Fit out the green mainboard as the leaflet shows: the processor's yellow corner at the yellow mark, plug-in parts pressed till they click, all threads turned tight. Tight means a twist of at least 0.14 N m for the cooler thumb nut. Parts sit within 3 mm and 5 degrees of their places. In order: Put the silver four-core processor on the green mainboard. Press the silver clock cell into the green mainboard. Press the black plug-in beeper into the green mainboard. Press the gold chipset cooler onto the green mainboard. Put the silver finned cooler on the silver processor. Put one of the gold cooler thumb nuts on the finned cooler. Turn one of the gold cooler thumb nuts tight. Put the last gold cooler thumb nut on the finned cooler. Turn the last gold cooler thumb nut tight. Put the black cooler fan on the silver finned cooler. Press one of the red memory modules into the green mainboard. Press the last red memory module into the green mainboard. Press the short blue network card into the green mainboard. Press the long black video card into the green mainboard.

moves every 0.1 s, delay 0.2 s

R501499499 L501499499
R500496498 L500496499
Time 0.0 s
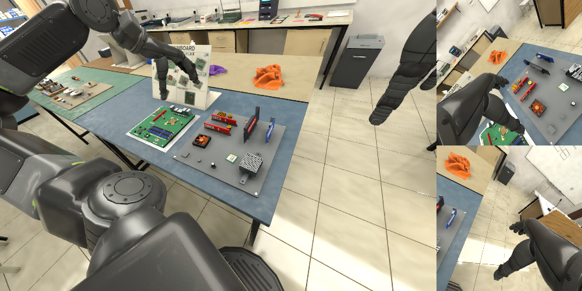C548 R557534298500600500574500568096t515488623i521606624m504606625r487607622l472604602e590504223 L464548356500600500426500432096t515512623i521394624m504394625r487393622l472396602e387525295 E548542

R499488498e497492500 L499489498e497498504
R498479498501500499500e495483498 L499480498501500500500e495492506
R499473498e494478497 L499473498501500499500e495485507
R500472497e493477497 L500471498e498482508
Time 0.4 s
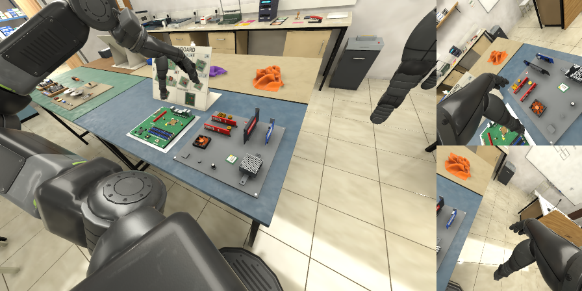C547 R558533299500600500574500568096t515488623i521606624m504606625r487607622l472604602e590506223 L464548357500600500426500432096t515512623i521394624m504394625r487393622l472396602e387527297 E548542

R501475498e494479497 L501474499e498483507
R502480500e495480498 L502478499e498483506
R502481501e495480498 L502479500e498482506
R502479500e495479498 L502479500e499481505
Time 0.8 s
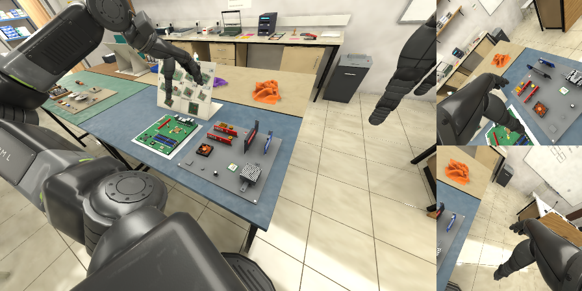C545 R563533303501600500574499567096t515488623i521606624m504606625r487607622l472604602e592507226 L469548361501600501426501433096t515512623i521394624m504394625r487393622l472396602e391531305 E548542

R502481500500500501500e496481498 L502481500500500501500e499482505
R502486500e498484499 L502485500e499483504
R502494500e499490501 Le498489502
hold
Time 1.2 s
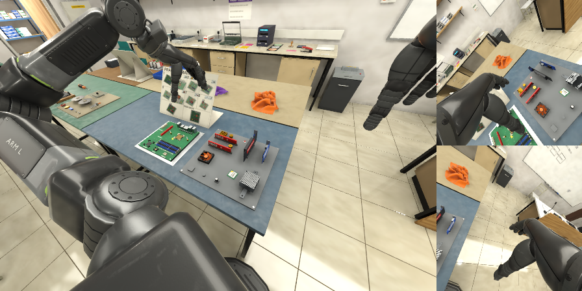C544 R567536306500600500574500567096t515488623i521606624m504606625r487607622l472604602e594509228 L474550364500600501426501433096t515512623i521394624m504394625r487393622l472396602e395533311 E548542

R502501500
hold
hold
L501498499
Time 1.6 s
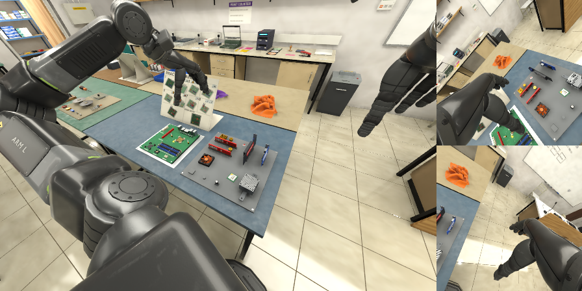C544 R568539307500600500574500567096t515488623i521606624m504606625r487607622l472604602e596510228 L475553365500600500426500433096t515512623i521394624m504394625r487393622l472396602e395534312 E548542

B498505500
B494515500
B489526499
B484536499
B481545499
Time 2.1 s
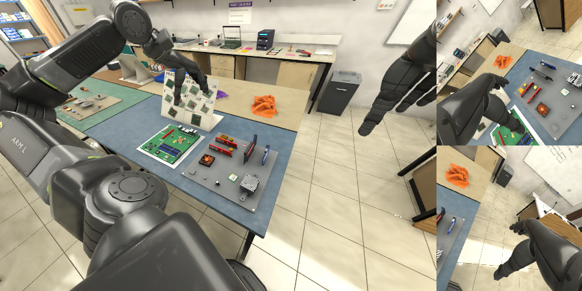C544 R568538308500600500574500567096t515488623i521606624m504606625r487607622l472604602e593510230 L475552366500600501426500433096t515512623i521394624m504394625r487393622l472396602e393534313 E548542

B479550500
B479550499
B480548499
B482543499
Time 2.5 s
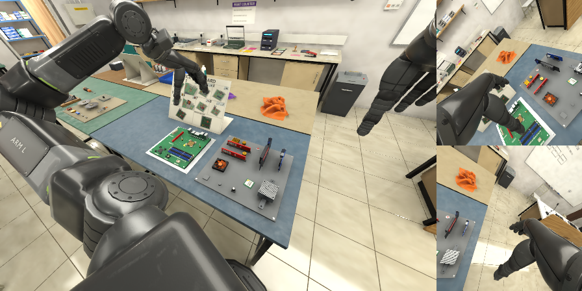C544 R568538308500600500574500567096t515488623i521606624m504606625r487607622l472604602e595510229 L475552366500600501426501433096t515512623i521394624m504394625r487393622l472396602e395534312 E548542

B485535500
B490525500
B495514500
B498506501
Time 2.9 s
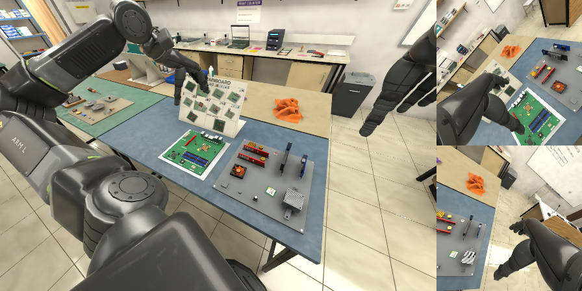C544 R568538307501600500574499567096t515488623i521606624m504606625r487607622l472604602e597510227 L475552365501600500426501433096t515512623i521394624m504394625r487393622l472396602e396534312 E548542

B500506504
B500512510
R497499503499500500500 B500519515
R494499504 B500526521
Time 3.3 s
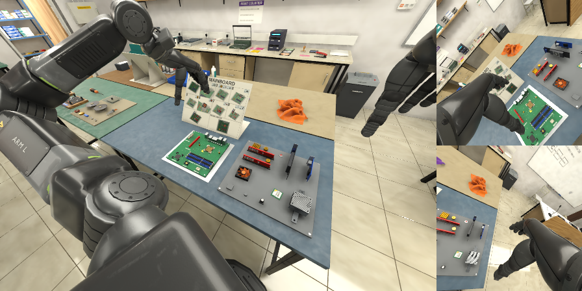C544 R569538307500600501574500567096t515488623i521606624m504606625r487607622l472604602e596510228 L475552365500600501426500433096t515512623i521394624m504394625r487393622l472396602e395534313 E548542

B499533525
B499539530
B499543533
B498546537
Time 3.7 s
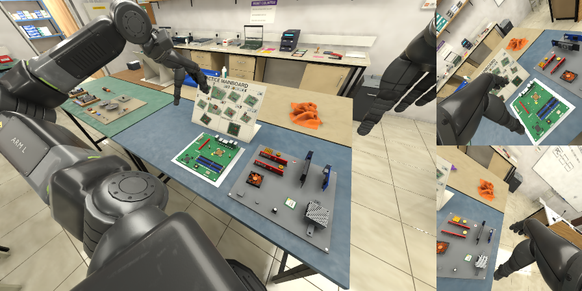C544 R568538308500600500574500567096t515488623i521606624m504606625r487607622l472604602e595510229 L475552366500600501426500433096t515512623i521394624m504394625r487393622l472396602e395534312 E548542

B498550540
B498554542
B498557544
B498558545
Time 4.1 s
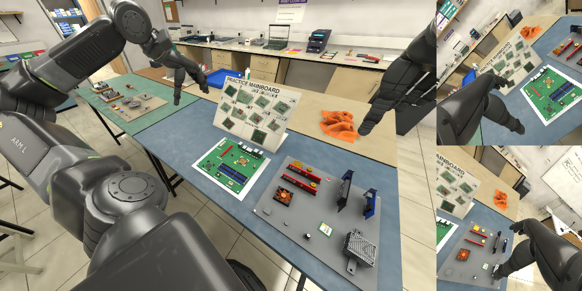C544 R568538308500600500574500567096t515488623i521606624m504606625r487607622l472604602e595510229 L475552366500600501426500433096t515512623i521394624m504394625r487393622l472396602e395534312 E548542

B498559546
L501498498 B498558545
B498556544
B498554543
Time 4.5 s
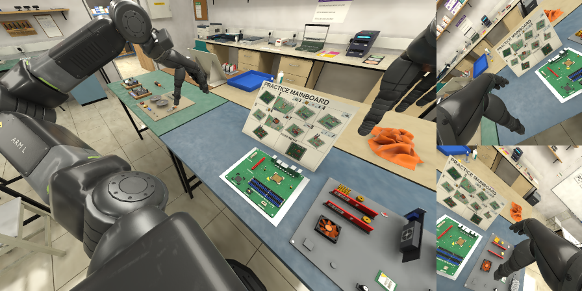C544 R568538307500600499574500567096t515488623i521606624m504606625r487607622l472604602e593510232 L475552366500600500426500433096t515512623i521394624m504394625r487393622l472396602e391534313 E548542

B498552541
B498550539
B498545535
B499540531
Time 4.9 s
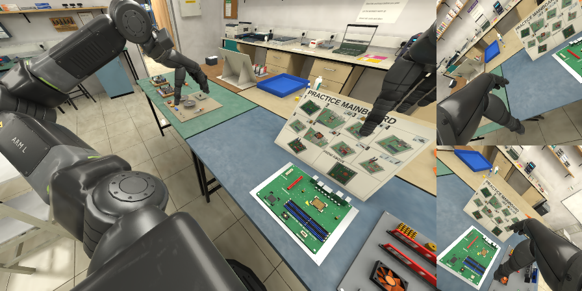C544 R568538307500600500574500567096t515488623i521606624m504606625r487607622l472604602e596510228 L475552365500600501426501433096t515512623i521394624m504394625r487393622l472396602e395534312 E548542

B500535527
B500530523
B499523518
B499516513
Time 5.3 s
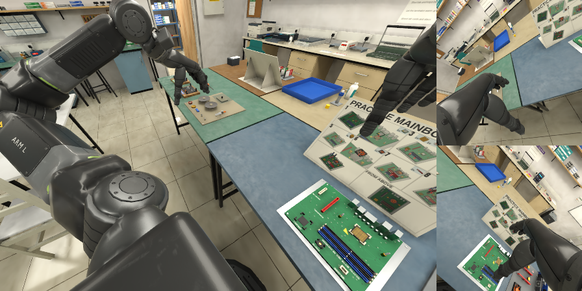C544 R568538307500600499574500567096t515488623i521606624m504606625r487607622l472604602e595510230 L475552365500600500426501433096t515512623i521394624m504394625r487393622l472396602e394534312 E548542

B500510508
hold
hold
hold
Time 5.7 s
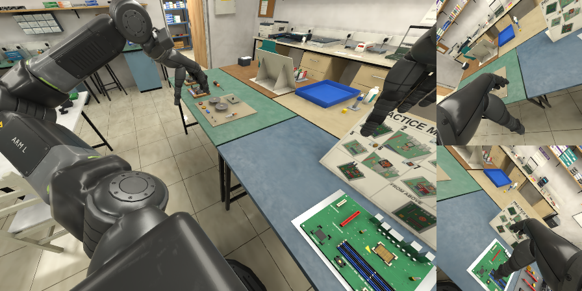C544 R568538307500600499574500567096t515488623i521606624m504606625r487607622l472604602e597510227 L475552365500600500426501433096t515512623i521394624m504394625r487393622l472396602e396534312 E548542

E491500
E471500
E442501
E411501
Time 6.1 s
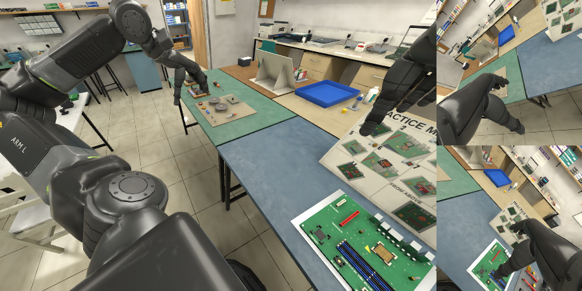C544 R568538308500600500574500568096t515488623i521606624m504606625r487607622l472604602e595510229 L474552365500600501426500433096t515512623i521394624m504394625r487393622l472396602e394534312 E548542

E383502
E361502
E346502
E341502
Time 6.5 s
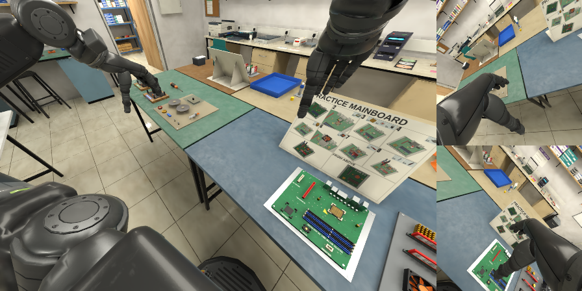C544 R545538323500600500554500584096t515488623i521606624m504606625r487607622l472604602e593509253 L440552354500600501446501416096t515512623i521394624m504394625r487393622l472396602e377533282 E533542

E344502
E356502
E377502
E405502
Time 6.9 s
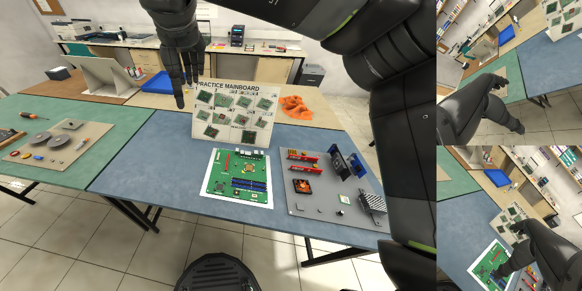C545 R479538332500600500491500600096t515488623i521606624m504606625r487607622l472604602e558509306 L376552292500600500508500400096t515512623i521394624m504394625r487393622l472396602e370533197 E495542

E437501
hold
hold
hold
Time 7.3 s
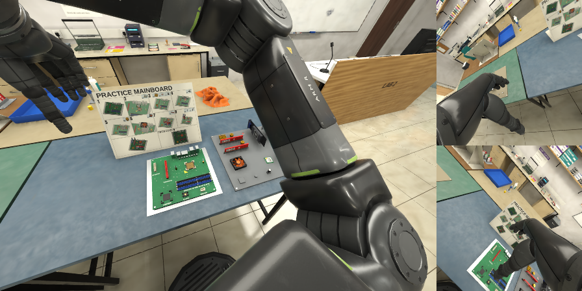C545 R431538308500600500443500582096t515488623i521606624m504606625r487607622l472604602e513509325 L361552223499600500557501418096t515512623i521394624m504394625r487393622l472396602e404533137 E465543

hold
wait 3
Rm500499500
Ri498500500m500485500r500492501l500499501
Ri496500500m500453485r500462496l502480507
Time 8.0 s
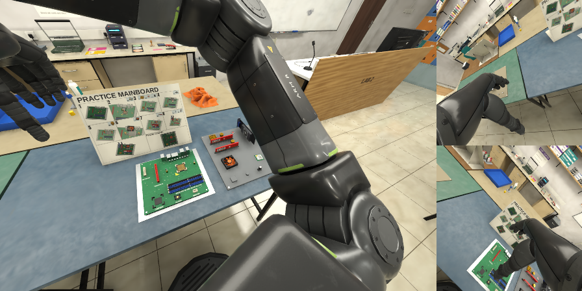C545 R425538302500600500437500577096t515488623i521606624m504606625r487607622l472604602e505509326 L362552212499600500563501422096t515512623i521394624m504394625r487393622l472396602e411533130 E461543

Ri495500500m501446465r502438471l505448498
Rm502461454r503449450l507439471
Ri498500500m502484466r503476452l505461452
Rl502488465
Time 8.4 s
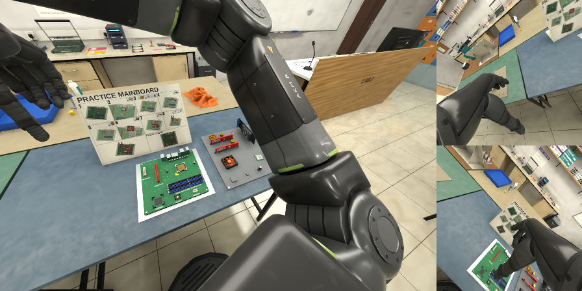C545 R425538302500600500437500578080t515488623i517606624m504559609r487564614l474577609e505509326 L362552212499600500563501422096t515512623i521394624m504394625r487393622l472396602e411533130 E461543

Rr500500492l500501484
Rl501500497
R503500502500502500500t500505501i500495501r500500499l500501497
R507502504500505500500t500511502i500489502e504495499
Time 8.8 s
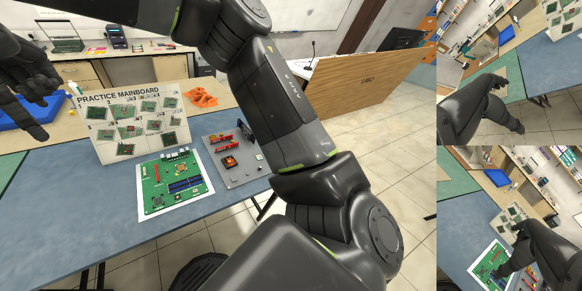C545 R425538303500600500437500578072t515488623i515605624m506544575r490540567l479539562e505509326 L362552212499600500563501422096t515512623i521394624m504394625r487393622l472396602e411533130 E461543

R514507508500510500500t500512501i500488501e511489498
R523513512500517500500t500511499i500487494e518484497
R532520516500525500500t500510494i500489490e523479494
R539524520500531500500t500511487i501489483e524479494
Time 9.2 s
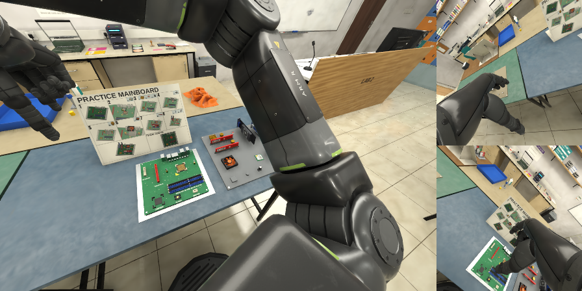C545 R429540305500600500446500584053t515500625i515592625m506543575r490540566l478539560e508507326 L362552212499600500563500422096t515512623i521394624m504394625r487393622l472396602e412533130 E461543

R543527522500534500500t501511484i500496492e522481493
R543528522500534500500t500504491i500497493e520483492
R543528523500535500500t499501498i499500500e517487493
R543528523500535499500t499503500i500495499m500500498r500501499l501500499e514489494
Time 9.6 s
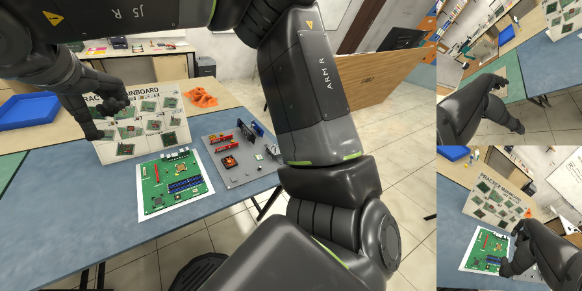C545 R445551313500600500487500599032t516514610i516580610m506543575r490540566l478539560e518499324 L362552212500600500563501422096t515512623i521394624m504394625r487393622l472396602e411533130 E461543

R544528523500535499500t500501498i500499499m500500499r500501500l501500500e513492496
R544528523500534499500t500502500i500497499e512499502
R544529523499535499500t500507499i501493497m500500497r500500498l500500498e512506509
R542528523499534500500t500500498i500501499m500500501r500500501l500499500
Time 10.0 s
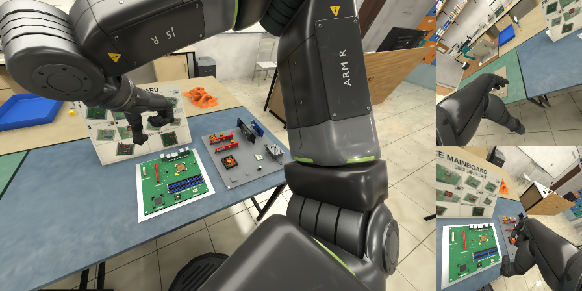C545 R461561321500600500531500595029t515516609i516577609m506544574r490540565l479539559e525494322 L362552212500600500563501422096t515512623i521394624m504394625r487393622l472396602e411533130 E461543

R543529523500535500500r500500501l500500501
R543529522500534499500l500500501
R543528522500534499500
R543528523500534500500
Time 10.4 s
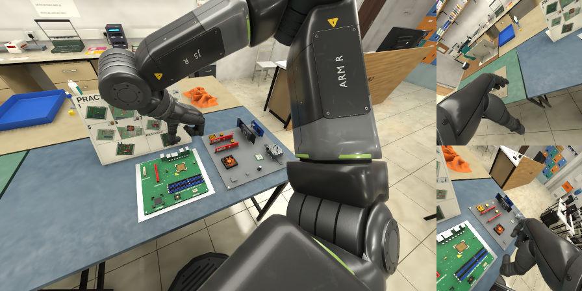C545 R481575331499600500578500563028t516517607i516577607m506543574r490540566l479539560e532498327 L362552212499600500563501422096t515512623i521394624m504394625r487393622l472396602e411533130 E461543

R543528523500534500500
R543528522500535499500
R543529522500535499500e533529516
R542529523500534500500e539536516
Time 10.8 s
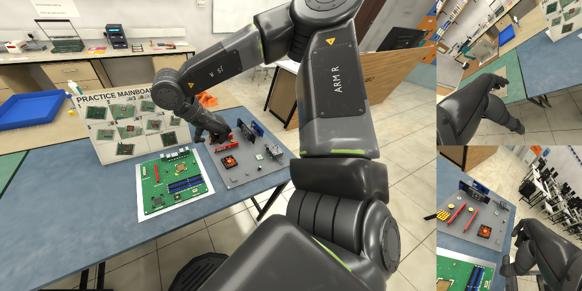C545 R499587340499600500598501518029t516516607i516578607m506543575r490541566l479539560e542506334 L362552212499600500563501422096t515512623i521394624m504394625r487393622l472396602e411533130 E461543

R543529523500534500500e544542513
R544529523500534500500e547546508
R544529522500534500500e546545502
R543528522500534500500e541540497
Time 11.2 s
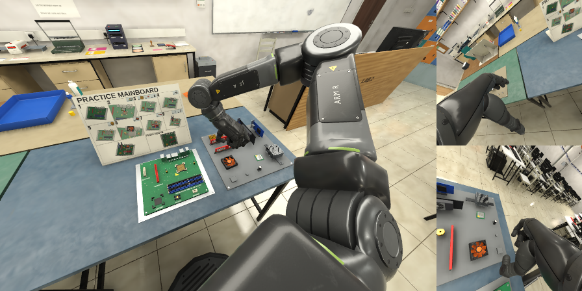C545 R517600350500600500594500467029t516516607i516578607m506543575r490541566l479539560e558521340 L362552212500600500563501422096t515512623i521394624m504394625r487393622l472396602e411533130 E461543

R542528522500534500500e537536493
R542528522500534499500e530530492
R541527521500533499500e526525491
R537525519501529500500e521521492
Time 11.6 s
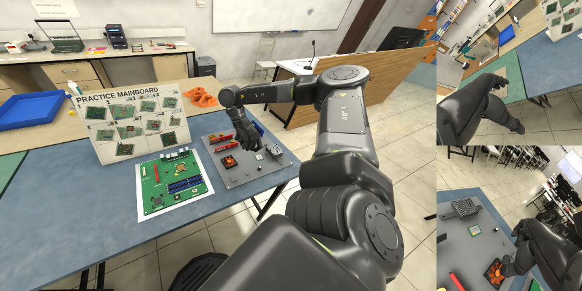C545 R535612359500600500567500426029t516516607i516578607m506543575r490541566l479539560e575538340 L362551212499600500563501422096t515512623i521394624m504394625r487393622l472396602e411533130 E461543

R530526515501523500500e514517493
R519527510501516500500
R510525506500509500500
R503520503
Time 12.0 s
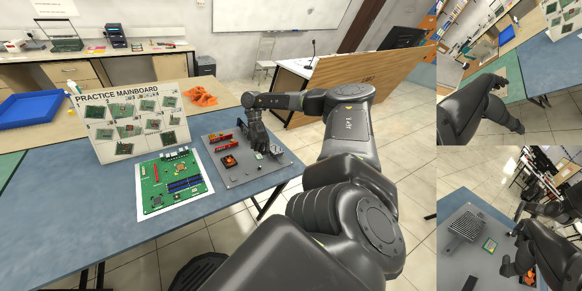C545 R550622365500600500533500406029t516516607i516578607m506543575r490541566l479539560e584546336 L362550212499600500563501422096t515512623i521394624m504394625r487393622l472396602e411533130 E461543

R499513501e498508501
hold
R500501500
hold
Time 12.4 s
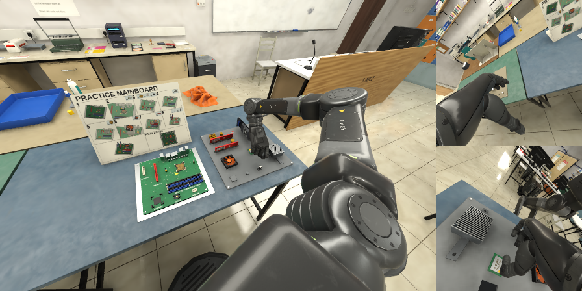C545 R551630366500600500528500404029t516516607i516578607m506543575r490541566l479539560e583550337 L362551212499600500563501422096t515512623i521394624m504394625r487393622l472396602e411533130 E461543

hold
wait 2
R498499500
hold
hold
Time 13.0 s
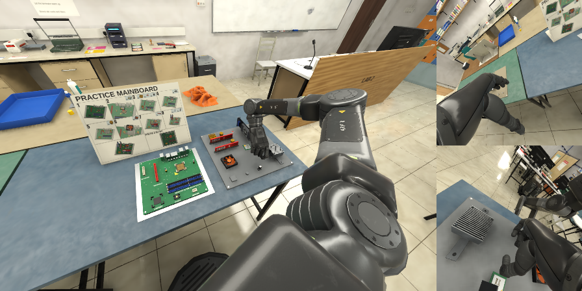C545 R551630367500600500528500404029t516516607i516578607m506543575r490541566l479539560e584550337 L362551212499600500563501422096t515512623i521394624m504394625r487393622l472396602e411533130 E461543

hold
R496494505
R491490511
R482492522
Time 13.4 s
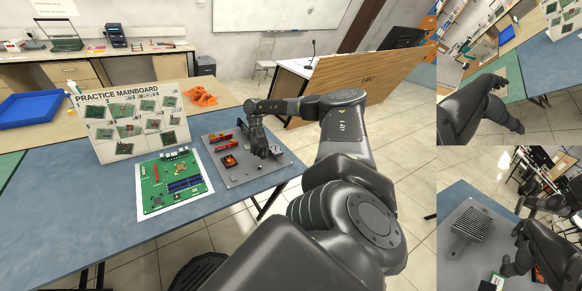C545 R551630366500600500528500404029t516516607i516578607m506543575r490541566l479539560e583550337 L362551212499600500563501422096t515512623i521394624m504394625r487393622l472396602e411533130 E461543

R474497530
R473500530
R479501524501500500500
R488504515
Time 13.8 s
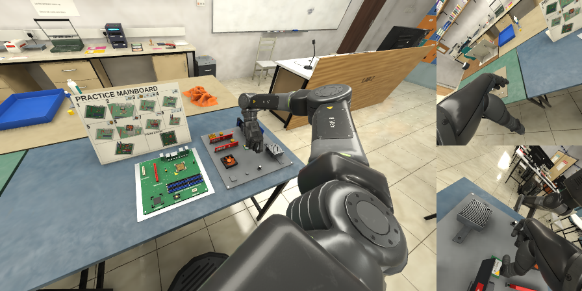C545 R546627373500600500528500404029t516516607i516578607m506543575r490541566l479539560e573550342 L362551212499600500563501422096t515512623i521394624m504394625r487393622l472396602e410533130 E461543

R495507507
R499506501
R500502500
hold
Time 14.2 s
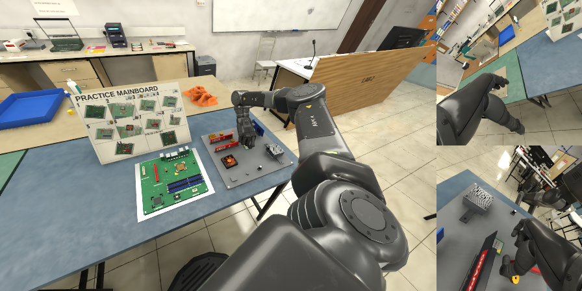C545 R538629381500600500528500404029t516516607i516578607m506543575r490541566l479539560e564552345 L362551212499600500563500422096t515512623i521394624m504394625r487393622l472396602e411533130 E461543

hold
R504505502
R507511503500499499500
R508514503
R507514503
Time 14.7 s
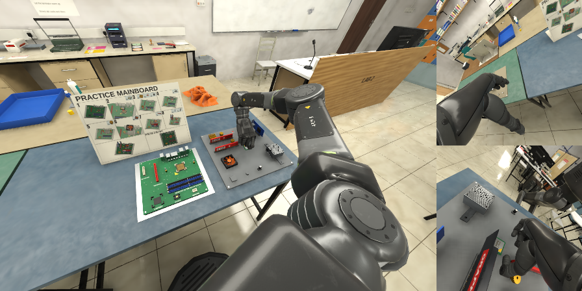C545 R539631382500600500528501404029t516516607i516578607m506543575r490541566l479539560e564553345 L362551212499600500563501422096t515512623i521394624m504394625r487393622l472396602e411533130 E461543

R504511502
R501508501
R500506500
R500504500
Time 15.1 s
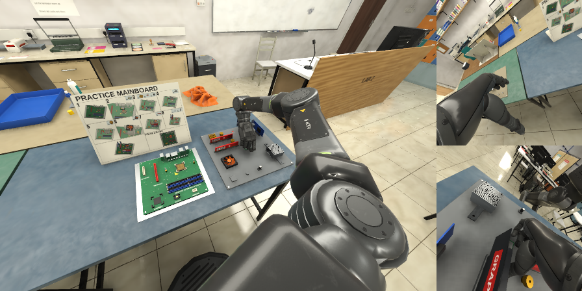C545 R542636383501600500529500404029t516516607i516578607m506543575r490541566l479539560e562556346 L362551212499600500563501422096t515512623i521394624m504394625r487393622l472396602e411533130 E461543

R500502500
hold
hold
Rt501502500i500498501
Rt501505500i500495501
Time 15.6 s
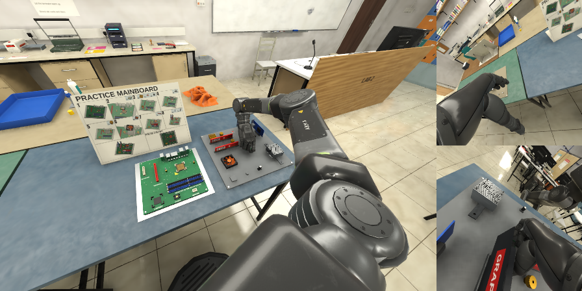C545 R542638383501600501529500404029t516516607i516578607m506543575r490541566l479539560e562557346 L362551212499600500563501422096t515512623i521394624m504394625r487393622l472396602e411533130 E461543

hold
Rt501504500i501495501
Ri500495500
Rt500502499i500495500
R500501501i501495500
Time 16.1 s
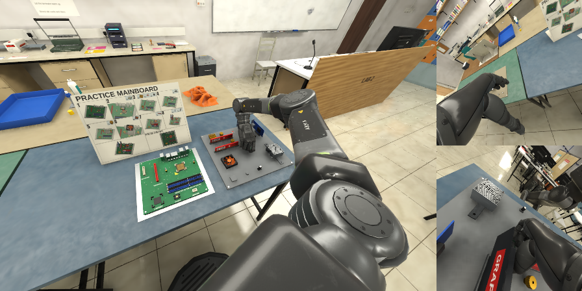C545 R542638383501600500529500404023t516521607i516573607m506543575r490541566l479539560e562557346 L362551212499600500563501422096t515512623i521394624m504394625r487393622l472396602e411533130 E461543

Rt499498500i500499500
Rt500501499i500498499m500500498r500500498l500500498
Rt500502499i500497499m500500497r500500497
Rt500504499i500496499m500500497l501500497
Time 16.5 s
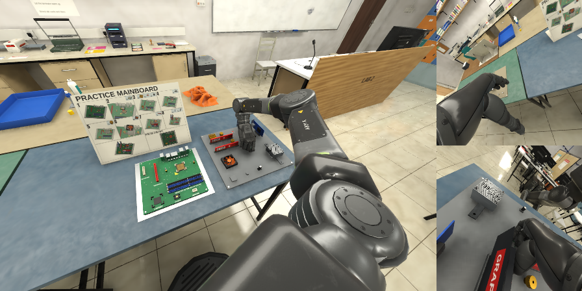C545 R542638383501600500529500404020t517521607i517569607m506543575r490541566l479539560e561557346 L362551212499600500563501422096t515512623i521394624m504394625r487393622l472396602e411533130 E461543

R500497500m500500497r500500497
R500493500t500503499m500500497r500500497l501501498
R500491501i501495499m500500497l500500498
R500488501m500500497r499500497l500500498
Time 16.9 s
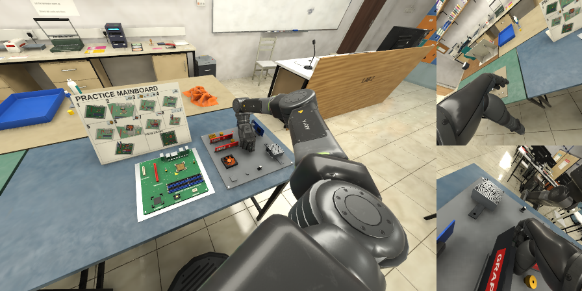C545 R542638383501600500529500404020t517522607i517570607m506544571r491540563l479539557e562557346 L362551212499600500563501422096t515512623i521394624m504394625r487393622l472396602e411533130 E461543

R498481499500499500500
R493475497500496500500m500500497r500501498l500501498
R481475492500489500500e499482499
R469480486500482499500e493484500
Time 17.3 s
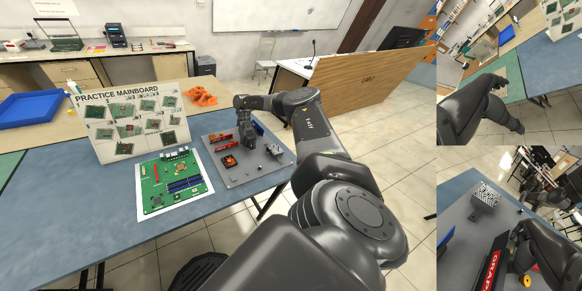C545 R542633383501600500530500405020t517522607i517570608m506544567r490540559l479540554e563554345 L362551212499600500563500422096t515512623i521394624m504394625r487393622l472396602e411533130 E461543

R458488481500476499500m500501499r499501499l500501499e484488503
R452496479500471500500
R450499478499470500500
R451499478499470500500
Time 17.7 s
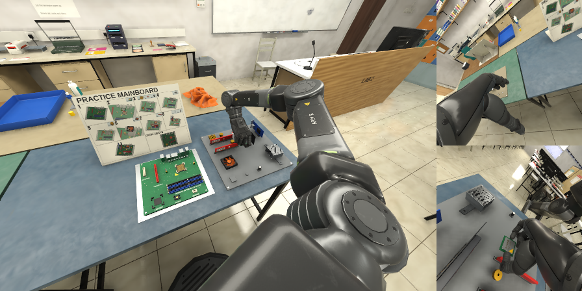C545 R532626379501600501547501412020t517522607i517570608m506544565r490541558l479540553e560549346 L362552212499600500563500422096t515512623i521394624m504394625r487393622l472396602e411533130 E461543

R451500478499470500500
R451500478500471500500
R450500478500470500500e458495500
R451499478500470501500e458494498
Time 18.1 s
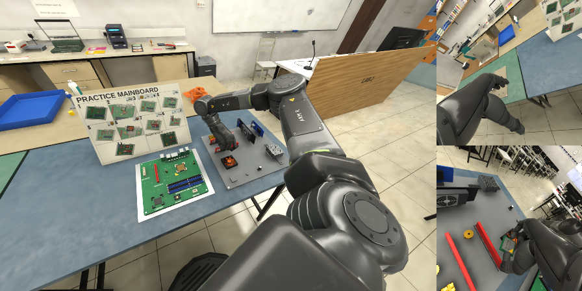C545 R509625368501600501584500445020t517522607i517570608m506545564r490542558l478541552e547547348 L362552212499600500563500422096t515512623i521394624m504394625r487393622l472396602e411533130 E461543

R451499478499470501500e457496496
R452499478499471500500e458497493
R452499478500470500500
R455499480500472501500
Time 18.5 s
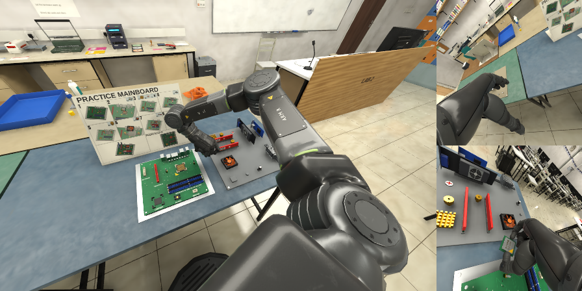C545 R490625360500600501598500480020t517522607i517570608m506545564r490542558l478541552e530545347 L362552212499600500563500422096t515512623i521394624m504394625r487393622l472396602e411534130 E461543

R461502482500476501500
R467502486500480501500
R477510490500485500500
R488517494500491500500
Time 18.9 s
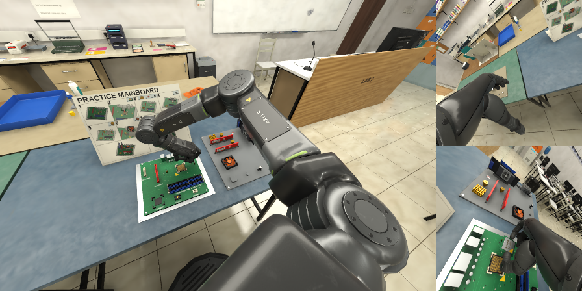C545 R469626350500600500597500526020t517522607i517570608m506545564r490542558l478541552e514545343 L362552212500600500563500422096t515512623i521394624m504394625r487393622l472396602e411533130 E461543

R496519498
R499515500
R501508501
hold
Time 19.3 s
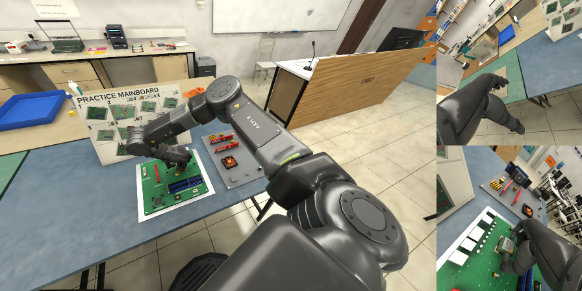C545 R462632347500600500591500541020t517522607i517570608m506545564r490542558l478541552e507549341 L362552212499600500563500422096t515512623i521394624m504394625r487393622l472396602e411533130 E461543

hold
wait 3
R502499500
hold
hold
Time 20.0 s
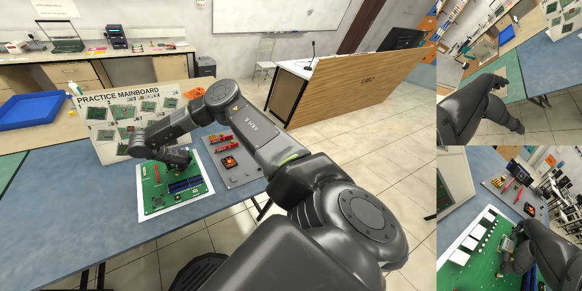C545 R462634347500600500591500540020t517522607i517570608m506545564r490542558l478541552e506550341 L362552212500600500563500422096t515512623i521394624m504394625r487393622l472396602e411533130 E461543

hold
R503503500
R504506499
R503506499
R502505500
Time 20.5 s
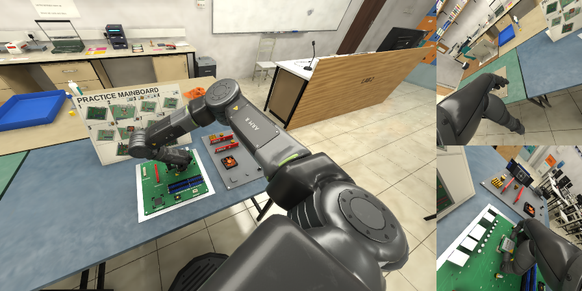C545 R462634347500600500591500540020t517522607i517570608m506545564r490542558l478541552e507550341 L362552212500600500563500422096t515512623i521394624m504394625r487393622l472396602e411533130 E461543

hold
hold
Rt499502499i501494497
hold
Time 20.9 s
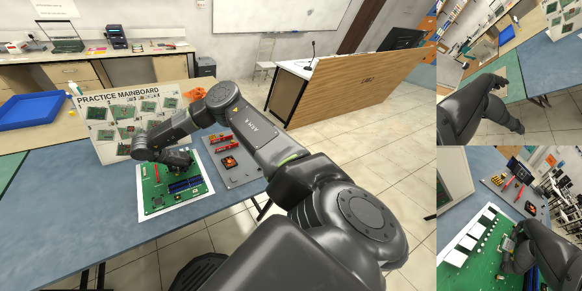C545 R463637347500600500591500540020t517522607i517570608m506545564r490542558l478541552e507551341 L362552212500600500563500422096t515512623i521394624m504394625r487393622l472396602e411533130 E461543

R501500501501500500500
R501501500502500501500
R501501500504500502500
R501501500505500503500
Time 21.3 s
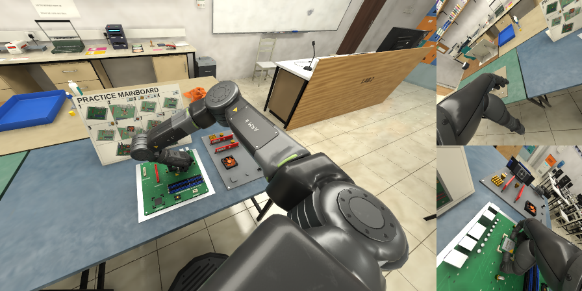C545 R463637347500600501592500540020t517522607i517569607m506545564r490542558l478541552e507551341 L362552212499600500563500422096t515512623i521394624m504394625r487393622l472396602e411533130 E461543

R501501500505500502500
R501501500503500501500
hold
hold
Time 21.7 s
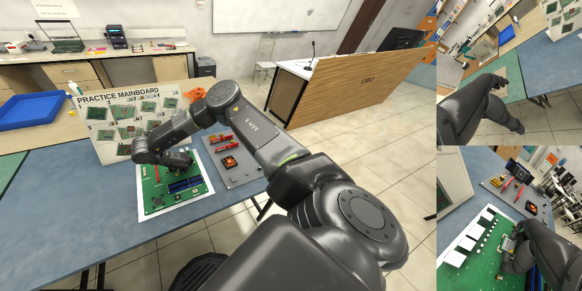C545 R463637347497600507592500540020t517522607i517570607m506545564r490542558l478541552e507551341 L362552212499600500563500422096t515512623i521394624m504394625r487393622l472396602e411533130 E461543

Rt499501499i500497499
Rt500500501i500499500
Rt500499500i500501500
Rt500498500i500502500
Rt500497500i500503500
Rt499496501i500503500
Rt498494501i499505500m500499504r500500502l500499502
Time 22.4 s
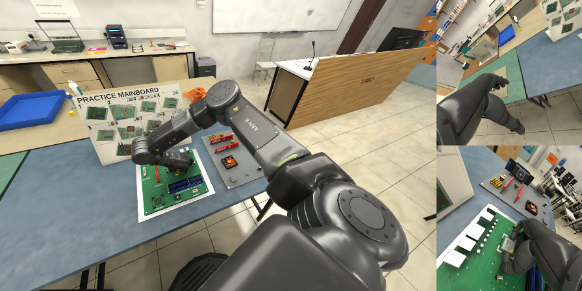C545 R463637347496600508592500540021t517521606i517570607m506545564r490542558l478541552e507551341 L362552212499600500563500422096t515512623i521394624m504394625r487393622l472396602e411533130 E461543

Rt498494501i499505500m500500506
R500499501t499498500m500499507r500499506l501497503
Rt500501500m500500505l501498503
Rm500500503r500499505l501499503
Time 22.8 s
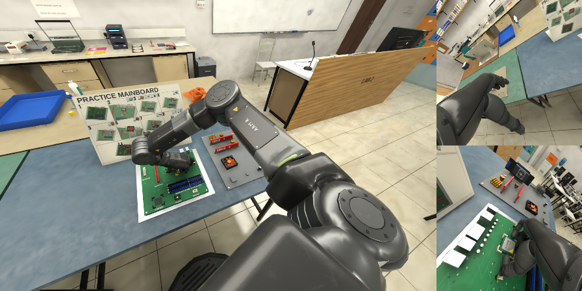C545 R463637347497600508591500540029t516515607i516576607m506544568r490542559l478540554e507551341 L362552212500600500563500422096t515512623i521394624m504394625r487393622l472396602e411533130 E461543

Rm500500502r500500502
R501494500r500500502l500500502
R501485500
R504476504501497500500
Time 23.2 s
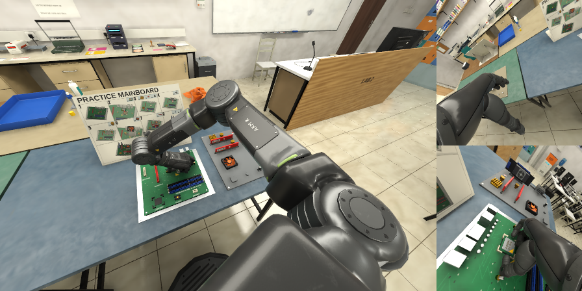C545 R463637347497600508591500540029t516516607i516577607m506544573r490540565l479538557e507551341 L362552212499600500563500422096t515512623i521394624m504394625r487393622l472396602e411533130 E461543

R510469510501492498500l501501501
R519473519502486496500
R528485528502479493500e525478506
R534495534502473491500
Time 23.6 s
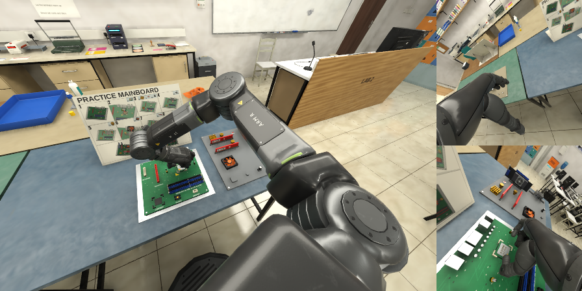C545 R464628349497600509589499545029t516516607i516577607m506543574r490541566l479539559e511545342 L362552212500600500563500422096t515512623i521394624m504394625r487393622l472396602e411533130 E461543

R536498537502471491500e539493509
R537500538502470491500e550506511
R537501538501470490500e558515510
R537500538500470489500e563518506
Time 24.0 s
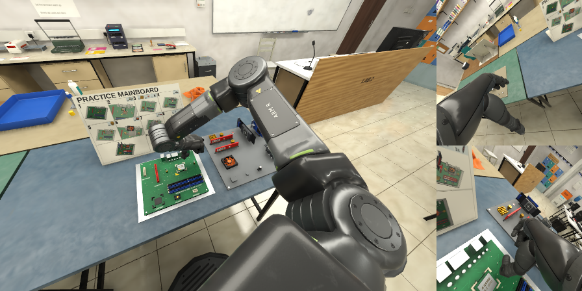C545 R478624362505599512567488574029t516516607i516577607m506543574r490541566l479539559e524538345 L362552212500600500563500422096t515512623i521394624m504394625r487393622l472396602e411533130 E461543

R536499538500471490500e562515500
R537499538500471490500e561510494
R537501537499471489500e558512490
R537501538498471488500e556511486
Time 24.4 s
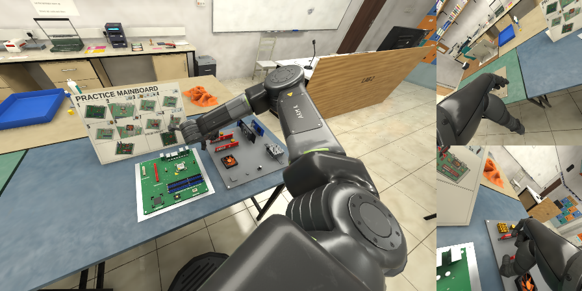C545 R493623378513598516527481594029t516516607i516577607m506543574r490541566l479539559e549543347 L362551212500600500563501422096t515512623i521394624m504394625r487393622l472396602e411533130 E461543

R536500538497471488500e549510484
R536500538496471489500e543506483
R535501537496472489500e535508484
R532499535496475490500e527507486
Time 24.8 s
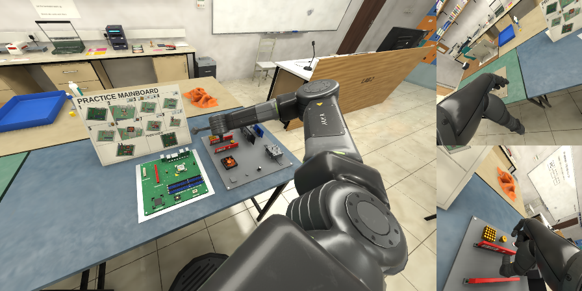C545 R508624394522595520482483597029t516516607i516577607m506543574r490541566l479539559e571549343 L362552212499600500563501422096t515512623i521394624m504394625r487393622l472396602e411534130 E461543

R529500531496478490500
R522505524497483492500
R514510516498488495500
R508515509499493497500
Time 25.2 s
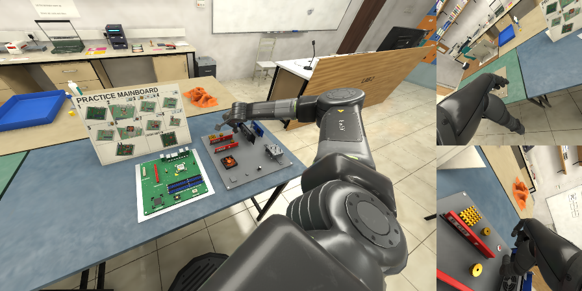C545 R522624409529593524447496584029t516516607i516577607m506543574r490541566l479539559e582550337 L362552212499600500563501422096t515512623i521394624m504394625r487393622l472396602e411533130 E461543

R503515504
R500511501
R499505500
hold
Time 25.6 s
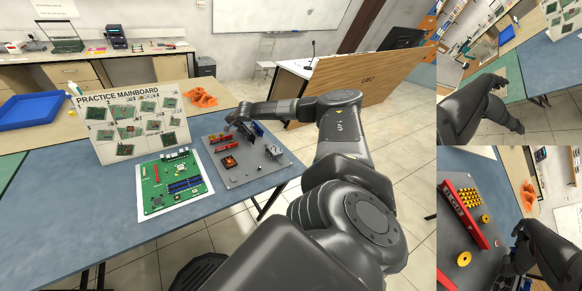C545 R526630413531592525437500577029t516516607i516577607m506543574r490541566l479539559e582551338 L362552212499600500563501422096t515512623i521394624m504394625r487393622l472396602e411533130 E461543

hold
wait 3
R499500501
hold
hold
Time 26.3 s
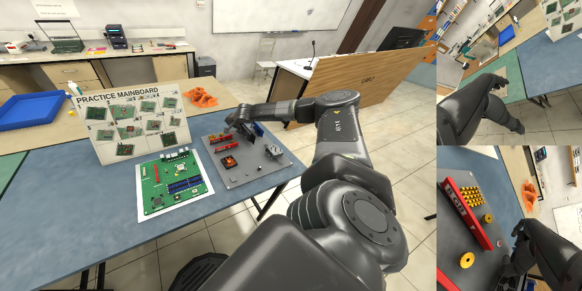C545 R526631413531592526437500578029t516516607i516577607m506543574r490541566l479539559e581552338 L362552212499600500563501422096t515512623i521394624m504394625r487393622l472396602e411533130 E461543

hold
R499507501t501506499i500495500
R498514502
R498516502i501495500
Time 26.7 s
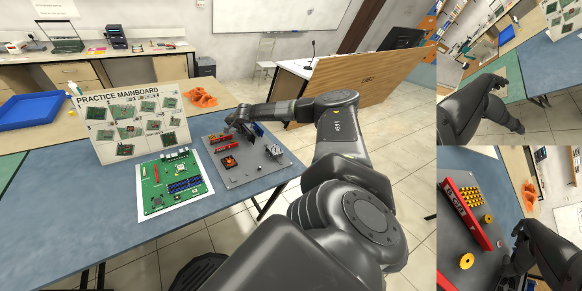C545 R526631413531592526437500578029t516517607i516577607m506543574r490541566l479539559e581552338 L362552212499600500563501422096t515512623i521394624m504394625r487393622l472396602e411533130 E461543

R499514502i500497500
R500510501t500501500
R500506500t500498500i500498500r500500499
R500502500t500500501i500499500r500499500
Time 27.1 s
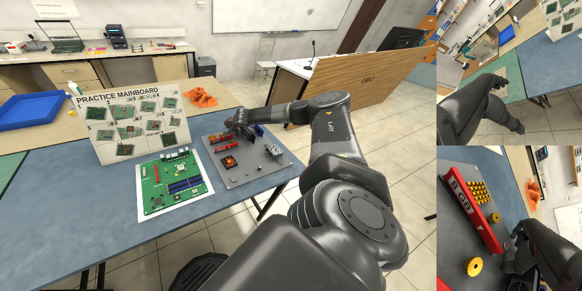C545 R525638414531592525437500578020t517523606i517571607m506543574r490541566l479539559e578554340 L362552212499600500563501422096t515512623i521394624m504394625r487393622l472396602e411533130 E461543

Rt500501500i500499500
Rt500504499i500496499m500500497r500500497l500500498
Rt501501500i500501501m500500501r500501500l500500501
Rt501502500i500499501m500500501r500500501l500500501
Rt501504500i500496501
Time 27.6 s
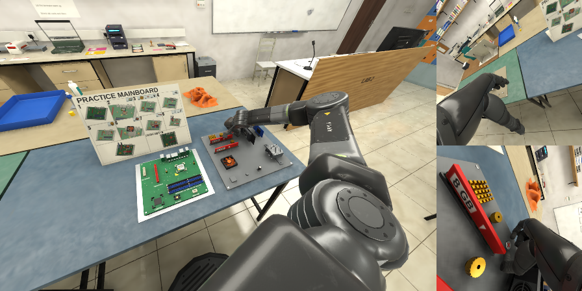C545 R525639414531592526437500578018t516524606i517569607m506543573r490540565l479539559e578554340 L362552212499600500563501422096t515512623i521394624m504394625r487393622l472396602e411533130 E461543

hold
Rt500504500i500496500
Ri500496500
Rt500502500i500496500
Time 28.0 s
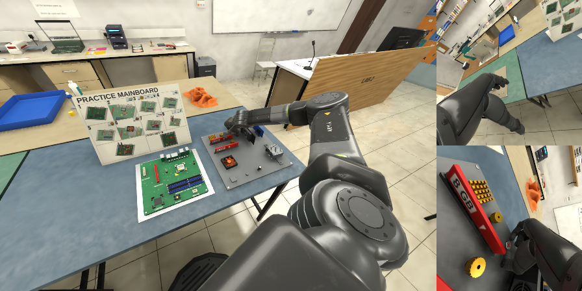C545 R525639414531592526437500578011t517528606i518565607m506543574r490540566l479539560e578554340 L362552212499600500563501422096t515512623i521394624m504394625r487393622l472396602e411533130 E461543

Rt500502500i500496501
Rt500503500i500496501
Rt500503500i500496501
Rt500500499i500499499
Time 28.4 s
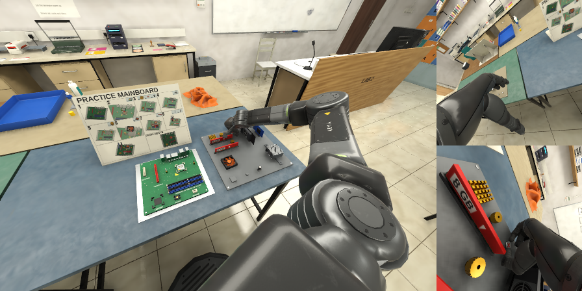C545 R525639414531592526437500578007t517530606i518561607m506543574r490540566l479539560e578554340 L362552212499600500563501422096t515512623i521394624m504394625r487393622l472396602e411533130 E461543

Rt501503498i501497498m500500497r500500497l500500498
Rl501500497
Rt501504499m500500497r500500497
R500498501i500496499m500500497r500500497l501501497
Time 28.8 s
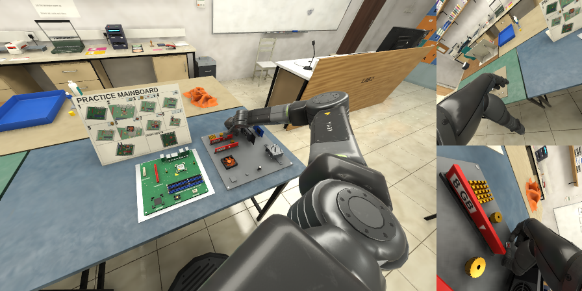C545 R525639414531592526437500578006t517531606i518561607m507544572r490540565l478539559e578554340 L362552212499600500563501422096t515512623i521394624m504394625r487393622l472396602e411533130 E461543

R500495501m500500497r500500497
R500491501t500502499m500500497r500500497l500500498
R499488500t500501499i501497499m500500497r500501498l500500498
R498480497m500500499
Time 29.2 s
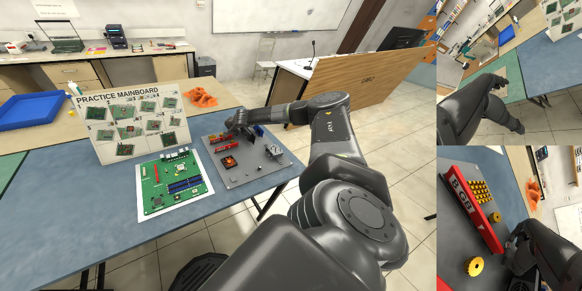C545 R526637414531592525437500578006t518531607i518561608m507544569r490540561l479540555e578554340 L362552212499600500563501422096t515512623i521394624m504394625r487393622l472396602e411533130 E461543

R495474492l500501500
R487475479500502500500r500501501l500500501
R479482466499503500500e505493497
R474490458499503500500e500494500
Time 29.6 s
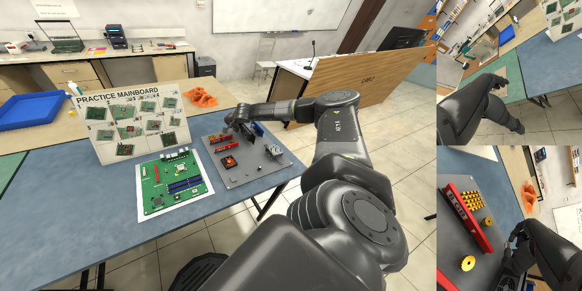C545 R524629412531592526437500578006t518531607i519561608m507544567r490541560l478540554e581552338 L362552212499600500563501422096t515512623i521394624m504394625r487393622l472396602e411533130 E461543

R472496456500503500500e495496503
R472500454500504500500t500502499m500500501
R471500454499504500500t500502498r500500499
R471500454499504499500t499504498i500495498m500501499l501500499
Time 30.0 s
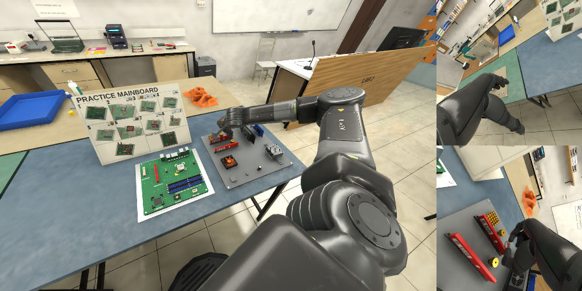C545 R515625396532592524440499580006t518531607i519561608m507544567r490541560l478540555e582550338 L362552212499600500563501422096t515512623i521394624m504394625r487393622l472396602e411533130 E461543

R472501454499503499500t500504498m500501498r500501498l500501498
R472500454500503500500
R472500454500504500500m500500498r499501498
R471500454499504500500e457499513
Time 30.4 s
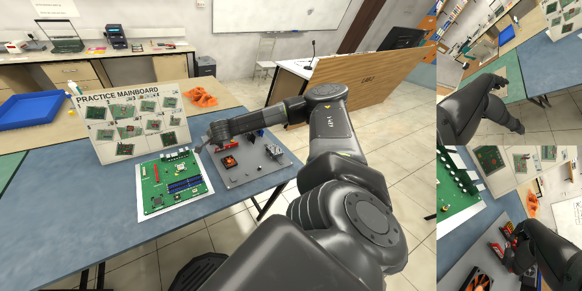C545 R502625374533592522445500584006t518532607i518561608m507544566r490542559l478541553e574550342 L362551212499600500563501422096t515512623i521394624m504394625r487393622l472396602e411533130 E461543

R471500455499503499500e453498512
R472500455500503499500
R472500454500504500500
R472500454499504500500
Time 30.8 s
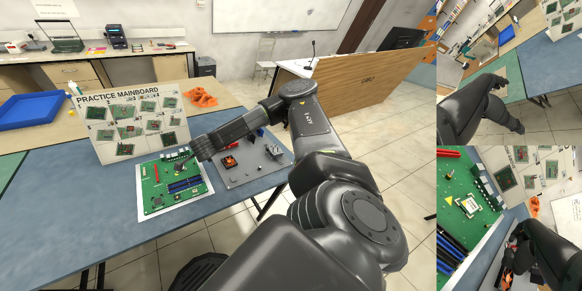C545 R490625354534592521450500586006t518531607i518561608m507544565r489542558l478541553e558550347 L362552212499600500563500422096t515512623i521394624m504394625r487393622l472396602e411533130 E461543

R472500454499503499500
R472500454499503499500e439503494
R472500454500504500500e433490488
R474500457500504500500e433480481
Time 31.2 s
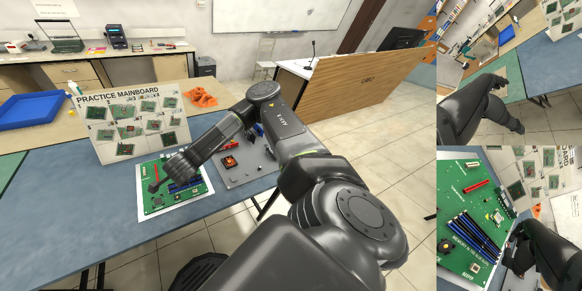C545 R478625334536592518454500589006t518531607i518561608m507544565r489542558l478541553e535553348 L362552212499600500563500422096t515512623i521394624m504394625r487393622l472396602e411533130 E461543

R477502461e440479477
R484509472500502500500e458494481
R491517484e475509488
R497519494499501500500
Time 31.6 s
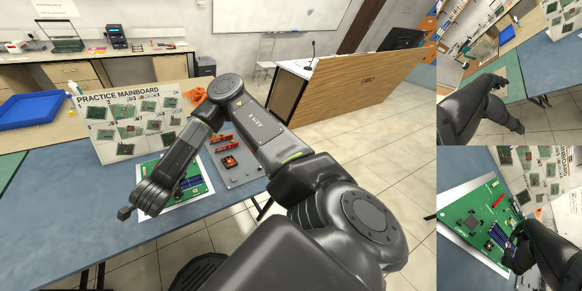C545 R468626316537591517458500591006t518531607i518561608m507544565r489542558l478541553e508546341 L362552212499600500563500422096t515512623i521394624m504394625r487393622l472396602e411533130 E461543

R500517499t499502499i501496498
R500508501m500500502r500500501l501500501
R500502501r500499502l501499501
Rm500500502
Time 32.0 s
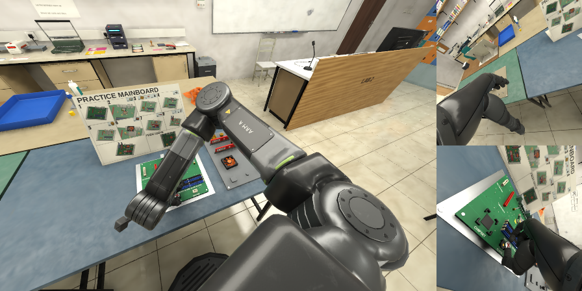C545 R466633313537591516460500591006t517531607i518561608m507544565r489542558l478541553e501551338 L362552212499600500563500422096t515512623i521394624m504394625r487393622l472396602e411533130 E461543

Rm500500502l500499501
hold
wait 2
R502499501
hold
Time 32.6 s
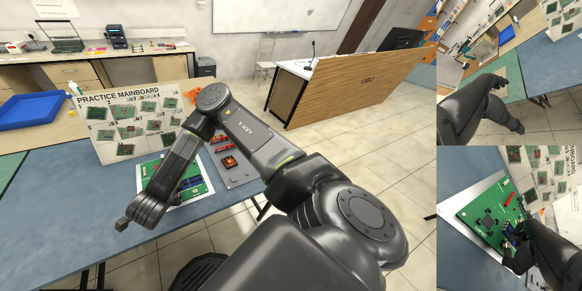C545 R466634314537591516459500591006t517531607i518561608m507544568r490541560l478540554e501552338 L362552212499600500563501422096t515512623i521394624m504394625r487393622l472396602e411533130 E461543

hold
hold
R500503501
R500505501
R500506501
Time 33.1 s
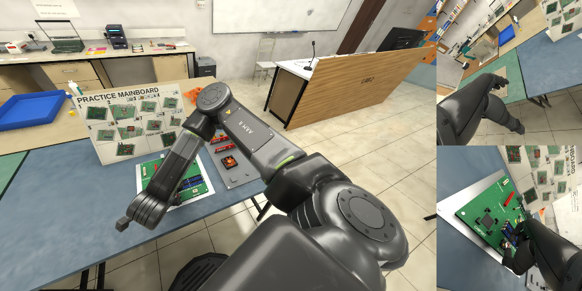C545 R467633314537591516459500591006t517531607i518561608m507544568r490541560l478540554e501551338 L362552212499600500563501422096t515512623i521394624m504394625r487393622l472396602e411533130 E461543

R501504501
R501502500
hold
hold
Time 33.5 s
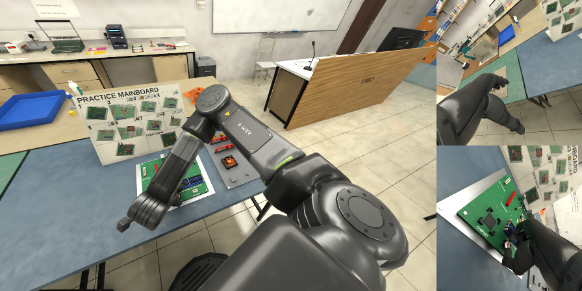C545 R466635314537591516459500591006t517531607i518561608m507544568r490541560l478540554e501553338 L362552212499600500563501422096t515512623i521394624m504394625r487393622l472396602e411533130 E461543

R501503501t501504498i501494497
R501505501t501507497i501492496m500500498r500501499l501501499
R501507501t502509496i502490495m500500497r500501498l501501498
R501508501
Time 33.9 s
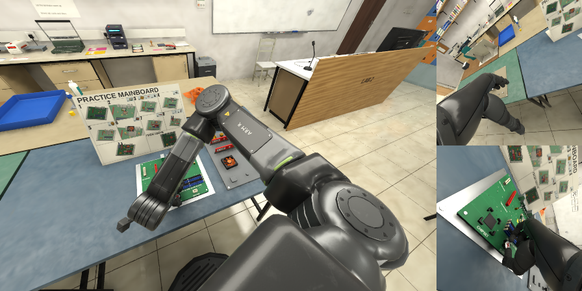C545 R466635314537591516459500591006t517531607i518561608m507544568r490541560l478540554e501553338 L362552212499600500563501422096t515512623i521394624m504394625r487393622l472396602e411533130 E461543

R501510501m500500497r500501498l500501498
R501511501t502510496m500501498r500501498
hold
hold
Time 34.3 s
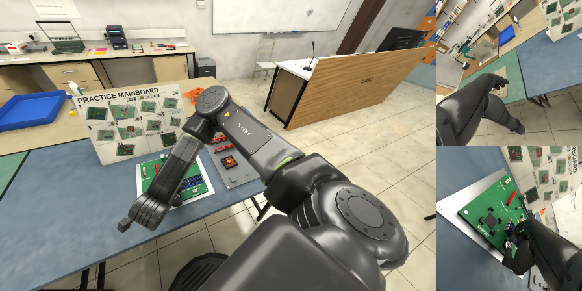C545 R466636314536592517459499591006t516532606i518561607m507544565r490542558l478541552e500553339 L362552213499600500563501422096t515512623i521394624m504394625r487393622l472396602e411534131 E461543

hold
hold
R501506501
R501503501
R500499501
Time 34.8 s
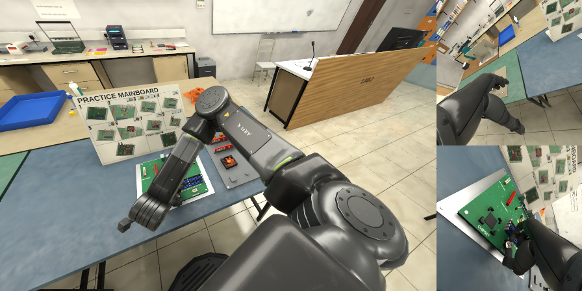C545 R466636315536592517459499591006t516532606i518561607m507545563r490543556l478542551e500554339 L362552213499600500563501422096t515512623i521394624m504394625r487393622l472396602e410534131 E461543

R500497501
R501497500
R501497500t501509495i501492496m500500499
Rt501510494i501491495
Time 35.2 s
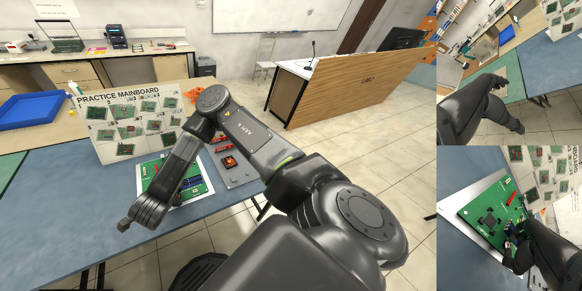C545 R466636314537592516459500591006t517531607i519560608m507545563r490543556l478542551e501553338 L362552212499600500563500422096t515512623i521394624m504394625r487393622l472396602e411533130 E461543

Ri501490495
Rt501508496i501493497
Rt501503499i501498499
Rt500499500i500501500
R500498500500500500500t500498500i500502500
Rt500497500i500503500
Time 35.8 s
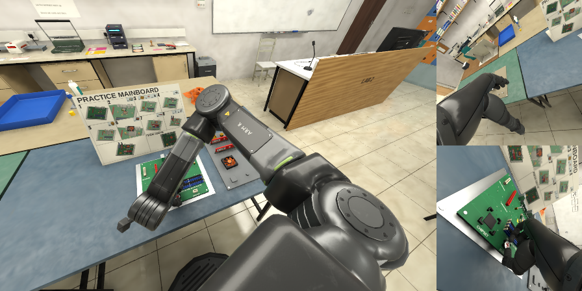C545 R467635314537591516459500591006t517532608i518560608m507545562r490543556l478542551e501553338 L362552212499600500563501422096t515512623i521394624m504394625r487393622l472396602e411533130 E461543

Rt499494501i499506500m500499504r500498502l500499502
R501500501t500495499i499506499m500499506r500499504l500499503
Rm500500506r500499503
Rm500500506r500499506l501499505
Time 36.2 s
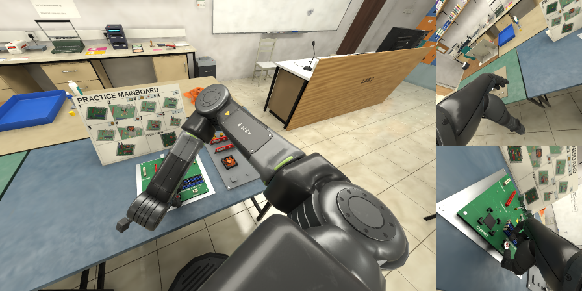C545 R466635314537591517459500591013t517527608i518565608m507544565r490542558l478541552e501552338 L362552212499600500563501422096t515512623i521394624m504394625r487393622l472396602e411533130 E461543

Ri500501500m500500505r500499505
Rm500499504r500499505l501499504
Rr500500502
R501498501r500500501
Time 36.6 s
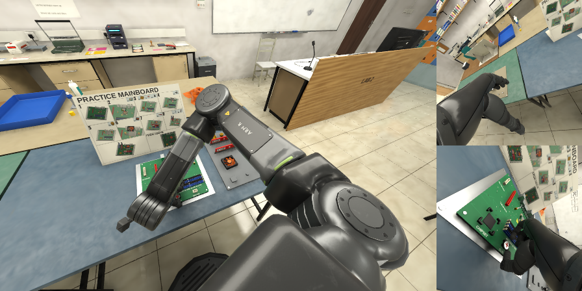C545 R466635314537591517459500591016t517525606i517568607m507544572r490540564l479540558e501552338 L362552212499600500563501422096t515512623i521394624m504394625r487393622l472396602e411533130 E461543

R501490501m500500501
R502481501501502501500
R508477503503508503500e500478499
R516478507505515504500e500474498
R523486510507522506500e500479497
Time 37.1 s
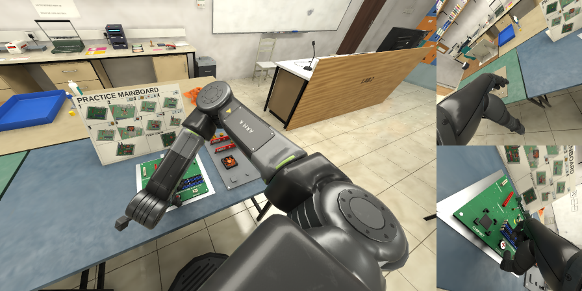C545 R467632314537591516459500591016t517525606i517568607m507543574r490540566l479539559e502550338 L362552212500600500563500422096t515512623i521394624m504394625r487393622l472396602e411533130 E461543

R528494512509528508500e502488500
R531499513509531509500e502492499
R531500513508531508500e504490500
R530498513508531508500e506487501
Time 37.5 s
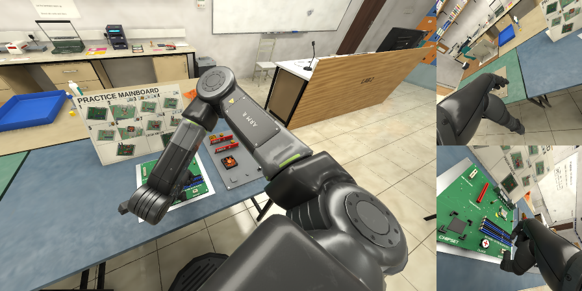C545 R475625318533593515490488599016t517525606i517568607m507543574r490540566l479539559e502541338 L362552212499600500563501422096t515512623i521394624m504394625r487393622l472396602e411534130 E461543

R531500513508532508500e513497506 Le500502500
R532500513508533507500e521503511
R531498514507532507500
R532501513506532507500
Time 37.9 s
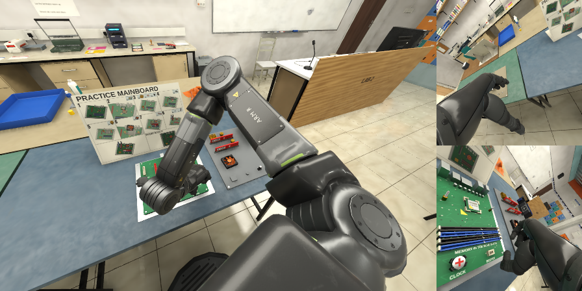C545 R488625322527595512536478591016t517525606i517568607m507543574r490540566l479539559e506537339 L362551212500600500563500422096t515512623i521394624m504394625r487393622l472396602e411533130 E461543

R531500513506532507500
R530500512505532507500
R530499513504532507500
R531499513504532507500
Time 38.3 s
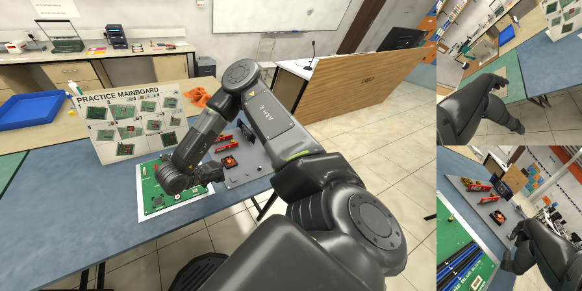C545 R499625327523597510572476566016t517525606i517568607m507543574r490540566l479539559e519539345 L362552212499600500563500422096t515512623i521394624m504394625r487393622l472396602e411533130 E461543

R531500513504532506500
R531500513504533506500
R531499513503533506500
R531499513502532506500
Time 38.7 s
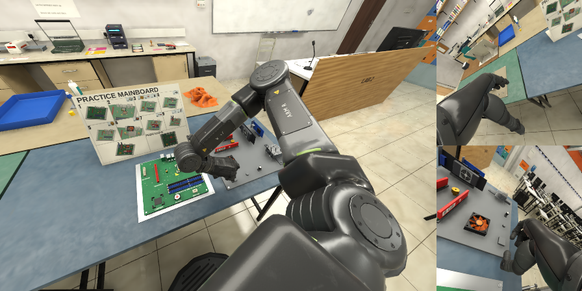C545 R513625333516598507597483518016t517525606i517568607m507543574r490540566l479539559e538540348 L362552212500600500563501422096t515512623i521394624m504394625r487393622l472396602e411534130 E461543

R531500513502532505500
R531500513501533505500
R531500513501533505500
R530500513501532505500e550516480
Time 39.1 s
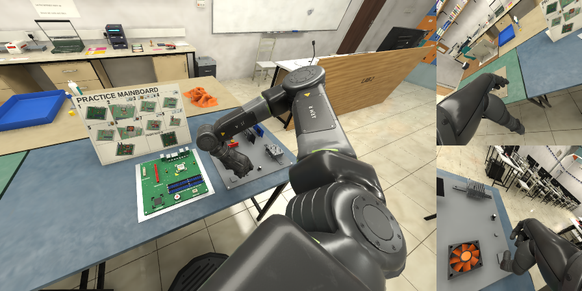C545 R524625337511599505597491476016t517525606i517568607m507543574r490540566l479539559e561542346 L362552212500600500563501422096t515512623i521394624m504394625r487393622l472396602e411534130 E461543

R530500513500532505500
R529500512499531504500
R525500511499527503500
R520501509500522502500
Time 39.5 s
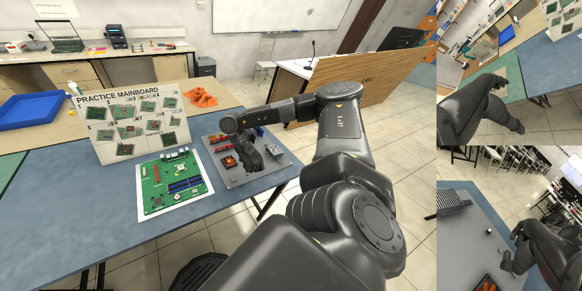C545 R538625343504600502571498429016t517525606i517568607m507543574r490540566l479539559e582548338 L362552212499600500563501422096t515512623i521394624m504394625r487393622l472396602e411534130 E461543

R514504507500516502500
R508508504500509501500
R503511502
R500508500
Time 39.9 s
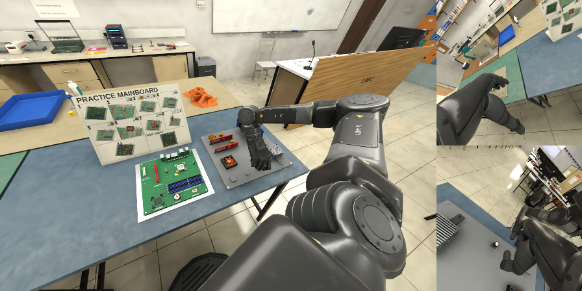C545 R547626347500600500543500410016t517525606i517568607m507543574r490540566l479539559e592551331 L362552212499600500563501422096t515512623i521394624m504394625r487393622l472396602e410534130 E461543

R499502500500500500500
hold
hold
R499500501
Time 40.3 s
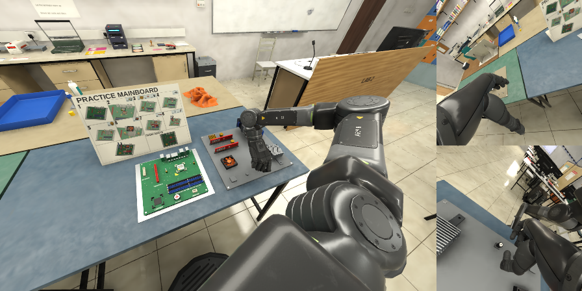C545 R548629347500600500541500409016t517525606i517568607m507543574r490540566l479539559e592551331 L362552212499600500563501422096t515512623i521394624m504394625r487393622l472396602e411533130 E461543

hold
R501503502t500502500i500499500
R505508503t500504499i500497499m500500498r500500499l500500499
R507512504t500501500i500499500m499500500r500500501l500500501
R506514503r500500501l500500501
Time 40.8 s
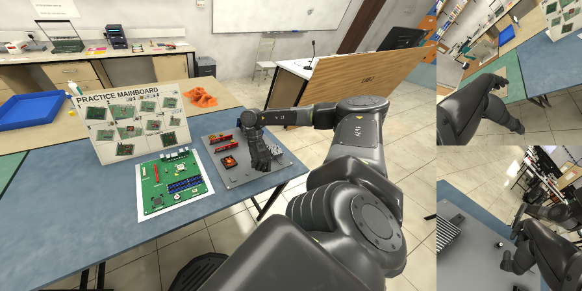C545 R548629347500600500541500409016t517525606i517568607m507543574r490540566l479539559e592552331 L362552212499600500563501422096t515512623i521394624m504394625r487393622l472396602e411534130 E461543

R503513502m500500501
R501510501
R500505501e499505500
hold
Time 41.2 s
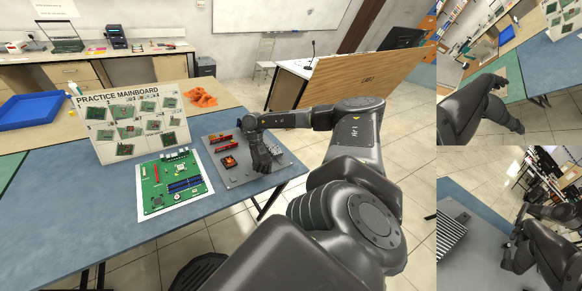C545 R550635348500600500541500409014t517527606i517567607m506543574r490540566l479539560e591552331 L362552212499600500563501422096t515512623i521394624m504394625r487393622l472396602e410533130 E461543

R500500500
hold
hold
hold
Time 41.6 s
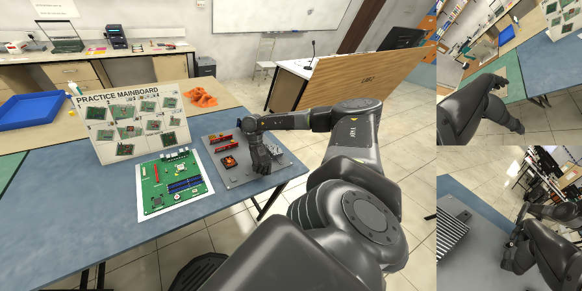C545 R551637348500600500541500409014t517526606i517567607m506543574r490540566l478539560e591554331 L362552212499600500563501422096t515512623i521394624m504394625r487393622l472396602e411533130 E461543

hold
R498500501
hold
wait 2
Rt500505500i500496500
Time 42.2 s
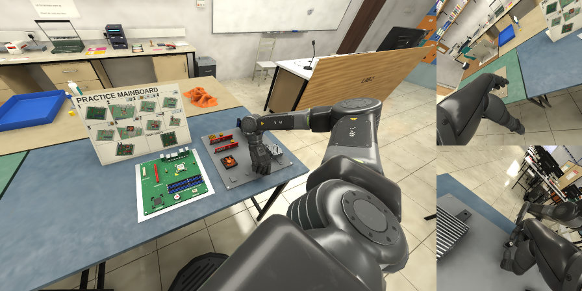C545 R550637348500600500541500409014t517526606i517567607m506543574r490540566l479539560e591554332 L362552212499600500563501422096t515512623i521394624m504394625r487393622l472396602e410534130 E461543

hold
Ri500495500
Rt500502500i500495500
Ri500495500
Rt500502500i500495500
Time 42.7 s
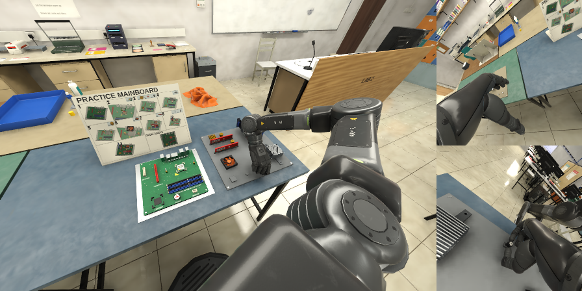C545 R550637348500600500541500409007t517531607i518563608m506543574r490540566l479539560e591554332 L362552212499600500563501422096t515512623i521394624m504394625r487393622l472396602e411534130 E461543

Rt500503500i500495500
Rt500503500i500499500
Rt500500499i500498499r500500499
Rt501502497i501496497m500500498r500500498l500500498
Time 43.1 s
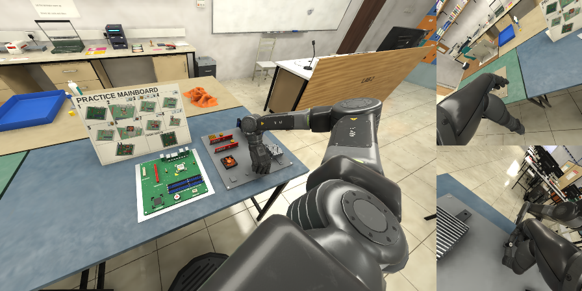C545 R550637348500600500541500409003t517533607i518558608m506543574r490540566l479539560e591554332 L362552212499600500563501422096t515512623i521394624m504394625r487393622l472396602e411534130 E461543

Rt501505497i501494496m500500497r500500497l501500497
Rm500500497r500500497
R499497501i501494498m500500497r500500497l501501497
R499494501m500500497r500500497
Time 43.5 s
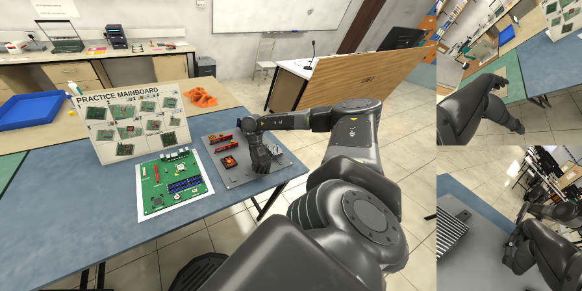C545 R550637348500600500541500409002t518534606i518558607m506543572r490540564l479539558e591554332 L362552212499600500563501422096t515512623i521394624m504394625r487393622l472396602e410534130 E461543

R499491501t500505498m500500497r500500497l500500498
R499489500i501494497m500500497r500500497l500500498
R494485498
R486478495m500500497r500501497l500501498
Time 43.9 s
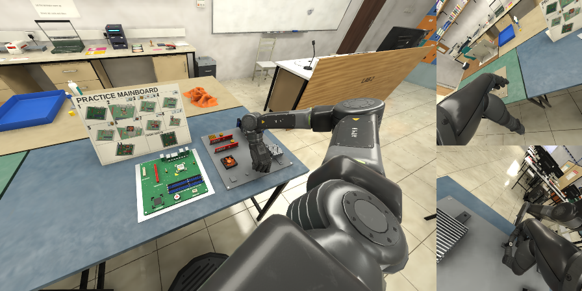C545 R550634348500600500541500409001t518534606i518557608m507544568r490540560l479540555e592553331 L362552212499600500563501422096t515512623i521394624m504394625r487393622l472396602e411534130 E461543

R473480490
R460488485499499500500
R452497482m500501498r500501499l500501499
R450500480500499500500e464494522
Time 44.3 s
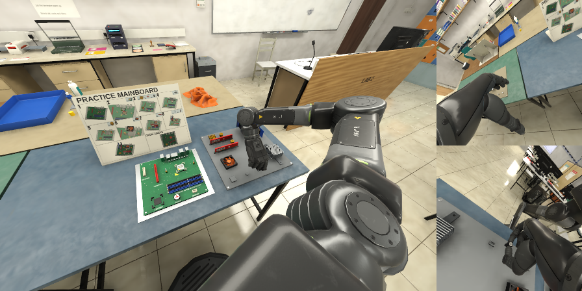C545 R544627346500600500541500409001t517534606i518557608m507544565r490541557l479541552e591552332 L362552212499600500563501422096t515512623i521394624m504394625r487393622l472396602e410533130 E461543

R449500480500499500500
R449499480r499501499l500500499
R450500480
R450500480500499501500
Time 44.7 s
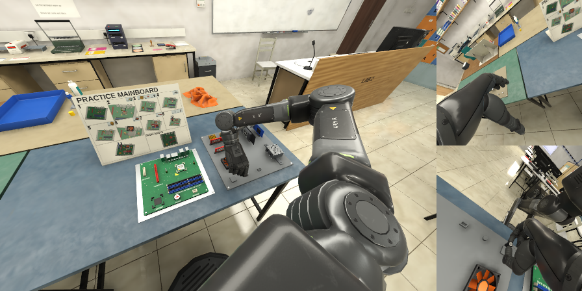C545 R521626336501600500543500410002t517534606i518557608m507545563r490542557l478542552e577550340 L362552212499600500563501422096t515512623i521394624m504394625r487393622l472396602e411533130 E461543

R450500480e454498512
R449499480e450497510
R452499481499499500500
R455500482
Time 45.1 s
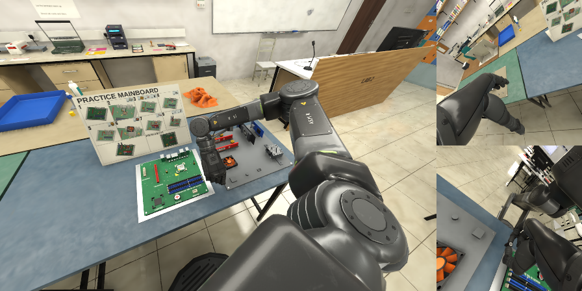C545 R502627329500600500544500410002t517534606i518557608m507545563r490542556l478542551e558550347 L362552212499600500563500422096t515512623i521394624m504394625r487393622l472396602e411534130 E461543

R463502486500499501500
R474508489
R485512494
R495514499
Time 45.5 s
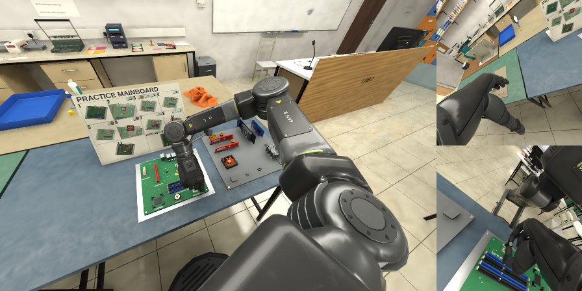C545 R484626321501600500545499411002t517534606i518557608m507545563r490542556l478542551e539550349 L362551212499600500563501422096t515512623i521394624m504394625r487393622l472396602e411533130 E461543

R500511501
hold
R501501500
hold
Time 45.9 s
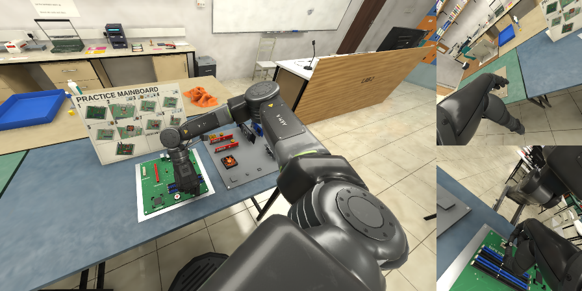C545 R480632319500600500545500411002t517534606i518557608m507545563r490542556l478542551e534553348 L362551212499600500563501422096t515512623i521394624m504394625r487393622l472396602e411533130 E461543

hold
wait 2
R502499501
hold
hold
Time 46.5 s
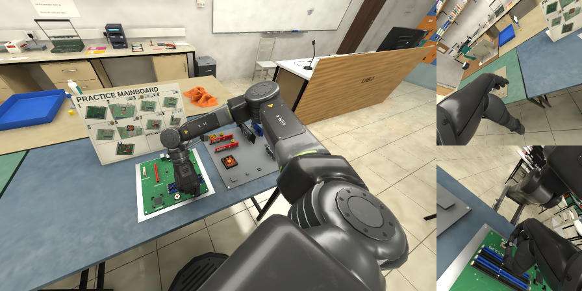C545 R480632319500600500545500411002t517534606i518557608m507545563r490542556l478542551e534553348 L362551212499600500563501422096t515512623i521394624m504394625r487393622l472396602e411533130 E461543

R501500501
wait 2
R501503500498500500500
R501505500496500499500
R500506500
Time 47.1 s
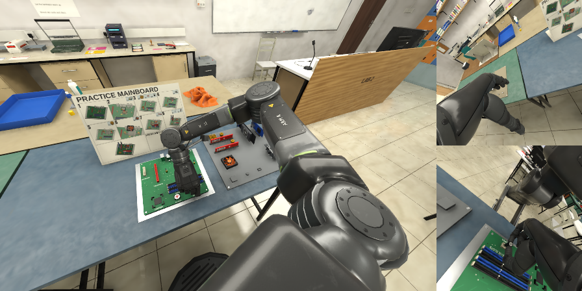C545 R480632319500600500545500411002t517534606i518557608m507545563r490542556l478542551e535553348 L362552212500600500563500422096t515512623i521394624m504394625r487393622l472396602e411533130 E461543

R500506500
hold
R501501501
hold
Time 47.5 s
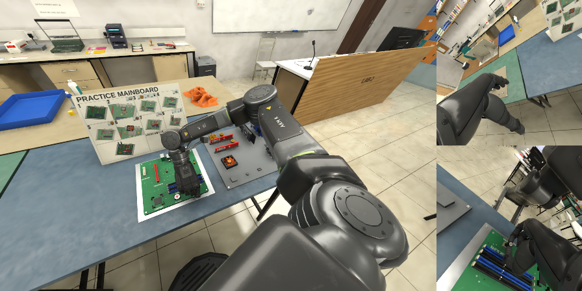C545 R480635319501600496545496411002t517534606i518557608m507545563r490542556l478542551e534555348 L362552212500600500563500422096t515512623i521394624m504394625r487393622l472396602e411533130 E461543

Rt501504499i502493496r500501500
R501500501t501505498i502492495
R501502501t501511495i502488492m500500501r500500501l501500501
R501505501t501513493i502485490
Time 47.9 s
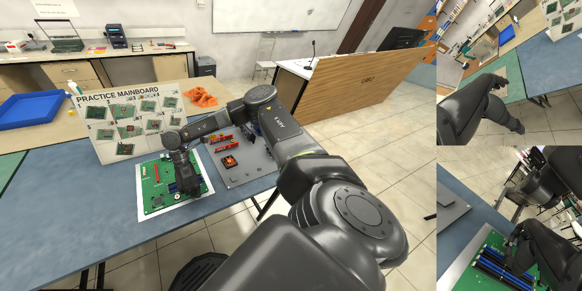C545 R480635319501600497545496411002t518534606i519557608m507545563r490543556l478542551e534555348 L362551212499600500563501422096t515512623i521394624m504394625r487393622l472396602e411533130 E461543

R501506501t502514494m500501500
R501507501i499486492r500500499
R501509501m500500499l500500499
R501510501
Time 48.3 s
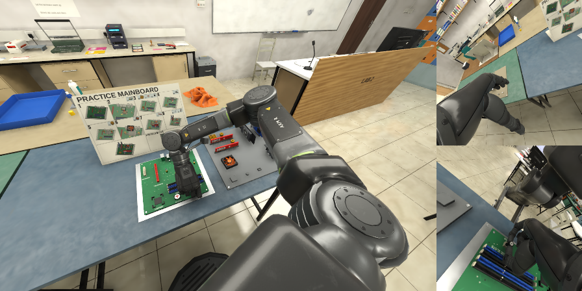C545 R480636319501600497545497411000t517535604i520556606m507545564r490543557l478542552e534556349 L362552212499600500563501422096t515512623i521394624m504394625r487393622l472396602e411533130 E461543

Rt502514494i503486494
hold
hold
hold
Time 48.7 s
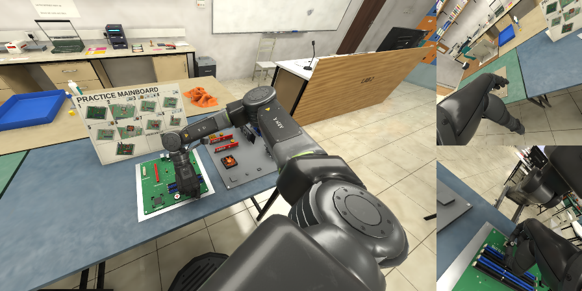C545 R480636319501600497545497411000t517535604i519556605m507545563r490543556l478542551e533556349 L362552212499600500563501422096t515512623i521394624m504394625r487393622l472396602e411533130 E461543

R501504501
R501499501
R501496501
R500493501
R500494501t503512493i503487492
Rt502514492i503486491r500501500
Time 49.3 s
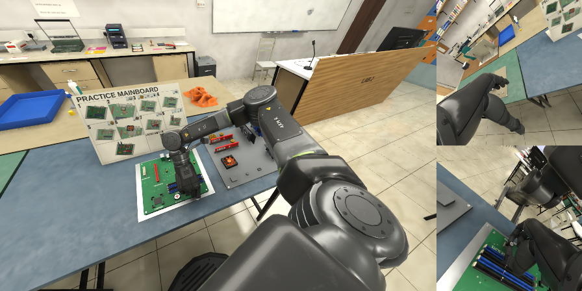C545 R481635319501600497545497411000t517535605i519557607m507545563r490543556l478542551e534556348 L362551212499600500563501422096t515512623i521394624m504394625r487393622l472396602e411533130 E461543

Rt502515491i503485490
hold
Rt502511493i502488492
Rt501504498i500496498
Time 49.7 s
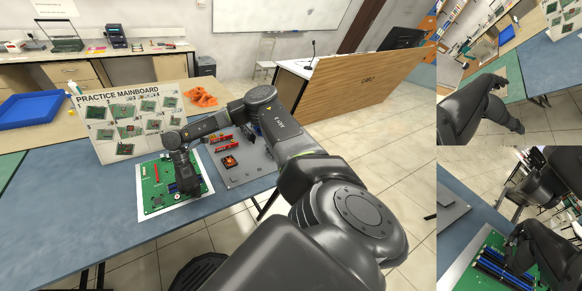C545 R481635318501600497545496411001t517535606i519557609m507545563r490543556l478542551e534556348 L362551212500600500563500422096t515512623i521394624m504394625r487393622l472396602e411533130 E461543

Rt500499500i499500500
R501496501t500499500i499501500
Rt500498500i500501499
Rt500497500i500501498
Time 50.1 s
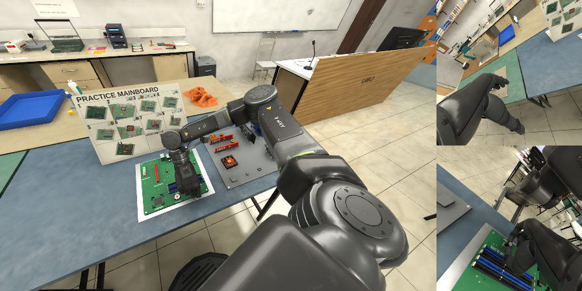C545 R481634319501600497545496411002t517534607i519558610m507545563r490543556l478542551e534556348 L362551212500600500563501422096t515512623i521394624m504394625r487393622l472396602e411533130 E461543

Rt500494501i499506499m500500502r500499501l500499501
Rt500495500i498507499m500499506r500500503
Rt500498499i498505499m500498507r500499504l500499504
Rt500501499i499501500m500499507r500499503
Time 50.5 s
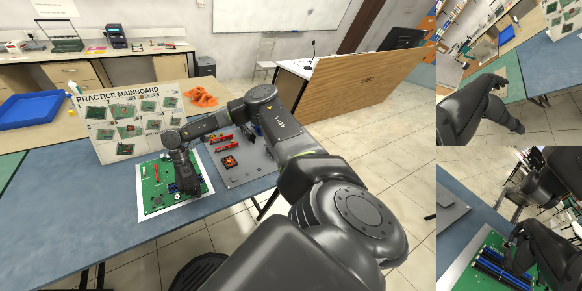C545 R480634319501600497545496411010t517529607i519563608m507545564r490543557l478541551e534555348 L362552212500600500563500422096t515512623i521394624m504394625r487393622l472396602e411533130 E461543

Ri500499500m500500505r500498506l501499506
hold
R501498501m500500502r500499504l501499504
R501493501
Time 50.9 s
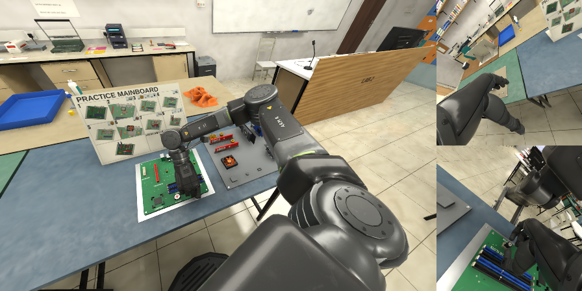C545 R481634319501600497545496411010t517529606i517565608m507543573r490541563l478539557e534555348 L362551212499600500563501422096t515512623i521394624m504394625r487393622l472396602e411533130 E461543

R501487501r500500501
R501481504r500500501
R502479508
R502482508e504489500
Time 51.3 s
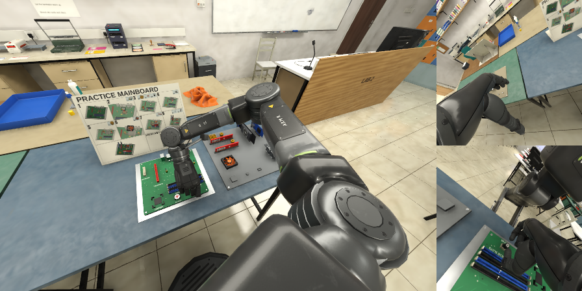C545 R481631319501600497545496411010t517529606i517565608m507543574r490540565l479539559e535554348 L362551212500600500563500422096t515512623i521394624m504394625r487393622l472396602e411533130 E461543

R502488506e502491500
R501493503
hold
hold
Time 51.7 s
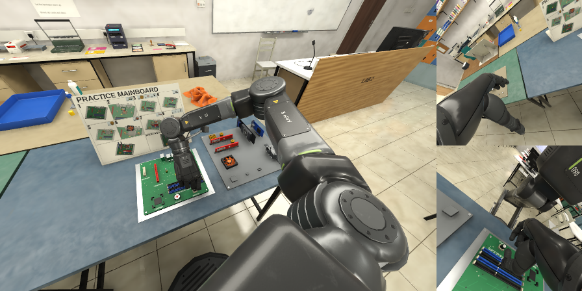C545 R481623322501600497545497411010t517529606i517565608m507543574r490540566l479539560e537550348 L362552212499600500563500422096t515512623i521394624m504394625r487393622l472396602e411533130 E461543

hold
Rt501499501i500501502m500500501
Rt501493509i499509511m499501512
Rt501479517i501523517m498513534
Rt500469515i503534512m499542546
Rt498469507i506528504m501554536
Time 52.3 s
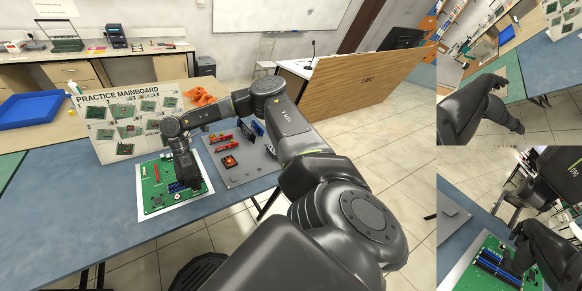C545 R481623321501600497545496411018t518525613i517572617m506543583r490540566l479539560e537549348 L362551212499600500563501422096t515512623i521394624m504394625r487393622l472396602e411533130 E461543

Ri506514499m502547514
Rt498490498i504505499m501526501
hold
Rm500503500
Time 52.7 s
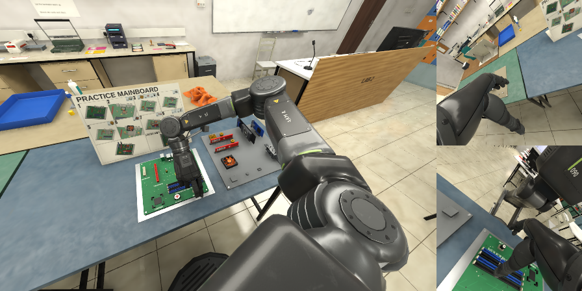C545 R481623321501600497545496411094t516491624i522604625m506596626r490540566l479539560e537549348 L362551212500600500563500422096t515512623i521394624m504394625r487393622l472396602e411533130 E461543

R501497502t499508501i500493501m500495500
R501489503500501500500t499514501i500488501m500489500
R502483508500504500500t500516501i500488500m500487500
R506485521500512500500t500513500i500488500m500487500
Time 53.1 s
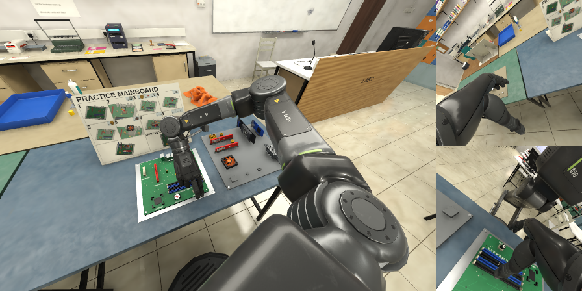C545 R481622322501600497545496411094t515493624i524601625m506603625r490540566l479539560e537549348 L362551212500600500563500422096t515512623i521394624m504394625r487393622l472396602e411533130 E461543

R509491534500521500500t500513500i500487500m500487500
R512496546501528499500t500506500i500487500m500488500
R513499553501532499500t500506500i500495500m500494500
R513500555501534499500t500504500i500496500m500495500
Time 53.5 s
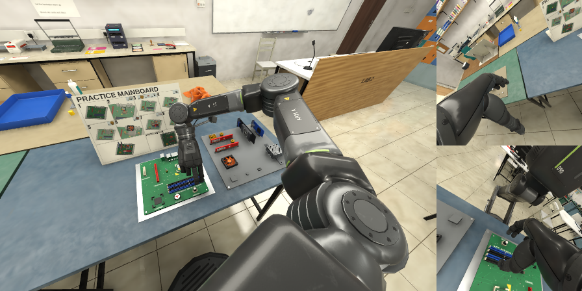C545 R483617332501600497524497403059t515511624i524584625m506585625r490540566l479539560e544547349 L362551212499600500563501422096t515512623i521394624m504394625r487393622l472396602e411533130 E461543

R513500555501534500500
R513499555501534500500t500506500i500496500m500496500r500500499l500500499
R513499555502533500500t500501500i500499500m500499500r500499500l500501500e514500497
R513500554502533499500t500507500i500496500m500496500r500500499l500500499e509500498
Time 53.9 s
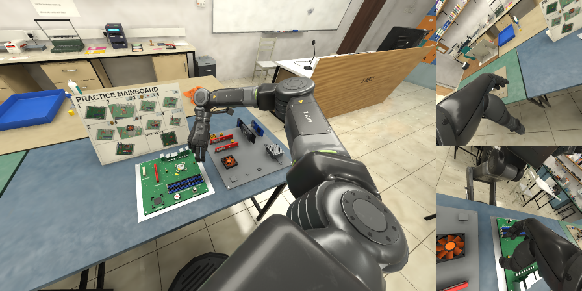C545 R488617355500600497475497403048t515515624i524578625m506579625r490540566l479539560e554549347 L362551212499600500563501422096t515512623i521394624m504394625r487393622l472396602e411533130 E461543

R513500554501534499500t500498500i500501500m501500500r500500501l500500501e505501499
R513500554501534500500m500501500
R512499552502532500500
R511500547502528500500
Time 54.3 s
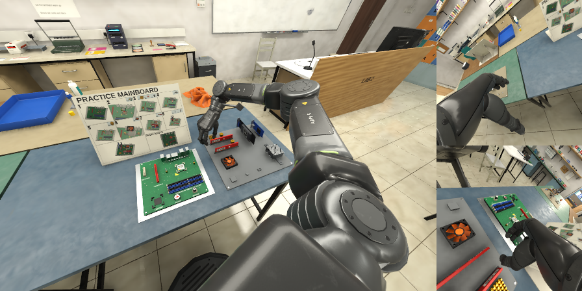C545 R494617378501600498432499427043t515518624i524576625m507576625r490540566l478539560e558550347 L362552212499600500563500422096t515512623i521394624m504394625r487393622l472396602e411534130 E461543

R508503539501524500500
R505511527501517500500
R503518516501510500500
R501519507501505500500
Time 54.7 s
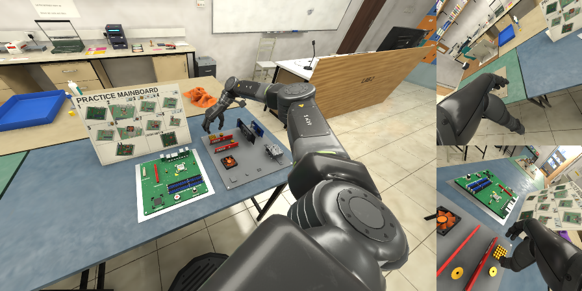C545 R498618395500600499410500456047t515516624i524578625m506578625r490540567l478539560e557552347 L362552212499600500563501422096t515512623i521394624m504394625r487393622l472396602e411534130 E461543

R500515502
R500508500
hold
hold
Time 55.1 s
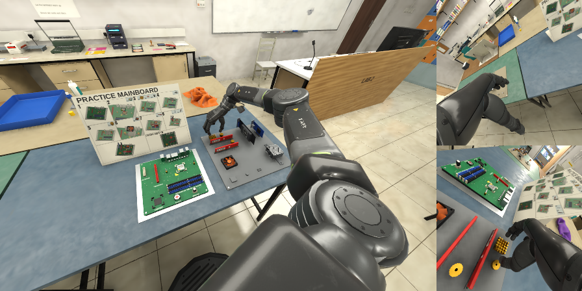C545 R499626399500600500406500465047t515516624i524578625m506578625r490540567l478539560e555556347 L362552212499600500563500422096t515512623i521394624m504394625r487393622l472396602e411534130 E461543

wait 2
R499500500
hold
R499499499
hold
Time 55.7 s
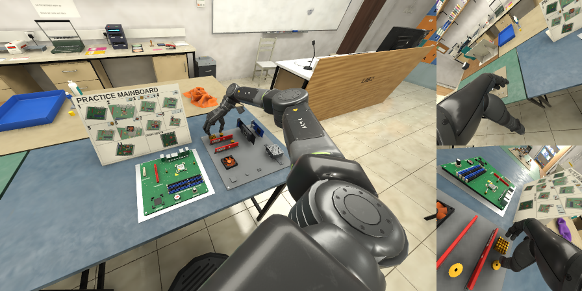C545 R498626399500600500406500465047t515516624i524578625m506578625r490540567l478539560e555556347 L362552212499600500563500422096t515512623i521394624m504394625r487393622l472396602e411534130 E461543

hold
R500501500
R497505499500499500500
R493510497
R493514497
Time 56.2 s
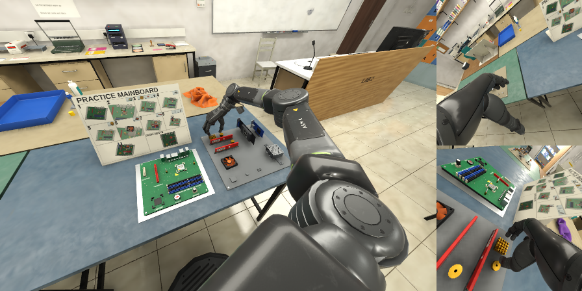C545 R498626399500600500406500465047t515516624i524578625m506578625r490540567l478539560e555556347 L362552212499600500563500422096t515512623i521394624m504394625r487393622l472396602e411534130 E461543

R495514498
R498511499
R499507500
hold
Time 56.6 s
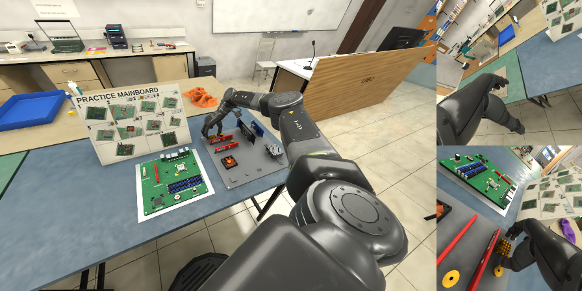C545 R496631398500600500407500464047t515516624i524578625m506578625r490540567l478539560e553559347 L362552212499600500563500422096t515512623i521394624m504394625r487393622l472396602e411534130 E461543

hold
hold
Rt500505500i500495500m500495500
R501500500
Rt500505500i500495500m500495500
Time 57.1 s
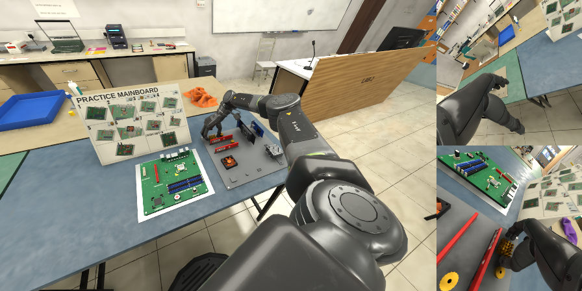C545 R495633398500600500407500464047t515516624i524578625m506578625r490540567l478539560e552560347 L362552212499600500563500422096t515512623i521394624m504394625r487393622l472396602e411534130 E461543

Rt500504500i500495500m500495500
Rt500504500i500495500m500495500
R500499500t500504500i500495500m500495500
Rt500503500i500499500m500499500r500500499
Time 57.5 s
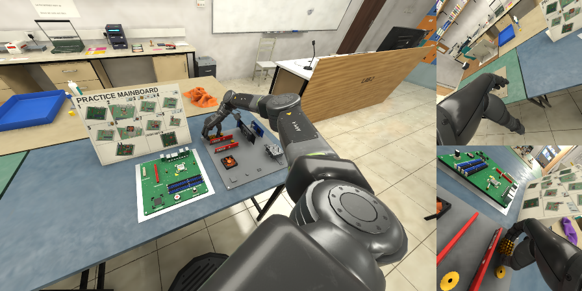C545 R496634398500600500407500464035t515521624i524571625m506571625r490540567l478539560e552560347 L362552212499600500563500422096t515512623i521394624m504394625r487393622l472396602e411534130 E461543

Rt501510498i499497499m500497499r500500498l501500498
Rt501516496i499494498m500494497r500500497l501500497
Rt501517496i499492498m500493497r500500497
R500495500t501517496i499490498m500491497r500500497l501500497
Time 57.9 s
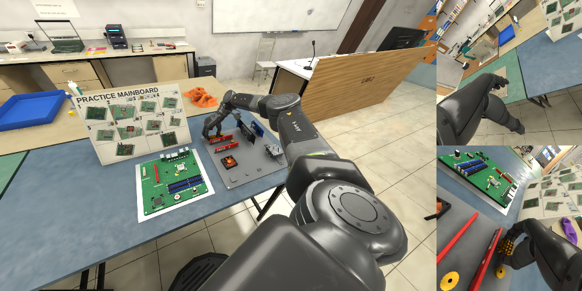C545 R496633398500600500407500464032t515523624i524570625m506570625r490540565l479539559e552560347 L362552212499600500563500422096t515512623i521394624m504394625r487393622l472396602e411534130 E461543

R500488500r500500497
R499479498500499500500r500500497l501500498
R497471494500497500500r500500497l500500498
R491473484500492500500
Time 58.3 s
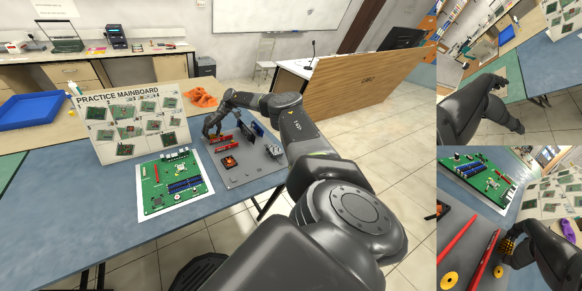C545 R495630398500600500407500464031t515523624i524569625m506569625r490540561l479539556e553559347 L362552212499600500563500422096t515512623i521394624m504394625r487393622l472396602e411534130 E461543

R485484471500485500500r500501497l500500498
R479494460499479500500
R475498456500477500500e493493502
R473499453500475500500r499501499l500501499e489493502
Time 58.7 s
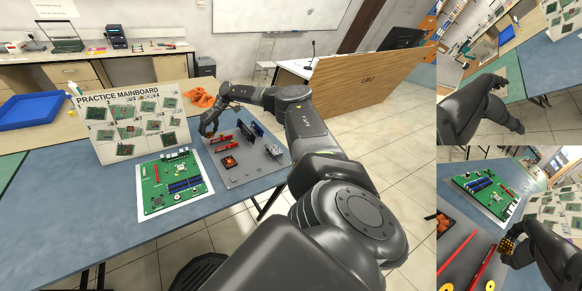C545 R492622391500600500412500453031t515523624i524569625m506569625r490540559l479539553e556554347 L362552212499600500563500422096t515512623i521394624m504394625r487393622l472396602e411534130 E461543

R474499452499475500500e486495502
R475499452499476500500
R475500453500476500500r500501499l500501499
R475500453500475500500
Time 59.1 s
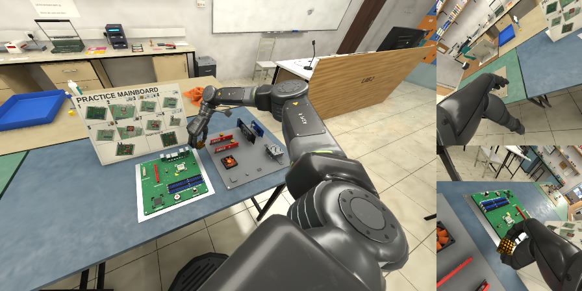C545 R480621369500600500437500422031t515523624i524569625m506569625r490541557l479540552e552551348 L362552212499600500563500422096t515512623i521394624m504394625r487393622l472396602e411534130 E461543

R475499452499475500500
R475499452499475500500
R475500453499476500500
R475500453500476500500
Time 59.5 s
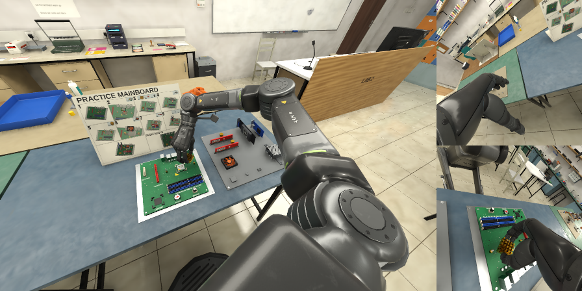C545 R469621349500600500469500405031t515523624i524569625m506569625r490542556l478541551e543550349 L362552212499600500563500422096t515512623i521394624m504394625r487393622l472396602e411534130 E461543

R475499452500475500500e460497495
R475499453499475500500e458497492
R476499455499477501500
R478499457499478501500
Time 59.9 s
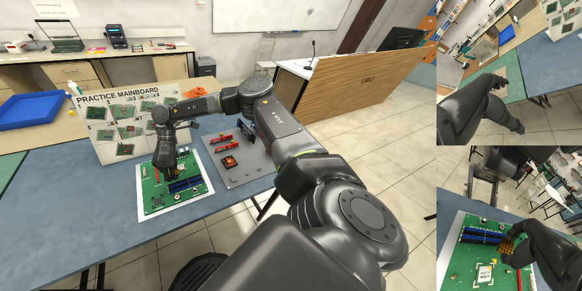C545 R460621331500600500500500400031t515523624i524569625m506569625r490542556l478541551e528550347 L362552212499600500563500422096t515512623i521394624m504394625r487393622l472396602e411534130 E461543

R481500463500481500500
R485504472500485500500
R491511482500490500500
R496516491500495500500
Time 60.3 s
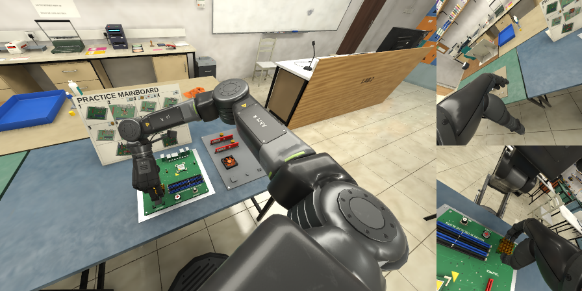C545 R450622312500600500534500406031t515523624i524569625m506569625r490542556l478541551e511550343 L362552212499600500563500422096t515512623i521394624m504394625r487393622l472396602e411534130 E461543

R499516497
R501511500
R501505501
hold
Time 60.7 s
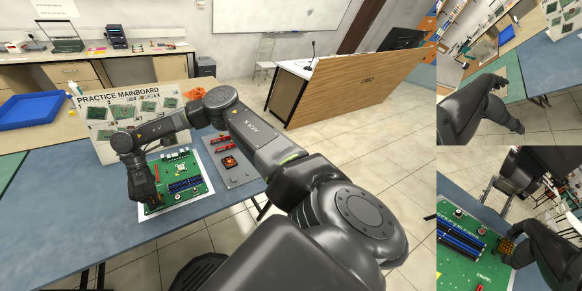C545 R448628308500600500541500409031t515523624i524569625m506569625r490542556l478541551e505554340 L362552212499600500563500422096t515512623i521394624m504394625r487393622l472396602e411534130 E461543

hold
R501502501
R501505502
R501506502
R501505501
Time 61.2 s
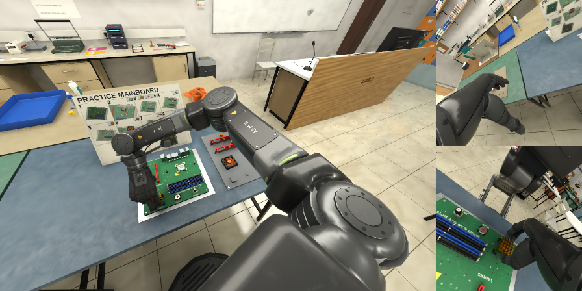C545 R448629308500600500541500409031t515523624i524569625m506569625r490542556l478541551e505555340 L362552212500600500563500422096t515512623i521394624m504394625r487393622l472396602e411534130 E461543

hold
hold
R500501501
hold
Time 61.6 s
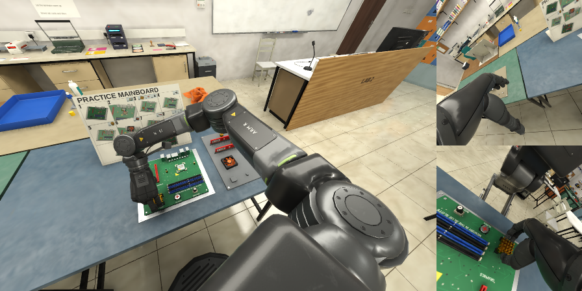C545 R448631309500600500541500409031t515523624i524569625m507569625r490542556l478541551e504556340 L362552212499600500563501422096t515512623i521394624m504394625r487393622l472396602e411534130 E461543

Rt503521494i499489497m499490497r500501500l500501500
R500503501t504533488i498483495m499484494
R500505501t505538485i498480494m499481493
R501507501
R501509501
R501510501t504538485
R501512501
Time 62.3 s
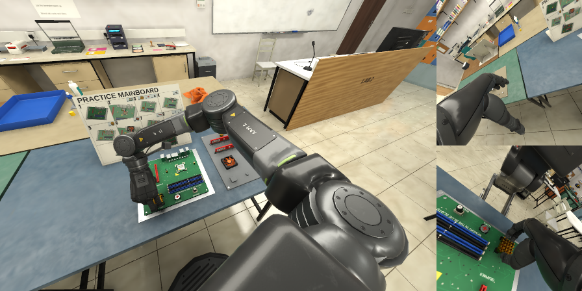C545 R447632309500600500541500409030t516524624i525569625m506569625r490543556l478542551e504556340 L362552212499600500563501422096t515512623i521394624m504394625r487393622l472396602e411534130 E461543

hold
hold
hold
hold
R501507501
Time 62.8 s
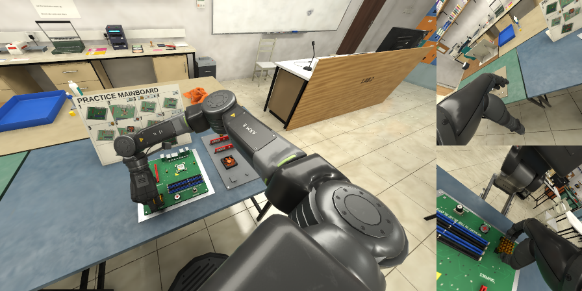C545 R447632309500600499541500409029t516524624i525568625m506568624r490543556l478542551e504557340 L362552212499600500563501422096t515512623i521394624m504394625r487393622l472396602e411534130 E461543

R501503501
R500500501
R501497501
R501497501
hold
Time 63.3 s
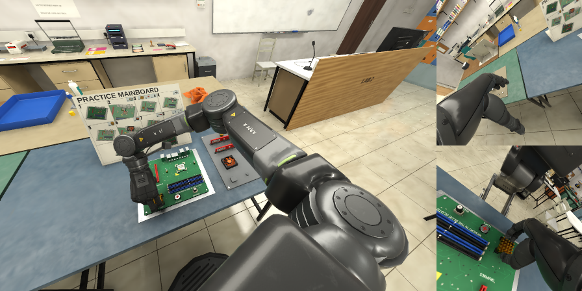C545 R448631309500600500541500409030t516524624i525569625m506569625r490543556l478542551e504556340 L362552212500600500563500422096t515512623i521394624m504394625r487393622l472396602e411534130 E461543

hold
Rt501520494i498490497m500490496
R500497501t500499500i500499500m500499500
Ri500501500m500501500
Rt500499500i500501500m500501500
Rt500499500i500501500m500501500
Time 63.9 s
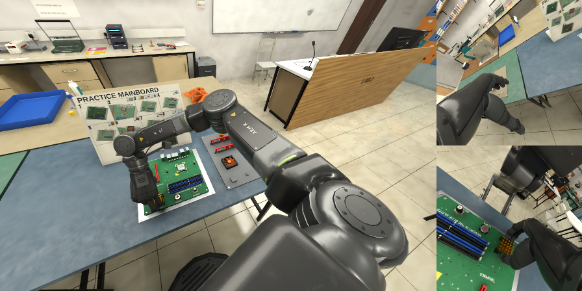C545 R448631309500600500541500409031t516523624i525570626m507570625r490543556l478542551e505556340 L362552212499600500563500422096t515512623i521394624m504394625r487393622l472396602e411534130 E461543

Rt500498500i500502500m500502500
Rt500492499i500508499m500508499r500499502l501498502
Rt500488500i499513499m500513499r500498506l500499503
Rt500486500i499515500m500516500r500500505l501498505
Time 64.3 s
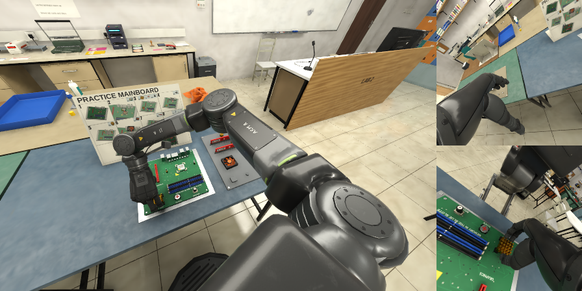C545 R448631309500600500541500409037t516521624i525573626m507573626r490543556l478542551e505556340 L362552212500600500563500422096t515512623i521394624m504394625r487393622l472396602e411534130 E461543

Rt499486500i499514500m500514500r500499503l500499504
Ri500508500m500508500r500500502
Rt500495500i500503500r500500502l500500502
Rr500500502
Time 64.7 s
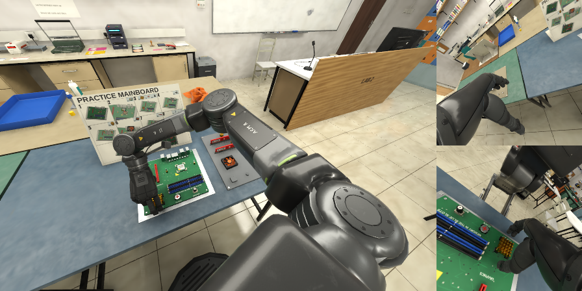C545 R448631309500600500541500409073t515504624i524591625m507591625r490541562l478539556e505556340 L362552212500600500563500422096t515512623i521394624m504394625r487393622l472396602e411534130 E461543

Rr500500502l501500502
hold
R501499500r500500502
R501494500r500499501
R501485500r500499501
R507478503500498500500
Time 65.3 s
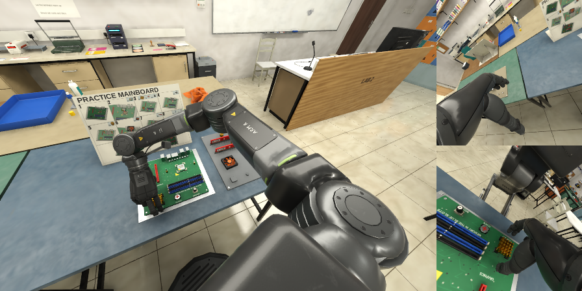C545 R448631309500600500541500409077t515501624i524593625m507593625r490541565l479539559e505556340 L362552212500600500563500422096t515512623i521394624m504394625r487393622l472396602e411534130 E461543

R516474508500495500500
R529478514500490500500
R540488520500486500500e529488511
R548497525500483500500e533491511
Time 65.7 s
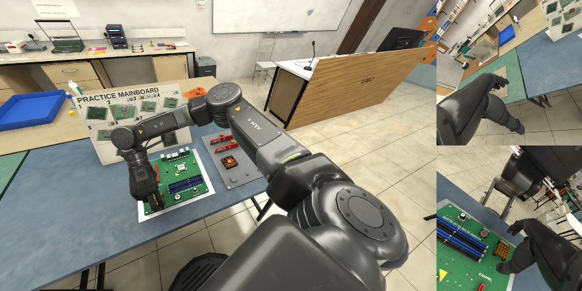C545 R450624310500600500543500410077t515501624i524593625m507593625r490540566l479539559e508551341 L362552212500600500563500422096t515512623i521394624m504394625r487393622l472396602e411534130 E461543

R550500526499483500500e535494510
R550499525499483499500e536493508
R551500525500482499500e534493506
R550500525501482499500e538495505
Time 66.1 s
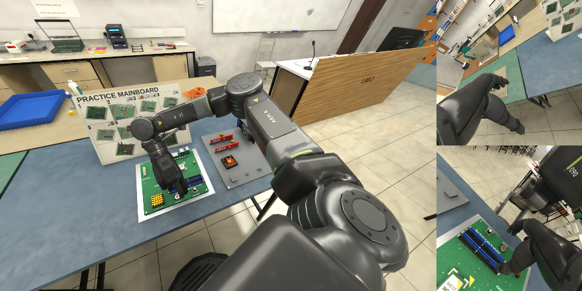C545 R469620319499600500563501422077t515501624i524592625m507593625r490540566l479539559e522547346 L362552212499600500563501422096t515512623i521394624m504394625r487393622l472396602e411533130 E461543

R550500525500483499500e538496503
R550500525500483499500
R550500526500482500500
R550500526500482500500
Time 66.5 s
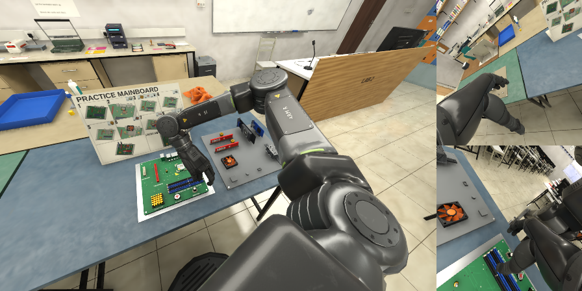C545 R490620330500600500580500440077t515501624i524593625m507593625r490540566l479539559e538544348 L362552212500600500563500422096t515512623i521394624m504394625r487393622l472396602e411533130 E461543

R550500526500482499500
R550500525501483499500
R551500526501483499500e543499489
R550500526500482499500
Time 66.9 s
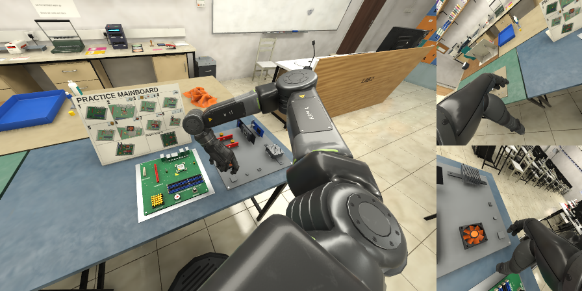C545 R510620340499600499593501463077t515501624i524592625m507593625r490540566l479539559e556544347 L362552212500600500563501422096t515512623i521394624m504394625r487393622l472396602e411534130 E461543

R550500526500482499500
R549500525501483499500
R550500526501483499500
R549500526501482500500
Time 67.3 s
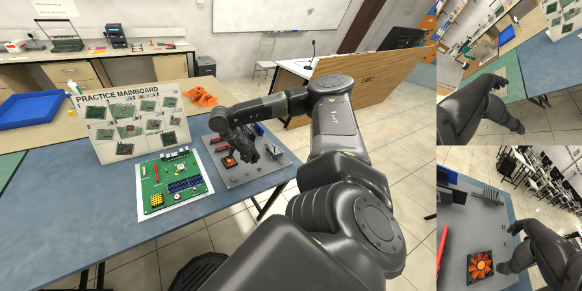C545 R531619351499600499599500488077t515501624i524592625m507593625r490540566l479539559e576544341 L362551212499600500563501422096t515512623i521394624m504394625r487393622l472396602e411533130 E461543

R550500526500482500500
R547500525501483499500
R544500524501485499500
R538500520501487499500e525512473
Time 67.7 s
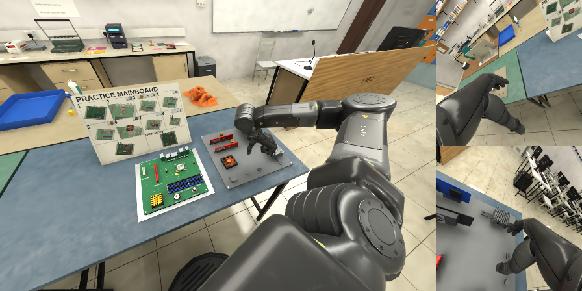C545 R552619361499600499599501513077t515501624i524592625m507593625r490540566l479539559e595551328 L362551212499600500563501422096t515512623i521394624m504394625r487393622l472396602e410533130 E461543

R530500516501489499500e518508478
R520502512501492499500e511503486
R511506507
R503506504
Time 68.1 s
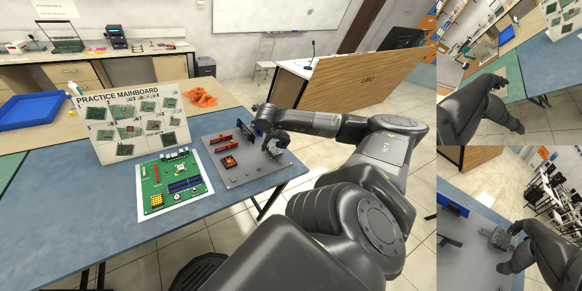C545 R567620369500600499595501532077t515501624i524592625m507593625r490540566l479539559e606557317 L362552212499600500563501422096t515512623i521394624m504394625r487393622l472396602e410534130 E461543

hold
hold
R500500500
hold
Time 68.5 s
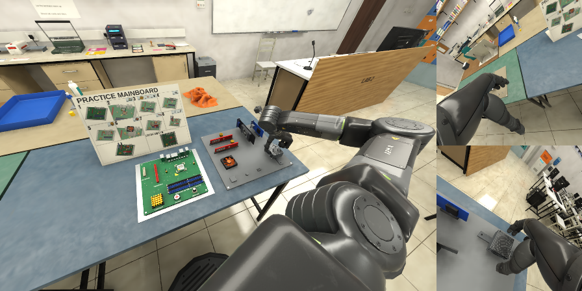C545 R570622371500600500593500535077t515501624i524592625m507593625r490540566l479539559e607557315 L362552212499600500563501422096t515512623i521394624m504394625r487393622l472396602e410534130 E461543

R502502502
R507506505500499500500
R508511505
R506515504
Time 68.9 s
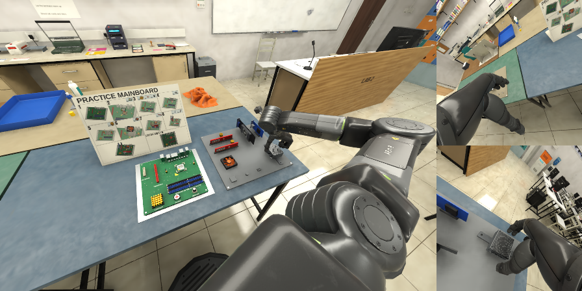C545 R571623371500600500594500535077t515501624i524592625m507593625r490540566l479539559e607557315 L362552212499600500563501422096t515512623i521394624m504394625r487393622l472396602e410534130 E461543

R502514503
R500510501
R500506500
hold
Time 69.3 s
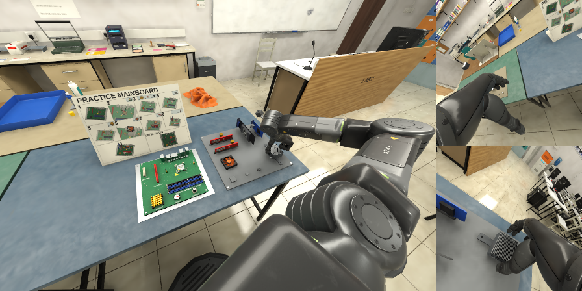C545 R574628373500600500593500536077t515501624i524592625m507593625r490540566l479539559e607557315 L362552212499600500563501422096t515512623i521394624m504394625r487393622l472396602e410534130 E461543

R499500501
hold
hold
hold
hold
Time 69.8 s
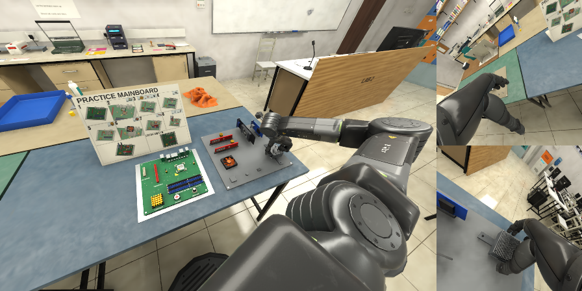C545 R574630373500600500593500536077t515501624i524592625m507593625r490540566l479539559e607557316 L362552212499600500563501422096t515512623i521394624m504394625r487393622l472396602e410534130 E461543

R499499501
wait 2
R499500501
hold
Rt500503500i500498500m500497500
Rt500505500i500495500m500495500
Rt500505500m500495500
Rt500505500i500495500m500495500
Rt500505500i500495500m500495500
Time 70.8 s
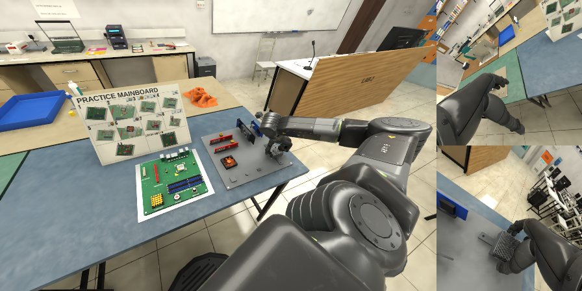C545 R574630373500600500593500536072t515503624i524590625m507590625r490540566l479539559e606557316 L362552212499600500563501422096t515512623i521394624m504394625r487393622l472396602e410534130 E461543

Rt500505500i500495500m500495500
Rt500505500i500495500m500495500
Rt499500500i500495500m500495500
Rt500501500i499500500m500499500
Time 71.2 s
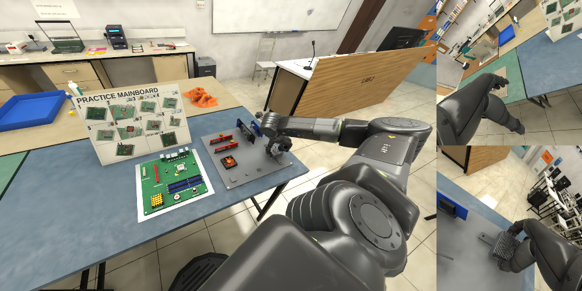C545 R574630373500600500593500536060t515509624i524584625m507584625r490540566l479539559e606557316 L362552212499600500563501422096t515512623i521394624m504394625r487393622l472396602e410534130 E461543

Rt500511499i499496499m499496499r500500499l500500499
Rt501522497i499492499m499492498r500500497l500500497
Rt502528496i499487499m500488498
R499498501t502526496m500488497r500500497l501500497
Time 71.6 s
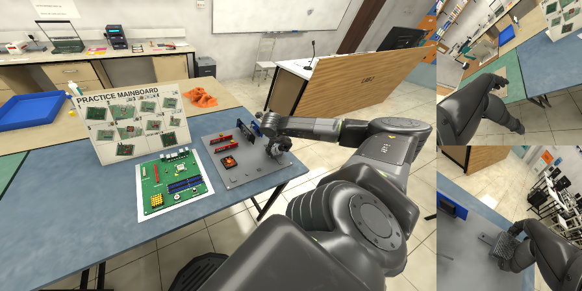C545 R574630373500600500593500536056t515510624i523582625m506581625r490540565l479539559e606557316 L362552212499600500563501422096t515512623i521394624m504394625r487393622l472396602e410534130 E461543

R499491501t502527495i499485498m500486497r500500497
R499482500r500500497l501501498
R496469499500498500500r500500497l500500498
R490459498500496500500
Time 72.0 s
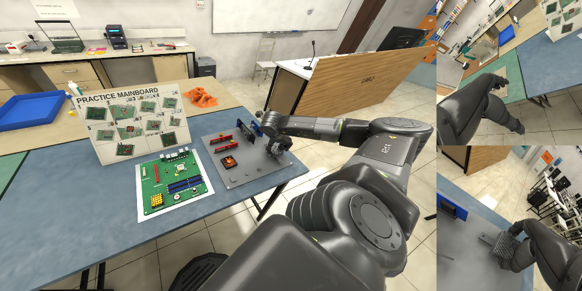C545 R573628373500600500593500536054t515512624i523581625m506581625r490540561l479540555e607557316 L362552212499600500563501422096t515512623i521394624m504394625r487393622l472396602e410534130 E461543

R476459496500491500500r500501497l500500498
R463466493500485500500
R453479491500481500500
R447491489499479500500r499501499l500501499
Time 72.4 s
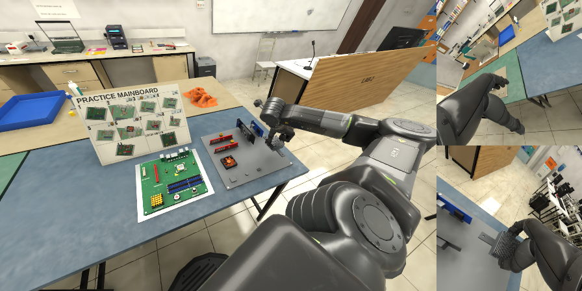C545 R569614372500600500591500542054t515512624i523581625m507581625r491540559l479540553e608557314 L362552212499600500563501422096t515512623i521394624m504394625r487393622l472396602e410534130 E461543

R446498489499478499500
R445499489500477500500
R446499489500477501500r500501499l500501499
R446500488500478501500
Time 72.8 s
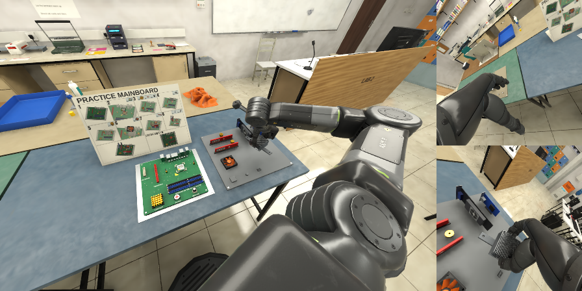C545 R545609367501600500571499570054t515512624i523581625m507581625r490541557l478541551e602554322 L362552212499600500563501422096t515512623i521394624m504394625r487393622l472396602e410534130 E461543

R445500488500478500500e470489526
R445499489500478500500e467487525
R445498489500477500500e465487523
R446499489499477500500
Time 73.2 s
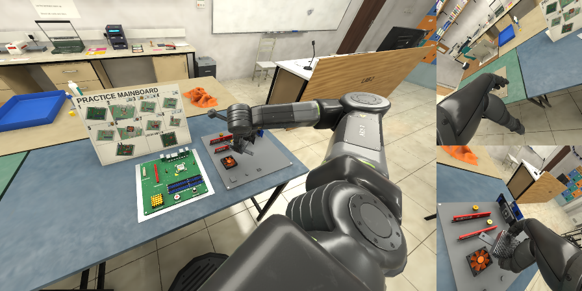C545 R522609361500600500544499590054t515512624i523581625m507581625r490542556l478542551e591550332 L362552212499600500563501422096t515512623i521394624m504394625r487393622l472396602e410534130 E461543

R446499489499478501500
R446499489500478501500
R446499488500478501500
R446499489500477501500
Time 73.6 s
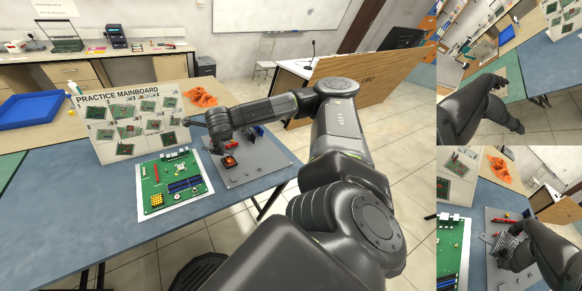C545 R503608357501600500517500599054t515512624i523581625m507581625r490542556l478542551e575545341 L362551212499600500563501422096t515512623i521394624m504394625r487393622l472396602e411533130 E461543

R446499489500477500500
R447499489500478500500e463494508
R453502490500480501500e467497505
R460507492500483501500e470501503
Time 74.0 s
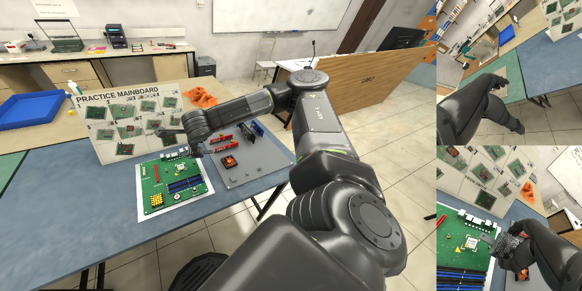C545 R480608352501600500483500599054t515512624i523581625m507581625r490542556l478542551e559543346 L362551212499600500563501422096t515512623i521394624m504394625r487393622l472396602e411533130 E461543

R474516495500489501500e478505502
R488524498500495501500e488511502
R498524500
R501517501
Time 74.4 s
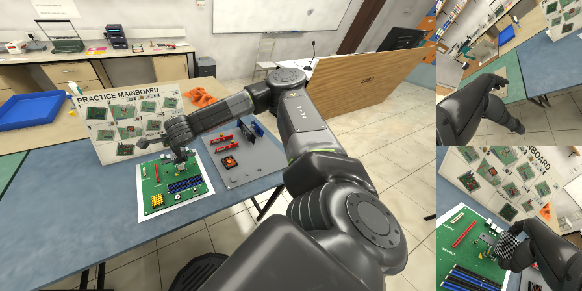C545 R462614348501600500460500591054t515512624i523581625m507581625r490542556l478542551e546543348 L362552212500600500563500422096t515512623i521394624m504394625r487393622l472396602e411534130 E461543

R501508502500500501500
R501503501
hold
hold
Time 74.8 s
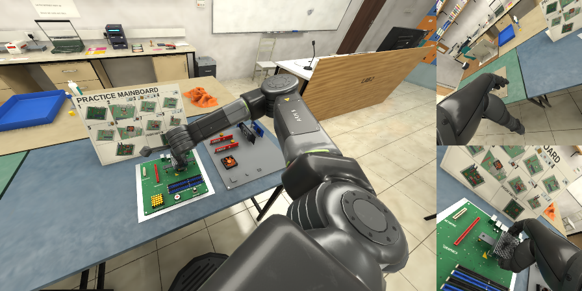C545 R462620347500600500459500591054t515512624i523581625m507581625r490542556l478542551e544548348 L362552212499600500563500422096t515512623i521394624m504394625r487393622l472396602e411534130 E461543

hold
hold
R502499501
hold
R502499500
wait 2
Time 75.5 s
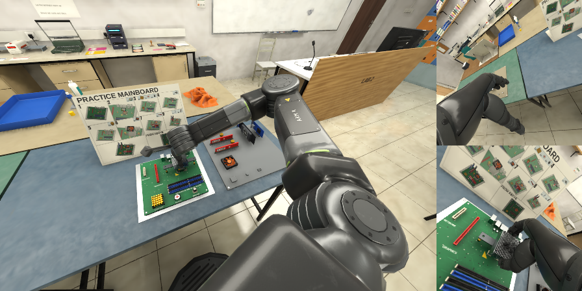C545 R462620348500600500459500591054t515512624i523581625m507581625r490542556l478542551e545548348 L362552212499600500563500422096t515512623i521394624m504394625r487393622l472396602e411534130 E461543

hold
R500502500500499500500
R500506500
R500507500
R500507501
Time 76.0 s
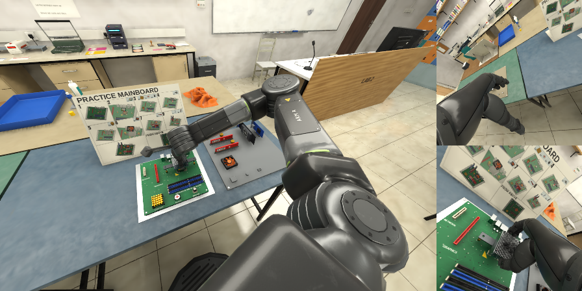C545 R462621347500600500459500591054t515512624i523581625m507581625r490542556l478542551e545548349 L362552212499600500563500422096t515512623i521394624m504394625r487393622l472396602e411534130 E461543

R500506501
R501506500
R501506500
R501506500
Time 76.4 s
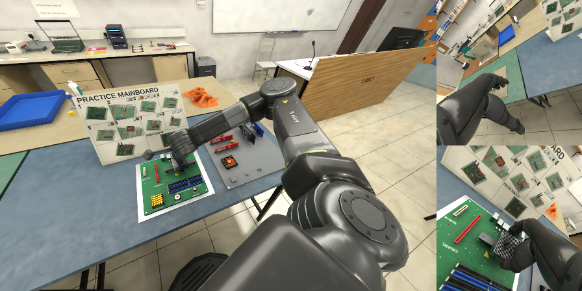C545 R462624347500600500458500591054t515512624i523581625m507581625r490542556l478542551e544550349 L362552212499600500563500422096t515512623i521394624m504394625r487393622l472396602e411534130 E461543

hold
hold
hold
R501500501t501514499i500493500m500493499
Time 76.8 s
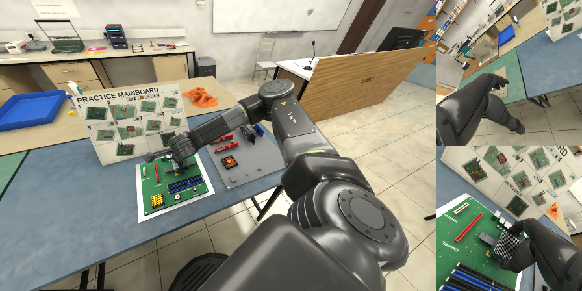C545 R462626347500600500458500591056t515510624i524581626m507581625r490542556l478542551e543551349 L362552212499600500563501422096t515512623i521394624m504394625r487393622l472396602e411534130 E461543

Rt500499500i500499500m500499500
Ri500501500m500501500
Rt500499500i500502500m500502500
Rt500499500i500502500m500502500
Rt500498500i500503500m500503500
Rt500493500i500507500m500507500r500500503l500499503
Rt500495500i500506500m500506500r500499504
Ri500503500r500497504l501498506
Rr500499505l500499503
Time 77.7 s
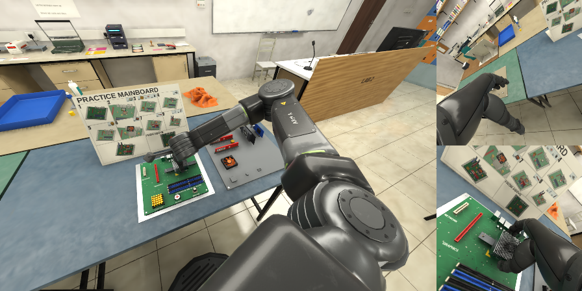C545 R462626347500600500458500591068t515505624i524588626m507588625r490542558l478541552e543551349 L362552212499600500563500422096t515512623i521394624m504394625r487393622l472396602e411534130 E461543

Rr500500504l500500503
Rr500501503l500500502
R500496501t500501500r500500502
R500491501r500500502l500500501
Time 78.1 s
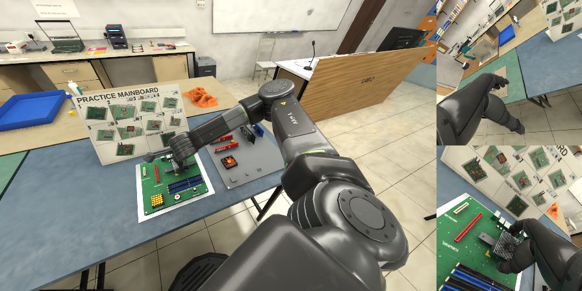C545 R462626347500600500458500591071t515503624i524590626m507590625r490541563l478540557e543551349 L362552212499600500563501422096t515512623i521394624m504394625r487393622l472396602e411534130 E461543

R502486502l501500501
R504484504r500500501
R505485505
R505489506l500499501
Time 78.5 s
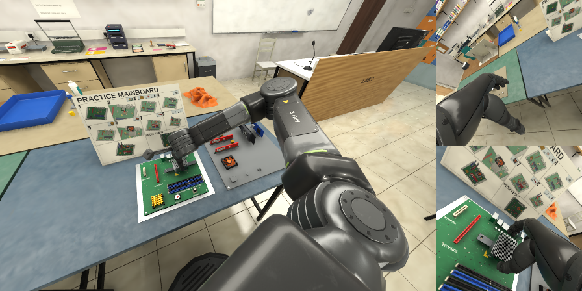C545 R462622348500600500458500591071t515504624i524590626m507590625r490541566l479540559e544550349 L362552212500600500563500422096t515512623i521394624m504394625r487393622l472396602e411534130 E461543

R504494505
hold
hold
hold
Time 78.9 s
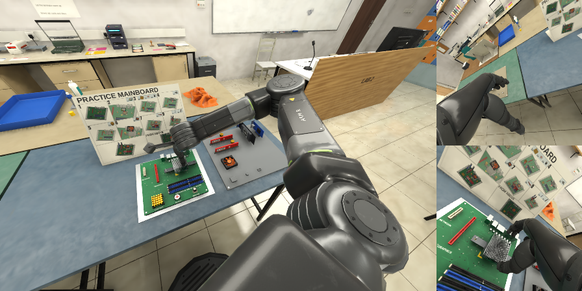C545 R464619350500600500458500591071t515504624i524590626m507590625r490540566l479539560e547547348 L362552212499600500563501422096t515512623i521394624m504394625r487393622l472396602e411534130 E461543

R503495504500502500500t500506500i500495500m500494500
R507491509500506500500t500512500i500489500m500489500
R515493518500512500500t500512500i500489500m500488500
R522497527500519500500t500511500i500489500m500488500
R529499535500525500500t500501500i500499500m500499500e510498498
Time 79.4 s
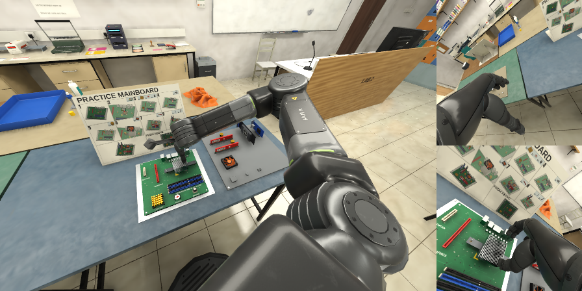C545 R465616352500600500464500593054t515512624i524582626m507582626r490540566l479539560e549547348 L362552212500600500563501422096t515512623i521394624m504394625r487393622l472396602e411534130 E461543

R533500540500529500500t500509499i499495499m499496499r500500499l500500499
R535500542500531500500t500502500i500495500m500496500r500500501l501500500
R535501542499531499500t500503500i500495500m500495500r500500501
R535499543500531499500t500504500i500498500m500497500r499500500
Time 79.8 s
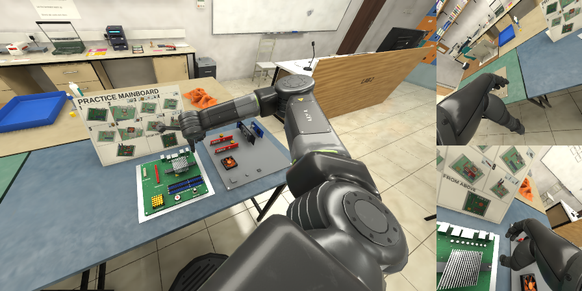C545 R477617367500600500501500600038t515521624i523574625m506574625r490540565l479539559e553547348 L362553213499600500563501422096t515512623i521394624m504394625r487393622l472396602e411534130 E461543

R534499543500531500500t501516497i499493499m500493498r500500497l500500498
R534500542500531500500t500501500i500499500m500499500r500500499l499500500
R533500540500529500500t499495501i501502501m500502501r500500501l500500501
R529500535501526499500i501504500
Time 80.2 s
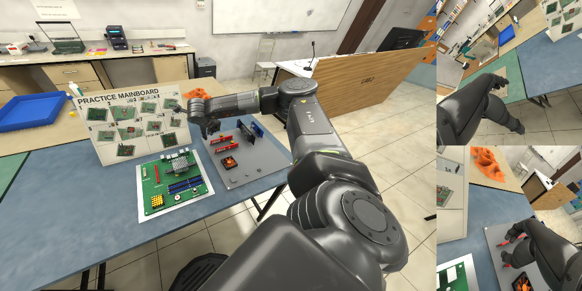C545 R492617385500600499545501589022t516531623i523568625m506567624r490540565l479539558e556548347 L362553213499600500563501422096t515512623i521394624m504394625r487393622l472396602e411534130 E461543

R524502530501522499500m500502500
R516510521500515500500t500499500
R511517514500510500500
R505519506
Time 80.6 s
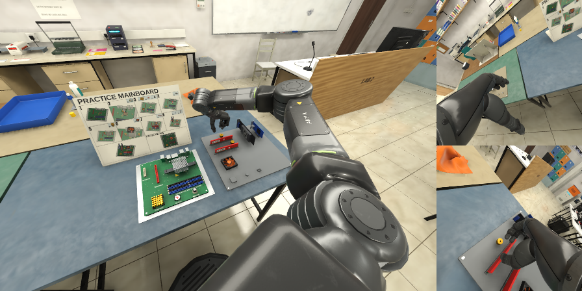C545 R503618399500600500574500568033t515523625i524571625m506571625r490540566l479539560e554550348 L362553212499600500563501422096t515512623i521394624m504394625r487393622l472396602e411534130 E461543

R502516502
R501509500
hold
hold
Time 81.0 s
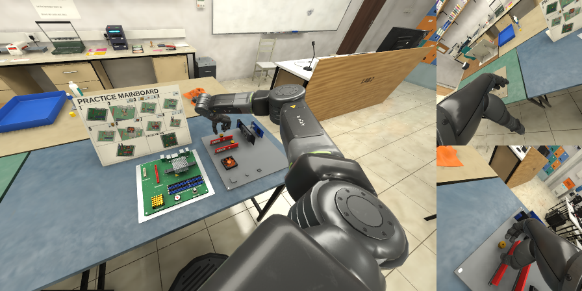C545 R505625402500600499578500563033t515523624i524571625m506571625r490540566l479539560e551554348 L362553212499600500563501422096t515512623i521394624m504394625r487393622l472396602e411534130 E461543

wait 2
R503505503
R506510505
R507514505
R505514504501501500500
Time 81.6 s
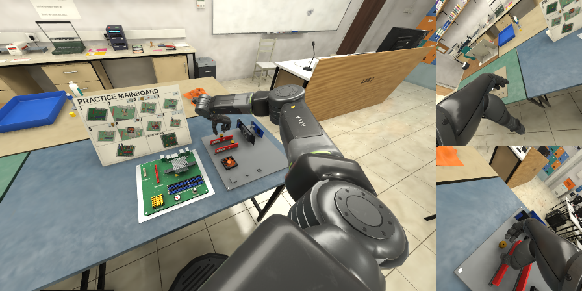C545 R506626402500600500577500563033t515523624i524571625m506571625r490540566l479539560e551554348 L362553213499600500563500422096t515512623i521394624m504394625r487393622l472396602e411534130 E461543

R503512502
R501507500e498499501
R500503500
hold
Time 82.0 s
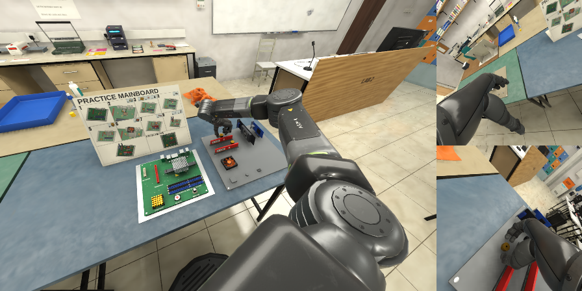C545 R508632404500600500578500563033t515523624i524571625m506571625r490540566l479539560e551557348 L362553212499600500563500422096t515512623i521394624m504394625r487393622l472396602e411534130 E461543

hold
R500499500
hold
hold
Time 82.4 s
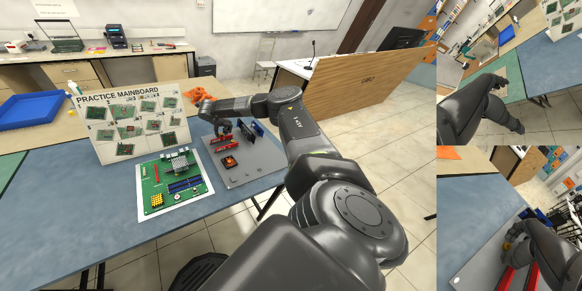C545 R508632403500600500578500563033t515523624i524571625m506571625r490540566l479539560e551555348 L362552212499600500563500422096t515512623i521394624m504394625r487393622l472396602e411534130 E461543

hold
R499500500
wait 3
Rt500505500i500496500m500495500
hold
Rt500505500m500495500
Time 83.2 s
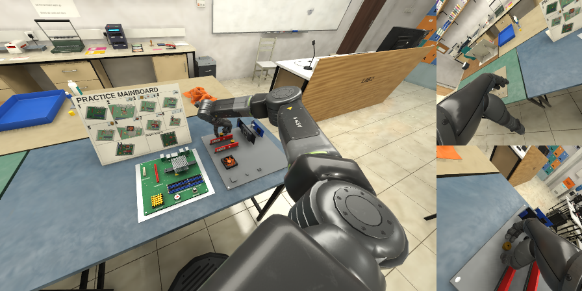C545 R507632403500600500578500563033t515523624i524571625m506571625r490540566l479539560e550555348 L362552212499600500563500422096t515512623i521394624m504394625r487393622l472396602e411534130 E461543

Rt500505500i500496500m500495500
Rt500504500m500495500
Rt500504500i500496500m500495500
Rt500504500i500496500m500495500
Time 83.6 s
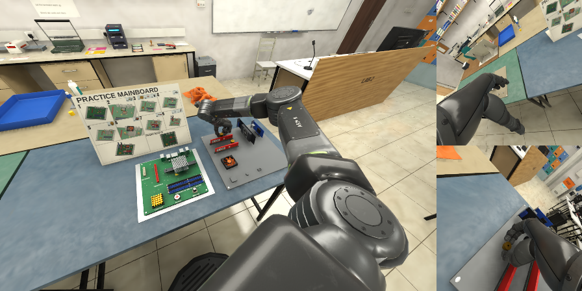C545 R507632403500600500578500563022t515529624i524567625m506565625r490540566l479539560e550555348 L362552212499600500563500422096t515512623i521394624m504394625r487393622l472396602e411534130 E461543

Rt500499500m500499500
Rt500499500i500496501
Ri500496500m500500499
Ri500495500
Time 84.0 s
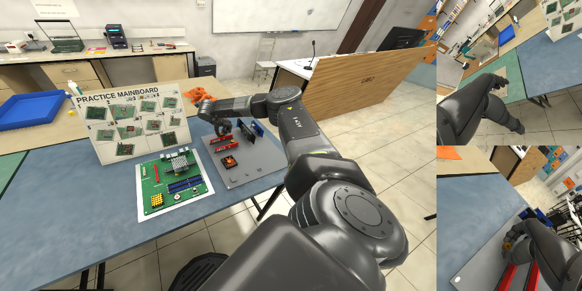C545 R508632403500600500578500563016t515531625i524561625m507561626r490540566l479539560e550555348 L362552212499600500563500422096t515512623i521394624m504394625r487393622l472396602e411534130 E461543

Ri500494500
Rt500506499i499498500m500498500r500500499l500500499
Rt501509498i499498499m500497499r500500497l500500498
R500495500t501508498i499500498l501500497
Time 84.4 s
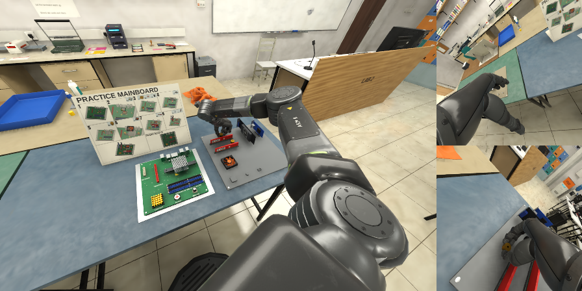C545 R508632403500600500578500563014t515530625i525557626m507561625r490540566l479539560e550555348 L362552212499600500563500422096t515512623i521394624m504394625r487393622l472396602e411534130 E461543

R500488499t501508498i499497498m500496499r500500497
R497478496500497500500t501508498i499495499m499495499r500500497l501501497
R493470489500492500500t501509498i499494499m499494498r500500497
R487472479500484500500r500500497l500500498
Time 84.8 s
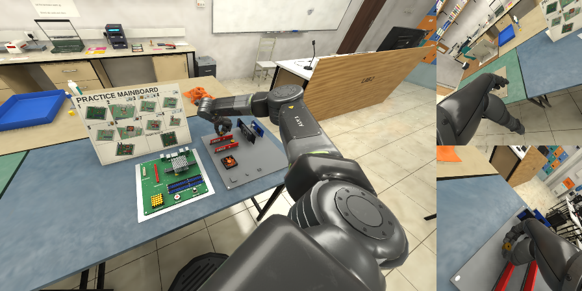C545 R507630403500600500578500563012t515532624i524558625m507561625r490540563l479539557e551554348 L362552212499600500563500422096t515512623i521394624m504394625r487393622l472396602e411534130 E461543

R479483467500475500500m500495498r500500497l500500498
R474493458500468500500t501511497l500500498
R472497455499466500500t500510497i499496498r500501498l500501498
R472498455499466500500t501511497i499495498r500501498
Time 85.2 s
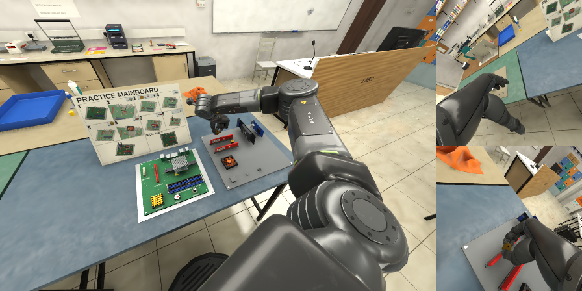C545 R500620392500600501557499582012t515532625i524557626m506560625r490540559l479540554e557549347 L362552212499600500563500422096t515512623i521394624m504394625r487393622l472396602e411534130 E461543

R471498455500466500500t501512496m500494497l500501499
R472498456500466500500t501513496i499494498r500501499l500501499
R473498458499468500500e501496499
R476498462499471500500r500501499l500501499e499495500
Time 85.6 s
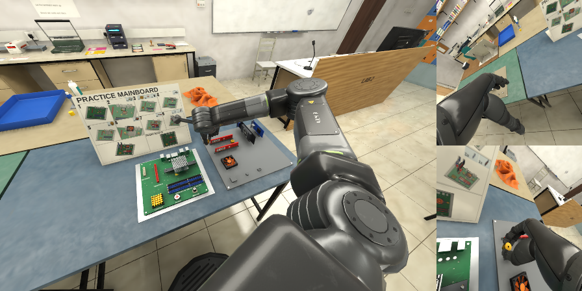C545 R488619373500600501510499599011t515533624i524557625m506560625r490541557l478541552e561548346 L362552212499600500563500422096t515512623i521394624m504394625r487393622l472396602e411534130 E461543

R479498467499475501500r499501499
R484501474499480500500
R487500482500485501500t501510497i499495498r500501499
R493506489499491500500t500509498i499496499m500495498
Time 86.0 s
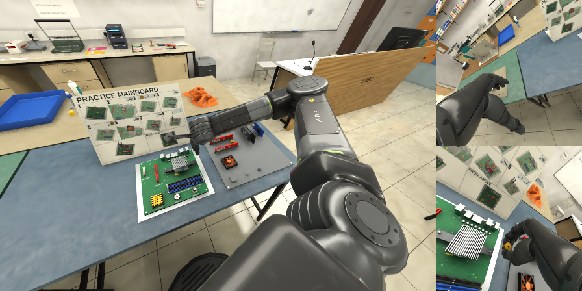C545 R479618357500600500470500595011t515533624i524557625m506560625r490542556l478542551e561547346 L362552212500600500563500422096t515512623i521394624m504394625r487393622l472396602e411533130 E461543

R498510496499496500500r500501500
R500510500
hold
hold
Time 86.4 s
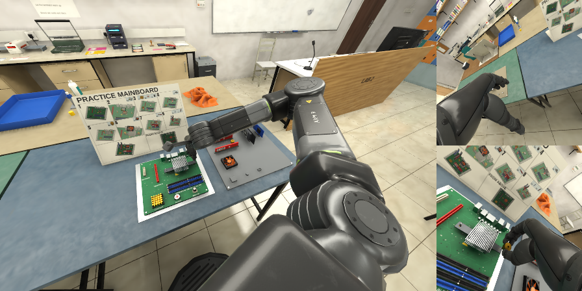C545 R476621353500600500459500591012t515532625i524557626m507560625r490543556l478542551e560548346 L362552212499600500563501422096t515512623i521394624m504394625r487393622l472396602e411534130 E461543

hold
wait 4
R500503501503500501500
R499506501505500501500
R499507500
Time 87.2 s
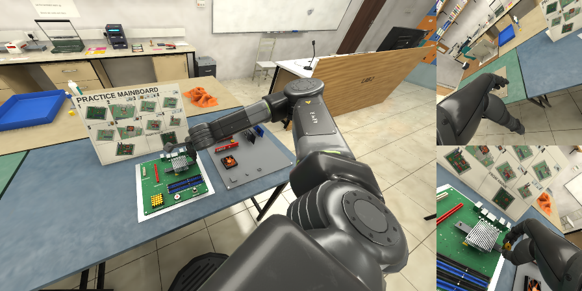C545 R476622353500600500459500591012t515532625i524557626m507560625r490543556l478542551e560549346 L362552212499600500563501422096t515512623i521394624m504394625r487393622l472396602e411534130 E461543

R499505501
R500503501
hold
hold
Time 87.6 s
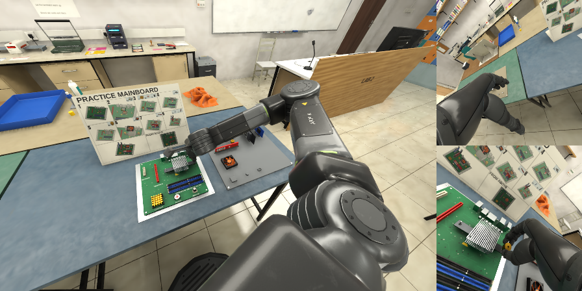C545 R475624353499600504459496591012t515532625i524557626m507560625r490543556l478542551e559550347 L362552212499600500563501422096t515512623i521394624m504394625r487393622l472396602e411534130 E461543

R501502501
R500504501
R500505501
R500503501500501500500
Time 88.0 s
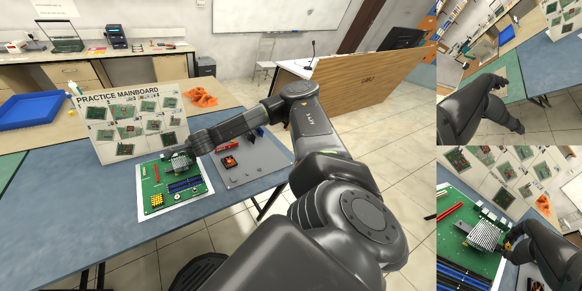C545 R475625353499600504459496591012t515532625i524557626m507560625r490543556l478542551e559551347 L362552212499600500563501422096t515512623i521394624m504394625r487393622l472396602e411534130 E461543

R500501501500510500500
R500501501500521500500t502511497
R500501502500535500500t502510497i499497499e464503505
R500501502500547500500t503511497i499496499m499494498
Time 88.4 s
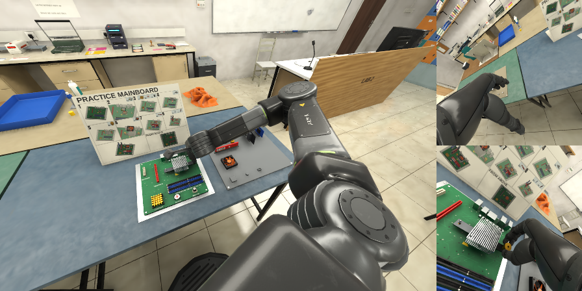C545 R475626353499600504461496592012t515532625i524557626m507560625r490543556l478542551e557551347 L362552212499600500563501422096t515512623i521394624m504394625r487393622l472396602e411534130 E461543

R500501502500553500500t503512496i499496498
R500501501500555499500t503513496i499495498m499493497e452507499
R500501501500555499500e452491496
R501501501500555499500e453479493
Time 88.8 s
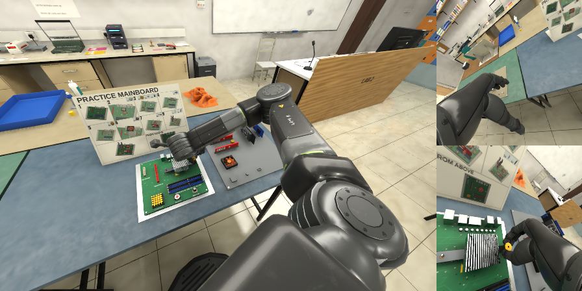C545 R476626354501600504525496597011t514532625i524557625m506560625r490543556l478542551e540555349 L362552212499600500563501422096t515512623i521394624m504394625r487393622l472396602e411534130 E461543

R501501502500555500500e462480492
R501500502500555500500e472491493
R501500501500555500500e479497494
R501500501499555500500
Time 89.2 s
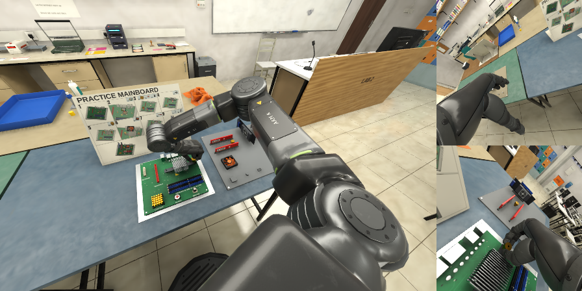C545 R476627354504600502587495550011t515533624i524557625m506560625r490543556l478542551e522549346 L362552212499600500563500422096t515512623i521394624m504394625r487393622l472396602e411534130 E461543

R501500501499555501500e498509500
R502500501500554501500
R502500500500554500500
R502500500500554500500
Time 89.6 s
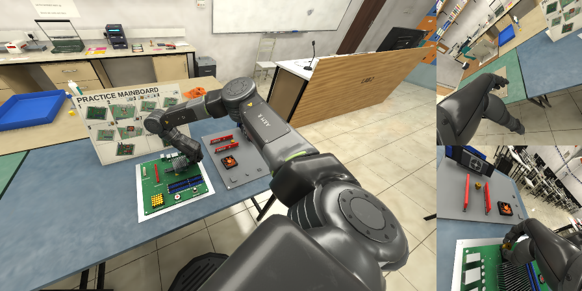C545 R476626354504600498596496471011t515533624i524557625m506560625r490543556l478542551e517550345 L362552212499600500563500422096t515512623i521394624m504394625r487393622l472396602e411534130 E461543

R502501500500554501500
R501500500500554501500
R501500500500555501500t501511497
R501500500499551501500
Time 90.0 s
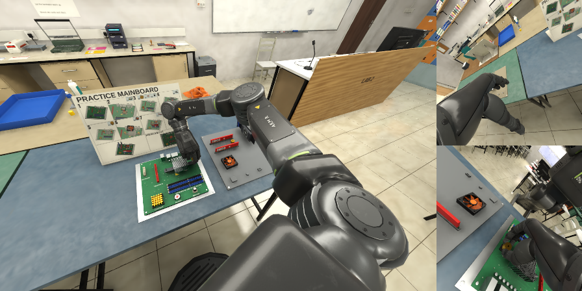C545 R477626354502600496547496412010t515533624i524557625m506560625r490543556l478542551e526554347 L362552212500600500563500422096t515512623i521394624m504394625r487393622l472396602e411534130 E461543

R501500500499532501500t501510497m500495498
R500500500500512500500t501512497i498494498m500494498
R500500500500502500500t501508498i499496498m500495498
hold
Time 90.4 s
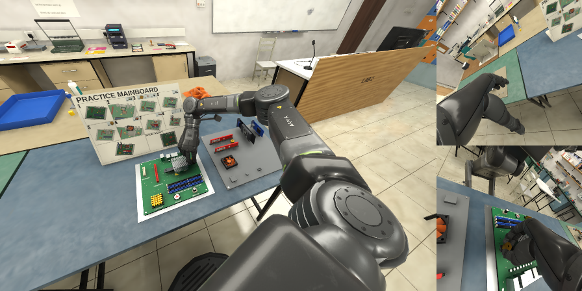C545 R476626353498600496482496402010t514533624i524557625m506560625r490543556l478542551e542555349 L362551212499600500563501422096t515512623i521394624m504394625r487393622l472396602e410534130 E461543

R500499500500498500500t501507498i499496499m500496498
R500494500502492499500t500503499i499499500m500499499
R499489501504484499500t500499500i500501500m500501500
R499490501503469500500t500499500i500501500m500501500
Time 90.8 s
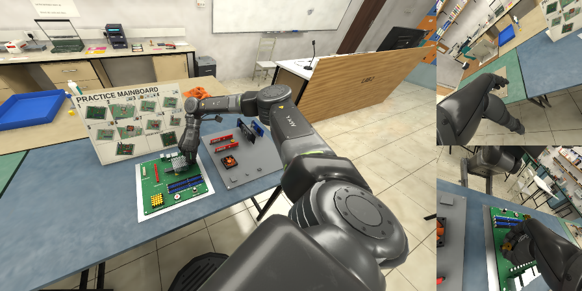C545 R476626353498600496481496402011t514532624i524557625m506560625r490543556l478542551e543555349 L362552212499600500563501422096t515512623i521394624m504394625r487393622l472396602e411534130 E461543

R499495500502455500500t500498500i500501500m500502500
R500500499501448499500t500497500i500503500m500503500
R500500500500446499500t500498500i500505500r500500503l500499501
R501500501500446499500r500498506l501498505e472491494
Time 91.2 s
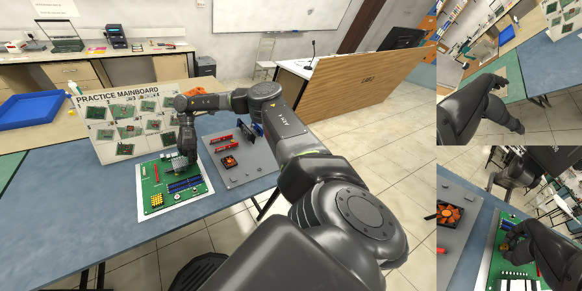C545 R476623354499600500523500403014t514531624i524559626m506561625r490543556l478542551e533553348 L362551212499600500563501422096t515512623i521394624m504394625r487393622l472396602e411534130 E461543

R501500500500446499500m501501500r500496505l500498504
R501499500500446499500r500498505l501499506
R501499500500446500500r500499504
R502499500501447500500r500501503l501499504
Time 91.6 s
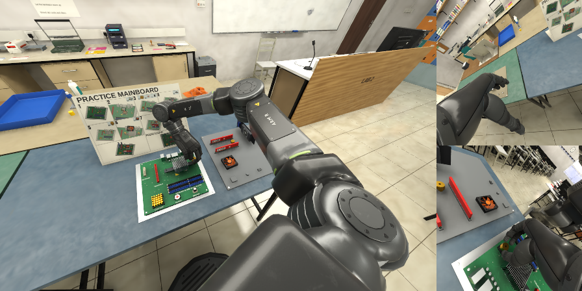C545 R476624353500600500585500447019t514529624i524564626m506564625r490541561l478540555e522550346 L362552212500600500563500422096t515512623i521394624m504394625r487393622l472396602e411534130 E461543

R501500500501447500500r500500502l500500502
R501500501500447500500l500500501e510485501
R501499501500447500500
R501499500500447500500
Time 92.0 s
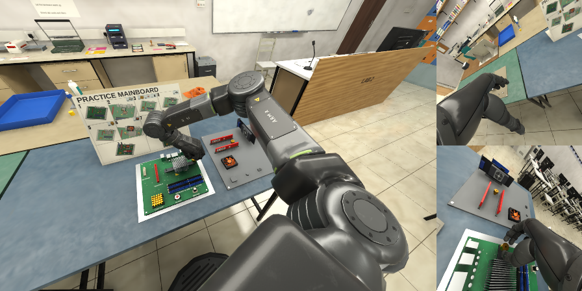C545 R476624354500600500597500523020t514529624i524564626m506564625r490540565l479539559e522546346 L362552212500600500563500422096t515512623i521394624m504394625r487393622l472396602e411534130 E461543

R501500500500447500500e527484502
R501500500500447500500
R501499500500447500500e544501503
R501500500500446500500e555513503 Le501499500
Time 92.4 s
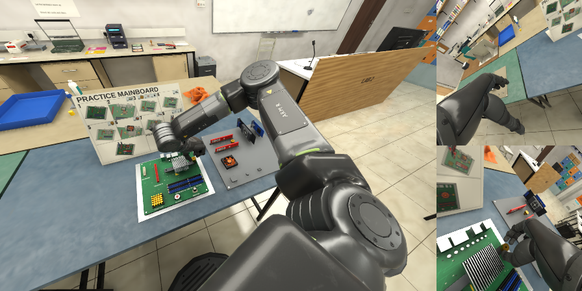C545 R476624354500600500553500585020t514529624i524564626m507564625r490540566l479539560e531539347 L362552212500600500563500422096t515512623i521394624m504394625r487393622l472396602e411534130 E461543

R501500501500449500500
R501502502501462501500e542507497
R501506501500476501500e526513497
R501504501500489500500e516509499
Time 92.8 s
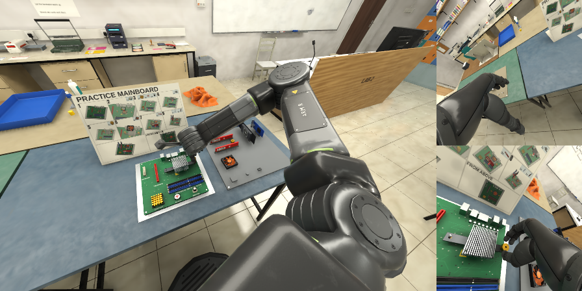C545 R476623353501600500478500598020t514529624i524564626m507564625r490540566l479539560e550540347 L362551212499600500563501422096t515512623i521394624m504394625r487393622l472396602e411533130 E461543

R500501502
hold
hold
R501499501499502501500t501503500i500496500m500498500
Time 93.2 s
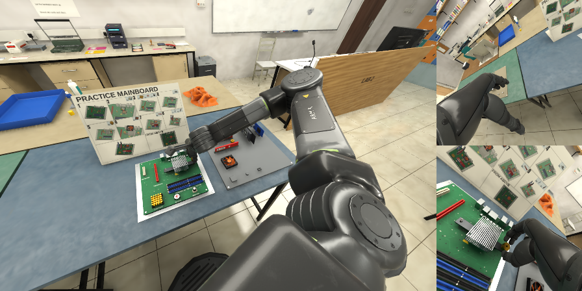C545 R476625353501600501457500590020t514529624i524564626m507564625r490540566l479539560e557543347 L362551212499600500563500422096t515512623i521394624m504394625r487393622l472396602e411533130 E461543

R501499501499505501500t501505500i500494500m500495500
R500500501500509500500t500505500i500494500
R500500501500516500500t500499500i500498500m500495500
R500500501500531500500t500500499m500495500
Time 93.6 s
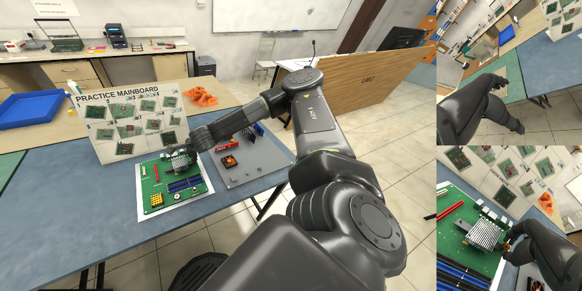C545 R476624353500600500460500592015t515531625i524561626m507562625r490540566l479539560e557543347 L362551212499600500563501422096t515512623i521394624m504394625r487393622l472396602e411533130 E461543

R500500501500546500500t502507498i499496499m500498499
R499500500500554500500t502514497i499493498m499498498r500500498l500500497
R499500500500556500500t503519495i498492497m499496497r500500497l501500497e453508500
R500500500500555499500t504517495m499494497r500500497
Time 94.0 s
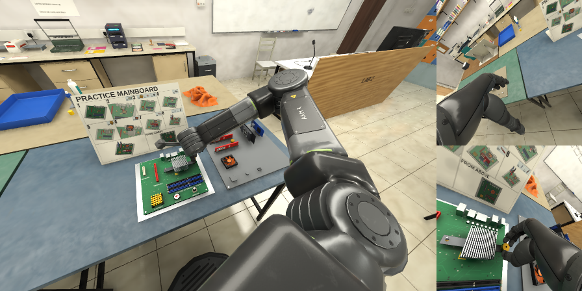C545 R476624354499600500501500600014t514530624i524559626m507558626r490540566l479539560e546545348 L362551212499600500563501422096t515512623i521394624m504394625r487393622l472396602e411533130 E461543

R500500501500555499500r500500497l501501497e464504496
R500500501500556500500r500500497e465494494
R500499501500556500500i499491497r500500497l500500498e471493494
R500499501500556500500r500500497l500500498e480498495
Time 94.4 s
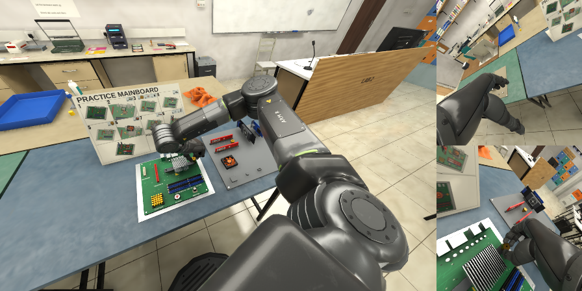C545 R476625353500600500573500568011t513533624i524559626m506559625r490540562l479540556e529549348 L362552212500600500563500422096t515512623i521394624m504394625r487393622l472396602e411533130 E461543

R500500502499556500500
R501500502500556500500t505514496r500501498l500501498e496509499
R501500502500555501500
R501500501500555501500
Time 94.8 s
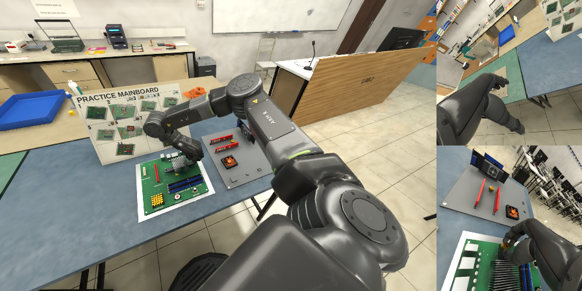C545 R476625353500600501600500504010t513533624i525559626m505559625r490540559l479540553e520548346 L362552212499600500563501422096t515512623i521394624m504394625r487393622l472396602e411533130 E461543

R501500501500556501500i497490497r500501499l500501499
R502499501500556500500
R502499501499556501500
R502500501499556501500i497490496m501496498r499501499
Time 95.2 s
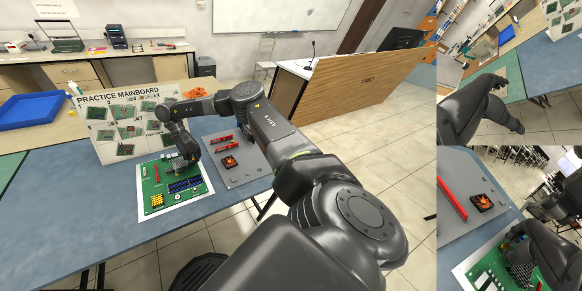C545 R476625353501600501565500424010t514533624i525559626m505558624r490541557l478541552e524553347 L362552212500600500563500422096t515512623i521394624m504394625r487393622l472396602e411533130 E461543

R502500501500556501500
R503500501500557500500
R503500501500557501500
R503500501500556501500
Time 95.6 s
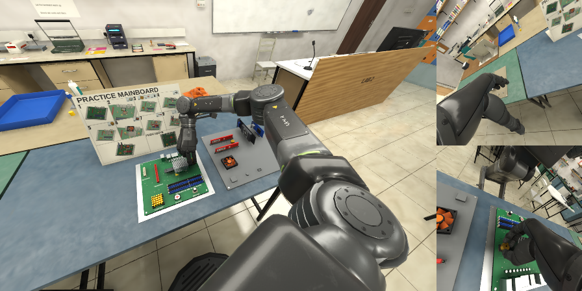C545 R476625353501600500490500400010t514533624i524559626m506558624r490542556l478542551e540555349 L362552212500600500563500422096t515512623i521394624m504394625r487393622l472396602e411533130 E461543

R502500501500555501500
R501501501500550500500e536488491
R501502502500544500500
R501501501500536500500
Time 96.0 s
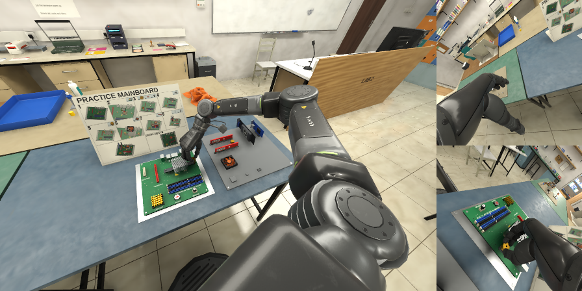C545 R476625354500600500421500438009t514535624i524559626m507560626r490542556l478542551e561553346 L362552212499600500563501422096t515512623i521394624m504394625r487393622l472396602e411533130 E461543

R500501501500521501500t505512496m499492496r500501499
hold
R500501502500501500500
Rt503513496m500494498
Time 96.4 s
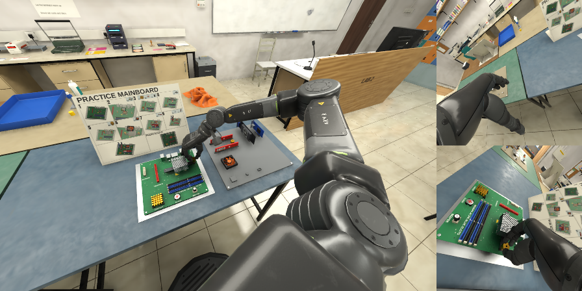C545 R476625354500600500401500483010t514534624i524559626m506559625r490542556l478542551e569548344 L362552212499600500563501422096t515512623i521394624m504394625r487393622l472396602e411533130 E461543

R501500501500498500500t502508498i499493498m500497499
R501498501500492500500t500502500i500498500m500499500
R501496501500482500500t500499500i500501500m500501500
R500496501500466500500t499498500m500502500e484516506
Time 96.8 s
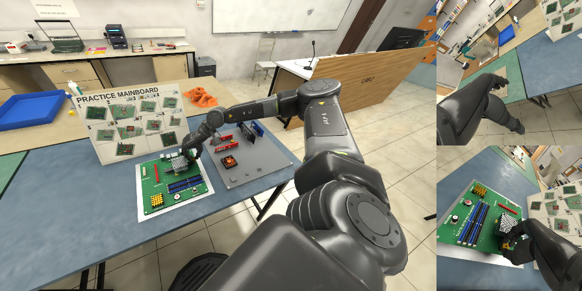C545 R476625354500600500401500484010t516534624i524559626m506558625r490543556l478542551e569548344 L362552212499600500563501422096t515512623i521394624m504394625r487393622l472396602e411533130 E461543

R500498500500454500500t499497500i499502500m500503500
R500500500500448500500t500497500i500503500m500503500
R499499501500446500500t500498500
R499499500500446500500i500503499r500499502l500500502
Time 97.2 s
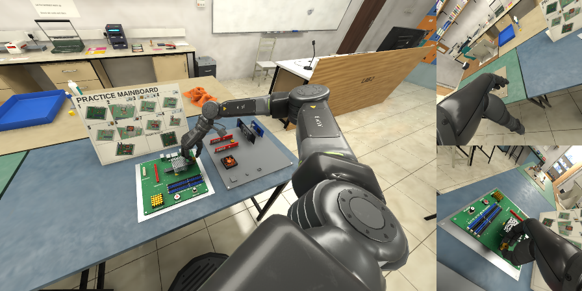C545 R476624354501600500418500443013t516532624i524561626m506561625r490543556l478542551e563553346 L362552212499600500563501422096t515512623i521394624m504394625r487393622l472396602e411533130 E461543

R499499500500446500500m500501500r500498506l500499504
R499500500500446499500t499499500i500501500r500499505l500499503e449496500
R499500500501445499500m500501500l501498505
R500499501501446499500r500498503l500499503
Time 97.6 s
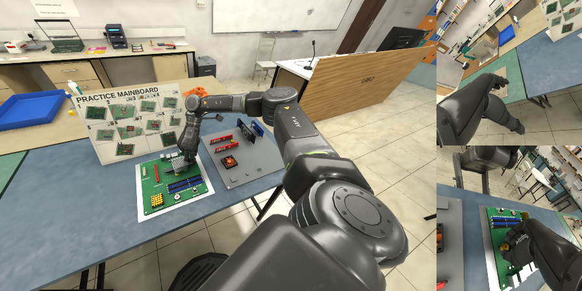C545 R476623353499600500482500402018t516531624i524564625m506563625r490541558l478541553e544556348 L362552212499600500563501422096t515512623i521394624m504394625r487393622l472396602e411533130 E461543

R501499501501446499500r500498504l500500502
R501499501501446499500l500500502e471491495
R500499501501446500500e478484495
R500499501501446500500r500501501
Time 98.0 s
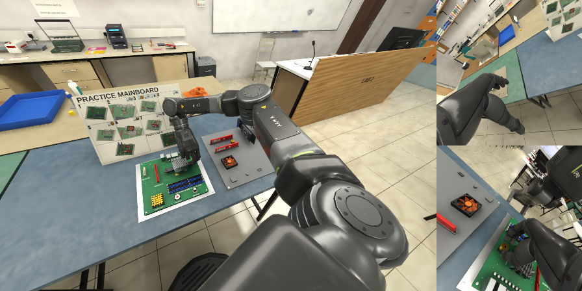C545 R476624353500600499558500418019t515530624i524565626m506564625r490539564l478540557e527554347 L362552212500600500563500422096t515512623i521394624m504394625r487393622l472396602e411533130 E461543

R501499501501445500500r500501501
R502500501501446500500l501499501e500484499
R501499501501446500500
R501499500500447500500
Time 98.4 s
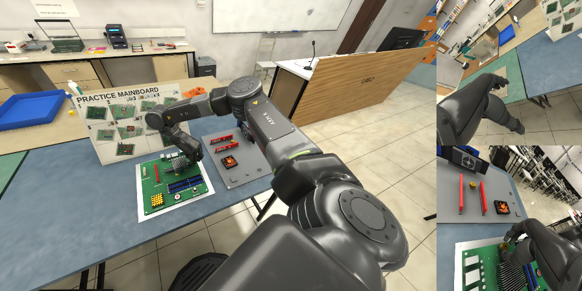C545 R476624353500600500597500474019t515530624i524564626m506564625r490540565l478540559e521549346 L362552212500600500563500422096t515512623i521394624m504394625r487393622l472396602e411533130 E461543

R501499500500447500500
R501500501500446500500
R501500501500446500500e527486502
R501500500500446500500
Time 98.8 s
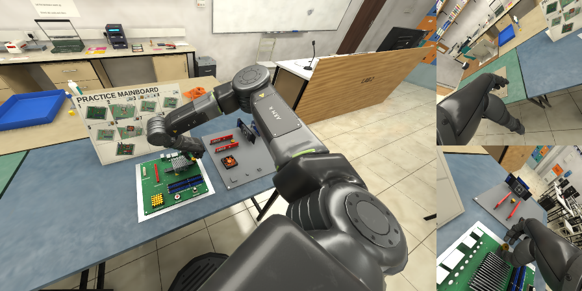C545 R476624354500600500581500559019t515530624i524564626m506564625r490540566l479539560e525542346 L362552212500600500563500422096t515512623i521394624m504394625r487393622l472396602e411533130 E461543

R501499500500446500500e546501503
R501500500500446500500e556511502
R501500501500450501500e554513498
R501502501501463501500
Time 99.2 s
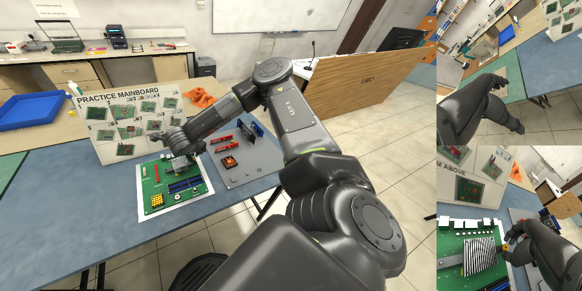C545 R476624354500600500515500599019t515530624i524564626m506564625r490540566l479539560e540538348 L362552212500600500563501422096t515512623i521394624m504394625r487393622l472396602e411533130 E461543

R501506501500478501500e523511497
R500504501500490500500e513509499 Le500503500
R500501502
hold
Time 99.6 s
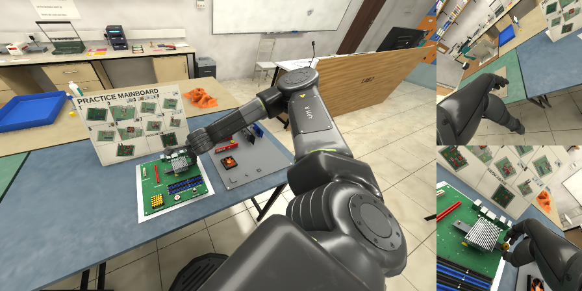C545 R475626354500600500460500592019t515530624i524564626m506564625r490540566l479539560e555544347 L362553213499600500563501422096t515512623i521394624m504394625r487393622l472396602e411533130 E461543

hold
R501500501499502501500t500503500i500496500m501497500
R501500501499504501500t500505500i500494500m501496500
R500500501500509500500t500502500i500494500m500496500
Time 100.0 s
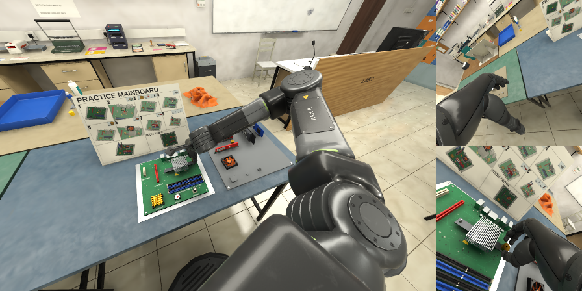C545 R476625353500600501458500591020t515529624i524564626m506564625r490540566l479539560e557544347 L362552212499600500563501422096t515512623i521394624m504394625r487393622l472396602e411533130 E461543

R500500501500516500500t500499500i500494500m500495500
R500500501500531500500t500502499i499498499m499500500
R500500501500546500500t501508498i499497499m500498499r500500499l500500499e455504504
R500500500500554500500t502514496i499495498m500497498r500500497l500500497
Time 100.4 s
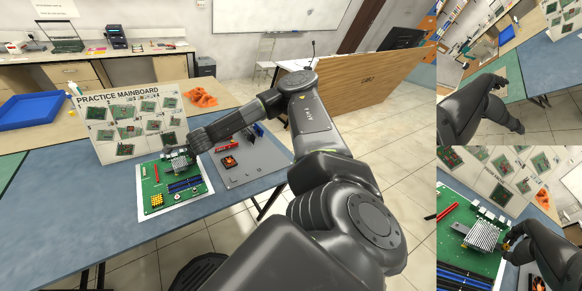C545 R476625354499600500470500595014t514530625i524559626m506560626r490540566l479539560e554545347 L362552212499600500563501422096t515512623i521394624m504394625r487393622l472396602e411533130 E461543

R500500500500555500500t503517495i499493497m500494497l501500497
R500500501500555499500r500500497l501501497
R500500501499555499500t503514496r500500497l501501497e461502496
R501500501499556500500e463491494
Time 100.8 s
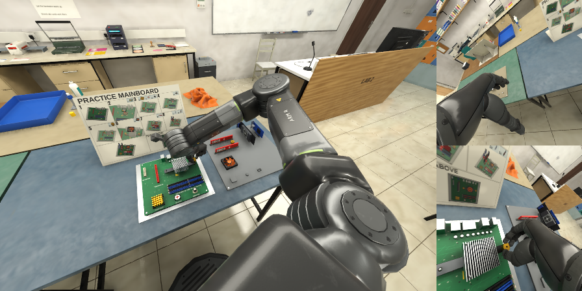C545 R476626354499600500541500591011t514533624i524558625m506559625r490540563l479539557e537548349 L362553212500600500563501422096t515512623i521394624m504394625r487393622l472396602e411533130 E461543

R500499501500556500500i498493498r500500497l500500498
R500499501500555500500e479499495
R501500501500556500500t504513496r500501497l500500498
R501499501500556500500
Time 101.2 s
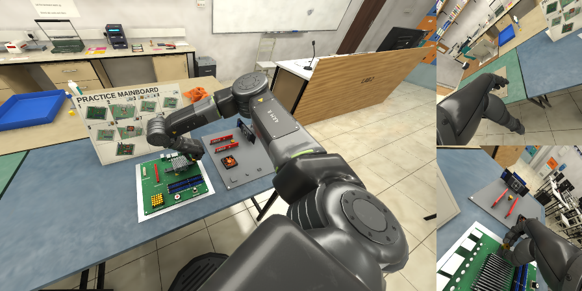C545 R476625354500600501594500534010t514533624i525558625m506559625r490540560l479540554e523548347 L362552212499600500563500422096t515512623i521394624m504394625r487393622l472396602e411533130 E461543

R501500501500555500500e503510501
R501500501500555501500m499493497r500501499l500501499
R501499501500555501500
R501499501500555501500
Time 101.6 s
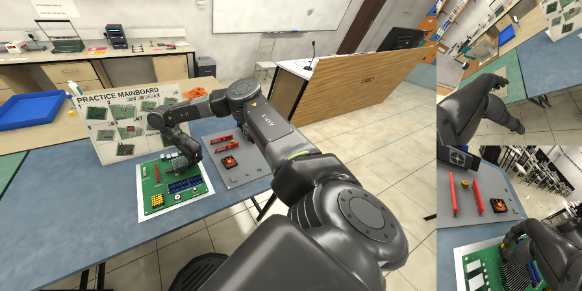C545 R476625354501600501593500464010t514533624i524558626m506560625r490541558l479540552e521551346 L362552212500600500563500422096t515512623i521394624m504394625r487393622l472396602e411533130 E461543

R501500501500555501500i498491497r499501499l500501499
R501500501500555501500
R502500501500555501500
R502499501500555501500
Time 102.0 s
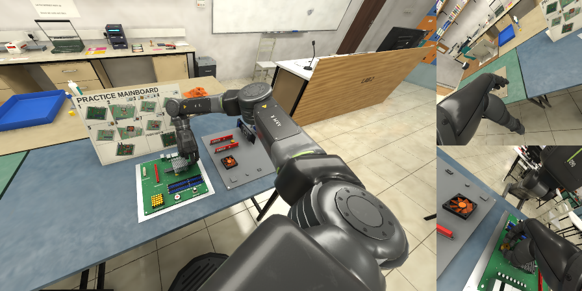C545 R476625354501600501529500404010t515534624i525559626m505559625r490542557l478541551e531554348 L362552212500600500563500422096t515512623i521394624m504394625r487393622l472396602e411533130 E461543

R502499501500555500500
R501500501500555500500
R501500501500554501500
R501501501500549501500
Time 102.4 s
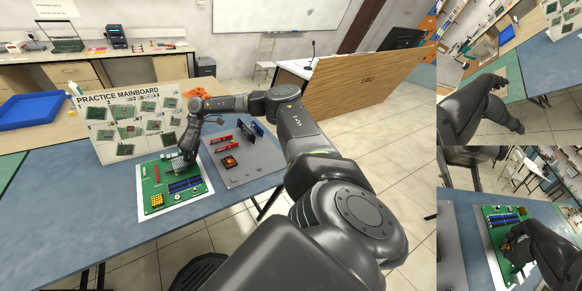C545 R476625354501600500451501413010t515534624i525558626m506559625r490542556l478542551e551554348 L362552212500600500563500422096t515512623i521394624m504394625r487393622l472396602e411533130 E461543

R501502501500543500500
R500501501500536500500
R500501501500520500500
R500501501500507500500
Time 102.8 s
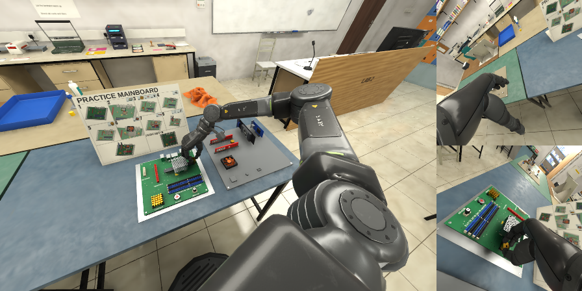C545 R476625354500600499406500467009t516535623i525559626m505559625r490542556l478542551e567550345 L362552212499600500563501422096t515512623i521394624m504394625r487393622l472396602e411533130 E461543

Rt501509498m500496498r500501500
hold
R500500501500497500500t501506498i498494498m500497499
R501498501501491500500t500502499i500499500m500499500r500499500
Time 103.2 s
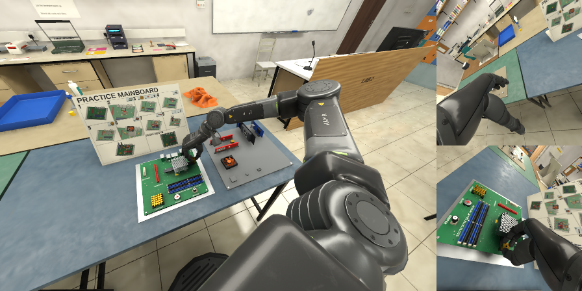C545 R476625354500600499401500485009t516535624i525558626m505558624r490542556l478542551e569548344 L362552212499600500563501422096t515512623i521394624m504394625r487393622l472396602e411533130 E461543

R500496501501482499500t500500499i500501500m500501500
R500497501500467499500t500498500i500502500m500502500
R500499501499454500500t500496501i500502500m500503500
R500500500499447500500t500496500i500503500m500503500
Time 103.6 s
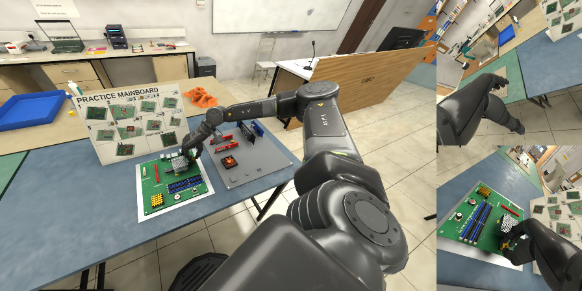C545 R476624354500600500404500472008t516535623i525559626m505558625r490542556l478542551e568549344 L362552212499600500563501422096t515512623i521394624m504394625r487393622l472396602e411533130 E461543

R500500499500445500500t500499500m500503500
R499499500500446500500i500502500l500500501
R499499500500446500500t500499501i500503500r500498503
R499499500500445500500i499502500m501501501r500499506l501498505e448500501
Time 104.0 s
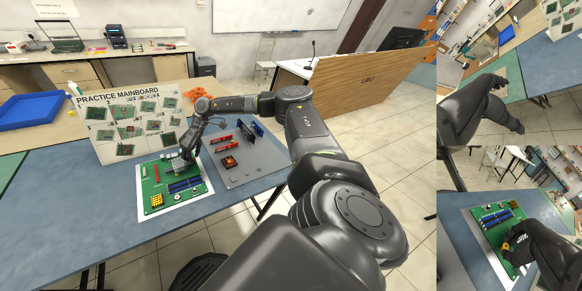C545 R476624354500600500446500416016t516531623i525562626m505562624r490542556l478542551e553554348 L362552212499600500563501422096t515512623i521394624m504394625r487393622l472396602e411533130 E461543

R500500500501446499500t499498501r500499505l501499503
R500499500501445499500l501498505
R500499501501446499500m500501500r500500502l500499504e466492494
R501499501501445500500r500500502l500499504
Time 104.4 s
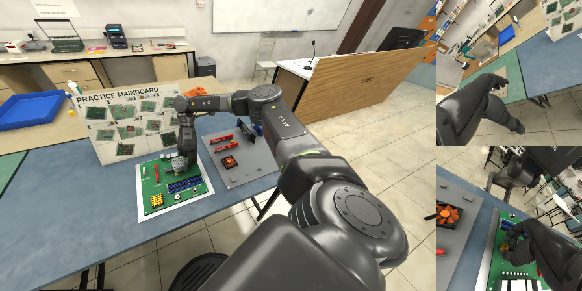C545 R476624353500600499512499401018t516531624i524565626m506563625r490540561l478540554e534555348 L362552212499600500563500422096t515512623i521394624m504394625r487393622l472396602e411533130 E461543

R501500501502445500500r500500502e479488496
R501500501502445500500r500500502e486483496
R501499501501446499500r500500502
R501498501501446499500
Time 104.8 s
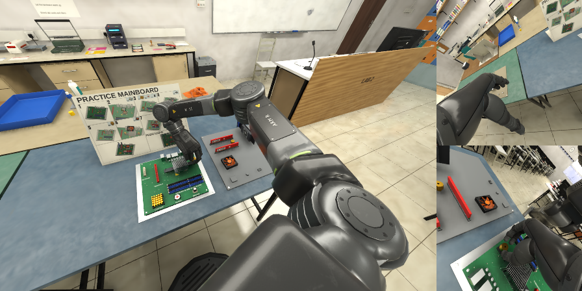C545 R476624353500600500585500447020t515529625i524565626m506564625r490540564l478539559e522552346 L362552212500600500563500422096t515512623i521394624m504394625r487393622l472396602e411533130 E461543

R501500501500446500500
R501500501500446500500
R501499501500446500500
R501499500500446500500e522482502
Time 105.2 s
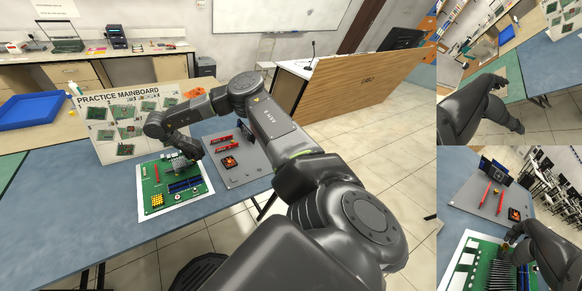C545 R476624354500600500597500523020t515529625i524565626m506564625r490540566l478539560e522546346 L362552212500600500563500422096t515512623i521394624m504394625r487393622l472396602e411533130 E461543

R501499500500447500500
R501500500500447500500
R501500500500446500500e546502503
R501500500500446500500e555513502
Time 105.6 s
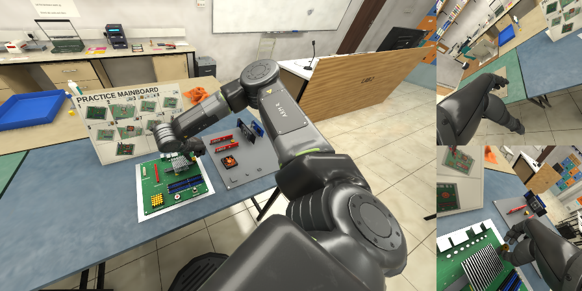C545 R476624354500600500552500585020t515529625i524565626m506564625r490540566l478539560e531539347 L362552212500600500563500422096t515512623i521394624m504394625r487393622l472396602e411533130 E461543

R501500501500450501500
R501503501500463501500e542509497
R501505501500477501500
R500505501500490500500e512509499
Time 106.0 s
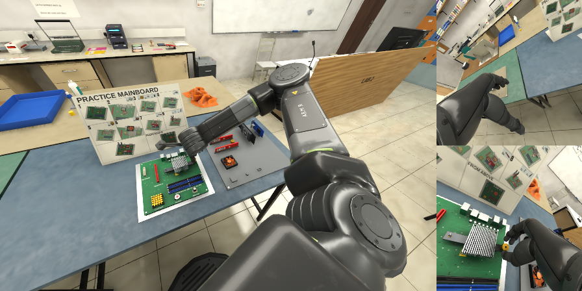C545 R476624353500600500477500597020t515529625i524565626m506564625r490540566l478539560e551541347 L362552212500600500563500422096t515512623i521394624m504394625r487393622l472396602e411533130 E461543

R500501502
hold
hold
R501500501499502501500t500505500i500495500m500497500
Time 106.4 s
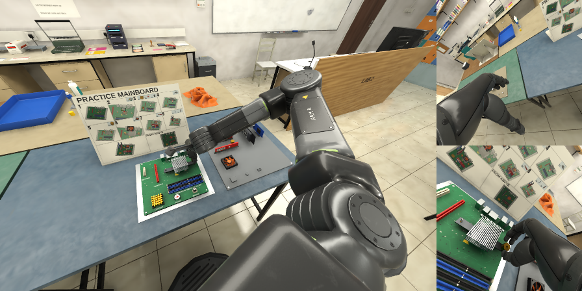C545 R476625353500600500457500590020t515529625i524565626m506564625r490540566l478539560e557544347 L362552212499600500563501422096t515512623i521394624m504394625r487393622l472396602e411533130 E461543

R501500501499504501500t500506500i500493500m500495500
R501500501500509500500t500502499i500493499m500495500
R500500501500516500500i500492499m500495500
R500501501500531500500i500498499m500497500
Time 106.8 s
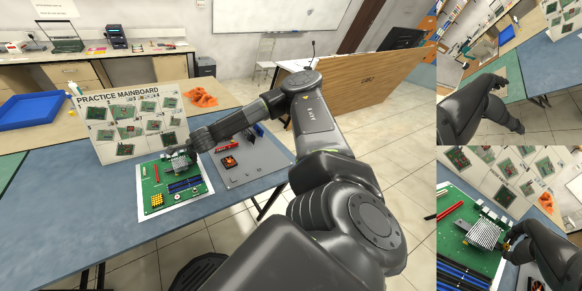C545 R476625354499600499460500592015t515531625i524561626m506562625r490540566l478539560e557544347 L362552212499600500563501422096t515512623i521394624m504394625r487393622l472396602e411533130 E461543

R500500501500546500500t501509498i499497499m500499499e457504505
R500500500500554499500t502515497i498495498m500497498r500500497l501501498
R500500500500555499500t503518495i498493497m500495497
R500500501500555500500i498492497r500500497l501501497
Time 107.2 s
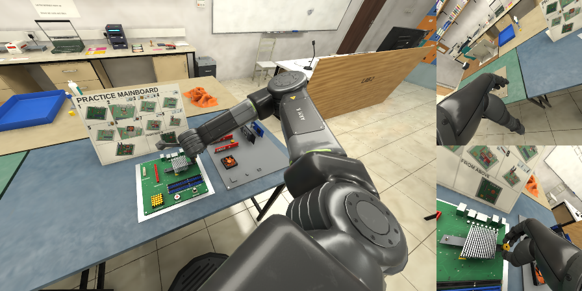C545 R476625354499600500502500600012t514531624i525558626m506559626r490540566l478539560e546545348 L362551212499600500563501422096t515512623i521394624m504394625r487393622l472396602e411533130 E461543

R501500501500556500500m500494497r500500497e464504496
R501500501499556500500l501500498e465494494
R500499501500555500500r500500497l500500498e471495494
R501499501500555500500e478497495
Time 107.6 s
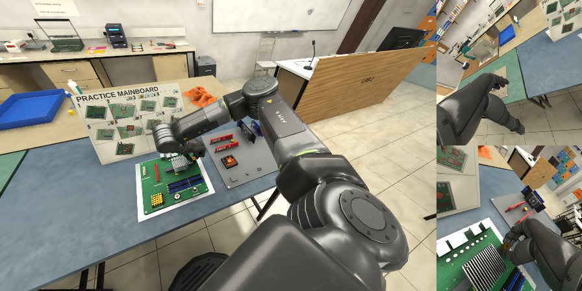C545 R476625353499600501573500568010t514533624i524558625m506559625r490540562l479540556e530549348 L362551212499600500563501422096t515512623i521394624m504394625r487393622l472396602e411533130 E461543

R501500501499555500500r500501497l500500498
R501499501500555500500e495508499
R501499501500555500500t504515496m499493497r500501498l500501498
R501500501500555501500
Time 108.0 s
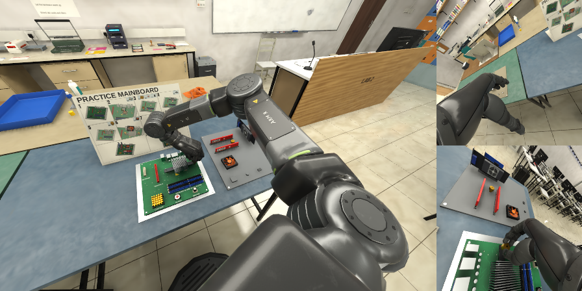C545 R476625354500600501600500494010t514533624i524558626m507559625r490540559l479540554e520548346 L362552212500600500563500422096t515512623i521394624m504394625r487393622l472396602e411533130 E461543

R501500500500556501500
R501499500500555501500i498491497r500501499l500501499
R501499501500555500500t503512496i498492497m500495497
R502500501500555500500t503511497m500496498l500501499
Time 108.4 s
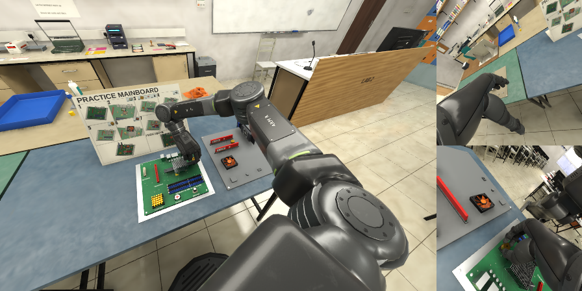C545 R476626354501600501572500430010t514534624i524558626m506559625r490541557l478541552e524553347 L362552212500600500563500422096t515512623i521394624m504394625r487393622l472396602e411533130 E461543

R502500501500555501500r499501499
R502499501500555501500t503512496m500495498
R502499501500556501500t503514496i498491497m500494498
R501499501500555501500t503515495
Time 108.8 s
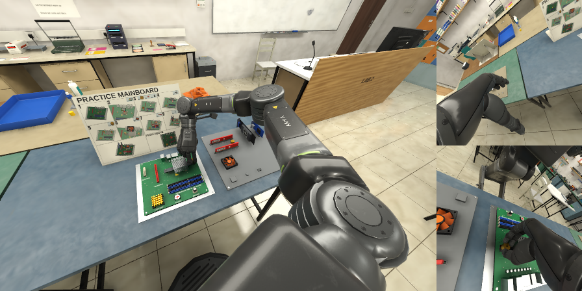C545 R476626354501600500499500400010t515534625i524559626m506559625r490542556l478542551e540555349 L362552212500600500563500422096t515512623i521394624m504394625r487393622l472396602e411533130 E461543

R501500501500554501500i498490497
R500501501500549500500t504513496m499493496e536487491
R500501501500544499500
R500501501500536499500t503511496
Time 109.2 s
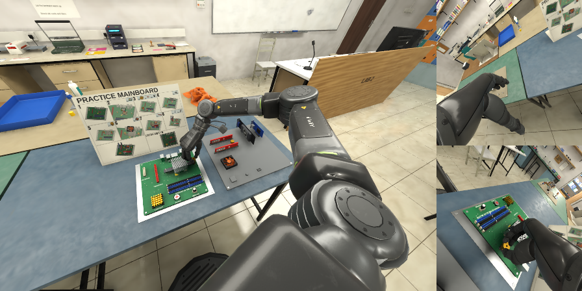C545 R476625354500600500427500431010t514535624i525559626m507560626r489543556l478542551e561553346 L362552212499600500563501422096t515512623i521394624m504394625r487393622l472396602e411533130 E461543

R500500501500521500500m500492496
hold
Rt502509498i497492497m500495498
hold
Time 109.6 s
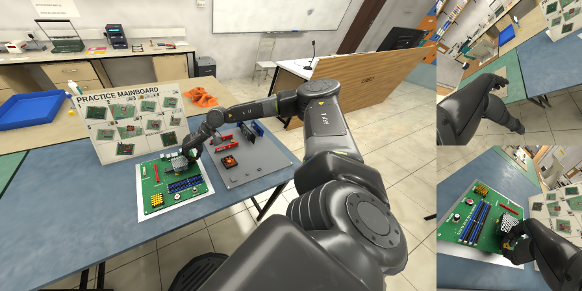C545 R476625354500600500401500484010t516534624i525559626m506559625r489543556l478542551e569547344 L362552212499600500563501422096t515512623i521394624m504394625r487393622l472396602e411533130 E461543

R500499501500498500500t501506498i498494498m500497498
R500497501500492500500t500502499i500498499m500499499
R500495501500482500500t500500499i501500500m500501500
R501496501500466500500t500499500i501501500m500502500e486516505
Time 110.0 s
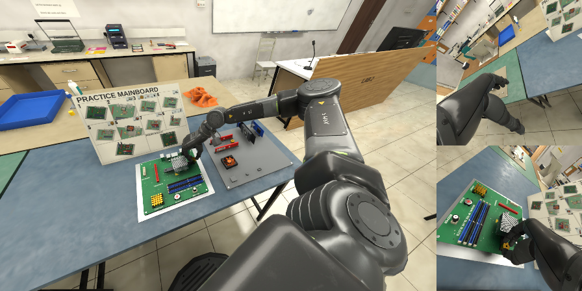C545 R476625354500600500401500484010t516534624i524559626m506559625r489543556l478542551e569547344 L362552212499600500563501422096t515512623i521394624m504394625r487393622l472396602e411533130 E461543

R501499501500454500500t500497500i500502500m500503500
R500500500499448500500t500496500i500503500m500503500
R499500500500446500500i500503500
R499499500500445500500i500504500r500499501l500499501
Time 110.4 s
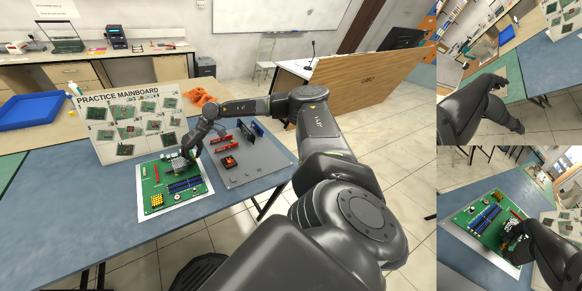C545 R476624354501600500413501451012t516533624i525560626m506561625r489543556l478542551e563553346 L362552212499600500563501422096t515512623i521394624m504394625r487393622l472396602e411533130 E461543

R499499500500445500500t499499500r500499502l501498504
R499500500500445499500i499501499m500501500r500498506l500499503e447497501
R499500500501446499500r500499504l501498505
R500499500501445499500t500500501i499499500l500500503
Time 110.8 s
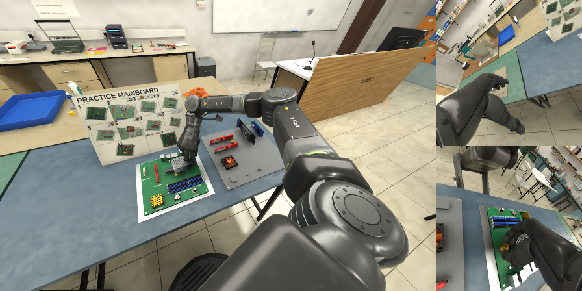C545 R476624354500600500483500402019t516530624i525565626m506563625r490542557l478541552e544556348 L362552212499600500563500422096t515512623i521394624m504394625r487393622l472396602e411533130 E461543

R500499500501445499500r500500502l500500503
R501499501501445499500l501500502e472489494
R501499501501446500500r500500502l501500501
R501499501501446500500r500500502l501500501e486483496
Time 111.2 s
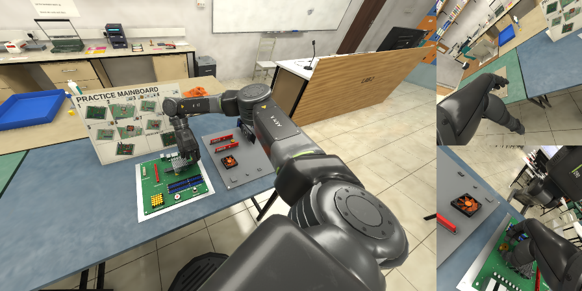C545 R476624353500600499558500418020t515530624i524564626m506564625r490541562l478540557e527554347 L362552212499600500563500422096t515512623i521394624m504394625r487393622l472396602e411533130 E461543

R501500501501446500500r500500502
R501499501501446500500r500500502l500499501
R501499501501446500500r500500502
R501499501500446500500
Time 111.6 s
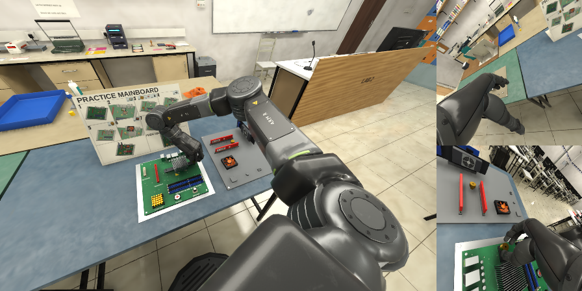C545 R476624354500600500599500483019t515530625i524564626m506564625r490541564l479540559e521548346 L362552212500600500563500422096t515512623i521394624m504394625r487393622l472396602e411533130 E461543

R501499500500446500500e514482501
R501500500500446500500l501500500
R501500500500446500500
R501500500500446500500
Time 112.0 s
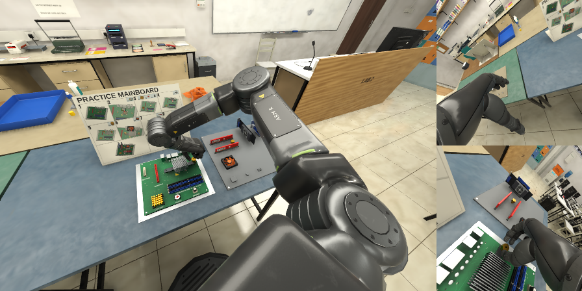C545 R476624354499600500581500559019t515530625i524564626m506564625r490540566l478539559e525542346 L362552212500600500563500422096t515512623i521394624m504394625r487393622l472396602e411533130 E461543

R501499500500446500500e547500503
R501499501500447500500e556512502
R501500501500450501500
R501504501500463501500e541509497
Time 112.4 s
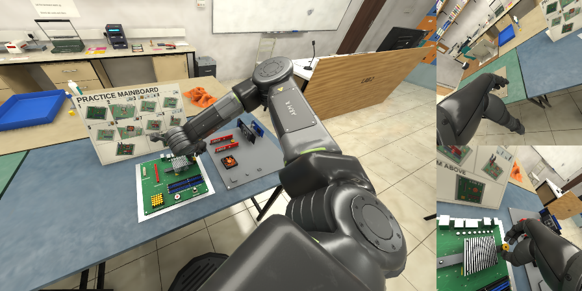C545 R476624353500600500514500599019t515530625i524564626m506564625r490540566l479539559e540539348 L362552212500600500563500422096t515512623i521394624m504394625r487393622l472396602e411533130 E461543

R501505501500478501500e524512497
R500505501500490500500
R500501502
hold
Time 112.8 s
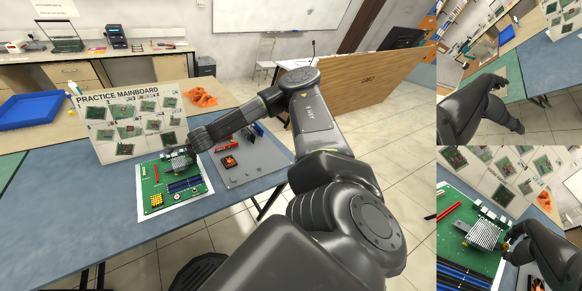C545 R476625353500600500460500592019t515530625i524564626m506564625r490540566l479539559e556543347 L362552212499600500563501422096t515512623i521394624m504394625r487393622l472396602e411533130 E461543

hold
R500499501500502501500t500504500i500496500m500498501
R500499501500504501500t500506500i500494500m500496501
R500500501500509500500t500501500i500494500m500495500
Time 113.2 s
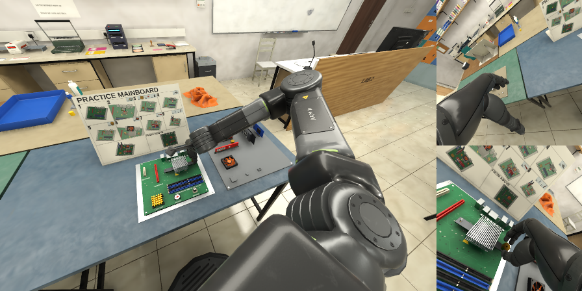C545 R476626353500600500457500590019t515530625i524564626m506564625r490540566l479539559e557544347 L362552212499600500563501422096t515512623i521394624m504394625r487393622l472396602e411533130 E461543

R500500501500516500500i500493499m500494499
R500500501500531500500t500500499i500499499m500496499
R500500501499546500500t501510498i499497499m500498499r500500499
R500500500499554499500t501516496i499495498m500497498r500500497l500500498e452506503
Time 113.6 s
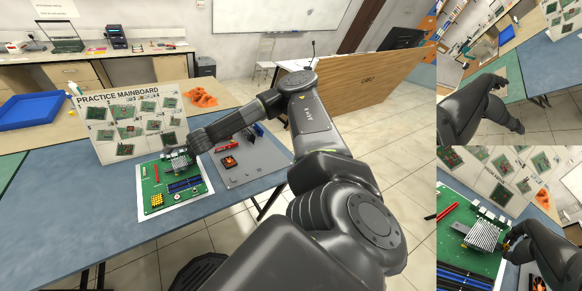C545 R476625354499600500470500595014t515530625i524558626m506560626r490540566l479539559e554545347 L362552212499600500563501422096t515512623i521394624m504394625r487393622l472396602e411533130 E461543

R500500500500556499500t502519494i498493497m500495497
R500500501501555499500i498492497r500500497l501500497
R501500501500555500500t503516495m500493497r500500497e464503496
R501499501500556500500l501501498e465494494
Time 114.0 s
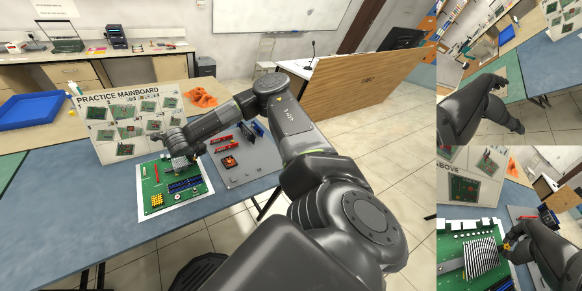C545 R476626354499600500541500591011t514533625i524558625m506559625r490540564l479539558e536548349 L362552212499600500563501422096t515512623i521394624m504394625r487393622l472396602e411533130 E461543

R501499501500556500500r500500497l500500498e471495494
R501499501499556500500e478497495
R501499501499555500500t504516495m499493497r500501497l500500498
R501499501500555500500
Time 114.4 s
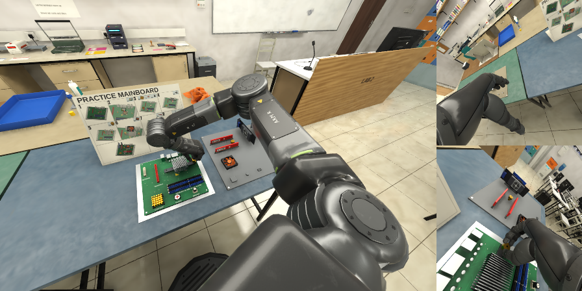C545 R476626354500600501594500533011t514533624i524558625m507560625r490540561l479540555e523548346 L362552212499600500563500422096t515512623i521394624m504394625r487393622l472396602e411533130 E461543

R501499500500555500500r500501498l500501498
R501499500500555501500e512508503
R501499500500556501500
R501499500500555500500r500501499l500501499
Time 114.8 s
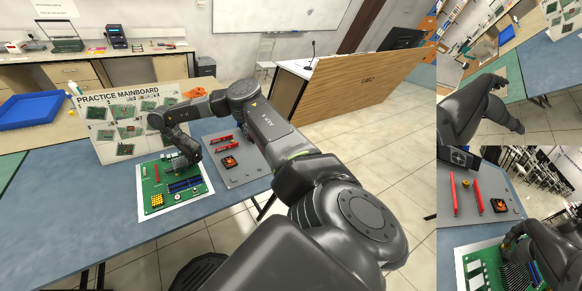C545 R476626354501600501589500455010t515533624i524558625m506559625r490541558l478540553e521551346 L362552212499600500563500422096t515512623i521394624m504394625r487393622l472396602e411533130 E461543

R501499501500555500500t502513496m500495498
R501499501500555501500t502511497i499493498m500496499r500501499l500501499
R502499501500555501500t502512497m500496498r500501499
R502499501500555501500t502513496i498492497m500494497
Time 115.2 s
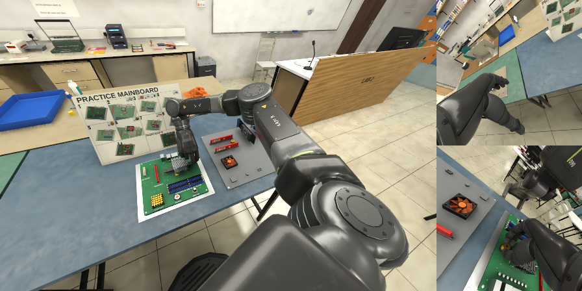C545 R476626353501600500529500404010t516533624i524559626m506559625r490542557l478541551e531554348 L362552212500600500563500422096t515512623i521394624m504394625r487393622l472396602e411533130 E461543

R502500501500555500500t502514496i498491497
R501500501500555500500t502515495m500493497
R501500501500555501500m499493497
R500501501501550500500t505514496i497491497
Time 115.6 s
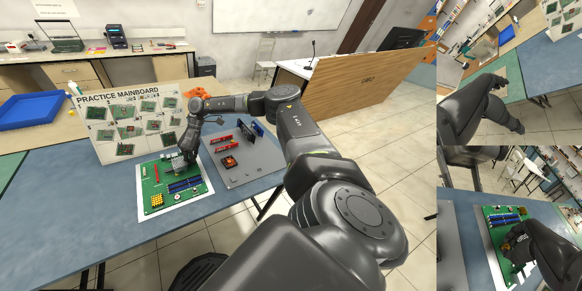C545 R476626354501600500451500413010t515534625i525559626m507560625r490543556l478542551e551554348 L362552212500600500563501422096t515512623i521394624m504394625r487393622l472396602e411533130 E461543

R500502502501544499500
R501504502500535499500t501507498i498495498
R501504501500520500500t500509497i499495498
hold
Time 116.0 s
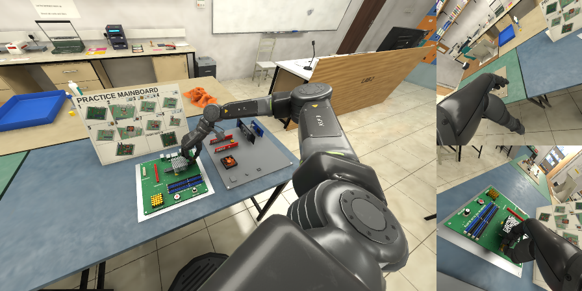C545 R476625354500600499408500460002t516540623i524555625m506559625r490543556l478542551e567550345 L362552212499600500563501422096t515512623i521394624m504394625r487393622l472396602e410533130 E461543

hold
hold
R501501502501492499500
R501499502501483499500t500503499i499500500m500498499r500499502l501499502
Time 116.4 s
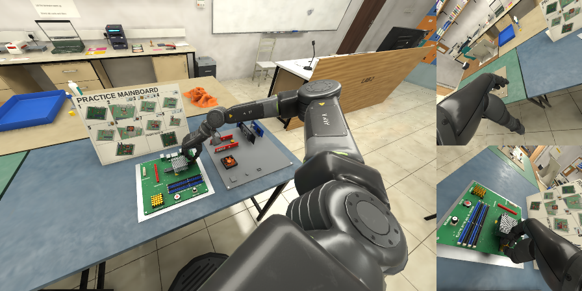C545 R476624354499600499401499485001t516540623i524555624m506558625r490543556l478542551e569548344 L362552212499600500563501422096t515512623i521394624m504394625r487393622l472396602e411533130 E461543

R501499501501469499500t499494501i500506501m500503500r500498506l501499503
R501499501500456500500t498489501i500508500m500506500l500499505
R501500500500448500500i500508500l500499504
R500500500500445500500r500500502
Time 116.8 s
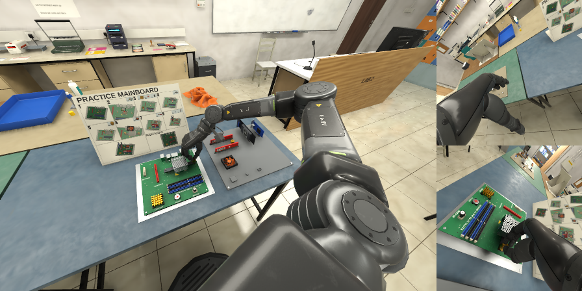C545 R476624354500600499405500470002t516541623i523556625m506558625r490542557l478541552e567550345 L362552212499600500563501422096t515512623i521394624m504394625r487393622l472396602e411533130 E461543

R499500499500445500500i500502500r500500502l500500502
R499499499500445499500r500500502
R499499500500445499500i500499500r500500502l500500502
R499500500501446499500r500500502e449496499
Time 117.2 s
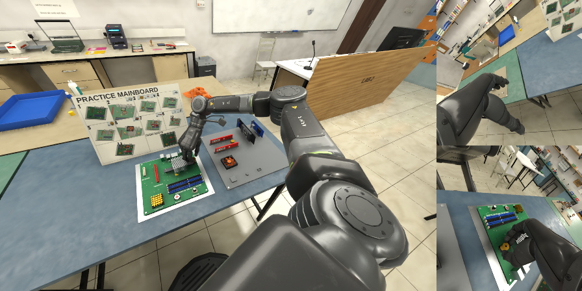C545 R476624354500600500460500409020t515530624i523565625m506564625r490541563l478540557e550555348 L362552212499600500563501422096t515512623i521394624m504394625r487393622l472396602e411533130 E461543

R500500500501445499500
R501499500501445499500l501499501
R501499501501446499500r500499501
R501500501501445499500e477490495
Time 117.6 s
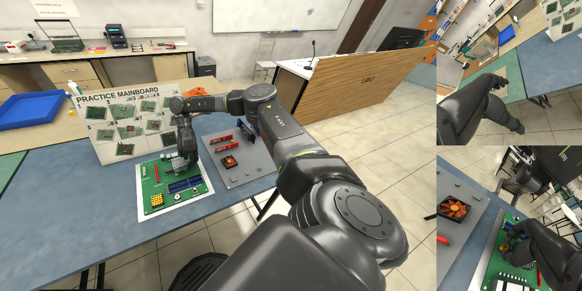C545 R476624353500600500537500407019t515530624i523564625m506564625r490541565l478540559e530554348 L362552212499600500563500422096t515512623i521394624m504394625r487393622l472396602e411533130 E461543

R501499501502446499500e484484496
R502499501501446500500
R502499501501445500500
R501499501501446500500e503483499
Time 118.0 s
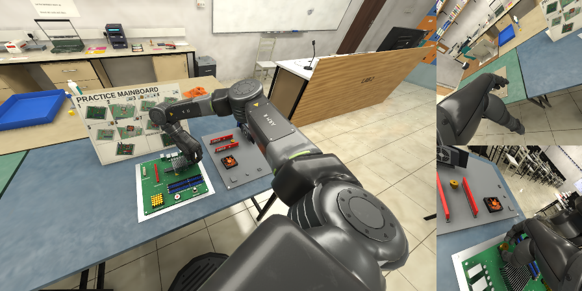C545 R476624353500600500592500461019t515530624i523564625m506564625r490540566l479539560e521550346 L362552212499600500563500422096t515512623i521394624m504394625r487393622l472396602e411533130 E461543

R501500500500446500500
R501499500500446500500
R501500500500446500500
R500499501500446500500
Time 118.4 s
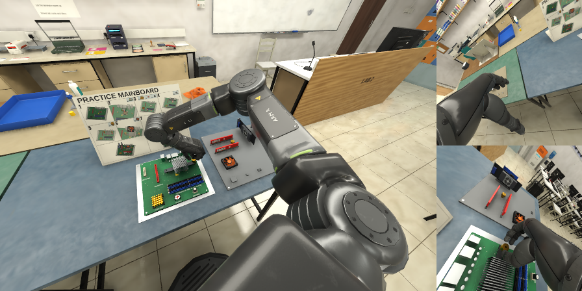C545 R476624354499600501596500529019t515530624i523564625m506564625r490540566l479539560e523544346 L362552212500600500563500422096t515512623i521394624m504394625r487393622l472396602e411533130 E461543

R501500501500447500500
R501500500500446500500e544497503
R501500500500446500500e553507502
R501500501500448500500e556512499
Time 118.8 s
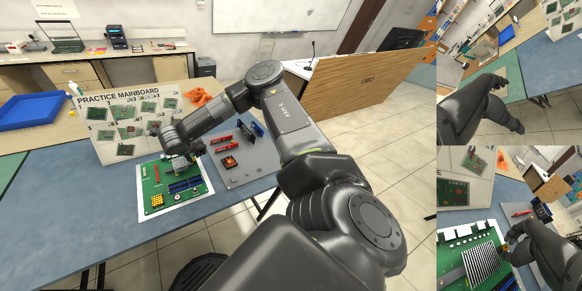C545 R476625354500600500546500589019t515530624i523564625m506564625r490540566l479539560e534539347 L362552212500600500563500422096t515512623i521394624m504394625r487393622l472396602e411534130 E461543

R501502501501461501500
R501504501501475501500e527508497
R500505501500488501500e514509498
R500502502 Le501499500
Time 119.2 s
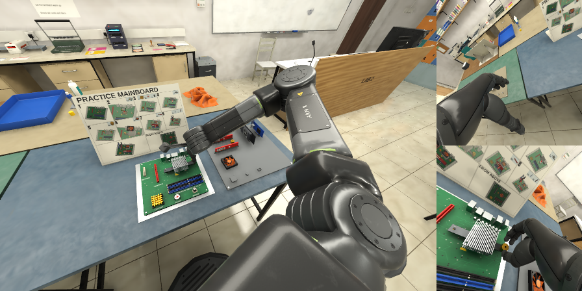C545 R476624353500600500468500595019t515530624i523564625m506564625r490540566l479539560e553542347 L362552212499600500563501422096t515512623i521394624m504394625r487393622l472396602e411533130 E461543

Re503501500
R501501500499500500500
hold
hold
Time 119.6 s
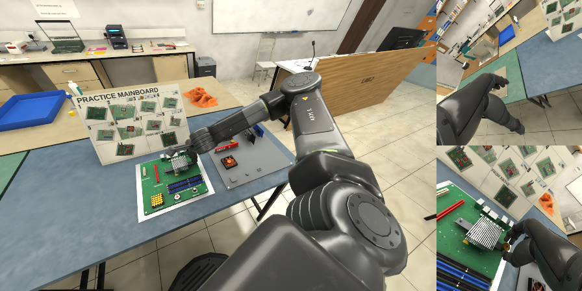C545 R476626354499600500458500591019t515530624i523564625m506564625r490540566l479539560e558545347 L362552212499600500563501422096t515512623i521394624m504394625r487393622l472396602e411533130 E461543

R501500501
hold
R501500501500501500500t500504500i500496500m500496500
R500500501500502500500
R500500501500505499500t500504500i500496500m500496500
R500500501500511499500t501499500i500496500m500496500
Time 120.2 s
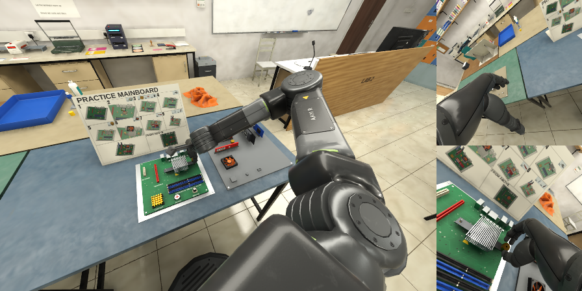C545 R476626354499600500458500591018t515530624i523563625m506563625r490540566l479539560e558544347 L362552212499600500563501422096t515512623i521394624m504394625r487393622l472396602e411533130 E461543

R500500501500522500500i500501500m500496500
R500500501500538500500t501501500i500499500m500501500
R500500500500550500500t501508498i500497499m500499499r500500499l500500499e454505504
R499500500500554500500t501513497i499494499m500496498r500500497l500500498
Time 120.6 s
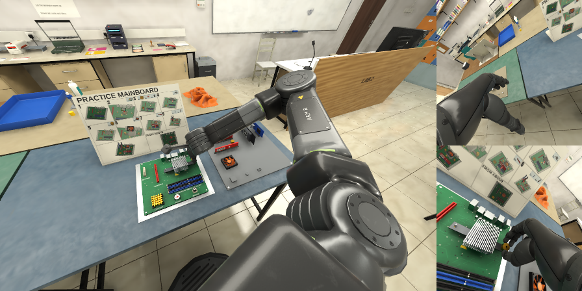C545 R476626354500600500469500595014t514530625i524560626m506559625r490540566l479539560e553545348 L362552212499600500563501422096t515512623i521394624m504394625r487393622l472396602e411533130 E461543

R499500501500555500500t502517495i499493498m500493497l501500497
R500500501500555499500t503515496r500500497e460509497
R501500501500556499500m499492497r500500497l501501497e463501495
R501499501500556500500r500500497e467495494
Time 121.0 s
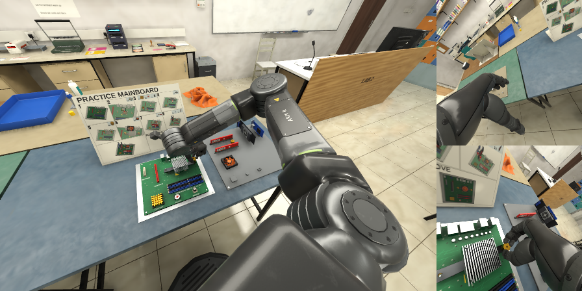C545 R476626354499600500539500592012t513532624i524558625m506559625r490540564l479539558e535548348 L362552212499600500563501422096t515512623i521394624m504394625r487393622l472396602e411533130 E461543

R501499501500556500500r500500497l500500498e476498495
R500499501500556500500t504515496r500500497l500500498e483500496
R500499501499556500500
R500499501500555501500e499508500
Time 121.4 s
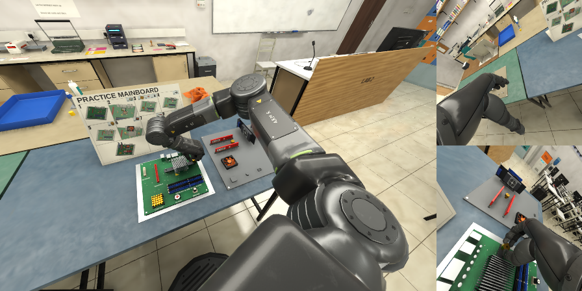C545 R476626354500600501597500526010t513533624i524558625m505558625r491540560l479540554e522548346 L362552212499600500563500422096t515512623i521394624m504394625r487393622l472396602e412533130 E461543

R501500501500555501500t504513496i498493498r499501498l500501498
R501500501500555501500
R501500501499556501500
R501500501500555501500i498492497r500502499l500501499
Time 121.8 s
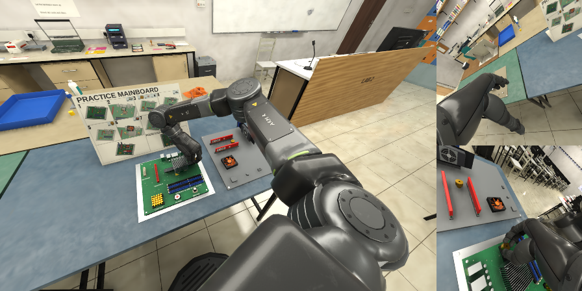C545 R476626353500600501590500457010t514534624i524559626m505558625r491540558l479540553e521551346 L362552212500600500563500422096t515512623i521394624m504394625r487393622l472396602e412533130 E461543

R502500501500556500500
R502500501500555500500
R502500501500555501500
R502499501500556501500
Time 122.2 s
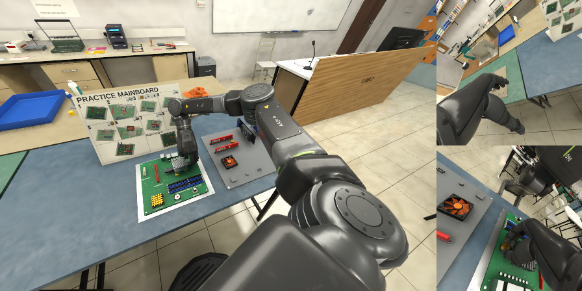C545 R476626353501600501531500405010t515533624i524559626m505558625r490541556l478541551e533555348 L362552212500600500563500422096t515512623i521394624m504394625r487393622l472396602e411533130 E461543

R502499502500556501500
R502500502500556501500
R501501502501553500500
R500502502501547500500e532486491
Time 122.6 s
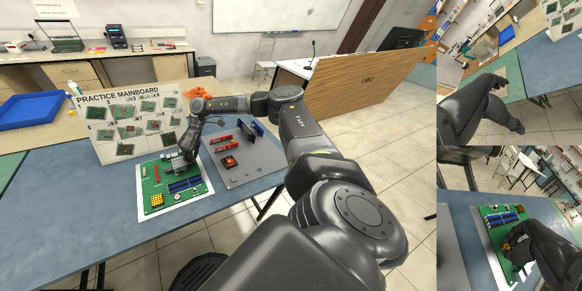C545 R476625354501600500444500417010t514534624i524559625m506559626r490542556l478541551e553554348 L362552212500600500563501422096t515512623i521394624m504394625r487393622l472396602e411533130 E461543

R500502502501542500500t502510497i498491497r500501500
R500502502500530500500m500490495
R500501502500515500500
hold
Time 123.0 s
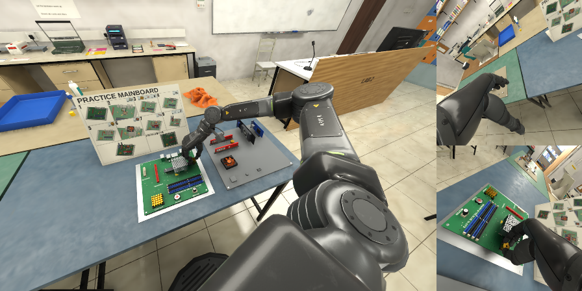C545 R476626354500600500404500472009t515535624i524559626m505559626r490542556l478541551e567550345 L362552212499600500563501422096t515512623i521394624m504394625r487393622l472396602e411533130 E461543

Rt502509497i499493497m500492496
Rt501504499i499496499m500496498l500500501
R501501502501495500500t501502500i500498500m500498499
R501498502501488500500t500501500i500501500m500501500l500500499
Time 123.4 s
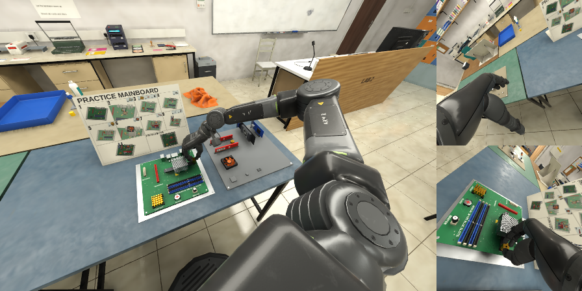C545 R476625354500600499401500485009t515534624i524558625m506558625r490543556l478541551e569548344 L362552212499600500563501422096t515512623i521394624m504394625r487393622l472396602e411533130 E461543

R501497502501475499500t499500500l500500499e493513503
R501498501500459499500t499498500i499502500m500502501
R500500500500449500500t500497500i499503500m500503500
R500500499499445500500t500496500i500504500m500504500
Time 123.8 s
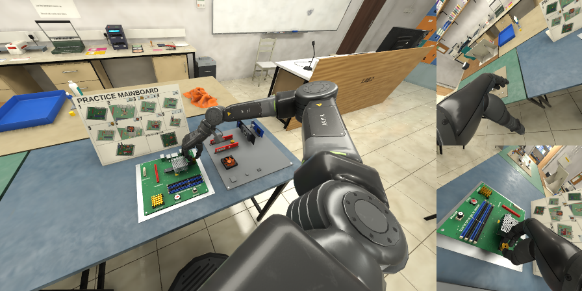C545 R476625354500600500403500474010t515534624i524559625m506559625r490543556l478542551e568550345 L362552212499600500563501422096t515512623i521394624m504394625r487393622l472396602e411533130 E461543

R500500500500445500500t500498500
R499500500500444500500
R499500500500444500500i500501500m500501500r500500503l501499503
R499499500501444500500r500498506e448494500
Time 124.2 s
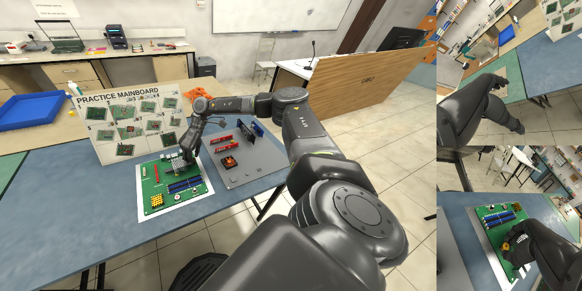C545 R476624354500600500454500411018t514530624i524563625m506563626r490543556l478541550e551556348 L362552212499600500563501422096t515512623i521394624m504394625r487393622l472396602e411533130 E461543

R500499500501444499500t501499500r500499504l501498506
R500499501501444499500r500497504l500499503
R501499501501445499500r500498504
R501499501502444500500l500500502e478487495
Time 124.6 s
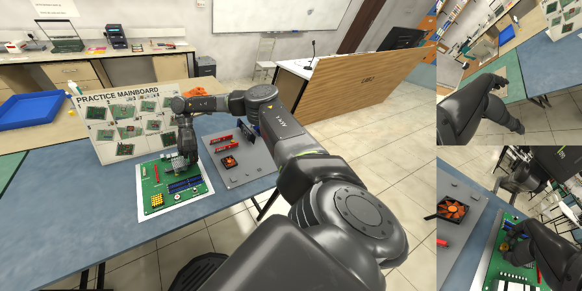C545 R476624353499600499533500406019t515530624i524564625m506564626r490542561l479540554e531555348 L362552212499600500563500422096t515512623i521394624m504394625r487393622l472396602e411533130 E461543

R501500501502444500500
R501499502501444500500r500501501e490483497
R501500501501444499500r500501501l500500502
R501499501501444500500
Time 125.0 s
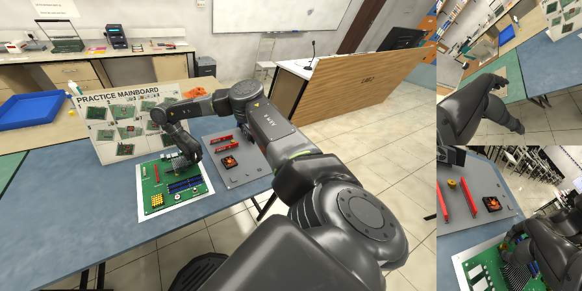C545 R476624353499600500587500450020t515529624i524564625m506564626r490539565l478539557e522551346 L362552212500600500563500422096t515512623i521394624m504394625r487393622l472396602e411533130 E461543

R501501500500453500500
R501504500500469500500l501500501
R501505500500483500500
R501502501500493500500
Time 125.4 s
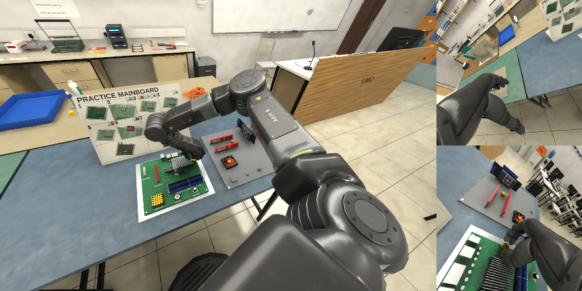C545 R476624354500600500594500534020t515529624i524564625m506564626r490540566l478539559e523545346 L362552212500600500563500422096t515512623i521394624m504394625r487393622l472396602e411533130 E461543

hold
hold
hold
R500500500500502500500t500505500i500495500m501495500
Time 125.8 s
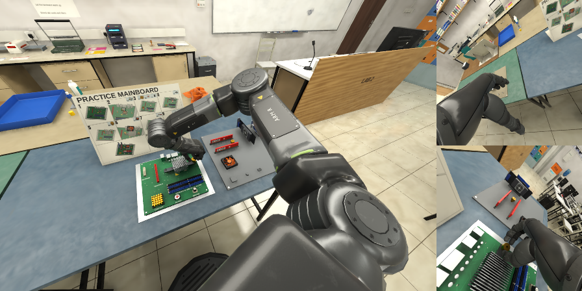C545 R476626354500600500587500549020t515529624i524564625m506564626r490540566l479539560e524545346 L362552212500600500563500422096t515512623i521394624m504394625r487393622l472396602e411533130 E461543

R500500500500504500500
R501500500500509500500t500505500i500495500m500494500
R501500500500515500500t500499500i500495500m500499499
R501500500500529500500t500505498i500498499m499496498e490505498
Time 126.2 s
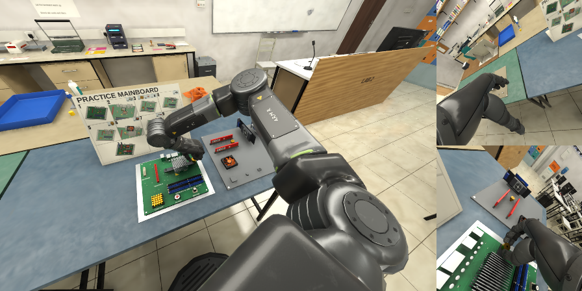C545 R476626354500600500589500545014t515532625i524560626m507561626r490540566l479539560e523545346 L362552212499600500563501422096t515512623i521394624m504394625r487393622l472396602e411533130 E461543

R500500500500543500500t501513496i499496498m499494497r500500498l500500498
R500500500500550500500t502519494i498494497m499492497r500500497
R501500500500550500500t503515496l501500497
R501499500500551501500t504513496r500500497
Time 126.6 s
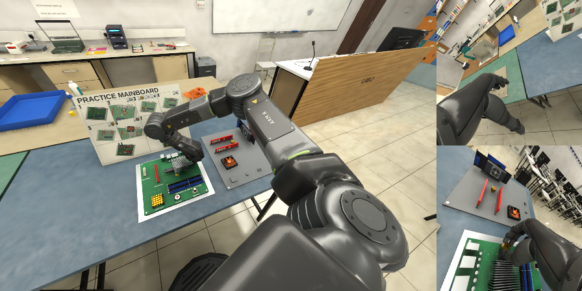C545 R476626354500600501600500507012t514533624i524559625m506560625r490540565l479539559e520548346 L362552212499600500563501422096t515512623i521394624m504394625r487393622l472396602e411533130 E461543

R501499500500551501500t505515495i498493497m500492496r500500497l501500497
R501500499499551501500t506517494i498492497m500490496
R501500499499551501500t507518494i498491497r500500497l500500498
R502499501500551500500t508518494l500500498e531502505
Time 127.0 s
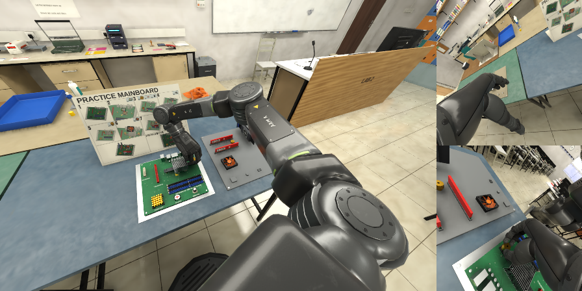C545 R476626354500600501572500431011t511534624i524559625m506560625r491540561l480539555e522553346 L362552212499600500563500422096t515512623i521394624m504394625r487393622l472396602e411533130 E461543

R503499502500551500500i498490496m500495497r499501497l500500498
R502500501500551500500t511518494m500494497l500501498
R502500500500551501500
R501500501500552501500t511517494i497491497m500490496r500501499l500501499
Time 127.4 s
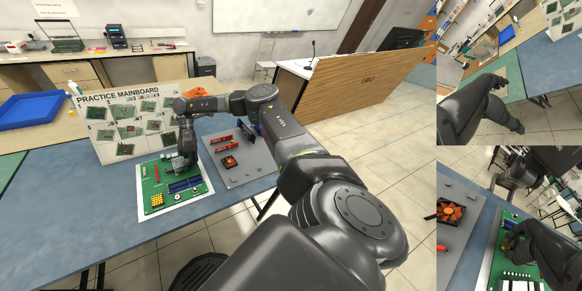C545 R476626354501600500516500401009t510535623i524559625m506559625r490540558l479539553e534555348 L362552212500600500563500422096t515512623i521394624m504394625r487393622l472396602e411533130 E461543

R502500501500551500500
R503501501500551500500t513516494i497489496m499494497r500501499l500501499e545491493
R503503501500551500500t504510496i498492497m499493496r500501499
R503504501500546500500
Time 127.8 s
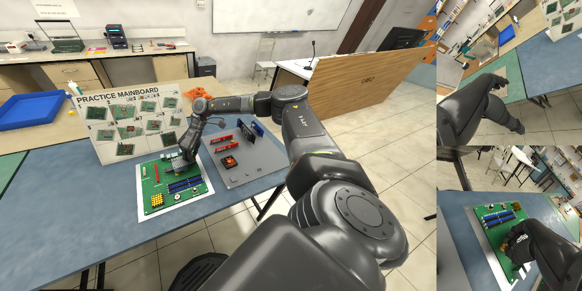C545 R476625354500600500445500416002t512541622i524558625m507558625r490541557l479541552e553554348 L362552212500600500563501422096t515512623i521394624m504394625r487393622l472396602e411533130 E461543

R502505501500541500500
R502504502500533499500
R502504502500518499500
hold
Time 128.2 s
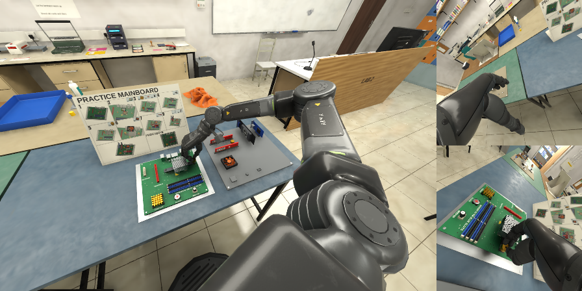C545 R476625354499600500405499469001t508540621i523554623m507558625r490542556l478541551e567549345 L362552212499600500563501422096t515512623i521394624m504394625r487393622l472396602e411533130 E461543

hold
R502501502501493499500i499497499r499501500
R502498503501484499500t509506499i499499500m499495498r500500501l500500501
R502498502501468499500t508497501i500505501m500501499r500499502l501499503e487515505
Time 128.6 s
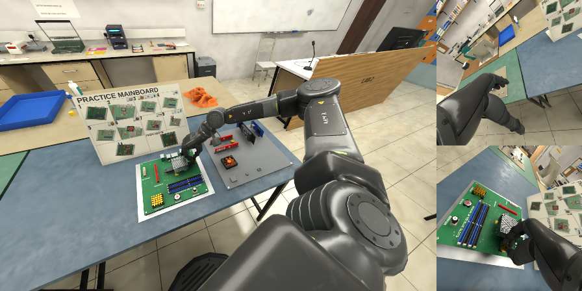C545 R476625353499600499401499484000t507541621i523554623m506558625r490542556l478541551e569547344 L362552212499600500563501422096t515512623i521394624m504394625r487393622l472396602e411533130 E461543

R502498501501454499500t506489503i500509501m500506500r500498505l501498507
R501500500500447500500t503487503i500508501m501508501r500498508l500499504
R500500499499445500500m501507501
R499500500500444500500m500504501r500500504l500500502
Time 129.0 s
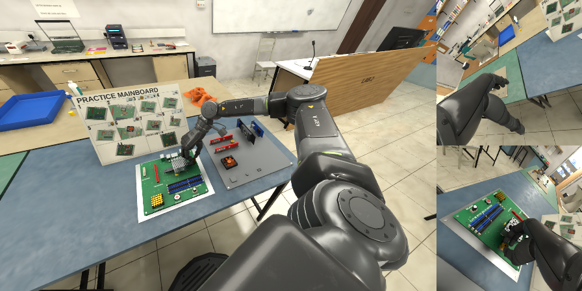C545 R476624354500600500422500438012t515535623i523562625m506562624r490541560l479540556e563552345 L362552212499600500563501422096t515512623i521394624m504394625r487393622l472396602e411533130 E461543

R499500499501444499500t500499500
R499500500501444499500m500499500r500500501e447497501
R500500500501444499500l500500501
R500499501501444499500
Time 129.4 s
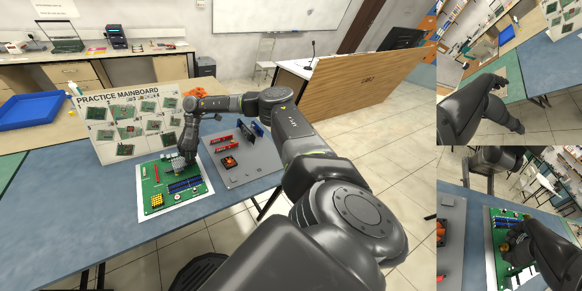C545 R476624353499600500491500400022t515529624i523565625m506566625r490540566l478540558e544556348 L362552212499600500563501422096t515512623i521394624m504394625r487393622l472396602e411533130 E461543

R501499501501444499500e464492494
R501500501501445499500l501499501
R501499501501444499500
R501499501501444500500
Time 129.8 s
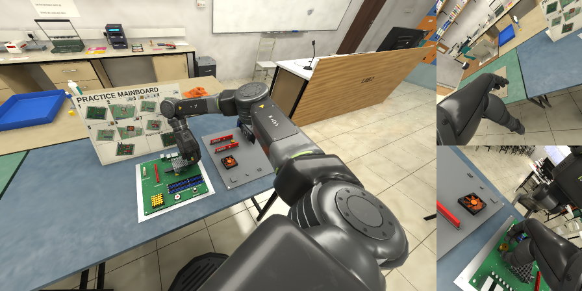C545 R476624353500600499566500425021t515529624i523565625m507565625r490540566l478540559e526554347 L362552212500600500563500422096t515512623i521394624m504394625r487393622l472396602e411533130 E461543

R501499501501444500500
R501500501501444500500
R501500501501446500500e504483500
R501503501501459500500
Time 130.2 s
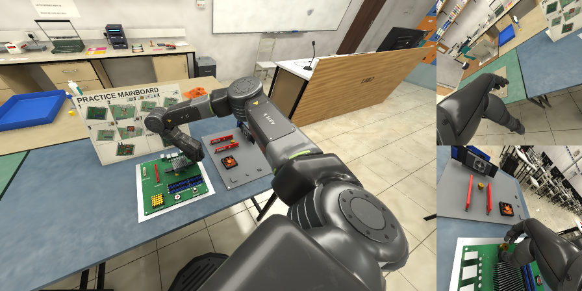C545 R476624353500600499599500486021t515529624i523565625m507565625r490540566l479539560e521550346 L362552212500600500563500422096t515512623i521394624m504394625r487393622l472396602e411533130 E461543

R501507500500475500500
R500506500500488500500
hold
R500500501
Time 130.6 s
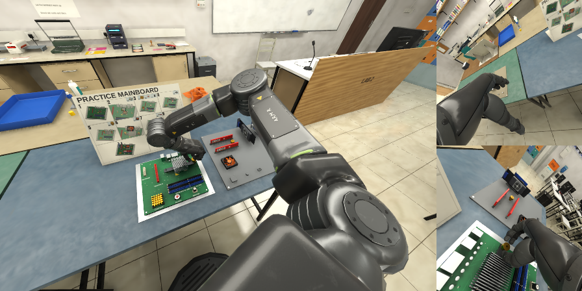C545 R476626353500600500588500547021t515529624i523565625m507565625r490540566l479539560e523545346 L362552212499600500563500422096t515512623i521394624m504394625r487393622l472396602e411533130 E461543

hold
Rt500502500i500498500m500498500
R501500500t500504500i500495500m500495500
R501500500500501500500t500504500
R501500500500506500500t500504500i500495500m500495500
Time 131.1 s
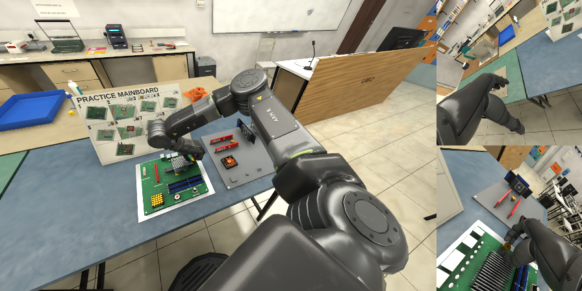C545 R476626354500600500588500548021t515529624i523565625m507565625r490540566l479539560e523545346 L362552212500600500563500422096t515512623i521394624m504394625r487393622l472396602e411533130 E461543

R500500500500512500500t500499500i500495500m499500500
R499500500500526500500t500502499i500498499m500498499
R498500501500540500500t501510497i499496498m500494497r500500498l500501498
R498500501499548500500t501517495i498492497m500491497r500500497l500500497
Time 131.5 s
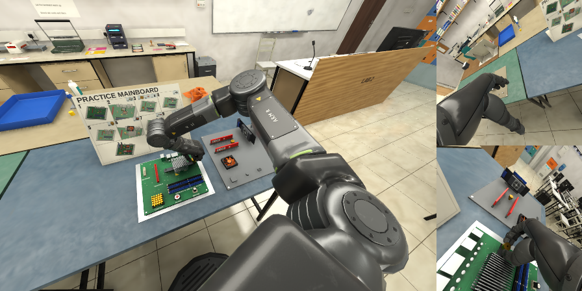C545 R476627353500600500592500540014t515531625i524560626m506561626r490540566l479539560e522546346 L362552212499600500563501422096t515512623i521394624m504394625r487393622l472396602e411533130 E461543

R498500501499549501500t502519493i498490496m499489495r500500497l501500497
R499500501500549501500t504517494m499487494r500500497l501500497
R500499500500550501500t506516495i498491497m499485494r500500497
R499499499500549501500m499483493r500500497l500500498
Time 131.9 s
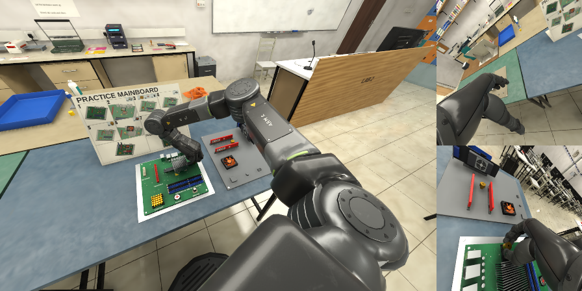C545 R475627354501600500598500478011t512535623i524559625m507563626r490540563l479539557e519551345 L362552212499600500563500422096t515512623i521394624m504394625r487393622l472396602e411533130 E461543

R499499499500549501500i498494498m498483493r500500497l500500498e518505504
R500500501500550501500
R500500501500550501500t509516495r500501497l500501498
R499499500500550502500
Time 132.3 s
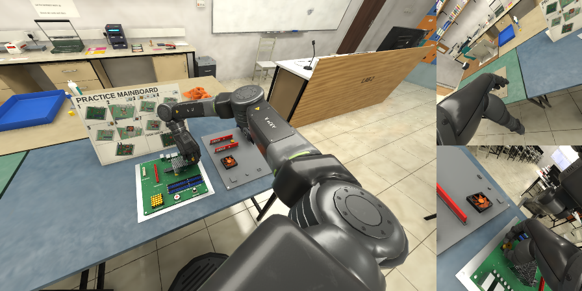C545 R476627354501600500566500425009t511536623i524557625m508564626r490540560l479539554e524555347 L362552212499600500563501422096t515512623i521394624m504394625r487393622l472396602e411533130 E461543

R499499500500548502500i500499500m498484494
R497498501500533502500t500511495m498484493r499501499l500501499
Rt499509496i500498499m498482492
Rt497512495i499495498m500485494r500502499l500501499
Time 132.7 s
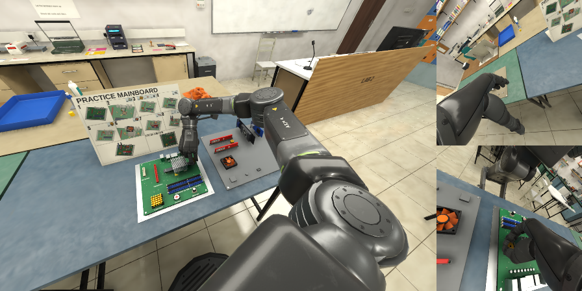C545 R477627354502600500500500400003t518540623i522551623m507565627r490540557l479540552e539557349 L362552212499600500563501422096t515512623i521394624m504394625r487393622l472396602e411533130 E461543

hold
R496498504i499496499
R496495502501494501500t496508497i499500499m499489495r500500502l500500501
R495491500501486501500t495497500i500506501m499495497r500498506l501498505
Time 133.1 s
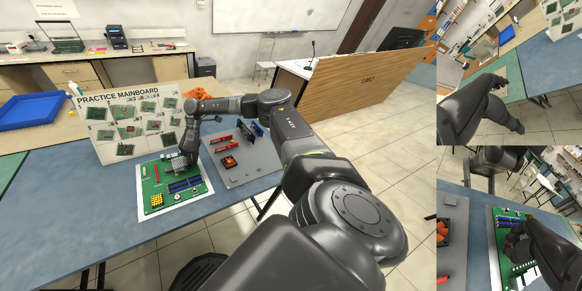C545 R477627354501600499481499402002t521541622i523553623m507564627r490542556l478542551e543557349 L362552212499600500563501422096t515512623i521394624m504394625r487393622l472396602e411533130 E461543

R495491499501469501500t494489502i501511502m500501499r500499505e473492500
R495492499501453501500t494489502i501511502m500502499r500499507l501498506
R498498499501446500500t496490501m500503500
R499499500501444500500t499496500r500499503l500500503
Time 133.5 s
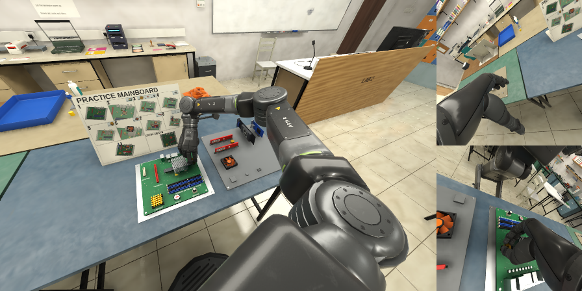C545 R476625353500600499503499400010t518536623i523559625m506562625r490541561l479540555e537555348 L362552212499600500563501422096t515512623i521394624m504394625r487393622l472396602e411533130 E461543

R501499501501443500500r500500501
R502499501500442500500t500501500i500499500e477485495
R502499501500443499500e483478495
R501499500501443499500
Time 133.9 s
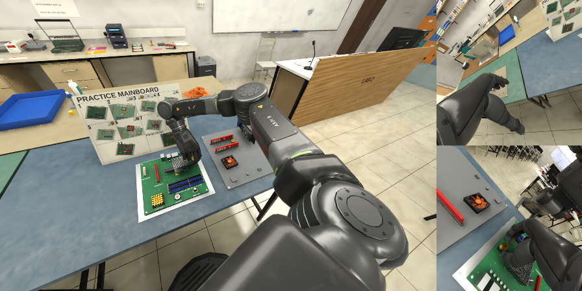C545 R476624353500600500573500431023t515528624i524566626m506565625r490540566l479539559e524553347 L362552212500600500563500422096t515512623i521394624m504394625r487393622l472396602e412533130 E461543

R501500500501444500500
R502500501500446500500e506484500
R502503501500459500500
R501507500500474499500
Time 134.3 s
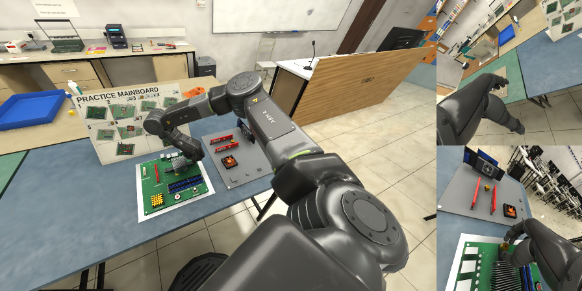C545 R476624353500600500600500507022t515528624i524565626m506565625r490540566l479539559e521546346 L362552212500600500563500422096t515512623i521394624m504394625r487393622l472396602e412533130 E461543

R500507500500488500500
hold
R501500500500500500500
R501499500
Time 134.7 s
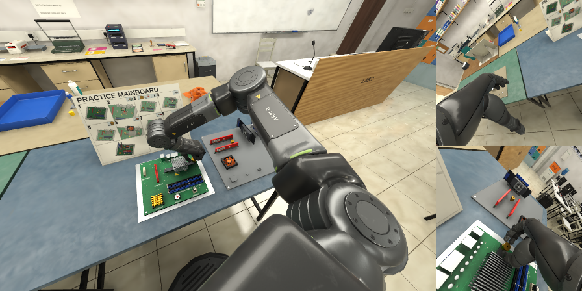C545 R476626354500600500588500547022t515528624i524565626m506565625r490540566l479539559e522543346 L362552212499600500563500422096t515512623i521394624m504394625r487393622l472396602e411533130 E461543

Rt500501500i500497500m500498500
Rt500504500i500494500m500495500
R501500501500502500500i500494500m500495500
R500500500500506500500t500504500i500494500m500495500
R500500500500512500500t500499500i500493500
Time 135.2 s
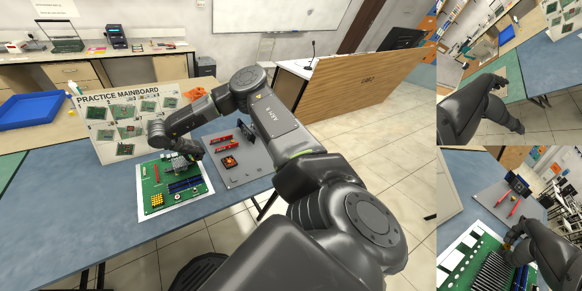C545 R476627353500600500588500548017t515530624i524562626m506563625r490540566l479539559e522543346 L362552212500600500563500422096t515512623i521394624m504394625r487393622l472396602e411533130 E461543

R499500500500526500500t501506498i499496498m500497498
R498500501500540500500t502514495i498493496m500493496r500500497l500500498
R497500501500548500500t503520493i497491495m499491495
R498499501500549501500i497490496m499490495r500500497l501500497
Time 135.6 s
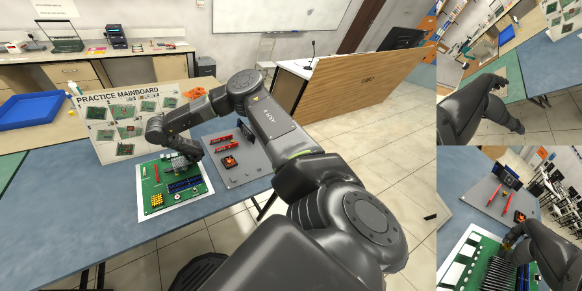C545 R476627354500600500596500530012t515531624i525558626m506560626r490540566l479539559e520545346 L362552212499600500563501422096t515512623i521394624m504394625r487393622l472396602e411533130 E461543

R499499501500549501500t506516495m499488495r500500497
R500499500499549501500t508514496m500486494l501501498e507508502
R500499499499549501500i498493497m500484493r500500497l500500498
R499499498500550501500i499496498m499484493l500500498
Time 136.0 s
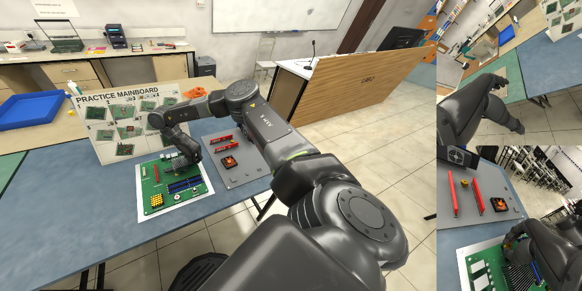C545 R476627354501600500588499453008t513536623i524555624m506564626r491540561l479539556e519551345 L362552212499600500563500422096t515512623i521394624m504394625r487393622l472396602e411533129 E461543

R498499499500551501500t502513495i499498499m498483493r499500497l500500498
R498498500500550501500t500512495m498482492l500501498
R499498500500550501500m499483493r500501498l500501498
R498498500501548502500t501512496i500500501m499484494
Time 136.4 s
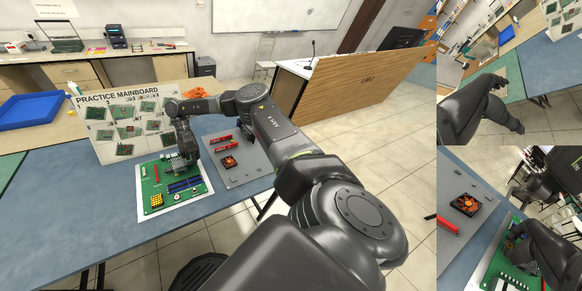C545 R477627355502600500535499406006t515538623i523552623m507565626r490540558l479540553e526554347 L362552212499600500563501422096t515512623i521394624m504394625r487393622l472396602e411533130 E461543

R496498501501533502500t499510497i501502502r500501499l500501499
Ri501503502m498483493r499501499l500501499
Rm498478489
Rr500502499
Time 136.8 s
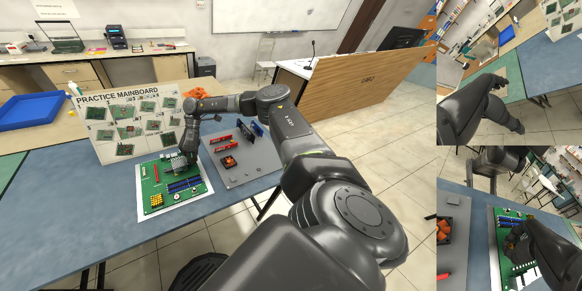C545 R477627355501600499482500402004t516539623i523550623m507566627r490541557l478541552e541555349 L362551212499600500563501422096t515512623i521394624m504394625r487393622l472396602e410533130 E461543

Rt500508497m499483493
R495499501t500503499i500501500m499494498r500499500
R495499500t500499500m500501500
R495498499i500502500m500501500
R495497498t500499500i500503501m500502500
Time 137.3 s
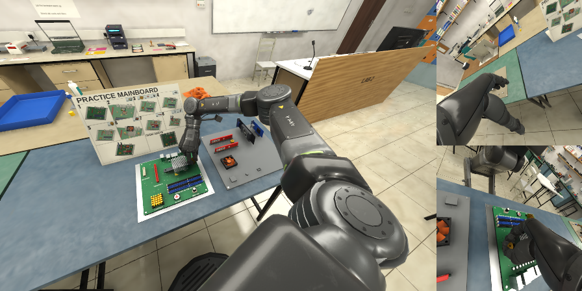C545 R477627354501600499481500402004t516538623i523550623m507566627r490543556l478542551e542555349 L362552212499600500563501422096t515512623i521394624m504394625r487393622l472396602e411533130 E461543

R495490498t500498500i500504501m500502500
R495481499t500495500i501509501m500504499r500500501l500500501e500488500
R499474502500494501500t499493501i502515502m500501499r500499502l500499504
R508474507500486500500i500513501m500498499r500499505l500499503
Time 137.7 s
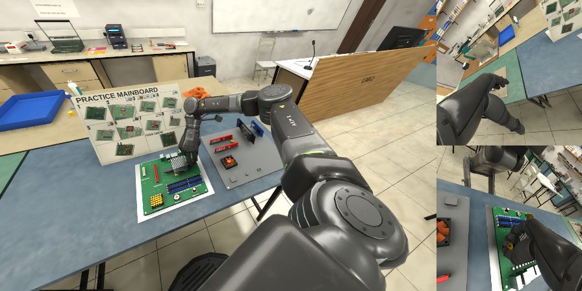C545 R477626354501600500481500402007t516537623i523550623m507568627r490541556l478542551e543554348 L362552212499600500563501422096t515512623i521394624m504394625r487393622l472396602e411533129 E461543

R517483513500477500500t499496501i500507501m500496499l501498505
R522494517500470500500l500500503
R524499519500467500500r500501504l500500503
R525500520500466500500t500499500
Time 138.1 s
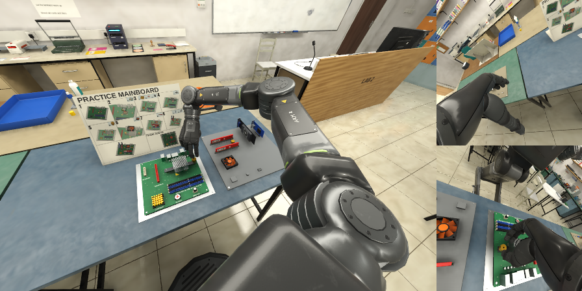C545 R479617356500600500494500400022t515530624i524566625m507569626r490540560l478540554e542549349 L362552212500600500563500422096t515512623i521394624m504394625r487393622l472396602e411533130 E461543

R525500520501465499500r500500502
R525500519501465499500m499499500r500500502l501500501
R525499520501465499500
R525500520500465500500r500500501l501499501e503492500
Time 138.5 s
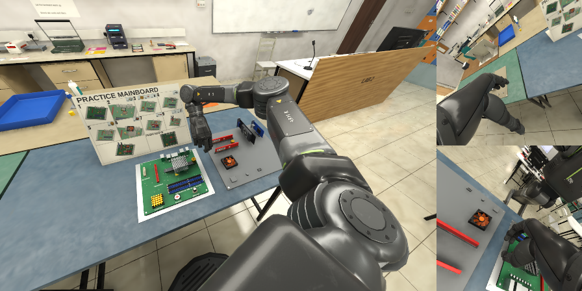C545 R490616364500600500546500411023t515528624i524566625m507567625r490541564l478540558e538549348 L362552212499600500563500422096t515512623i521394624m504394625r487393622l472396602e411533130 E461543

R525500520500465500500
R525500519501465499500
R525500519501465499500
R525500520500465500500
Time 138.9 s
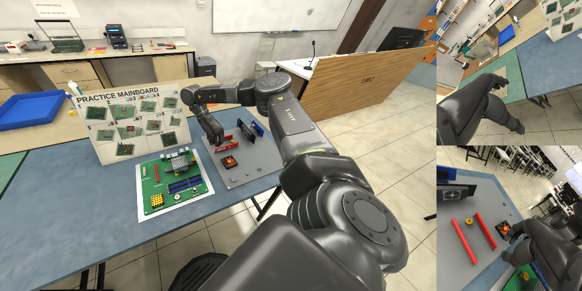C545 R499616372500600499580500440023t515528624i524566625m506566625r490541566l479539559e540546348 L362552212499600500563500422096t515512623i521394624m504394625r487393622l472396602e411533130 E461543

R525500520500466500500
R524499519501466500500
R523500518501467500500
R521502516500470500500
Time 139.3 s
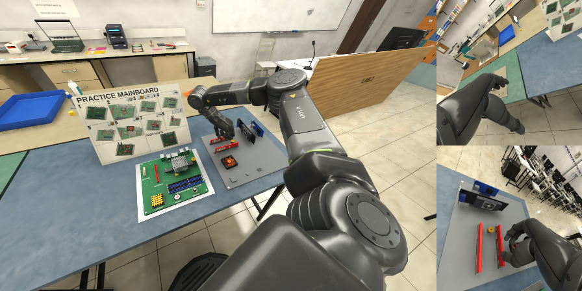C545 R509616380500600500599500486023t515528624i524566625m506566625r490541566l479539559e549544348 L362552212500600500563500422096t515512623i521394624m504394625r487393622l472396602e411533130 E461543

R516509512500478499500e519499496
R510517508500486500500e510502498
R504519504500493500500
R502517502
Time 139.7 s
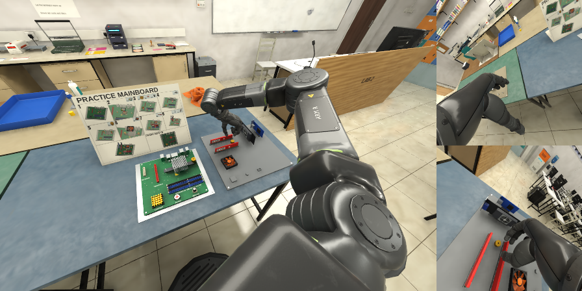C545 R518618388500600500594500534023t515528624i524566625m506566625r490541566l479539559e560543346 L362552212499600500563501422096t515512623i521394624m504394625r487393622l472396602e411533130 E461543

R500509501
R500503500
hold
hold
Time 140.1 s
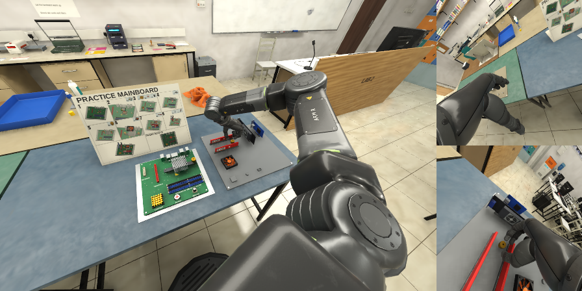C545 R520624389500600500592500540023t515528624i524566625m506566625r490541566l479539559e560545346 L362552212499600500563500422096t515512623i521394624m504394625r487393622l472396602e411533130 E461543

hold
R504505502t500497500i500502500m500503500
R507511504t500495500i500505500m500505500
R508515504
R505514503501499500500t500497500
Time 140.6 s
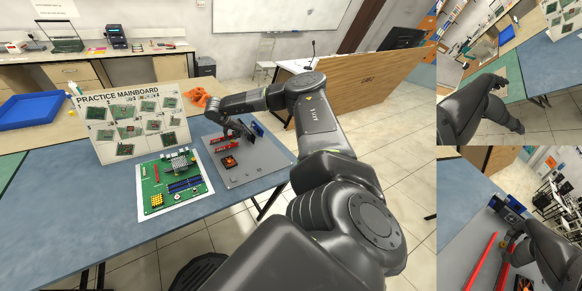C545 R520625389500600500592500540024t515527624i524566625m506566625r490541566l479539559e560545346 L362552212499600500563501422096t515512623i521394624m504394625r487393622l472396602e411533130 E461543

R503511501e503511500
R501507500500500500500e502509500
Re501506500
R499501500
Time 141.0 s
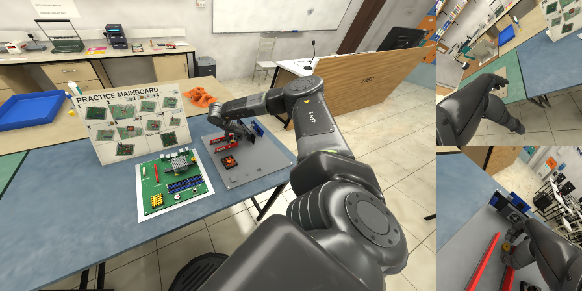C545 R522631390500600500591500541033t515523624i524571625m506571625r490541566l479539559e561548346 L362552212499600500563501422096t515512623i521394624m504394625r487393622l472396602e411533130 E461543

hold
hold
Rt500503500i500498500m500497500
Rt500505500i500496500m500495500
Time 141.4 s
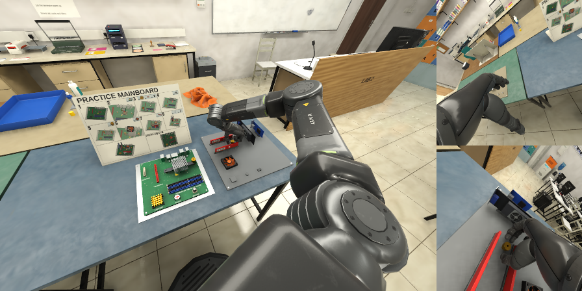C545 R522632390500600500592500540033t515523624i524571625m506571625r490541566l479539559e561550346 L362552212499600500563501422096t515512623i521394624m504394625r487393622l472396602e411533130 E461543

Rt500505500i500496500m500495500
Rt500504500i500496500m500495500
Rt500504500i500496500m500495500
Rt500504500i500496500m500495500
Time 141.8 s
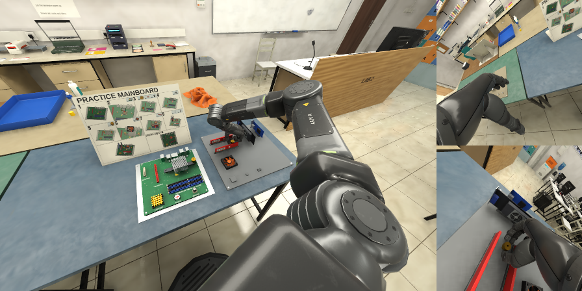C545 R522632390500600500592500540024t515527624i524567625m506566625r490541566l479539559e561550346 L362552212499600500563501422096t515512623i521394624m504394625r487393622l472396602e411533130 E461543

Rt500504500i500496500m500495500
Rt500504500i500496500m500495500
Rt500502500i500495500m500499500
Rt500499500i500495500
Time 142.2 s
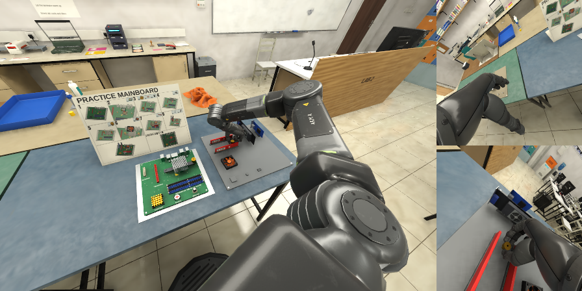C545 R522632390500600500592500540014t515532624i524562625m506560626r490541566l479539559e561550346 L362552212499600500563501422096t515512623i521394624m504394625r487393622l472396602e411533130 E461543

Rt500504499i499499500m500497499
Rt501509498i499499499m500494498r500500498l500500498
R500498500t501511497i499499499m500495498r500500497
R500491500i499496498m500495498r500500497l501500497
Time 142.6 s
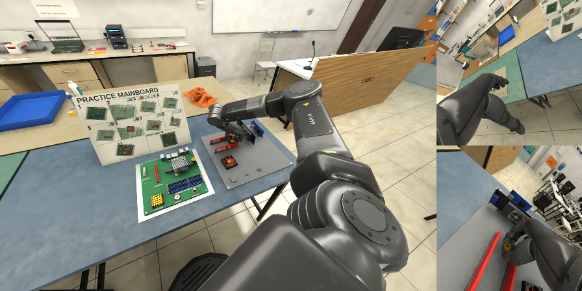C545 R522632390500600500592500540013t515531625i524560626m506559626r490541566l479539559e561550346 L362552212499600500563501422096t515512623i521394624m504394625r487393622l472396602e411533130 E461543

R500482500500499500500r500500497
R495469497500496500500r500500497l501501498
R489460492500491500500r500500497l500500498
R476465485500481500500
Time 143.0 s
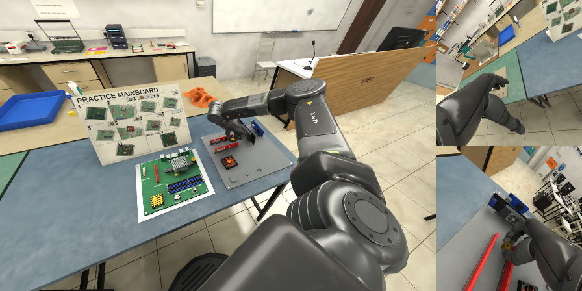C545 R522627390500600500591500541011t515533624i524561625m506558626r490540562l479539556e562549346 L362552212499600500563500422096t515512623i521394624m504394625r487393622l472396602e411533130 E461543

R466478478500472500500t500510498i499495499m500494498r500501497l500500498
R458489474500467500500t500511497m500494497l500501498
R456496473500466500500r500501498l500501498e490493503
R456499472500465500500r499501498e488493502
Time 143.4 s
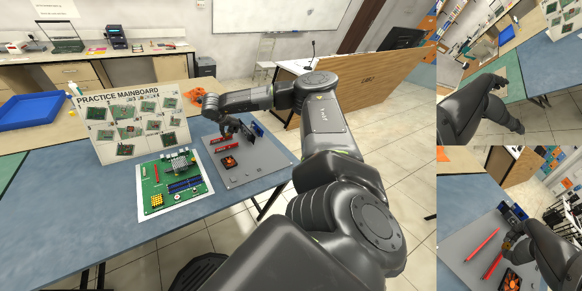C545 R513615384500600501578500563011t515533624i524561625m506558626r490541559l479539554e564543345 L362552212499600500563501422096t515512623i521394624m504394625r487393622l472396602e411533130 E461543

R457500472499465500500l500501499e488494502
R457500472499465500500t500512496i499494498m500493497r500501499l500501499e486494502
R456500472500464500500r500501499l500501499
R457499473500465501500
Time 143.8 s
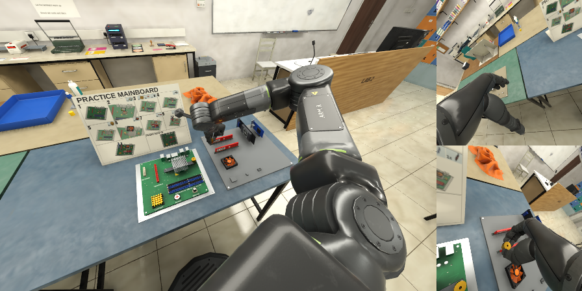C545 R493614370500600500531500595011t515533624i524560625m506558625r490542556l478541552e560540346 L362552212499600500563501422096t515512623i521394624m504394625r487393622l472396602e411533130 E461543

R456499472499465501500
R457500473499465501500
R457500472500465501500
R458500473500466501500
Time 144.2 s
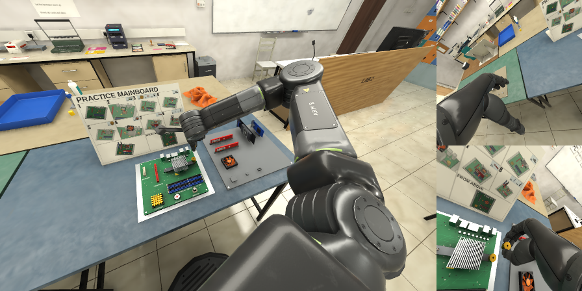C545 R474614358500600500480500598011t515533624i524560625m507558625r490543556l478542551e554539347 L362551212499600500563501422096t515512623i521394624m504394625r487393622l472396602e411533130 E461543

R459499474500467500500e480496501
R463500478500470501500e480495500
R469501481499475501500
R479508487499482501500
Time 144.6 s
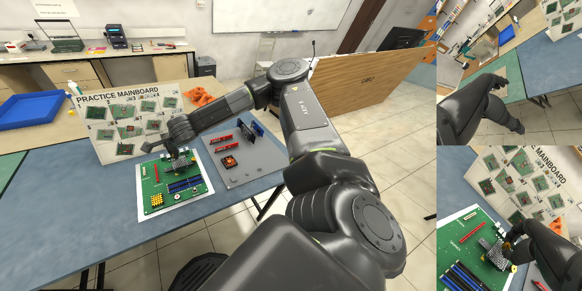C545 R456614346501600501436500577011t515533624i524560625m507558625r490543556l478542551e545538347 L362552212499600500563500422096t515512623i521394624m504394625r487393622l472396602e411533130 E461543

R486515492499489501500
R494518498500495500500
R499516500
R501509501500500501500
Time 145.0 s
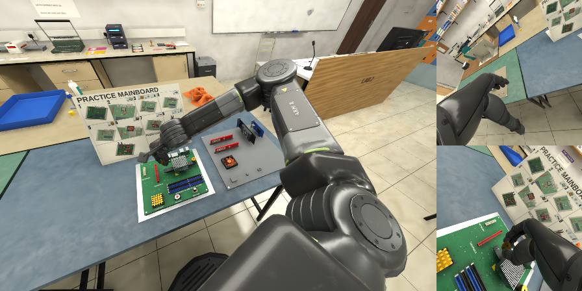C545 R448619341500600500420500560011t515533624i524560625m507558625r490543556l478542551e539539348 L362552212499600500563501422096t515512623i521394624m504394625r487393622l472396602e411533130 E461543

hold
hold
hold
R502502501501500502500
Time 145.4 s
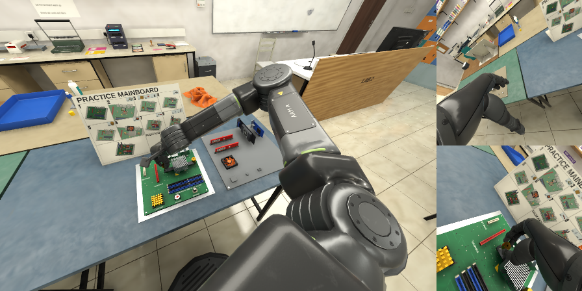C545 R448622341500600500419500559011t515533624i524560625m507558625r490543556l478542551e538542348 L362552212499600500563500422096t515512623i521394624m504394625r487393622l472396602e411533130 E461543

R502504500502500504500
R502506500
R501505500
R501503501
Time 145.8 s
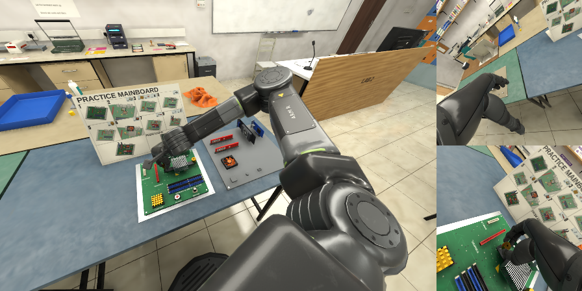C545 R448623341496600502419496559011t515533624i524560625m507558625r490543556l478542551e539543348 L362552212499600500563501422096t515512623i521394624m504394625r487393622l472396602e411533130 E461543

hold
hold
hold
R501501500
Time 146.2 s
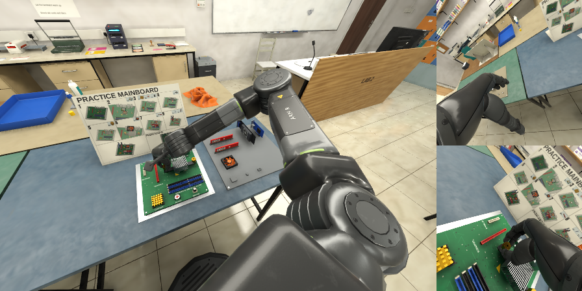C545 R448625341496600502419496559011t515533624i524560625m507558625r490543556l478542551e539545348 L362552212500600500563500422096t515512623i521394624m504394625r487393622l472396602e411533130 E461543

R501503500
R501504501
R500504501500502500500
R500502501500510500500
R501500500500519500500
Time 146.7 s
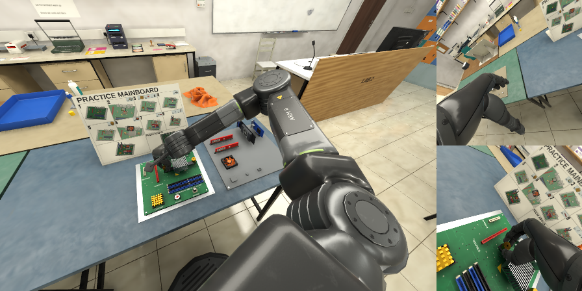C545 R448626341496600502419496559011t515533624i524560625m507558625r490543556l478542551e539546348 L362552212499600500563501422096t515512623i521394624m504394625r487393622l472396602e411533130 E461543

R501501500500531500500
R500501500500540500500e464507496
R500500500500543500500
R500500500500544500500
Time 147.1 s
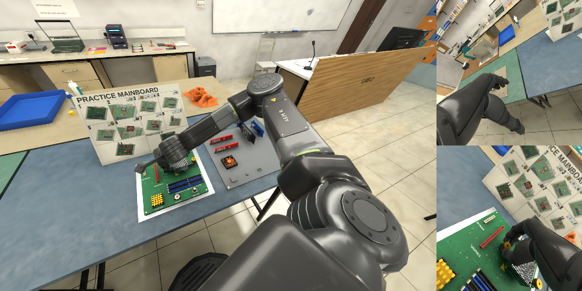C545 R448626341497600503438496578011t515533624i524560625m507558626r490543556l478542551e533548348 L362552212499600500563501422096t515512623i521394624m504394625r487393622l472396602e411533130 E461543

R500501500500544500500
R500500499500541499500t502512497i499495499
R501500499500526499500
hold
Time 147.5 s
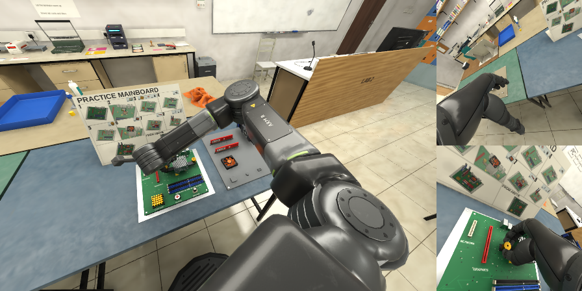C545 R448626341498600504497496600011t514533624i524560625m507558626r490543556l478542551e517552345 L362552212499600500563501422096t515512623i521394624m504394625r487393622l472396602e411533130 E461543

hold
hold
R500495501498493500500t501505499i500497499m499496499
R499489502496485500500t499500500i500499500m500499500
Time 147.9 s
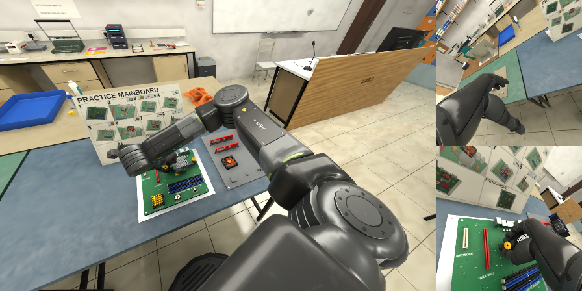C545 R448626341500600504519496598011t515534624i524561626m507559626r490543556l478542551e512554343 L362552212499600500563500422096t515512623i521394624m504394625r487393622l472396602e411533130 E461543

R499490502496475500500t499499500i500501500m500501500
R500493502498467500500t499499500i499502500m501502499
R501499500500463500500t500498500i500503500
R501500501500463501500t500496500i500504500m500505500r500500501l500500501
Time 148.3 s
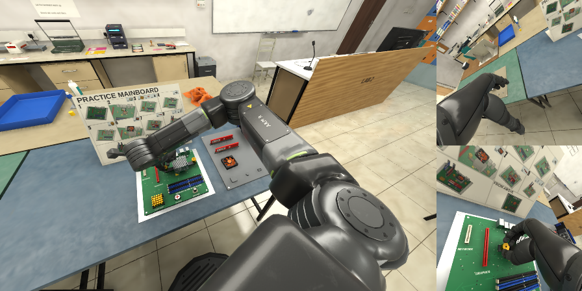C545 R448624341500600501505499600013t515532625i524561626m506560627r490543556l478542551e517551345 L362552212500600500563500422096t515512623i521394624m504394625r487393622l472396602e411533130 E461543

R502503501500470501500t500497500i500502500r500500503l500498504
R502505501500480500500m499502500r500499504l500499503
R501504500500490500500r500498506l501498505
Rr500499504l501500503
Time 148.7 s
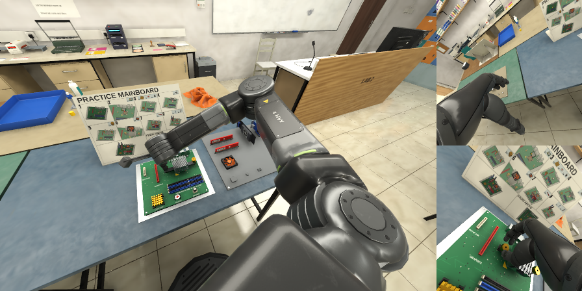C545 R448624341500600500451500587020t515530625i524565626m507564626r490542557l478541552e530549348 L362552212500600500563501422096t515512623i521394624m504394625r487393622l472396602e411533130 E461543

Rr500501503l500500503
Rr500500502l500500502
Rt501504500i500495500m500496500r500499503l501499503
R501499501499501500500t501506500i500493500m500494500l501499502
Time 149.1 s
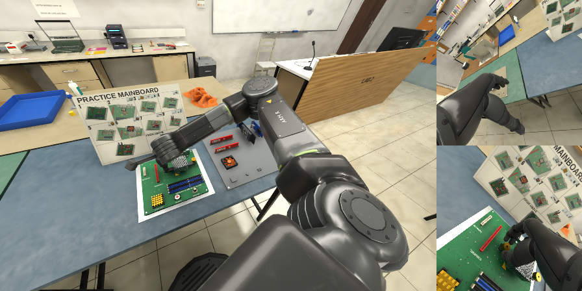C545 R448625341500600500443500582020t514529625i524565626m506564626r490542563l478540557e531549348 L362552212500600500563501422096t515512623i521394624m504394625r487393622l472396602e411533130 E461543

R501499501499503500500t500506500i500493500m500494500
R500499501500508500500t500502499i500497499m500499499
R500500501500516500500t501507497i499496498m500498498l500500499
R500500501500532500500t501513495i498494497m500495497r500500497l500500497
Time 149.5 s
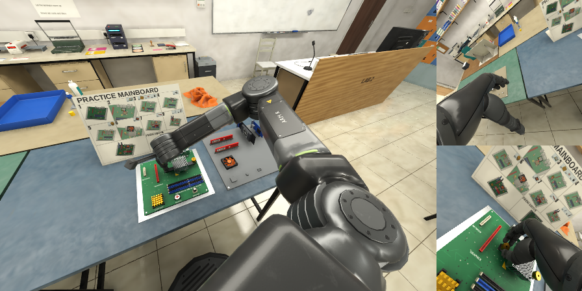C545 R448625341500600500445500583013t515532625i524560626m506560626r490540566l479539560e531549348 L362552212499600500563501422096t515512623i521394624m504394625r487393622l472396602e411533130 E461543

R500500501500546500500t502512497m500496498l501500497e461507492
R500499500500554500500t502512497r500500497l501501497
R500499500501555500500t502513496i499494498m500496498r500500497l501501497
R500499500500556499500t503514496i499493498m500495498e457503483
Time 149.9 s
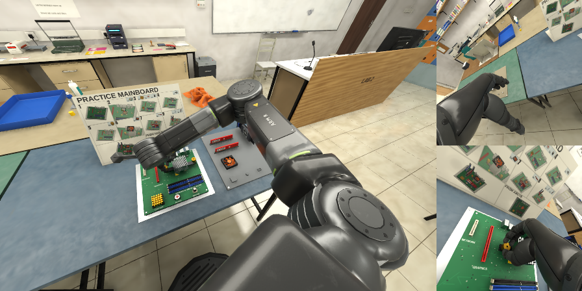C545 R448625341500600499485501599011t514533624i524559625m506559625r490540563l479539557e521551346 L362552212499600500563501422096t515512623i521394624m504394625r487393622l472396602e411533130 E461543

R500499500500556499500t503514496m500494498r500500497l500500498e457487480
R501499501500556500500l500500498e466489482
R502501500500556501500t506513496m498492496r500501497l500500498e472498484
R502503500499556501500t503508498m499492497l500501498
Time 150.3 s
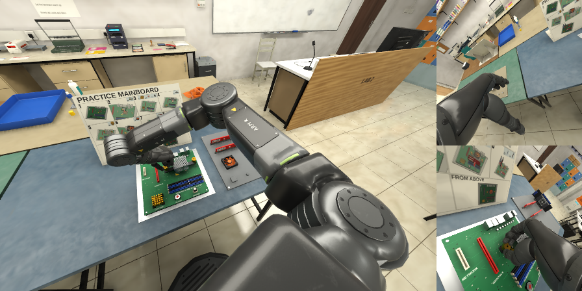C545 R447625341500600500560500580010t512535624i524559625m508561626r490540560l479540554e504552339 L362552212499600500563500422096t515512623i521394624m504394625r487393622l472396602e412533130 E461543

R501504499499555500500
R501504499499556500500t501506498r499501499
R501504499499556501500t501508497i499496499l500501500
R501504499499555501500m499493497r500502499
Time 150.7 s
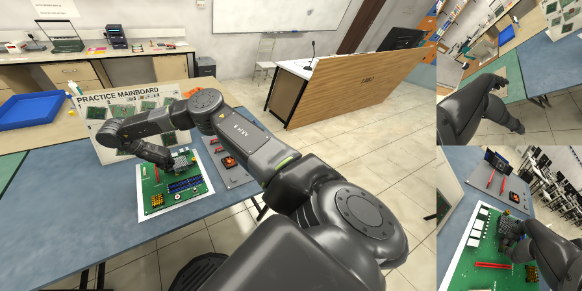C545 R448624341500600501600500501002t516540623i523555624m507559625r490541557l479541552e495554334 L362552212499600500563500422096t515512623i521394624m504394625r487393622l472396602e411533130 E461543

R501504499499555501500e512510508
R501504500499555501500
R500504500500555501500
R500504500500556501500
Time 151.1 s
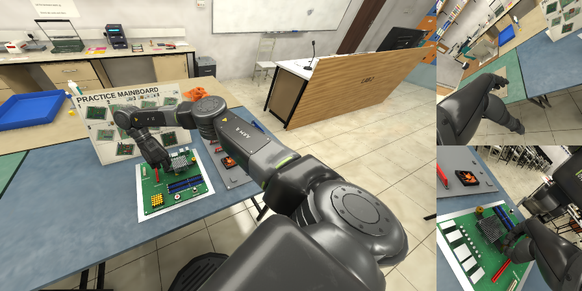C545 R448624341501600501576500435002t516539623i523554624m506558625r490543556l478542552e497559335 L362552212499600500563500422096t515512623i521394624m504394625r487393622l472396602e411533130 E461543

R500504500499556501500
R500504501499556501500
R500504501500555501500
R500504501501555501500
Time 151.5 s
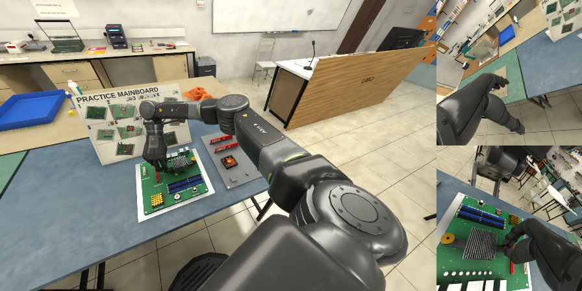C545 R448624341501600501506500400002t516539623i523554624m506558625r490543556l478542552e512560343 L362552212499600500563501422096t515512623i521394624m504394625r487393622l472396602e411533130 E461543

R500504501500555502500
R500504502500552502500
R500504502501547501500e529477502
R500504502500535501500e515470500
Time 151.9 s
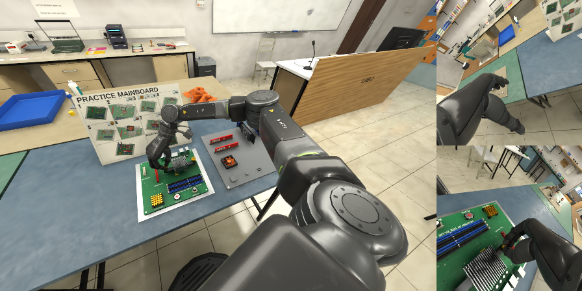C545 R448624341501600500426501433002t516539623i523554624m506558625r490543556l478542552e534559349 L362552212499600500563501422096t515512623i521394624m504394625r487393622l472396602e411533130 E461543

R501504502500517502500
hold
hold
hold
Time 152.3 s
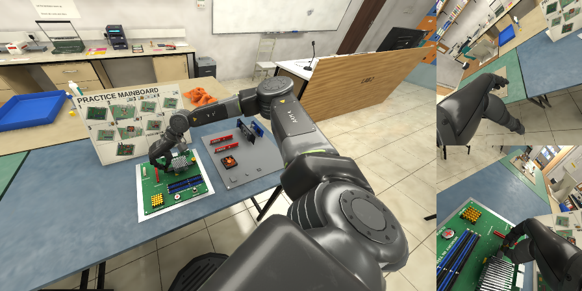C545 R447624341500600499405500468002t515539623i523553624m506558625r490543556l478542552e542549349 L362552212499600500563501422096t515512623i521394624m504394625r487393622l472396602e411533130 E461543

R501501502501493500500t501508497i499498499m500496498
R501499502501484500500t500501499i500503500m500500499r500498503l500500501
R500498502500469500500t499493501i500508501m501505500r500498507l501498505
R500499501500455501500t499490501i501509501m501506500r500498508l501498507
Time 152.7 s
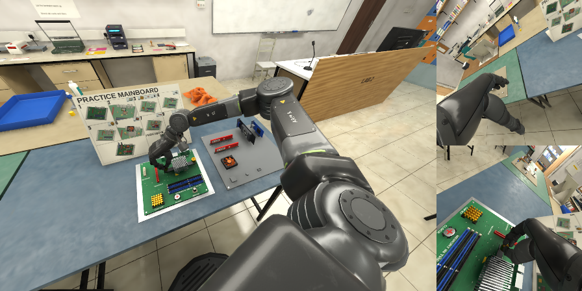C545 R448624341501600500406500465002t516539623i523554624m506558625r490543556l478542552e542550349 L362552212499600500563501422096t515512623i521394624m504394625r487393622l472396602e411533130 E461543

R500500500500448501500t499491502i501507501
R501499500500446500500r500499503l500499502
R500499500500446500500i500501500l500500501
R500500500500446500500l500500501
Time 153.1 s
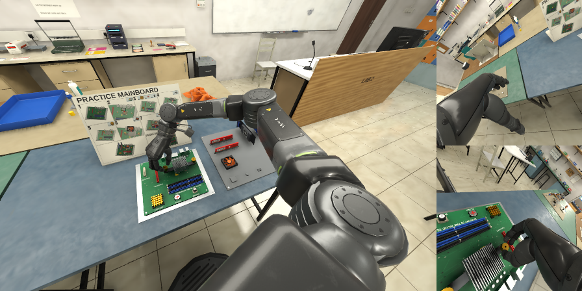C545 R448624341500600500449500414019t515530624i524563625m507564625r490540565l479539559e532558348 L362552212499600500563501422096t515512623i521394624m504394625r487393622l472396602e411533130 E461543

R501500500501445500500
R502499500501445499500
R501499501501446499500
R500499501501446500500
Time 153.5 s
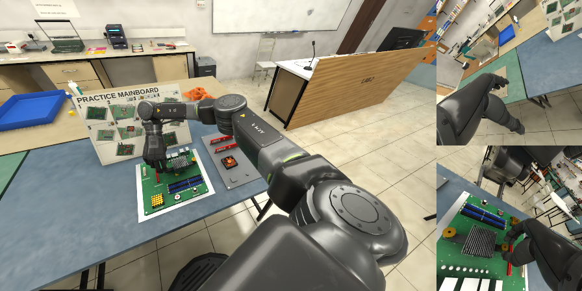C545 R448624341499600499525500403020t515529625i524564625m507564625r490540566l479539559e511560342 L362552212499600500563500422096t515512623i521394624m504394625r487393622l472396602e411533130 E461543

R500499501502445500500
R501499501502445500500
R501499501502445500500
R501499502502446500500
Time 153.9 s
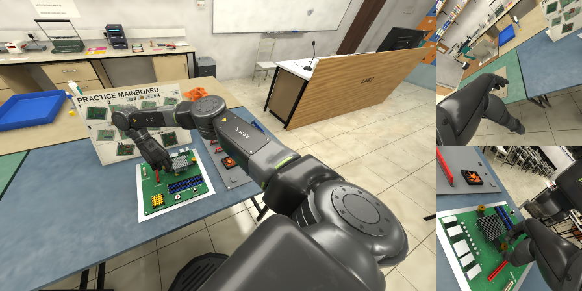C545 R448624341499600499586500449020t515529625i524564625m507564625r490540566l479539560e497558335 L362552212500600500563500422096t515512623i521394624m504394625r487393622l472396602e412533130 E461543

R501499501501446500500
R501499501501445500500
R501499501501445499500
R501500500500447499500e516479508
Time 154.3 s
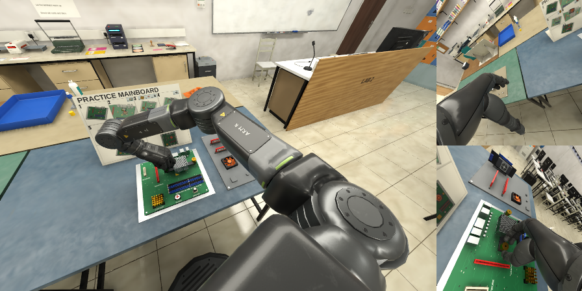C545 R448624341499600500596501527020t515529625i524564625m507564625r490540566l479539560e496553335 L362552212500600500563500422096t515512623i521394624m504394625r487393622l472396602e412533130 E461543

R501500500500447500500
R501499500500447500500e528485513
R502499501500446500500
R502499501500446500500
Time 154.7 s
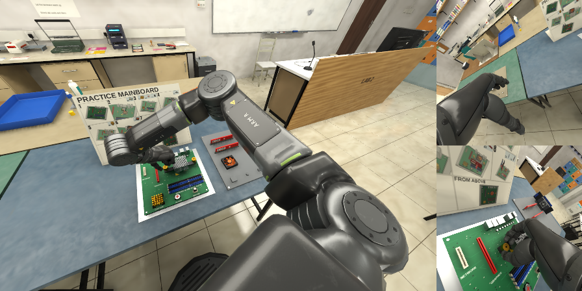C545 R448624341500600500549500587020t515529625i524564625m507564625r490540566l479539560e503544338 L362552212500600500563500422096t515512623i521394624m504394625r487393622l472396602e412533130 E461543

R502500501500446500500
R501500500500449500500
R501502500500460500500
R501504501499475501500
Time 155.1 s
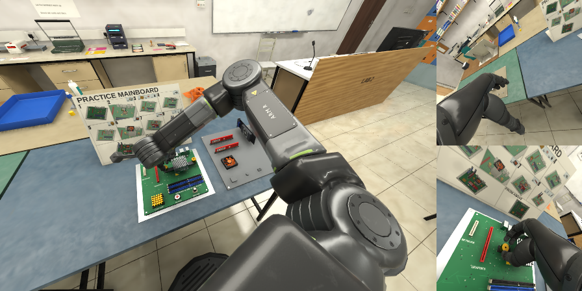C545 R448624341500600500482500598020t515529625i524564625m507564625r490540566l479539560e517539344 L362552212500600500563500422096t515512623i521394624m504394625r487393622l472396602e411533130 E461543

R501504501499488501500
R501502501
hold
hold
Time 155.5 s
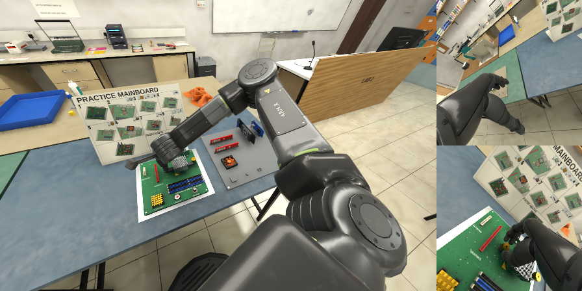C545 R448625341500600500443500582020t515529625i524564625m507564625r490540566l479539560e527539346 L362552212499600500563501422096t515512623i521394624m504394625r487393622l472396602e411533130 E461543

R501500501500502500500t500504500i500498500m500499501
R500500501500504500500t500506500i500495500m500496501
R500500501500509500500t500506500m500495500
R500499501500516500500t500501500i500495500m500494500
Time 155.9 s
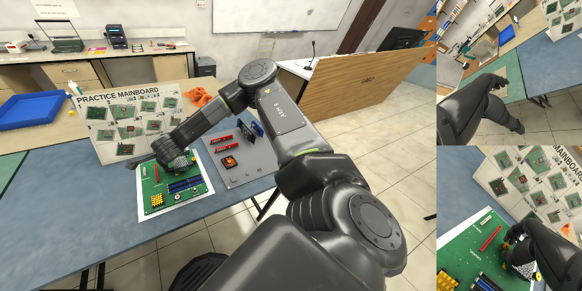C545 R448625341500600500443500582019t515530625i524563625m507564625r490540566l479539560e528539346 L362552212499600500563501422096t515512623i521394624m504394625r487393622l472396602e411533130 E461543

R500500501500531500500i500499500m500494500e473502494
R500500501500546500500t502508498i499497499m499498499
R499500500500553500500t503515496i499496498m499497497r500501498l500500498
R499500499500556500500t504520494i499494498m499495497r500500497l501500497
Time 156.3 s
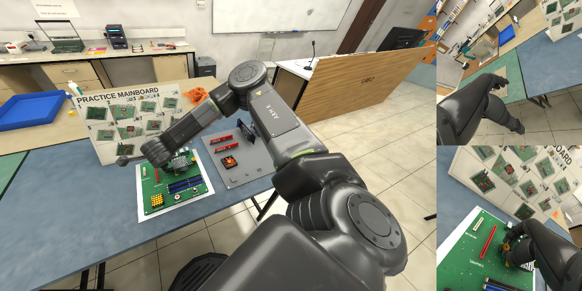C545 R448625341500600500475500597014t514530625i524560626m507558627r490540566l479539560e521540345 L362552212499600500563501422096t515512623i521394624m504394625r487393622l472396602e411533130 E461543

R499499500500556500500m500494497
R500499501500556500500t504517495i498493498m500493497r500500497l501501497
R501500501500556500500t504515495r500500497
R502501501499557500500t506514495r500500497l500500498e478516488
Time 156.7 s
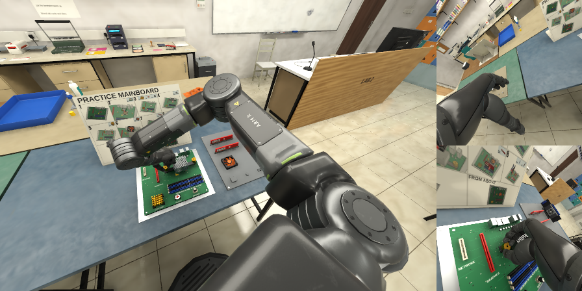C545 R447625341500600500551500586010t512534624i524559625m507561626r491540563l479539557e506546340 L362552212499600500563501422096t515512623i521394624m504394625r487393622l472396602e411533130 E461543

R501504500499556501500t502506498i500497499m499493497r500500497l500500498e480511488
R501504500499556500500t501508498l500500498e485513490
R500504499499555500500e491515493
R500504499499556501500t502510497i499496499m500493497r499501499l500501498
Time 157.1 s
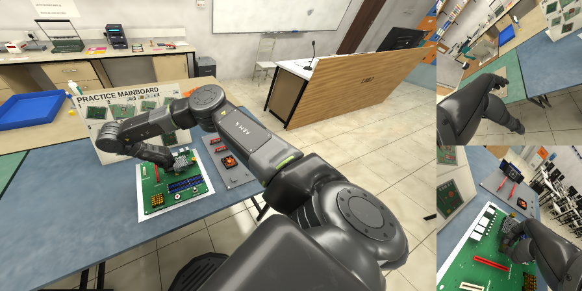C545 R448624341500600501595500530002t515540623i523556624m506559626r491540560l479540554e496552335 L362552212499600500563501422096t515512623i521394624m504394625r487393622l472396602e411533130 E461543

R501504500500556501500
R501504500499556501500
R501504500499555501500r500501499l500501499
R501504500499555501500
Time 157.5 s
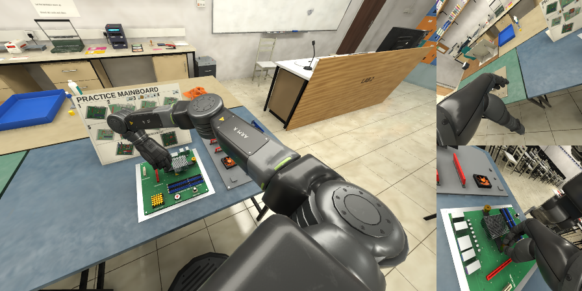C545 R448624341500600501588500452002t515541623i524555624m506559625r490541558l479541552e495557334 L362552212499600500563500422096t515512623i521394624m504394625r487393622l472396602e411533130 E461543

R501505500500556501500
R501505500500556501500t501510496r500501499
R501505500499556501500
R501505501499556501500
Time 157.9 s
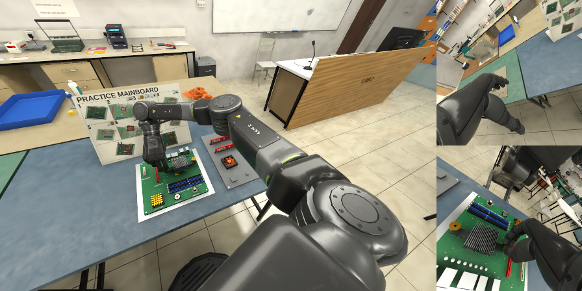C545 R448624341501600501517501401001t516540623i524555624m506559625r490542557l478542551e507560341 L362552212499600500563501422096t515512623i521394624m504394625r487393622l472396602e411533130 E461543

R500505501500556501500
R500505501500556501500
R501504501500552501500
R500504501500547501500e526475502
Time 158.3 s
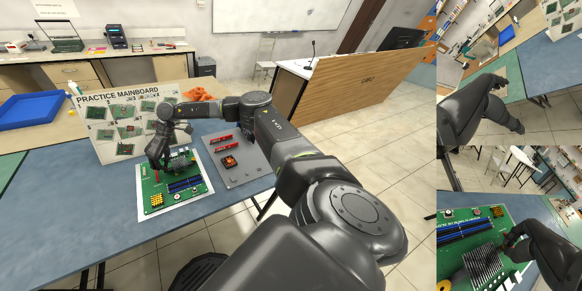C545 R447624341501600501440501420002t515540623i523554624m506558625r490542556l478542551e529559348 L362552212499600500563501422096t515512623i521394624m504394625r487393622l472396602e411533130 E461543

R500504501500535501500e513469500
R501504501500517501500e504481499
Re502493499
hold
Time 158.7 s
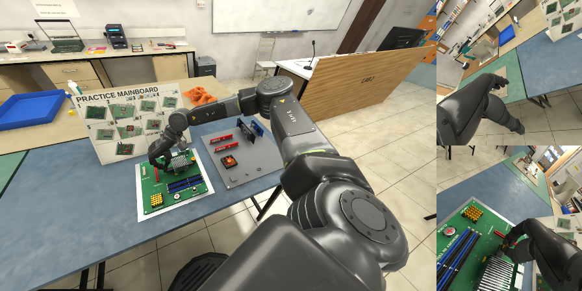C545 R447624341501600500406501466002t515539623i523554624m506558625r490542556l478542551e541549349 L362551212499600500563501422096t515512623i521394624m504394625r487393622l472396602e411533130 E461543

hold
R501501502500493500500t501509496i499499499m500495497l500500501
R500499501500484500500t501502499i500503500m500499499r500499502
R500499501500469501500t500493501i500508501m500504500r500499505l501498504
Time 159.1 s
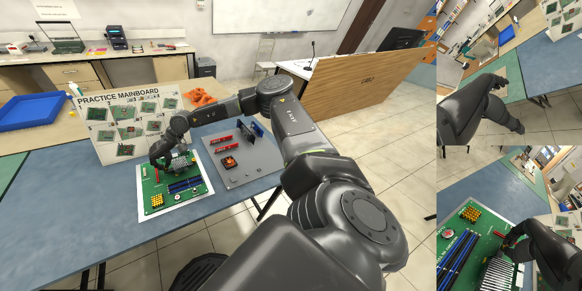C545 R447625341501600500406501467002t515540623i523554624m506558625r490542556l478542551e541548349 L362552212499600500563501422096t515512623i521394624m504394625r487393622l472396602e411533130 E461543

R500499501500456501500t499490501i501509501m500506500r500499509l501497507
R501499501500449500500t499490501r500499507
R500499500500446500500
R500499500500446500500r500500502l500500502
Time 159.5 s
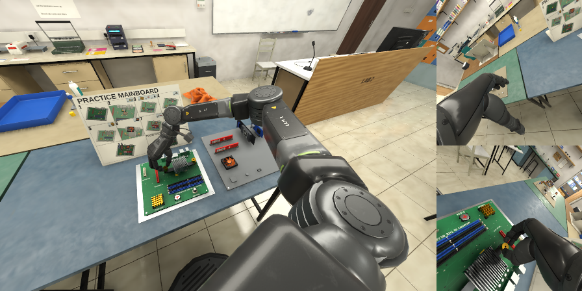C545 R448624341500600500433500426015t515533624i524563625m506563625r490541563l479539557e536555348 L362552212499600500563501422096t515512623i521394624m504394625r487393622l472396602e411533130 E461543

R500500500500445500500r500500501
R501499501500446500500
R501499501501445500500
R501499501501445499500
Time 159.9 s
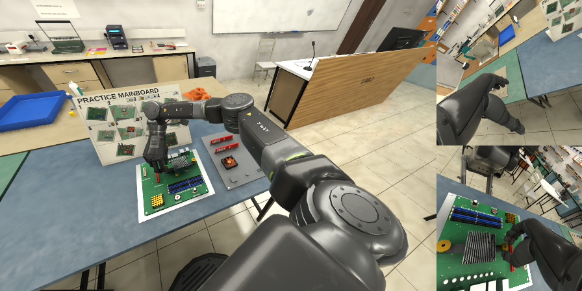C545 R448624341499600499505499400020t515529624i524564625m506564625r490540566l479539559e516560344 L362552212499600500563500422096t515512623i521394624m504394625r487393622l472396602e411533130 E461543

R500499500502446499500
R500499500502446500500
R501499501502446500500
R501499502501446499500
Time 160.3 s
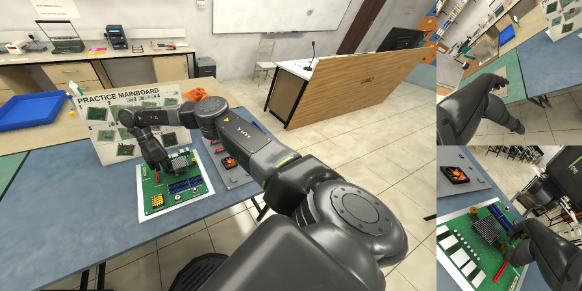C545 R448624341500600499568499427020t515529624i524564625m506564625r490540566l479539560e498559336 L362553212500600500563500422096t515512623i521394624m504394625r487393622l472396602e412533130 E461543

R501499502501445500500
R501499501501445500500
R501499500501446500500
R501499500500447500500
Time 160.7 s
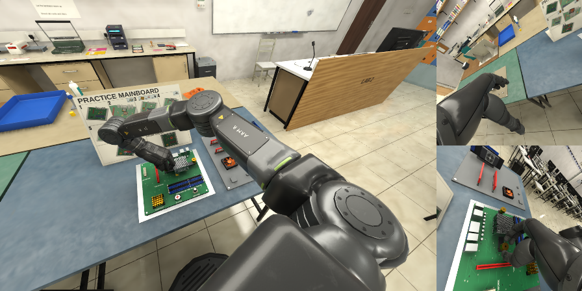C545 R448624341500600500600500497020t515529624i524564625m506564625r490540566l479539560e495555334 L362553213500600500563500422096t515512623i521394624m504394625r487393622l472396602e412533130 E461543

R501500500500446500500
R501499501500447500500e518479509
R501499501500446500500e526482512
R501499501500447500500
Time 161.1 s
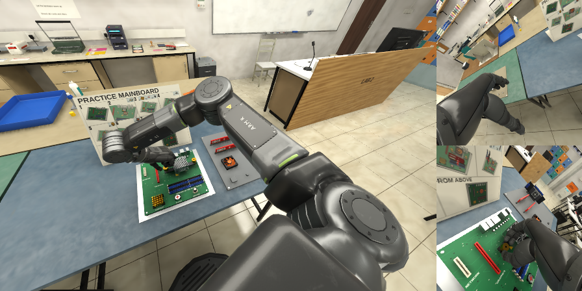C545 R447624341500600500565500576020t515529624i524564625m506564625r490540566l479539560e500547337 L362552213500600500563500422096t515512623i521394624m504394625r487393622l472396602e411533130 E461543

R501499500500446500500
R502500500500446500500
R502500500500448500500
R502502501500460501500
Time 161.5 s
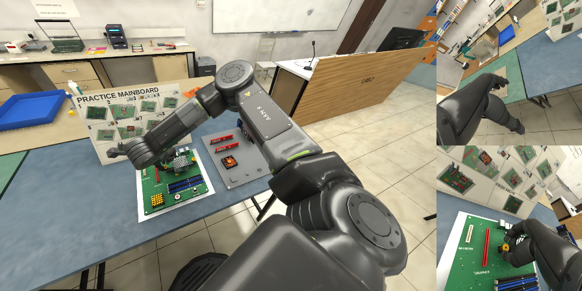C545 R448624341500600500492500600020t515529624i524564625m506564625r490540566l479539560e513540342 L362552212500600500563500422096t515512623i521394624m504394625r487393622l472396602e411533130 E461543

R501505501500475501500
R500504501499488500500
hold
hold
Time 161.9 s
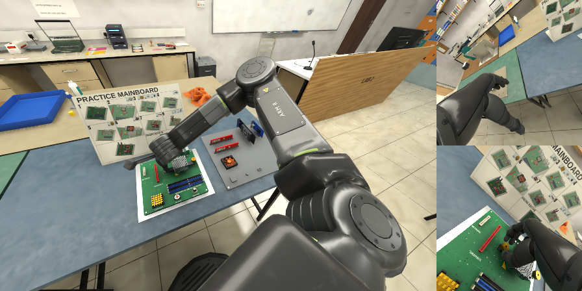C545 R448625341500600501446500584020t515529624i524564625m506564625r490540566l479539560e526538346 L362552212499600500563501422096t515512623i521394624m504394625r487393622l472396602e411533130 E461543

R501500501500501501500
hold
hold
R501499501500502500500t500501500i500499500m500499500
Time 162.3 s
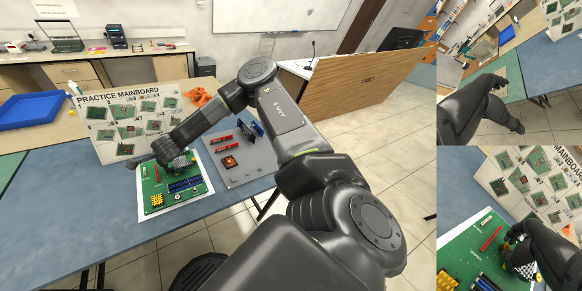C545 R448625341500600500443500582020t515529624i524564625m506564625r490540566l479539560e527538346 L362552212499600500563501422096t515512623i521394624m504394625r487393622l472396602e411533130 E461543

R501499501500504500500t500504500i500496500m500496500
R500499501500508500500
R500500500500515500500t500504500i500496500m500496500
R500500500500531500500t500499500i500496500m500496500
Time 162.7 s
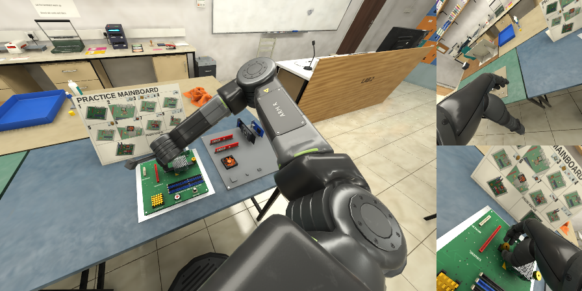C545 R448625341500600500445500584017t515530624i524563625m506563625r490540566l479539560e527538346 L362552212499600500563500422096t515512623i521394624m504394625r487393622l472396602e411533130 E461543

R500500501500547500500i499500500m500498500
R499500500500554500500t502506498i499499499m500499499r500500499e456510487
R499500499500555500500t502513497i499496499m500497498r500500497l500500498
R500500500500555499500t502516496i499494498m499494497l501500497
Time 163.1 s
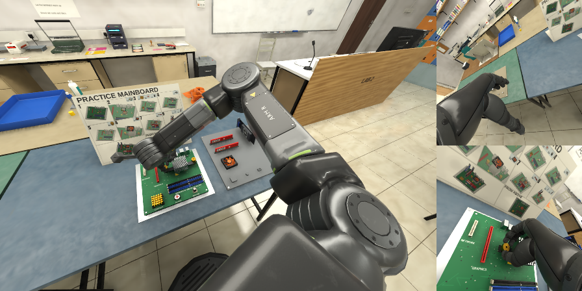C545 R448625341499600500495500600015t514530624i524560625m507560626r490540566l479539560e517541344 L362552212499600500563500422096t515512623i521394624m504394625r487393622l472396602e411533130 E461543

R501500500500556499500t502513496m499492496r500500497
R502500500499556500500r500500497l501501497
R503503500499556500500t503507498i500499500m499493497r500500497
R502504499499556500500t501505499i500499500r500500497l500500498e481514488
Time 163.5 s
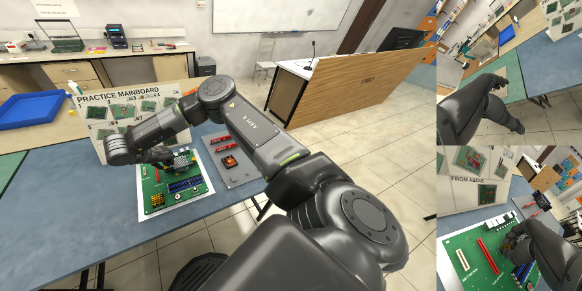C545 R447624342500600501568499573004t514539622i523555624m507561625r490540563l479539557e502547339 L362552212499600500563501422096t515512623i521394624m504394625r487393622l472396602e412533130 E461543

R502504498499555501500t501506498r500500497l500500498e484509490
R501504499500556501500l500500498
R501504499499556501500t500506498m500493497r500501498l500501498
R501504499499556501500
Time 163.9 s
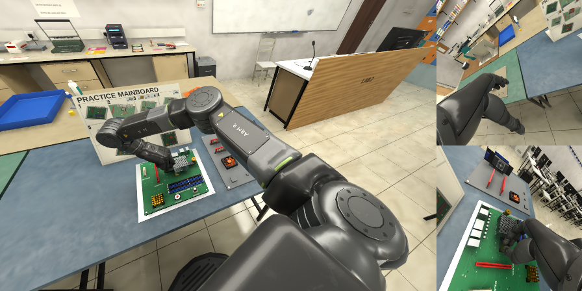C545 R448624342500600501600500501003t516540622i523555624m506560625r490540559l479540554e495552334 L362552212500600500563500422096t515512623i521394624m504394625r487393622l472396602e411533130 E461543

R501504499499555501500
R501504499499555501500r499501499l500501499
R501504499499556501500
R501504499499556501500
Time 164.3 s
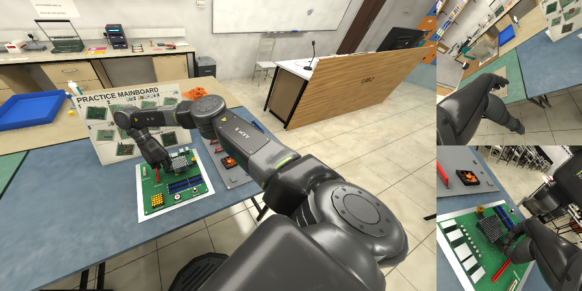C545 R448624341500600501570500429003t517540622i523555624m506560625r491541558l479541552e497558335 L362552212499600500563500422096t515512623i521394624m504394625r487393622l472396602e411533130 E461543

R500504499499555501500r500501499
R500504500500556501500
R500504500500557501500
R500504501499556501500
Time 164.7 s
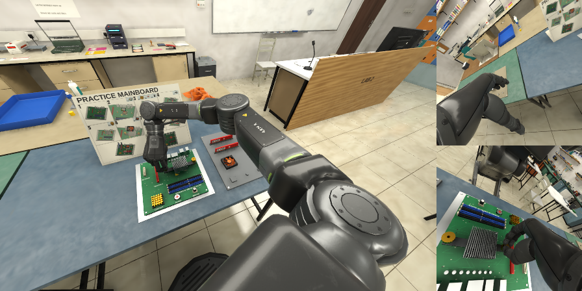C545 R448624341500600501497501400003t517540622i523555624m506560625r490542556l478541551e512560343 L362552212499600500563501422096t515512623i521394624m504394625r487393622l472396602e411533130 E461543

R500504501499555501500
R500504501500551501500
R499504501500548501500e528477502
R500504502500536501500e515472500
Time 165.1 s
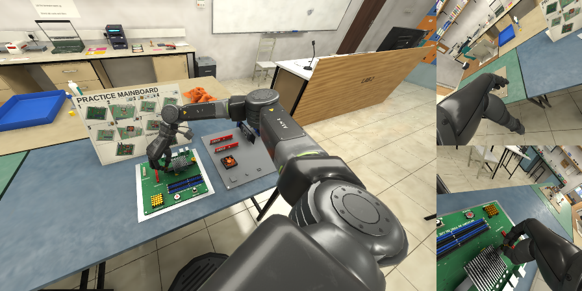C545 R448624341501600501433501426003t517540622i523555624m506560625r490542556l478541551e534558348 L362552212499600500563501422096t515512623i521394624m504394625r487393622l472396602e411533130 E461543

R500504502500518502500e505482499
R500504502500505501500e501496500
Re501501500
Rr500501499
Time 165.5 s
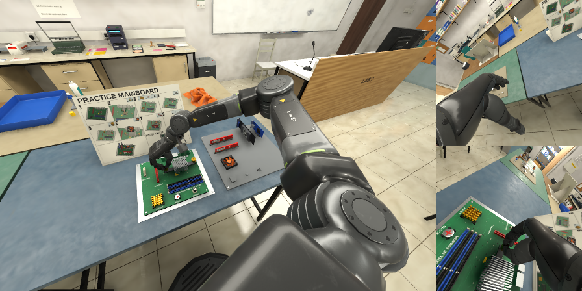C545 R447625341500600500405500468003t517539622i523555624m506559625r490542556l478541551e541549349 L362552212499600500563501422096t515512623i521394624m504394625r487393622l472396602e411534130 E461543

hold
hold
R500501502500493500500t499506498m500496498r500500501
R500498502500484500500t499500500i500503500m500500499r500500503l500499501
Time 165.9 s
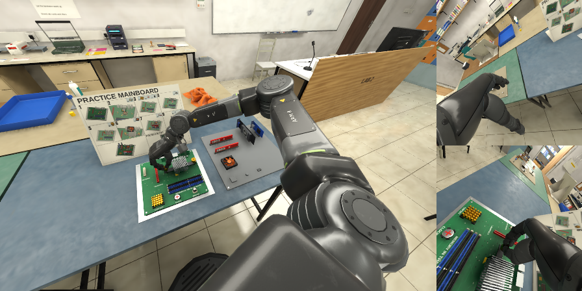C545 R447625341500600500405500468003t517539622i523555624m506559625r490543556l478541551e541548349 L362552212499600500563501422096t515512623i521394624m504394625r487393622l472396602e411533130 E461543

R500498502500469501500t498493501i501507501m500504500r500498507l501498506
R501499501500456501500t498490502i501509502m500505501r500497508l501498507
R501500500500448500500m500505501r500498506
R500499500500446500500r500499503l500500503
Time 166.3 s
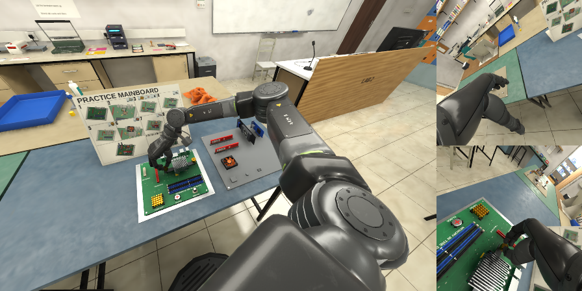C545 R448624341501600500415501447006t516538623i523558624m506560624r490542559l478540553e539553349 L362552212499600500563501422096t515512623i521394624m504394625r487393622l472396602e411533130 E461543

R500499500500446500500r500500502
R500500500500445500500
R500499501500446500500
R501500501501446499500
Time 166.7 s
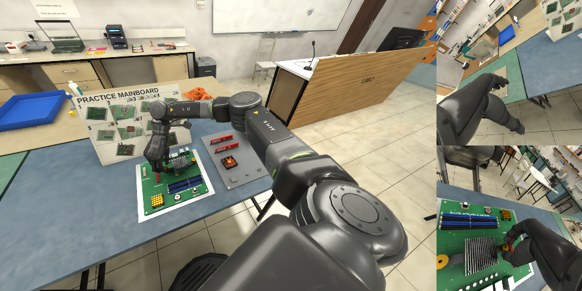C545 R448624341500600500476500403020t515529624i524564626m506564625r490540566l479539559e522559346 L362552212499600500563501422096t515512623i521394624m504394625r487393622l472396602e411533130 E461543

R501500501502445499500
R501499500502445500500
R500498501501445500500
R501499501501445499500
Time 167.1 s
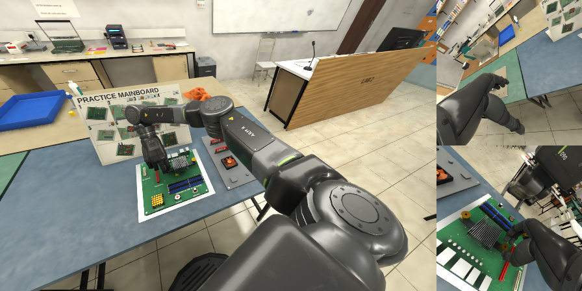C545 R448624341499600499560500420020t515529624i524564626m506564625r490540566l479539559e502560338 L362552212499600500563500422096t515512623i521394624m504394625r487393622l472396602e412533130 E461543

R501499501502446499500
R501499502502446500500
R501499501501446500500
R501499501501446500500
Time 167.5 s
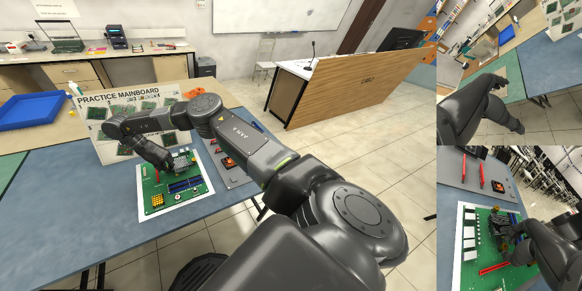C545 R448624341500600500599500487020t515529624i524564626m506564625r490540566l479539559e495556334 L362552212500600500563500422096t515512623i521394624m504394625r487393622l472396602e412533130 E461543

R501499501500446500500
R501500501500446500500
R501500500500447500500e518480509
R501500500500446500500e526483512
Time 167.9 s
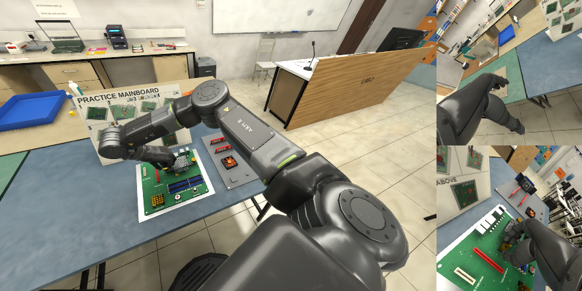C545 R448624341500600500579500562020t515529624i524564626m506564625r490540566l479539559e498549336 L362552213500600500563500422096t515512623i521394624m504394625r487393622l472396602e411533130 E461543

R501499501500447500500
R501499501500447500500
R502499501500446500500
R502500500500448500500
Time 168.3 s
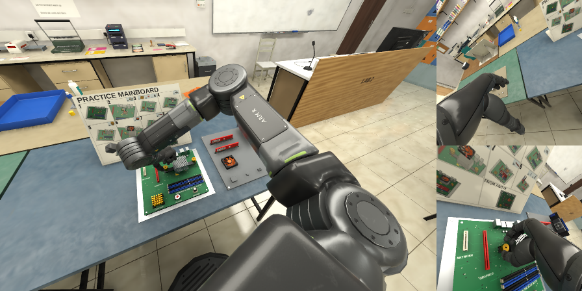C545 R448624341500600500511500599020t515529624i524564626m506564625r490540566l479539559e509541341 L362552212500600500563500422096t515512623i521394624m504394625r487393622l472396602e411533130 E461543

R502502500500461501500
R501505501499475501500
R500504501499488500500
hold
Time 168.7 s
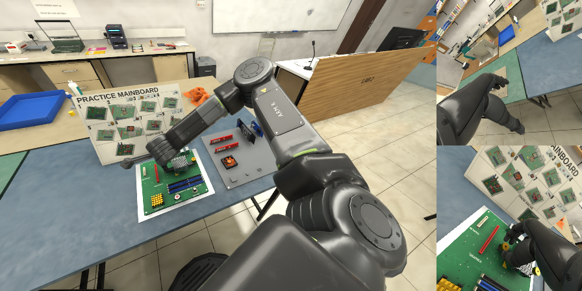C545 R448624341500600501452500588020t515529624i524564626m506564625r490540566l479539559e524538346 L362552212499600500563501422096t515512623i521394624m504394625r487393622l472396602e411533130 E461543

hold
hold
R501499502500502501500t500503500i500496500m500498500
R501500502500504501500t500506500i500494500m500496500
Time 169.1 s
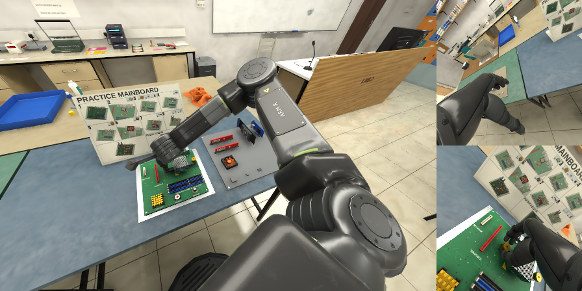C545 R448625341501600500443500582020t515529624i524564626m506564625r490540566l479539559e527539346 L362552212500600500563501422096t515512623i521394624m504394625r487393622l472396602e411533130 E461543

R501500501500509500500i500493500m500495501
R500500500500516500500t500500499i500493499m500495500
R500500500500531500500t500500499i499498499m500495500
R500500501500546500500t501504499i499497499m500499499e461506490
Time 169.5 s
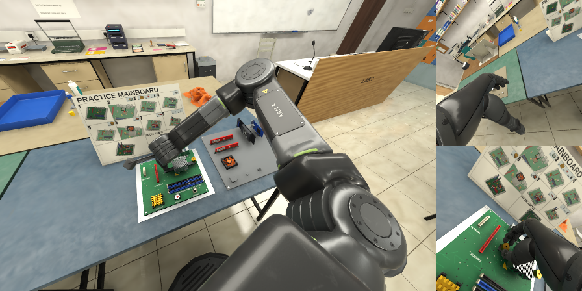C545 R448625341500600500451500587013t515532625i525560626m506560626r490540566l479539559e526539346 L362552212499600500563501422096t515512623i521394624m504394625r487393622l472396602e411533130 E461543

R500500500500554500500t502511498i499495499m500498499r500500499l500500499
R500499499500556500500t502516496i499492498m500496498r500500497l500500497
R500499500500556500500t503518495i498491497m499493497l501500497
R500500500500555500500m499492496r500500497
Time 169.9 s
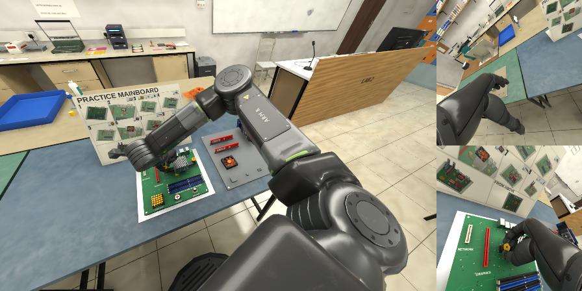C545 R448626341499600500515500599012t514532624i525558626m507559626r490540566l479539559e512542343 L362552212499600500563501422096t515512623i521394624m504394625r487393622l472396602e411533130 E461543

R501501500500555500500t505515495r500500497l501501498
R502503500499556500500t506512497i499496499r500500497l500500498
R502504499498556500500t502506498i499497499m499493497r500500497l500500498e480513488
R502504499499556501500t501507498r500500497l500500498e484509490
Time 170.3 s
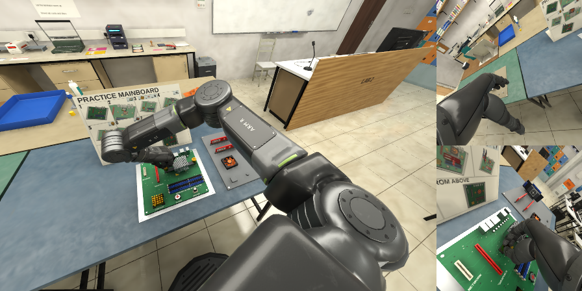C545 R447625342500600502575499566002t514540623i523553624m506560626r490540562l479540556e500549337 L362552212499600500563500422096t515512623i521394624m504394625r487393622l472396602e412533130 E461543

R501504499499555501500t501508497i499496498m500493497l500501498e490514494
R501504498499556501500t501509497r500501498l500501498e498519499
R500504498499556501500e505517503
R500504499499555501500
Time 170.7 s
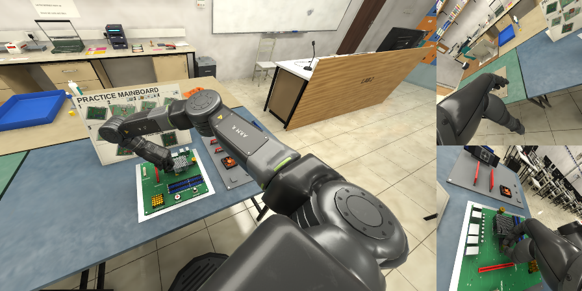C545 R448624342500600501598500480002t516540623i524554625m506559625r490540558l479540553e494554334 L362552212499600500563500422096t515512623i521394624m504394625r487393622l472396602e411533130 E461543

R501504499499555501500r499501499l500501499
R501504499499555501500
R500504500499556501500
R500504500500556501500r500501499
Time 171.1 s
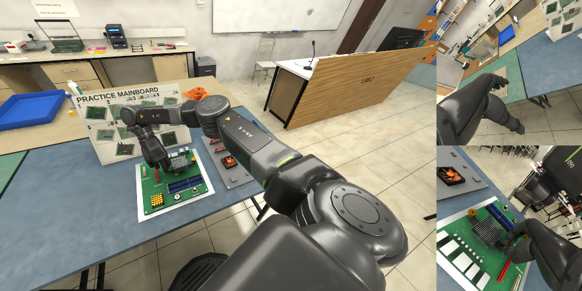C545 R448624341501600501562500422002t516540623i524554625m506559625r490541557l479541552e499559337 L362552212499600500563501422096t515512623i521394624m504394625r487393622l472396602e411533130 E461543

R500504500500556501500
R499504501499557501500
R499504501499556501500
R500504501500555501500
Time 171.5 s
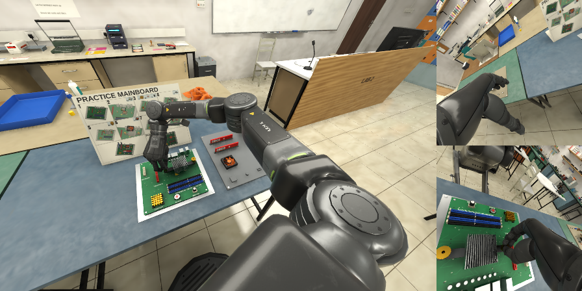C545 R448624341501600501477501403002t516540623i524554624m506559625r490542556l478542551e518560345 L362552212499600500563501422096t515512623i521394624m504394625r487393622l472396602e411533130 E461543

R500504502500551501500
R499504502500548501500e528476502
R499504502500536501500e512469500
R500504502500517502500e505479499
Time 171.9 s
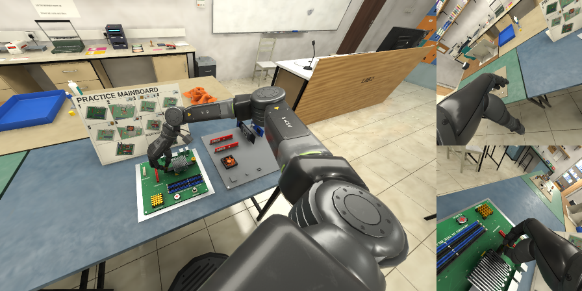C545 R448624341501600500416501446002t516539623i524554624m506559625r490542556l478542551e538556349 L362552212499600500563501422096t515512623i521394624m504394625r487393622l472396602e411533130 E461543

Re502493499
hold
hold
R500501503500493500500t501507497i499497499m500494497r500501500
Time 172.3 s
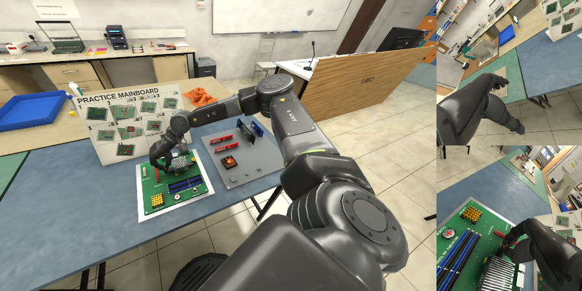C545 R448625341500600499405500468002t516539623i524553624m506559625r490542556l478542551e541548349 L362552213499600500563501422096t515512623i521394624m504394625r487393622l472396602e411534130 E461543

R500499503500484500500t500501499i500503500m500499498r500498502l501498502
R500498502500470501500t499493501i501508501m500503500r500499505l501498506e490524501
R500499502501456501500t498490502i501510501m500505501r500498509l500499505
R501500501500449501500i500508501m500505501l500499503
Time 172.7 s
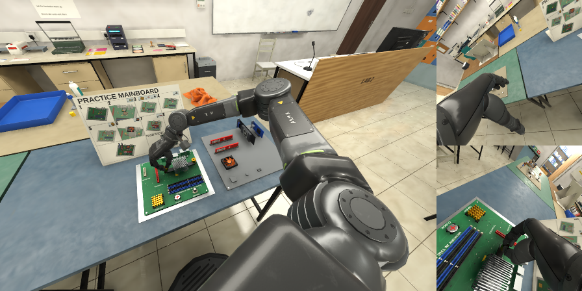C545 R448625341501600499412501453003t516539623i524555624m506559625r490541558l479540552e541550349 L362552212499600500563501422096t515512623i521394624m504394625r487393622l472396602e411533130 E461543

R500498501500446501500l500500502
R500499500500445500500i499501500
R500500500500445500500l500500502
R500499500501446500500
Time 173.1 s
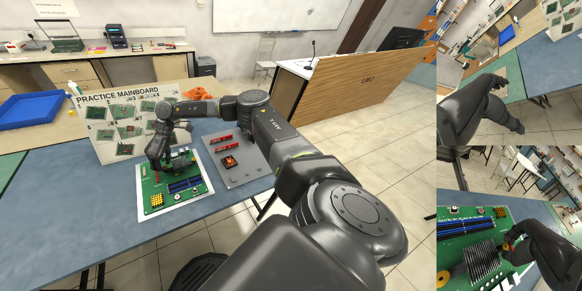C545 R448624341500600500467500406020t515530625i524564626m506564625r490540566l479539557e527558347 L362552212499600500563501422096t515512623i521394624m504394625r487393622l472396602e411533130 E461543

R501499500501446499500
R501499501501446499500l501500501
R500499501501445500500
R500499501502445500500
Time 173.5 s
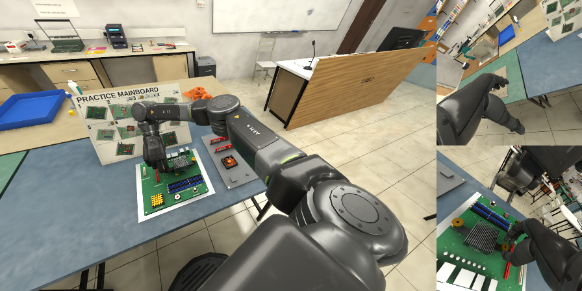C545 R448624341500600499543499410020t515529625i523564626m506564625r490540566l478539559e506560340 L362552212499600500563500422096t515512623i521394624m504394625r487393622l472396602e411533130 E461543

R500499501502445500500
R501499501502446500500
R501499501501446500500e496482498
R501499501501446499500
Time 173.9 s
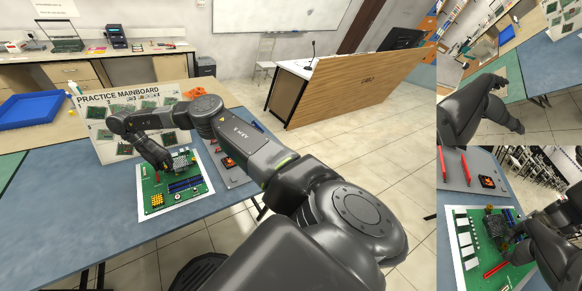C545 R448624341500600499595500468020t515529625i523564626m506564625r490540566l479539559e495557334 L362552212500600500563500422096t515512623i521394624m504394625r487393622l472396602e412533130 E461543

R501499501501446500500
R501499501500446500500
R501499501500446500500
R501500500500447500500
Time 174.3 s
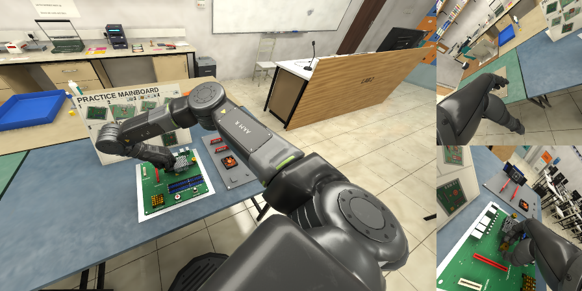C545 R448624341500600500593500536020t515529625i523564626m506563625r490540566l479539559e496550335 L362552212500600500563500422096t515512623i521394624m504394625r487393622l472396602e411533130 E461543

R501500500500447500500
R501500501500447500500
R502499501500446500500m500501500
R502499501500446500500
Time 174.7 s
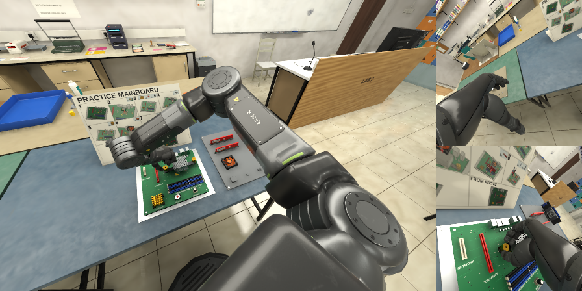C545 R448624341500600500531500595020t515529625i523564626m506564625r490540566l479539559e505542339 L362552212500600500563500422096t515512623i521394624m504394625r487393622l472396602e411533130 E461543

R502500500500448500500
R502502500500460501500
R501504501500475501500
R500504502499488500500
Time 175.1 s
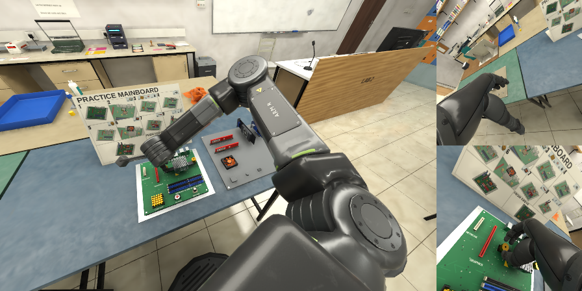C545 R448624341500600501456500590020t515529625i523564626m506565625r490540566l479539559e521537345 L362552212500600500563500422096t515512623i521394624m504394625r487393622l472396602e411533130 E461543

hold
hold
R501500501500501501500
hold
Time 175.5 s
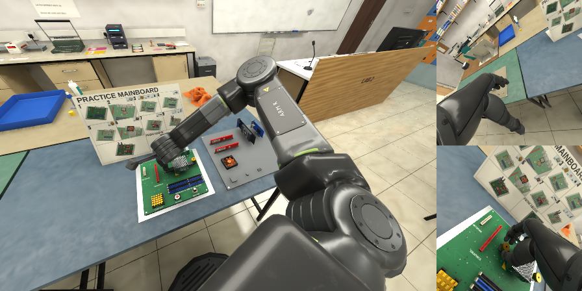C545 R448626341500600500442500582020t515529625i523564626m506565625r490540566l479539559e527538346 L362552212500600500563500422096t515512623i521394624m504394625r487393622l472396602e411533130 E461543

hold
R500499500500501500500t500504500i500497500m500498500
R500499500500504500500t500507500i500495500m500495500
R500499500500509500500i500495500
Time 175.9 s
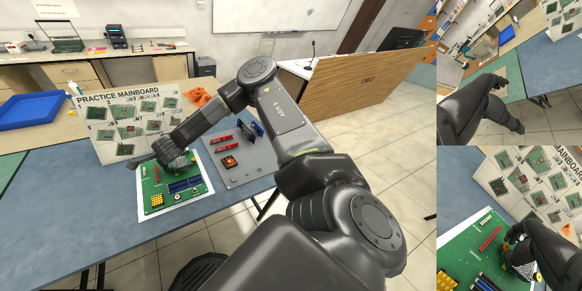C545 R448626341500600500443500582020t515529625i523564626m506565625r490540566l479539559e527538346 L362552212499600500563501422096t515512623i521394624m504394625r487393622l472396602e411533130 E461543

R500500500500516500500t501501499i500494500m500495500
R500500501500531500500i500499500m500495500
R500500501500546500500t502509498i499497499m500498499
R500500500500554500500t502517496i499495498m500497498r500500498l500500498
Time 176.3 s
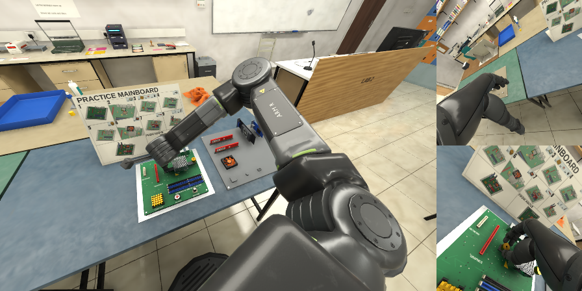C545 R448625341500600500459500591014t514531625i524560626m506560626r490540566l479539559e523538345 L362552212499600500563501422096t515512623i521394624m504394625r487393622l472396602e411533130 E461543

R499500499500555500500t503521494i499493497m500496497r500500497
R499500500500556500500t504519494m499494497r500500497l501500497
R500499501500557500500t505517495i498492497r500500497e467515485
R501500501499556500500r500500497l501500498
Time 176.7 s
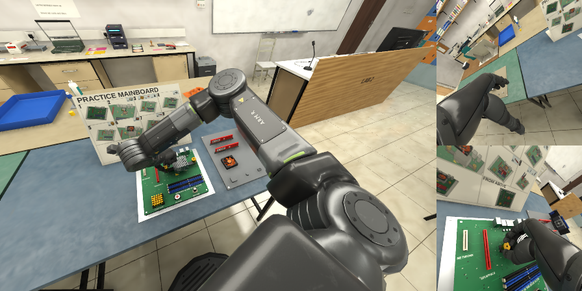C545 R448626341499600500533500594011t512534625i524560626m507561626r490540564l479539558e509544342 L362552212499600500563501422096t515512623i521394624m504394625r487393622l472396602e411533130 E461543

R503503500499556500500t505511497i499496499m499492496r500500497l500500498
R503505499499556500500t502507497m500494497r500500497l500500498e482518489
R502505499499556500500t501509497m500493497l500500498e486514490
R501504499499556501500t501510496i499497499r500501498l500501498e491515494
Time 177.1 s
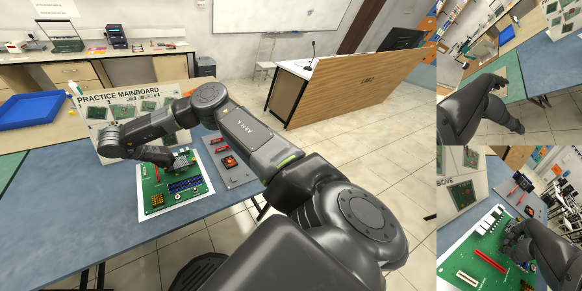C545 R447624342500600501587499550002t515541623i523555624m506561626r490540561l479539555e498550336 L362552212499600500563501422096t515512623i521394624m504394625r487393622l472396602e412533130 E461543

R501504498499556501500m499493497e498516498
R501504498499556501500
R501504498499555501500r499501499l500501499
R501504498499556501500
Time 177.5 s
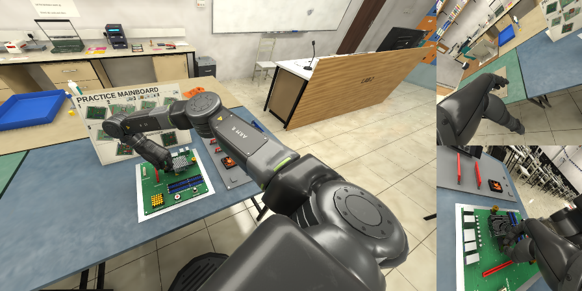C545 R448624342501600501592500462002t516540623i523555624m506560625r490540558l479540552e494556333 L362552212499600500563500422096t515512623i521394624m504394625r487393622l472396602e411533130 E461543

R501504498499556501500
R500505499499555501500r500501499l500501499
R500505499499556501500
R499505499500556501500
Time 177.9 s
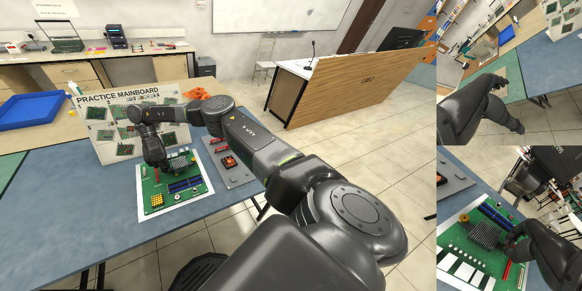C545 R448624341501600501536500407002t516540623i523555624m506560625r490541557l478541552e503559339 L362552212499600500563500422096t515512623i521394624m504394625r487393622l472396602e411533130 E461543

R499504500500556501500r500502499
R499504500500556502500
R499504501500556502500
R499504501499552501500
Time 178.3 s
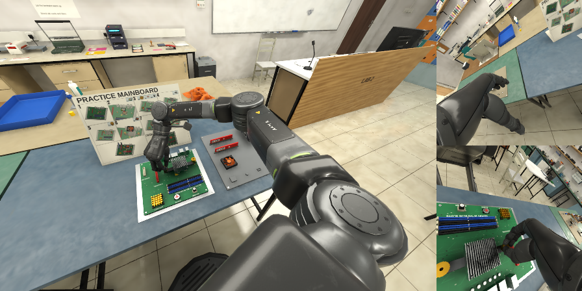C545 R448624341501600501458501409002t516540623i523555624m506560625r490543556l478542551e523560347 L362552212499600500563501422096t515512623i521394624m504394625r487393622l472396602e411533130 E461543

R499504502500548501500e528477502
R499504502500536502500e515472500
R499504502500518502500
hold
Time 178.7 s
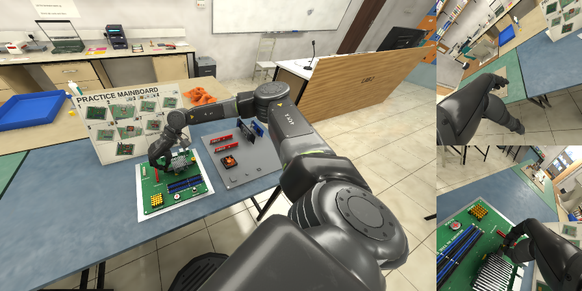C545 R448624341501600500409501459002t516540623i523555624m506559625r490543556l478542551e540553349 L362551212499600500563501422096t515512623i521394624m504394625r487393622l472396602e411533130 E461543

hold
hold
R500501503500493500500t501509497i500499499m500495498r500499501l500500501
R500499502500484500500t500502499i501503500m500499499r500498503l501498502
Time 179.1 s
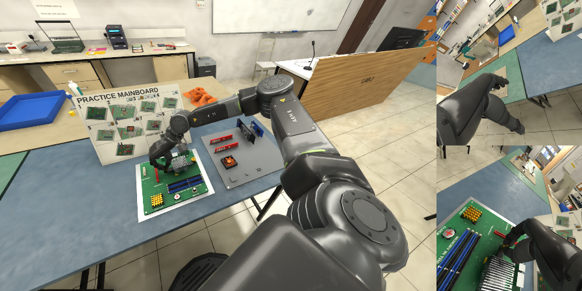C545 R448624341500600500405500468002t516539623i523554624m506559625r490543556l478542551e541548349 L362552212499600500563501422096t515512623i521394624m504394625r487393622l472396602e411533130 E461543

R499499502500469501500t499493501i501508501m500503500r500499505l501499504
R500499502500456501500t498490501i501509501m500505500r500499505l500498504
R500499501500448501500t499490501i500506501l500499503
R500499500500446500500r500500502
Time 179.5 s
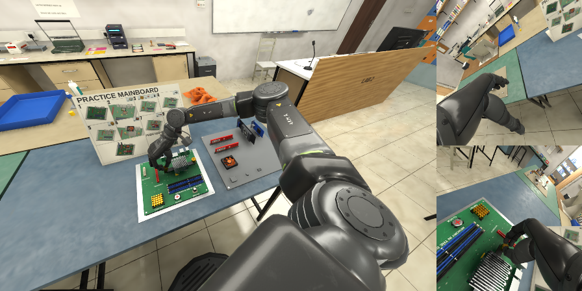C545 R448624341501600500420500439009t516537624i524560625m506561625r490542560l479541554e539553349 L362552212499600500563501422096t515512623i521394624m504394625r487393622l472396602e411533130 E461543

R500500500500445500500t500498500r500500502l500500502
R501500500500445500500r500500502
R501499500501446500500r500500502l500500502
R501499500501446499500r500500502
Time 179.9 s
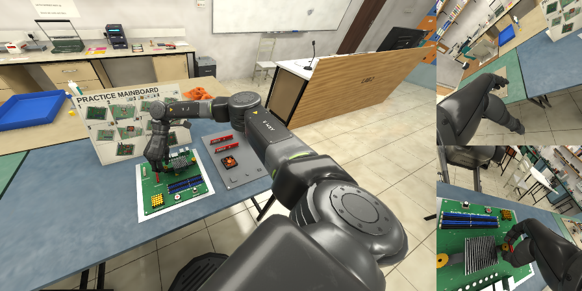C545 R448624341500600500487500401020t515529624i523564625m506564625r490541563l478540557e521559346 L362552212499600500563500422096t515512623i521394624m504394625r487393622l472396602e411533130 E461543

R500499501501445499500l501500501
R500499501501445499500r500499501l501500501
R500499501501445500500r500499501
R501499501502445500500
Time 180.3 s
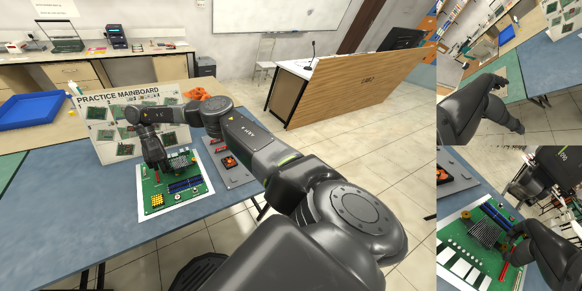C545 R448624341500600499561499421020t515529624i523564625m506564625r490541565l479539559e502560338 L362552212499600500563500422096t515512623i521394624m504394625r487393622l472396602e411533130 E461543

R501499501502445500500
R501499501501446500500
R501499501501446500500
R501499501501446500500
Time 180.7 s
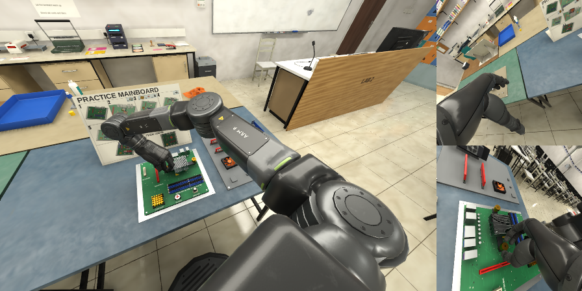C545 R448624341500600500598500479020t515529624i523564625m506564625r490540566l479539559e495556334 L362552212500600500563500422096t515512623i521394624m504394625r487393622l472396602e411533130 E461543

R501499501500446500500e510477506
R501500500500446499500
R502500501500446500500m501501501
R501500501500446500500m501502501e529489514
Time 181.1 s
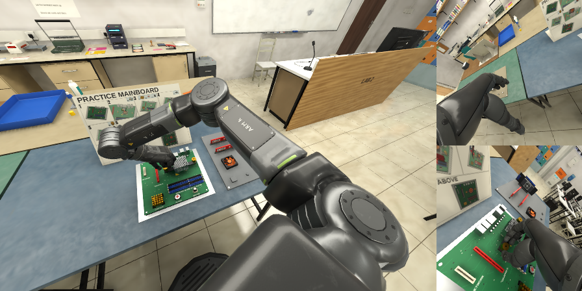C545 R447624341500600500584500555020t515529624i523564625m506563624r490540566l479539559e498548336 L362552212500600500563500422096t515512623i521394624m504394625r487393622l472396602e411533130 E461543

R502500501500446500500
R501500500500446500500
R501499501500446501500m499500500
R501499501500446501500
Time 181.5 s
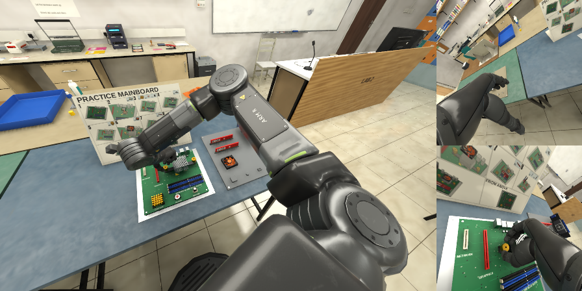C545 R448624341500600500509500600020t515529624i523564625m507565625r490540566l479539559e509542341 L362552212500600500563500422096t515512623i521394624m504394625r487393622l472396602e411533130 E461543

R502499501500447500500
R501499500499449500500e542500507
R501501501499461501500
R501504502500475501500e523509504
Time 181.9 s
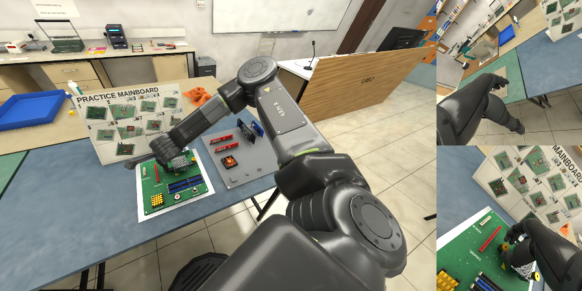C545 R448624341501600500444500583020t515529624i523564625m506565625r490540566l479539559e527538346 L362552212500600500563500422096t515512623i521394624m504394625r487393622l472396602e411533130 E461543

R500504502500487501500e513512503
Re504507501
hold
hold
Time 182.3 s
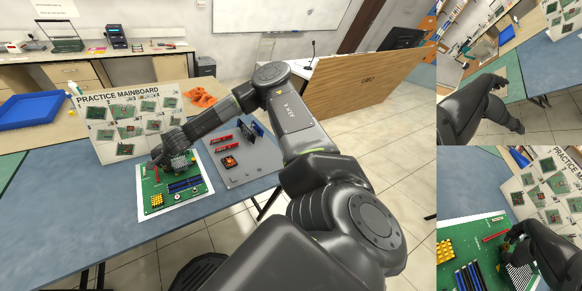C545 R448625341500600501414500552020t515529624i523564625m506565625r490540566l479539559e537541348 L362552212499600500563501422096t515512623i521394624m504394625r487393622l472396602e411533130 E461543

R501501501
hold
hold
R501500501
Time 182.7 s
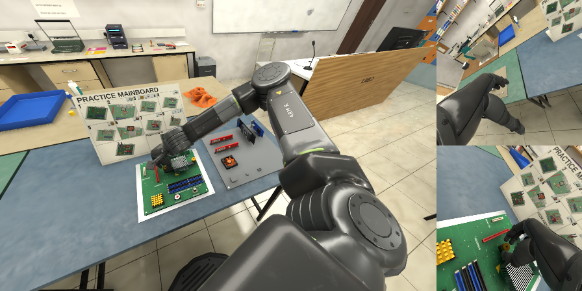C545 R448626341500600500414500552020t515529624i523564625m506565625r490540566l479539559e537541348 L362552212500600500563501422096t515512623i521394624m504394625r487393622l472396602e411533130 E461543

hold
R501500501
R501500501
hold
Rt500504500i500496500m500495500
R501499500500502500500
R501499500500505500500t500504500i500496500m500495500
R501499501500510500500t500499500i500495500m500495500
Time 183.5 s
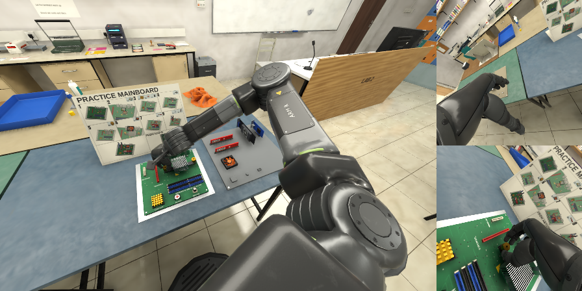C545 R448626341500600500414500552019t515530624i523563625m506564625r490540566l479539559e537541348 L362552212500600500563500422096t515512623i521394624m504394625r487393622l472396602e411533130 E461543

R500500500499519500500t500503499i500499499m500498499
R500500500499536500500t501511497i499496498m500496497r500500498l500500499
R501500500500550499500t502517495i499494498m500495497r500500497l500500497e462507496
R500499500500555499500t503517495i499493498m500493497r500500497
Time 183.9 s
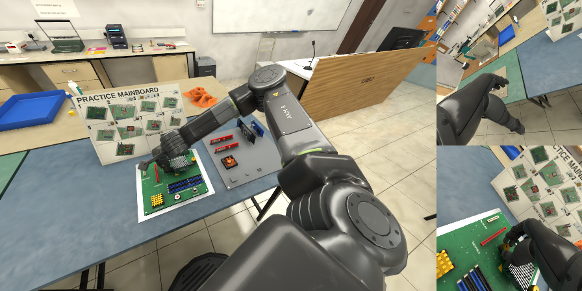C545 R448626341500600499428500570013t515531624i524560625m506559625r490540566l479539559e535543348 L362552212499600500563501422096t515512623i521394624m504394625r487393622l472396602e411533130 E461543

R499499501501555500500t502517494i498492497r500500497l501500498
R499499501501556500500m500492496r500500497l501501498
R500499501500556500500t503516494r500500497l501501498
R500499501500557499500r500500497l500500498e460508483
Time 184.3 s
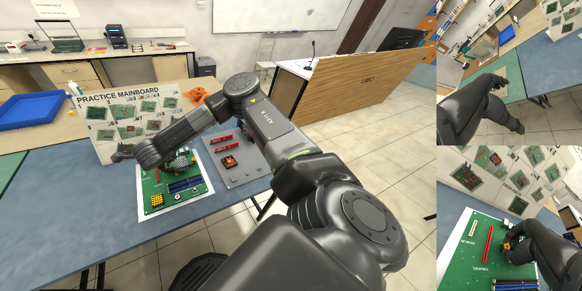C545 R448626341499600500498500600010t514534624i524559625m506559625r490540562l479540556e518547345 L362552212499600500563501422096t515512623i521394624m504394625r487393622l472396602e411533130 E461543

R500500501500556499500r500500497l500500498e463504482
R502501500500556500500t508515495l500500498
R504503499499557501500t505512497r500501498l500501498e478509487
R503505498498557501500e482508488
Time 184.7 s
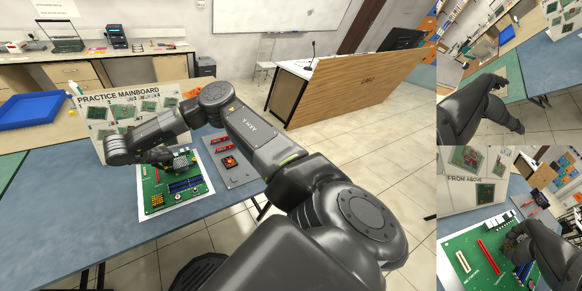C545 R447625342501600501571499570003t513540622i522554623m508561626r490540559l479540553e502550339 L362552212500600500563500422096t515512623i521394624m504394625r487393622l472396602e412533130 E461543

R502505497499556501500e486508490
R501505497499556502500t504510496r499501499l500501499e493512495
R501505498499556502500e500514500
R500505498499556502500
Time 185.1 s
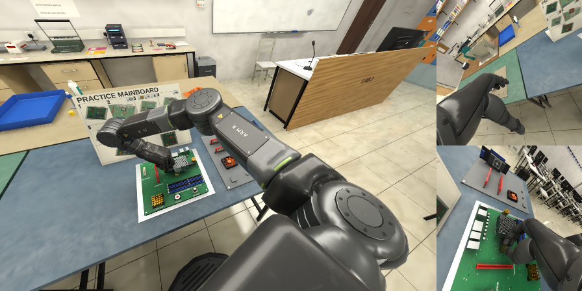C545 R448625342501600501600499496002t513540622i523554623m507560625r491541557l479541552e494553334 L362552212499600500563500422096t515512623i521394624m504394625r487393622l472396602e411533130 E461543

R500505498499556501500t504510496r500502499
R500505498499556501500
R500505499499557501500
R500504499499557502500
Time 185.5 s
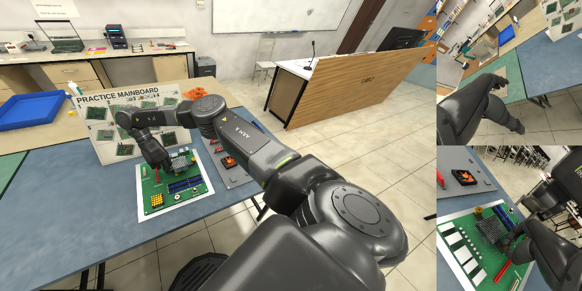C545 R448625342501600501574500432003t512539622i523554623m507560625r490542556l478542551e497558335 L362552212499600500563500422096t515512623i521394624m504394625r487393622l472396602e411533130 E461543

R499504499500557502500
R498504500500557501500
R497504501499557501500
R497504502500557502500
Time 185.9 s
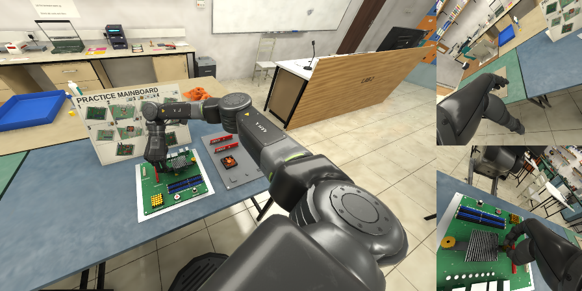C545 R448625341501600501502501400001t508540621i523553622m507560625r490543556l478542551e514560344 L362552212499600500563501422096t515512623i521394624m504394625r487393622l472396602e411533130 E461543

R497504503500554502500t509507499i500502501m499493498
R497504504500550501500t508501501i500505502m499495500r500499501l500499501
R499504503500546500500t507502500i500502501m499496499r500499502
R501504502500532501500t507504499i500501501m499497499l501499502e513478500
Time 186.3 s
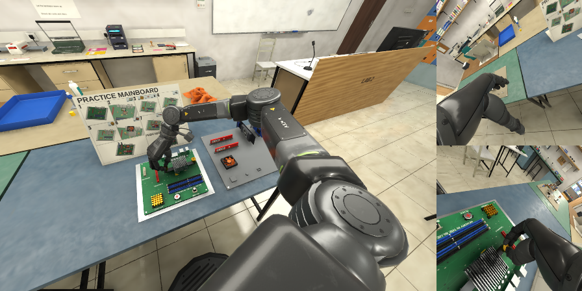C545 R448625341501600500424501436001t509540622i523554623m507559624r490543556l478542551e535557349 L362552212499600500563501422096t515512623i521394624m504394625r487393622l472396602e411533130 E461543

R502504500499514501500e504489500
Rt507506499i500499500m500497499e501497500
Rt507507498
Rt507508497i499498499m500497498r500500499l500501499
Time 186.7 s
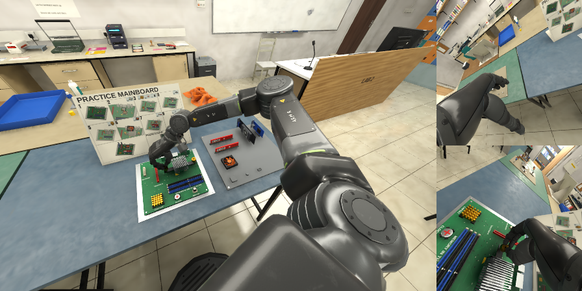C545 R447624341500600500405500468000t509540622i523555624m506556624r490542558l479541553e542549349 L362552212499600500563501422096t515512623i521394624m504394625r487393622l472396602e411533130 E461543

R503502500500495500500t507505499i499500500m500498499r500500501l500501500
R503499500500488500500t506497501i500505501m500504500r500499504l500500502
R502498500500475500500t506490502i501509501m501508501l501498505
R501499500501462500500t504488502i501509501m501508501r500498506l500499503
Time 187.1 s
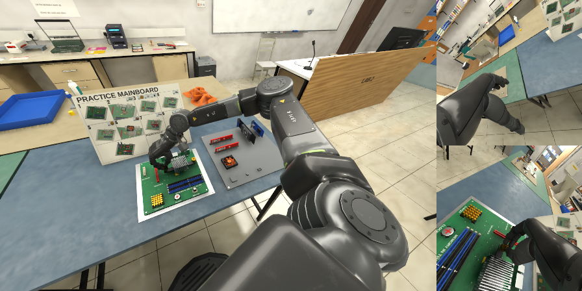C545 R448624341500600500407500463001t510540622i523556624m506556624r490542558l478542553e542549349 L362552212500600500563500422096t515512623i521394624m504394625r487393622l472396602e411533130 E461543

R501499500500454501500t501491502m500506501r500499505
R500499500500450500500t500496501m500502501r500499503l500500502
R500500500500449500500r500500502
R500499501500449500500
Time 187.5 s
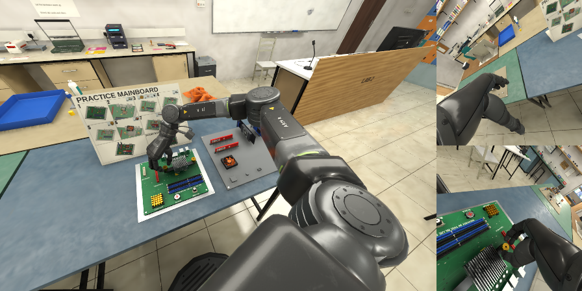C545 R448624341500600500434501425020t515529624i524565625m506565625r490540565l478540556e534556348 L362552212499600500563501422096t515512623i521394624m504394625r487393622l472396602e411533130 E461543

R501500501500449500500l500500501
R500499501501449500500
R501500501501449499500l500499501
R500499501501449499500
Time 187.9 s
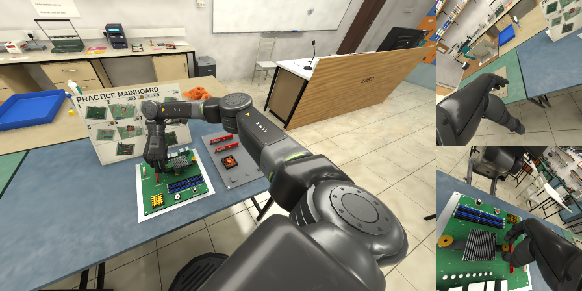C545 R448624341499600500502500400022t515528624i524565625m506565626r490540566l479540558e515560344 L362552212499600500563500422096t515512623i521394624m504394625r487393622l472396602e411533130 E461543

R500502500501458499500
R501506501501471500500
R502507502501485500500
R501503501501494500500
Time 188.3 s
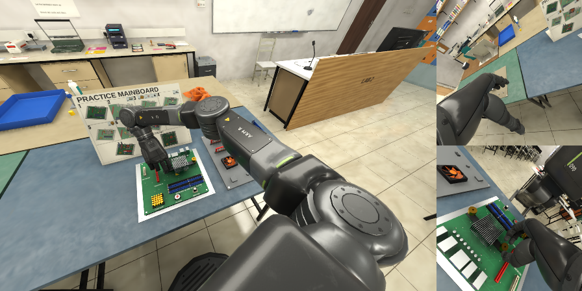C545 R448625341500600499569500428022t515528624i524565625m506565626r490540567l478539559e499560337 L362552212500600500563500422096t515512623i521394624m504394625r487393622l472396602e412533130 E461543

hold
hold
hold
hold
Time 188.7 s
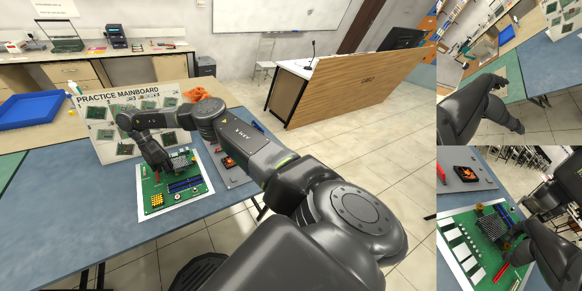C545 R448627341500600500575500434022t515528624i524565625m506565626r490540567l478539559e497560335 L362552212500600500563500422096t515512623i521394624m504394625r487393622l472396602e411533130 E461543

hold
R501498500
hold
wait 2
R502500500t500503500i500498501m500496500
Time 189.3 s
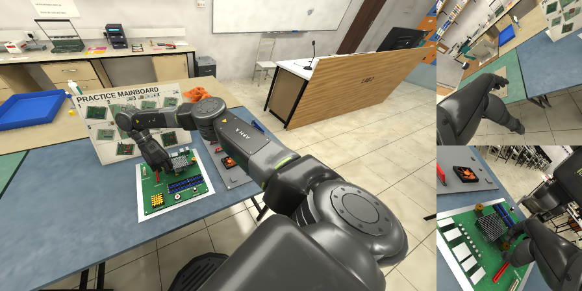C545 R448626341500600500575500434022t515528624i524565625m506565626r490540567l478539559e497560335 L362552212500600500563500422096t515512623i521394624m504394625r487393622l472396602e411533130 E461543

R502500500500502500500t500505500i500496501m500494500
R501500501500506500500t500505500i500495500m500494500
R500499501500513500500t500499500i500493500m500494500
R501500502500529500500t500499500i500493500m500494500
R502500503500545500500t501506499i499497499m500497498r500500499e527501515
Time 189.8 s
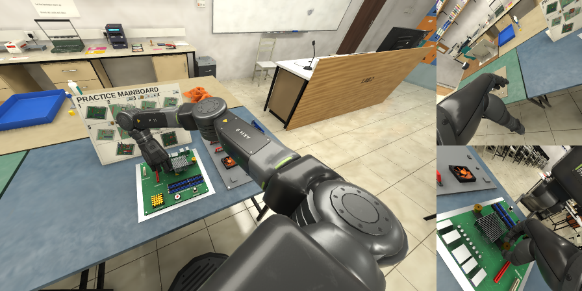C545 R448626341500600500571500430014t515531625i524561626m506560626r490540567l478539559e498560335 L362552212500600500563500422096t515512623i521394624m504394625r487393622l472396602e411533130 E461543

R502500504500553500500t501514496i498495497m499494496r500500497l501500498
R502500504500555501500t502520493i498492496m499490494
R502499503500555501500t503518493i498491496m499487493r500500497l501501497
R502499502500555501500t505517494m499485493r500500497
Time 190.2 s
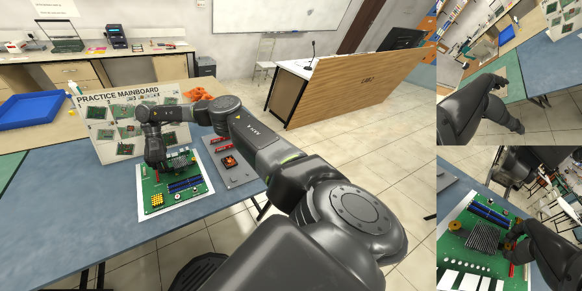C545 R448627342501600501515501401011t513534624i524559625m506561626r490540565l479539558e508560341 L362552212499600500563501422096t515512623i521394624m504394625r487393622l472396602e411533130 E461543

R502499501500555501500t509516495r500500497l500500498
R501498502500555501500t512516495r500500497l500500498
R501498502500551502500i498494498m499482492r500500497l500500498
R501499502500547502500e529475502
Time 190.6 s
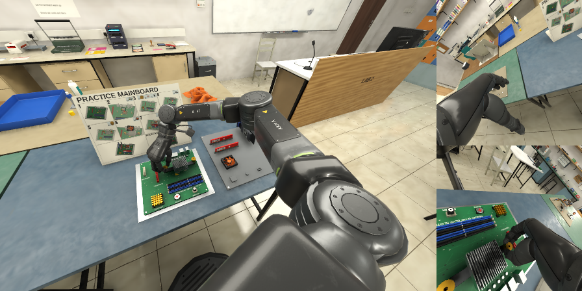C545 R449627341501600500441501420009t511535623i524556624m506563627r490540561l479540555e530559348 L362552212500600500563501422096t515512623i521394624m504394625r487393622l472396602e411533130 E461543

R501498502500536501500m500484493r500501497l500501498
R501498504501520501500t502514495i499498499l500501498e506478499
R501499506501507501500t498510496m500482492
Rt496509497r499501499l500501499
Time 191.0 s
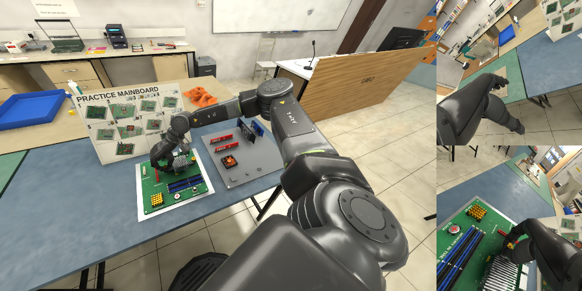C545 R449626340501600499406500465003t520540622i522552623m506563627r490540558l479540553e542551349 L362551212499600500563501422096t515512623i521394624m504394625r487393622l472396602e411533130 E461543

Rm499481491
R500497506501497500500t498505498i500499500m500489496r500501500
R498493506501491500500t500501500i500499500m500499500r501499500l500499500
R497491505501481500500t500499500i500501500m500501500
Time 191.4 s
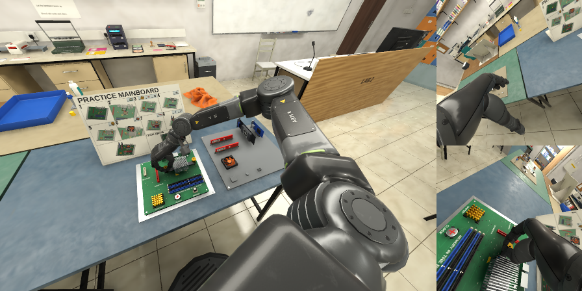C545 R449627340500600499406500467003t519540623i522553623m506563627r490541557l478542551e543549349 L362552213499600500563501422096t515512623i521394624m504394625r487393622l472396602e411533130 E461543

R497491504501468501500t500499499i500501499m499501499
R498496503500457500500t499498500i500502500m500502500
R499500501500451500500t500497500i499501500m500503500
R499500500500449500500t498494501i500507501m500502499r499500503l500500502
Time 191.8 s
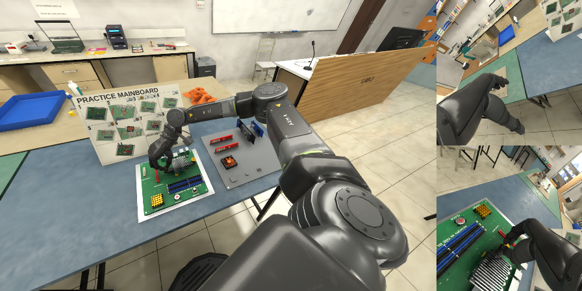C545 R448624341500600500423500437006t520539622i523555623m506565627r491540557l478541551e539553349 L362552212499600500563501422096t515512623i521394624m504394625r487393622l472396602e411533130 E461543

R500500499500449500500t497493501i501508501r499499504l501499505
R501500499500448499500i501508501m500500499r500499503
R501499500500449499500t498497501i501504501m500499499r500500502l501499504
R501499500500449500500t498498501r500500502
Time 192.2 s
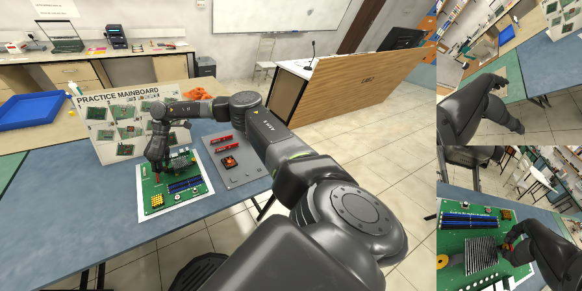C545 R448625341500600500485500401017t518532623i523562624m506567626r490540560l478540555e522559346 L362552212499600500563500422096t515512623i521394624m504394625r487393622l472396602e411533130 E461543

R501499499500449500500t499498501l500500502
R500500500501452499500m500499500r500500502l500500502
R500504500501465499500t499499500r500500502
R501507500501479499500r500500502
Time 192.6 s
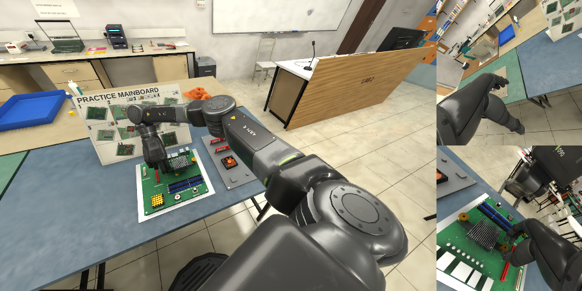C545 R448625341499600499547500412021t516529624i524565625m506566625r490539562l479539558e504560339 L362552212499600500563500422096t515512623i521394624m504394625r487393622l472396602e411533130 E461543

R502505501501491500500r500500502l500500501
R501502501501497500500
Rr500501501
hold
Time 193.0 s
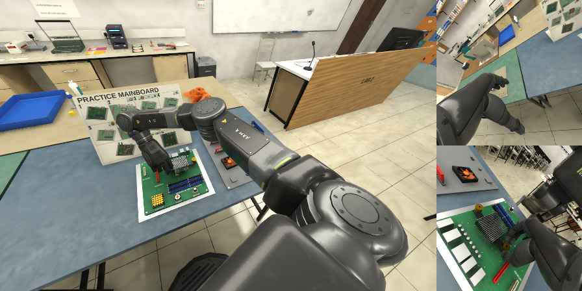C545 R448627341500600500575500434022t515528624i524565625m506565625r490539565l479539559e497560335 L362552212500600500563500422096t515512623i521394624m504394625r487393622l472396602e411533130 E461543

Rt500504500i500497500m500496500
Rt500505500i500496500m500495500
R501499500500503500500t500505500i500496500m500495500
R501499501500507500500t500499500i500496500m500495500
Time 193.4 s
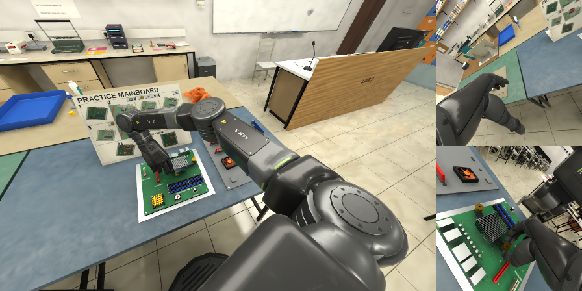C545 R448627341500600500575500434018t515530624i524563625m506563625r490540566l479539560e497560335 L362552212500600500563500422096t515512623i521394624m504394625r487393622l472396602e411533130 E461543

R501499501500516500500t500499500i500498500m500495500
R501499502500533500500t500502500i499500500m500499500
R501499504500548501500t501511498i499497499m500496498r500500499l500500499e529501518
R502500504500554501500t502518495i499493498m500493496r500500497l501500497e543499521
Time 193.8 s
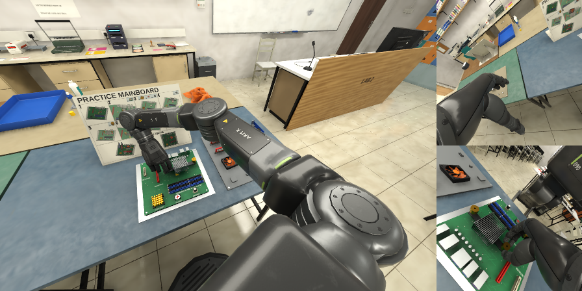C545 R448627341501600501563500422015t514530625i524560625m506559626r490540566l479539560e498560336 L362552212500600500563500422096t515512623i521394624m504394625r487393622l472396602e411533130 E461543

R503500503500555501500t502520493i498489496m499489494e549498522
R503499502499555501500t504517493m499487493r500500497l501501497
R503499502499556501500t507516494r500500497
R502499502500555501500t511516495r500500497l500500498
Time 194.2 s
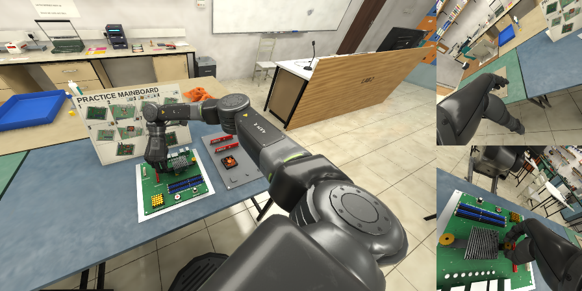C545 R448627342501600501491501400010t510536624i524560625m506561626r490540563l479539557e514560344 L362552212499600500563500422096t515512623i521394624m504394625r487393622l472396602e411533130 E461543

R504498501500554501500r500500497l500500498
R504498500500549501500t514515496m500488495l500500498
R504498501500545501500t515515495r500501497l500501498
R502499501500533501500m499485493l500501498
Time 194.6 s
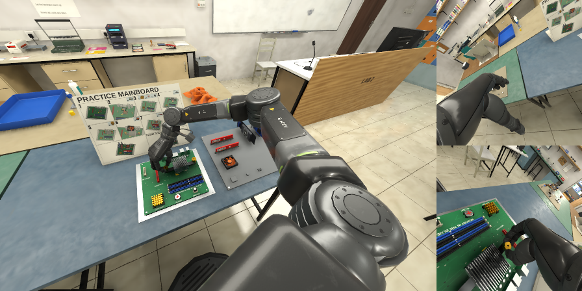C545 R449627341501600500430501428008t507536623i524559625m506560625r490540560l479540555e536557348 L362552212500600500563500422096t515512623i521394624m504394625r487393622l472396602e411533130 E461543

R503499501500517501500
Rr499501499l500501498
hold
Rt514516495i498488496m500488495r499501499
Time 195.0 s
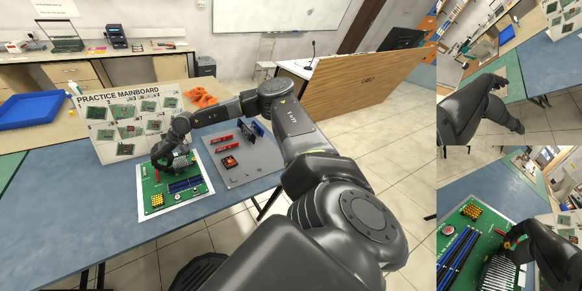C545 R449627341500600500406500467009t510536623i524560625m506559625r491541557l479541552e543550349 L362552212500600500563500422096t515512623i521394624m504394625r487393622l472396602e411533130 E461543

R503499499t507508498i499494498m500494497
R502499499t499500500i499500500m499500500r501499500l500500501
R501499498t500499500i499501500m499501500
R500499498t501498500i499502500m500501500
R499496499t502498500i500502500m501502500
R500491499t501498500i500503500m500502500
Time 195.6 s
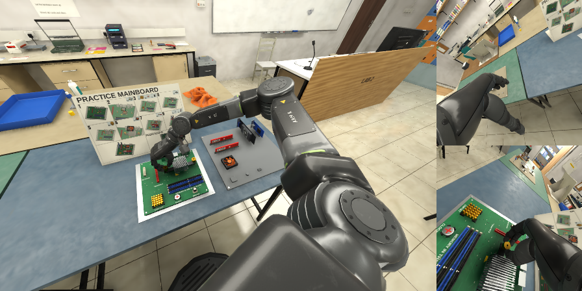C545 R448626341500600500405500468011t508535623i524562625m505561626r491541556l478542551e543549349 L362552212500600500563500422096t515512623i521394624m504394625r487393622l472396602e411533130 E461543

R502486500t501497500m500504499
R506484502t501497500r500500501l500499501
R508484502t503497501r499500504
R508488502t504498501r499499503l501498503
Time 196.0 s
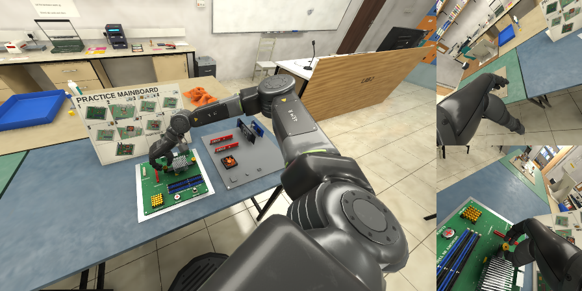C545 R448623341500600500405500468017t509532623i524565625m506563625r491541556l478542552e543548348 L362552212500600500563500422096t515512623i521394624m504394625r487393622l472396602e411533130 E461543

R505492502r500499506l500499502
Rt502499500r500500505l501498503
Rt502500500r500500504l501499505
Rr500500502
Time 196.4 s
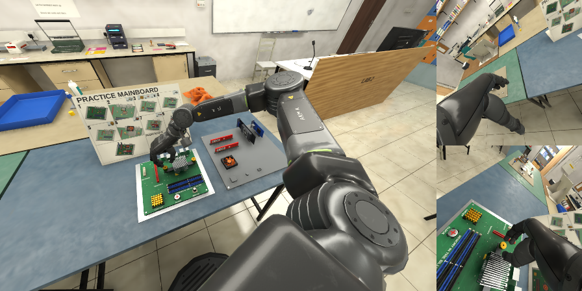C545 R451619341500600500405500468022t513529624i524565625m506566625r490540560l478540554e546545348 L362552212499600500563501422096t515512623i521394624m504394625r487393622l472396602e411533130 E461543

Rt501500500r500500502
R503497501500498500500t500494500i500506500m501505500
R506491502500496500500t500489500i500511500m501511500
R514489504500490500500t500484500i500516500m500515500
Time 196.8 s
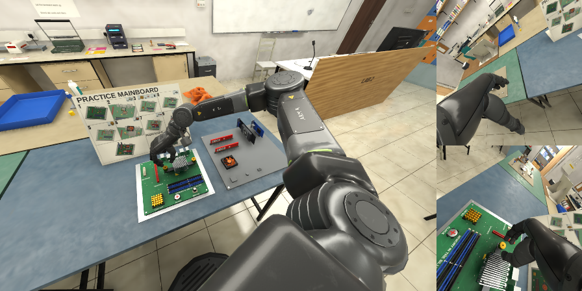C545 R451618341500600500405500468022t515528624i524565625m506566625r490540565l479539559e546545348 L362552212500600500563500422096t515512623i521394624m504394625r487393622l472396602e411533130 E461543

R524494507500482500500t500483500i500517500m500517500
R534499509500474500500t500484500i500516500m500516500
R540500511499469500500t500489500
R543499512499466500500
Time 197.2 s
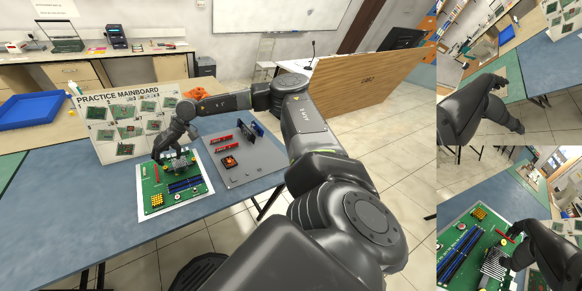C545 R456615343500600500411500454055t515512625i524582626m506582625r490540566l479539559e551547348 L362552212500600500563500422096t515512623i521394624m504394625r487393622l472396602e411533130 E461543

R543500512500465499500
R543500512500465499500
R544500512500466499500e504497499
R544500512500466499500
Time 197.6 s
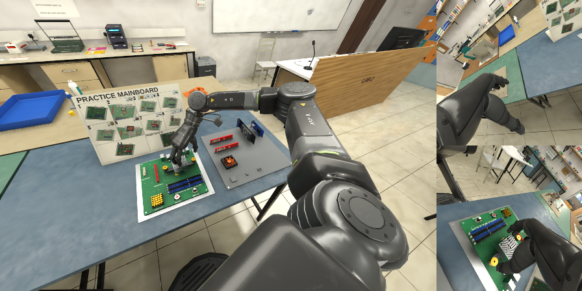C545 R473615347499600500442500418076t515501625i524592626m507592625r490540566l479539559e556552347 L362552212499600500563501422096t515512623i521394624m504394625r487393622l472396602e411533130 E461543

R543500512500466499500
R543500512500465499500
R544500512500465499500
R541501512501468499500
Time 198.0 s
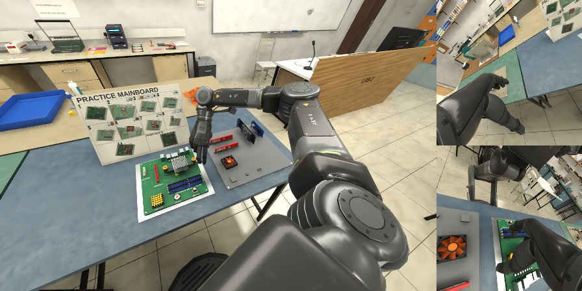C545 R492615352499600500488500401076t515501625i524592626m507592625r490540566l479539559e558551347 L362552212499600500563501422096t515512623i521394624m504394625r487393622l472396602e411533130 E461543

R537505510501471499500
R528512508501478498500
R516522505500487498500
R507525503500494499500
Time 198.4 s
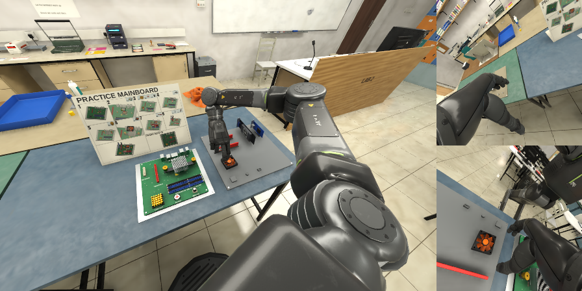C545 R508616357499600500534500406076t515501625i524592626m507592625r490540566l479539559e562551346 L362552212499600500563501422096t515512623i521394624m504394625r487393622l472396602e411533130 E461543

R502522501
R500514501
hold
hold
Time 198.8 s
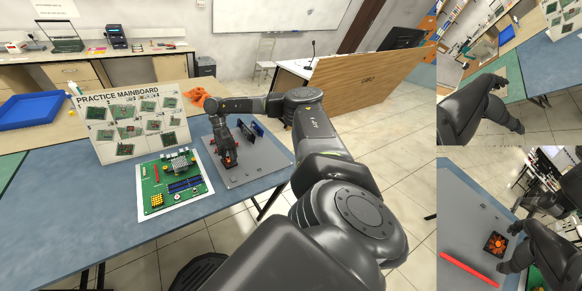C545 R513625358500600500546500411076t515501625i524592626m507592625r490540566l479539559e562554346 L362552212499600500563500422096t515512623i521394624m504394625r487393622l472396602e411533130 E461543

hold
hold
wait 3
R505505499
R510510498500499500500
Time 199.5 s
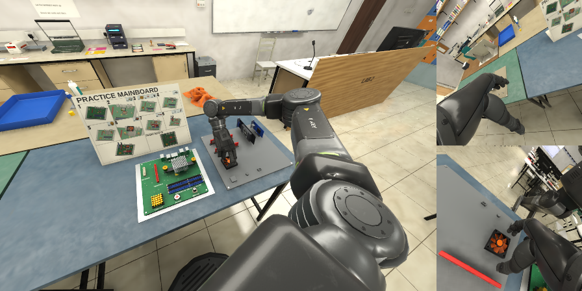C545 R513627358500600500546500411076t515501625i524592626m507592625r490540566l479539559e562555346 L362552212499600500563501422096t515512623i521394624m504394625r487393622l472396602e411533130 E461543

R511514498
R507514498500499500500
R504512499
R501508500
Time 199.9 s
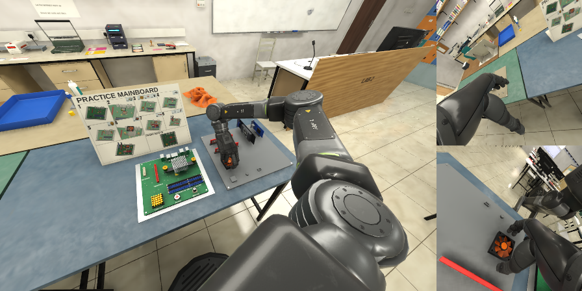C545 R516630358500600500546500411076t515501625i524592626m507592625r490540566l479539559e563556346 L362552212499600500563501422096t515512623i521394624m504394625r487393622l472396602e411533130 E461543

hold
hold
hold
Rt500504500i500496500m500495500
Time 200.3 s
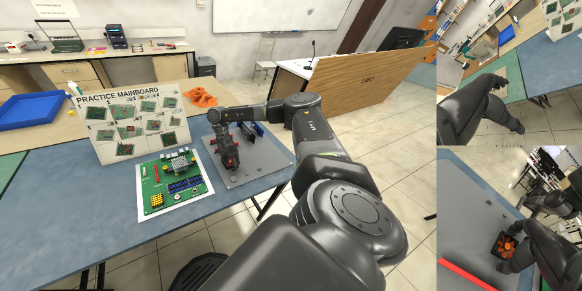C545 R517634357500600500547500412076t515501625i524592626m507592625r490540566l479539559e564558345 L362552212499600500563501422096t515512623i521394624m504394625r487393622l472396602e411533130 E461543

hold
Rt500504500i500496500m500495500
Rt500504500i500496500m500495500
Ri500496500m500495500
Rt500504500i500495500m500495500
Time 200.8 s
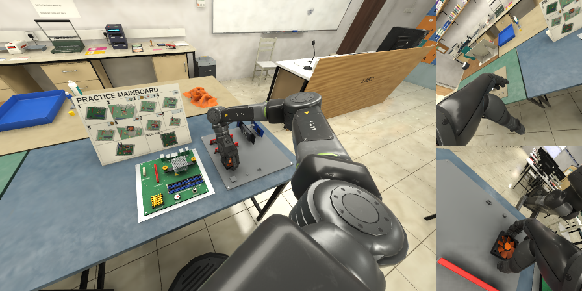C545 R517634357500600500547500412067t515505625i524588626m506587625r490540566l479539559e563558345 L362552212499600500563501422096t515512623i521394624m504394625r487393622l472396602e411533130 E461543

Rt500504500i500495500m500495500
Rt500504500i500495500m500495500
Rt500499500i500495500m500501500
Rt500503500i499499500m500499500
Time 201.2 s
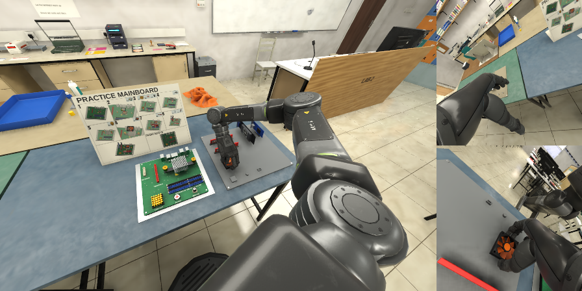C545 R517634357500600500547500412058t515509625i524582626m506581625r490540566l479539559e563558345 L362552212499600500563501422096t515512623i521394624m504394625r487393622l472396602e411533130 E461543

Rt500510499i499497499m500496499r500501498l500501499
Rt501518498i499494499m500492498r500500497l500500497
R500496500t501518498i499492499m500492498r500500497l501500497
R500489500t501518498i499490499m500490498r500500497l501500497
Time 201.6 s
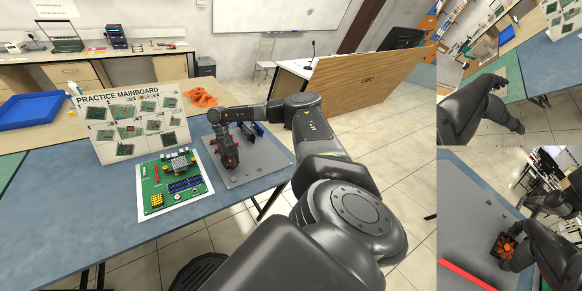C545 R517634357500600500547500412056t515510624i524581625m506581625r490541565l479539559e563558345 L362552212499600500563501422096t515512623i521394624m504394625r487393622l472396602e411533130 E461543

R497479500500497500500r500500497e501489500
R491470499500492500500r500500497l500500498e495486502
R480470497500485500500t501518498i500490499r500500497l500500498e485488504
R468479494500476500500e469491507
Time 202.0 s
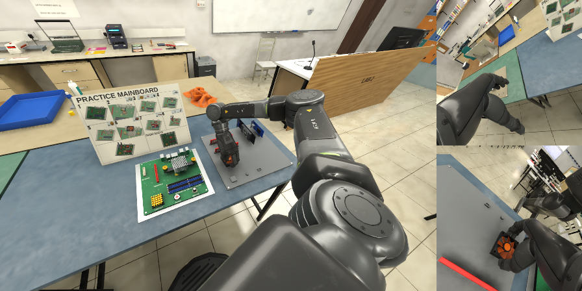C545 R516629357500600500548500412055t515510624i523581625m507580625r490540561l479539555e564556345 L362552212499600500563500422096t515512623i521394624m504394625r487393622l472396602e411533130 E461543

R461488493500470499500r500501497l500501498e455489508
R458492493500467499500e449485506
R458493493500467500500e449480502
R458493493500467500500r499501499l500501499e453481498
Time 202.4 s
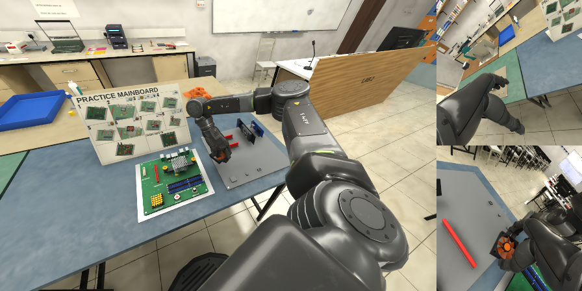C545 R502620354500600500577500437055t515510624i524580625m507580625r491541558l479540552e552551348 L362552212499600500563500422096t515512623i521394624m504394625r487393622l472396602e411533130 E461543

R459492493500467500500e452483495
R459493493500467500500e455483492
R460494493500468501500r500502499l500501499e461487491
R461493493500469501500e464491490
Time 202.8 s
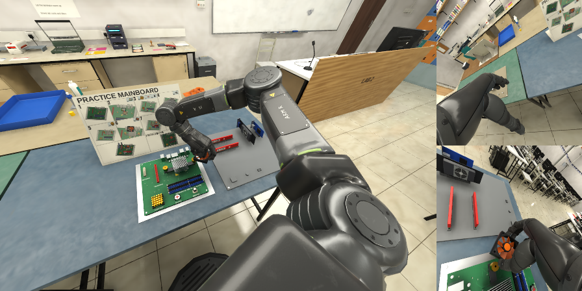C545 R487618352500600500597500475055t515510624i524580625m507580625r490542557l478541551e531543347 L362552212499600500563500422096t515512623i521394624m504394625r487393622l472396602e411533130 E461543

R464494493500471500500
R469494495500475500500
R476497496500480501500
R483499497500486501500
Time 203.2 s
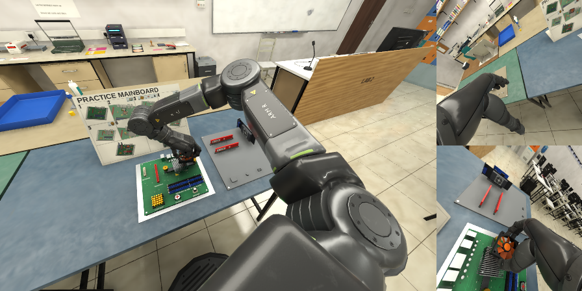C545 R470615349501600500598499520055t515510624i524580625m507580625r490543556l478542550e516539343 L362552212499600500563501422096t515512623i521394624m504394625r487393622l472396602e411533130 E461543

R491504498500491501500
R497509500
R501509501
R501505501
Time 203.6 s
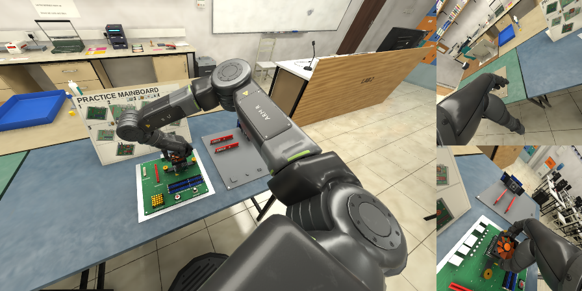C545 R462616347500600500591500542055t515510624i524580625m507580625r490543556l478542550e510539341 L362552212499600500563500422096t515512623i521394624m504394625r487393622l472396602e411533130 E461543

R501501500
hold
hold
hold
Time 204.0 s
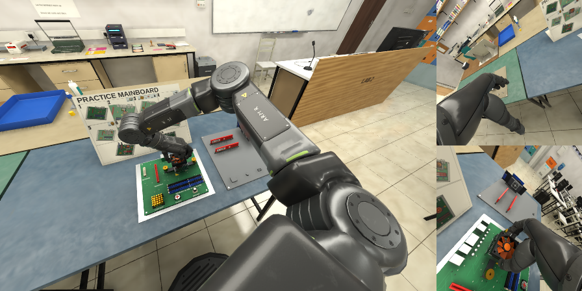C545 R462618347500600500591500542055t515510624i524580625m507580625r490543556l478542550e510540341 L362552212500600500563500422096t515512623i521394624m504394625r487393622l472396602e411533130 E461543

hold
hold
R502499501
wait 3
R501503500
R502506500
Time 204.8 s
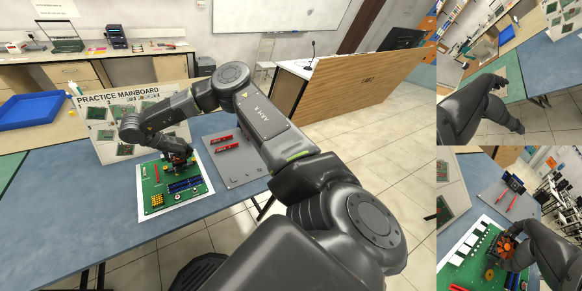C545 R462618347500600500591500542055t515510624i524580625m507580625r490543556l478542550e510540341 L362552212499600500563500422096t515512623i521394624m504394625r487393622l472396602e411533130 E461543

R502507501
R501505501
R501503501
R501501500
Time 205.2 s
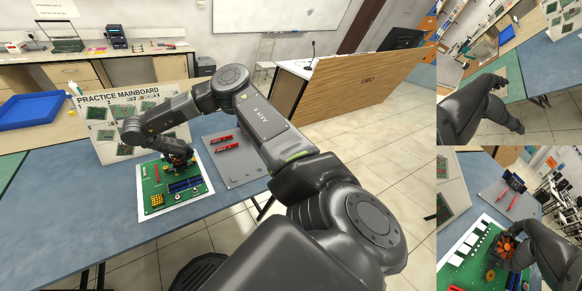C545 R462620347500600500591500542055t515510624i524580625m507580625r490543556l478542550e510541342 L362552212500600500563500422096t515512623i521394624m504394625r487393622l472396602e411533130 E461543

hold
hold
R501502500t502529495i499485498m499485497r500500501l500500501
R501504500t503540490i498479496m499480494
R501506500t504541489m499480494
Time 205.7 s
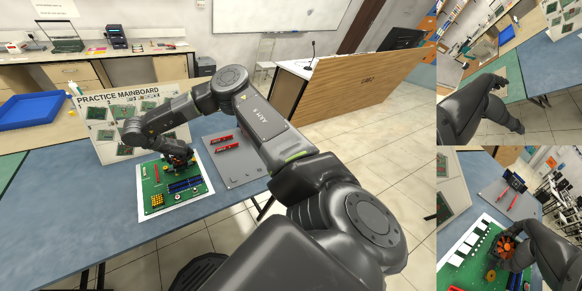C545 R462621347500600500591500542055t515510624i524580625m507580625r490543556l478542550e510542342 L362552212500600500563500422096t515512623i521394624m504394625r487393622l472396602e411533130 E461543

R501509500500500499500t504542489i498479496m499479494r500500499
R501511500
R501513501
R501513501
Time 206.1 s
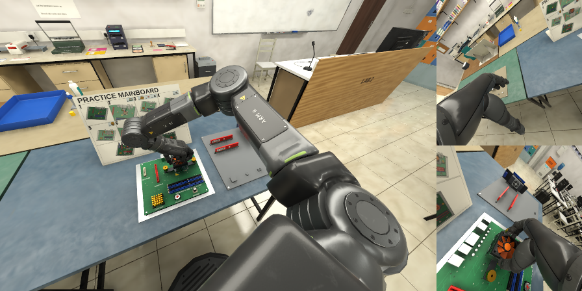C545 R462621348500600501591500542053t515511624i524580625m507580625r490543556l478542551e509542342 L362552212499600500563501422096t515512623i521394624m504394625r487393622l472396602e411533130 E461543

hold
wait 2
R501507500
R501503500
R501499500
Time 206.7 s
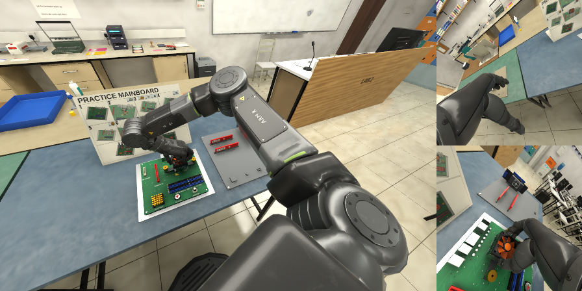C545 R462622348500600501591500542053t515511624i524580625m507579624r490543556l478542551e509543342 L362552213499600500563501422096t515512623i521394624m504394625r487393622l472396602e411534131 E461543

R501496500
R501496500500500500500
R501496500
hold
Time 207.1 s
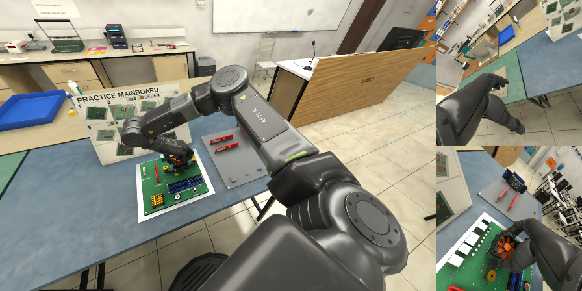C545 R462621347500600500591500542054t515511624i524580625m507579625r490543556l478542551e510542341 L362552212499600500563500422096t515512623i521394624m504394625r487393622l472396602e411533130 E461543

hold
Rt501522497i499489499m500489498
Rt501500500i500499500m500499500
Rt500499500i500501500m500501500
Rt500499500i500501500m500501500
Rt500499500i500502500m500502500
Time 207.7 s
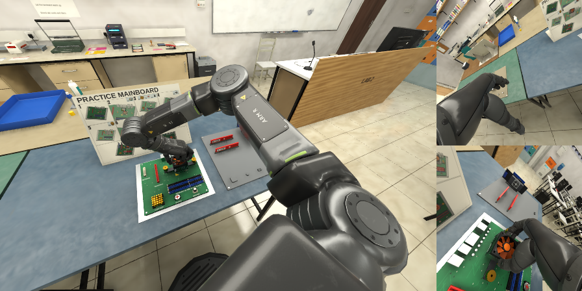C545 R462621347500600500591500542057t515509625i524581625m507581626r490543556l478542551e510542341 L362552212500600500563500422096t515512623i521394624m504394625r487393622l472396602e411533130 E461543

Rt500498500i500502500m500502500
Rt500493500i500508500m500508500r500498504l501498502
Rt500495500r500499503l500499503
Rt500498500i499504500m500504500r500498507l501498505
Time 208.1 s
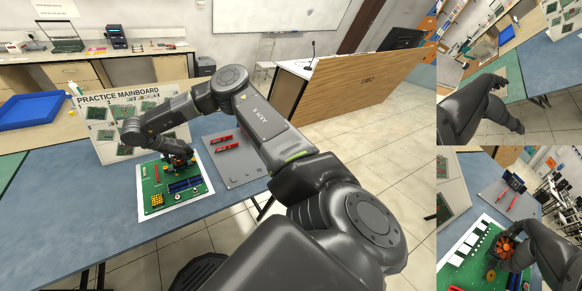C545 R462620347500600500591500542060t515507625i524583625m507583625r490543556l478542551e510541341 L362552212500600500563500422096t515512623i521394624m504394625r487393622l472396602e411533130 E461543

hold
Rt500501500r500500504l500500502
Rt500501500r500500502l500500502
R502495501r500500502
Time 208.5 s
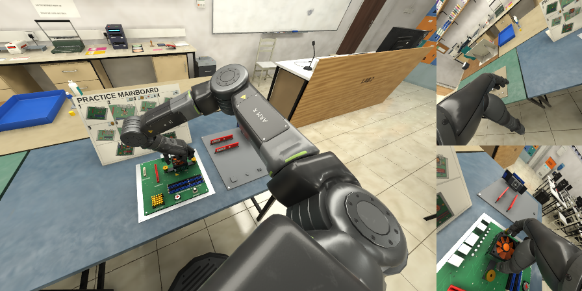C545 R462620347500600500591500542071t515503625i524589625m507589626r490540563l479539556e510541341 L362552212499600500563500422096t515512623i521394624m504394625r487393622l472396602e411533130 E461543

R503487502l501499502
R505483503
R507485504r500500501
R507491504l500500501
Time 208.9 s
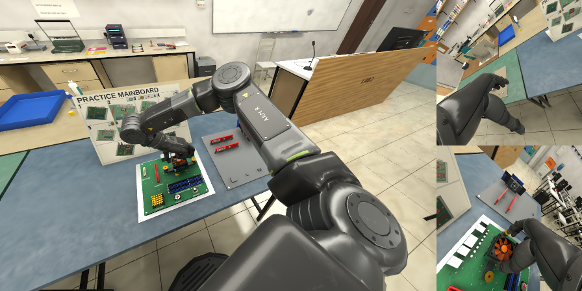C545 R463618348500600500591500542070t515504625i524589625m507589626r490541565l479539558e511540342 L362552212500600500563500422096t515512623i521394624m504394625r487393622l472396602e411533130 E461543

hold
R502499501
hold
hold
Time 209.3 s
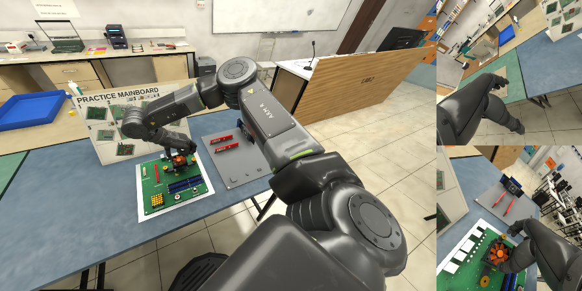C545 R465614349500600500591500542070t515504625i524589625m507589626r490541566l479539560e513538342 L362552212500600500563500422096t515512623i521394624m504394625r487393622l472396602e411533130 E461543

R505498502500496500500t500505500i500495500m499494500
R510498506500491500500t500511500i500489500m499489500
R519498512500484500500t500511500i500488500m500488500
R528499517500477500500t500510500i500488500m500488500
R535500521500471500500t500510500i500488500m500487500e546488507
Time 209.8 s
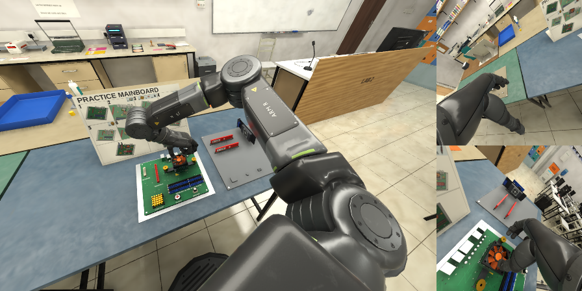C545 R468613351500600500587500550055t515511625i524581626m506581626r490541566l479539560e516537343 L362552212500600500563500422096t515512623i521394624m504394625r487393622l472396602e411533130 E461543

R539500522500467500500t500509500i500488500m500488500
R540500523500465500500t500510500i500494500m500494500
R540500523500465500500t500500499m500498499e574509500
R540500523500465500500t500510498i499494499m500494498r500500499l500500499e580523494
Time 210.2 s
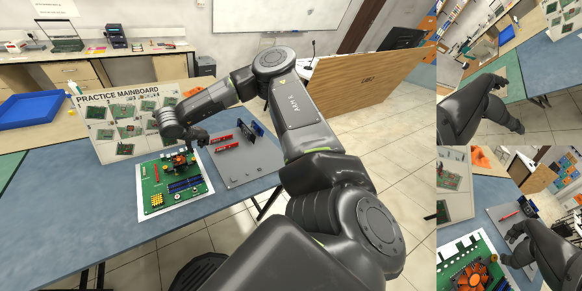C545 R482613359500600500557500582028t515523625i524566626m506565626r490541566l479539560e535532346 L362551212499600500563500422096t515512623i521394624m504394625r487393622l472396602e411533130 E461543

R540500522500466500500t500502500i500498500m500499500r500499500l501500500e583530486 Le501499499
R539500523500466500500t500503501e580531477
R539499524501466500500t500503500i500498500m500499500e573525467
R537503522500468500500t500501500i500501500m500501500e560522467
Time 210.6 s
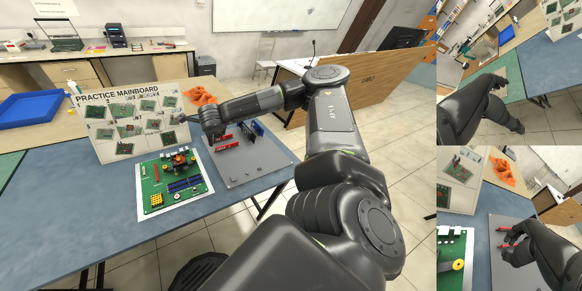C545 R498613368500600500510500599018t515529624i523563625m506562625r490540566l479539559e567540343 L362551212499600500563501422096t515512623i521394624m504394625r487393622l472396602e411534130 E461543

R531503519500472501500
R523510514500480500500r500501500
R514517509501487500500
R506520505500494500500
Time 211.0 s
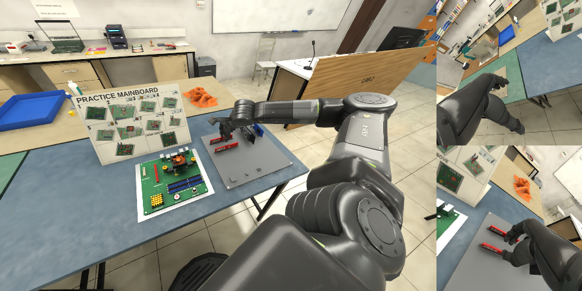C545 R511614376500600500471500596018t515530624i523563625m506563625r490540566l479539560e592549331 L362552212499600500563501422096t515512623i521394624m504394625r487393622l472396602e411533130 E461543

R502517503
R499509501500500500500
hold
hold
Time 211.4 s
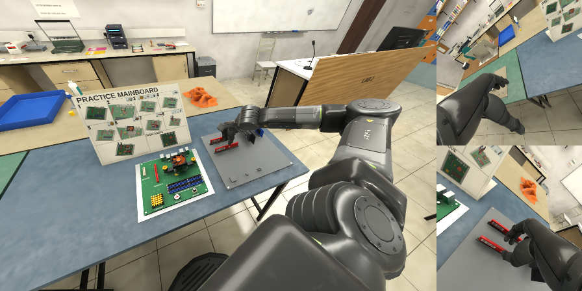C545 R515622379500600500459500591019t515530624i523564625m506564625r490540566l479539560e596552328 L362552212499600500563501422096t515512623i521394624m504394625r487393622l472396602e411533130 E461543

R500500500
R500501500
R500506501
R499512501
R499515501
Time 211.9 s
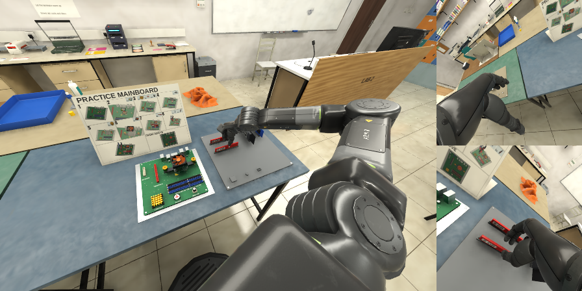C545 R515622379500600500460500591019t515530624i523564625m506564625r490540566l479539560e596552328 L362552212499600500563501422096t515512623i521394624m504394625r487393622l472396602e411533130 E461543

R499515500
R500511500500499500500
R500506500
R500503501
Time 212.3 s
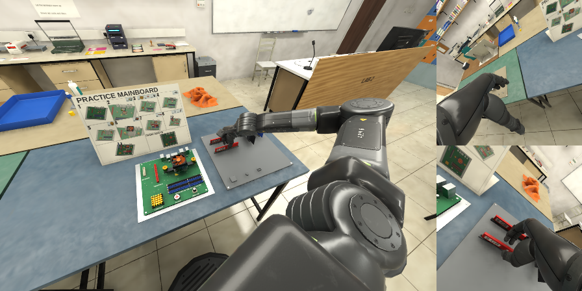C545 R515628379500600500460500592019t515530624i523564625m506564625r490540566l479539560e594552329 L362552212499600500563501422096t515512623i521394624m504394625r487393622l472396602e411533130 E461543

hold
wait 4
R498500501
hold
hold
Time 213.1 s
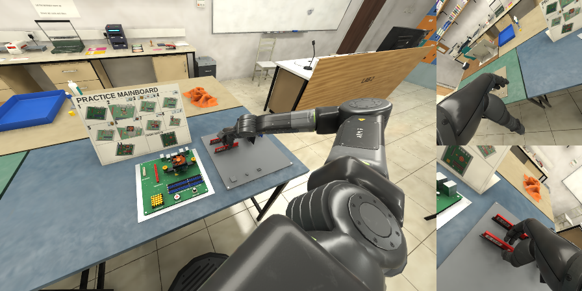C545 R515630379500600500459500591019t515530624i523564625m506564625r490540566l479539560e594552330 L362552212499600500563501422096t515512623i521394624m504394625r487393622l472396602e411533130 E461543

hold
Rt500505500i500495500m500495500
hold
Rt500505500i500494500m500495500
Rt500504500i500494500m500495500
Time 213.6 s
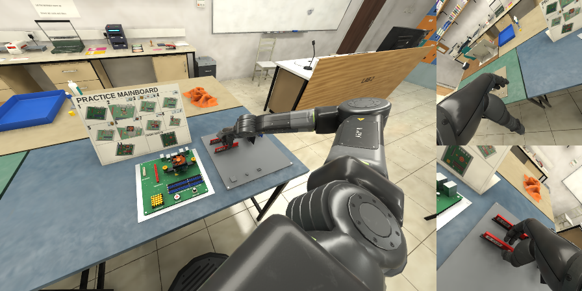C545 R514630379500600500459500591019t515530624i523564625m506564625r490540566l479539560e593552330 L362552212499600500563501422096t515512623i521394624m504394625r487393622l472396602e411533130 E461543

Rt500504500i500494500m500495500
Rt500504500i500494500m500495500
Rt499500500i500499500m500495500
Rt500507497i499496498m500498498r500500499l500500499
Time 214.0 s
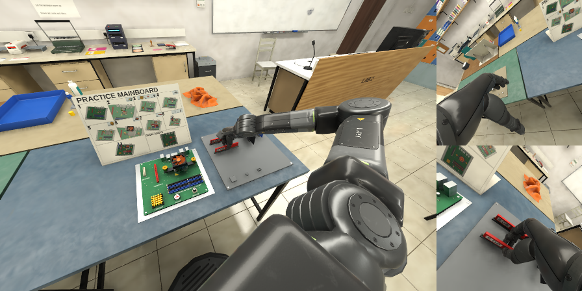C545 R514630379500600500459500591005t515536625i524556626m506556625r490540566l479539560e593552330 L362552212499600500563501422096t515512623i521394624m504394625r487393622l472396602e411533130 E461543

Rt501514495i499494497m499496497r500500497l500500498
Rt502519493i498491497m499494496l500500497
R499496500i498491497r500500497
R499491500i498490496m500492496r500500497l501500497
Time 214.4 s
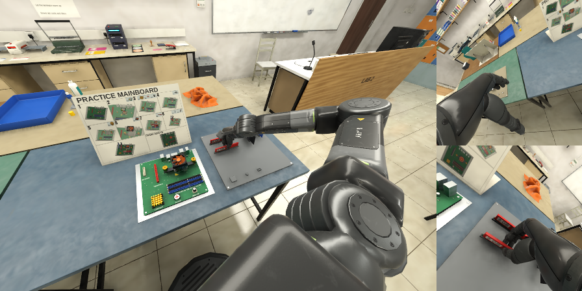C545 R514630379500600500459500591002t515537624i524554626m506554625r490540565l479539559e593552330 L362552212499600500563501422096t515512623i521394624m504394625r487393622l472396602e411533130 E461543

R498484499
R497478496r500500497l501501498
R490477488i497492496l500500498
R480482476r499500497l500500498
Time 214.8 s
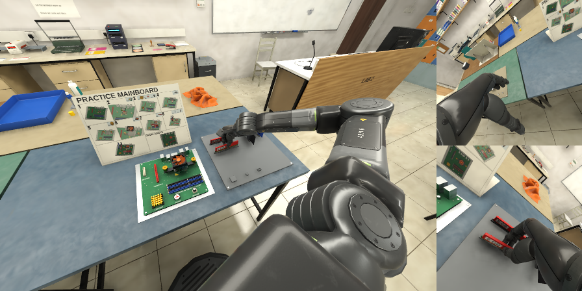C545 R514626378500600500459500591001t515538624i525553626m507554625r491540561l480539555e594552329 L362552212499600500563501422096t515512623i521394624m504394625r487393622l472396602e411533130 E461543

R472490467
R468496461i498491497r500501498l500501498
R467499459
R466500459
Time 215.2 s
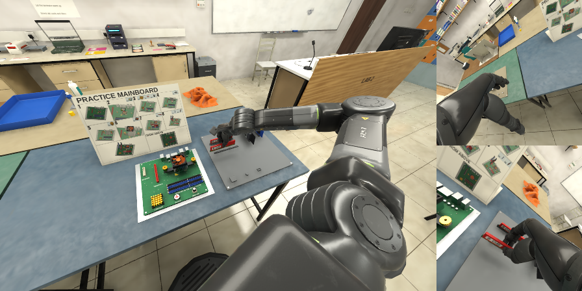C545 R507619369500600500459500591001t515538624i524554625m507554625r490540558l479539553e592551331 L362552212499600500563501422096t515512623i521394624m504394625r487393622l472396602e411533130 E461543

R466500458r499501499l500501499
R467500459
R467500459
R467500458r500502499l500501500
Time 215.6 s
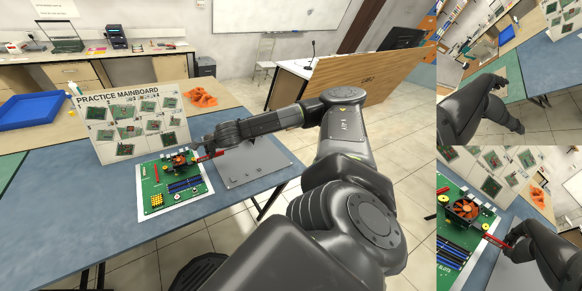C545 R495619354500600500459500591001t515538624i524554626m507554625r490541557l479540551e580549339 L362552212499600500563501422096t515512623i521394624m504394625r487393622l472396602e411533130 E461543

R468500460
R470500463
R476504470
R483510479e463504503
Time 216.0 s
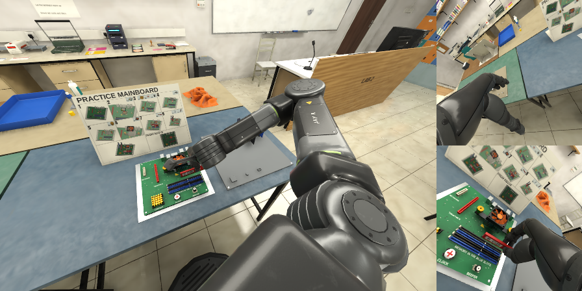C545 R480619334500600500459500591001t515538624i524554626m507554625r490543556l478542551e558549347 L362552212499600500563501422096t515512623i521394624m504394625r487393622l472396602e411533130 E461543

R491514488
R497515496
R501511500
R501505501
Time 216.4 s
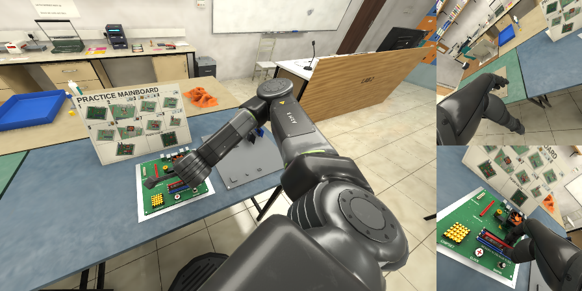C545 R472621324500600500459500591001t515538624i524554626m507554625r490543556l478542551e541551349 L362552212499600500563500422096t515512623i521394624m504394625r487393622l472396602e411533130 E461543

hold
hold
hold
hold
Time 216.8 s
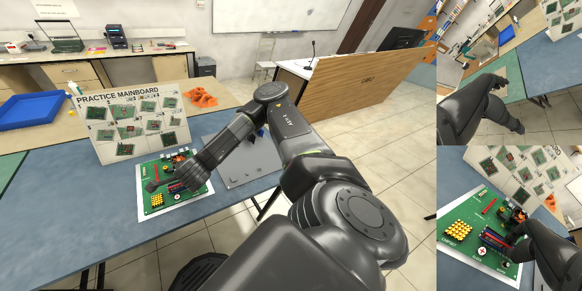C545 R472625324500600500459500591001t515538624i524554626m507554625r490543556l478542551e540553349 L362552212499600500563500422096t515512623i521394624m504394625r487393622l472396602e411533130 E461543

hold
R502499502
hold
hold
hold
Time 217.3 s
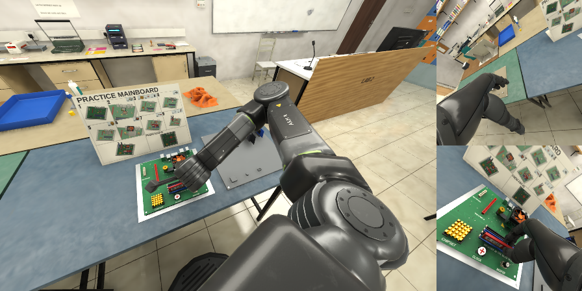C545 R472625324500600500459500591001t515538624i524554626m507554625r490543556l478542551e541553349 L362552212499600500563501422096t515512623i521394624m504394625r487393622l472396602e411533130 E461543

R501503501502502501500
R501505500504504502500
R501506500t503516494
R500506501
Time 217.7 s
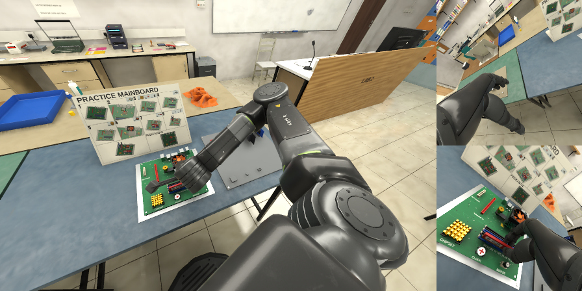C545 R472626324499600502461498592001t515538624i524554626m507554625r490543556l478542551e541553349 L362552212499600500563501422096t515512623i521394624m504394625r487393622l472396602e411533130 E461543

hold
hold
R501501500
hold
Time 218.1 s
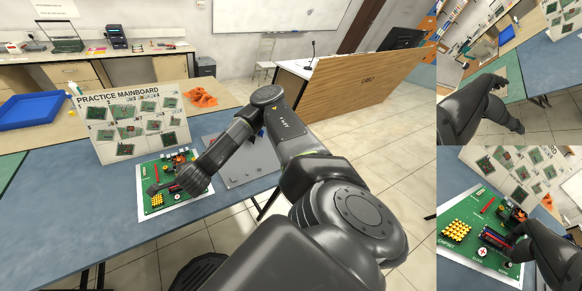C545 R472628324498600504462496592001t515538624i524554626m507554625r490543556l478542551e539555349 L362552212499600500563501422096t515512623i521394624m504394625r487393622l472396602e411533130 E461543

Rt503520492i497489495m499490495
R500503501500500500500t505532484i496483492m498484491r500500501
R500506501t506538479i495479490m498481489
R501507501
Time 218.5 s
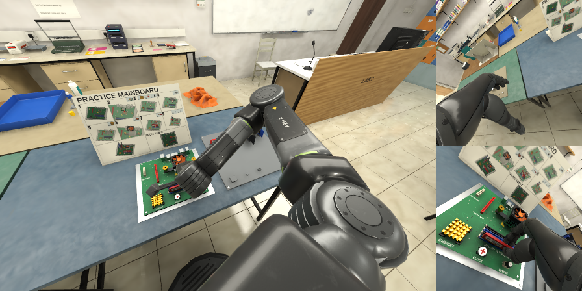C545 R472628324498600504462496592001t515538624i524554625m507554625r490543556l478542551e539555349 L362552212499600500563501422096t515512623i521394624m504394625r487393622l472396602e411533130 E461543

R501509501r500500499
R501511501t507538479
R501512501t506538478
R501512501
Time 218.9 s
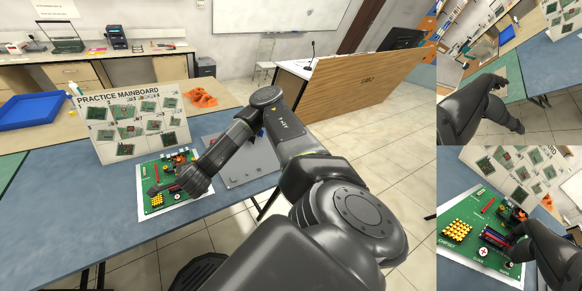C545 R472629324497600505462495592000t515539624i524553626m505554625r490543556l478542551e538556349 L362552212499600500563501422096t515512623i521394624m504394625r487393622l472396602e411533131 E461543

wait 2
R501511501
R501507501
R501503501
R501499501
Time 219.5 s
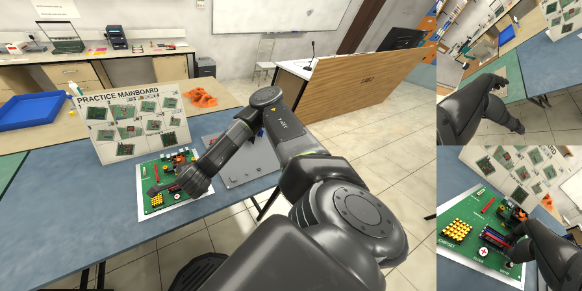C545 R471629325497600505462494592000t514539623i524553625m505554625r490543556l478542551e538557350 L362552213499600500563501422096t515512623i521394624m504394625r487393622l472396602e410533131 E461543

R501496501
hold
hold
Rt504530486i496484493m500486492
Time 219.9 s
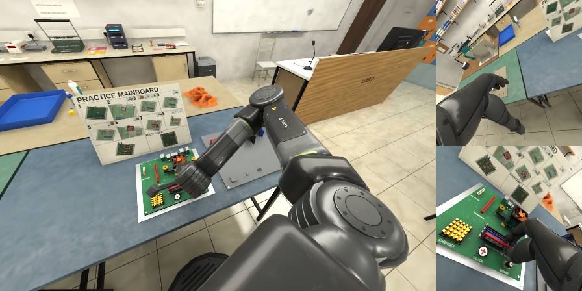C545 R472628324498600504462496592000t515539624i524553626m505554625r490543556l478542551e539556349 L362552212500600500563500422096t515512623i521394624m504394625r487393622l472396602e411533130 E461543

R500496502t501511497i499495498m500495498
Rt500499500i500501500m499500500
R499495502m497502500
R500489502t499500499i499502500m499502500
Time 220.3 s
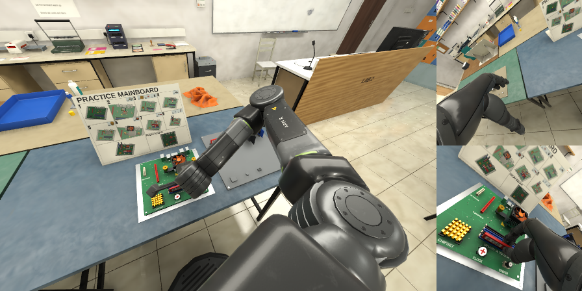C545 R472628324498600504462496592000t516538624i525553626m509554625r490543556l478542551e539556349 L362552212499600500563500422096t515512623i521394624m504394625r487393622l472396602e411533130 E461543

R502483502t500500499i499503500m499503500
R505476509t500497499i500508500m499506500r500499501l500499501
R510473519t500496500i500506500m500505500r500500503
R517481532r500499504l501498505
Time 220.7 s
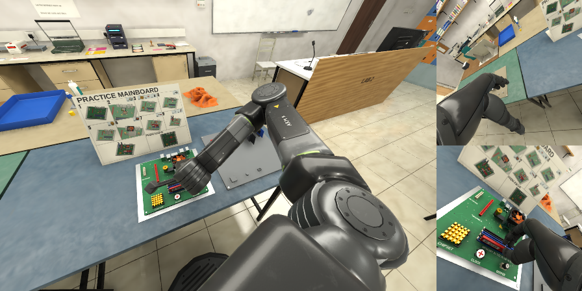C545 R472625324498600504462495592005t515535624i524555626m506556625r490543556l478542551e540553349 L362552212499600500563501422096t515512623i521394624m504394625r487393622l472396602e411533130 E461543

R523492543499499499500m501501500r500497504l501499503
R527499548r500498505l501498504
R527500550499500500500r500500504l500499504
R526500550499500500500r500501503e544498485
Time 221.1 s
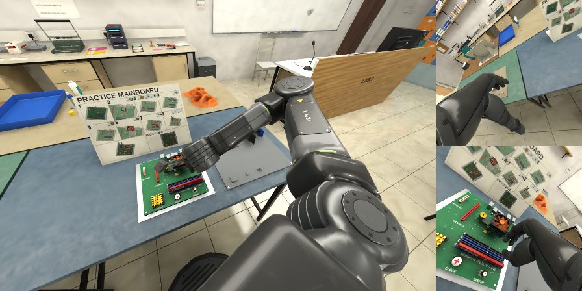C545 R478616337499600503462496592014t515532624i524561626m506561625r490541560l479540555e557548347 L362552212500600500563501422096t515512623i521394624m504394625r487393622l472396602e411533130 E461543

R526500550r500500502
R525499548l500500501
R525499548499499500500r500499501
R526500550r500500501
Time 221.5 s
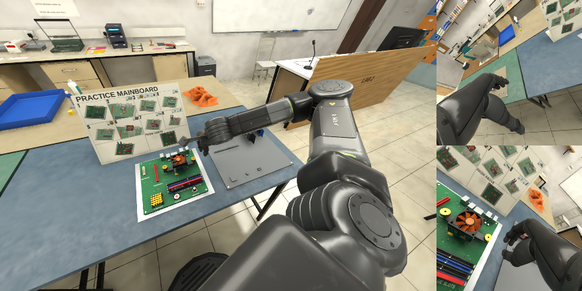C545 R488615355499600502461498592015t515532624i524562626m506561625r490541564l478539558e576547341 L362551212499600500563501422096t515512623i521394624m504394625r487393622l472396602e411533130 E461543

R526500550
R525499547500500499500
R523500544e504499497
R518505535500500500500e500498500
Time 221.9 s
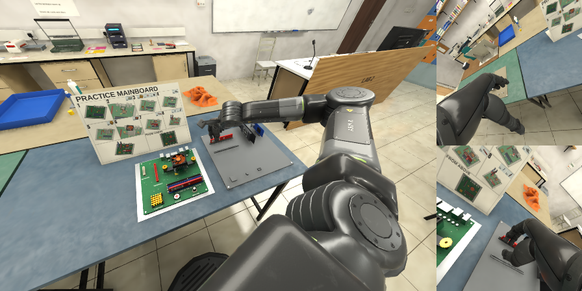C545 R500615378499600501460499592015t515532624i524562626m506561625r490540566l478539559e585549336 L362551212499600500563501422096t515512623i521394624m504394625r487393622l472396602e411533130 E461543

R512511525
R506514513
R502513504
R500509500500500500500
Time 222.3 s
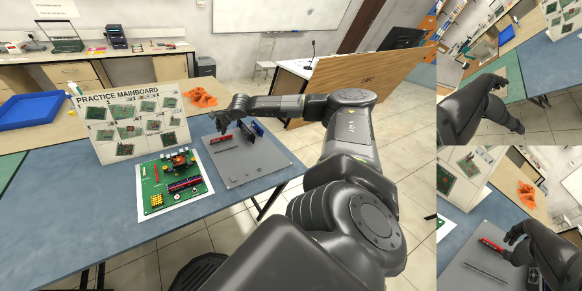C545 R507618393500600500460500592015t515532624i524562626m506561625r490540566l478539559e586549335 L362552212499600500563500422096t515512623i521394624m504394625r487393622l472396602e411533130 E461543

hold
hold
hold
hold
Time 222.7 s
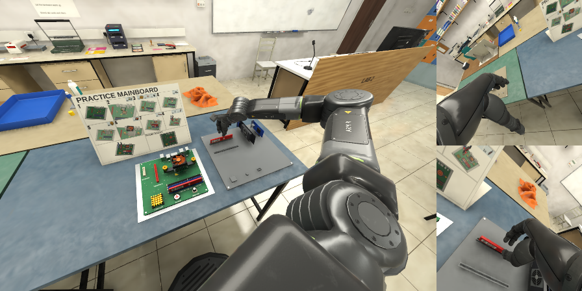C545 R508622394500600500460500592015t515532624i524562626m506561625r490540566l478539559e585550336 L362551212499600500563501422096t515512623i521394624m504394625r487393622l472396602e411533130 E461543

hold
R499500500
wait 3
R499506500500499500500t500498501i500502500m500502500
R499512499
R500515500t500499500m500502500
R500514501
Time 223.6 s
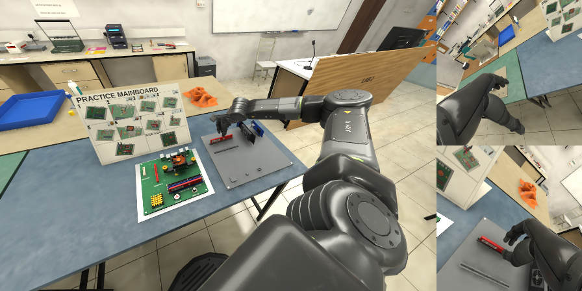C545 R508622394500600500460500592015t515531624i524562626m506561625r490540566l478539559e585550336 L362552212499600500563501422096t515512623i521394624m504394625r487393622l472396602e411533130 E461543

R500511500
R500507500
hold
hold
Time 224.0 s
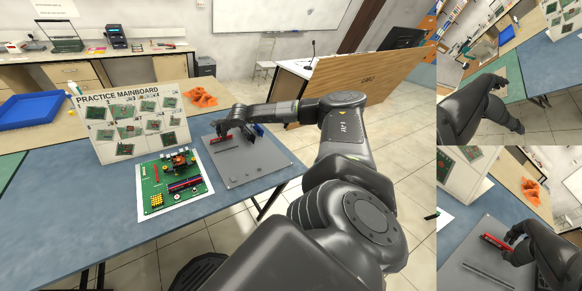C545 R508629393500600500459500591018t515530624i524563626m506564625r490540566l478539559e583552337 L362552212499600500563501422096t515512623i521394624m504394625r487393622l472396602e411533130 E461543

hold
Rt500504500i500494500m500495500
hold
Rt500504500i500493499m500495500
Rt500504500i500493499m500495500
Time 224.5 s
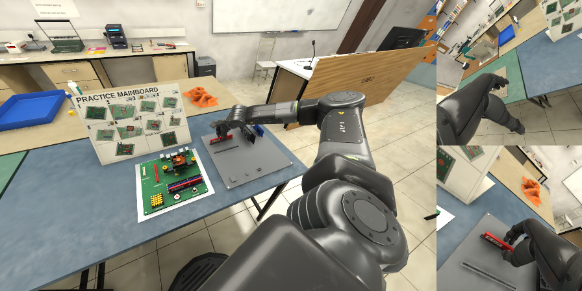C545 R508629393500600500459500591016t515531624i524562626m506563625r490540566l478539559e583552337 L362552212499600500563501422096t515512623i521394624m504394625r487393622l472396602e411533130 E461543

Rt500504500m500495500
Rt500504500i500495500m500495500
Rt500501500i499499500
Rt501507497i499497498m500498498r500500499
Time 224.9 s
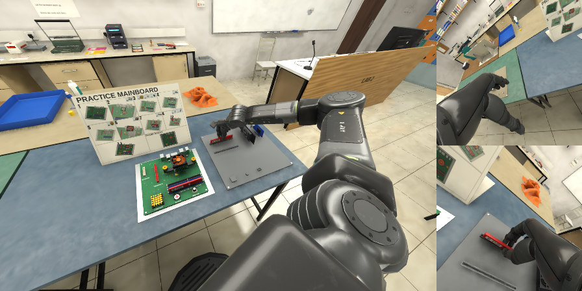C545 R508629393500600500459500591005t515535624i524554625m506556626r490540566l478539559e583552337 L362552212499600500563501422096t515512623i521394624m504394625r487393622l472396602e411533130 E461543

Rt501514495i498494497m499495497r500500497l501501498
R500500500500499499500t502518494i498492497m499493496l501501497
R499497500t502516494r500500497
R499491500500500500500i498491496m500492496r500500497l501500498
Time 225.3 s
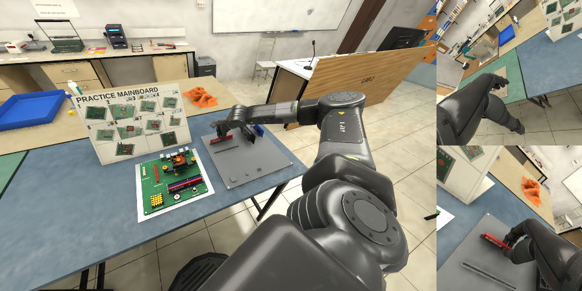C545 R508629393500600500459500591003t515536624i524554625m506554625r490540565l478539559e583552337 L362552212499600500563501422096t515512623i521394624m504394625r487393622l472396602e411533130 E461543

R499482499i498490496r500500497l500500498
R499475498r500500497l500500498
R495467492
R489463482i498491497r500501497l500501498
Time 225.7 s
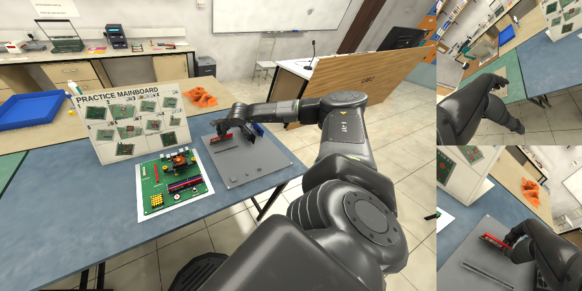C545 R508627393500600500459500591001t515538624i524554625m507554625r490540561l479540556e584551336 L362552212499600500563501422096t515512623i521394624m504394625r487393622l472396602e411533130 E461543

R482467471
R476479461499501500500e496492503
R472490455r499501498l500501498e488491507
R470497454
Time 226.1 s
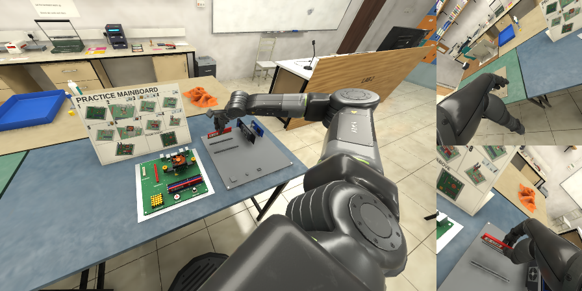C545 R505613388500600501459499591001t515537624i524553626m507554625r490541558l479540553e586549335 L362551212499600500563501422096t515512623i521394624m504394625r487393622l472396602e411533130 E461543

R471500454
R471501453
R471500453
R472500453e463491515
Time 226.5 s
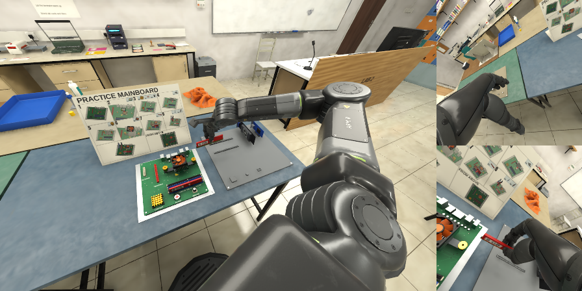C545 R493610369500600500460500592001t515537624i524553626m507554625r490542556l478541551e580547339 L362552212499600500563501422096t515512623i521394624m504394625r487393622l472396602e411533130 E461543

R472500454
R471500454500500499500
R473505456
R476513460
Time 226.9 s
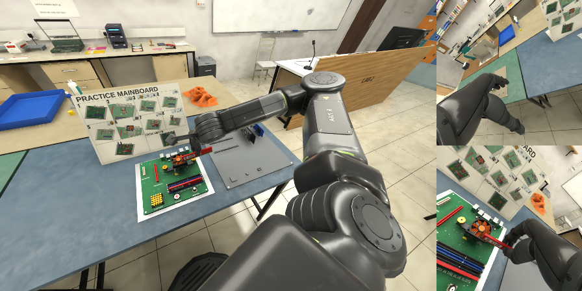C545 R482609349500600500460500592001t515537624i524553626m507554625r490542556l478542551e565543345 L362551212499600500563501422096t515512623i521394624m504394625r487393622l472396602e411533130 E461543

R483522471
R492530486
R499530497
R501523501
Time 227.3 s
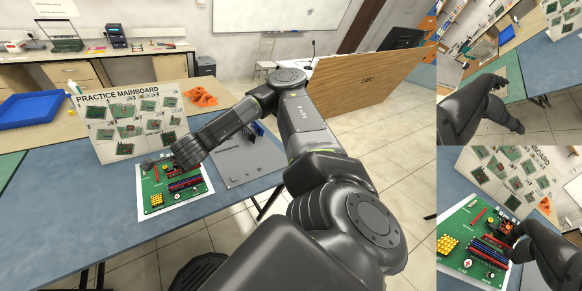C545 R470614330500600501460500592001t515537624i524553626m507554625r490542556l478542551e545544348 L362551212499600500563501422096t515512623i521394624m504394625r487393622l472396602e411533130 E461543

R501514501
hold
hold
hold
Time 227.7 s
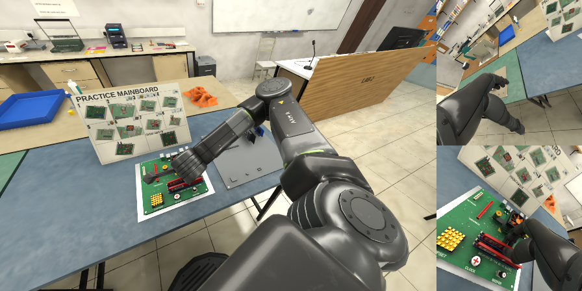C545 R470624328500600500460500592001t515537624i524553626m507554625r490542556l478542551e541551349 L362551212499600500563500422096t515512623i521394624m504394625r487393622l472396602e411533130 E461543

hold
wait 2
R501500502
hold
hold
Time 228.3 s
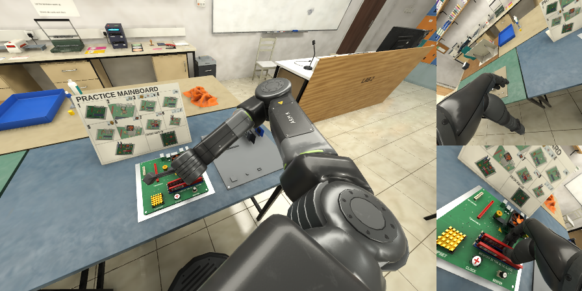C545 R470625328500600500460500592001t515537624i524553626m507554625r490542556l478542551e541551349 L362551212499600500563501422096t515512623i521394624m504394625r487393622l472396602e411533130 E461543

hold
R501502501501503501500
R501504501503505503500
R501506500502504502500
R501506501
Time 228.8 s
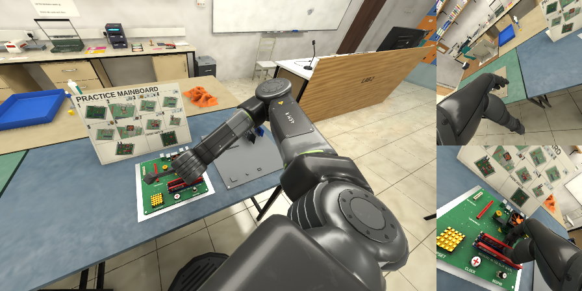C545 R470625329500600501461499592001t515537624i524553626m507554625r490542556l478542551e541551349 L362551212499600500563501422096t515512623i521394624m504394625r487393622l472396602e411533130 E461543

R501504501
hold
hold
R501503501t504524490i496486493m498487493r500501501l500500501
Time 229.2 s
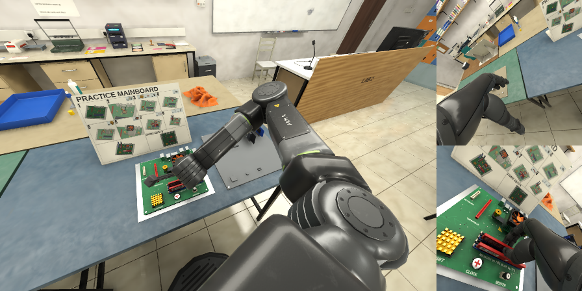C545 R470627329498600503465497593001t515537624i524553626m507554625r490542556l478542551e540553349 L362551212499600500563501422096t515512623i521394624m504394625r487393622l472396602e411533130 E461543

R501505501t506536481i494480489m498482489
R501507501t506537480m498482489r500501500
R501509501l501500499
R501511501
R501513501t506538479i494482491e495503499
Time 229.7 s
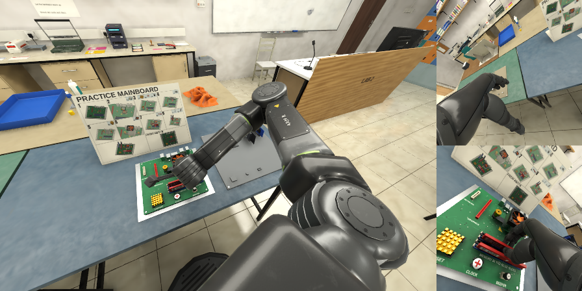C545 R470628329498600503464496593000t515538624i524552625m506553624r490543557l478542552e540554349 L362551212499600500563501422096t515512623i521394624m504394625r487393622l472396602e411533130 E461543

hold
hold
hold
hold
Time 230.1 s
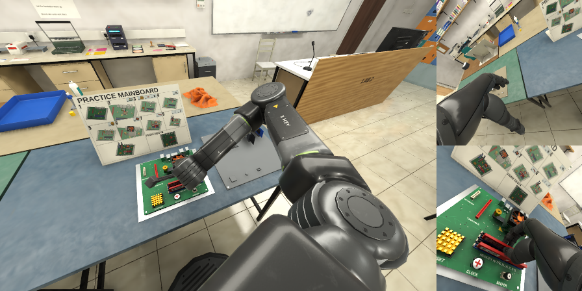C545 R469629330497600503465496593000t515538623i525552625m507553624r490543556l478542551e539554350 L362552213499600500563501422096t515512623i521394624m504394625r487393622l472396602e410533131 E461543

R501508501
R501504501
R501500501
R501497501
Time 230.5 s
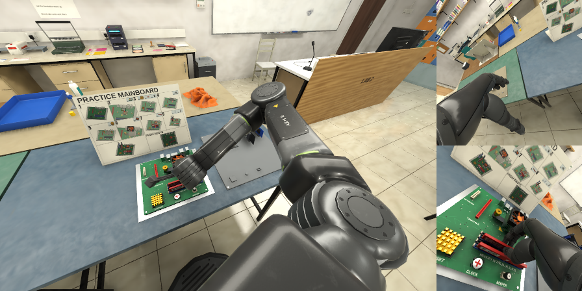C545 R469629330498600503465497594000t515538623i526552625m507553624r490543556l478542551e539554350 L362552213499600500563501422096t515512623i521394624m504394625r487393622l472396602e410534131 E461543

R501496501
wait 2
R500497501t502520492i496490496m499490495
Rt499500500i500499500m500499500
R500497502t500499500i500501500m500501500
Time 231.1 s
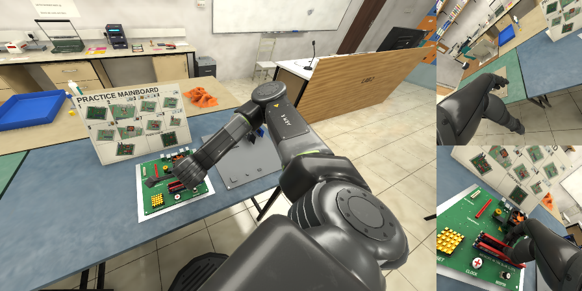C545 R470628329498600502465497593000t515538624i526552625m507554625r490543556l478542551e540553349 L362552212500600500563500422096t515512623i521394624m504394625r487393622l472396602e411533130 E461543

R500496502t500499500i500502500m499502500
R500489501t500499499i500503499m500503499
R501481501t500499499i500503500m500503500
R506471505500503500500t500497499i500507500m500506500r500499502l500500502
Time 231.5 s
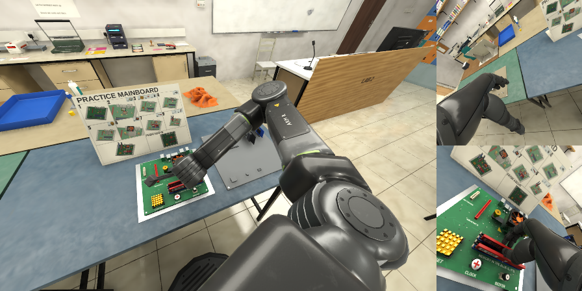C545 R470628329498600503465497593004t515535624i526553625m507555625r490543556l478542551e540553349 L362552212499600500563500422096t515512623i521394624m504394625r487393622l472396602e411533130 E461543

R513467510500506500500t500498500i499506500r500498506l500499503
R524474521500511500500m499503500r500499505l501498506
R534486530499516500500t500500501i499502501l500499503
R541495536499519500500r500500502
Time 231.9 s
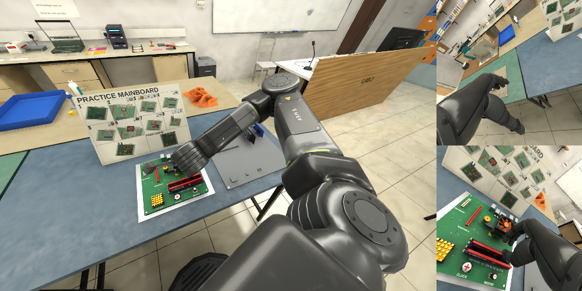C545 R472616332498600503469496595013t515532623i525560625m507561625r490542559l478541553e544547349 L362552212500600500563501422096t515512623i521394624m504394625r487393622l472396602e411533130 E461543

R542499537499519500500i499500500r500500502l500500502
R542500536499520500500r500500502
R541500536499520500500r500500502e535502488
R540500536500520500500l500500502e533501488
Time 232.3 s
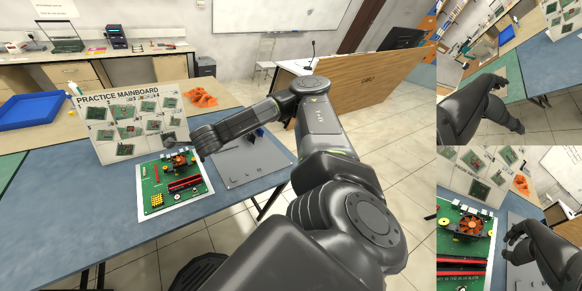C545 R489613347498600502497498600015t515532624i524562625m506561625r490541563l478540557e562546346 L362552212499600500563501422096t515512623i521394624m504394625r487393622l472396602e411533130 E461543

R541500537500520500500r500499501e531503487
R542500536499520499500r500499501e528505487
R541499537500520500500r500499501l501499501e523503488
R541500537500520500500
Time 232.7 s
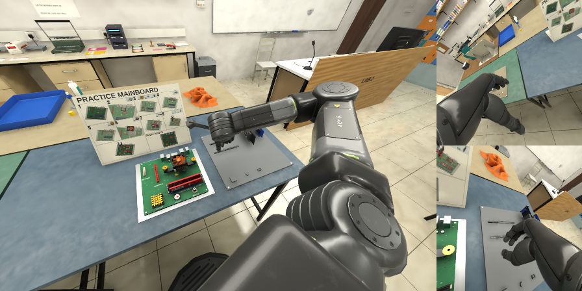C545 R507613362499600501526499597015t515532624i524562625m506561625r490541565l478540559e577548341 L362552212499600500563501422096t515512623i521394624m504394625r487393622l472396602e411533130 E461543

R541500536500519499500
R541499536500519499500
R541500536500520500500
R541500536499520500500
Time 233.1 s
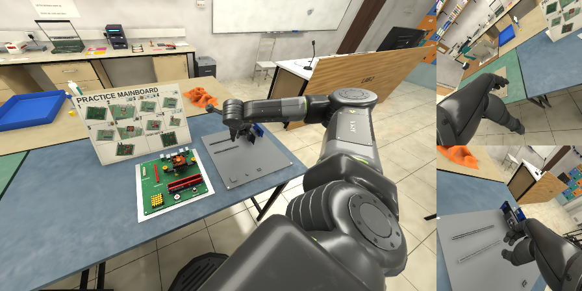C545 R522613376499600501549500587015t515532624i524562625m506561625r490540566l479539560e586549336 L362552212499600500563501422096t515512623i521394624m504394625r487393622l472396602e411533130 E461543

R541500536499520499500
R540500536500520499500
R540500536501519499500
R538499534501518500500e494496505
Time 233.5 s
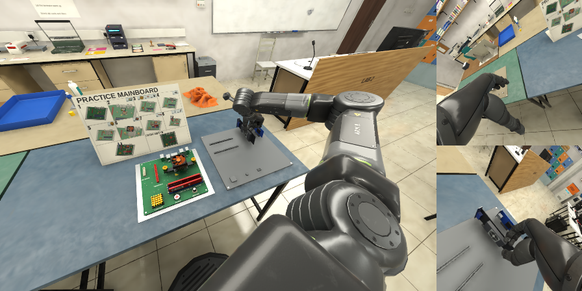C545 R542613392500600500575501566015t515532624i524562625m506561625r490540566l479539560e588550334 L362552212499600500563501422096t515512623i521394624m504394625r487393622l472396602e411533130 E461543

R533500530500516500500
R525505523500513499500
R517512515500509499500
R508514508
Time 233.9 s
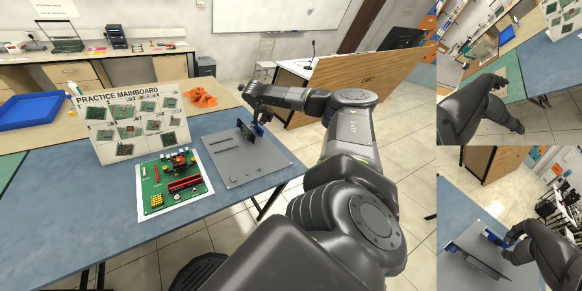C545 R557613406499600500589501545015t515532624i524562625m506561625r490540566l479539560e586549335 L362552212499600500563501422096t515512623i521394624m504394625r487393622l472396602e411533130 E461543

R502514503
R499508500
R499503500
hold
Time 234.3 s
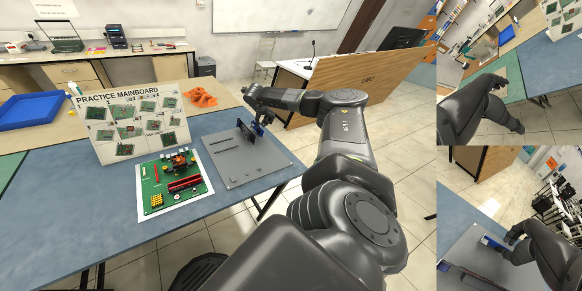C545 R560619409500600500591500540015t515532624i524562625m506561625r490540566l479539560e583550337 L362552212499600500563501422096t515512623i521394624m504394625r487393622l472396602e411533130 E461543

hold
hold
hold
R499499500
R498499500
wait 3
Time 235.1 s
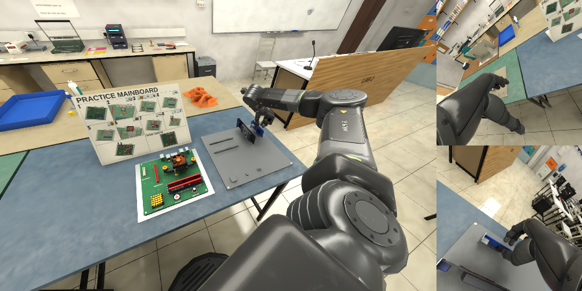C545 R560619409500600500591500541015t515532624i524562625m506561625r490540566l479539560e583551337 L362552212499600500563501422096t515512623i521394624m504394625r487393622l472396602e411533130 E461543

R499505501t500498500i500503500m500503500
R499510502500499500500
R499514502t500498500i500502500
R499514501
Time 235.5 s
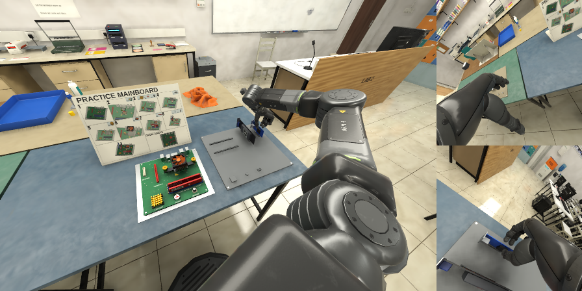C545 R560621409500600500591500541017t515531624i524563625m506563625r490540566l479539560e582551338 L362552212499600500563501422096t515512623i521394624m504394625r487393622l472396602e411533130 E461543

R500511500
R500506500
R500503500
hold
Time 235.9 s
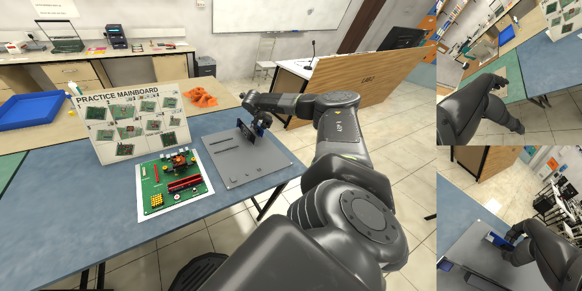C545 R560626409500600500591500541020t515530625i524564625m506564625r490540566l479539560e581552338 L362552212499600500563501422096t515512623i521394624m504394625r487393622l472396602e411533130 E461543

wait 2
Rt500506500i500496500m500496500
hold
Rt500506500i500496500m500496500
Rt500505500i500495500m500496500
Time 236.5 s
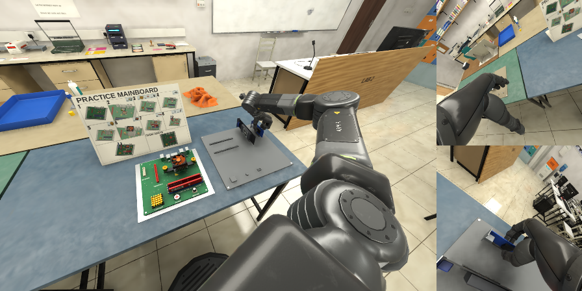C545 R560627409500600500591500541018t515531625i524563625m506563625r490540566l479539560e581553338 L362552212499600500563501422096t515512623i521394624m504394625r487393622l472396602e411533130 E461543

Rt500505500m500496500
Rt500505500i500495500m500495500
Rt500502499i500499500m500499500
Rt501508497i499497499m500498499r500500499l500500499
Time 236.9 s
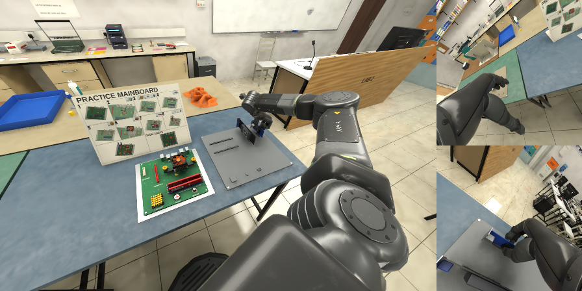C545 R560627409500600500591500541006t515537625i524558626m506558625r490540566l479539560e581553338 L362552212499600500563501422096t515512623i521394624m504394625r487393622l472396602e411533130 E461543

Rt501515494i498494497m500495497r500500497l500500497
Rt502518493i498491497m499492496l501500497
R499496500i498491497r500500497l501501497
R499490500r500500497l501501497
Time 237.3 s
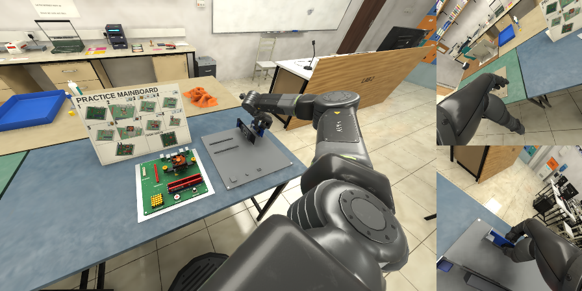C545 R560627409500600500591500541004t515539624i524557626m506557625r490540565l479539559e581553338 L362552212499600500563501422096t515512623i521394624m504394625r487393622l472396602e411533130 E461543

R499482499
R498476498r500500497l500500498
R491469496
R481463491r500501497l500500498
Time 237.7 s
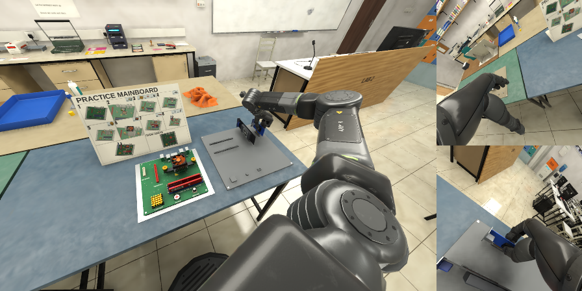C545 R560624409500600500591500541003t515539624i523557626m506557625r490540561l479540555e582552338 L362552212499600500563501422096t515512623i521394624m504394625r487393622l472396602e411533130 E461543

R470466485
R460478480
R453490477t501516494i499491496r500501499l500501499e482491510
R451496476
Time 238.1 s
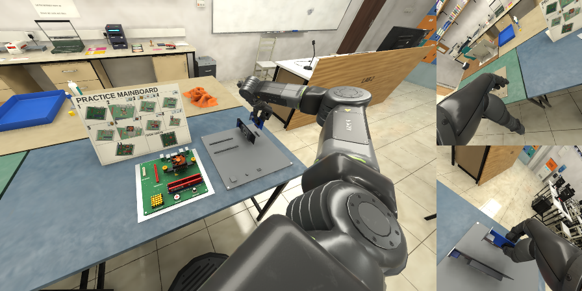C545 R553609405500600500591500541003t515539624i523557626m506557625r490541558l479540553e582549337 L362552212499600500563501422096t515512623i521394624m504394625r487393622l472396602e410533130 E461543

R450499476
R451500475r499501499l500501499
R452500475
R452500476
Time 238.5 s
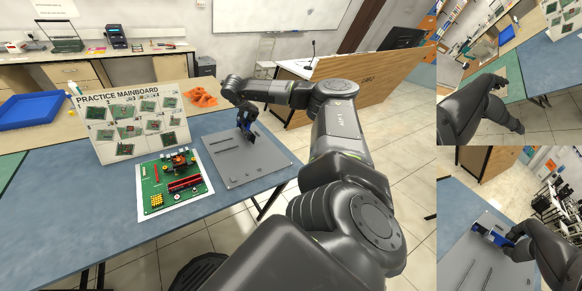C545 R535606396500600501591500541003t515539624i524557625m506557625r490541557l478541552e574546341 L362552212499600500563501422096t515512623i521394624m504394625r487393622l472396602e411533130 E461543

R451500476e463493510
R451499476e458482508
R452499475e455481506
R453499476e458488503
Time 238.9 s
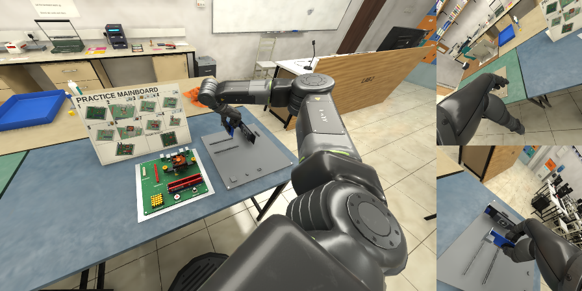C545 R512607384500600500591500541003t515539624i524557625m506557625r490542556l478542551e561544346 L362552212499600500563500422096t515512623i521394624m504394625r487393622l472396602e411533130 E461543

R452499475e455489501
R452499476e454490499
R453500476500501500500e452490494
R454500476e452490491
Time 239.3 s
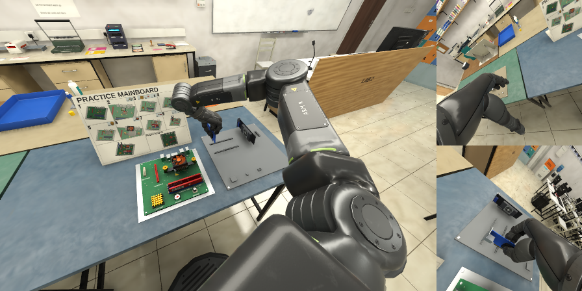C545 R492607374500600500591500541003t515539624i524557625m506557625r490542556l478542551e542538347 L362552212500600500563500422096t515512623i521394624m504394625r487393622l472396602e411533130 E461543

R452498476
R453499475
R453500475e453499484
R453499476e452497479
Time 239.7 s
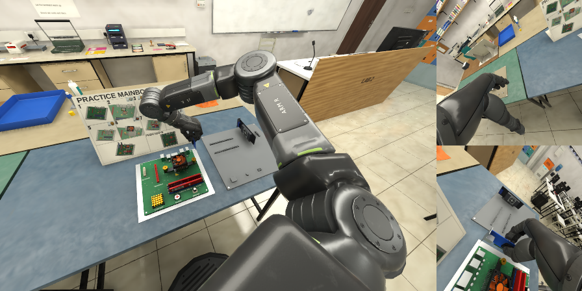C545 R472607363501600501591499540003t515539624i524557625m506557625r490542556l478542551e521535344 L362552212499600500563500422096t515512623i521394624m504394625r487393622l472396602e411533130 E461543

R453499476e454502477
R453499476e455508475
R454500476
R452500475e457519469
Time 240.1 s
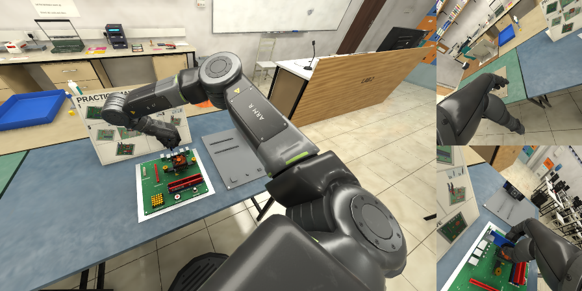C545 R451607353501600500591499540003t515539624i524557625m506557625r490542556l478542551e501535336 L362552212499600500563500422096t515512623i521394624m504394625r487393622l472396602e411533130 E461543

R455504477e460528468
R460511479e463535466
R472521485e473537471
R487529493m500491496r500501500e486532482
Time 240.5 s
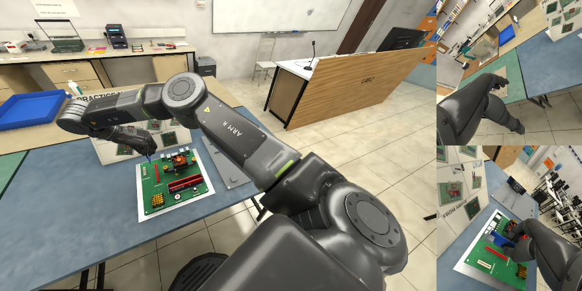C545 R431607342501600500591499540003t515539624i524557625m506557625r490542556l478542551e483543323 L362552212499600500563500422096t515512623i521394624m504394625r487393622l472396602e411533130 E461543

R498529500e494525492
R501522501e499518496
R502512501
R501505500
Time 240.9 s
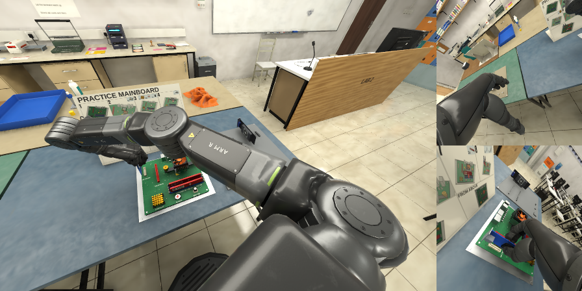C545 R424618338501600500592499540003t515539624i524557625m506557625r490543556l478542551e476557315 L362552213499600500563500422096t515512623i521394624m504394625r487393622l472396602e412533130 E461543

hold
R501499500
hold
hold
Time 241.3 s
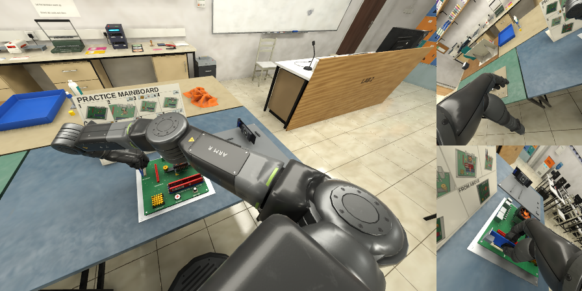C545 R424622338501600500591499540003t515539624i524557625m506557625r490543556l478542551e475559314 L362552212500600500563500422096t515512623i521394624m504394625r487393622l472396602e411533130 E461543

hold
R503498500
hold
hold
hold
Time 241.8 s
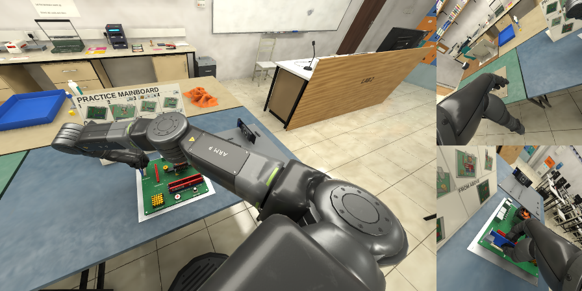C545 R424621338500600500591500540003t515539624i524557625m506557625r490543556l478542551e476559315 L362552212500600500563500422096t515512623i521394624m504394625r487393622l472396602e411533130 E461543

R501503500500501499500t502515494m499491495
R502506501501501497500
R502506501501501498500
R501505500
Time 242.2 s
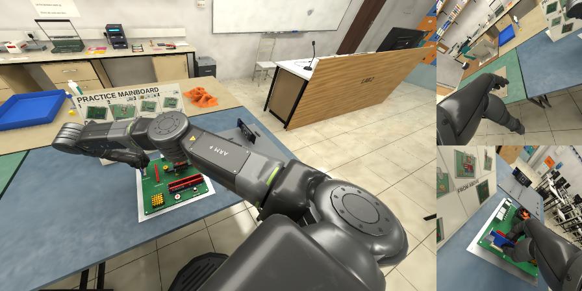C545 R424622338501600500592499540003t515539624i524557625m506557625r490543556l478542551e476560315 L362552212499600500563500422096t515512623i521394624m504394625r487393622l472396602e411533130 E461543

hold
hold
hold
R501499501
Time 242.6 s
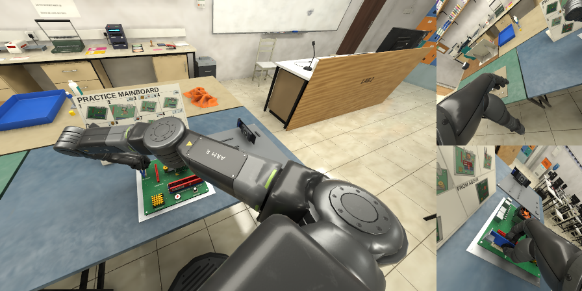C545 R424624339503600501592497539003t515539624i524556625m505556624r490543556l478542551e474561313 L362552213499600500563501422096t515512623i521394624m504394625r487393622l472396602e411533130 E461543

R501497501
R502495500
R502493500
hold
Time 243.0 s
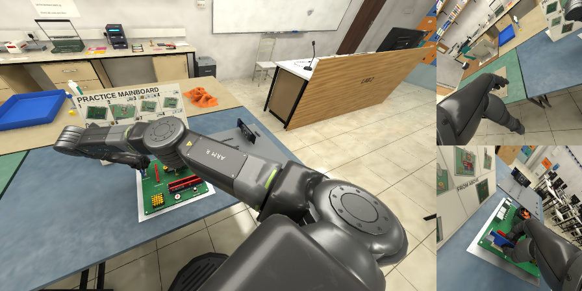C545 R424623339503600501592497539003t515539624i524556625m505556624r490543556l478542551e474561312 L362552213499600500563500422096t515512623i521394624m504394625r487393622l472396602e411533130 E461543

hold
hold
R501501500500499503500t502517494m500493497
R501503500501498505500
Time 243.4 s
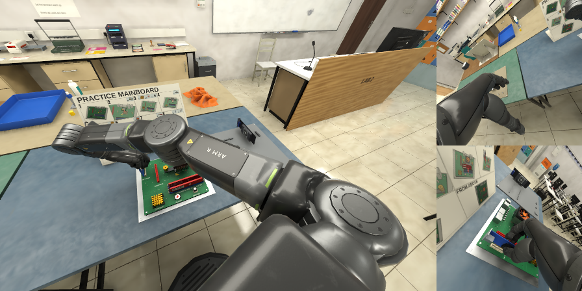C545 R424622339503600501592497539003t515539624i524556625m505556624r490543556l478542551e475560313 L362552212500600500563500422096t515512623i521394624m504394625r487393622l472396602e411533130 E461543

R502504501501499504500
R502505500500500502500
hold
R500501500
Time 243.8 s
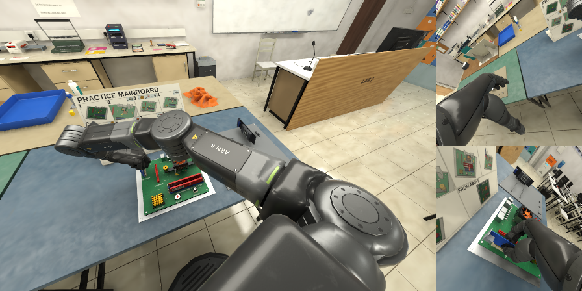C545 R424623339498600502591501541003t515539624i524556625m506557625r490543556l478542551e477559317 L362552212500600500563500422096t515512623i521394624m504394625r487393622l472396602e411533130 E461543

hold
hold
R501502500t503520492i498490496m500490495
R501504500t504530485i496484493m499485492
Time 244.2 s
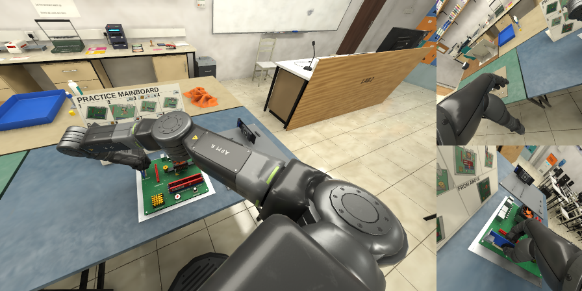C545 R424624339498600502591502540003t515539624i524556625m506557625r490543556l478542551e477560317 L362552212500600500563500422096t515512623i521394624m504394625r487393622l472396602e411533130 E461543

R501506500t505534483i496483493m499484491
R501506500
R502508500m502484491
R502510500i498483492
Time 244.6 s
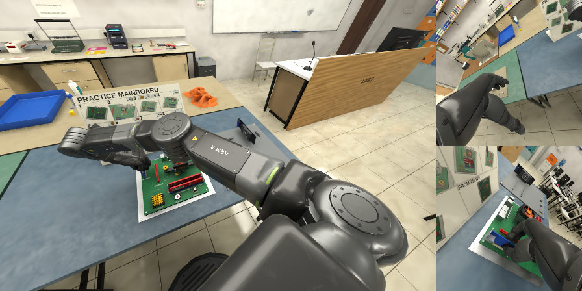C545 R424625339498600502591502540002t514539624i522556625m504556624r490543556l478542551e477561317 L362552212499600500563501422096t515512623i521394624m504394625r487393622l472396602e411533130 E461543

hold
R501510499t506535481i498484493m505486493
hold
R501509499
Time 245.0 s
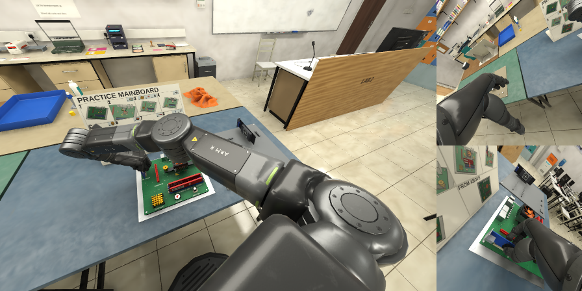C545 R424626339497600503591501540001t513539624i522555625m500555623r490543556l478542551e477561317 L362552213499600500563501422096t515512623i521394624m504394625r487393622l472396602e411533131 E461543

R501505500
R501501500
R501498500
R501495500
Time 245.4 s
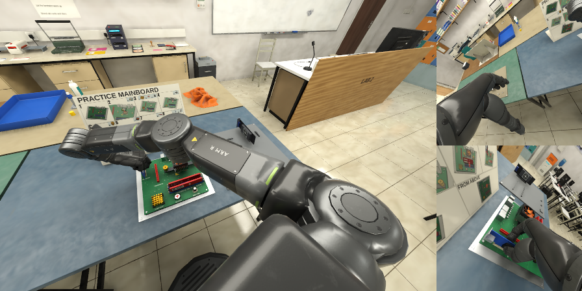C545 R424626339497600502591502540001t515540624i521556625m509556624r490543556l478542551e477561317 L362552213499600500563501422096t515512623i521394624m504394625r487393622l472396602e411533131 E461543

hold
R501495500
hold
hold
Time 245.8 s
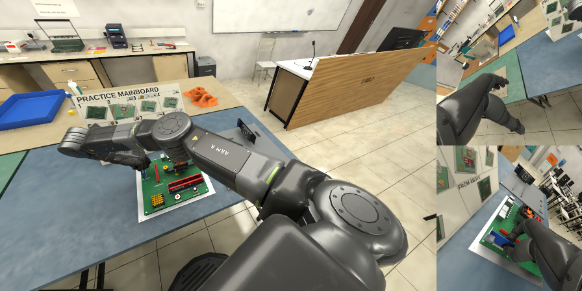C545 R424625338498600502591502540002t514540624i521557625m509557625r490543556l478542551e478561317 L362552212500600500563500422096t515512623i521394624m504394625r487393622l472396602e412533130 E461543

Rt502518493i500491497m498492496
Rt501500500i500499500m500499500
Rt500499500i500501500m500501500
Rt500499500i499501500m500501500
Rt500499499i499502499m500501499
Rt500498499i499502499m501502499
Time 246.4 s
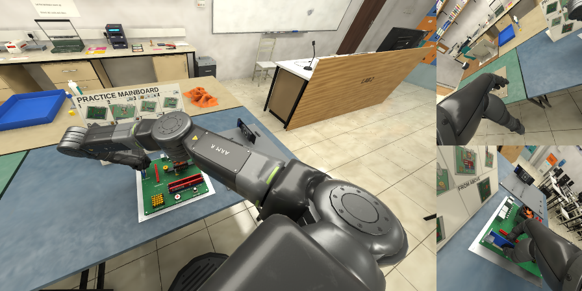C545 R424624339498600502591501540006t515538624i521559626m509559626r490543556l478542551e477560317 L362552212500600500563500422096t515512623i521394624m504394625r487393622l472396602e411533130 E461543

Rt500492500i500506500m500505500r500499502l500499503
Ri501505500m499504500r500498506
Rr500499505l501498506
Ri501501500
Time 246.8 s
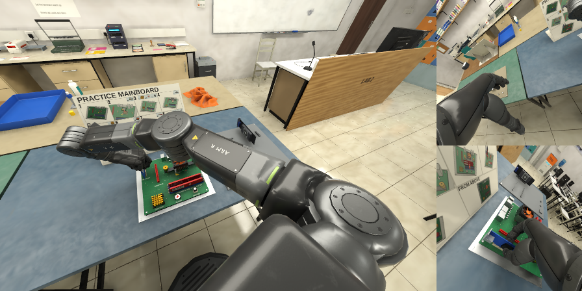C545 R424624339498600502591502540015t514533624i521562625m509563625r490542558l478541553e477560317 L362552212500600500563500422096t515512623i521394624m504394625r487393622l472396602e411533130 E461543

Rm499500500r500500502l500500503
Ri502500500m498500500r500500502l500500502
R502495500r500500502
R502487500r500500502
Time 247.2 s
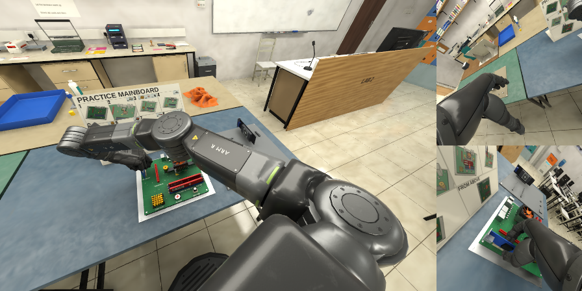C545 R424624339498600502591502540020t514530624i522564625m507564625r490541563l478540558e477560317 L362552212500600500563500422096t515512623i521394624m504394625r487393622l472396602e411533130 E461543

R501478500l501500501
R502472500
R510472505r500499501
R524476513
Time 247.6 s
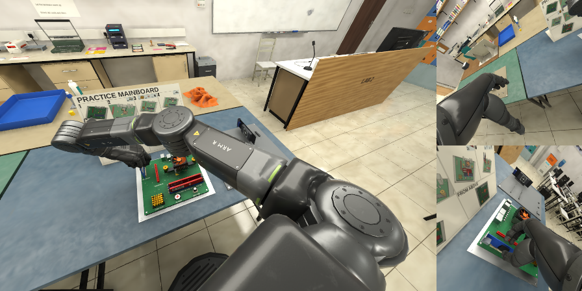C545 R424618339497600502591502540020t514529624i524564625m506564625r490541565l479539559e478557318 L362552212500600500563500422096t515512623i521394624m504394625r487393622l472396602e411533130 E461543

R537483521r500499501e535482534
R546491526e539474533
R550497528e541470528
R551499528499500499500e540470522
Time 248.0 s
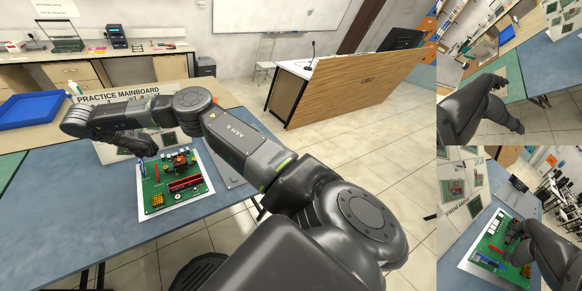C545 R435609345497600502591502541020t514529624i524564625m506564625r490540566l479539559e487550328 L362552212500600500563500422096t515512623i521394624m504394625r487393622l472396602e412533130 E461543

R551500528e540473518
R551499528
R551499528
R551499528
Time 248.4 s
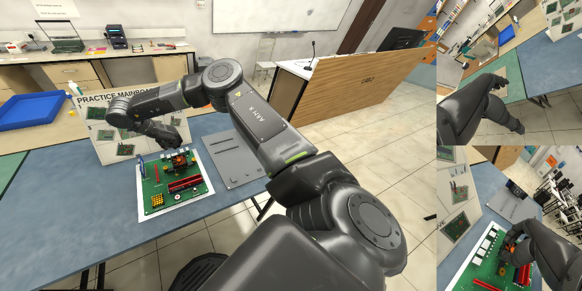C545 R453610355498600502591501541020t514529624i524564625m506564625r490540566l479539559e505538338 L362552212500600500563500422096t515512623i521394624m504394625r487393622l472396602e411534130 E461543

R551499529
R550499529500500499500
R550499528
R550500527499500499500
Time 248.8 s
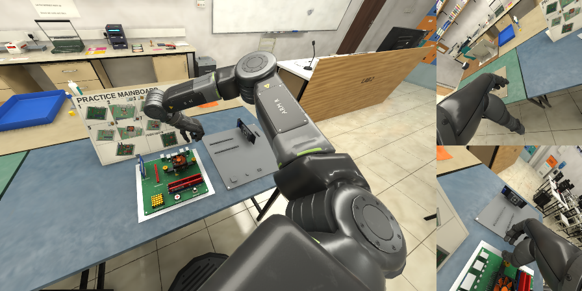C545 R477609369498600501591502541020t514529624i524564625m506564625r490540566l479539559e524535345 L362552212500600500563500422096t515512623i521394624m504394625r487393622l472396602e411534130 E461543

R550500528
R551500529
R550500528
R550499528
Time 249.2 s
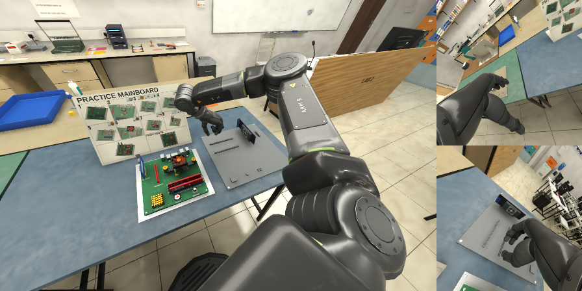C545 R498609380499600500591501541020t514529624i524564625m506564625r490540566l479539559e543535347 L362552212500600500563500422096t515512623i521394624m504394625r487393622l472396602e411534130 E461543

R550499528500500499500
R550500529
R549500528e532511493
R548500527e527512494
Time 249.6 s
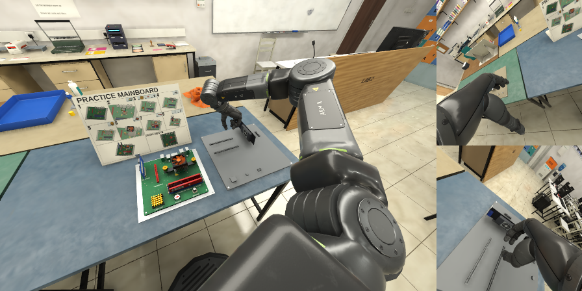C545 R516609391499600500591501541020t514529624i524564625m506564625r490540566l479539559e559537345 L362552212499600500563501422096t515512623i521394624m504394625r487393622l472396602e411534130 E461543

R541503523
R531508518
R519513511500500499500e507512499 Le500500500
R508515505e501512501
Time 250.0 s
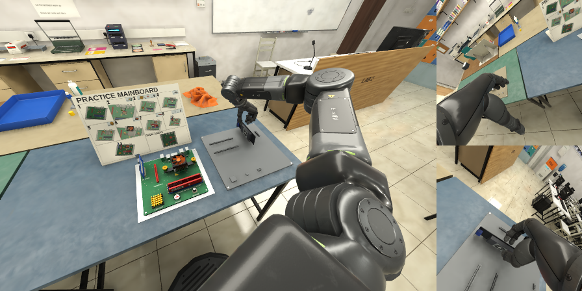C545 R537610403499600500591501541020t514529624i524564625m506564625r490540566l479539559e571541342 L362552212499600500563501422096t515512623i521394624m504394625r487393622l472396602e410534130 E461543

R501512501e501508500
R499506500
hold
hold
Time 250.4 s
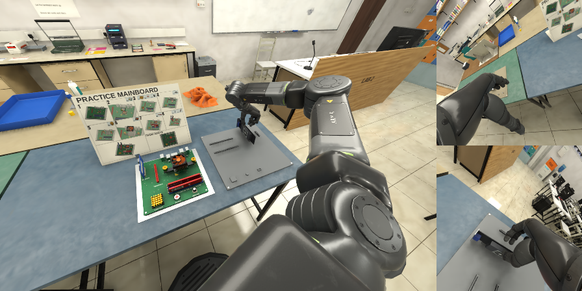C545 R541616405500600499591500541020t514529624i524564625m506564625r490540566l479539559e572545342 L362552212499600500563501422096t515512623i521394624m504394625r487393622l472396602e411533130 E461543

hold
hold
R499499500
R498499500
R498500500
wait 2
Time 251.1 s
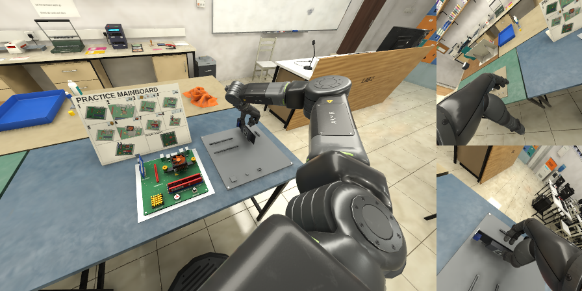C545 R541616405500600500591500541020t514529624i524564625m506564625r490540566l479539559e572545342 L362552212499600500563501422096t515512623i521394624m504394625r487393622l472396602e411533130 E461543

hold
R499505501t501496500i500504500m500504500
R499511501
R499514501
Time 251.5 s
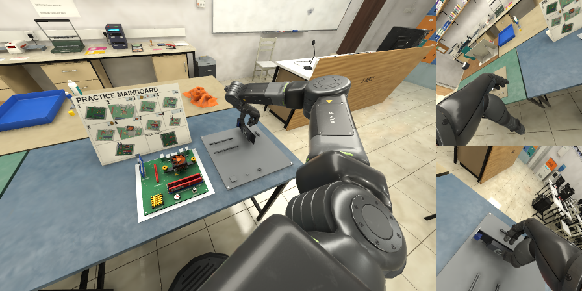C545 R541616405500600500591500541020t514529624i524564625m506564625r490540566l479539559e572545342 L362552212499600500563501422096t515512623i521394624m504394625r487393622l472396602e411533130 E461543

R500512501501500500500
R500509500
R500506500
hold
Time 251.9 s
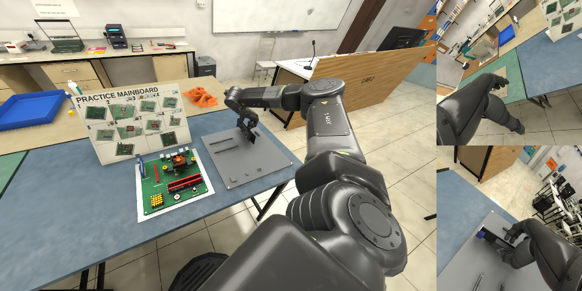C545 R540621405500600500591500541027t515526624i524568625m506568625r490540566l479539559e571547343 L362552212499600500563501422096t515512623i521394624m504394625r487393622l472396602e411534130 E461543

hold
R500500500
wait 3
Rt500504500i500496500m500496500
hold
Rt500504500m500496500
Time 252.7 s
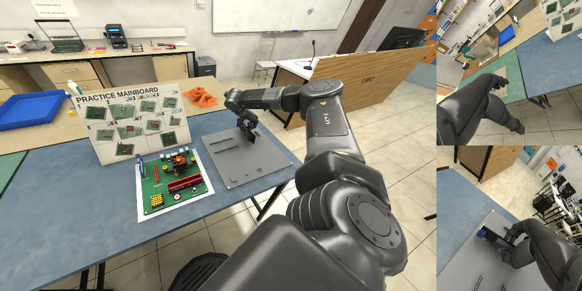C545 R540623405500600500591500541027t515526624i524568625m506568625r490540566l479539559e570547343 L362552212499600500563501422096t515512623i521394624m504394625r487393622l472396602e411533130 E461543

Rt500503500i500496500m500496500
Rt500503500m500496500
Rt500503500i500496500m500496500
Rt499503500i500496500m500495500
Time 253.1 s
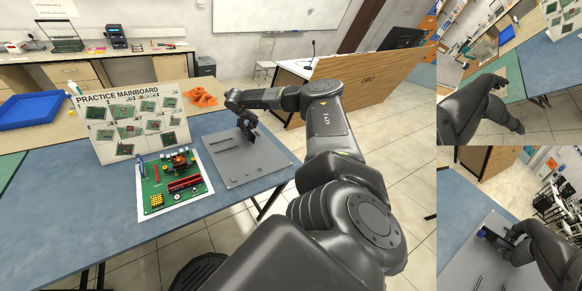C545 R540623405500600500591500541017t516531624i524562625m506562625r490540566l479539559e570547343 L362552212499600500563501422096t515512623i521394624m504394625r487393622l472396602e411533130 E461543

Rt499501500i500496500m500495500
Rt500502500i499500500m500499500
Rt501511497i499497499m500497498r500501498l500500499
Rt502518494i498494497m500494496r500500497l500500497
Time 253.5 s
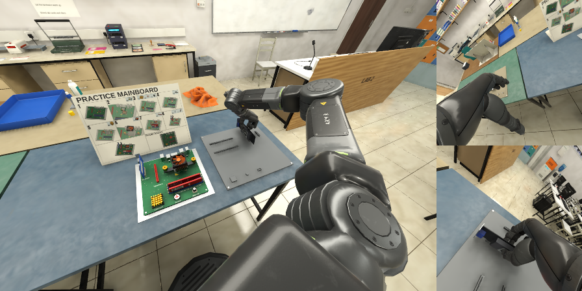C545 R540623405500600500591500541012t515531625i524559625m506559626r490540566l479539559e570547343 L362552212499600500563501422096t515512623i521394624m504394625r487393622l472396602e411534130 E461543

Rt502519493i499491497m499491496r500500497
R499496500t502519494i499490497m499490496r500500497l501500497
R499490500r500500497
R499482500r500500497l501501498
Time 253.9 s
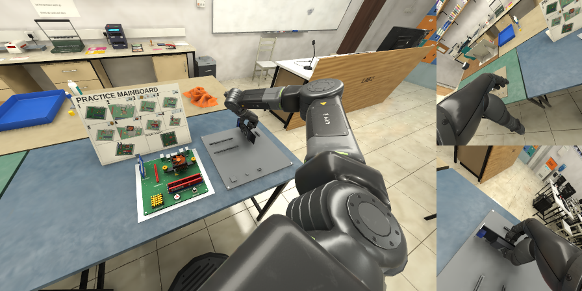C545 R540623405500600500591500541010t516534624i524559625m506559625r490540563l479539557e570547343 L362552212499600500563501422096t515512623i521394624m504394625r487393622l472396602e411534130 E461543

R498474499t502518493m500490495r500500497l500500498
R492467495
R481462488r500501497l500500498
R469466481
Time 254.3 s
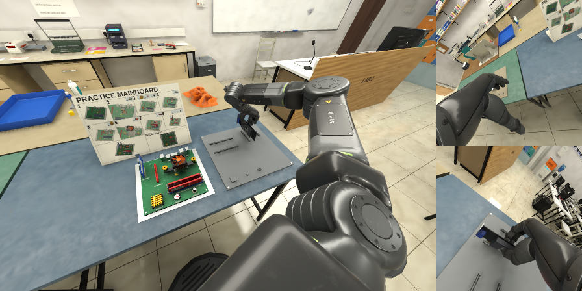C545 R540614404500600501591500541010t516534624i524559625m507559625r490540559l479540554e572545342 L362551212499600500563501422096t515512623i521394624m504394625r487393622l472396602e411534130 E461543

R460479475e482488505
R454490472r500501499l500501499e475489507
R452496471
R452499470
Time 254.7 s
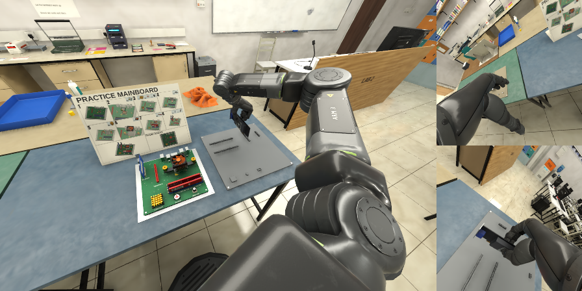C545 R526603396500600501591500541010t516534624i524559625m507559625r490541557l479540552e569541343 L362552212499600500563501422096t515512623i521394624m504394625r487393622l472396602e411534130 E461543

R453500471r499501499l500501499
R453500471
R453500470e460491503
R453499471e457486500
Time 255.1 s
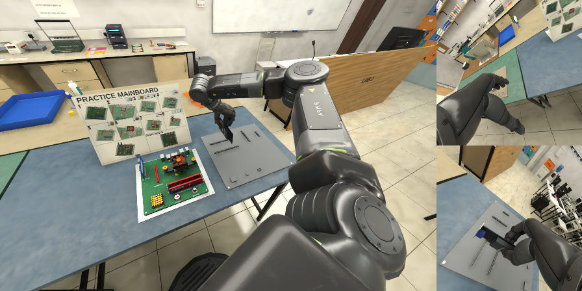C545 R506603383500600501591499541010t516534624i524559625m507559625r490542556l478541551e556538346 L362552212499600500563500422096t515512623i521394624m504394625r487393622l472396602e411534130 E461543

R453498471e455488498
R453499471e455489495
R453499470e454492493
R454499471e454496491
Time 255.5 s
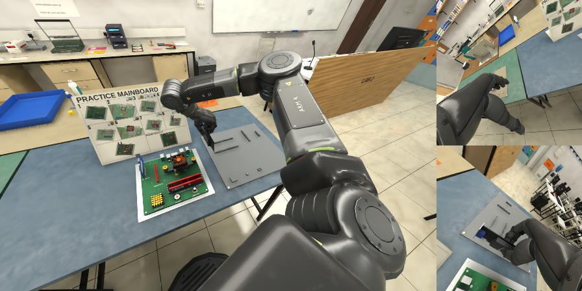C545 R486603370501600501591499541010t516534624i524559625m507559625r490542556l478542551e538534346 L362552212499600500563500422096t515512623i521394624m504394625r487393622l472396602e411534130 E461543

R454500471e453495487
R453500471e451495483
R454498471e453498481
R454499471e455504480
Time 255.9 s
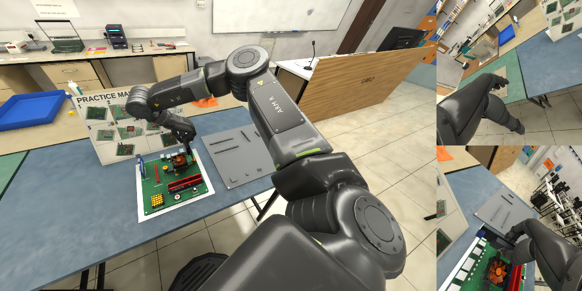C545 R466603358501600501591499541010t516534624i524559625m507559625r490542556l478542551e518532342 L362552212499600500563500422096t515512623i521394624m504394625r487393622l472396602e411534130 E461543

R454499471
R456504472
R460511474
R470519481
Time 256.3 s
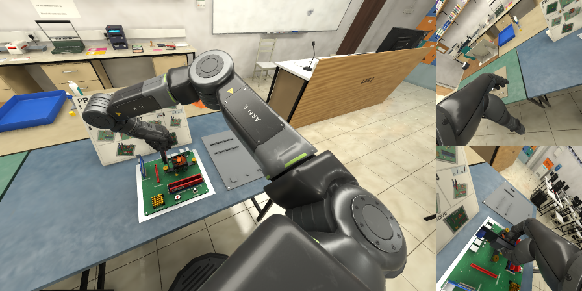C545 R446604346501600500591499540010t516534624i524559625m507559625r490542556l478542551e499533334 L362552213500600500563500422096t515512623i521394624m504394625r487393622l472396602e411534130 E461543

R485528490500501501500
R497529498
R502522501
R502512501
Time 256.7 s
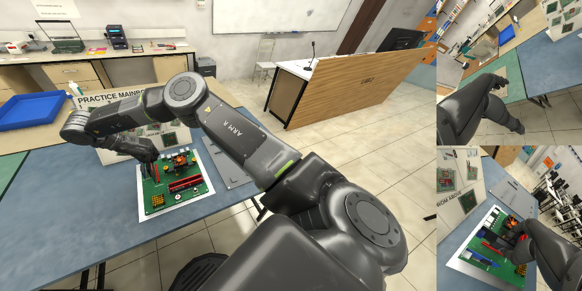C545 R436613339501600500592499540010t516534624i524559625m507559625r490542556l478542551e486541326 L362552213500600500563500422096t515512623i521394624m504394625r487393622l472396602e412534130 E461543

R501504500
hold
hold
R501499500
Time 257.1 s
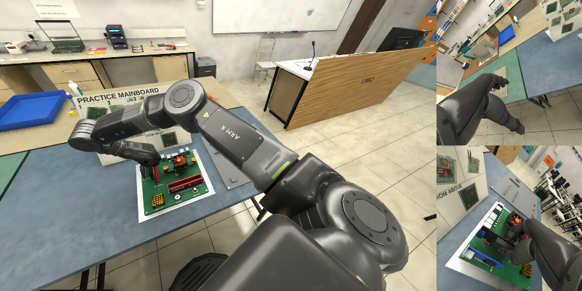C545 R435618339500600500592500540010t516534624i524559625m507559625r490542556l478542551e485545326 L362552213500600500563500422096t515512623i521394624m504394625r487393622l472396602e411534130 E461543

hold
hold
R502499500
R503499500
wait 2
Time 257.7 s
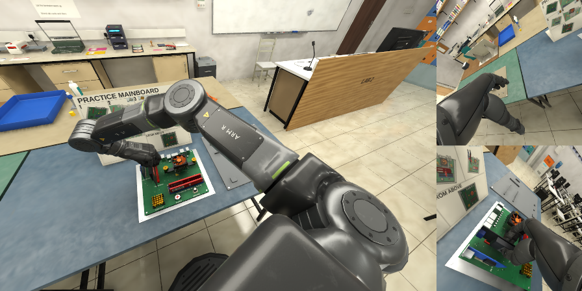C545 R436618339500600500592500540010t516534624i524559625m507559625r490542556l478542551e485545326 L362552213500600500563500422096t515512623i521394624m504394625r487393622l472396602e411534130 E461543

hold
R502502500
R503504500500500501500
R503506500
R502504501
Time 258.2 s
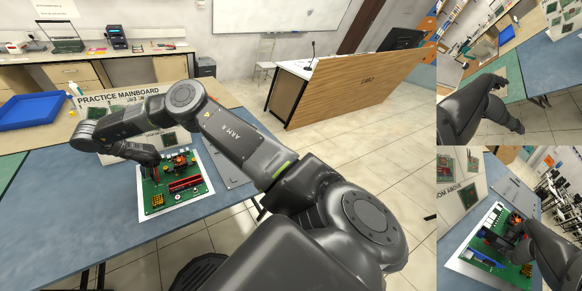C545 R436619339500600500592500540010t516534624i524559625m507559625r490542556l478542551e486545326 L362552213500600500563500422096t515512623i521394624m504394625r487393622l472396602e411534130 E461543

R501502500
hold
R501501499
hold
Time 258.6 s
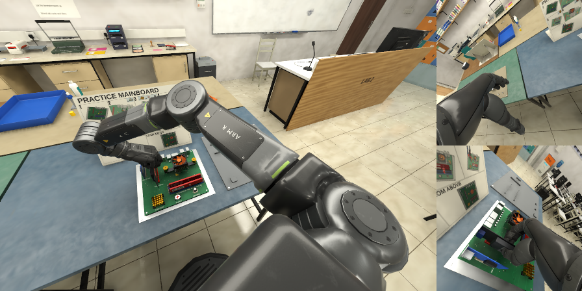C545 R436621339499600501592501540009t516534624i524559625m507559625r490542556l478542551e486546327 L362552213500600500563500422096t515512623i521394624m504394625r487393622l472396602e411534130 E461543

Rt503522491i497488495m499489494r500501500
R502503499t504534483i496482492m498483491l500500501
R502505499t505537481i496481491m498481490
R502506499t505538480i496480491
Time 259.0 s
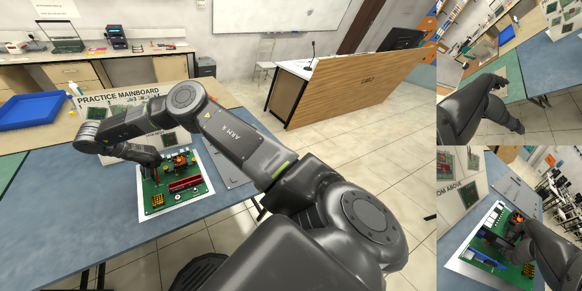C545 R436621339499600501592501540009t516534624i524558625m507558625r490543556l478542551e486546327 L362552213500600500563500422096t515512623i521394624m504394625r487393622l472396602e411534130 E461543

R502507498l501500500
R502509497
R502511497
R502512497
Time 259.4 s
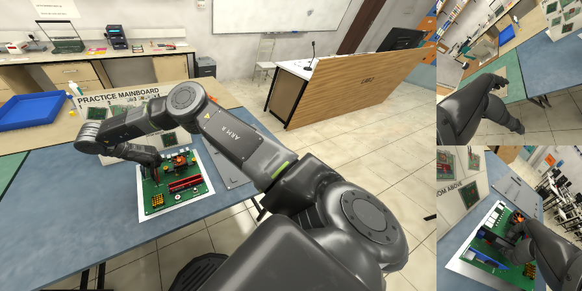C545 R436621340499600501592501540008t516535624i525558625m505558624r490543556l478542551e486547327 L362552213500600500563500422096t515512623i521394624m504394625r487393622l472396602e411534130 E461543

R502513498
R502511500
R501511500
hold
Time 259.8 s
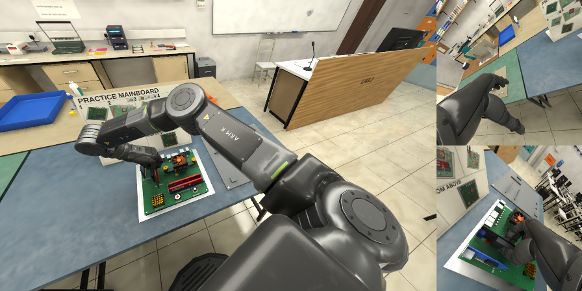C545 R436622339499600501592501540008t516535624i525558625m505558624r490543556l478542551e485547327 L362552213499600500563501422096t515512623i521394624m504394625r487393622l472396602e411534131 E461543

R501510500
R501507500
R501503500
R501499500
R501496500
R501495500
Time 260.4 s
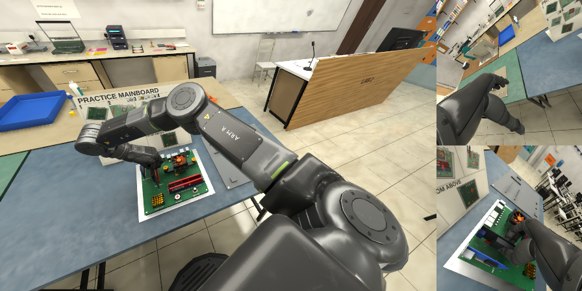C545 R436622339499600501592501540008t516535624i525558625m505558625r490543556l478542551e486547327 L362552213499600500563501422096t515512623i521394624m504394625r487393622l472396602e411534130 E461543

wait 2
R501496500t502521492i497490496m500490495
Rt500499500i500499500m500499500
Ri500501500m500501500
Rt500499500i500501500m500501500
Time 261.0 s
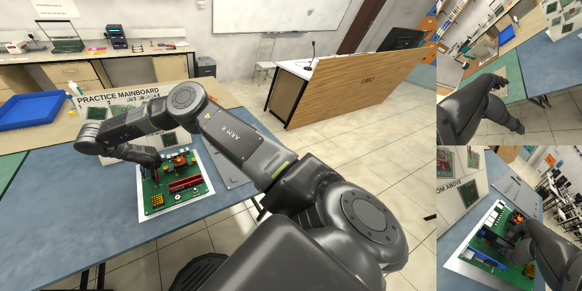C545 R436622338499600500592501540009t516534624i525558625m506559625r490543556l478542551e486547326 L362552212500600500563500422096t515512623i521394624m504394625r487393622l472396602e411534130 E461543

Rt500499499i500502499m500502499
Rt500498499i500502499m500502499
Rt500493500i500507500m500507500r500498503l500498502
Rt500494501m500506500r500497504l500499503
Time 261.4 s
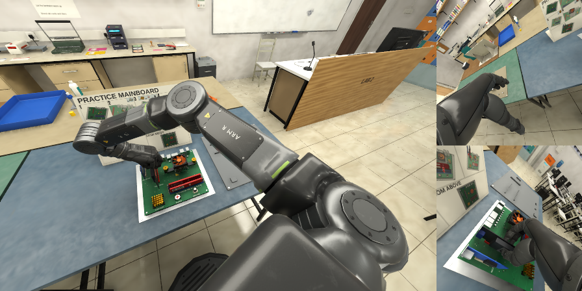C545 R436621339499600500592501540014t516532624i525561625m506561626r490543556l478542551e486546327 L362552213500600500563500422096t515512623i521394624m504394625r487393622l472396602e411534130 E461543

Rt500497501i499504501r500498506l501498506
Ri499501500
Rl500500503
Rr500500502l500500502
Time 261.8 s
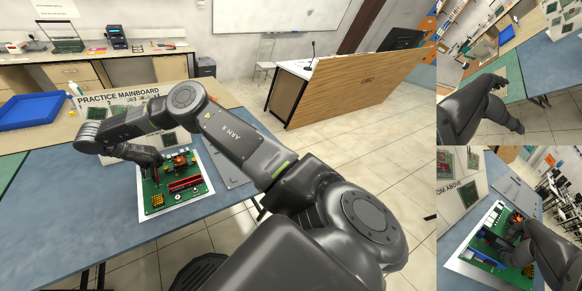C545 R436621339499600500592501540026t515526624i525567625m506567625r490540560l478540555e486546327 L362552213499600500563500422096t515512623i521394624m504394625r487393622l472396602e411534130 E461543

R501496500r500500502
R501491500r500500502
R501485500r500500502l501500501
R501482500
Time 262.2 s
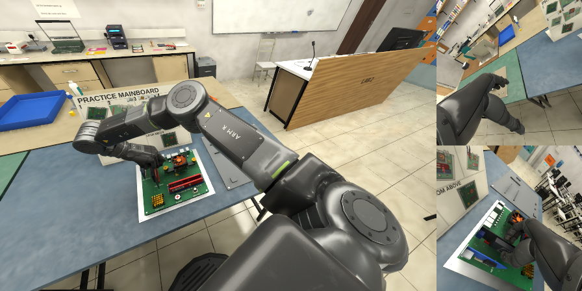C545 R436620339499600500592501540026t516526624i524567625m506568625r490540564l478539559e486546327 L362552213500600500563500422096t515512623i521394624m504394625r487393622l472396602e411534130 E461543

R501483500
R501486500
R501491500
hold
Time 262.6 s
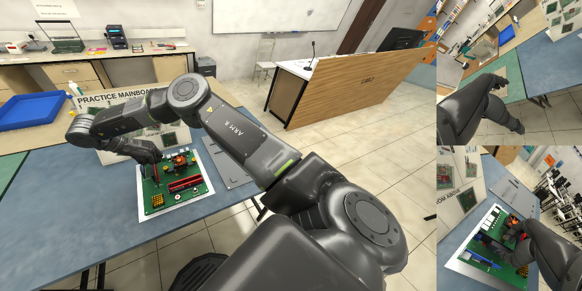C545 R436614339499600500592501540026t516526624i524567625m506568625r490540566l479539560e487542327 L362552213500600500563500422096t515512623i521394624m504394625r487393622l472396602e411534130 E461543

hold
hold
R502489500500499501500t499494500i500506500m501506500
R506478499500497501500t499489500i500511500m501511500
R517469497500493500500t500484500i500515500m500515500
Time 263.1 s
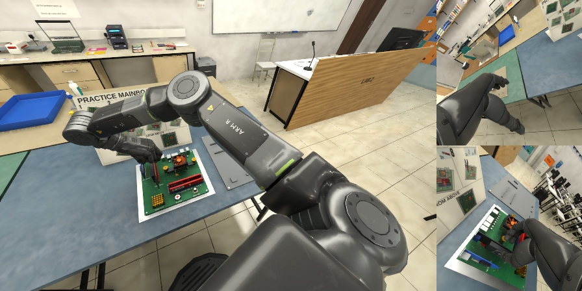C545 R436612339499600500592501540026t516526624i524567625m506568625r490540566l479539560e487541327 L362552213500600500563500422096t515512623i521394624m504394625r487393622l472396602e411534130 E461543

R530469494500487499500t500487500i500512500m500512500
R538475492500483500500
R541483491500481500500e540472514
R543487491500480499500e539471509
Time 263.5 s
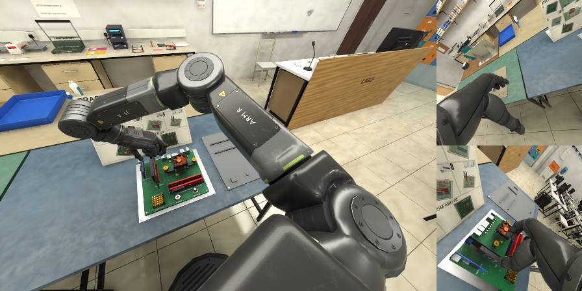C545 R443601337499600501587501549056t515511625i524582625m506583625r490540566l479539560e496532331 L362552213500600500563500422096t515512623i521394624m504394625r487393622l472396602e411534130 E461543

R543487491500480499500e539475507
R543486490500480499500e542479507
R543487490499481499500e543484506
R543488491499481499500
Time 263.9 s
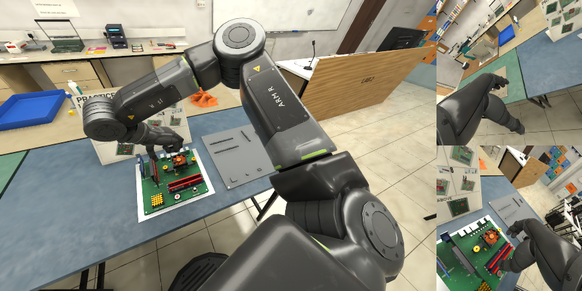C545 R460594333498600501569500572062t515508625i524585625m506585625r490540566l479539560e513520336 L362552212500600500563500422096t515512623i521394624m504394625r487393622l472396602e411534130 E461543

R541488492500481499500
R538488492500482499500
R533490493500485499500
R524493495500489499500
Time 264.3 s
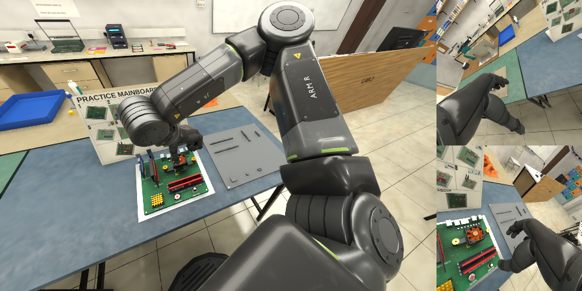C545 R478589329499600500546500589062t515508625i524585625m506585625r490540566l479539560e532514338 L362552212500600500563501422096t515512623i521394624m504394625r487393622l472396602e411534130 E461543

R516496497500492499500
R508498499
hold
hold
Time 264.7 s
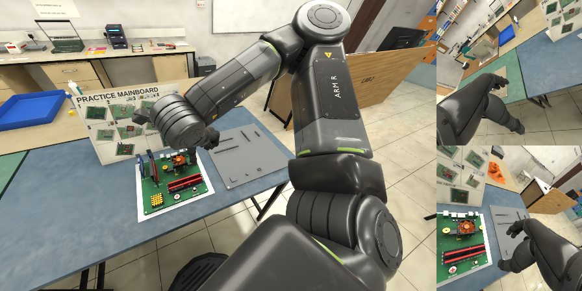C545 R488586326500600501529499596062t515508625i524585625m506585625r490540566l479539560e545514339 L362552212499600500563501422096t515512623i521394624m504394625r487393622l472396602e411534130 E461543

hold
hold
R500500502
R500500503
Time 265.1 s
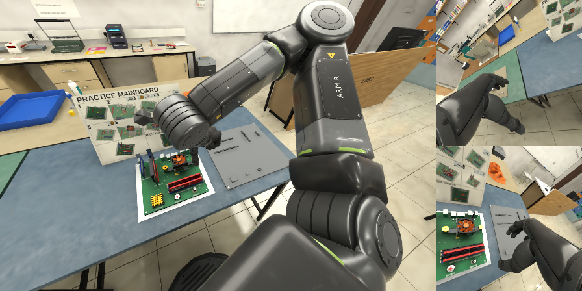C545 R489586326500600501529499596062t515508625i524585625m506585625r490540566l479539560e546514339 L362552212499600500563501422096t515512623i521394624m504394625r487393622l472396602e411534130 E461543

hold
hold
hold
hold
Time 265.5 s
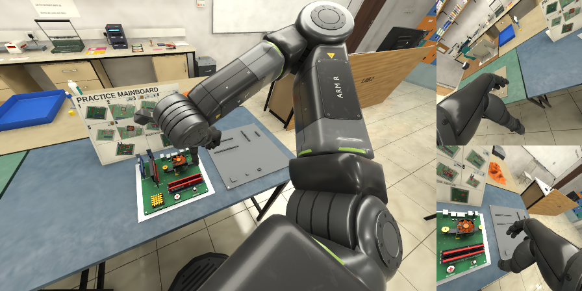C545 R489586327500600501529499596062t515508625i524585625m506585625r490540566l479539560e546514339 L362552212499600500563501422096t515512623i521394624m504394625r487393622l472396602e411534130 E461543

hold
hold
hold
hold
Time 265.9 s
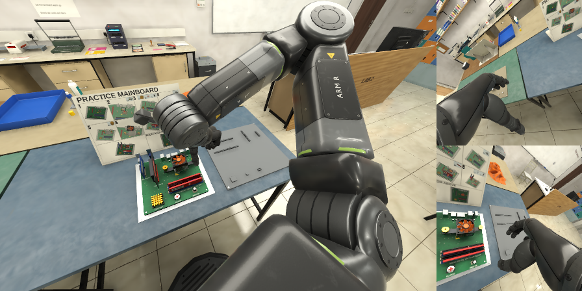C545 R489586327500600501529499596062t515508625i524585625m506585625r490540566l479539560e546514339 L362552212499600500563501422096t515512623i521394624m504394625r487393622l472396602e411534130 E461543

hold
hold
hold
hold
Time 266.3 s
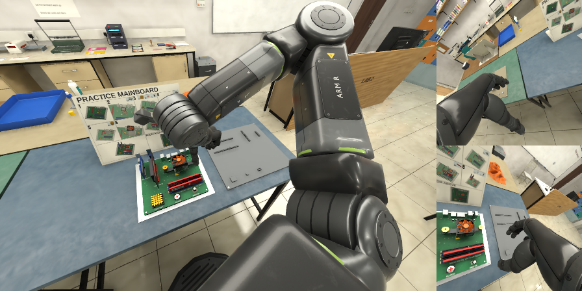C545 R489586327500600501529499596062t515508625i524585625m506585625r490540566l479539560e546514339 L362552212499600500563501422096t515512623i521394624m504394625r487393622l472396602e411534130 E461543

done
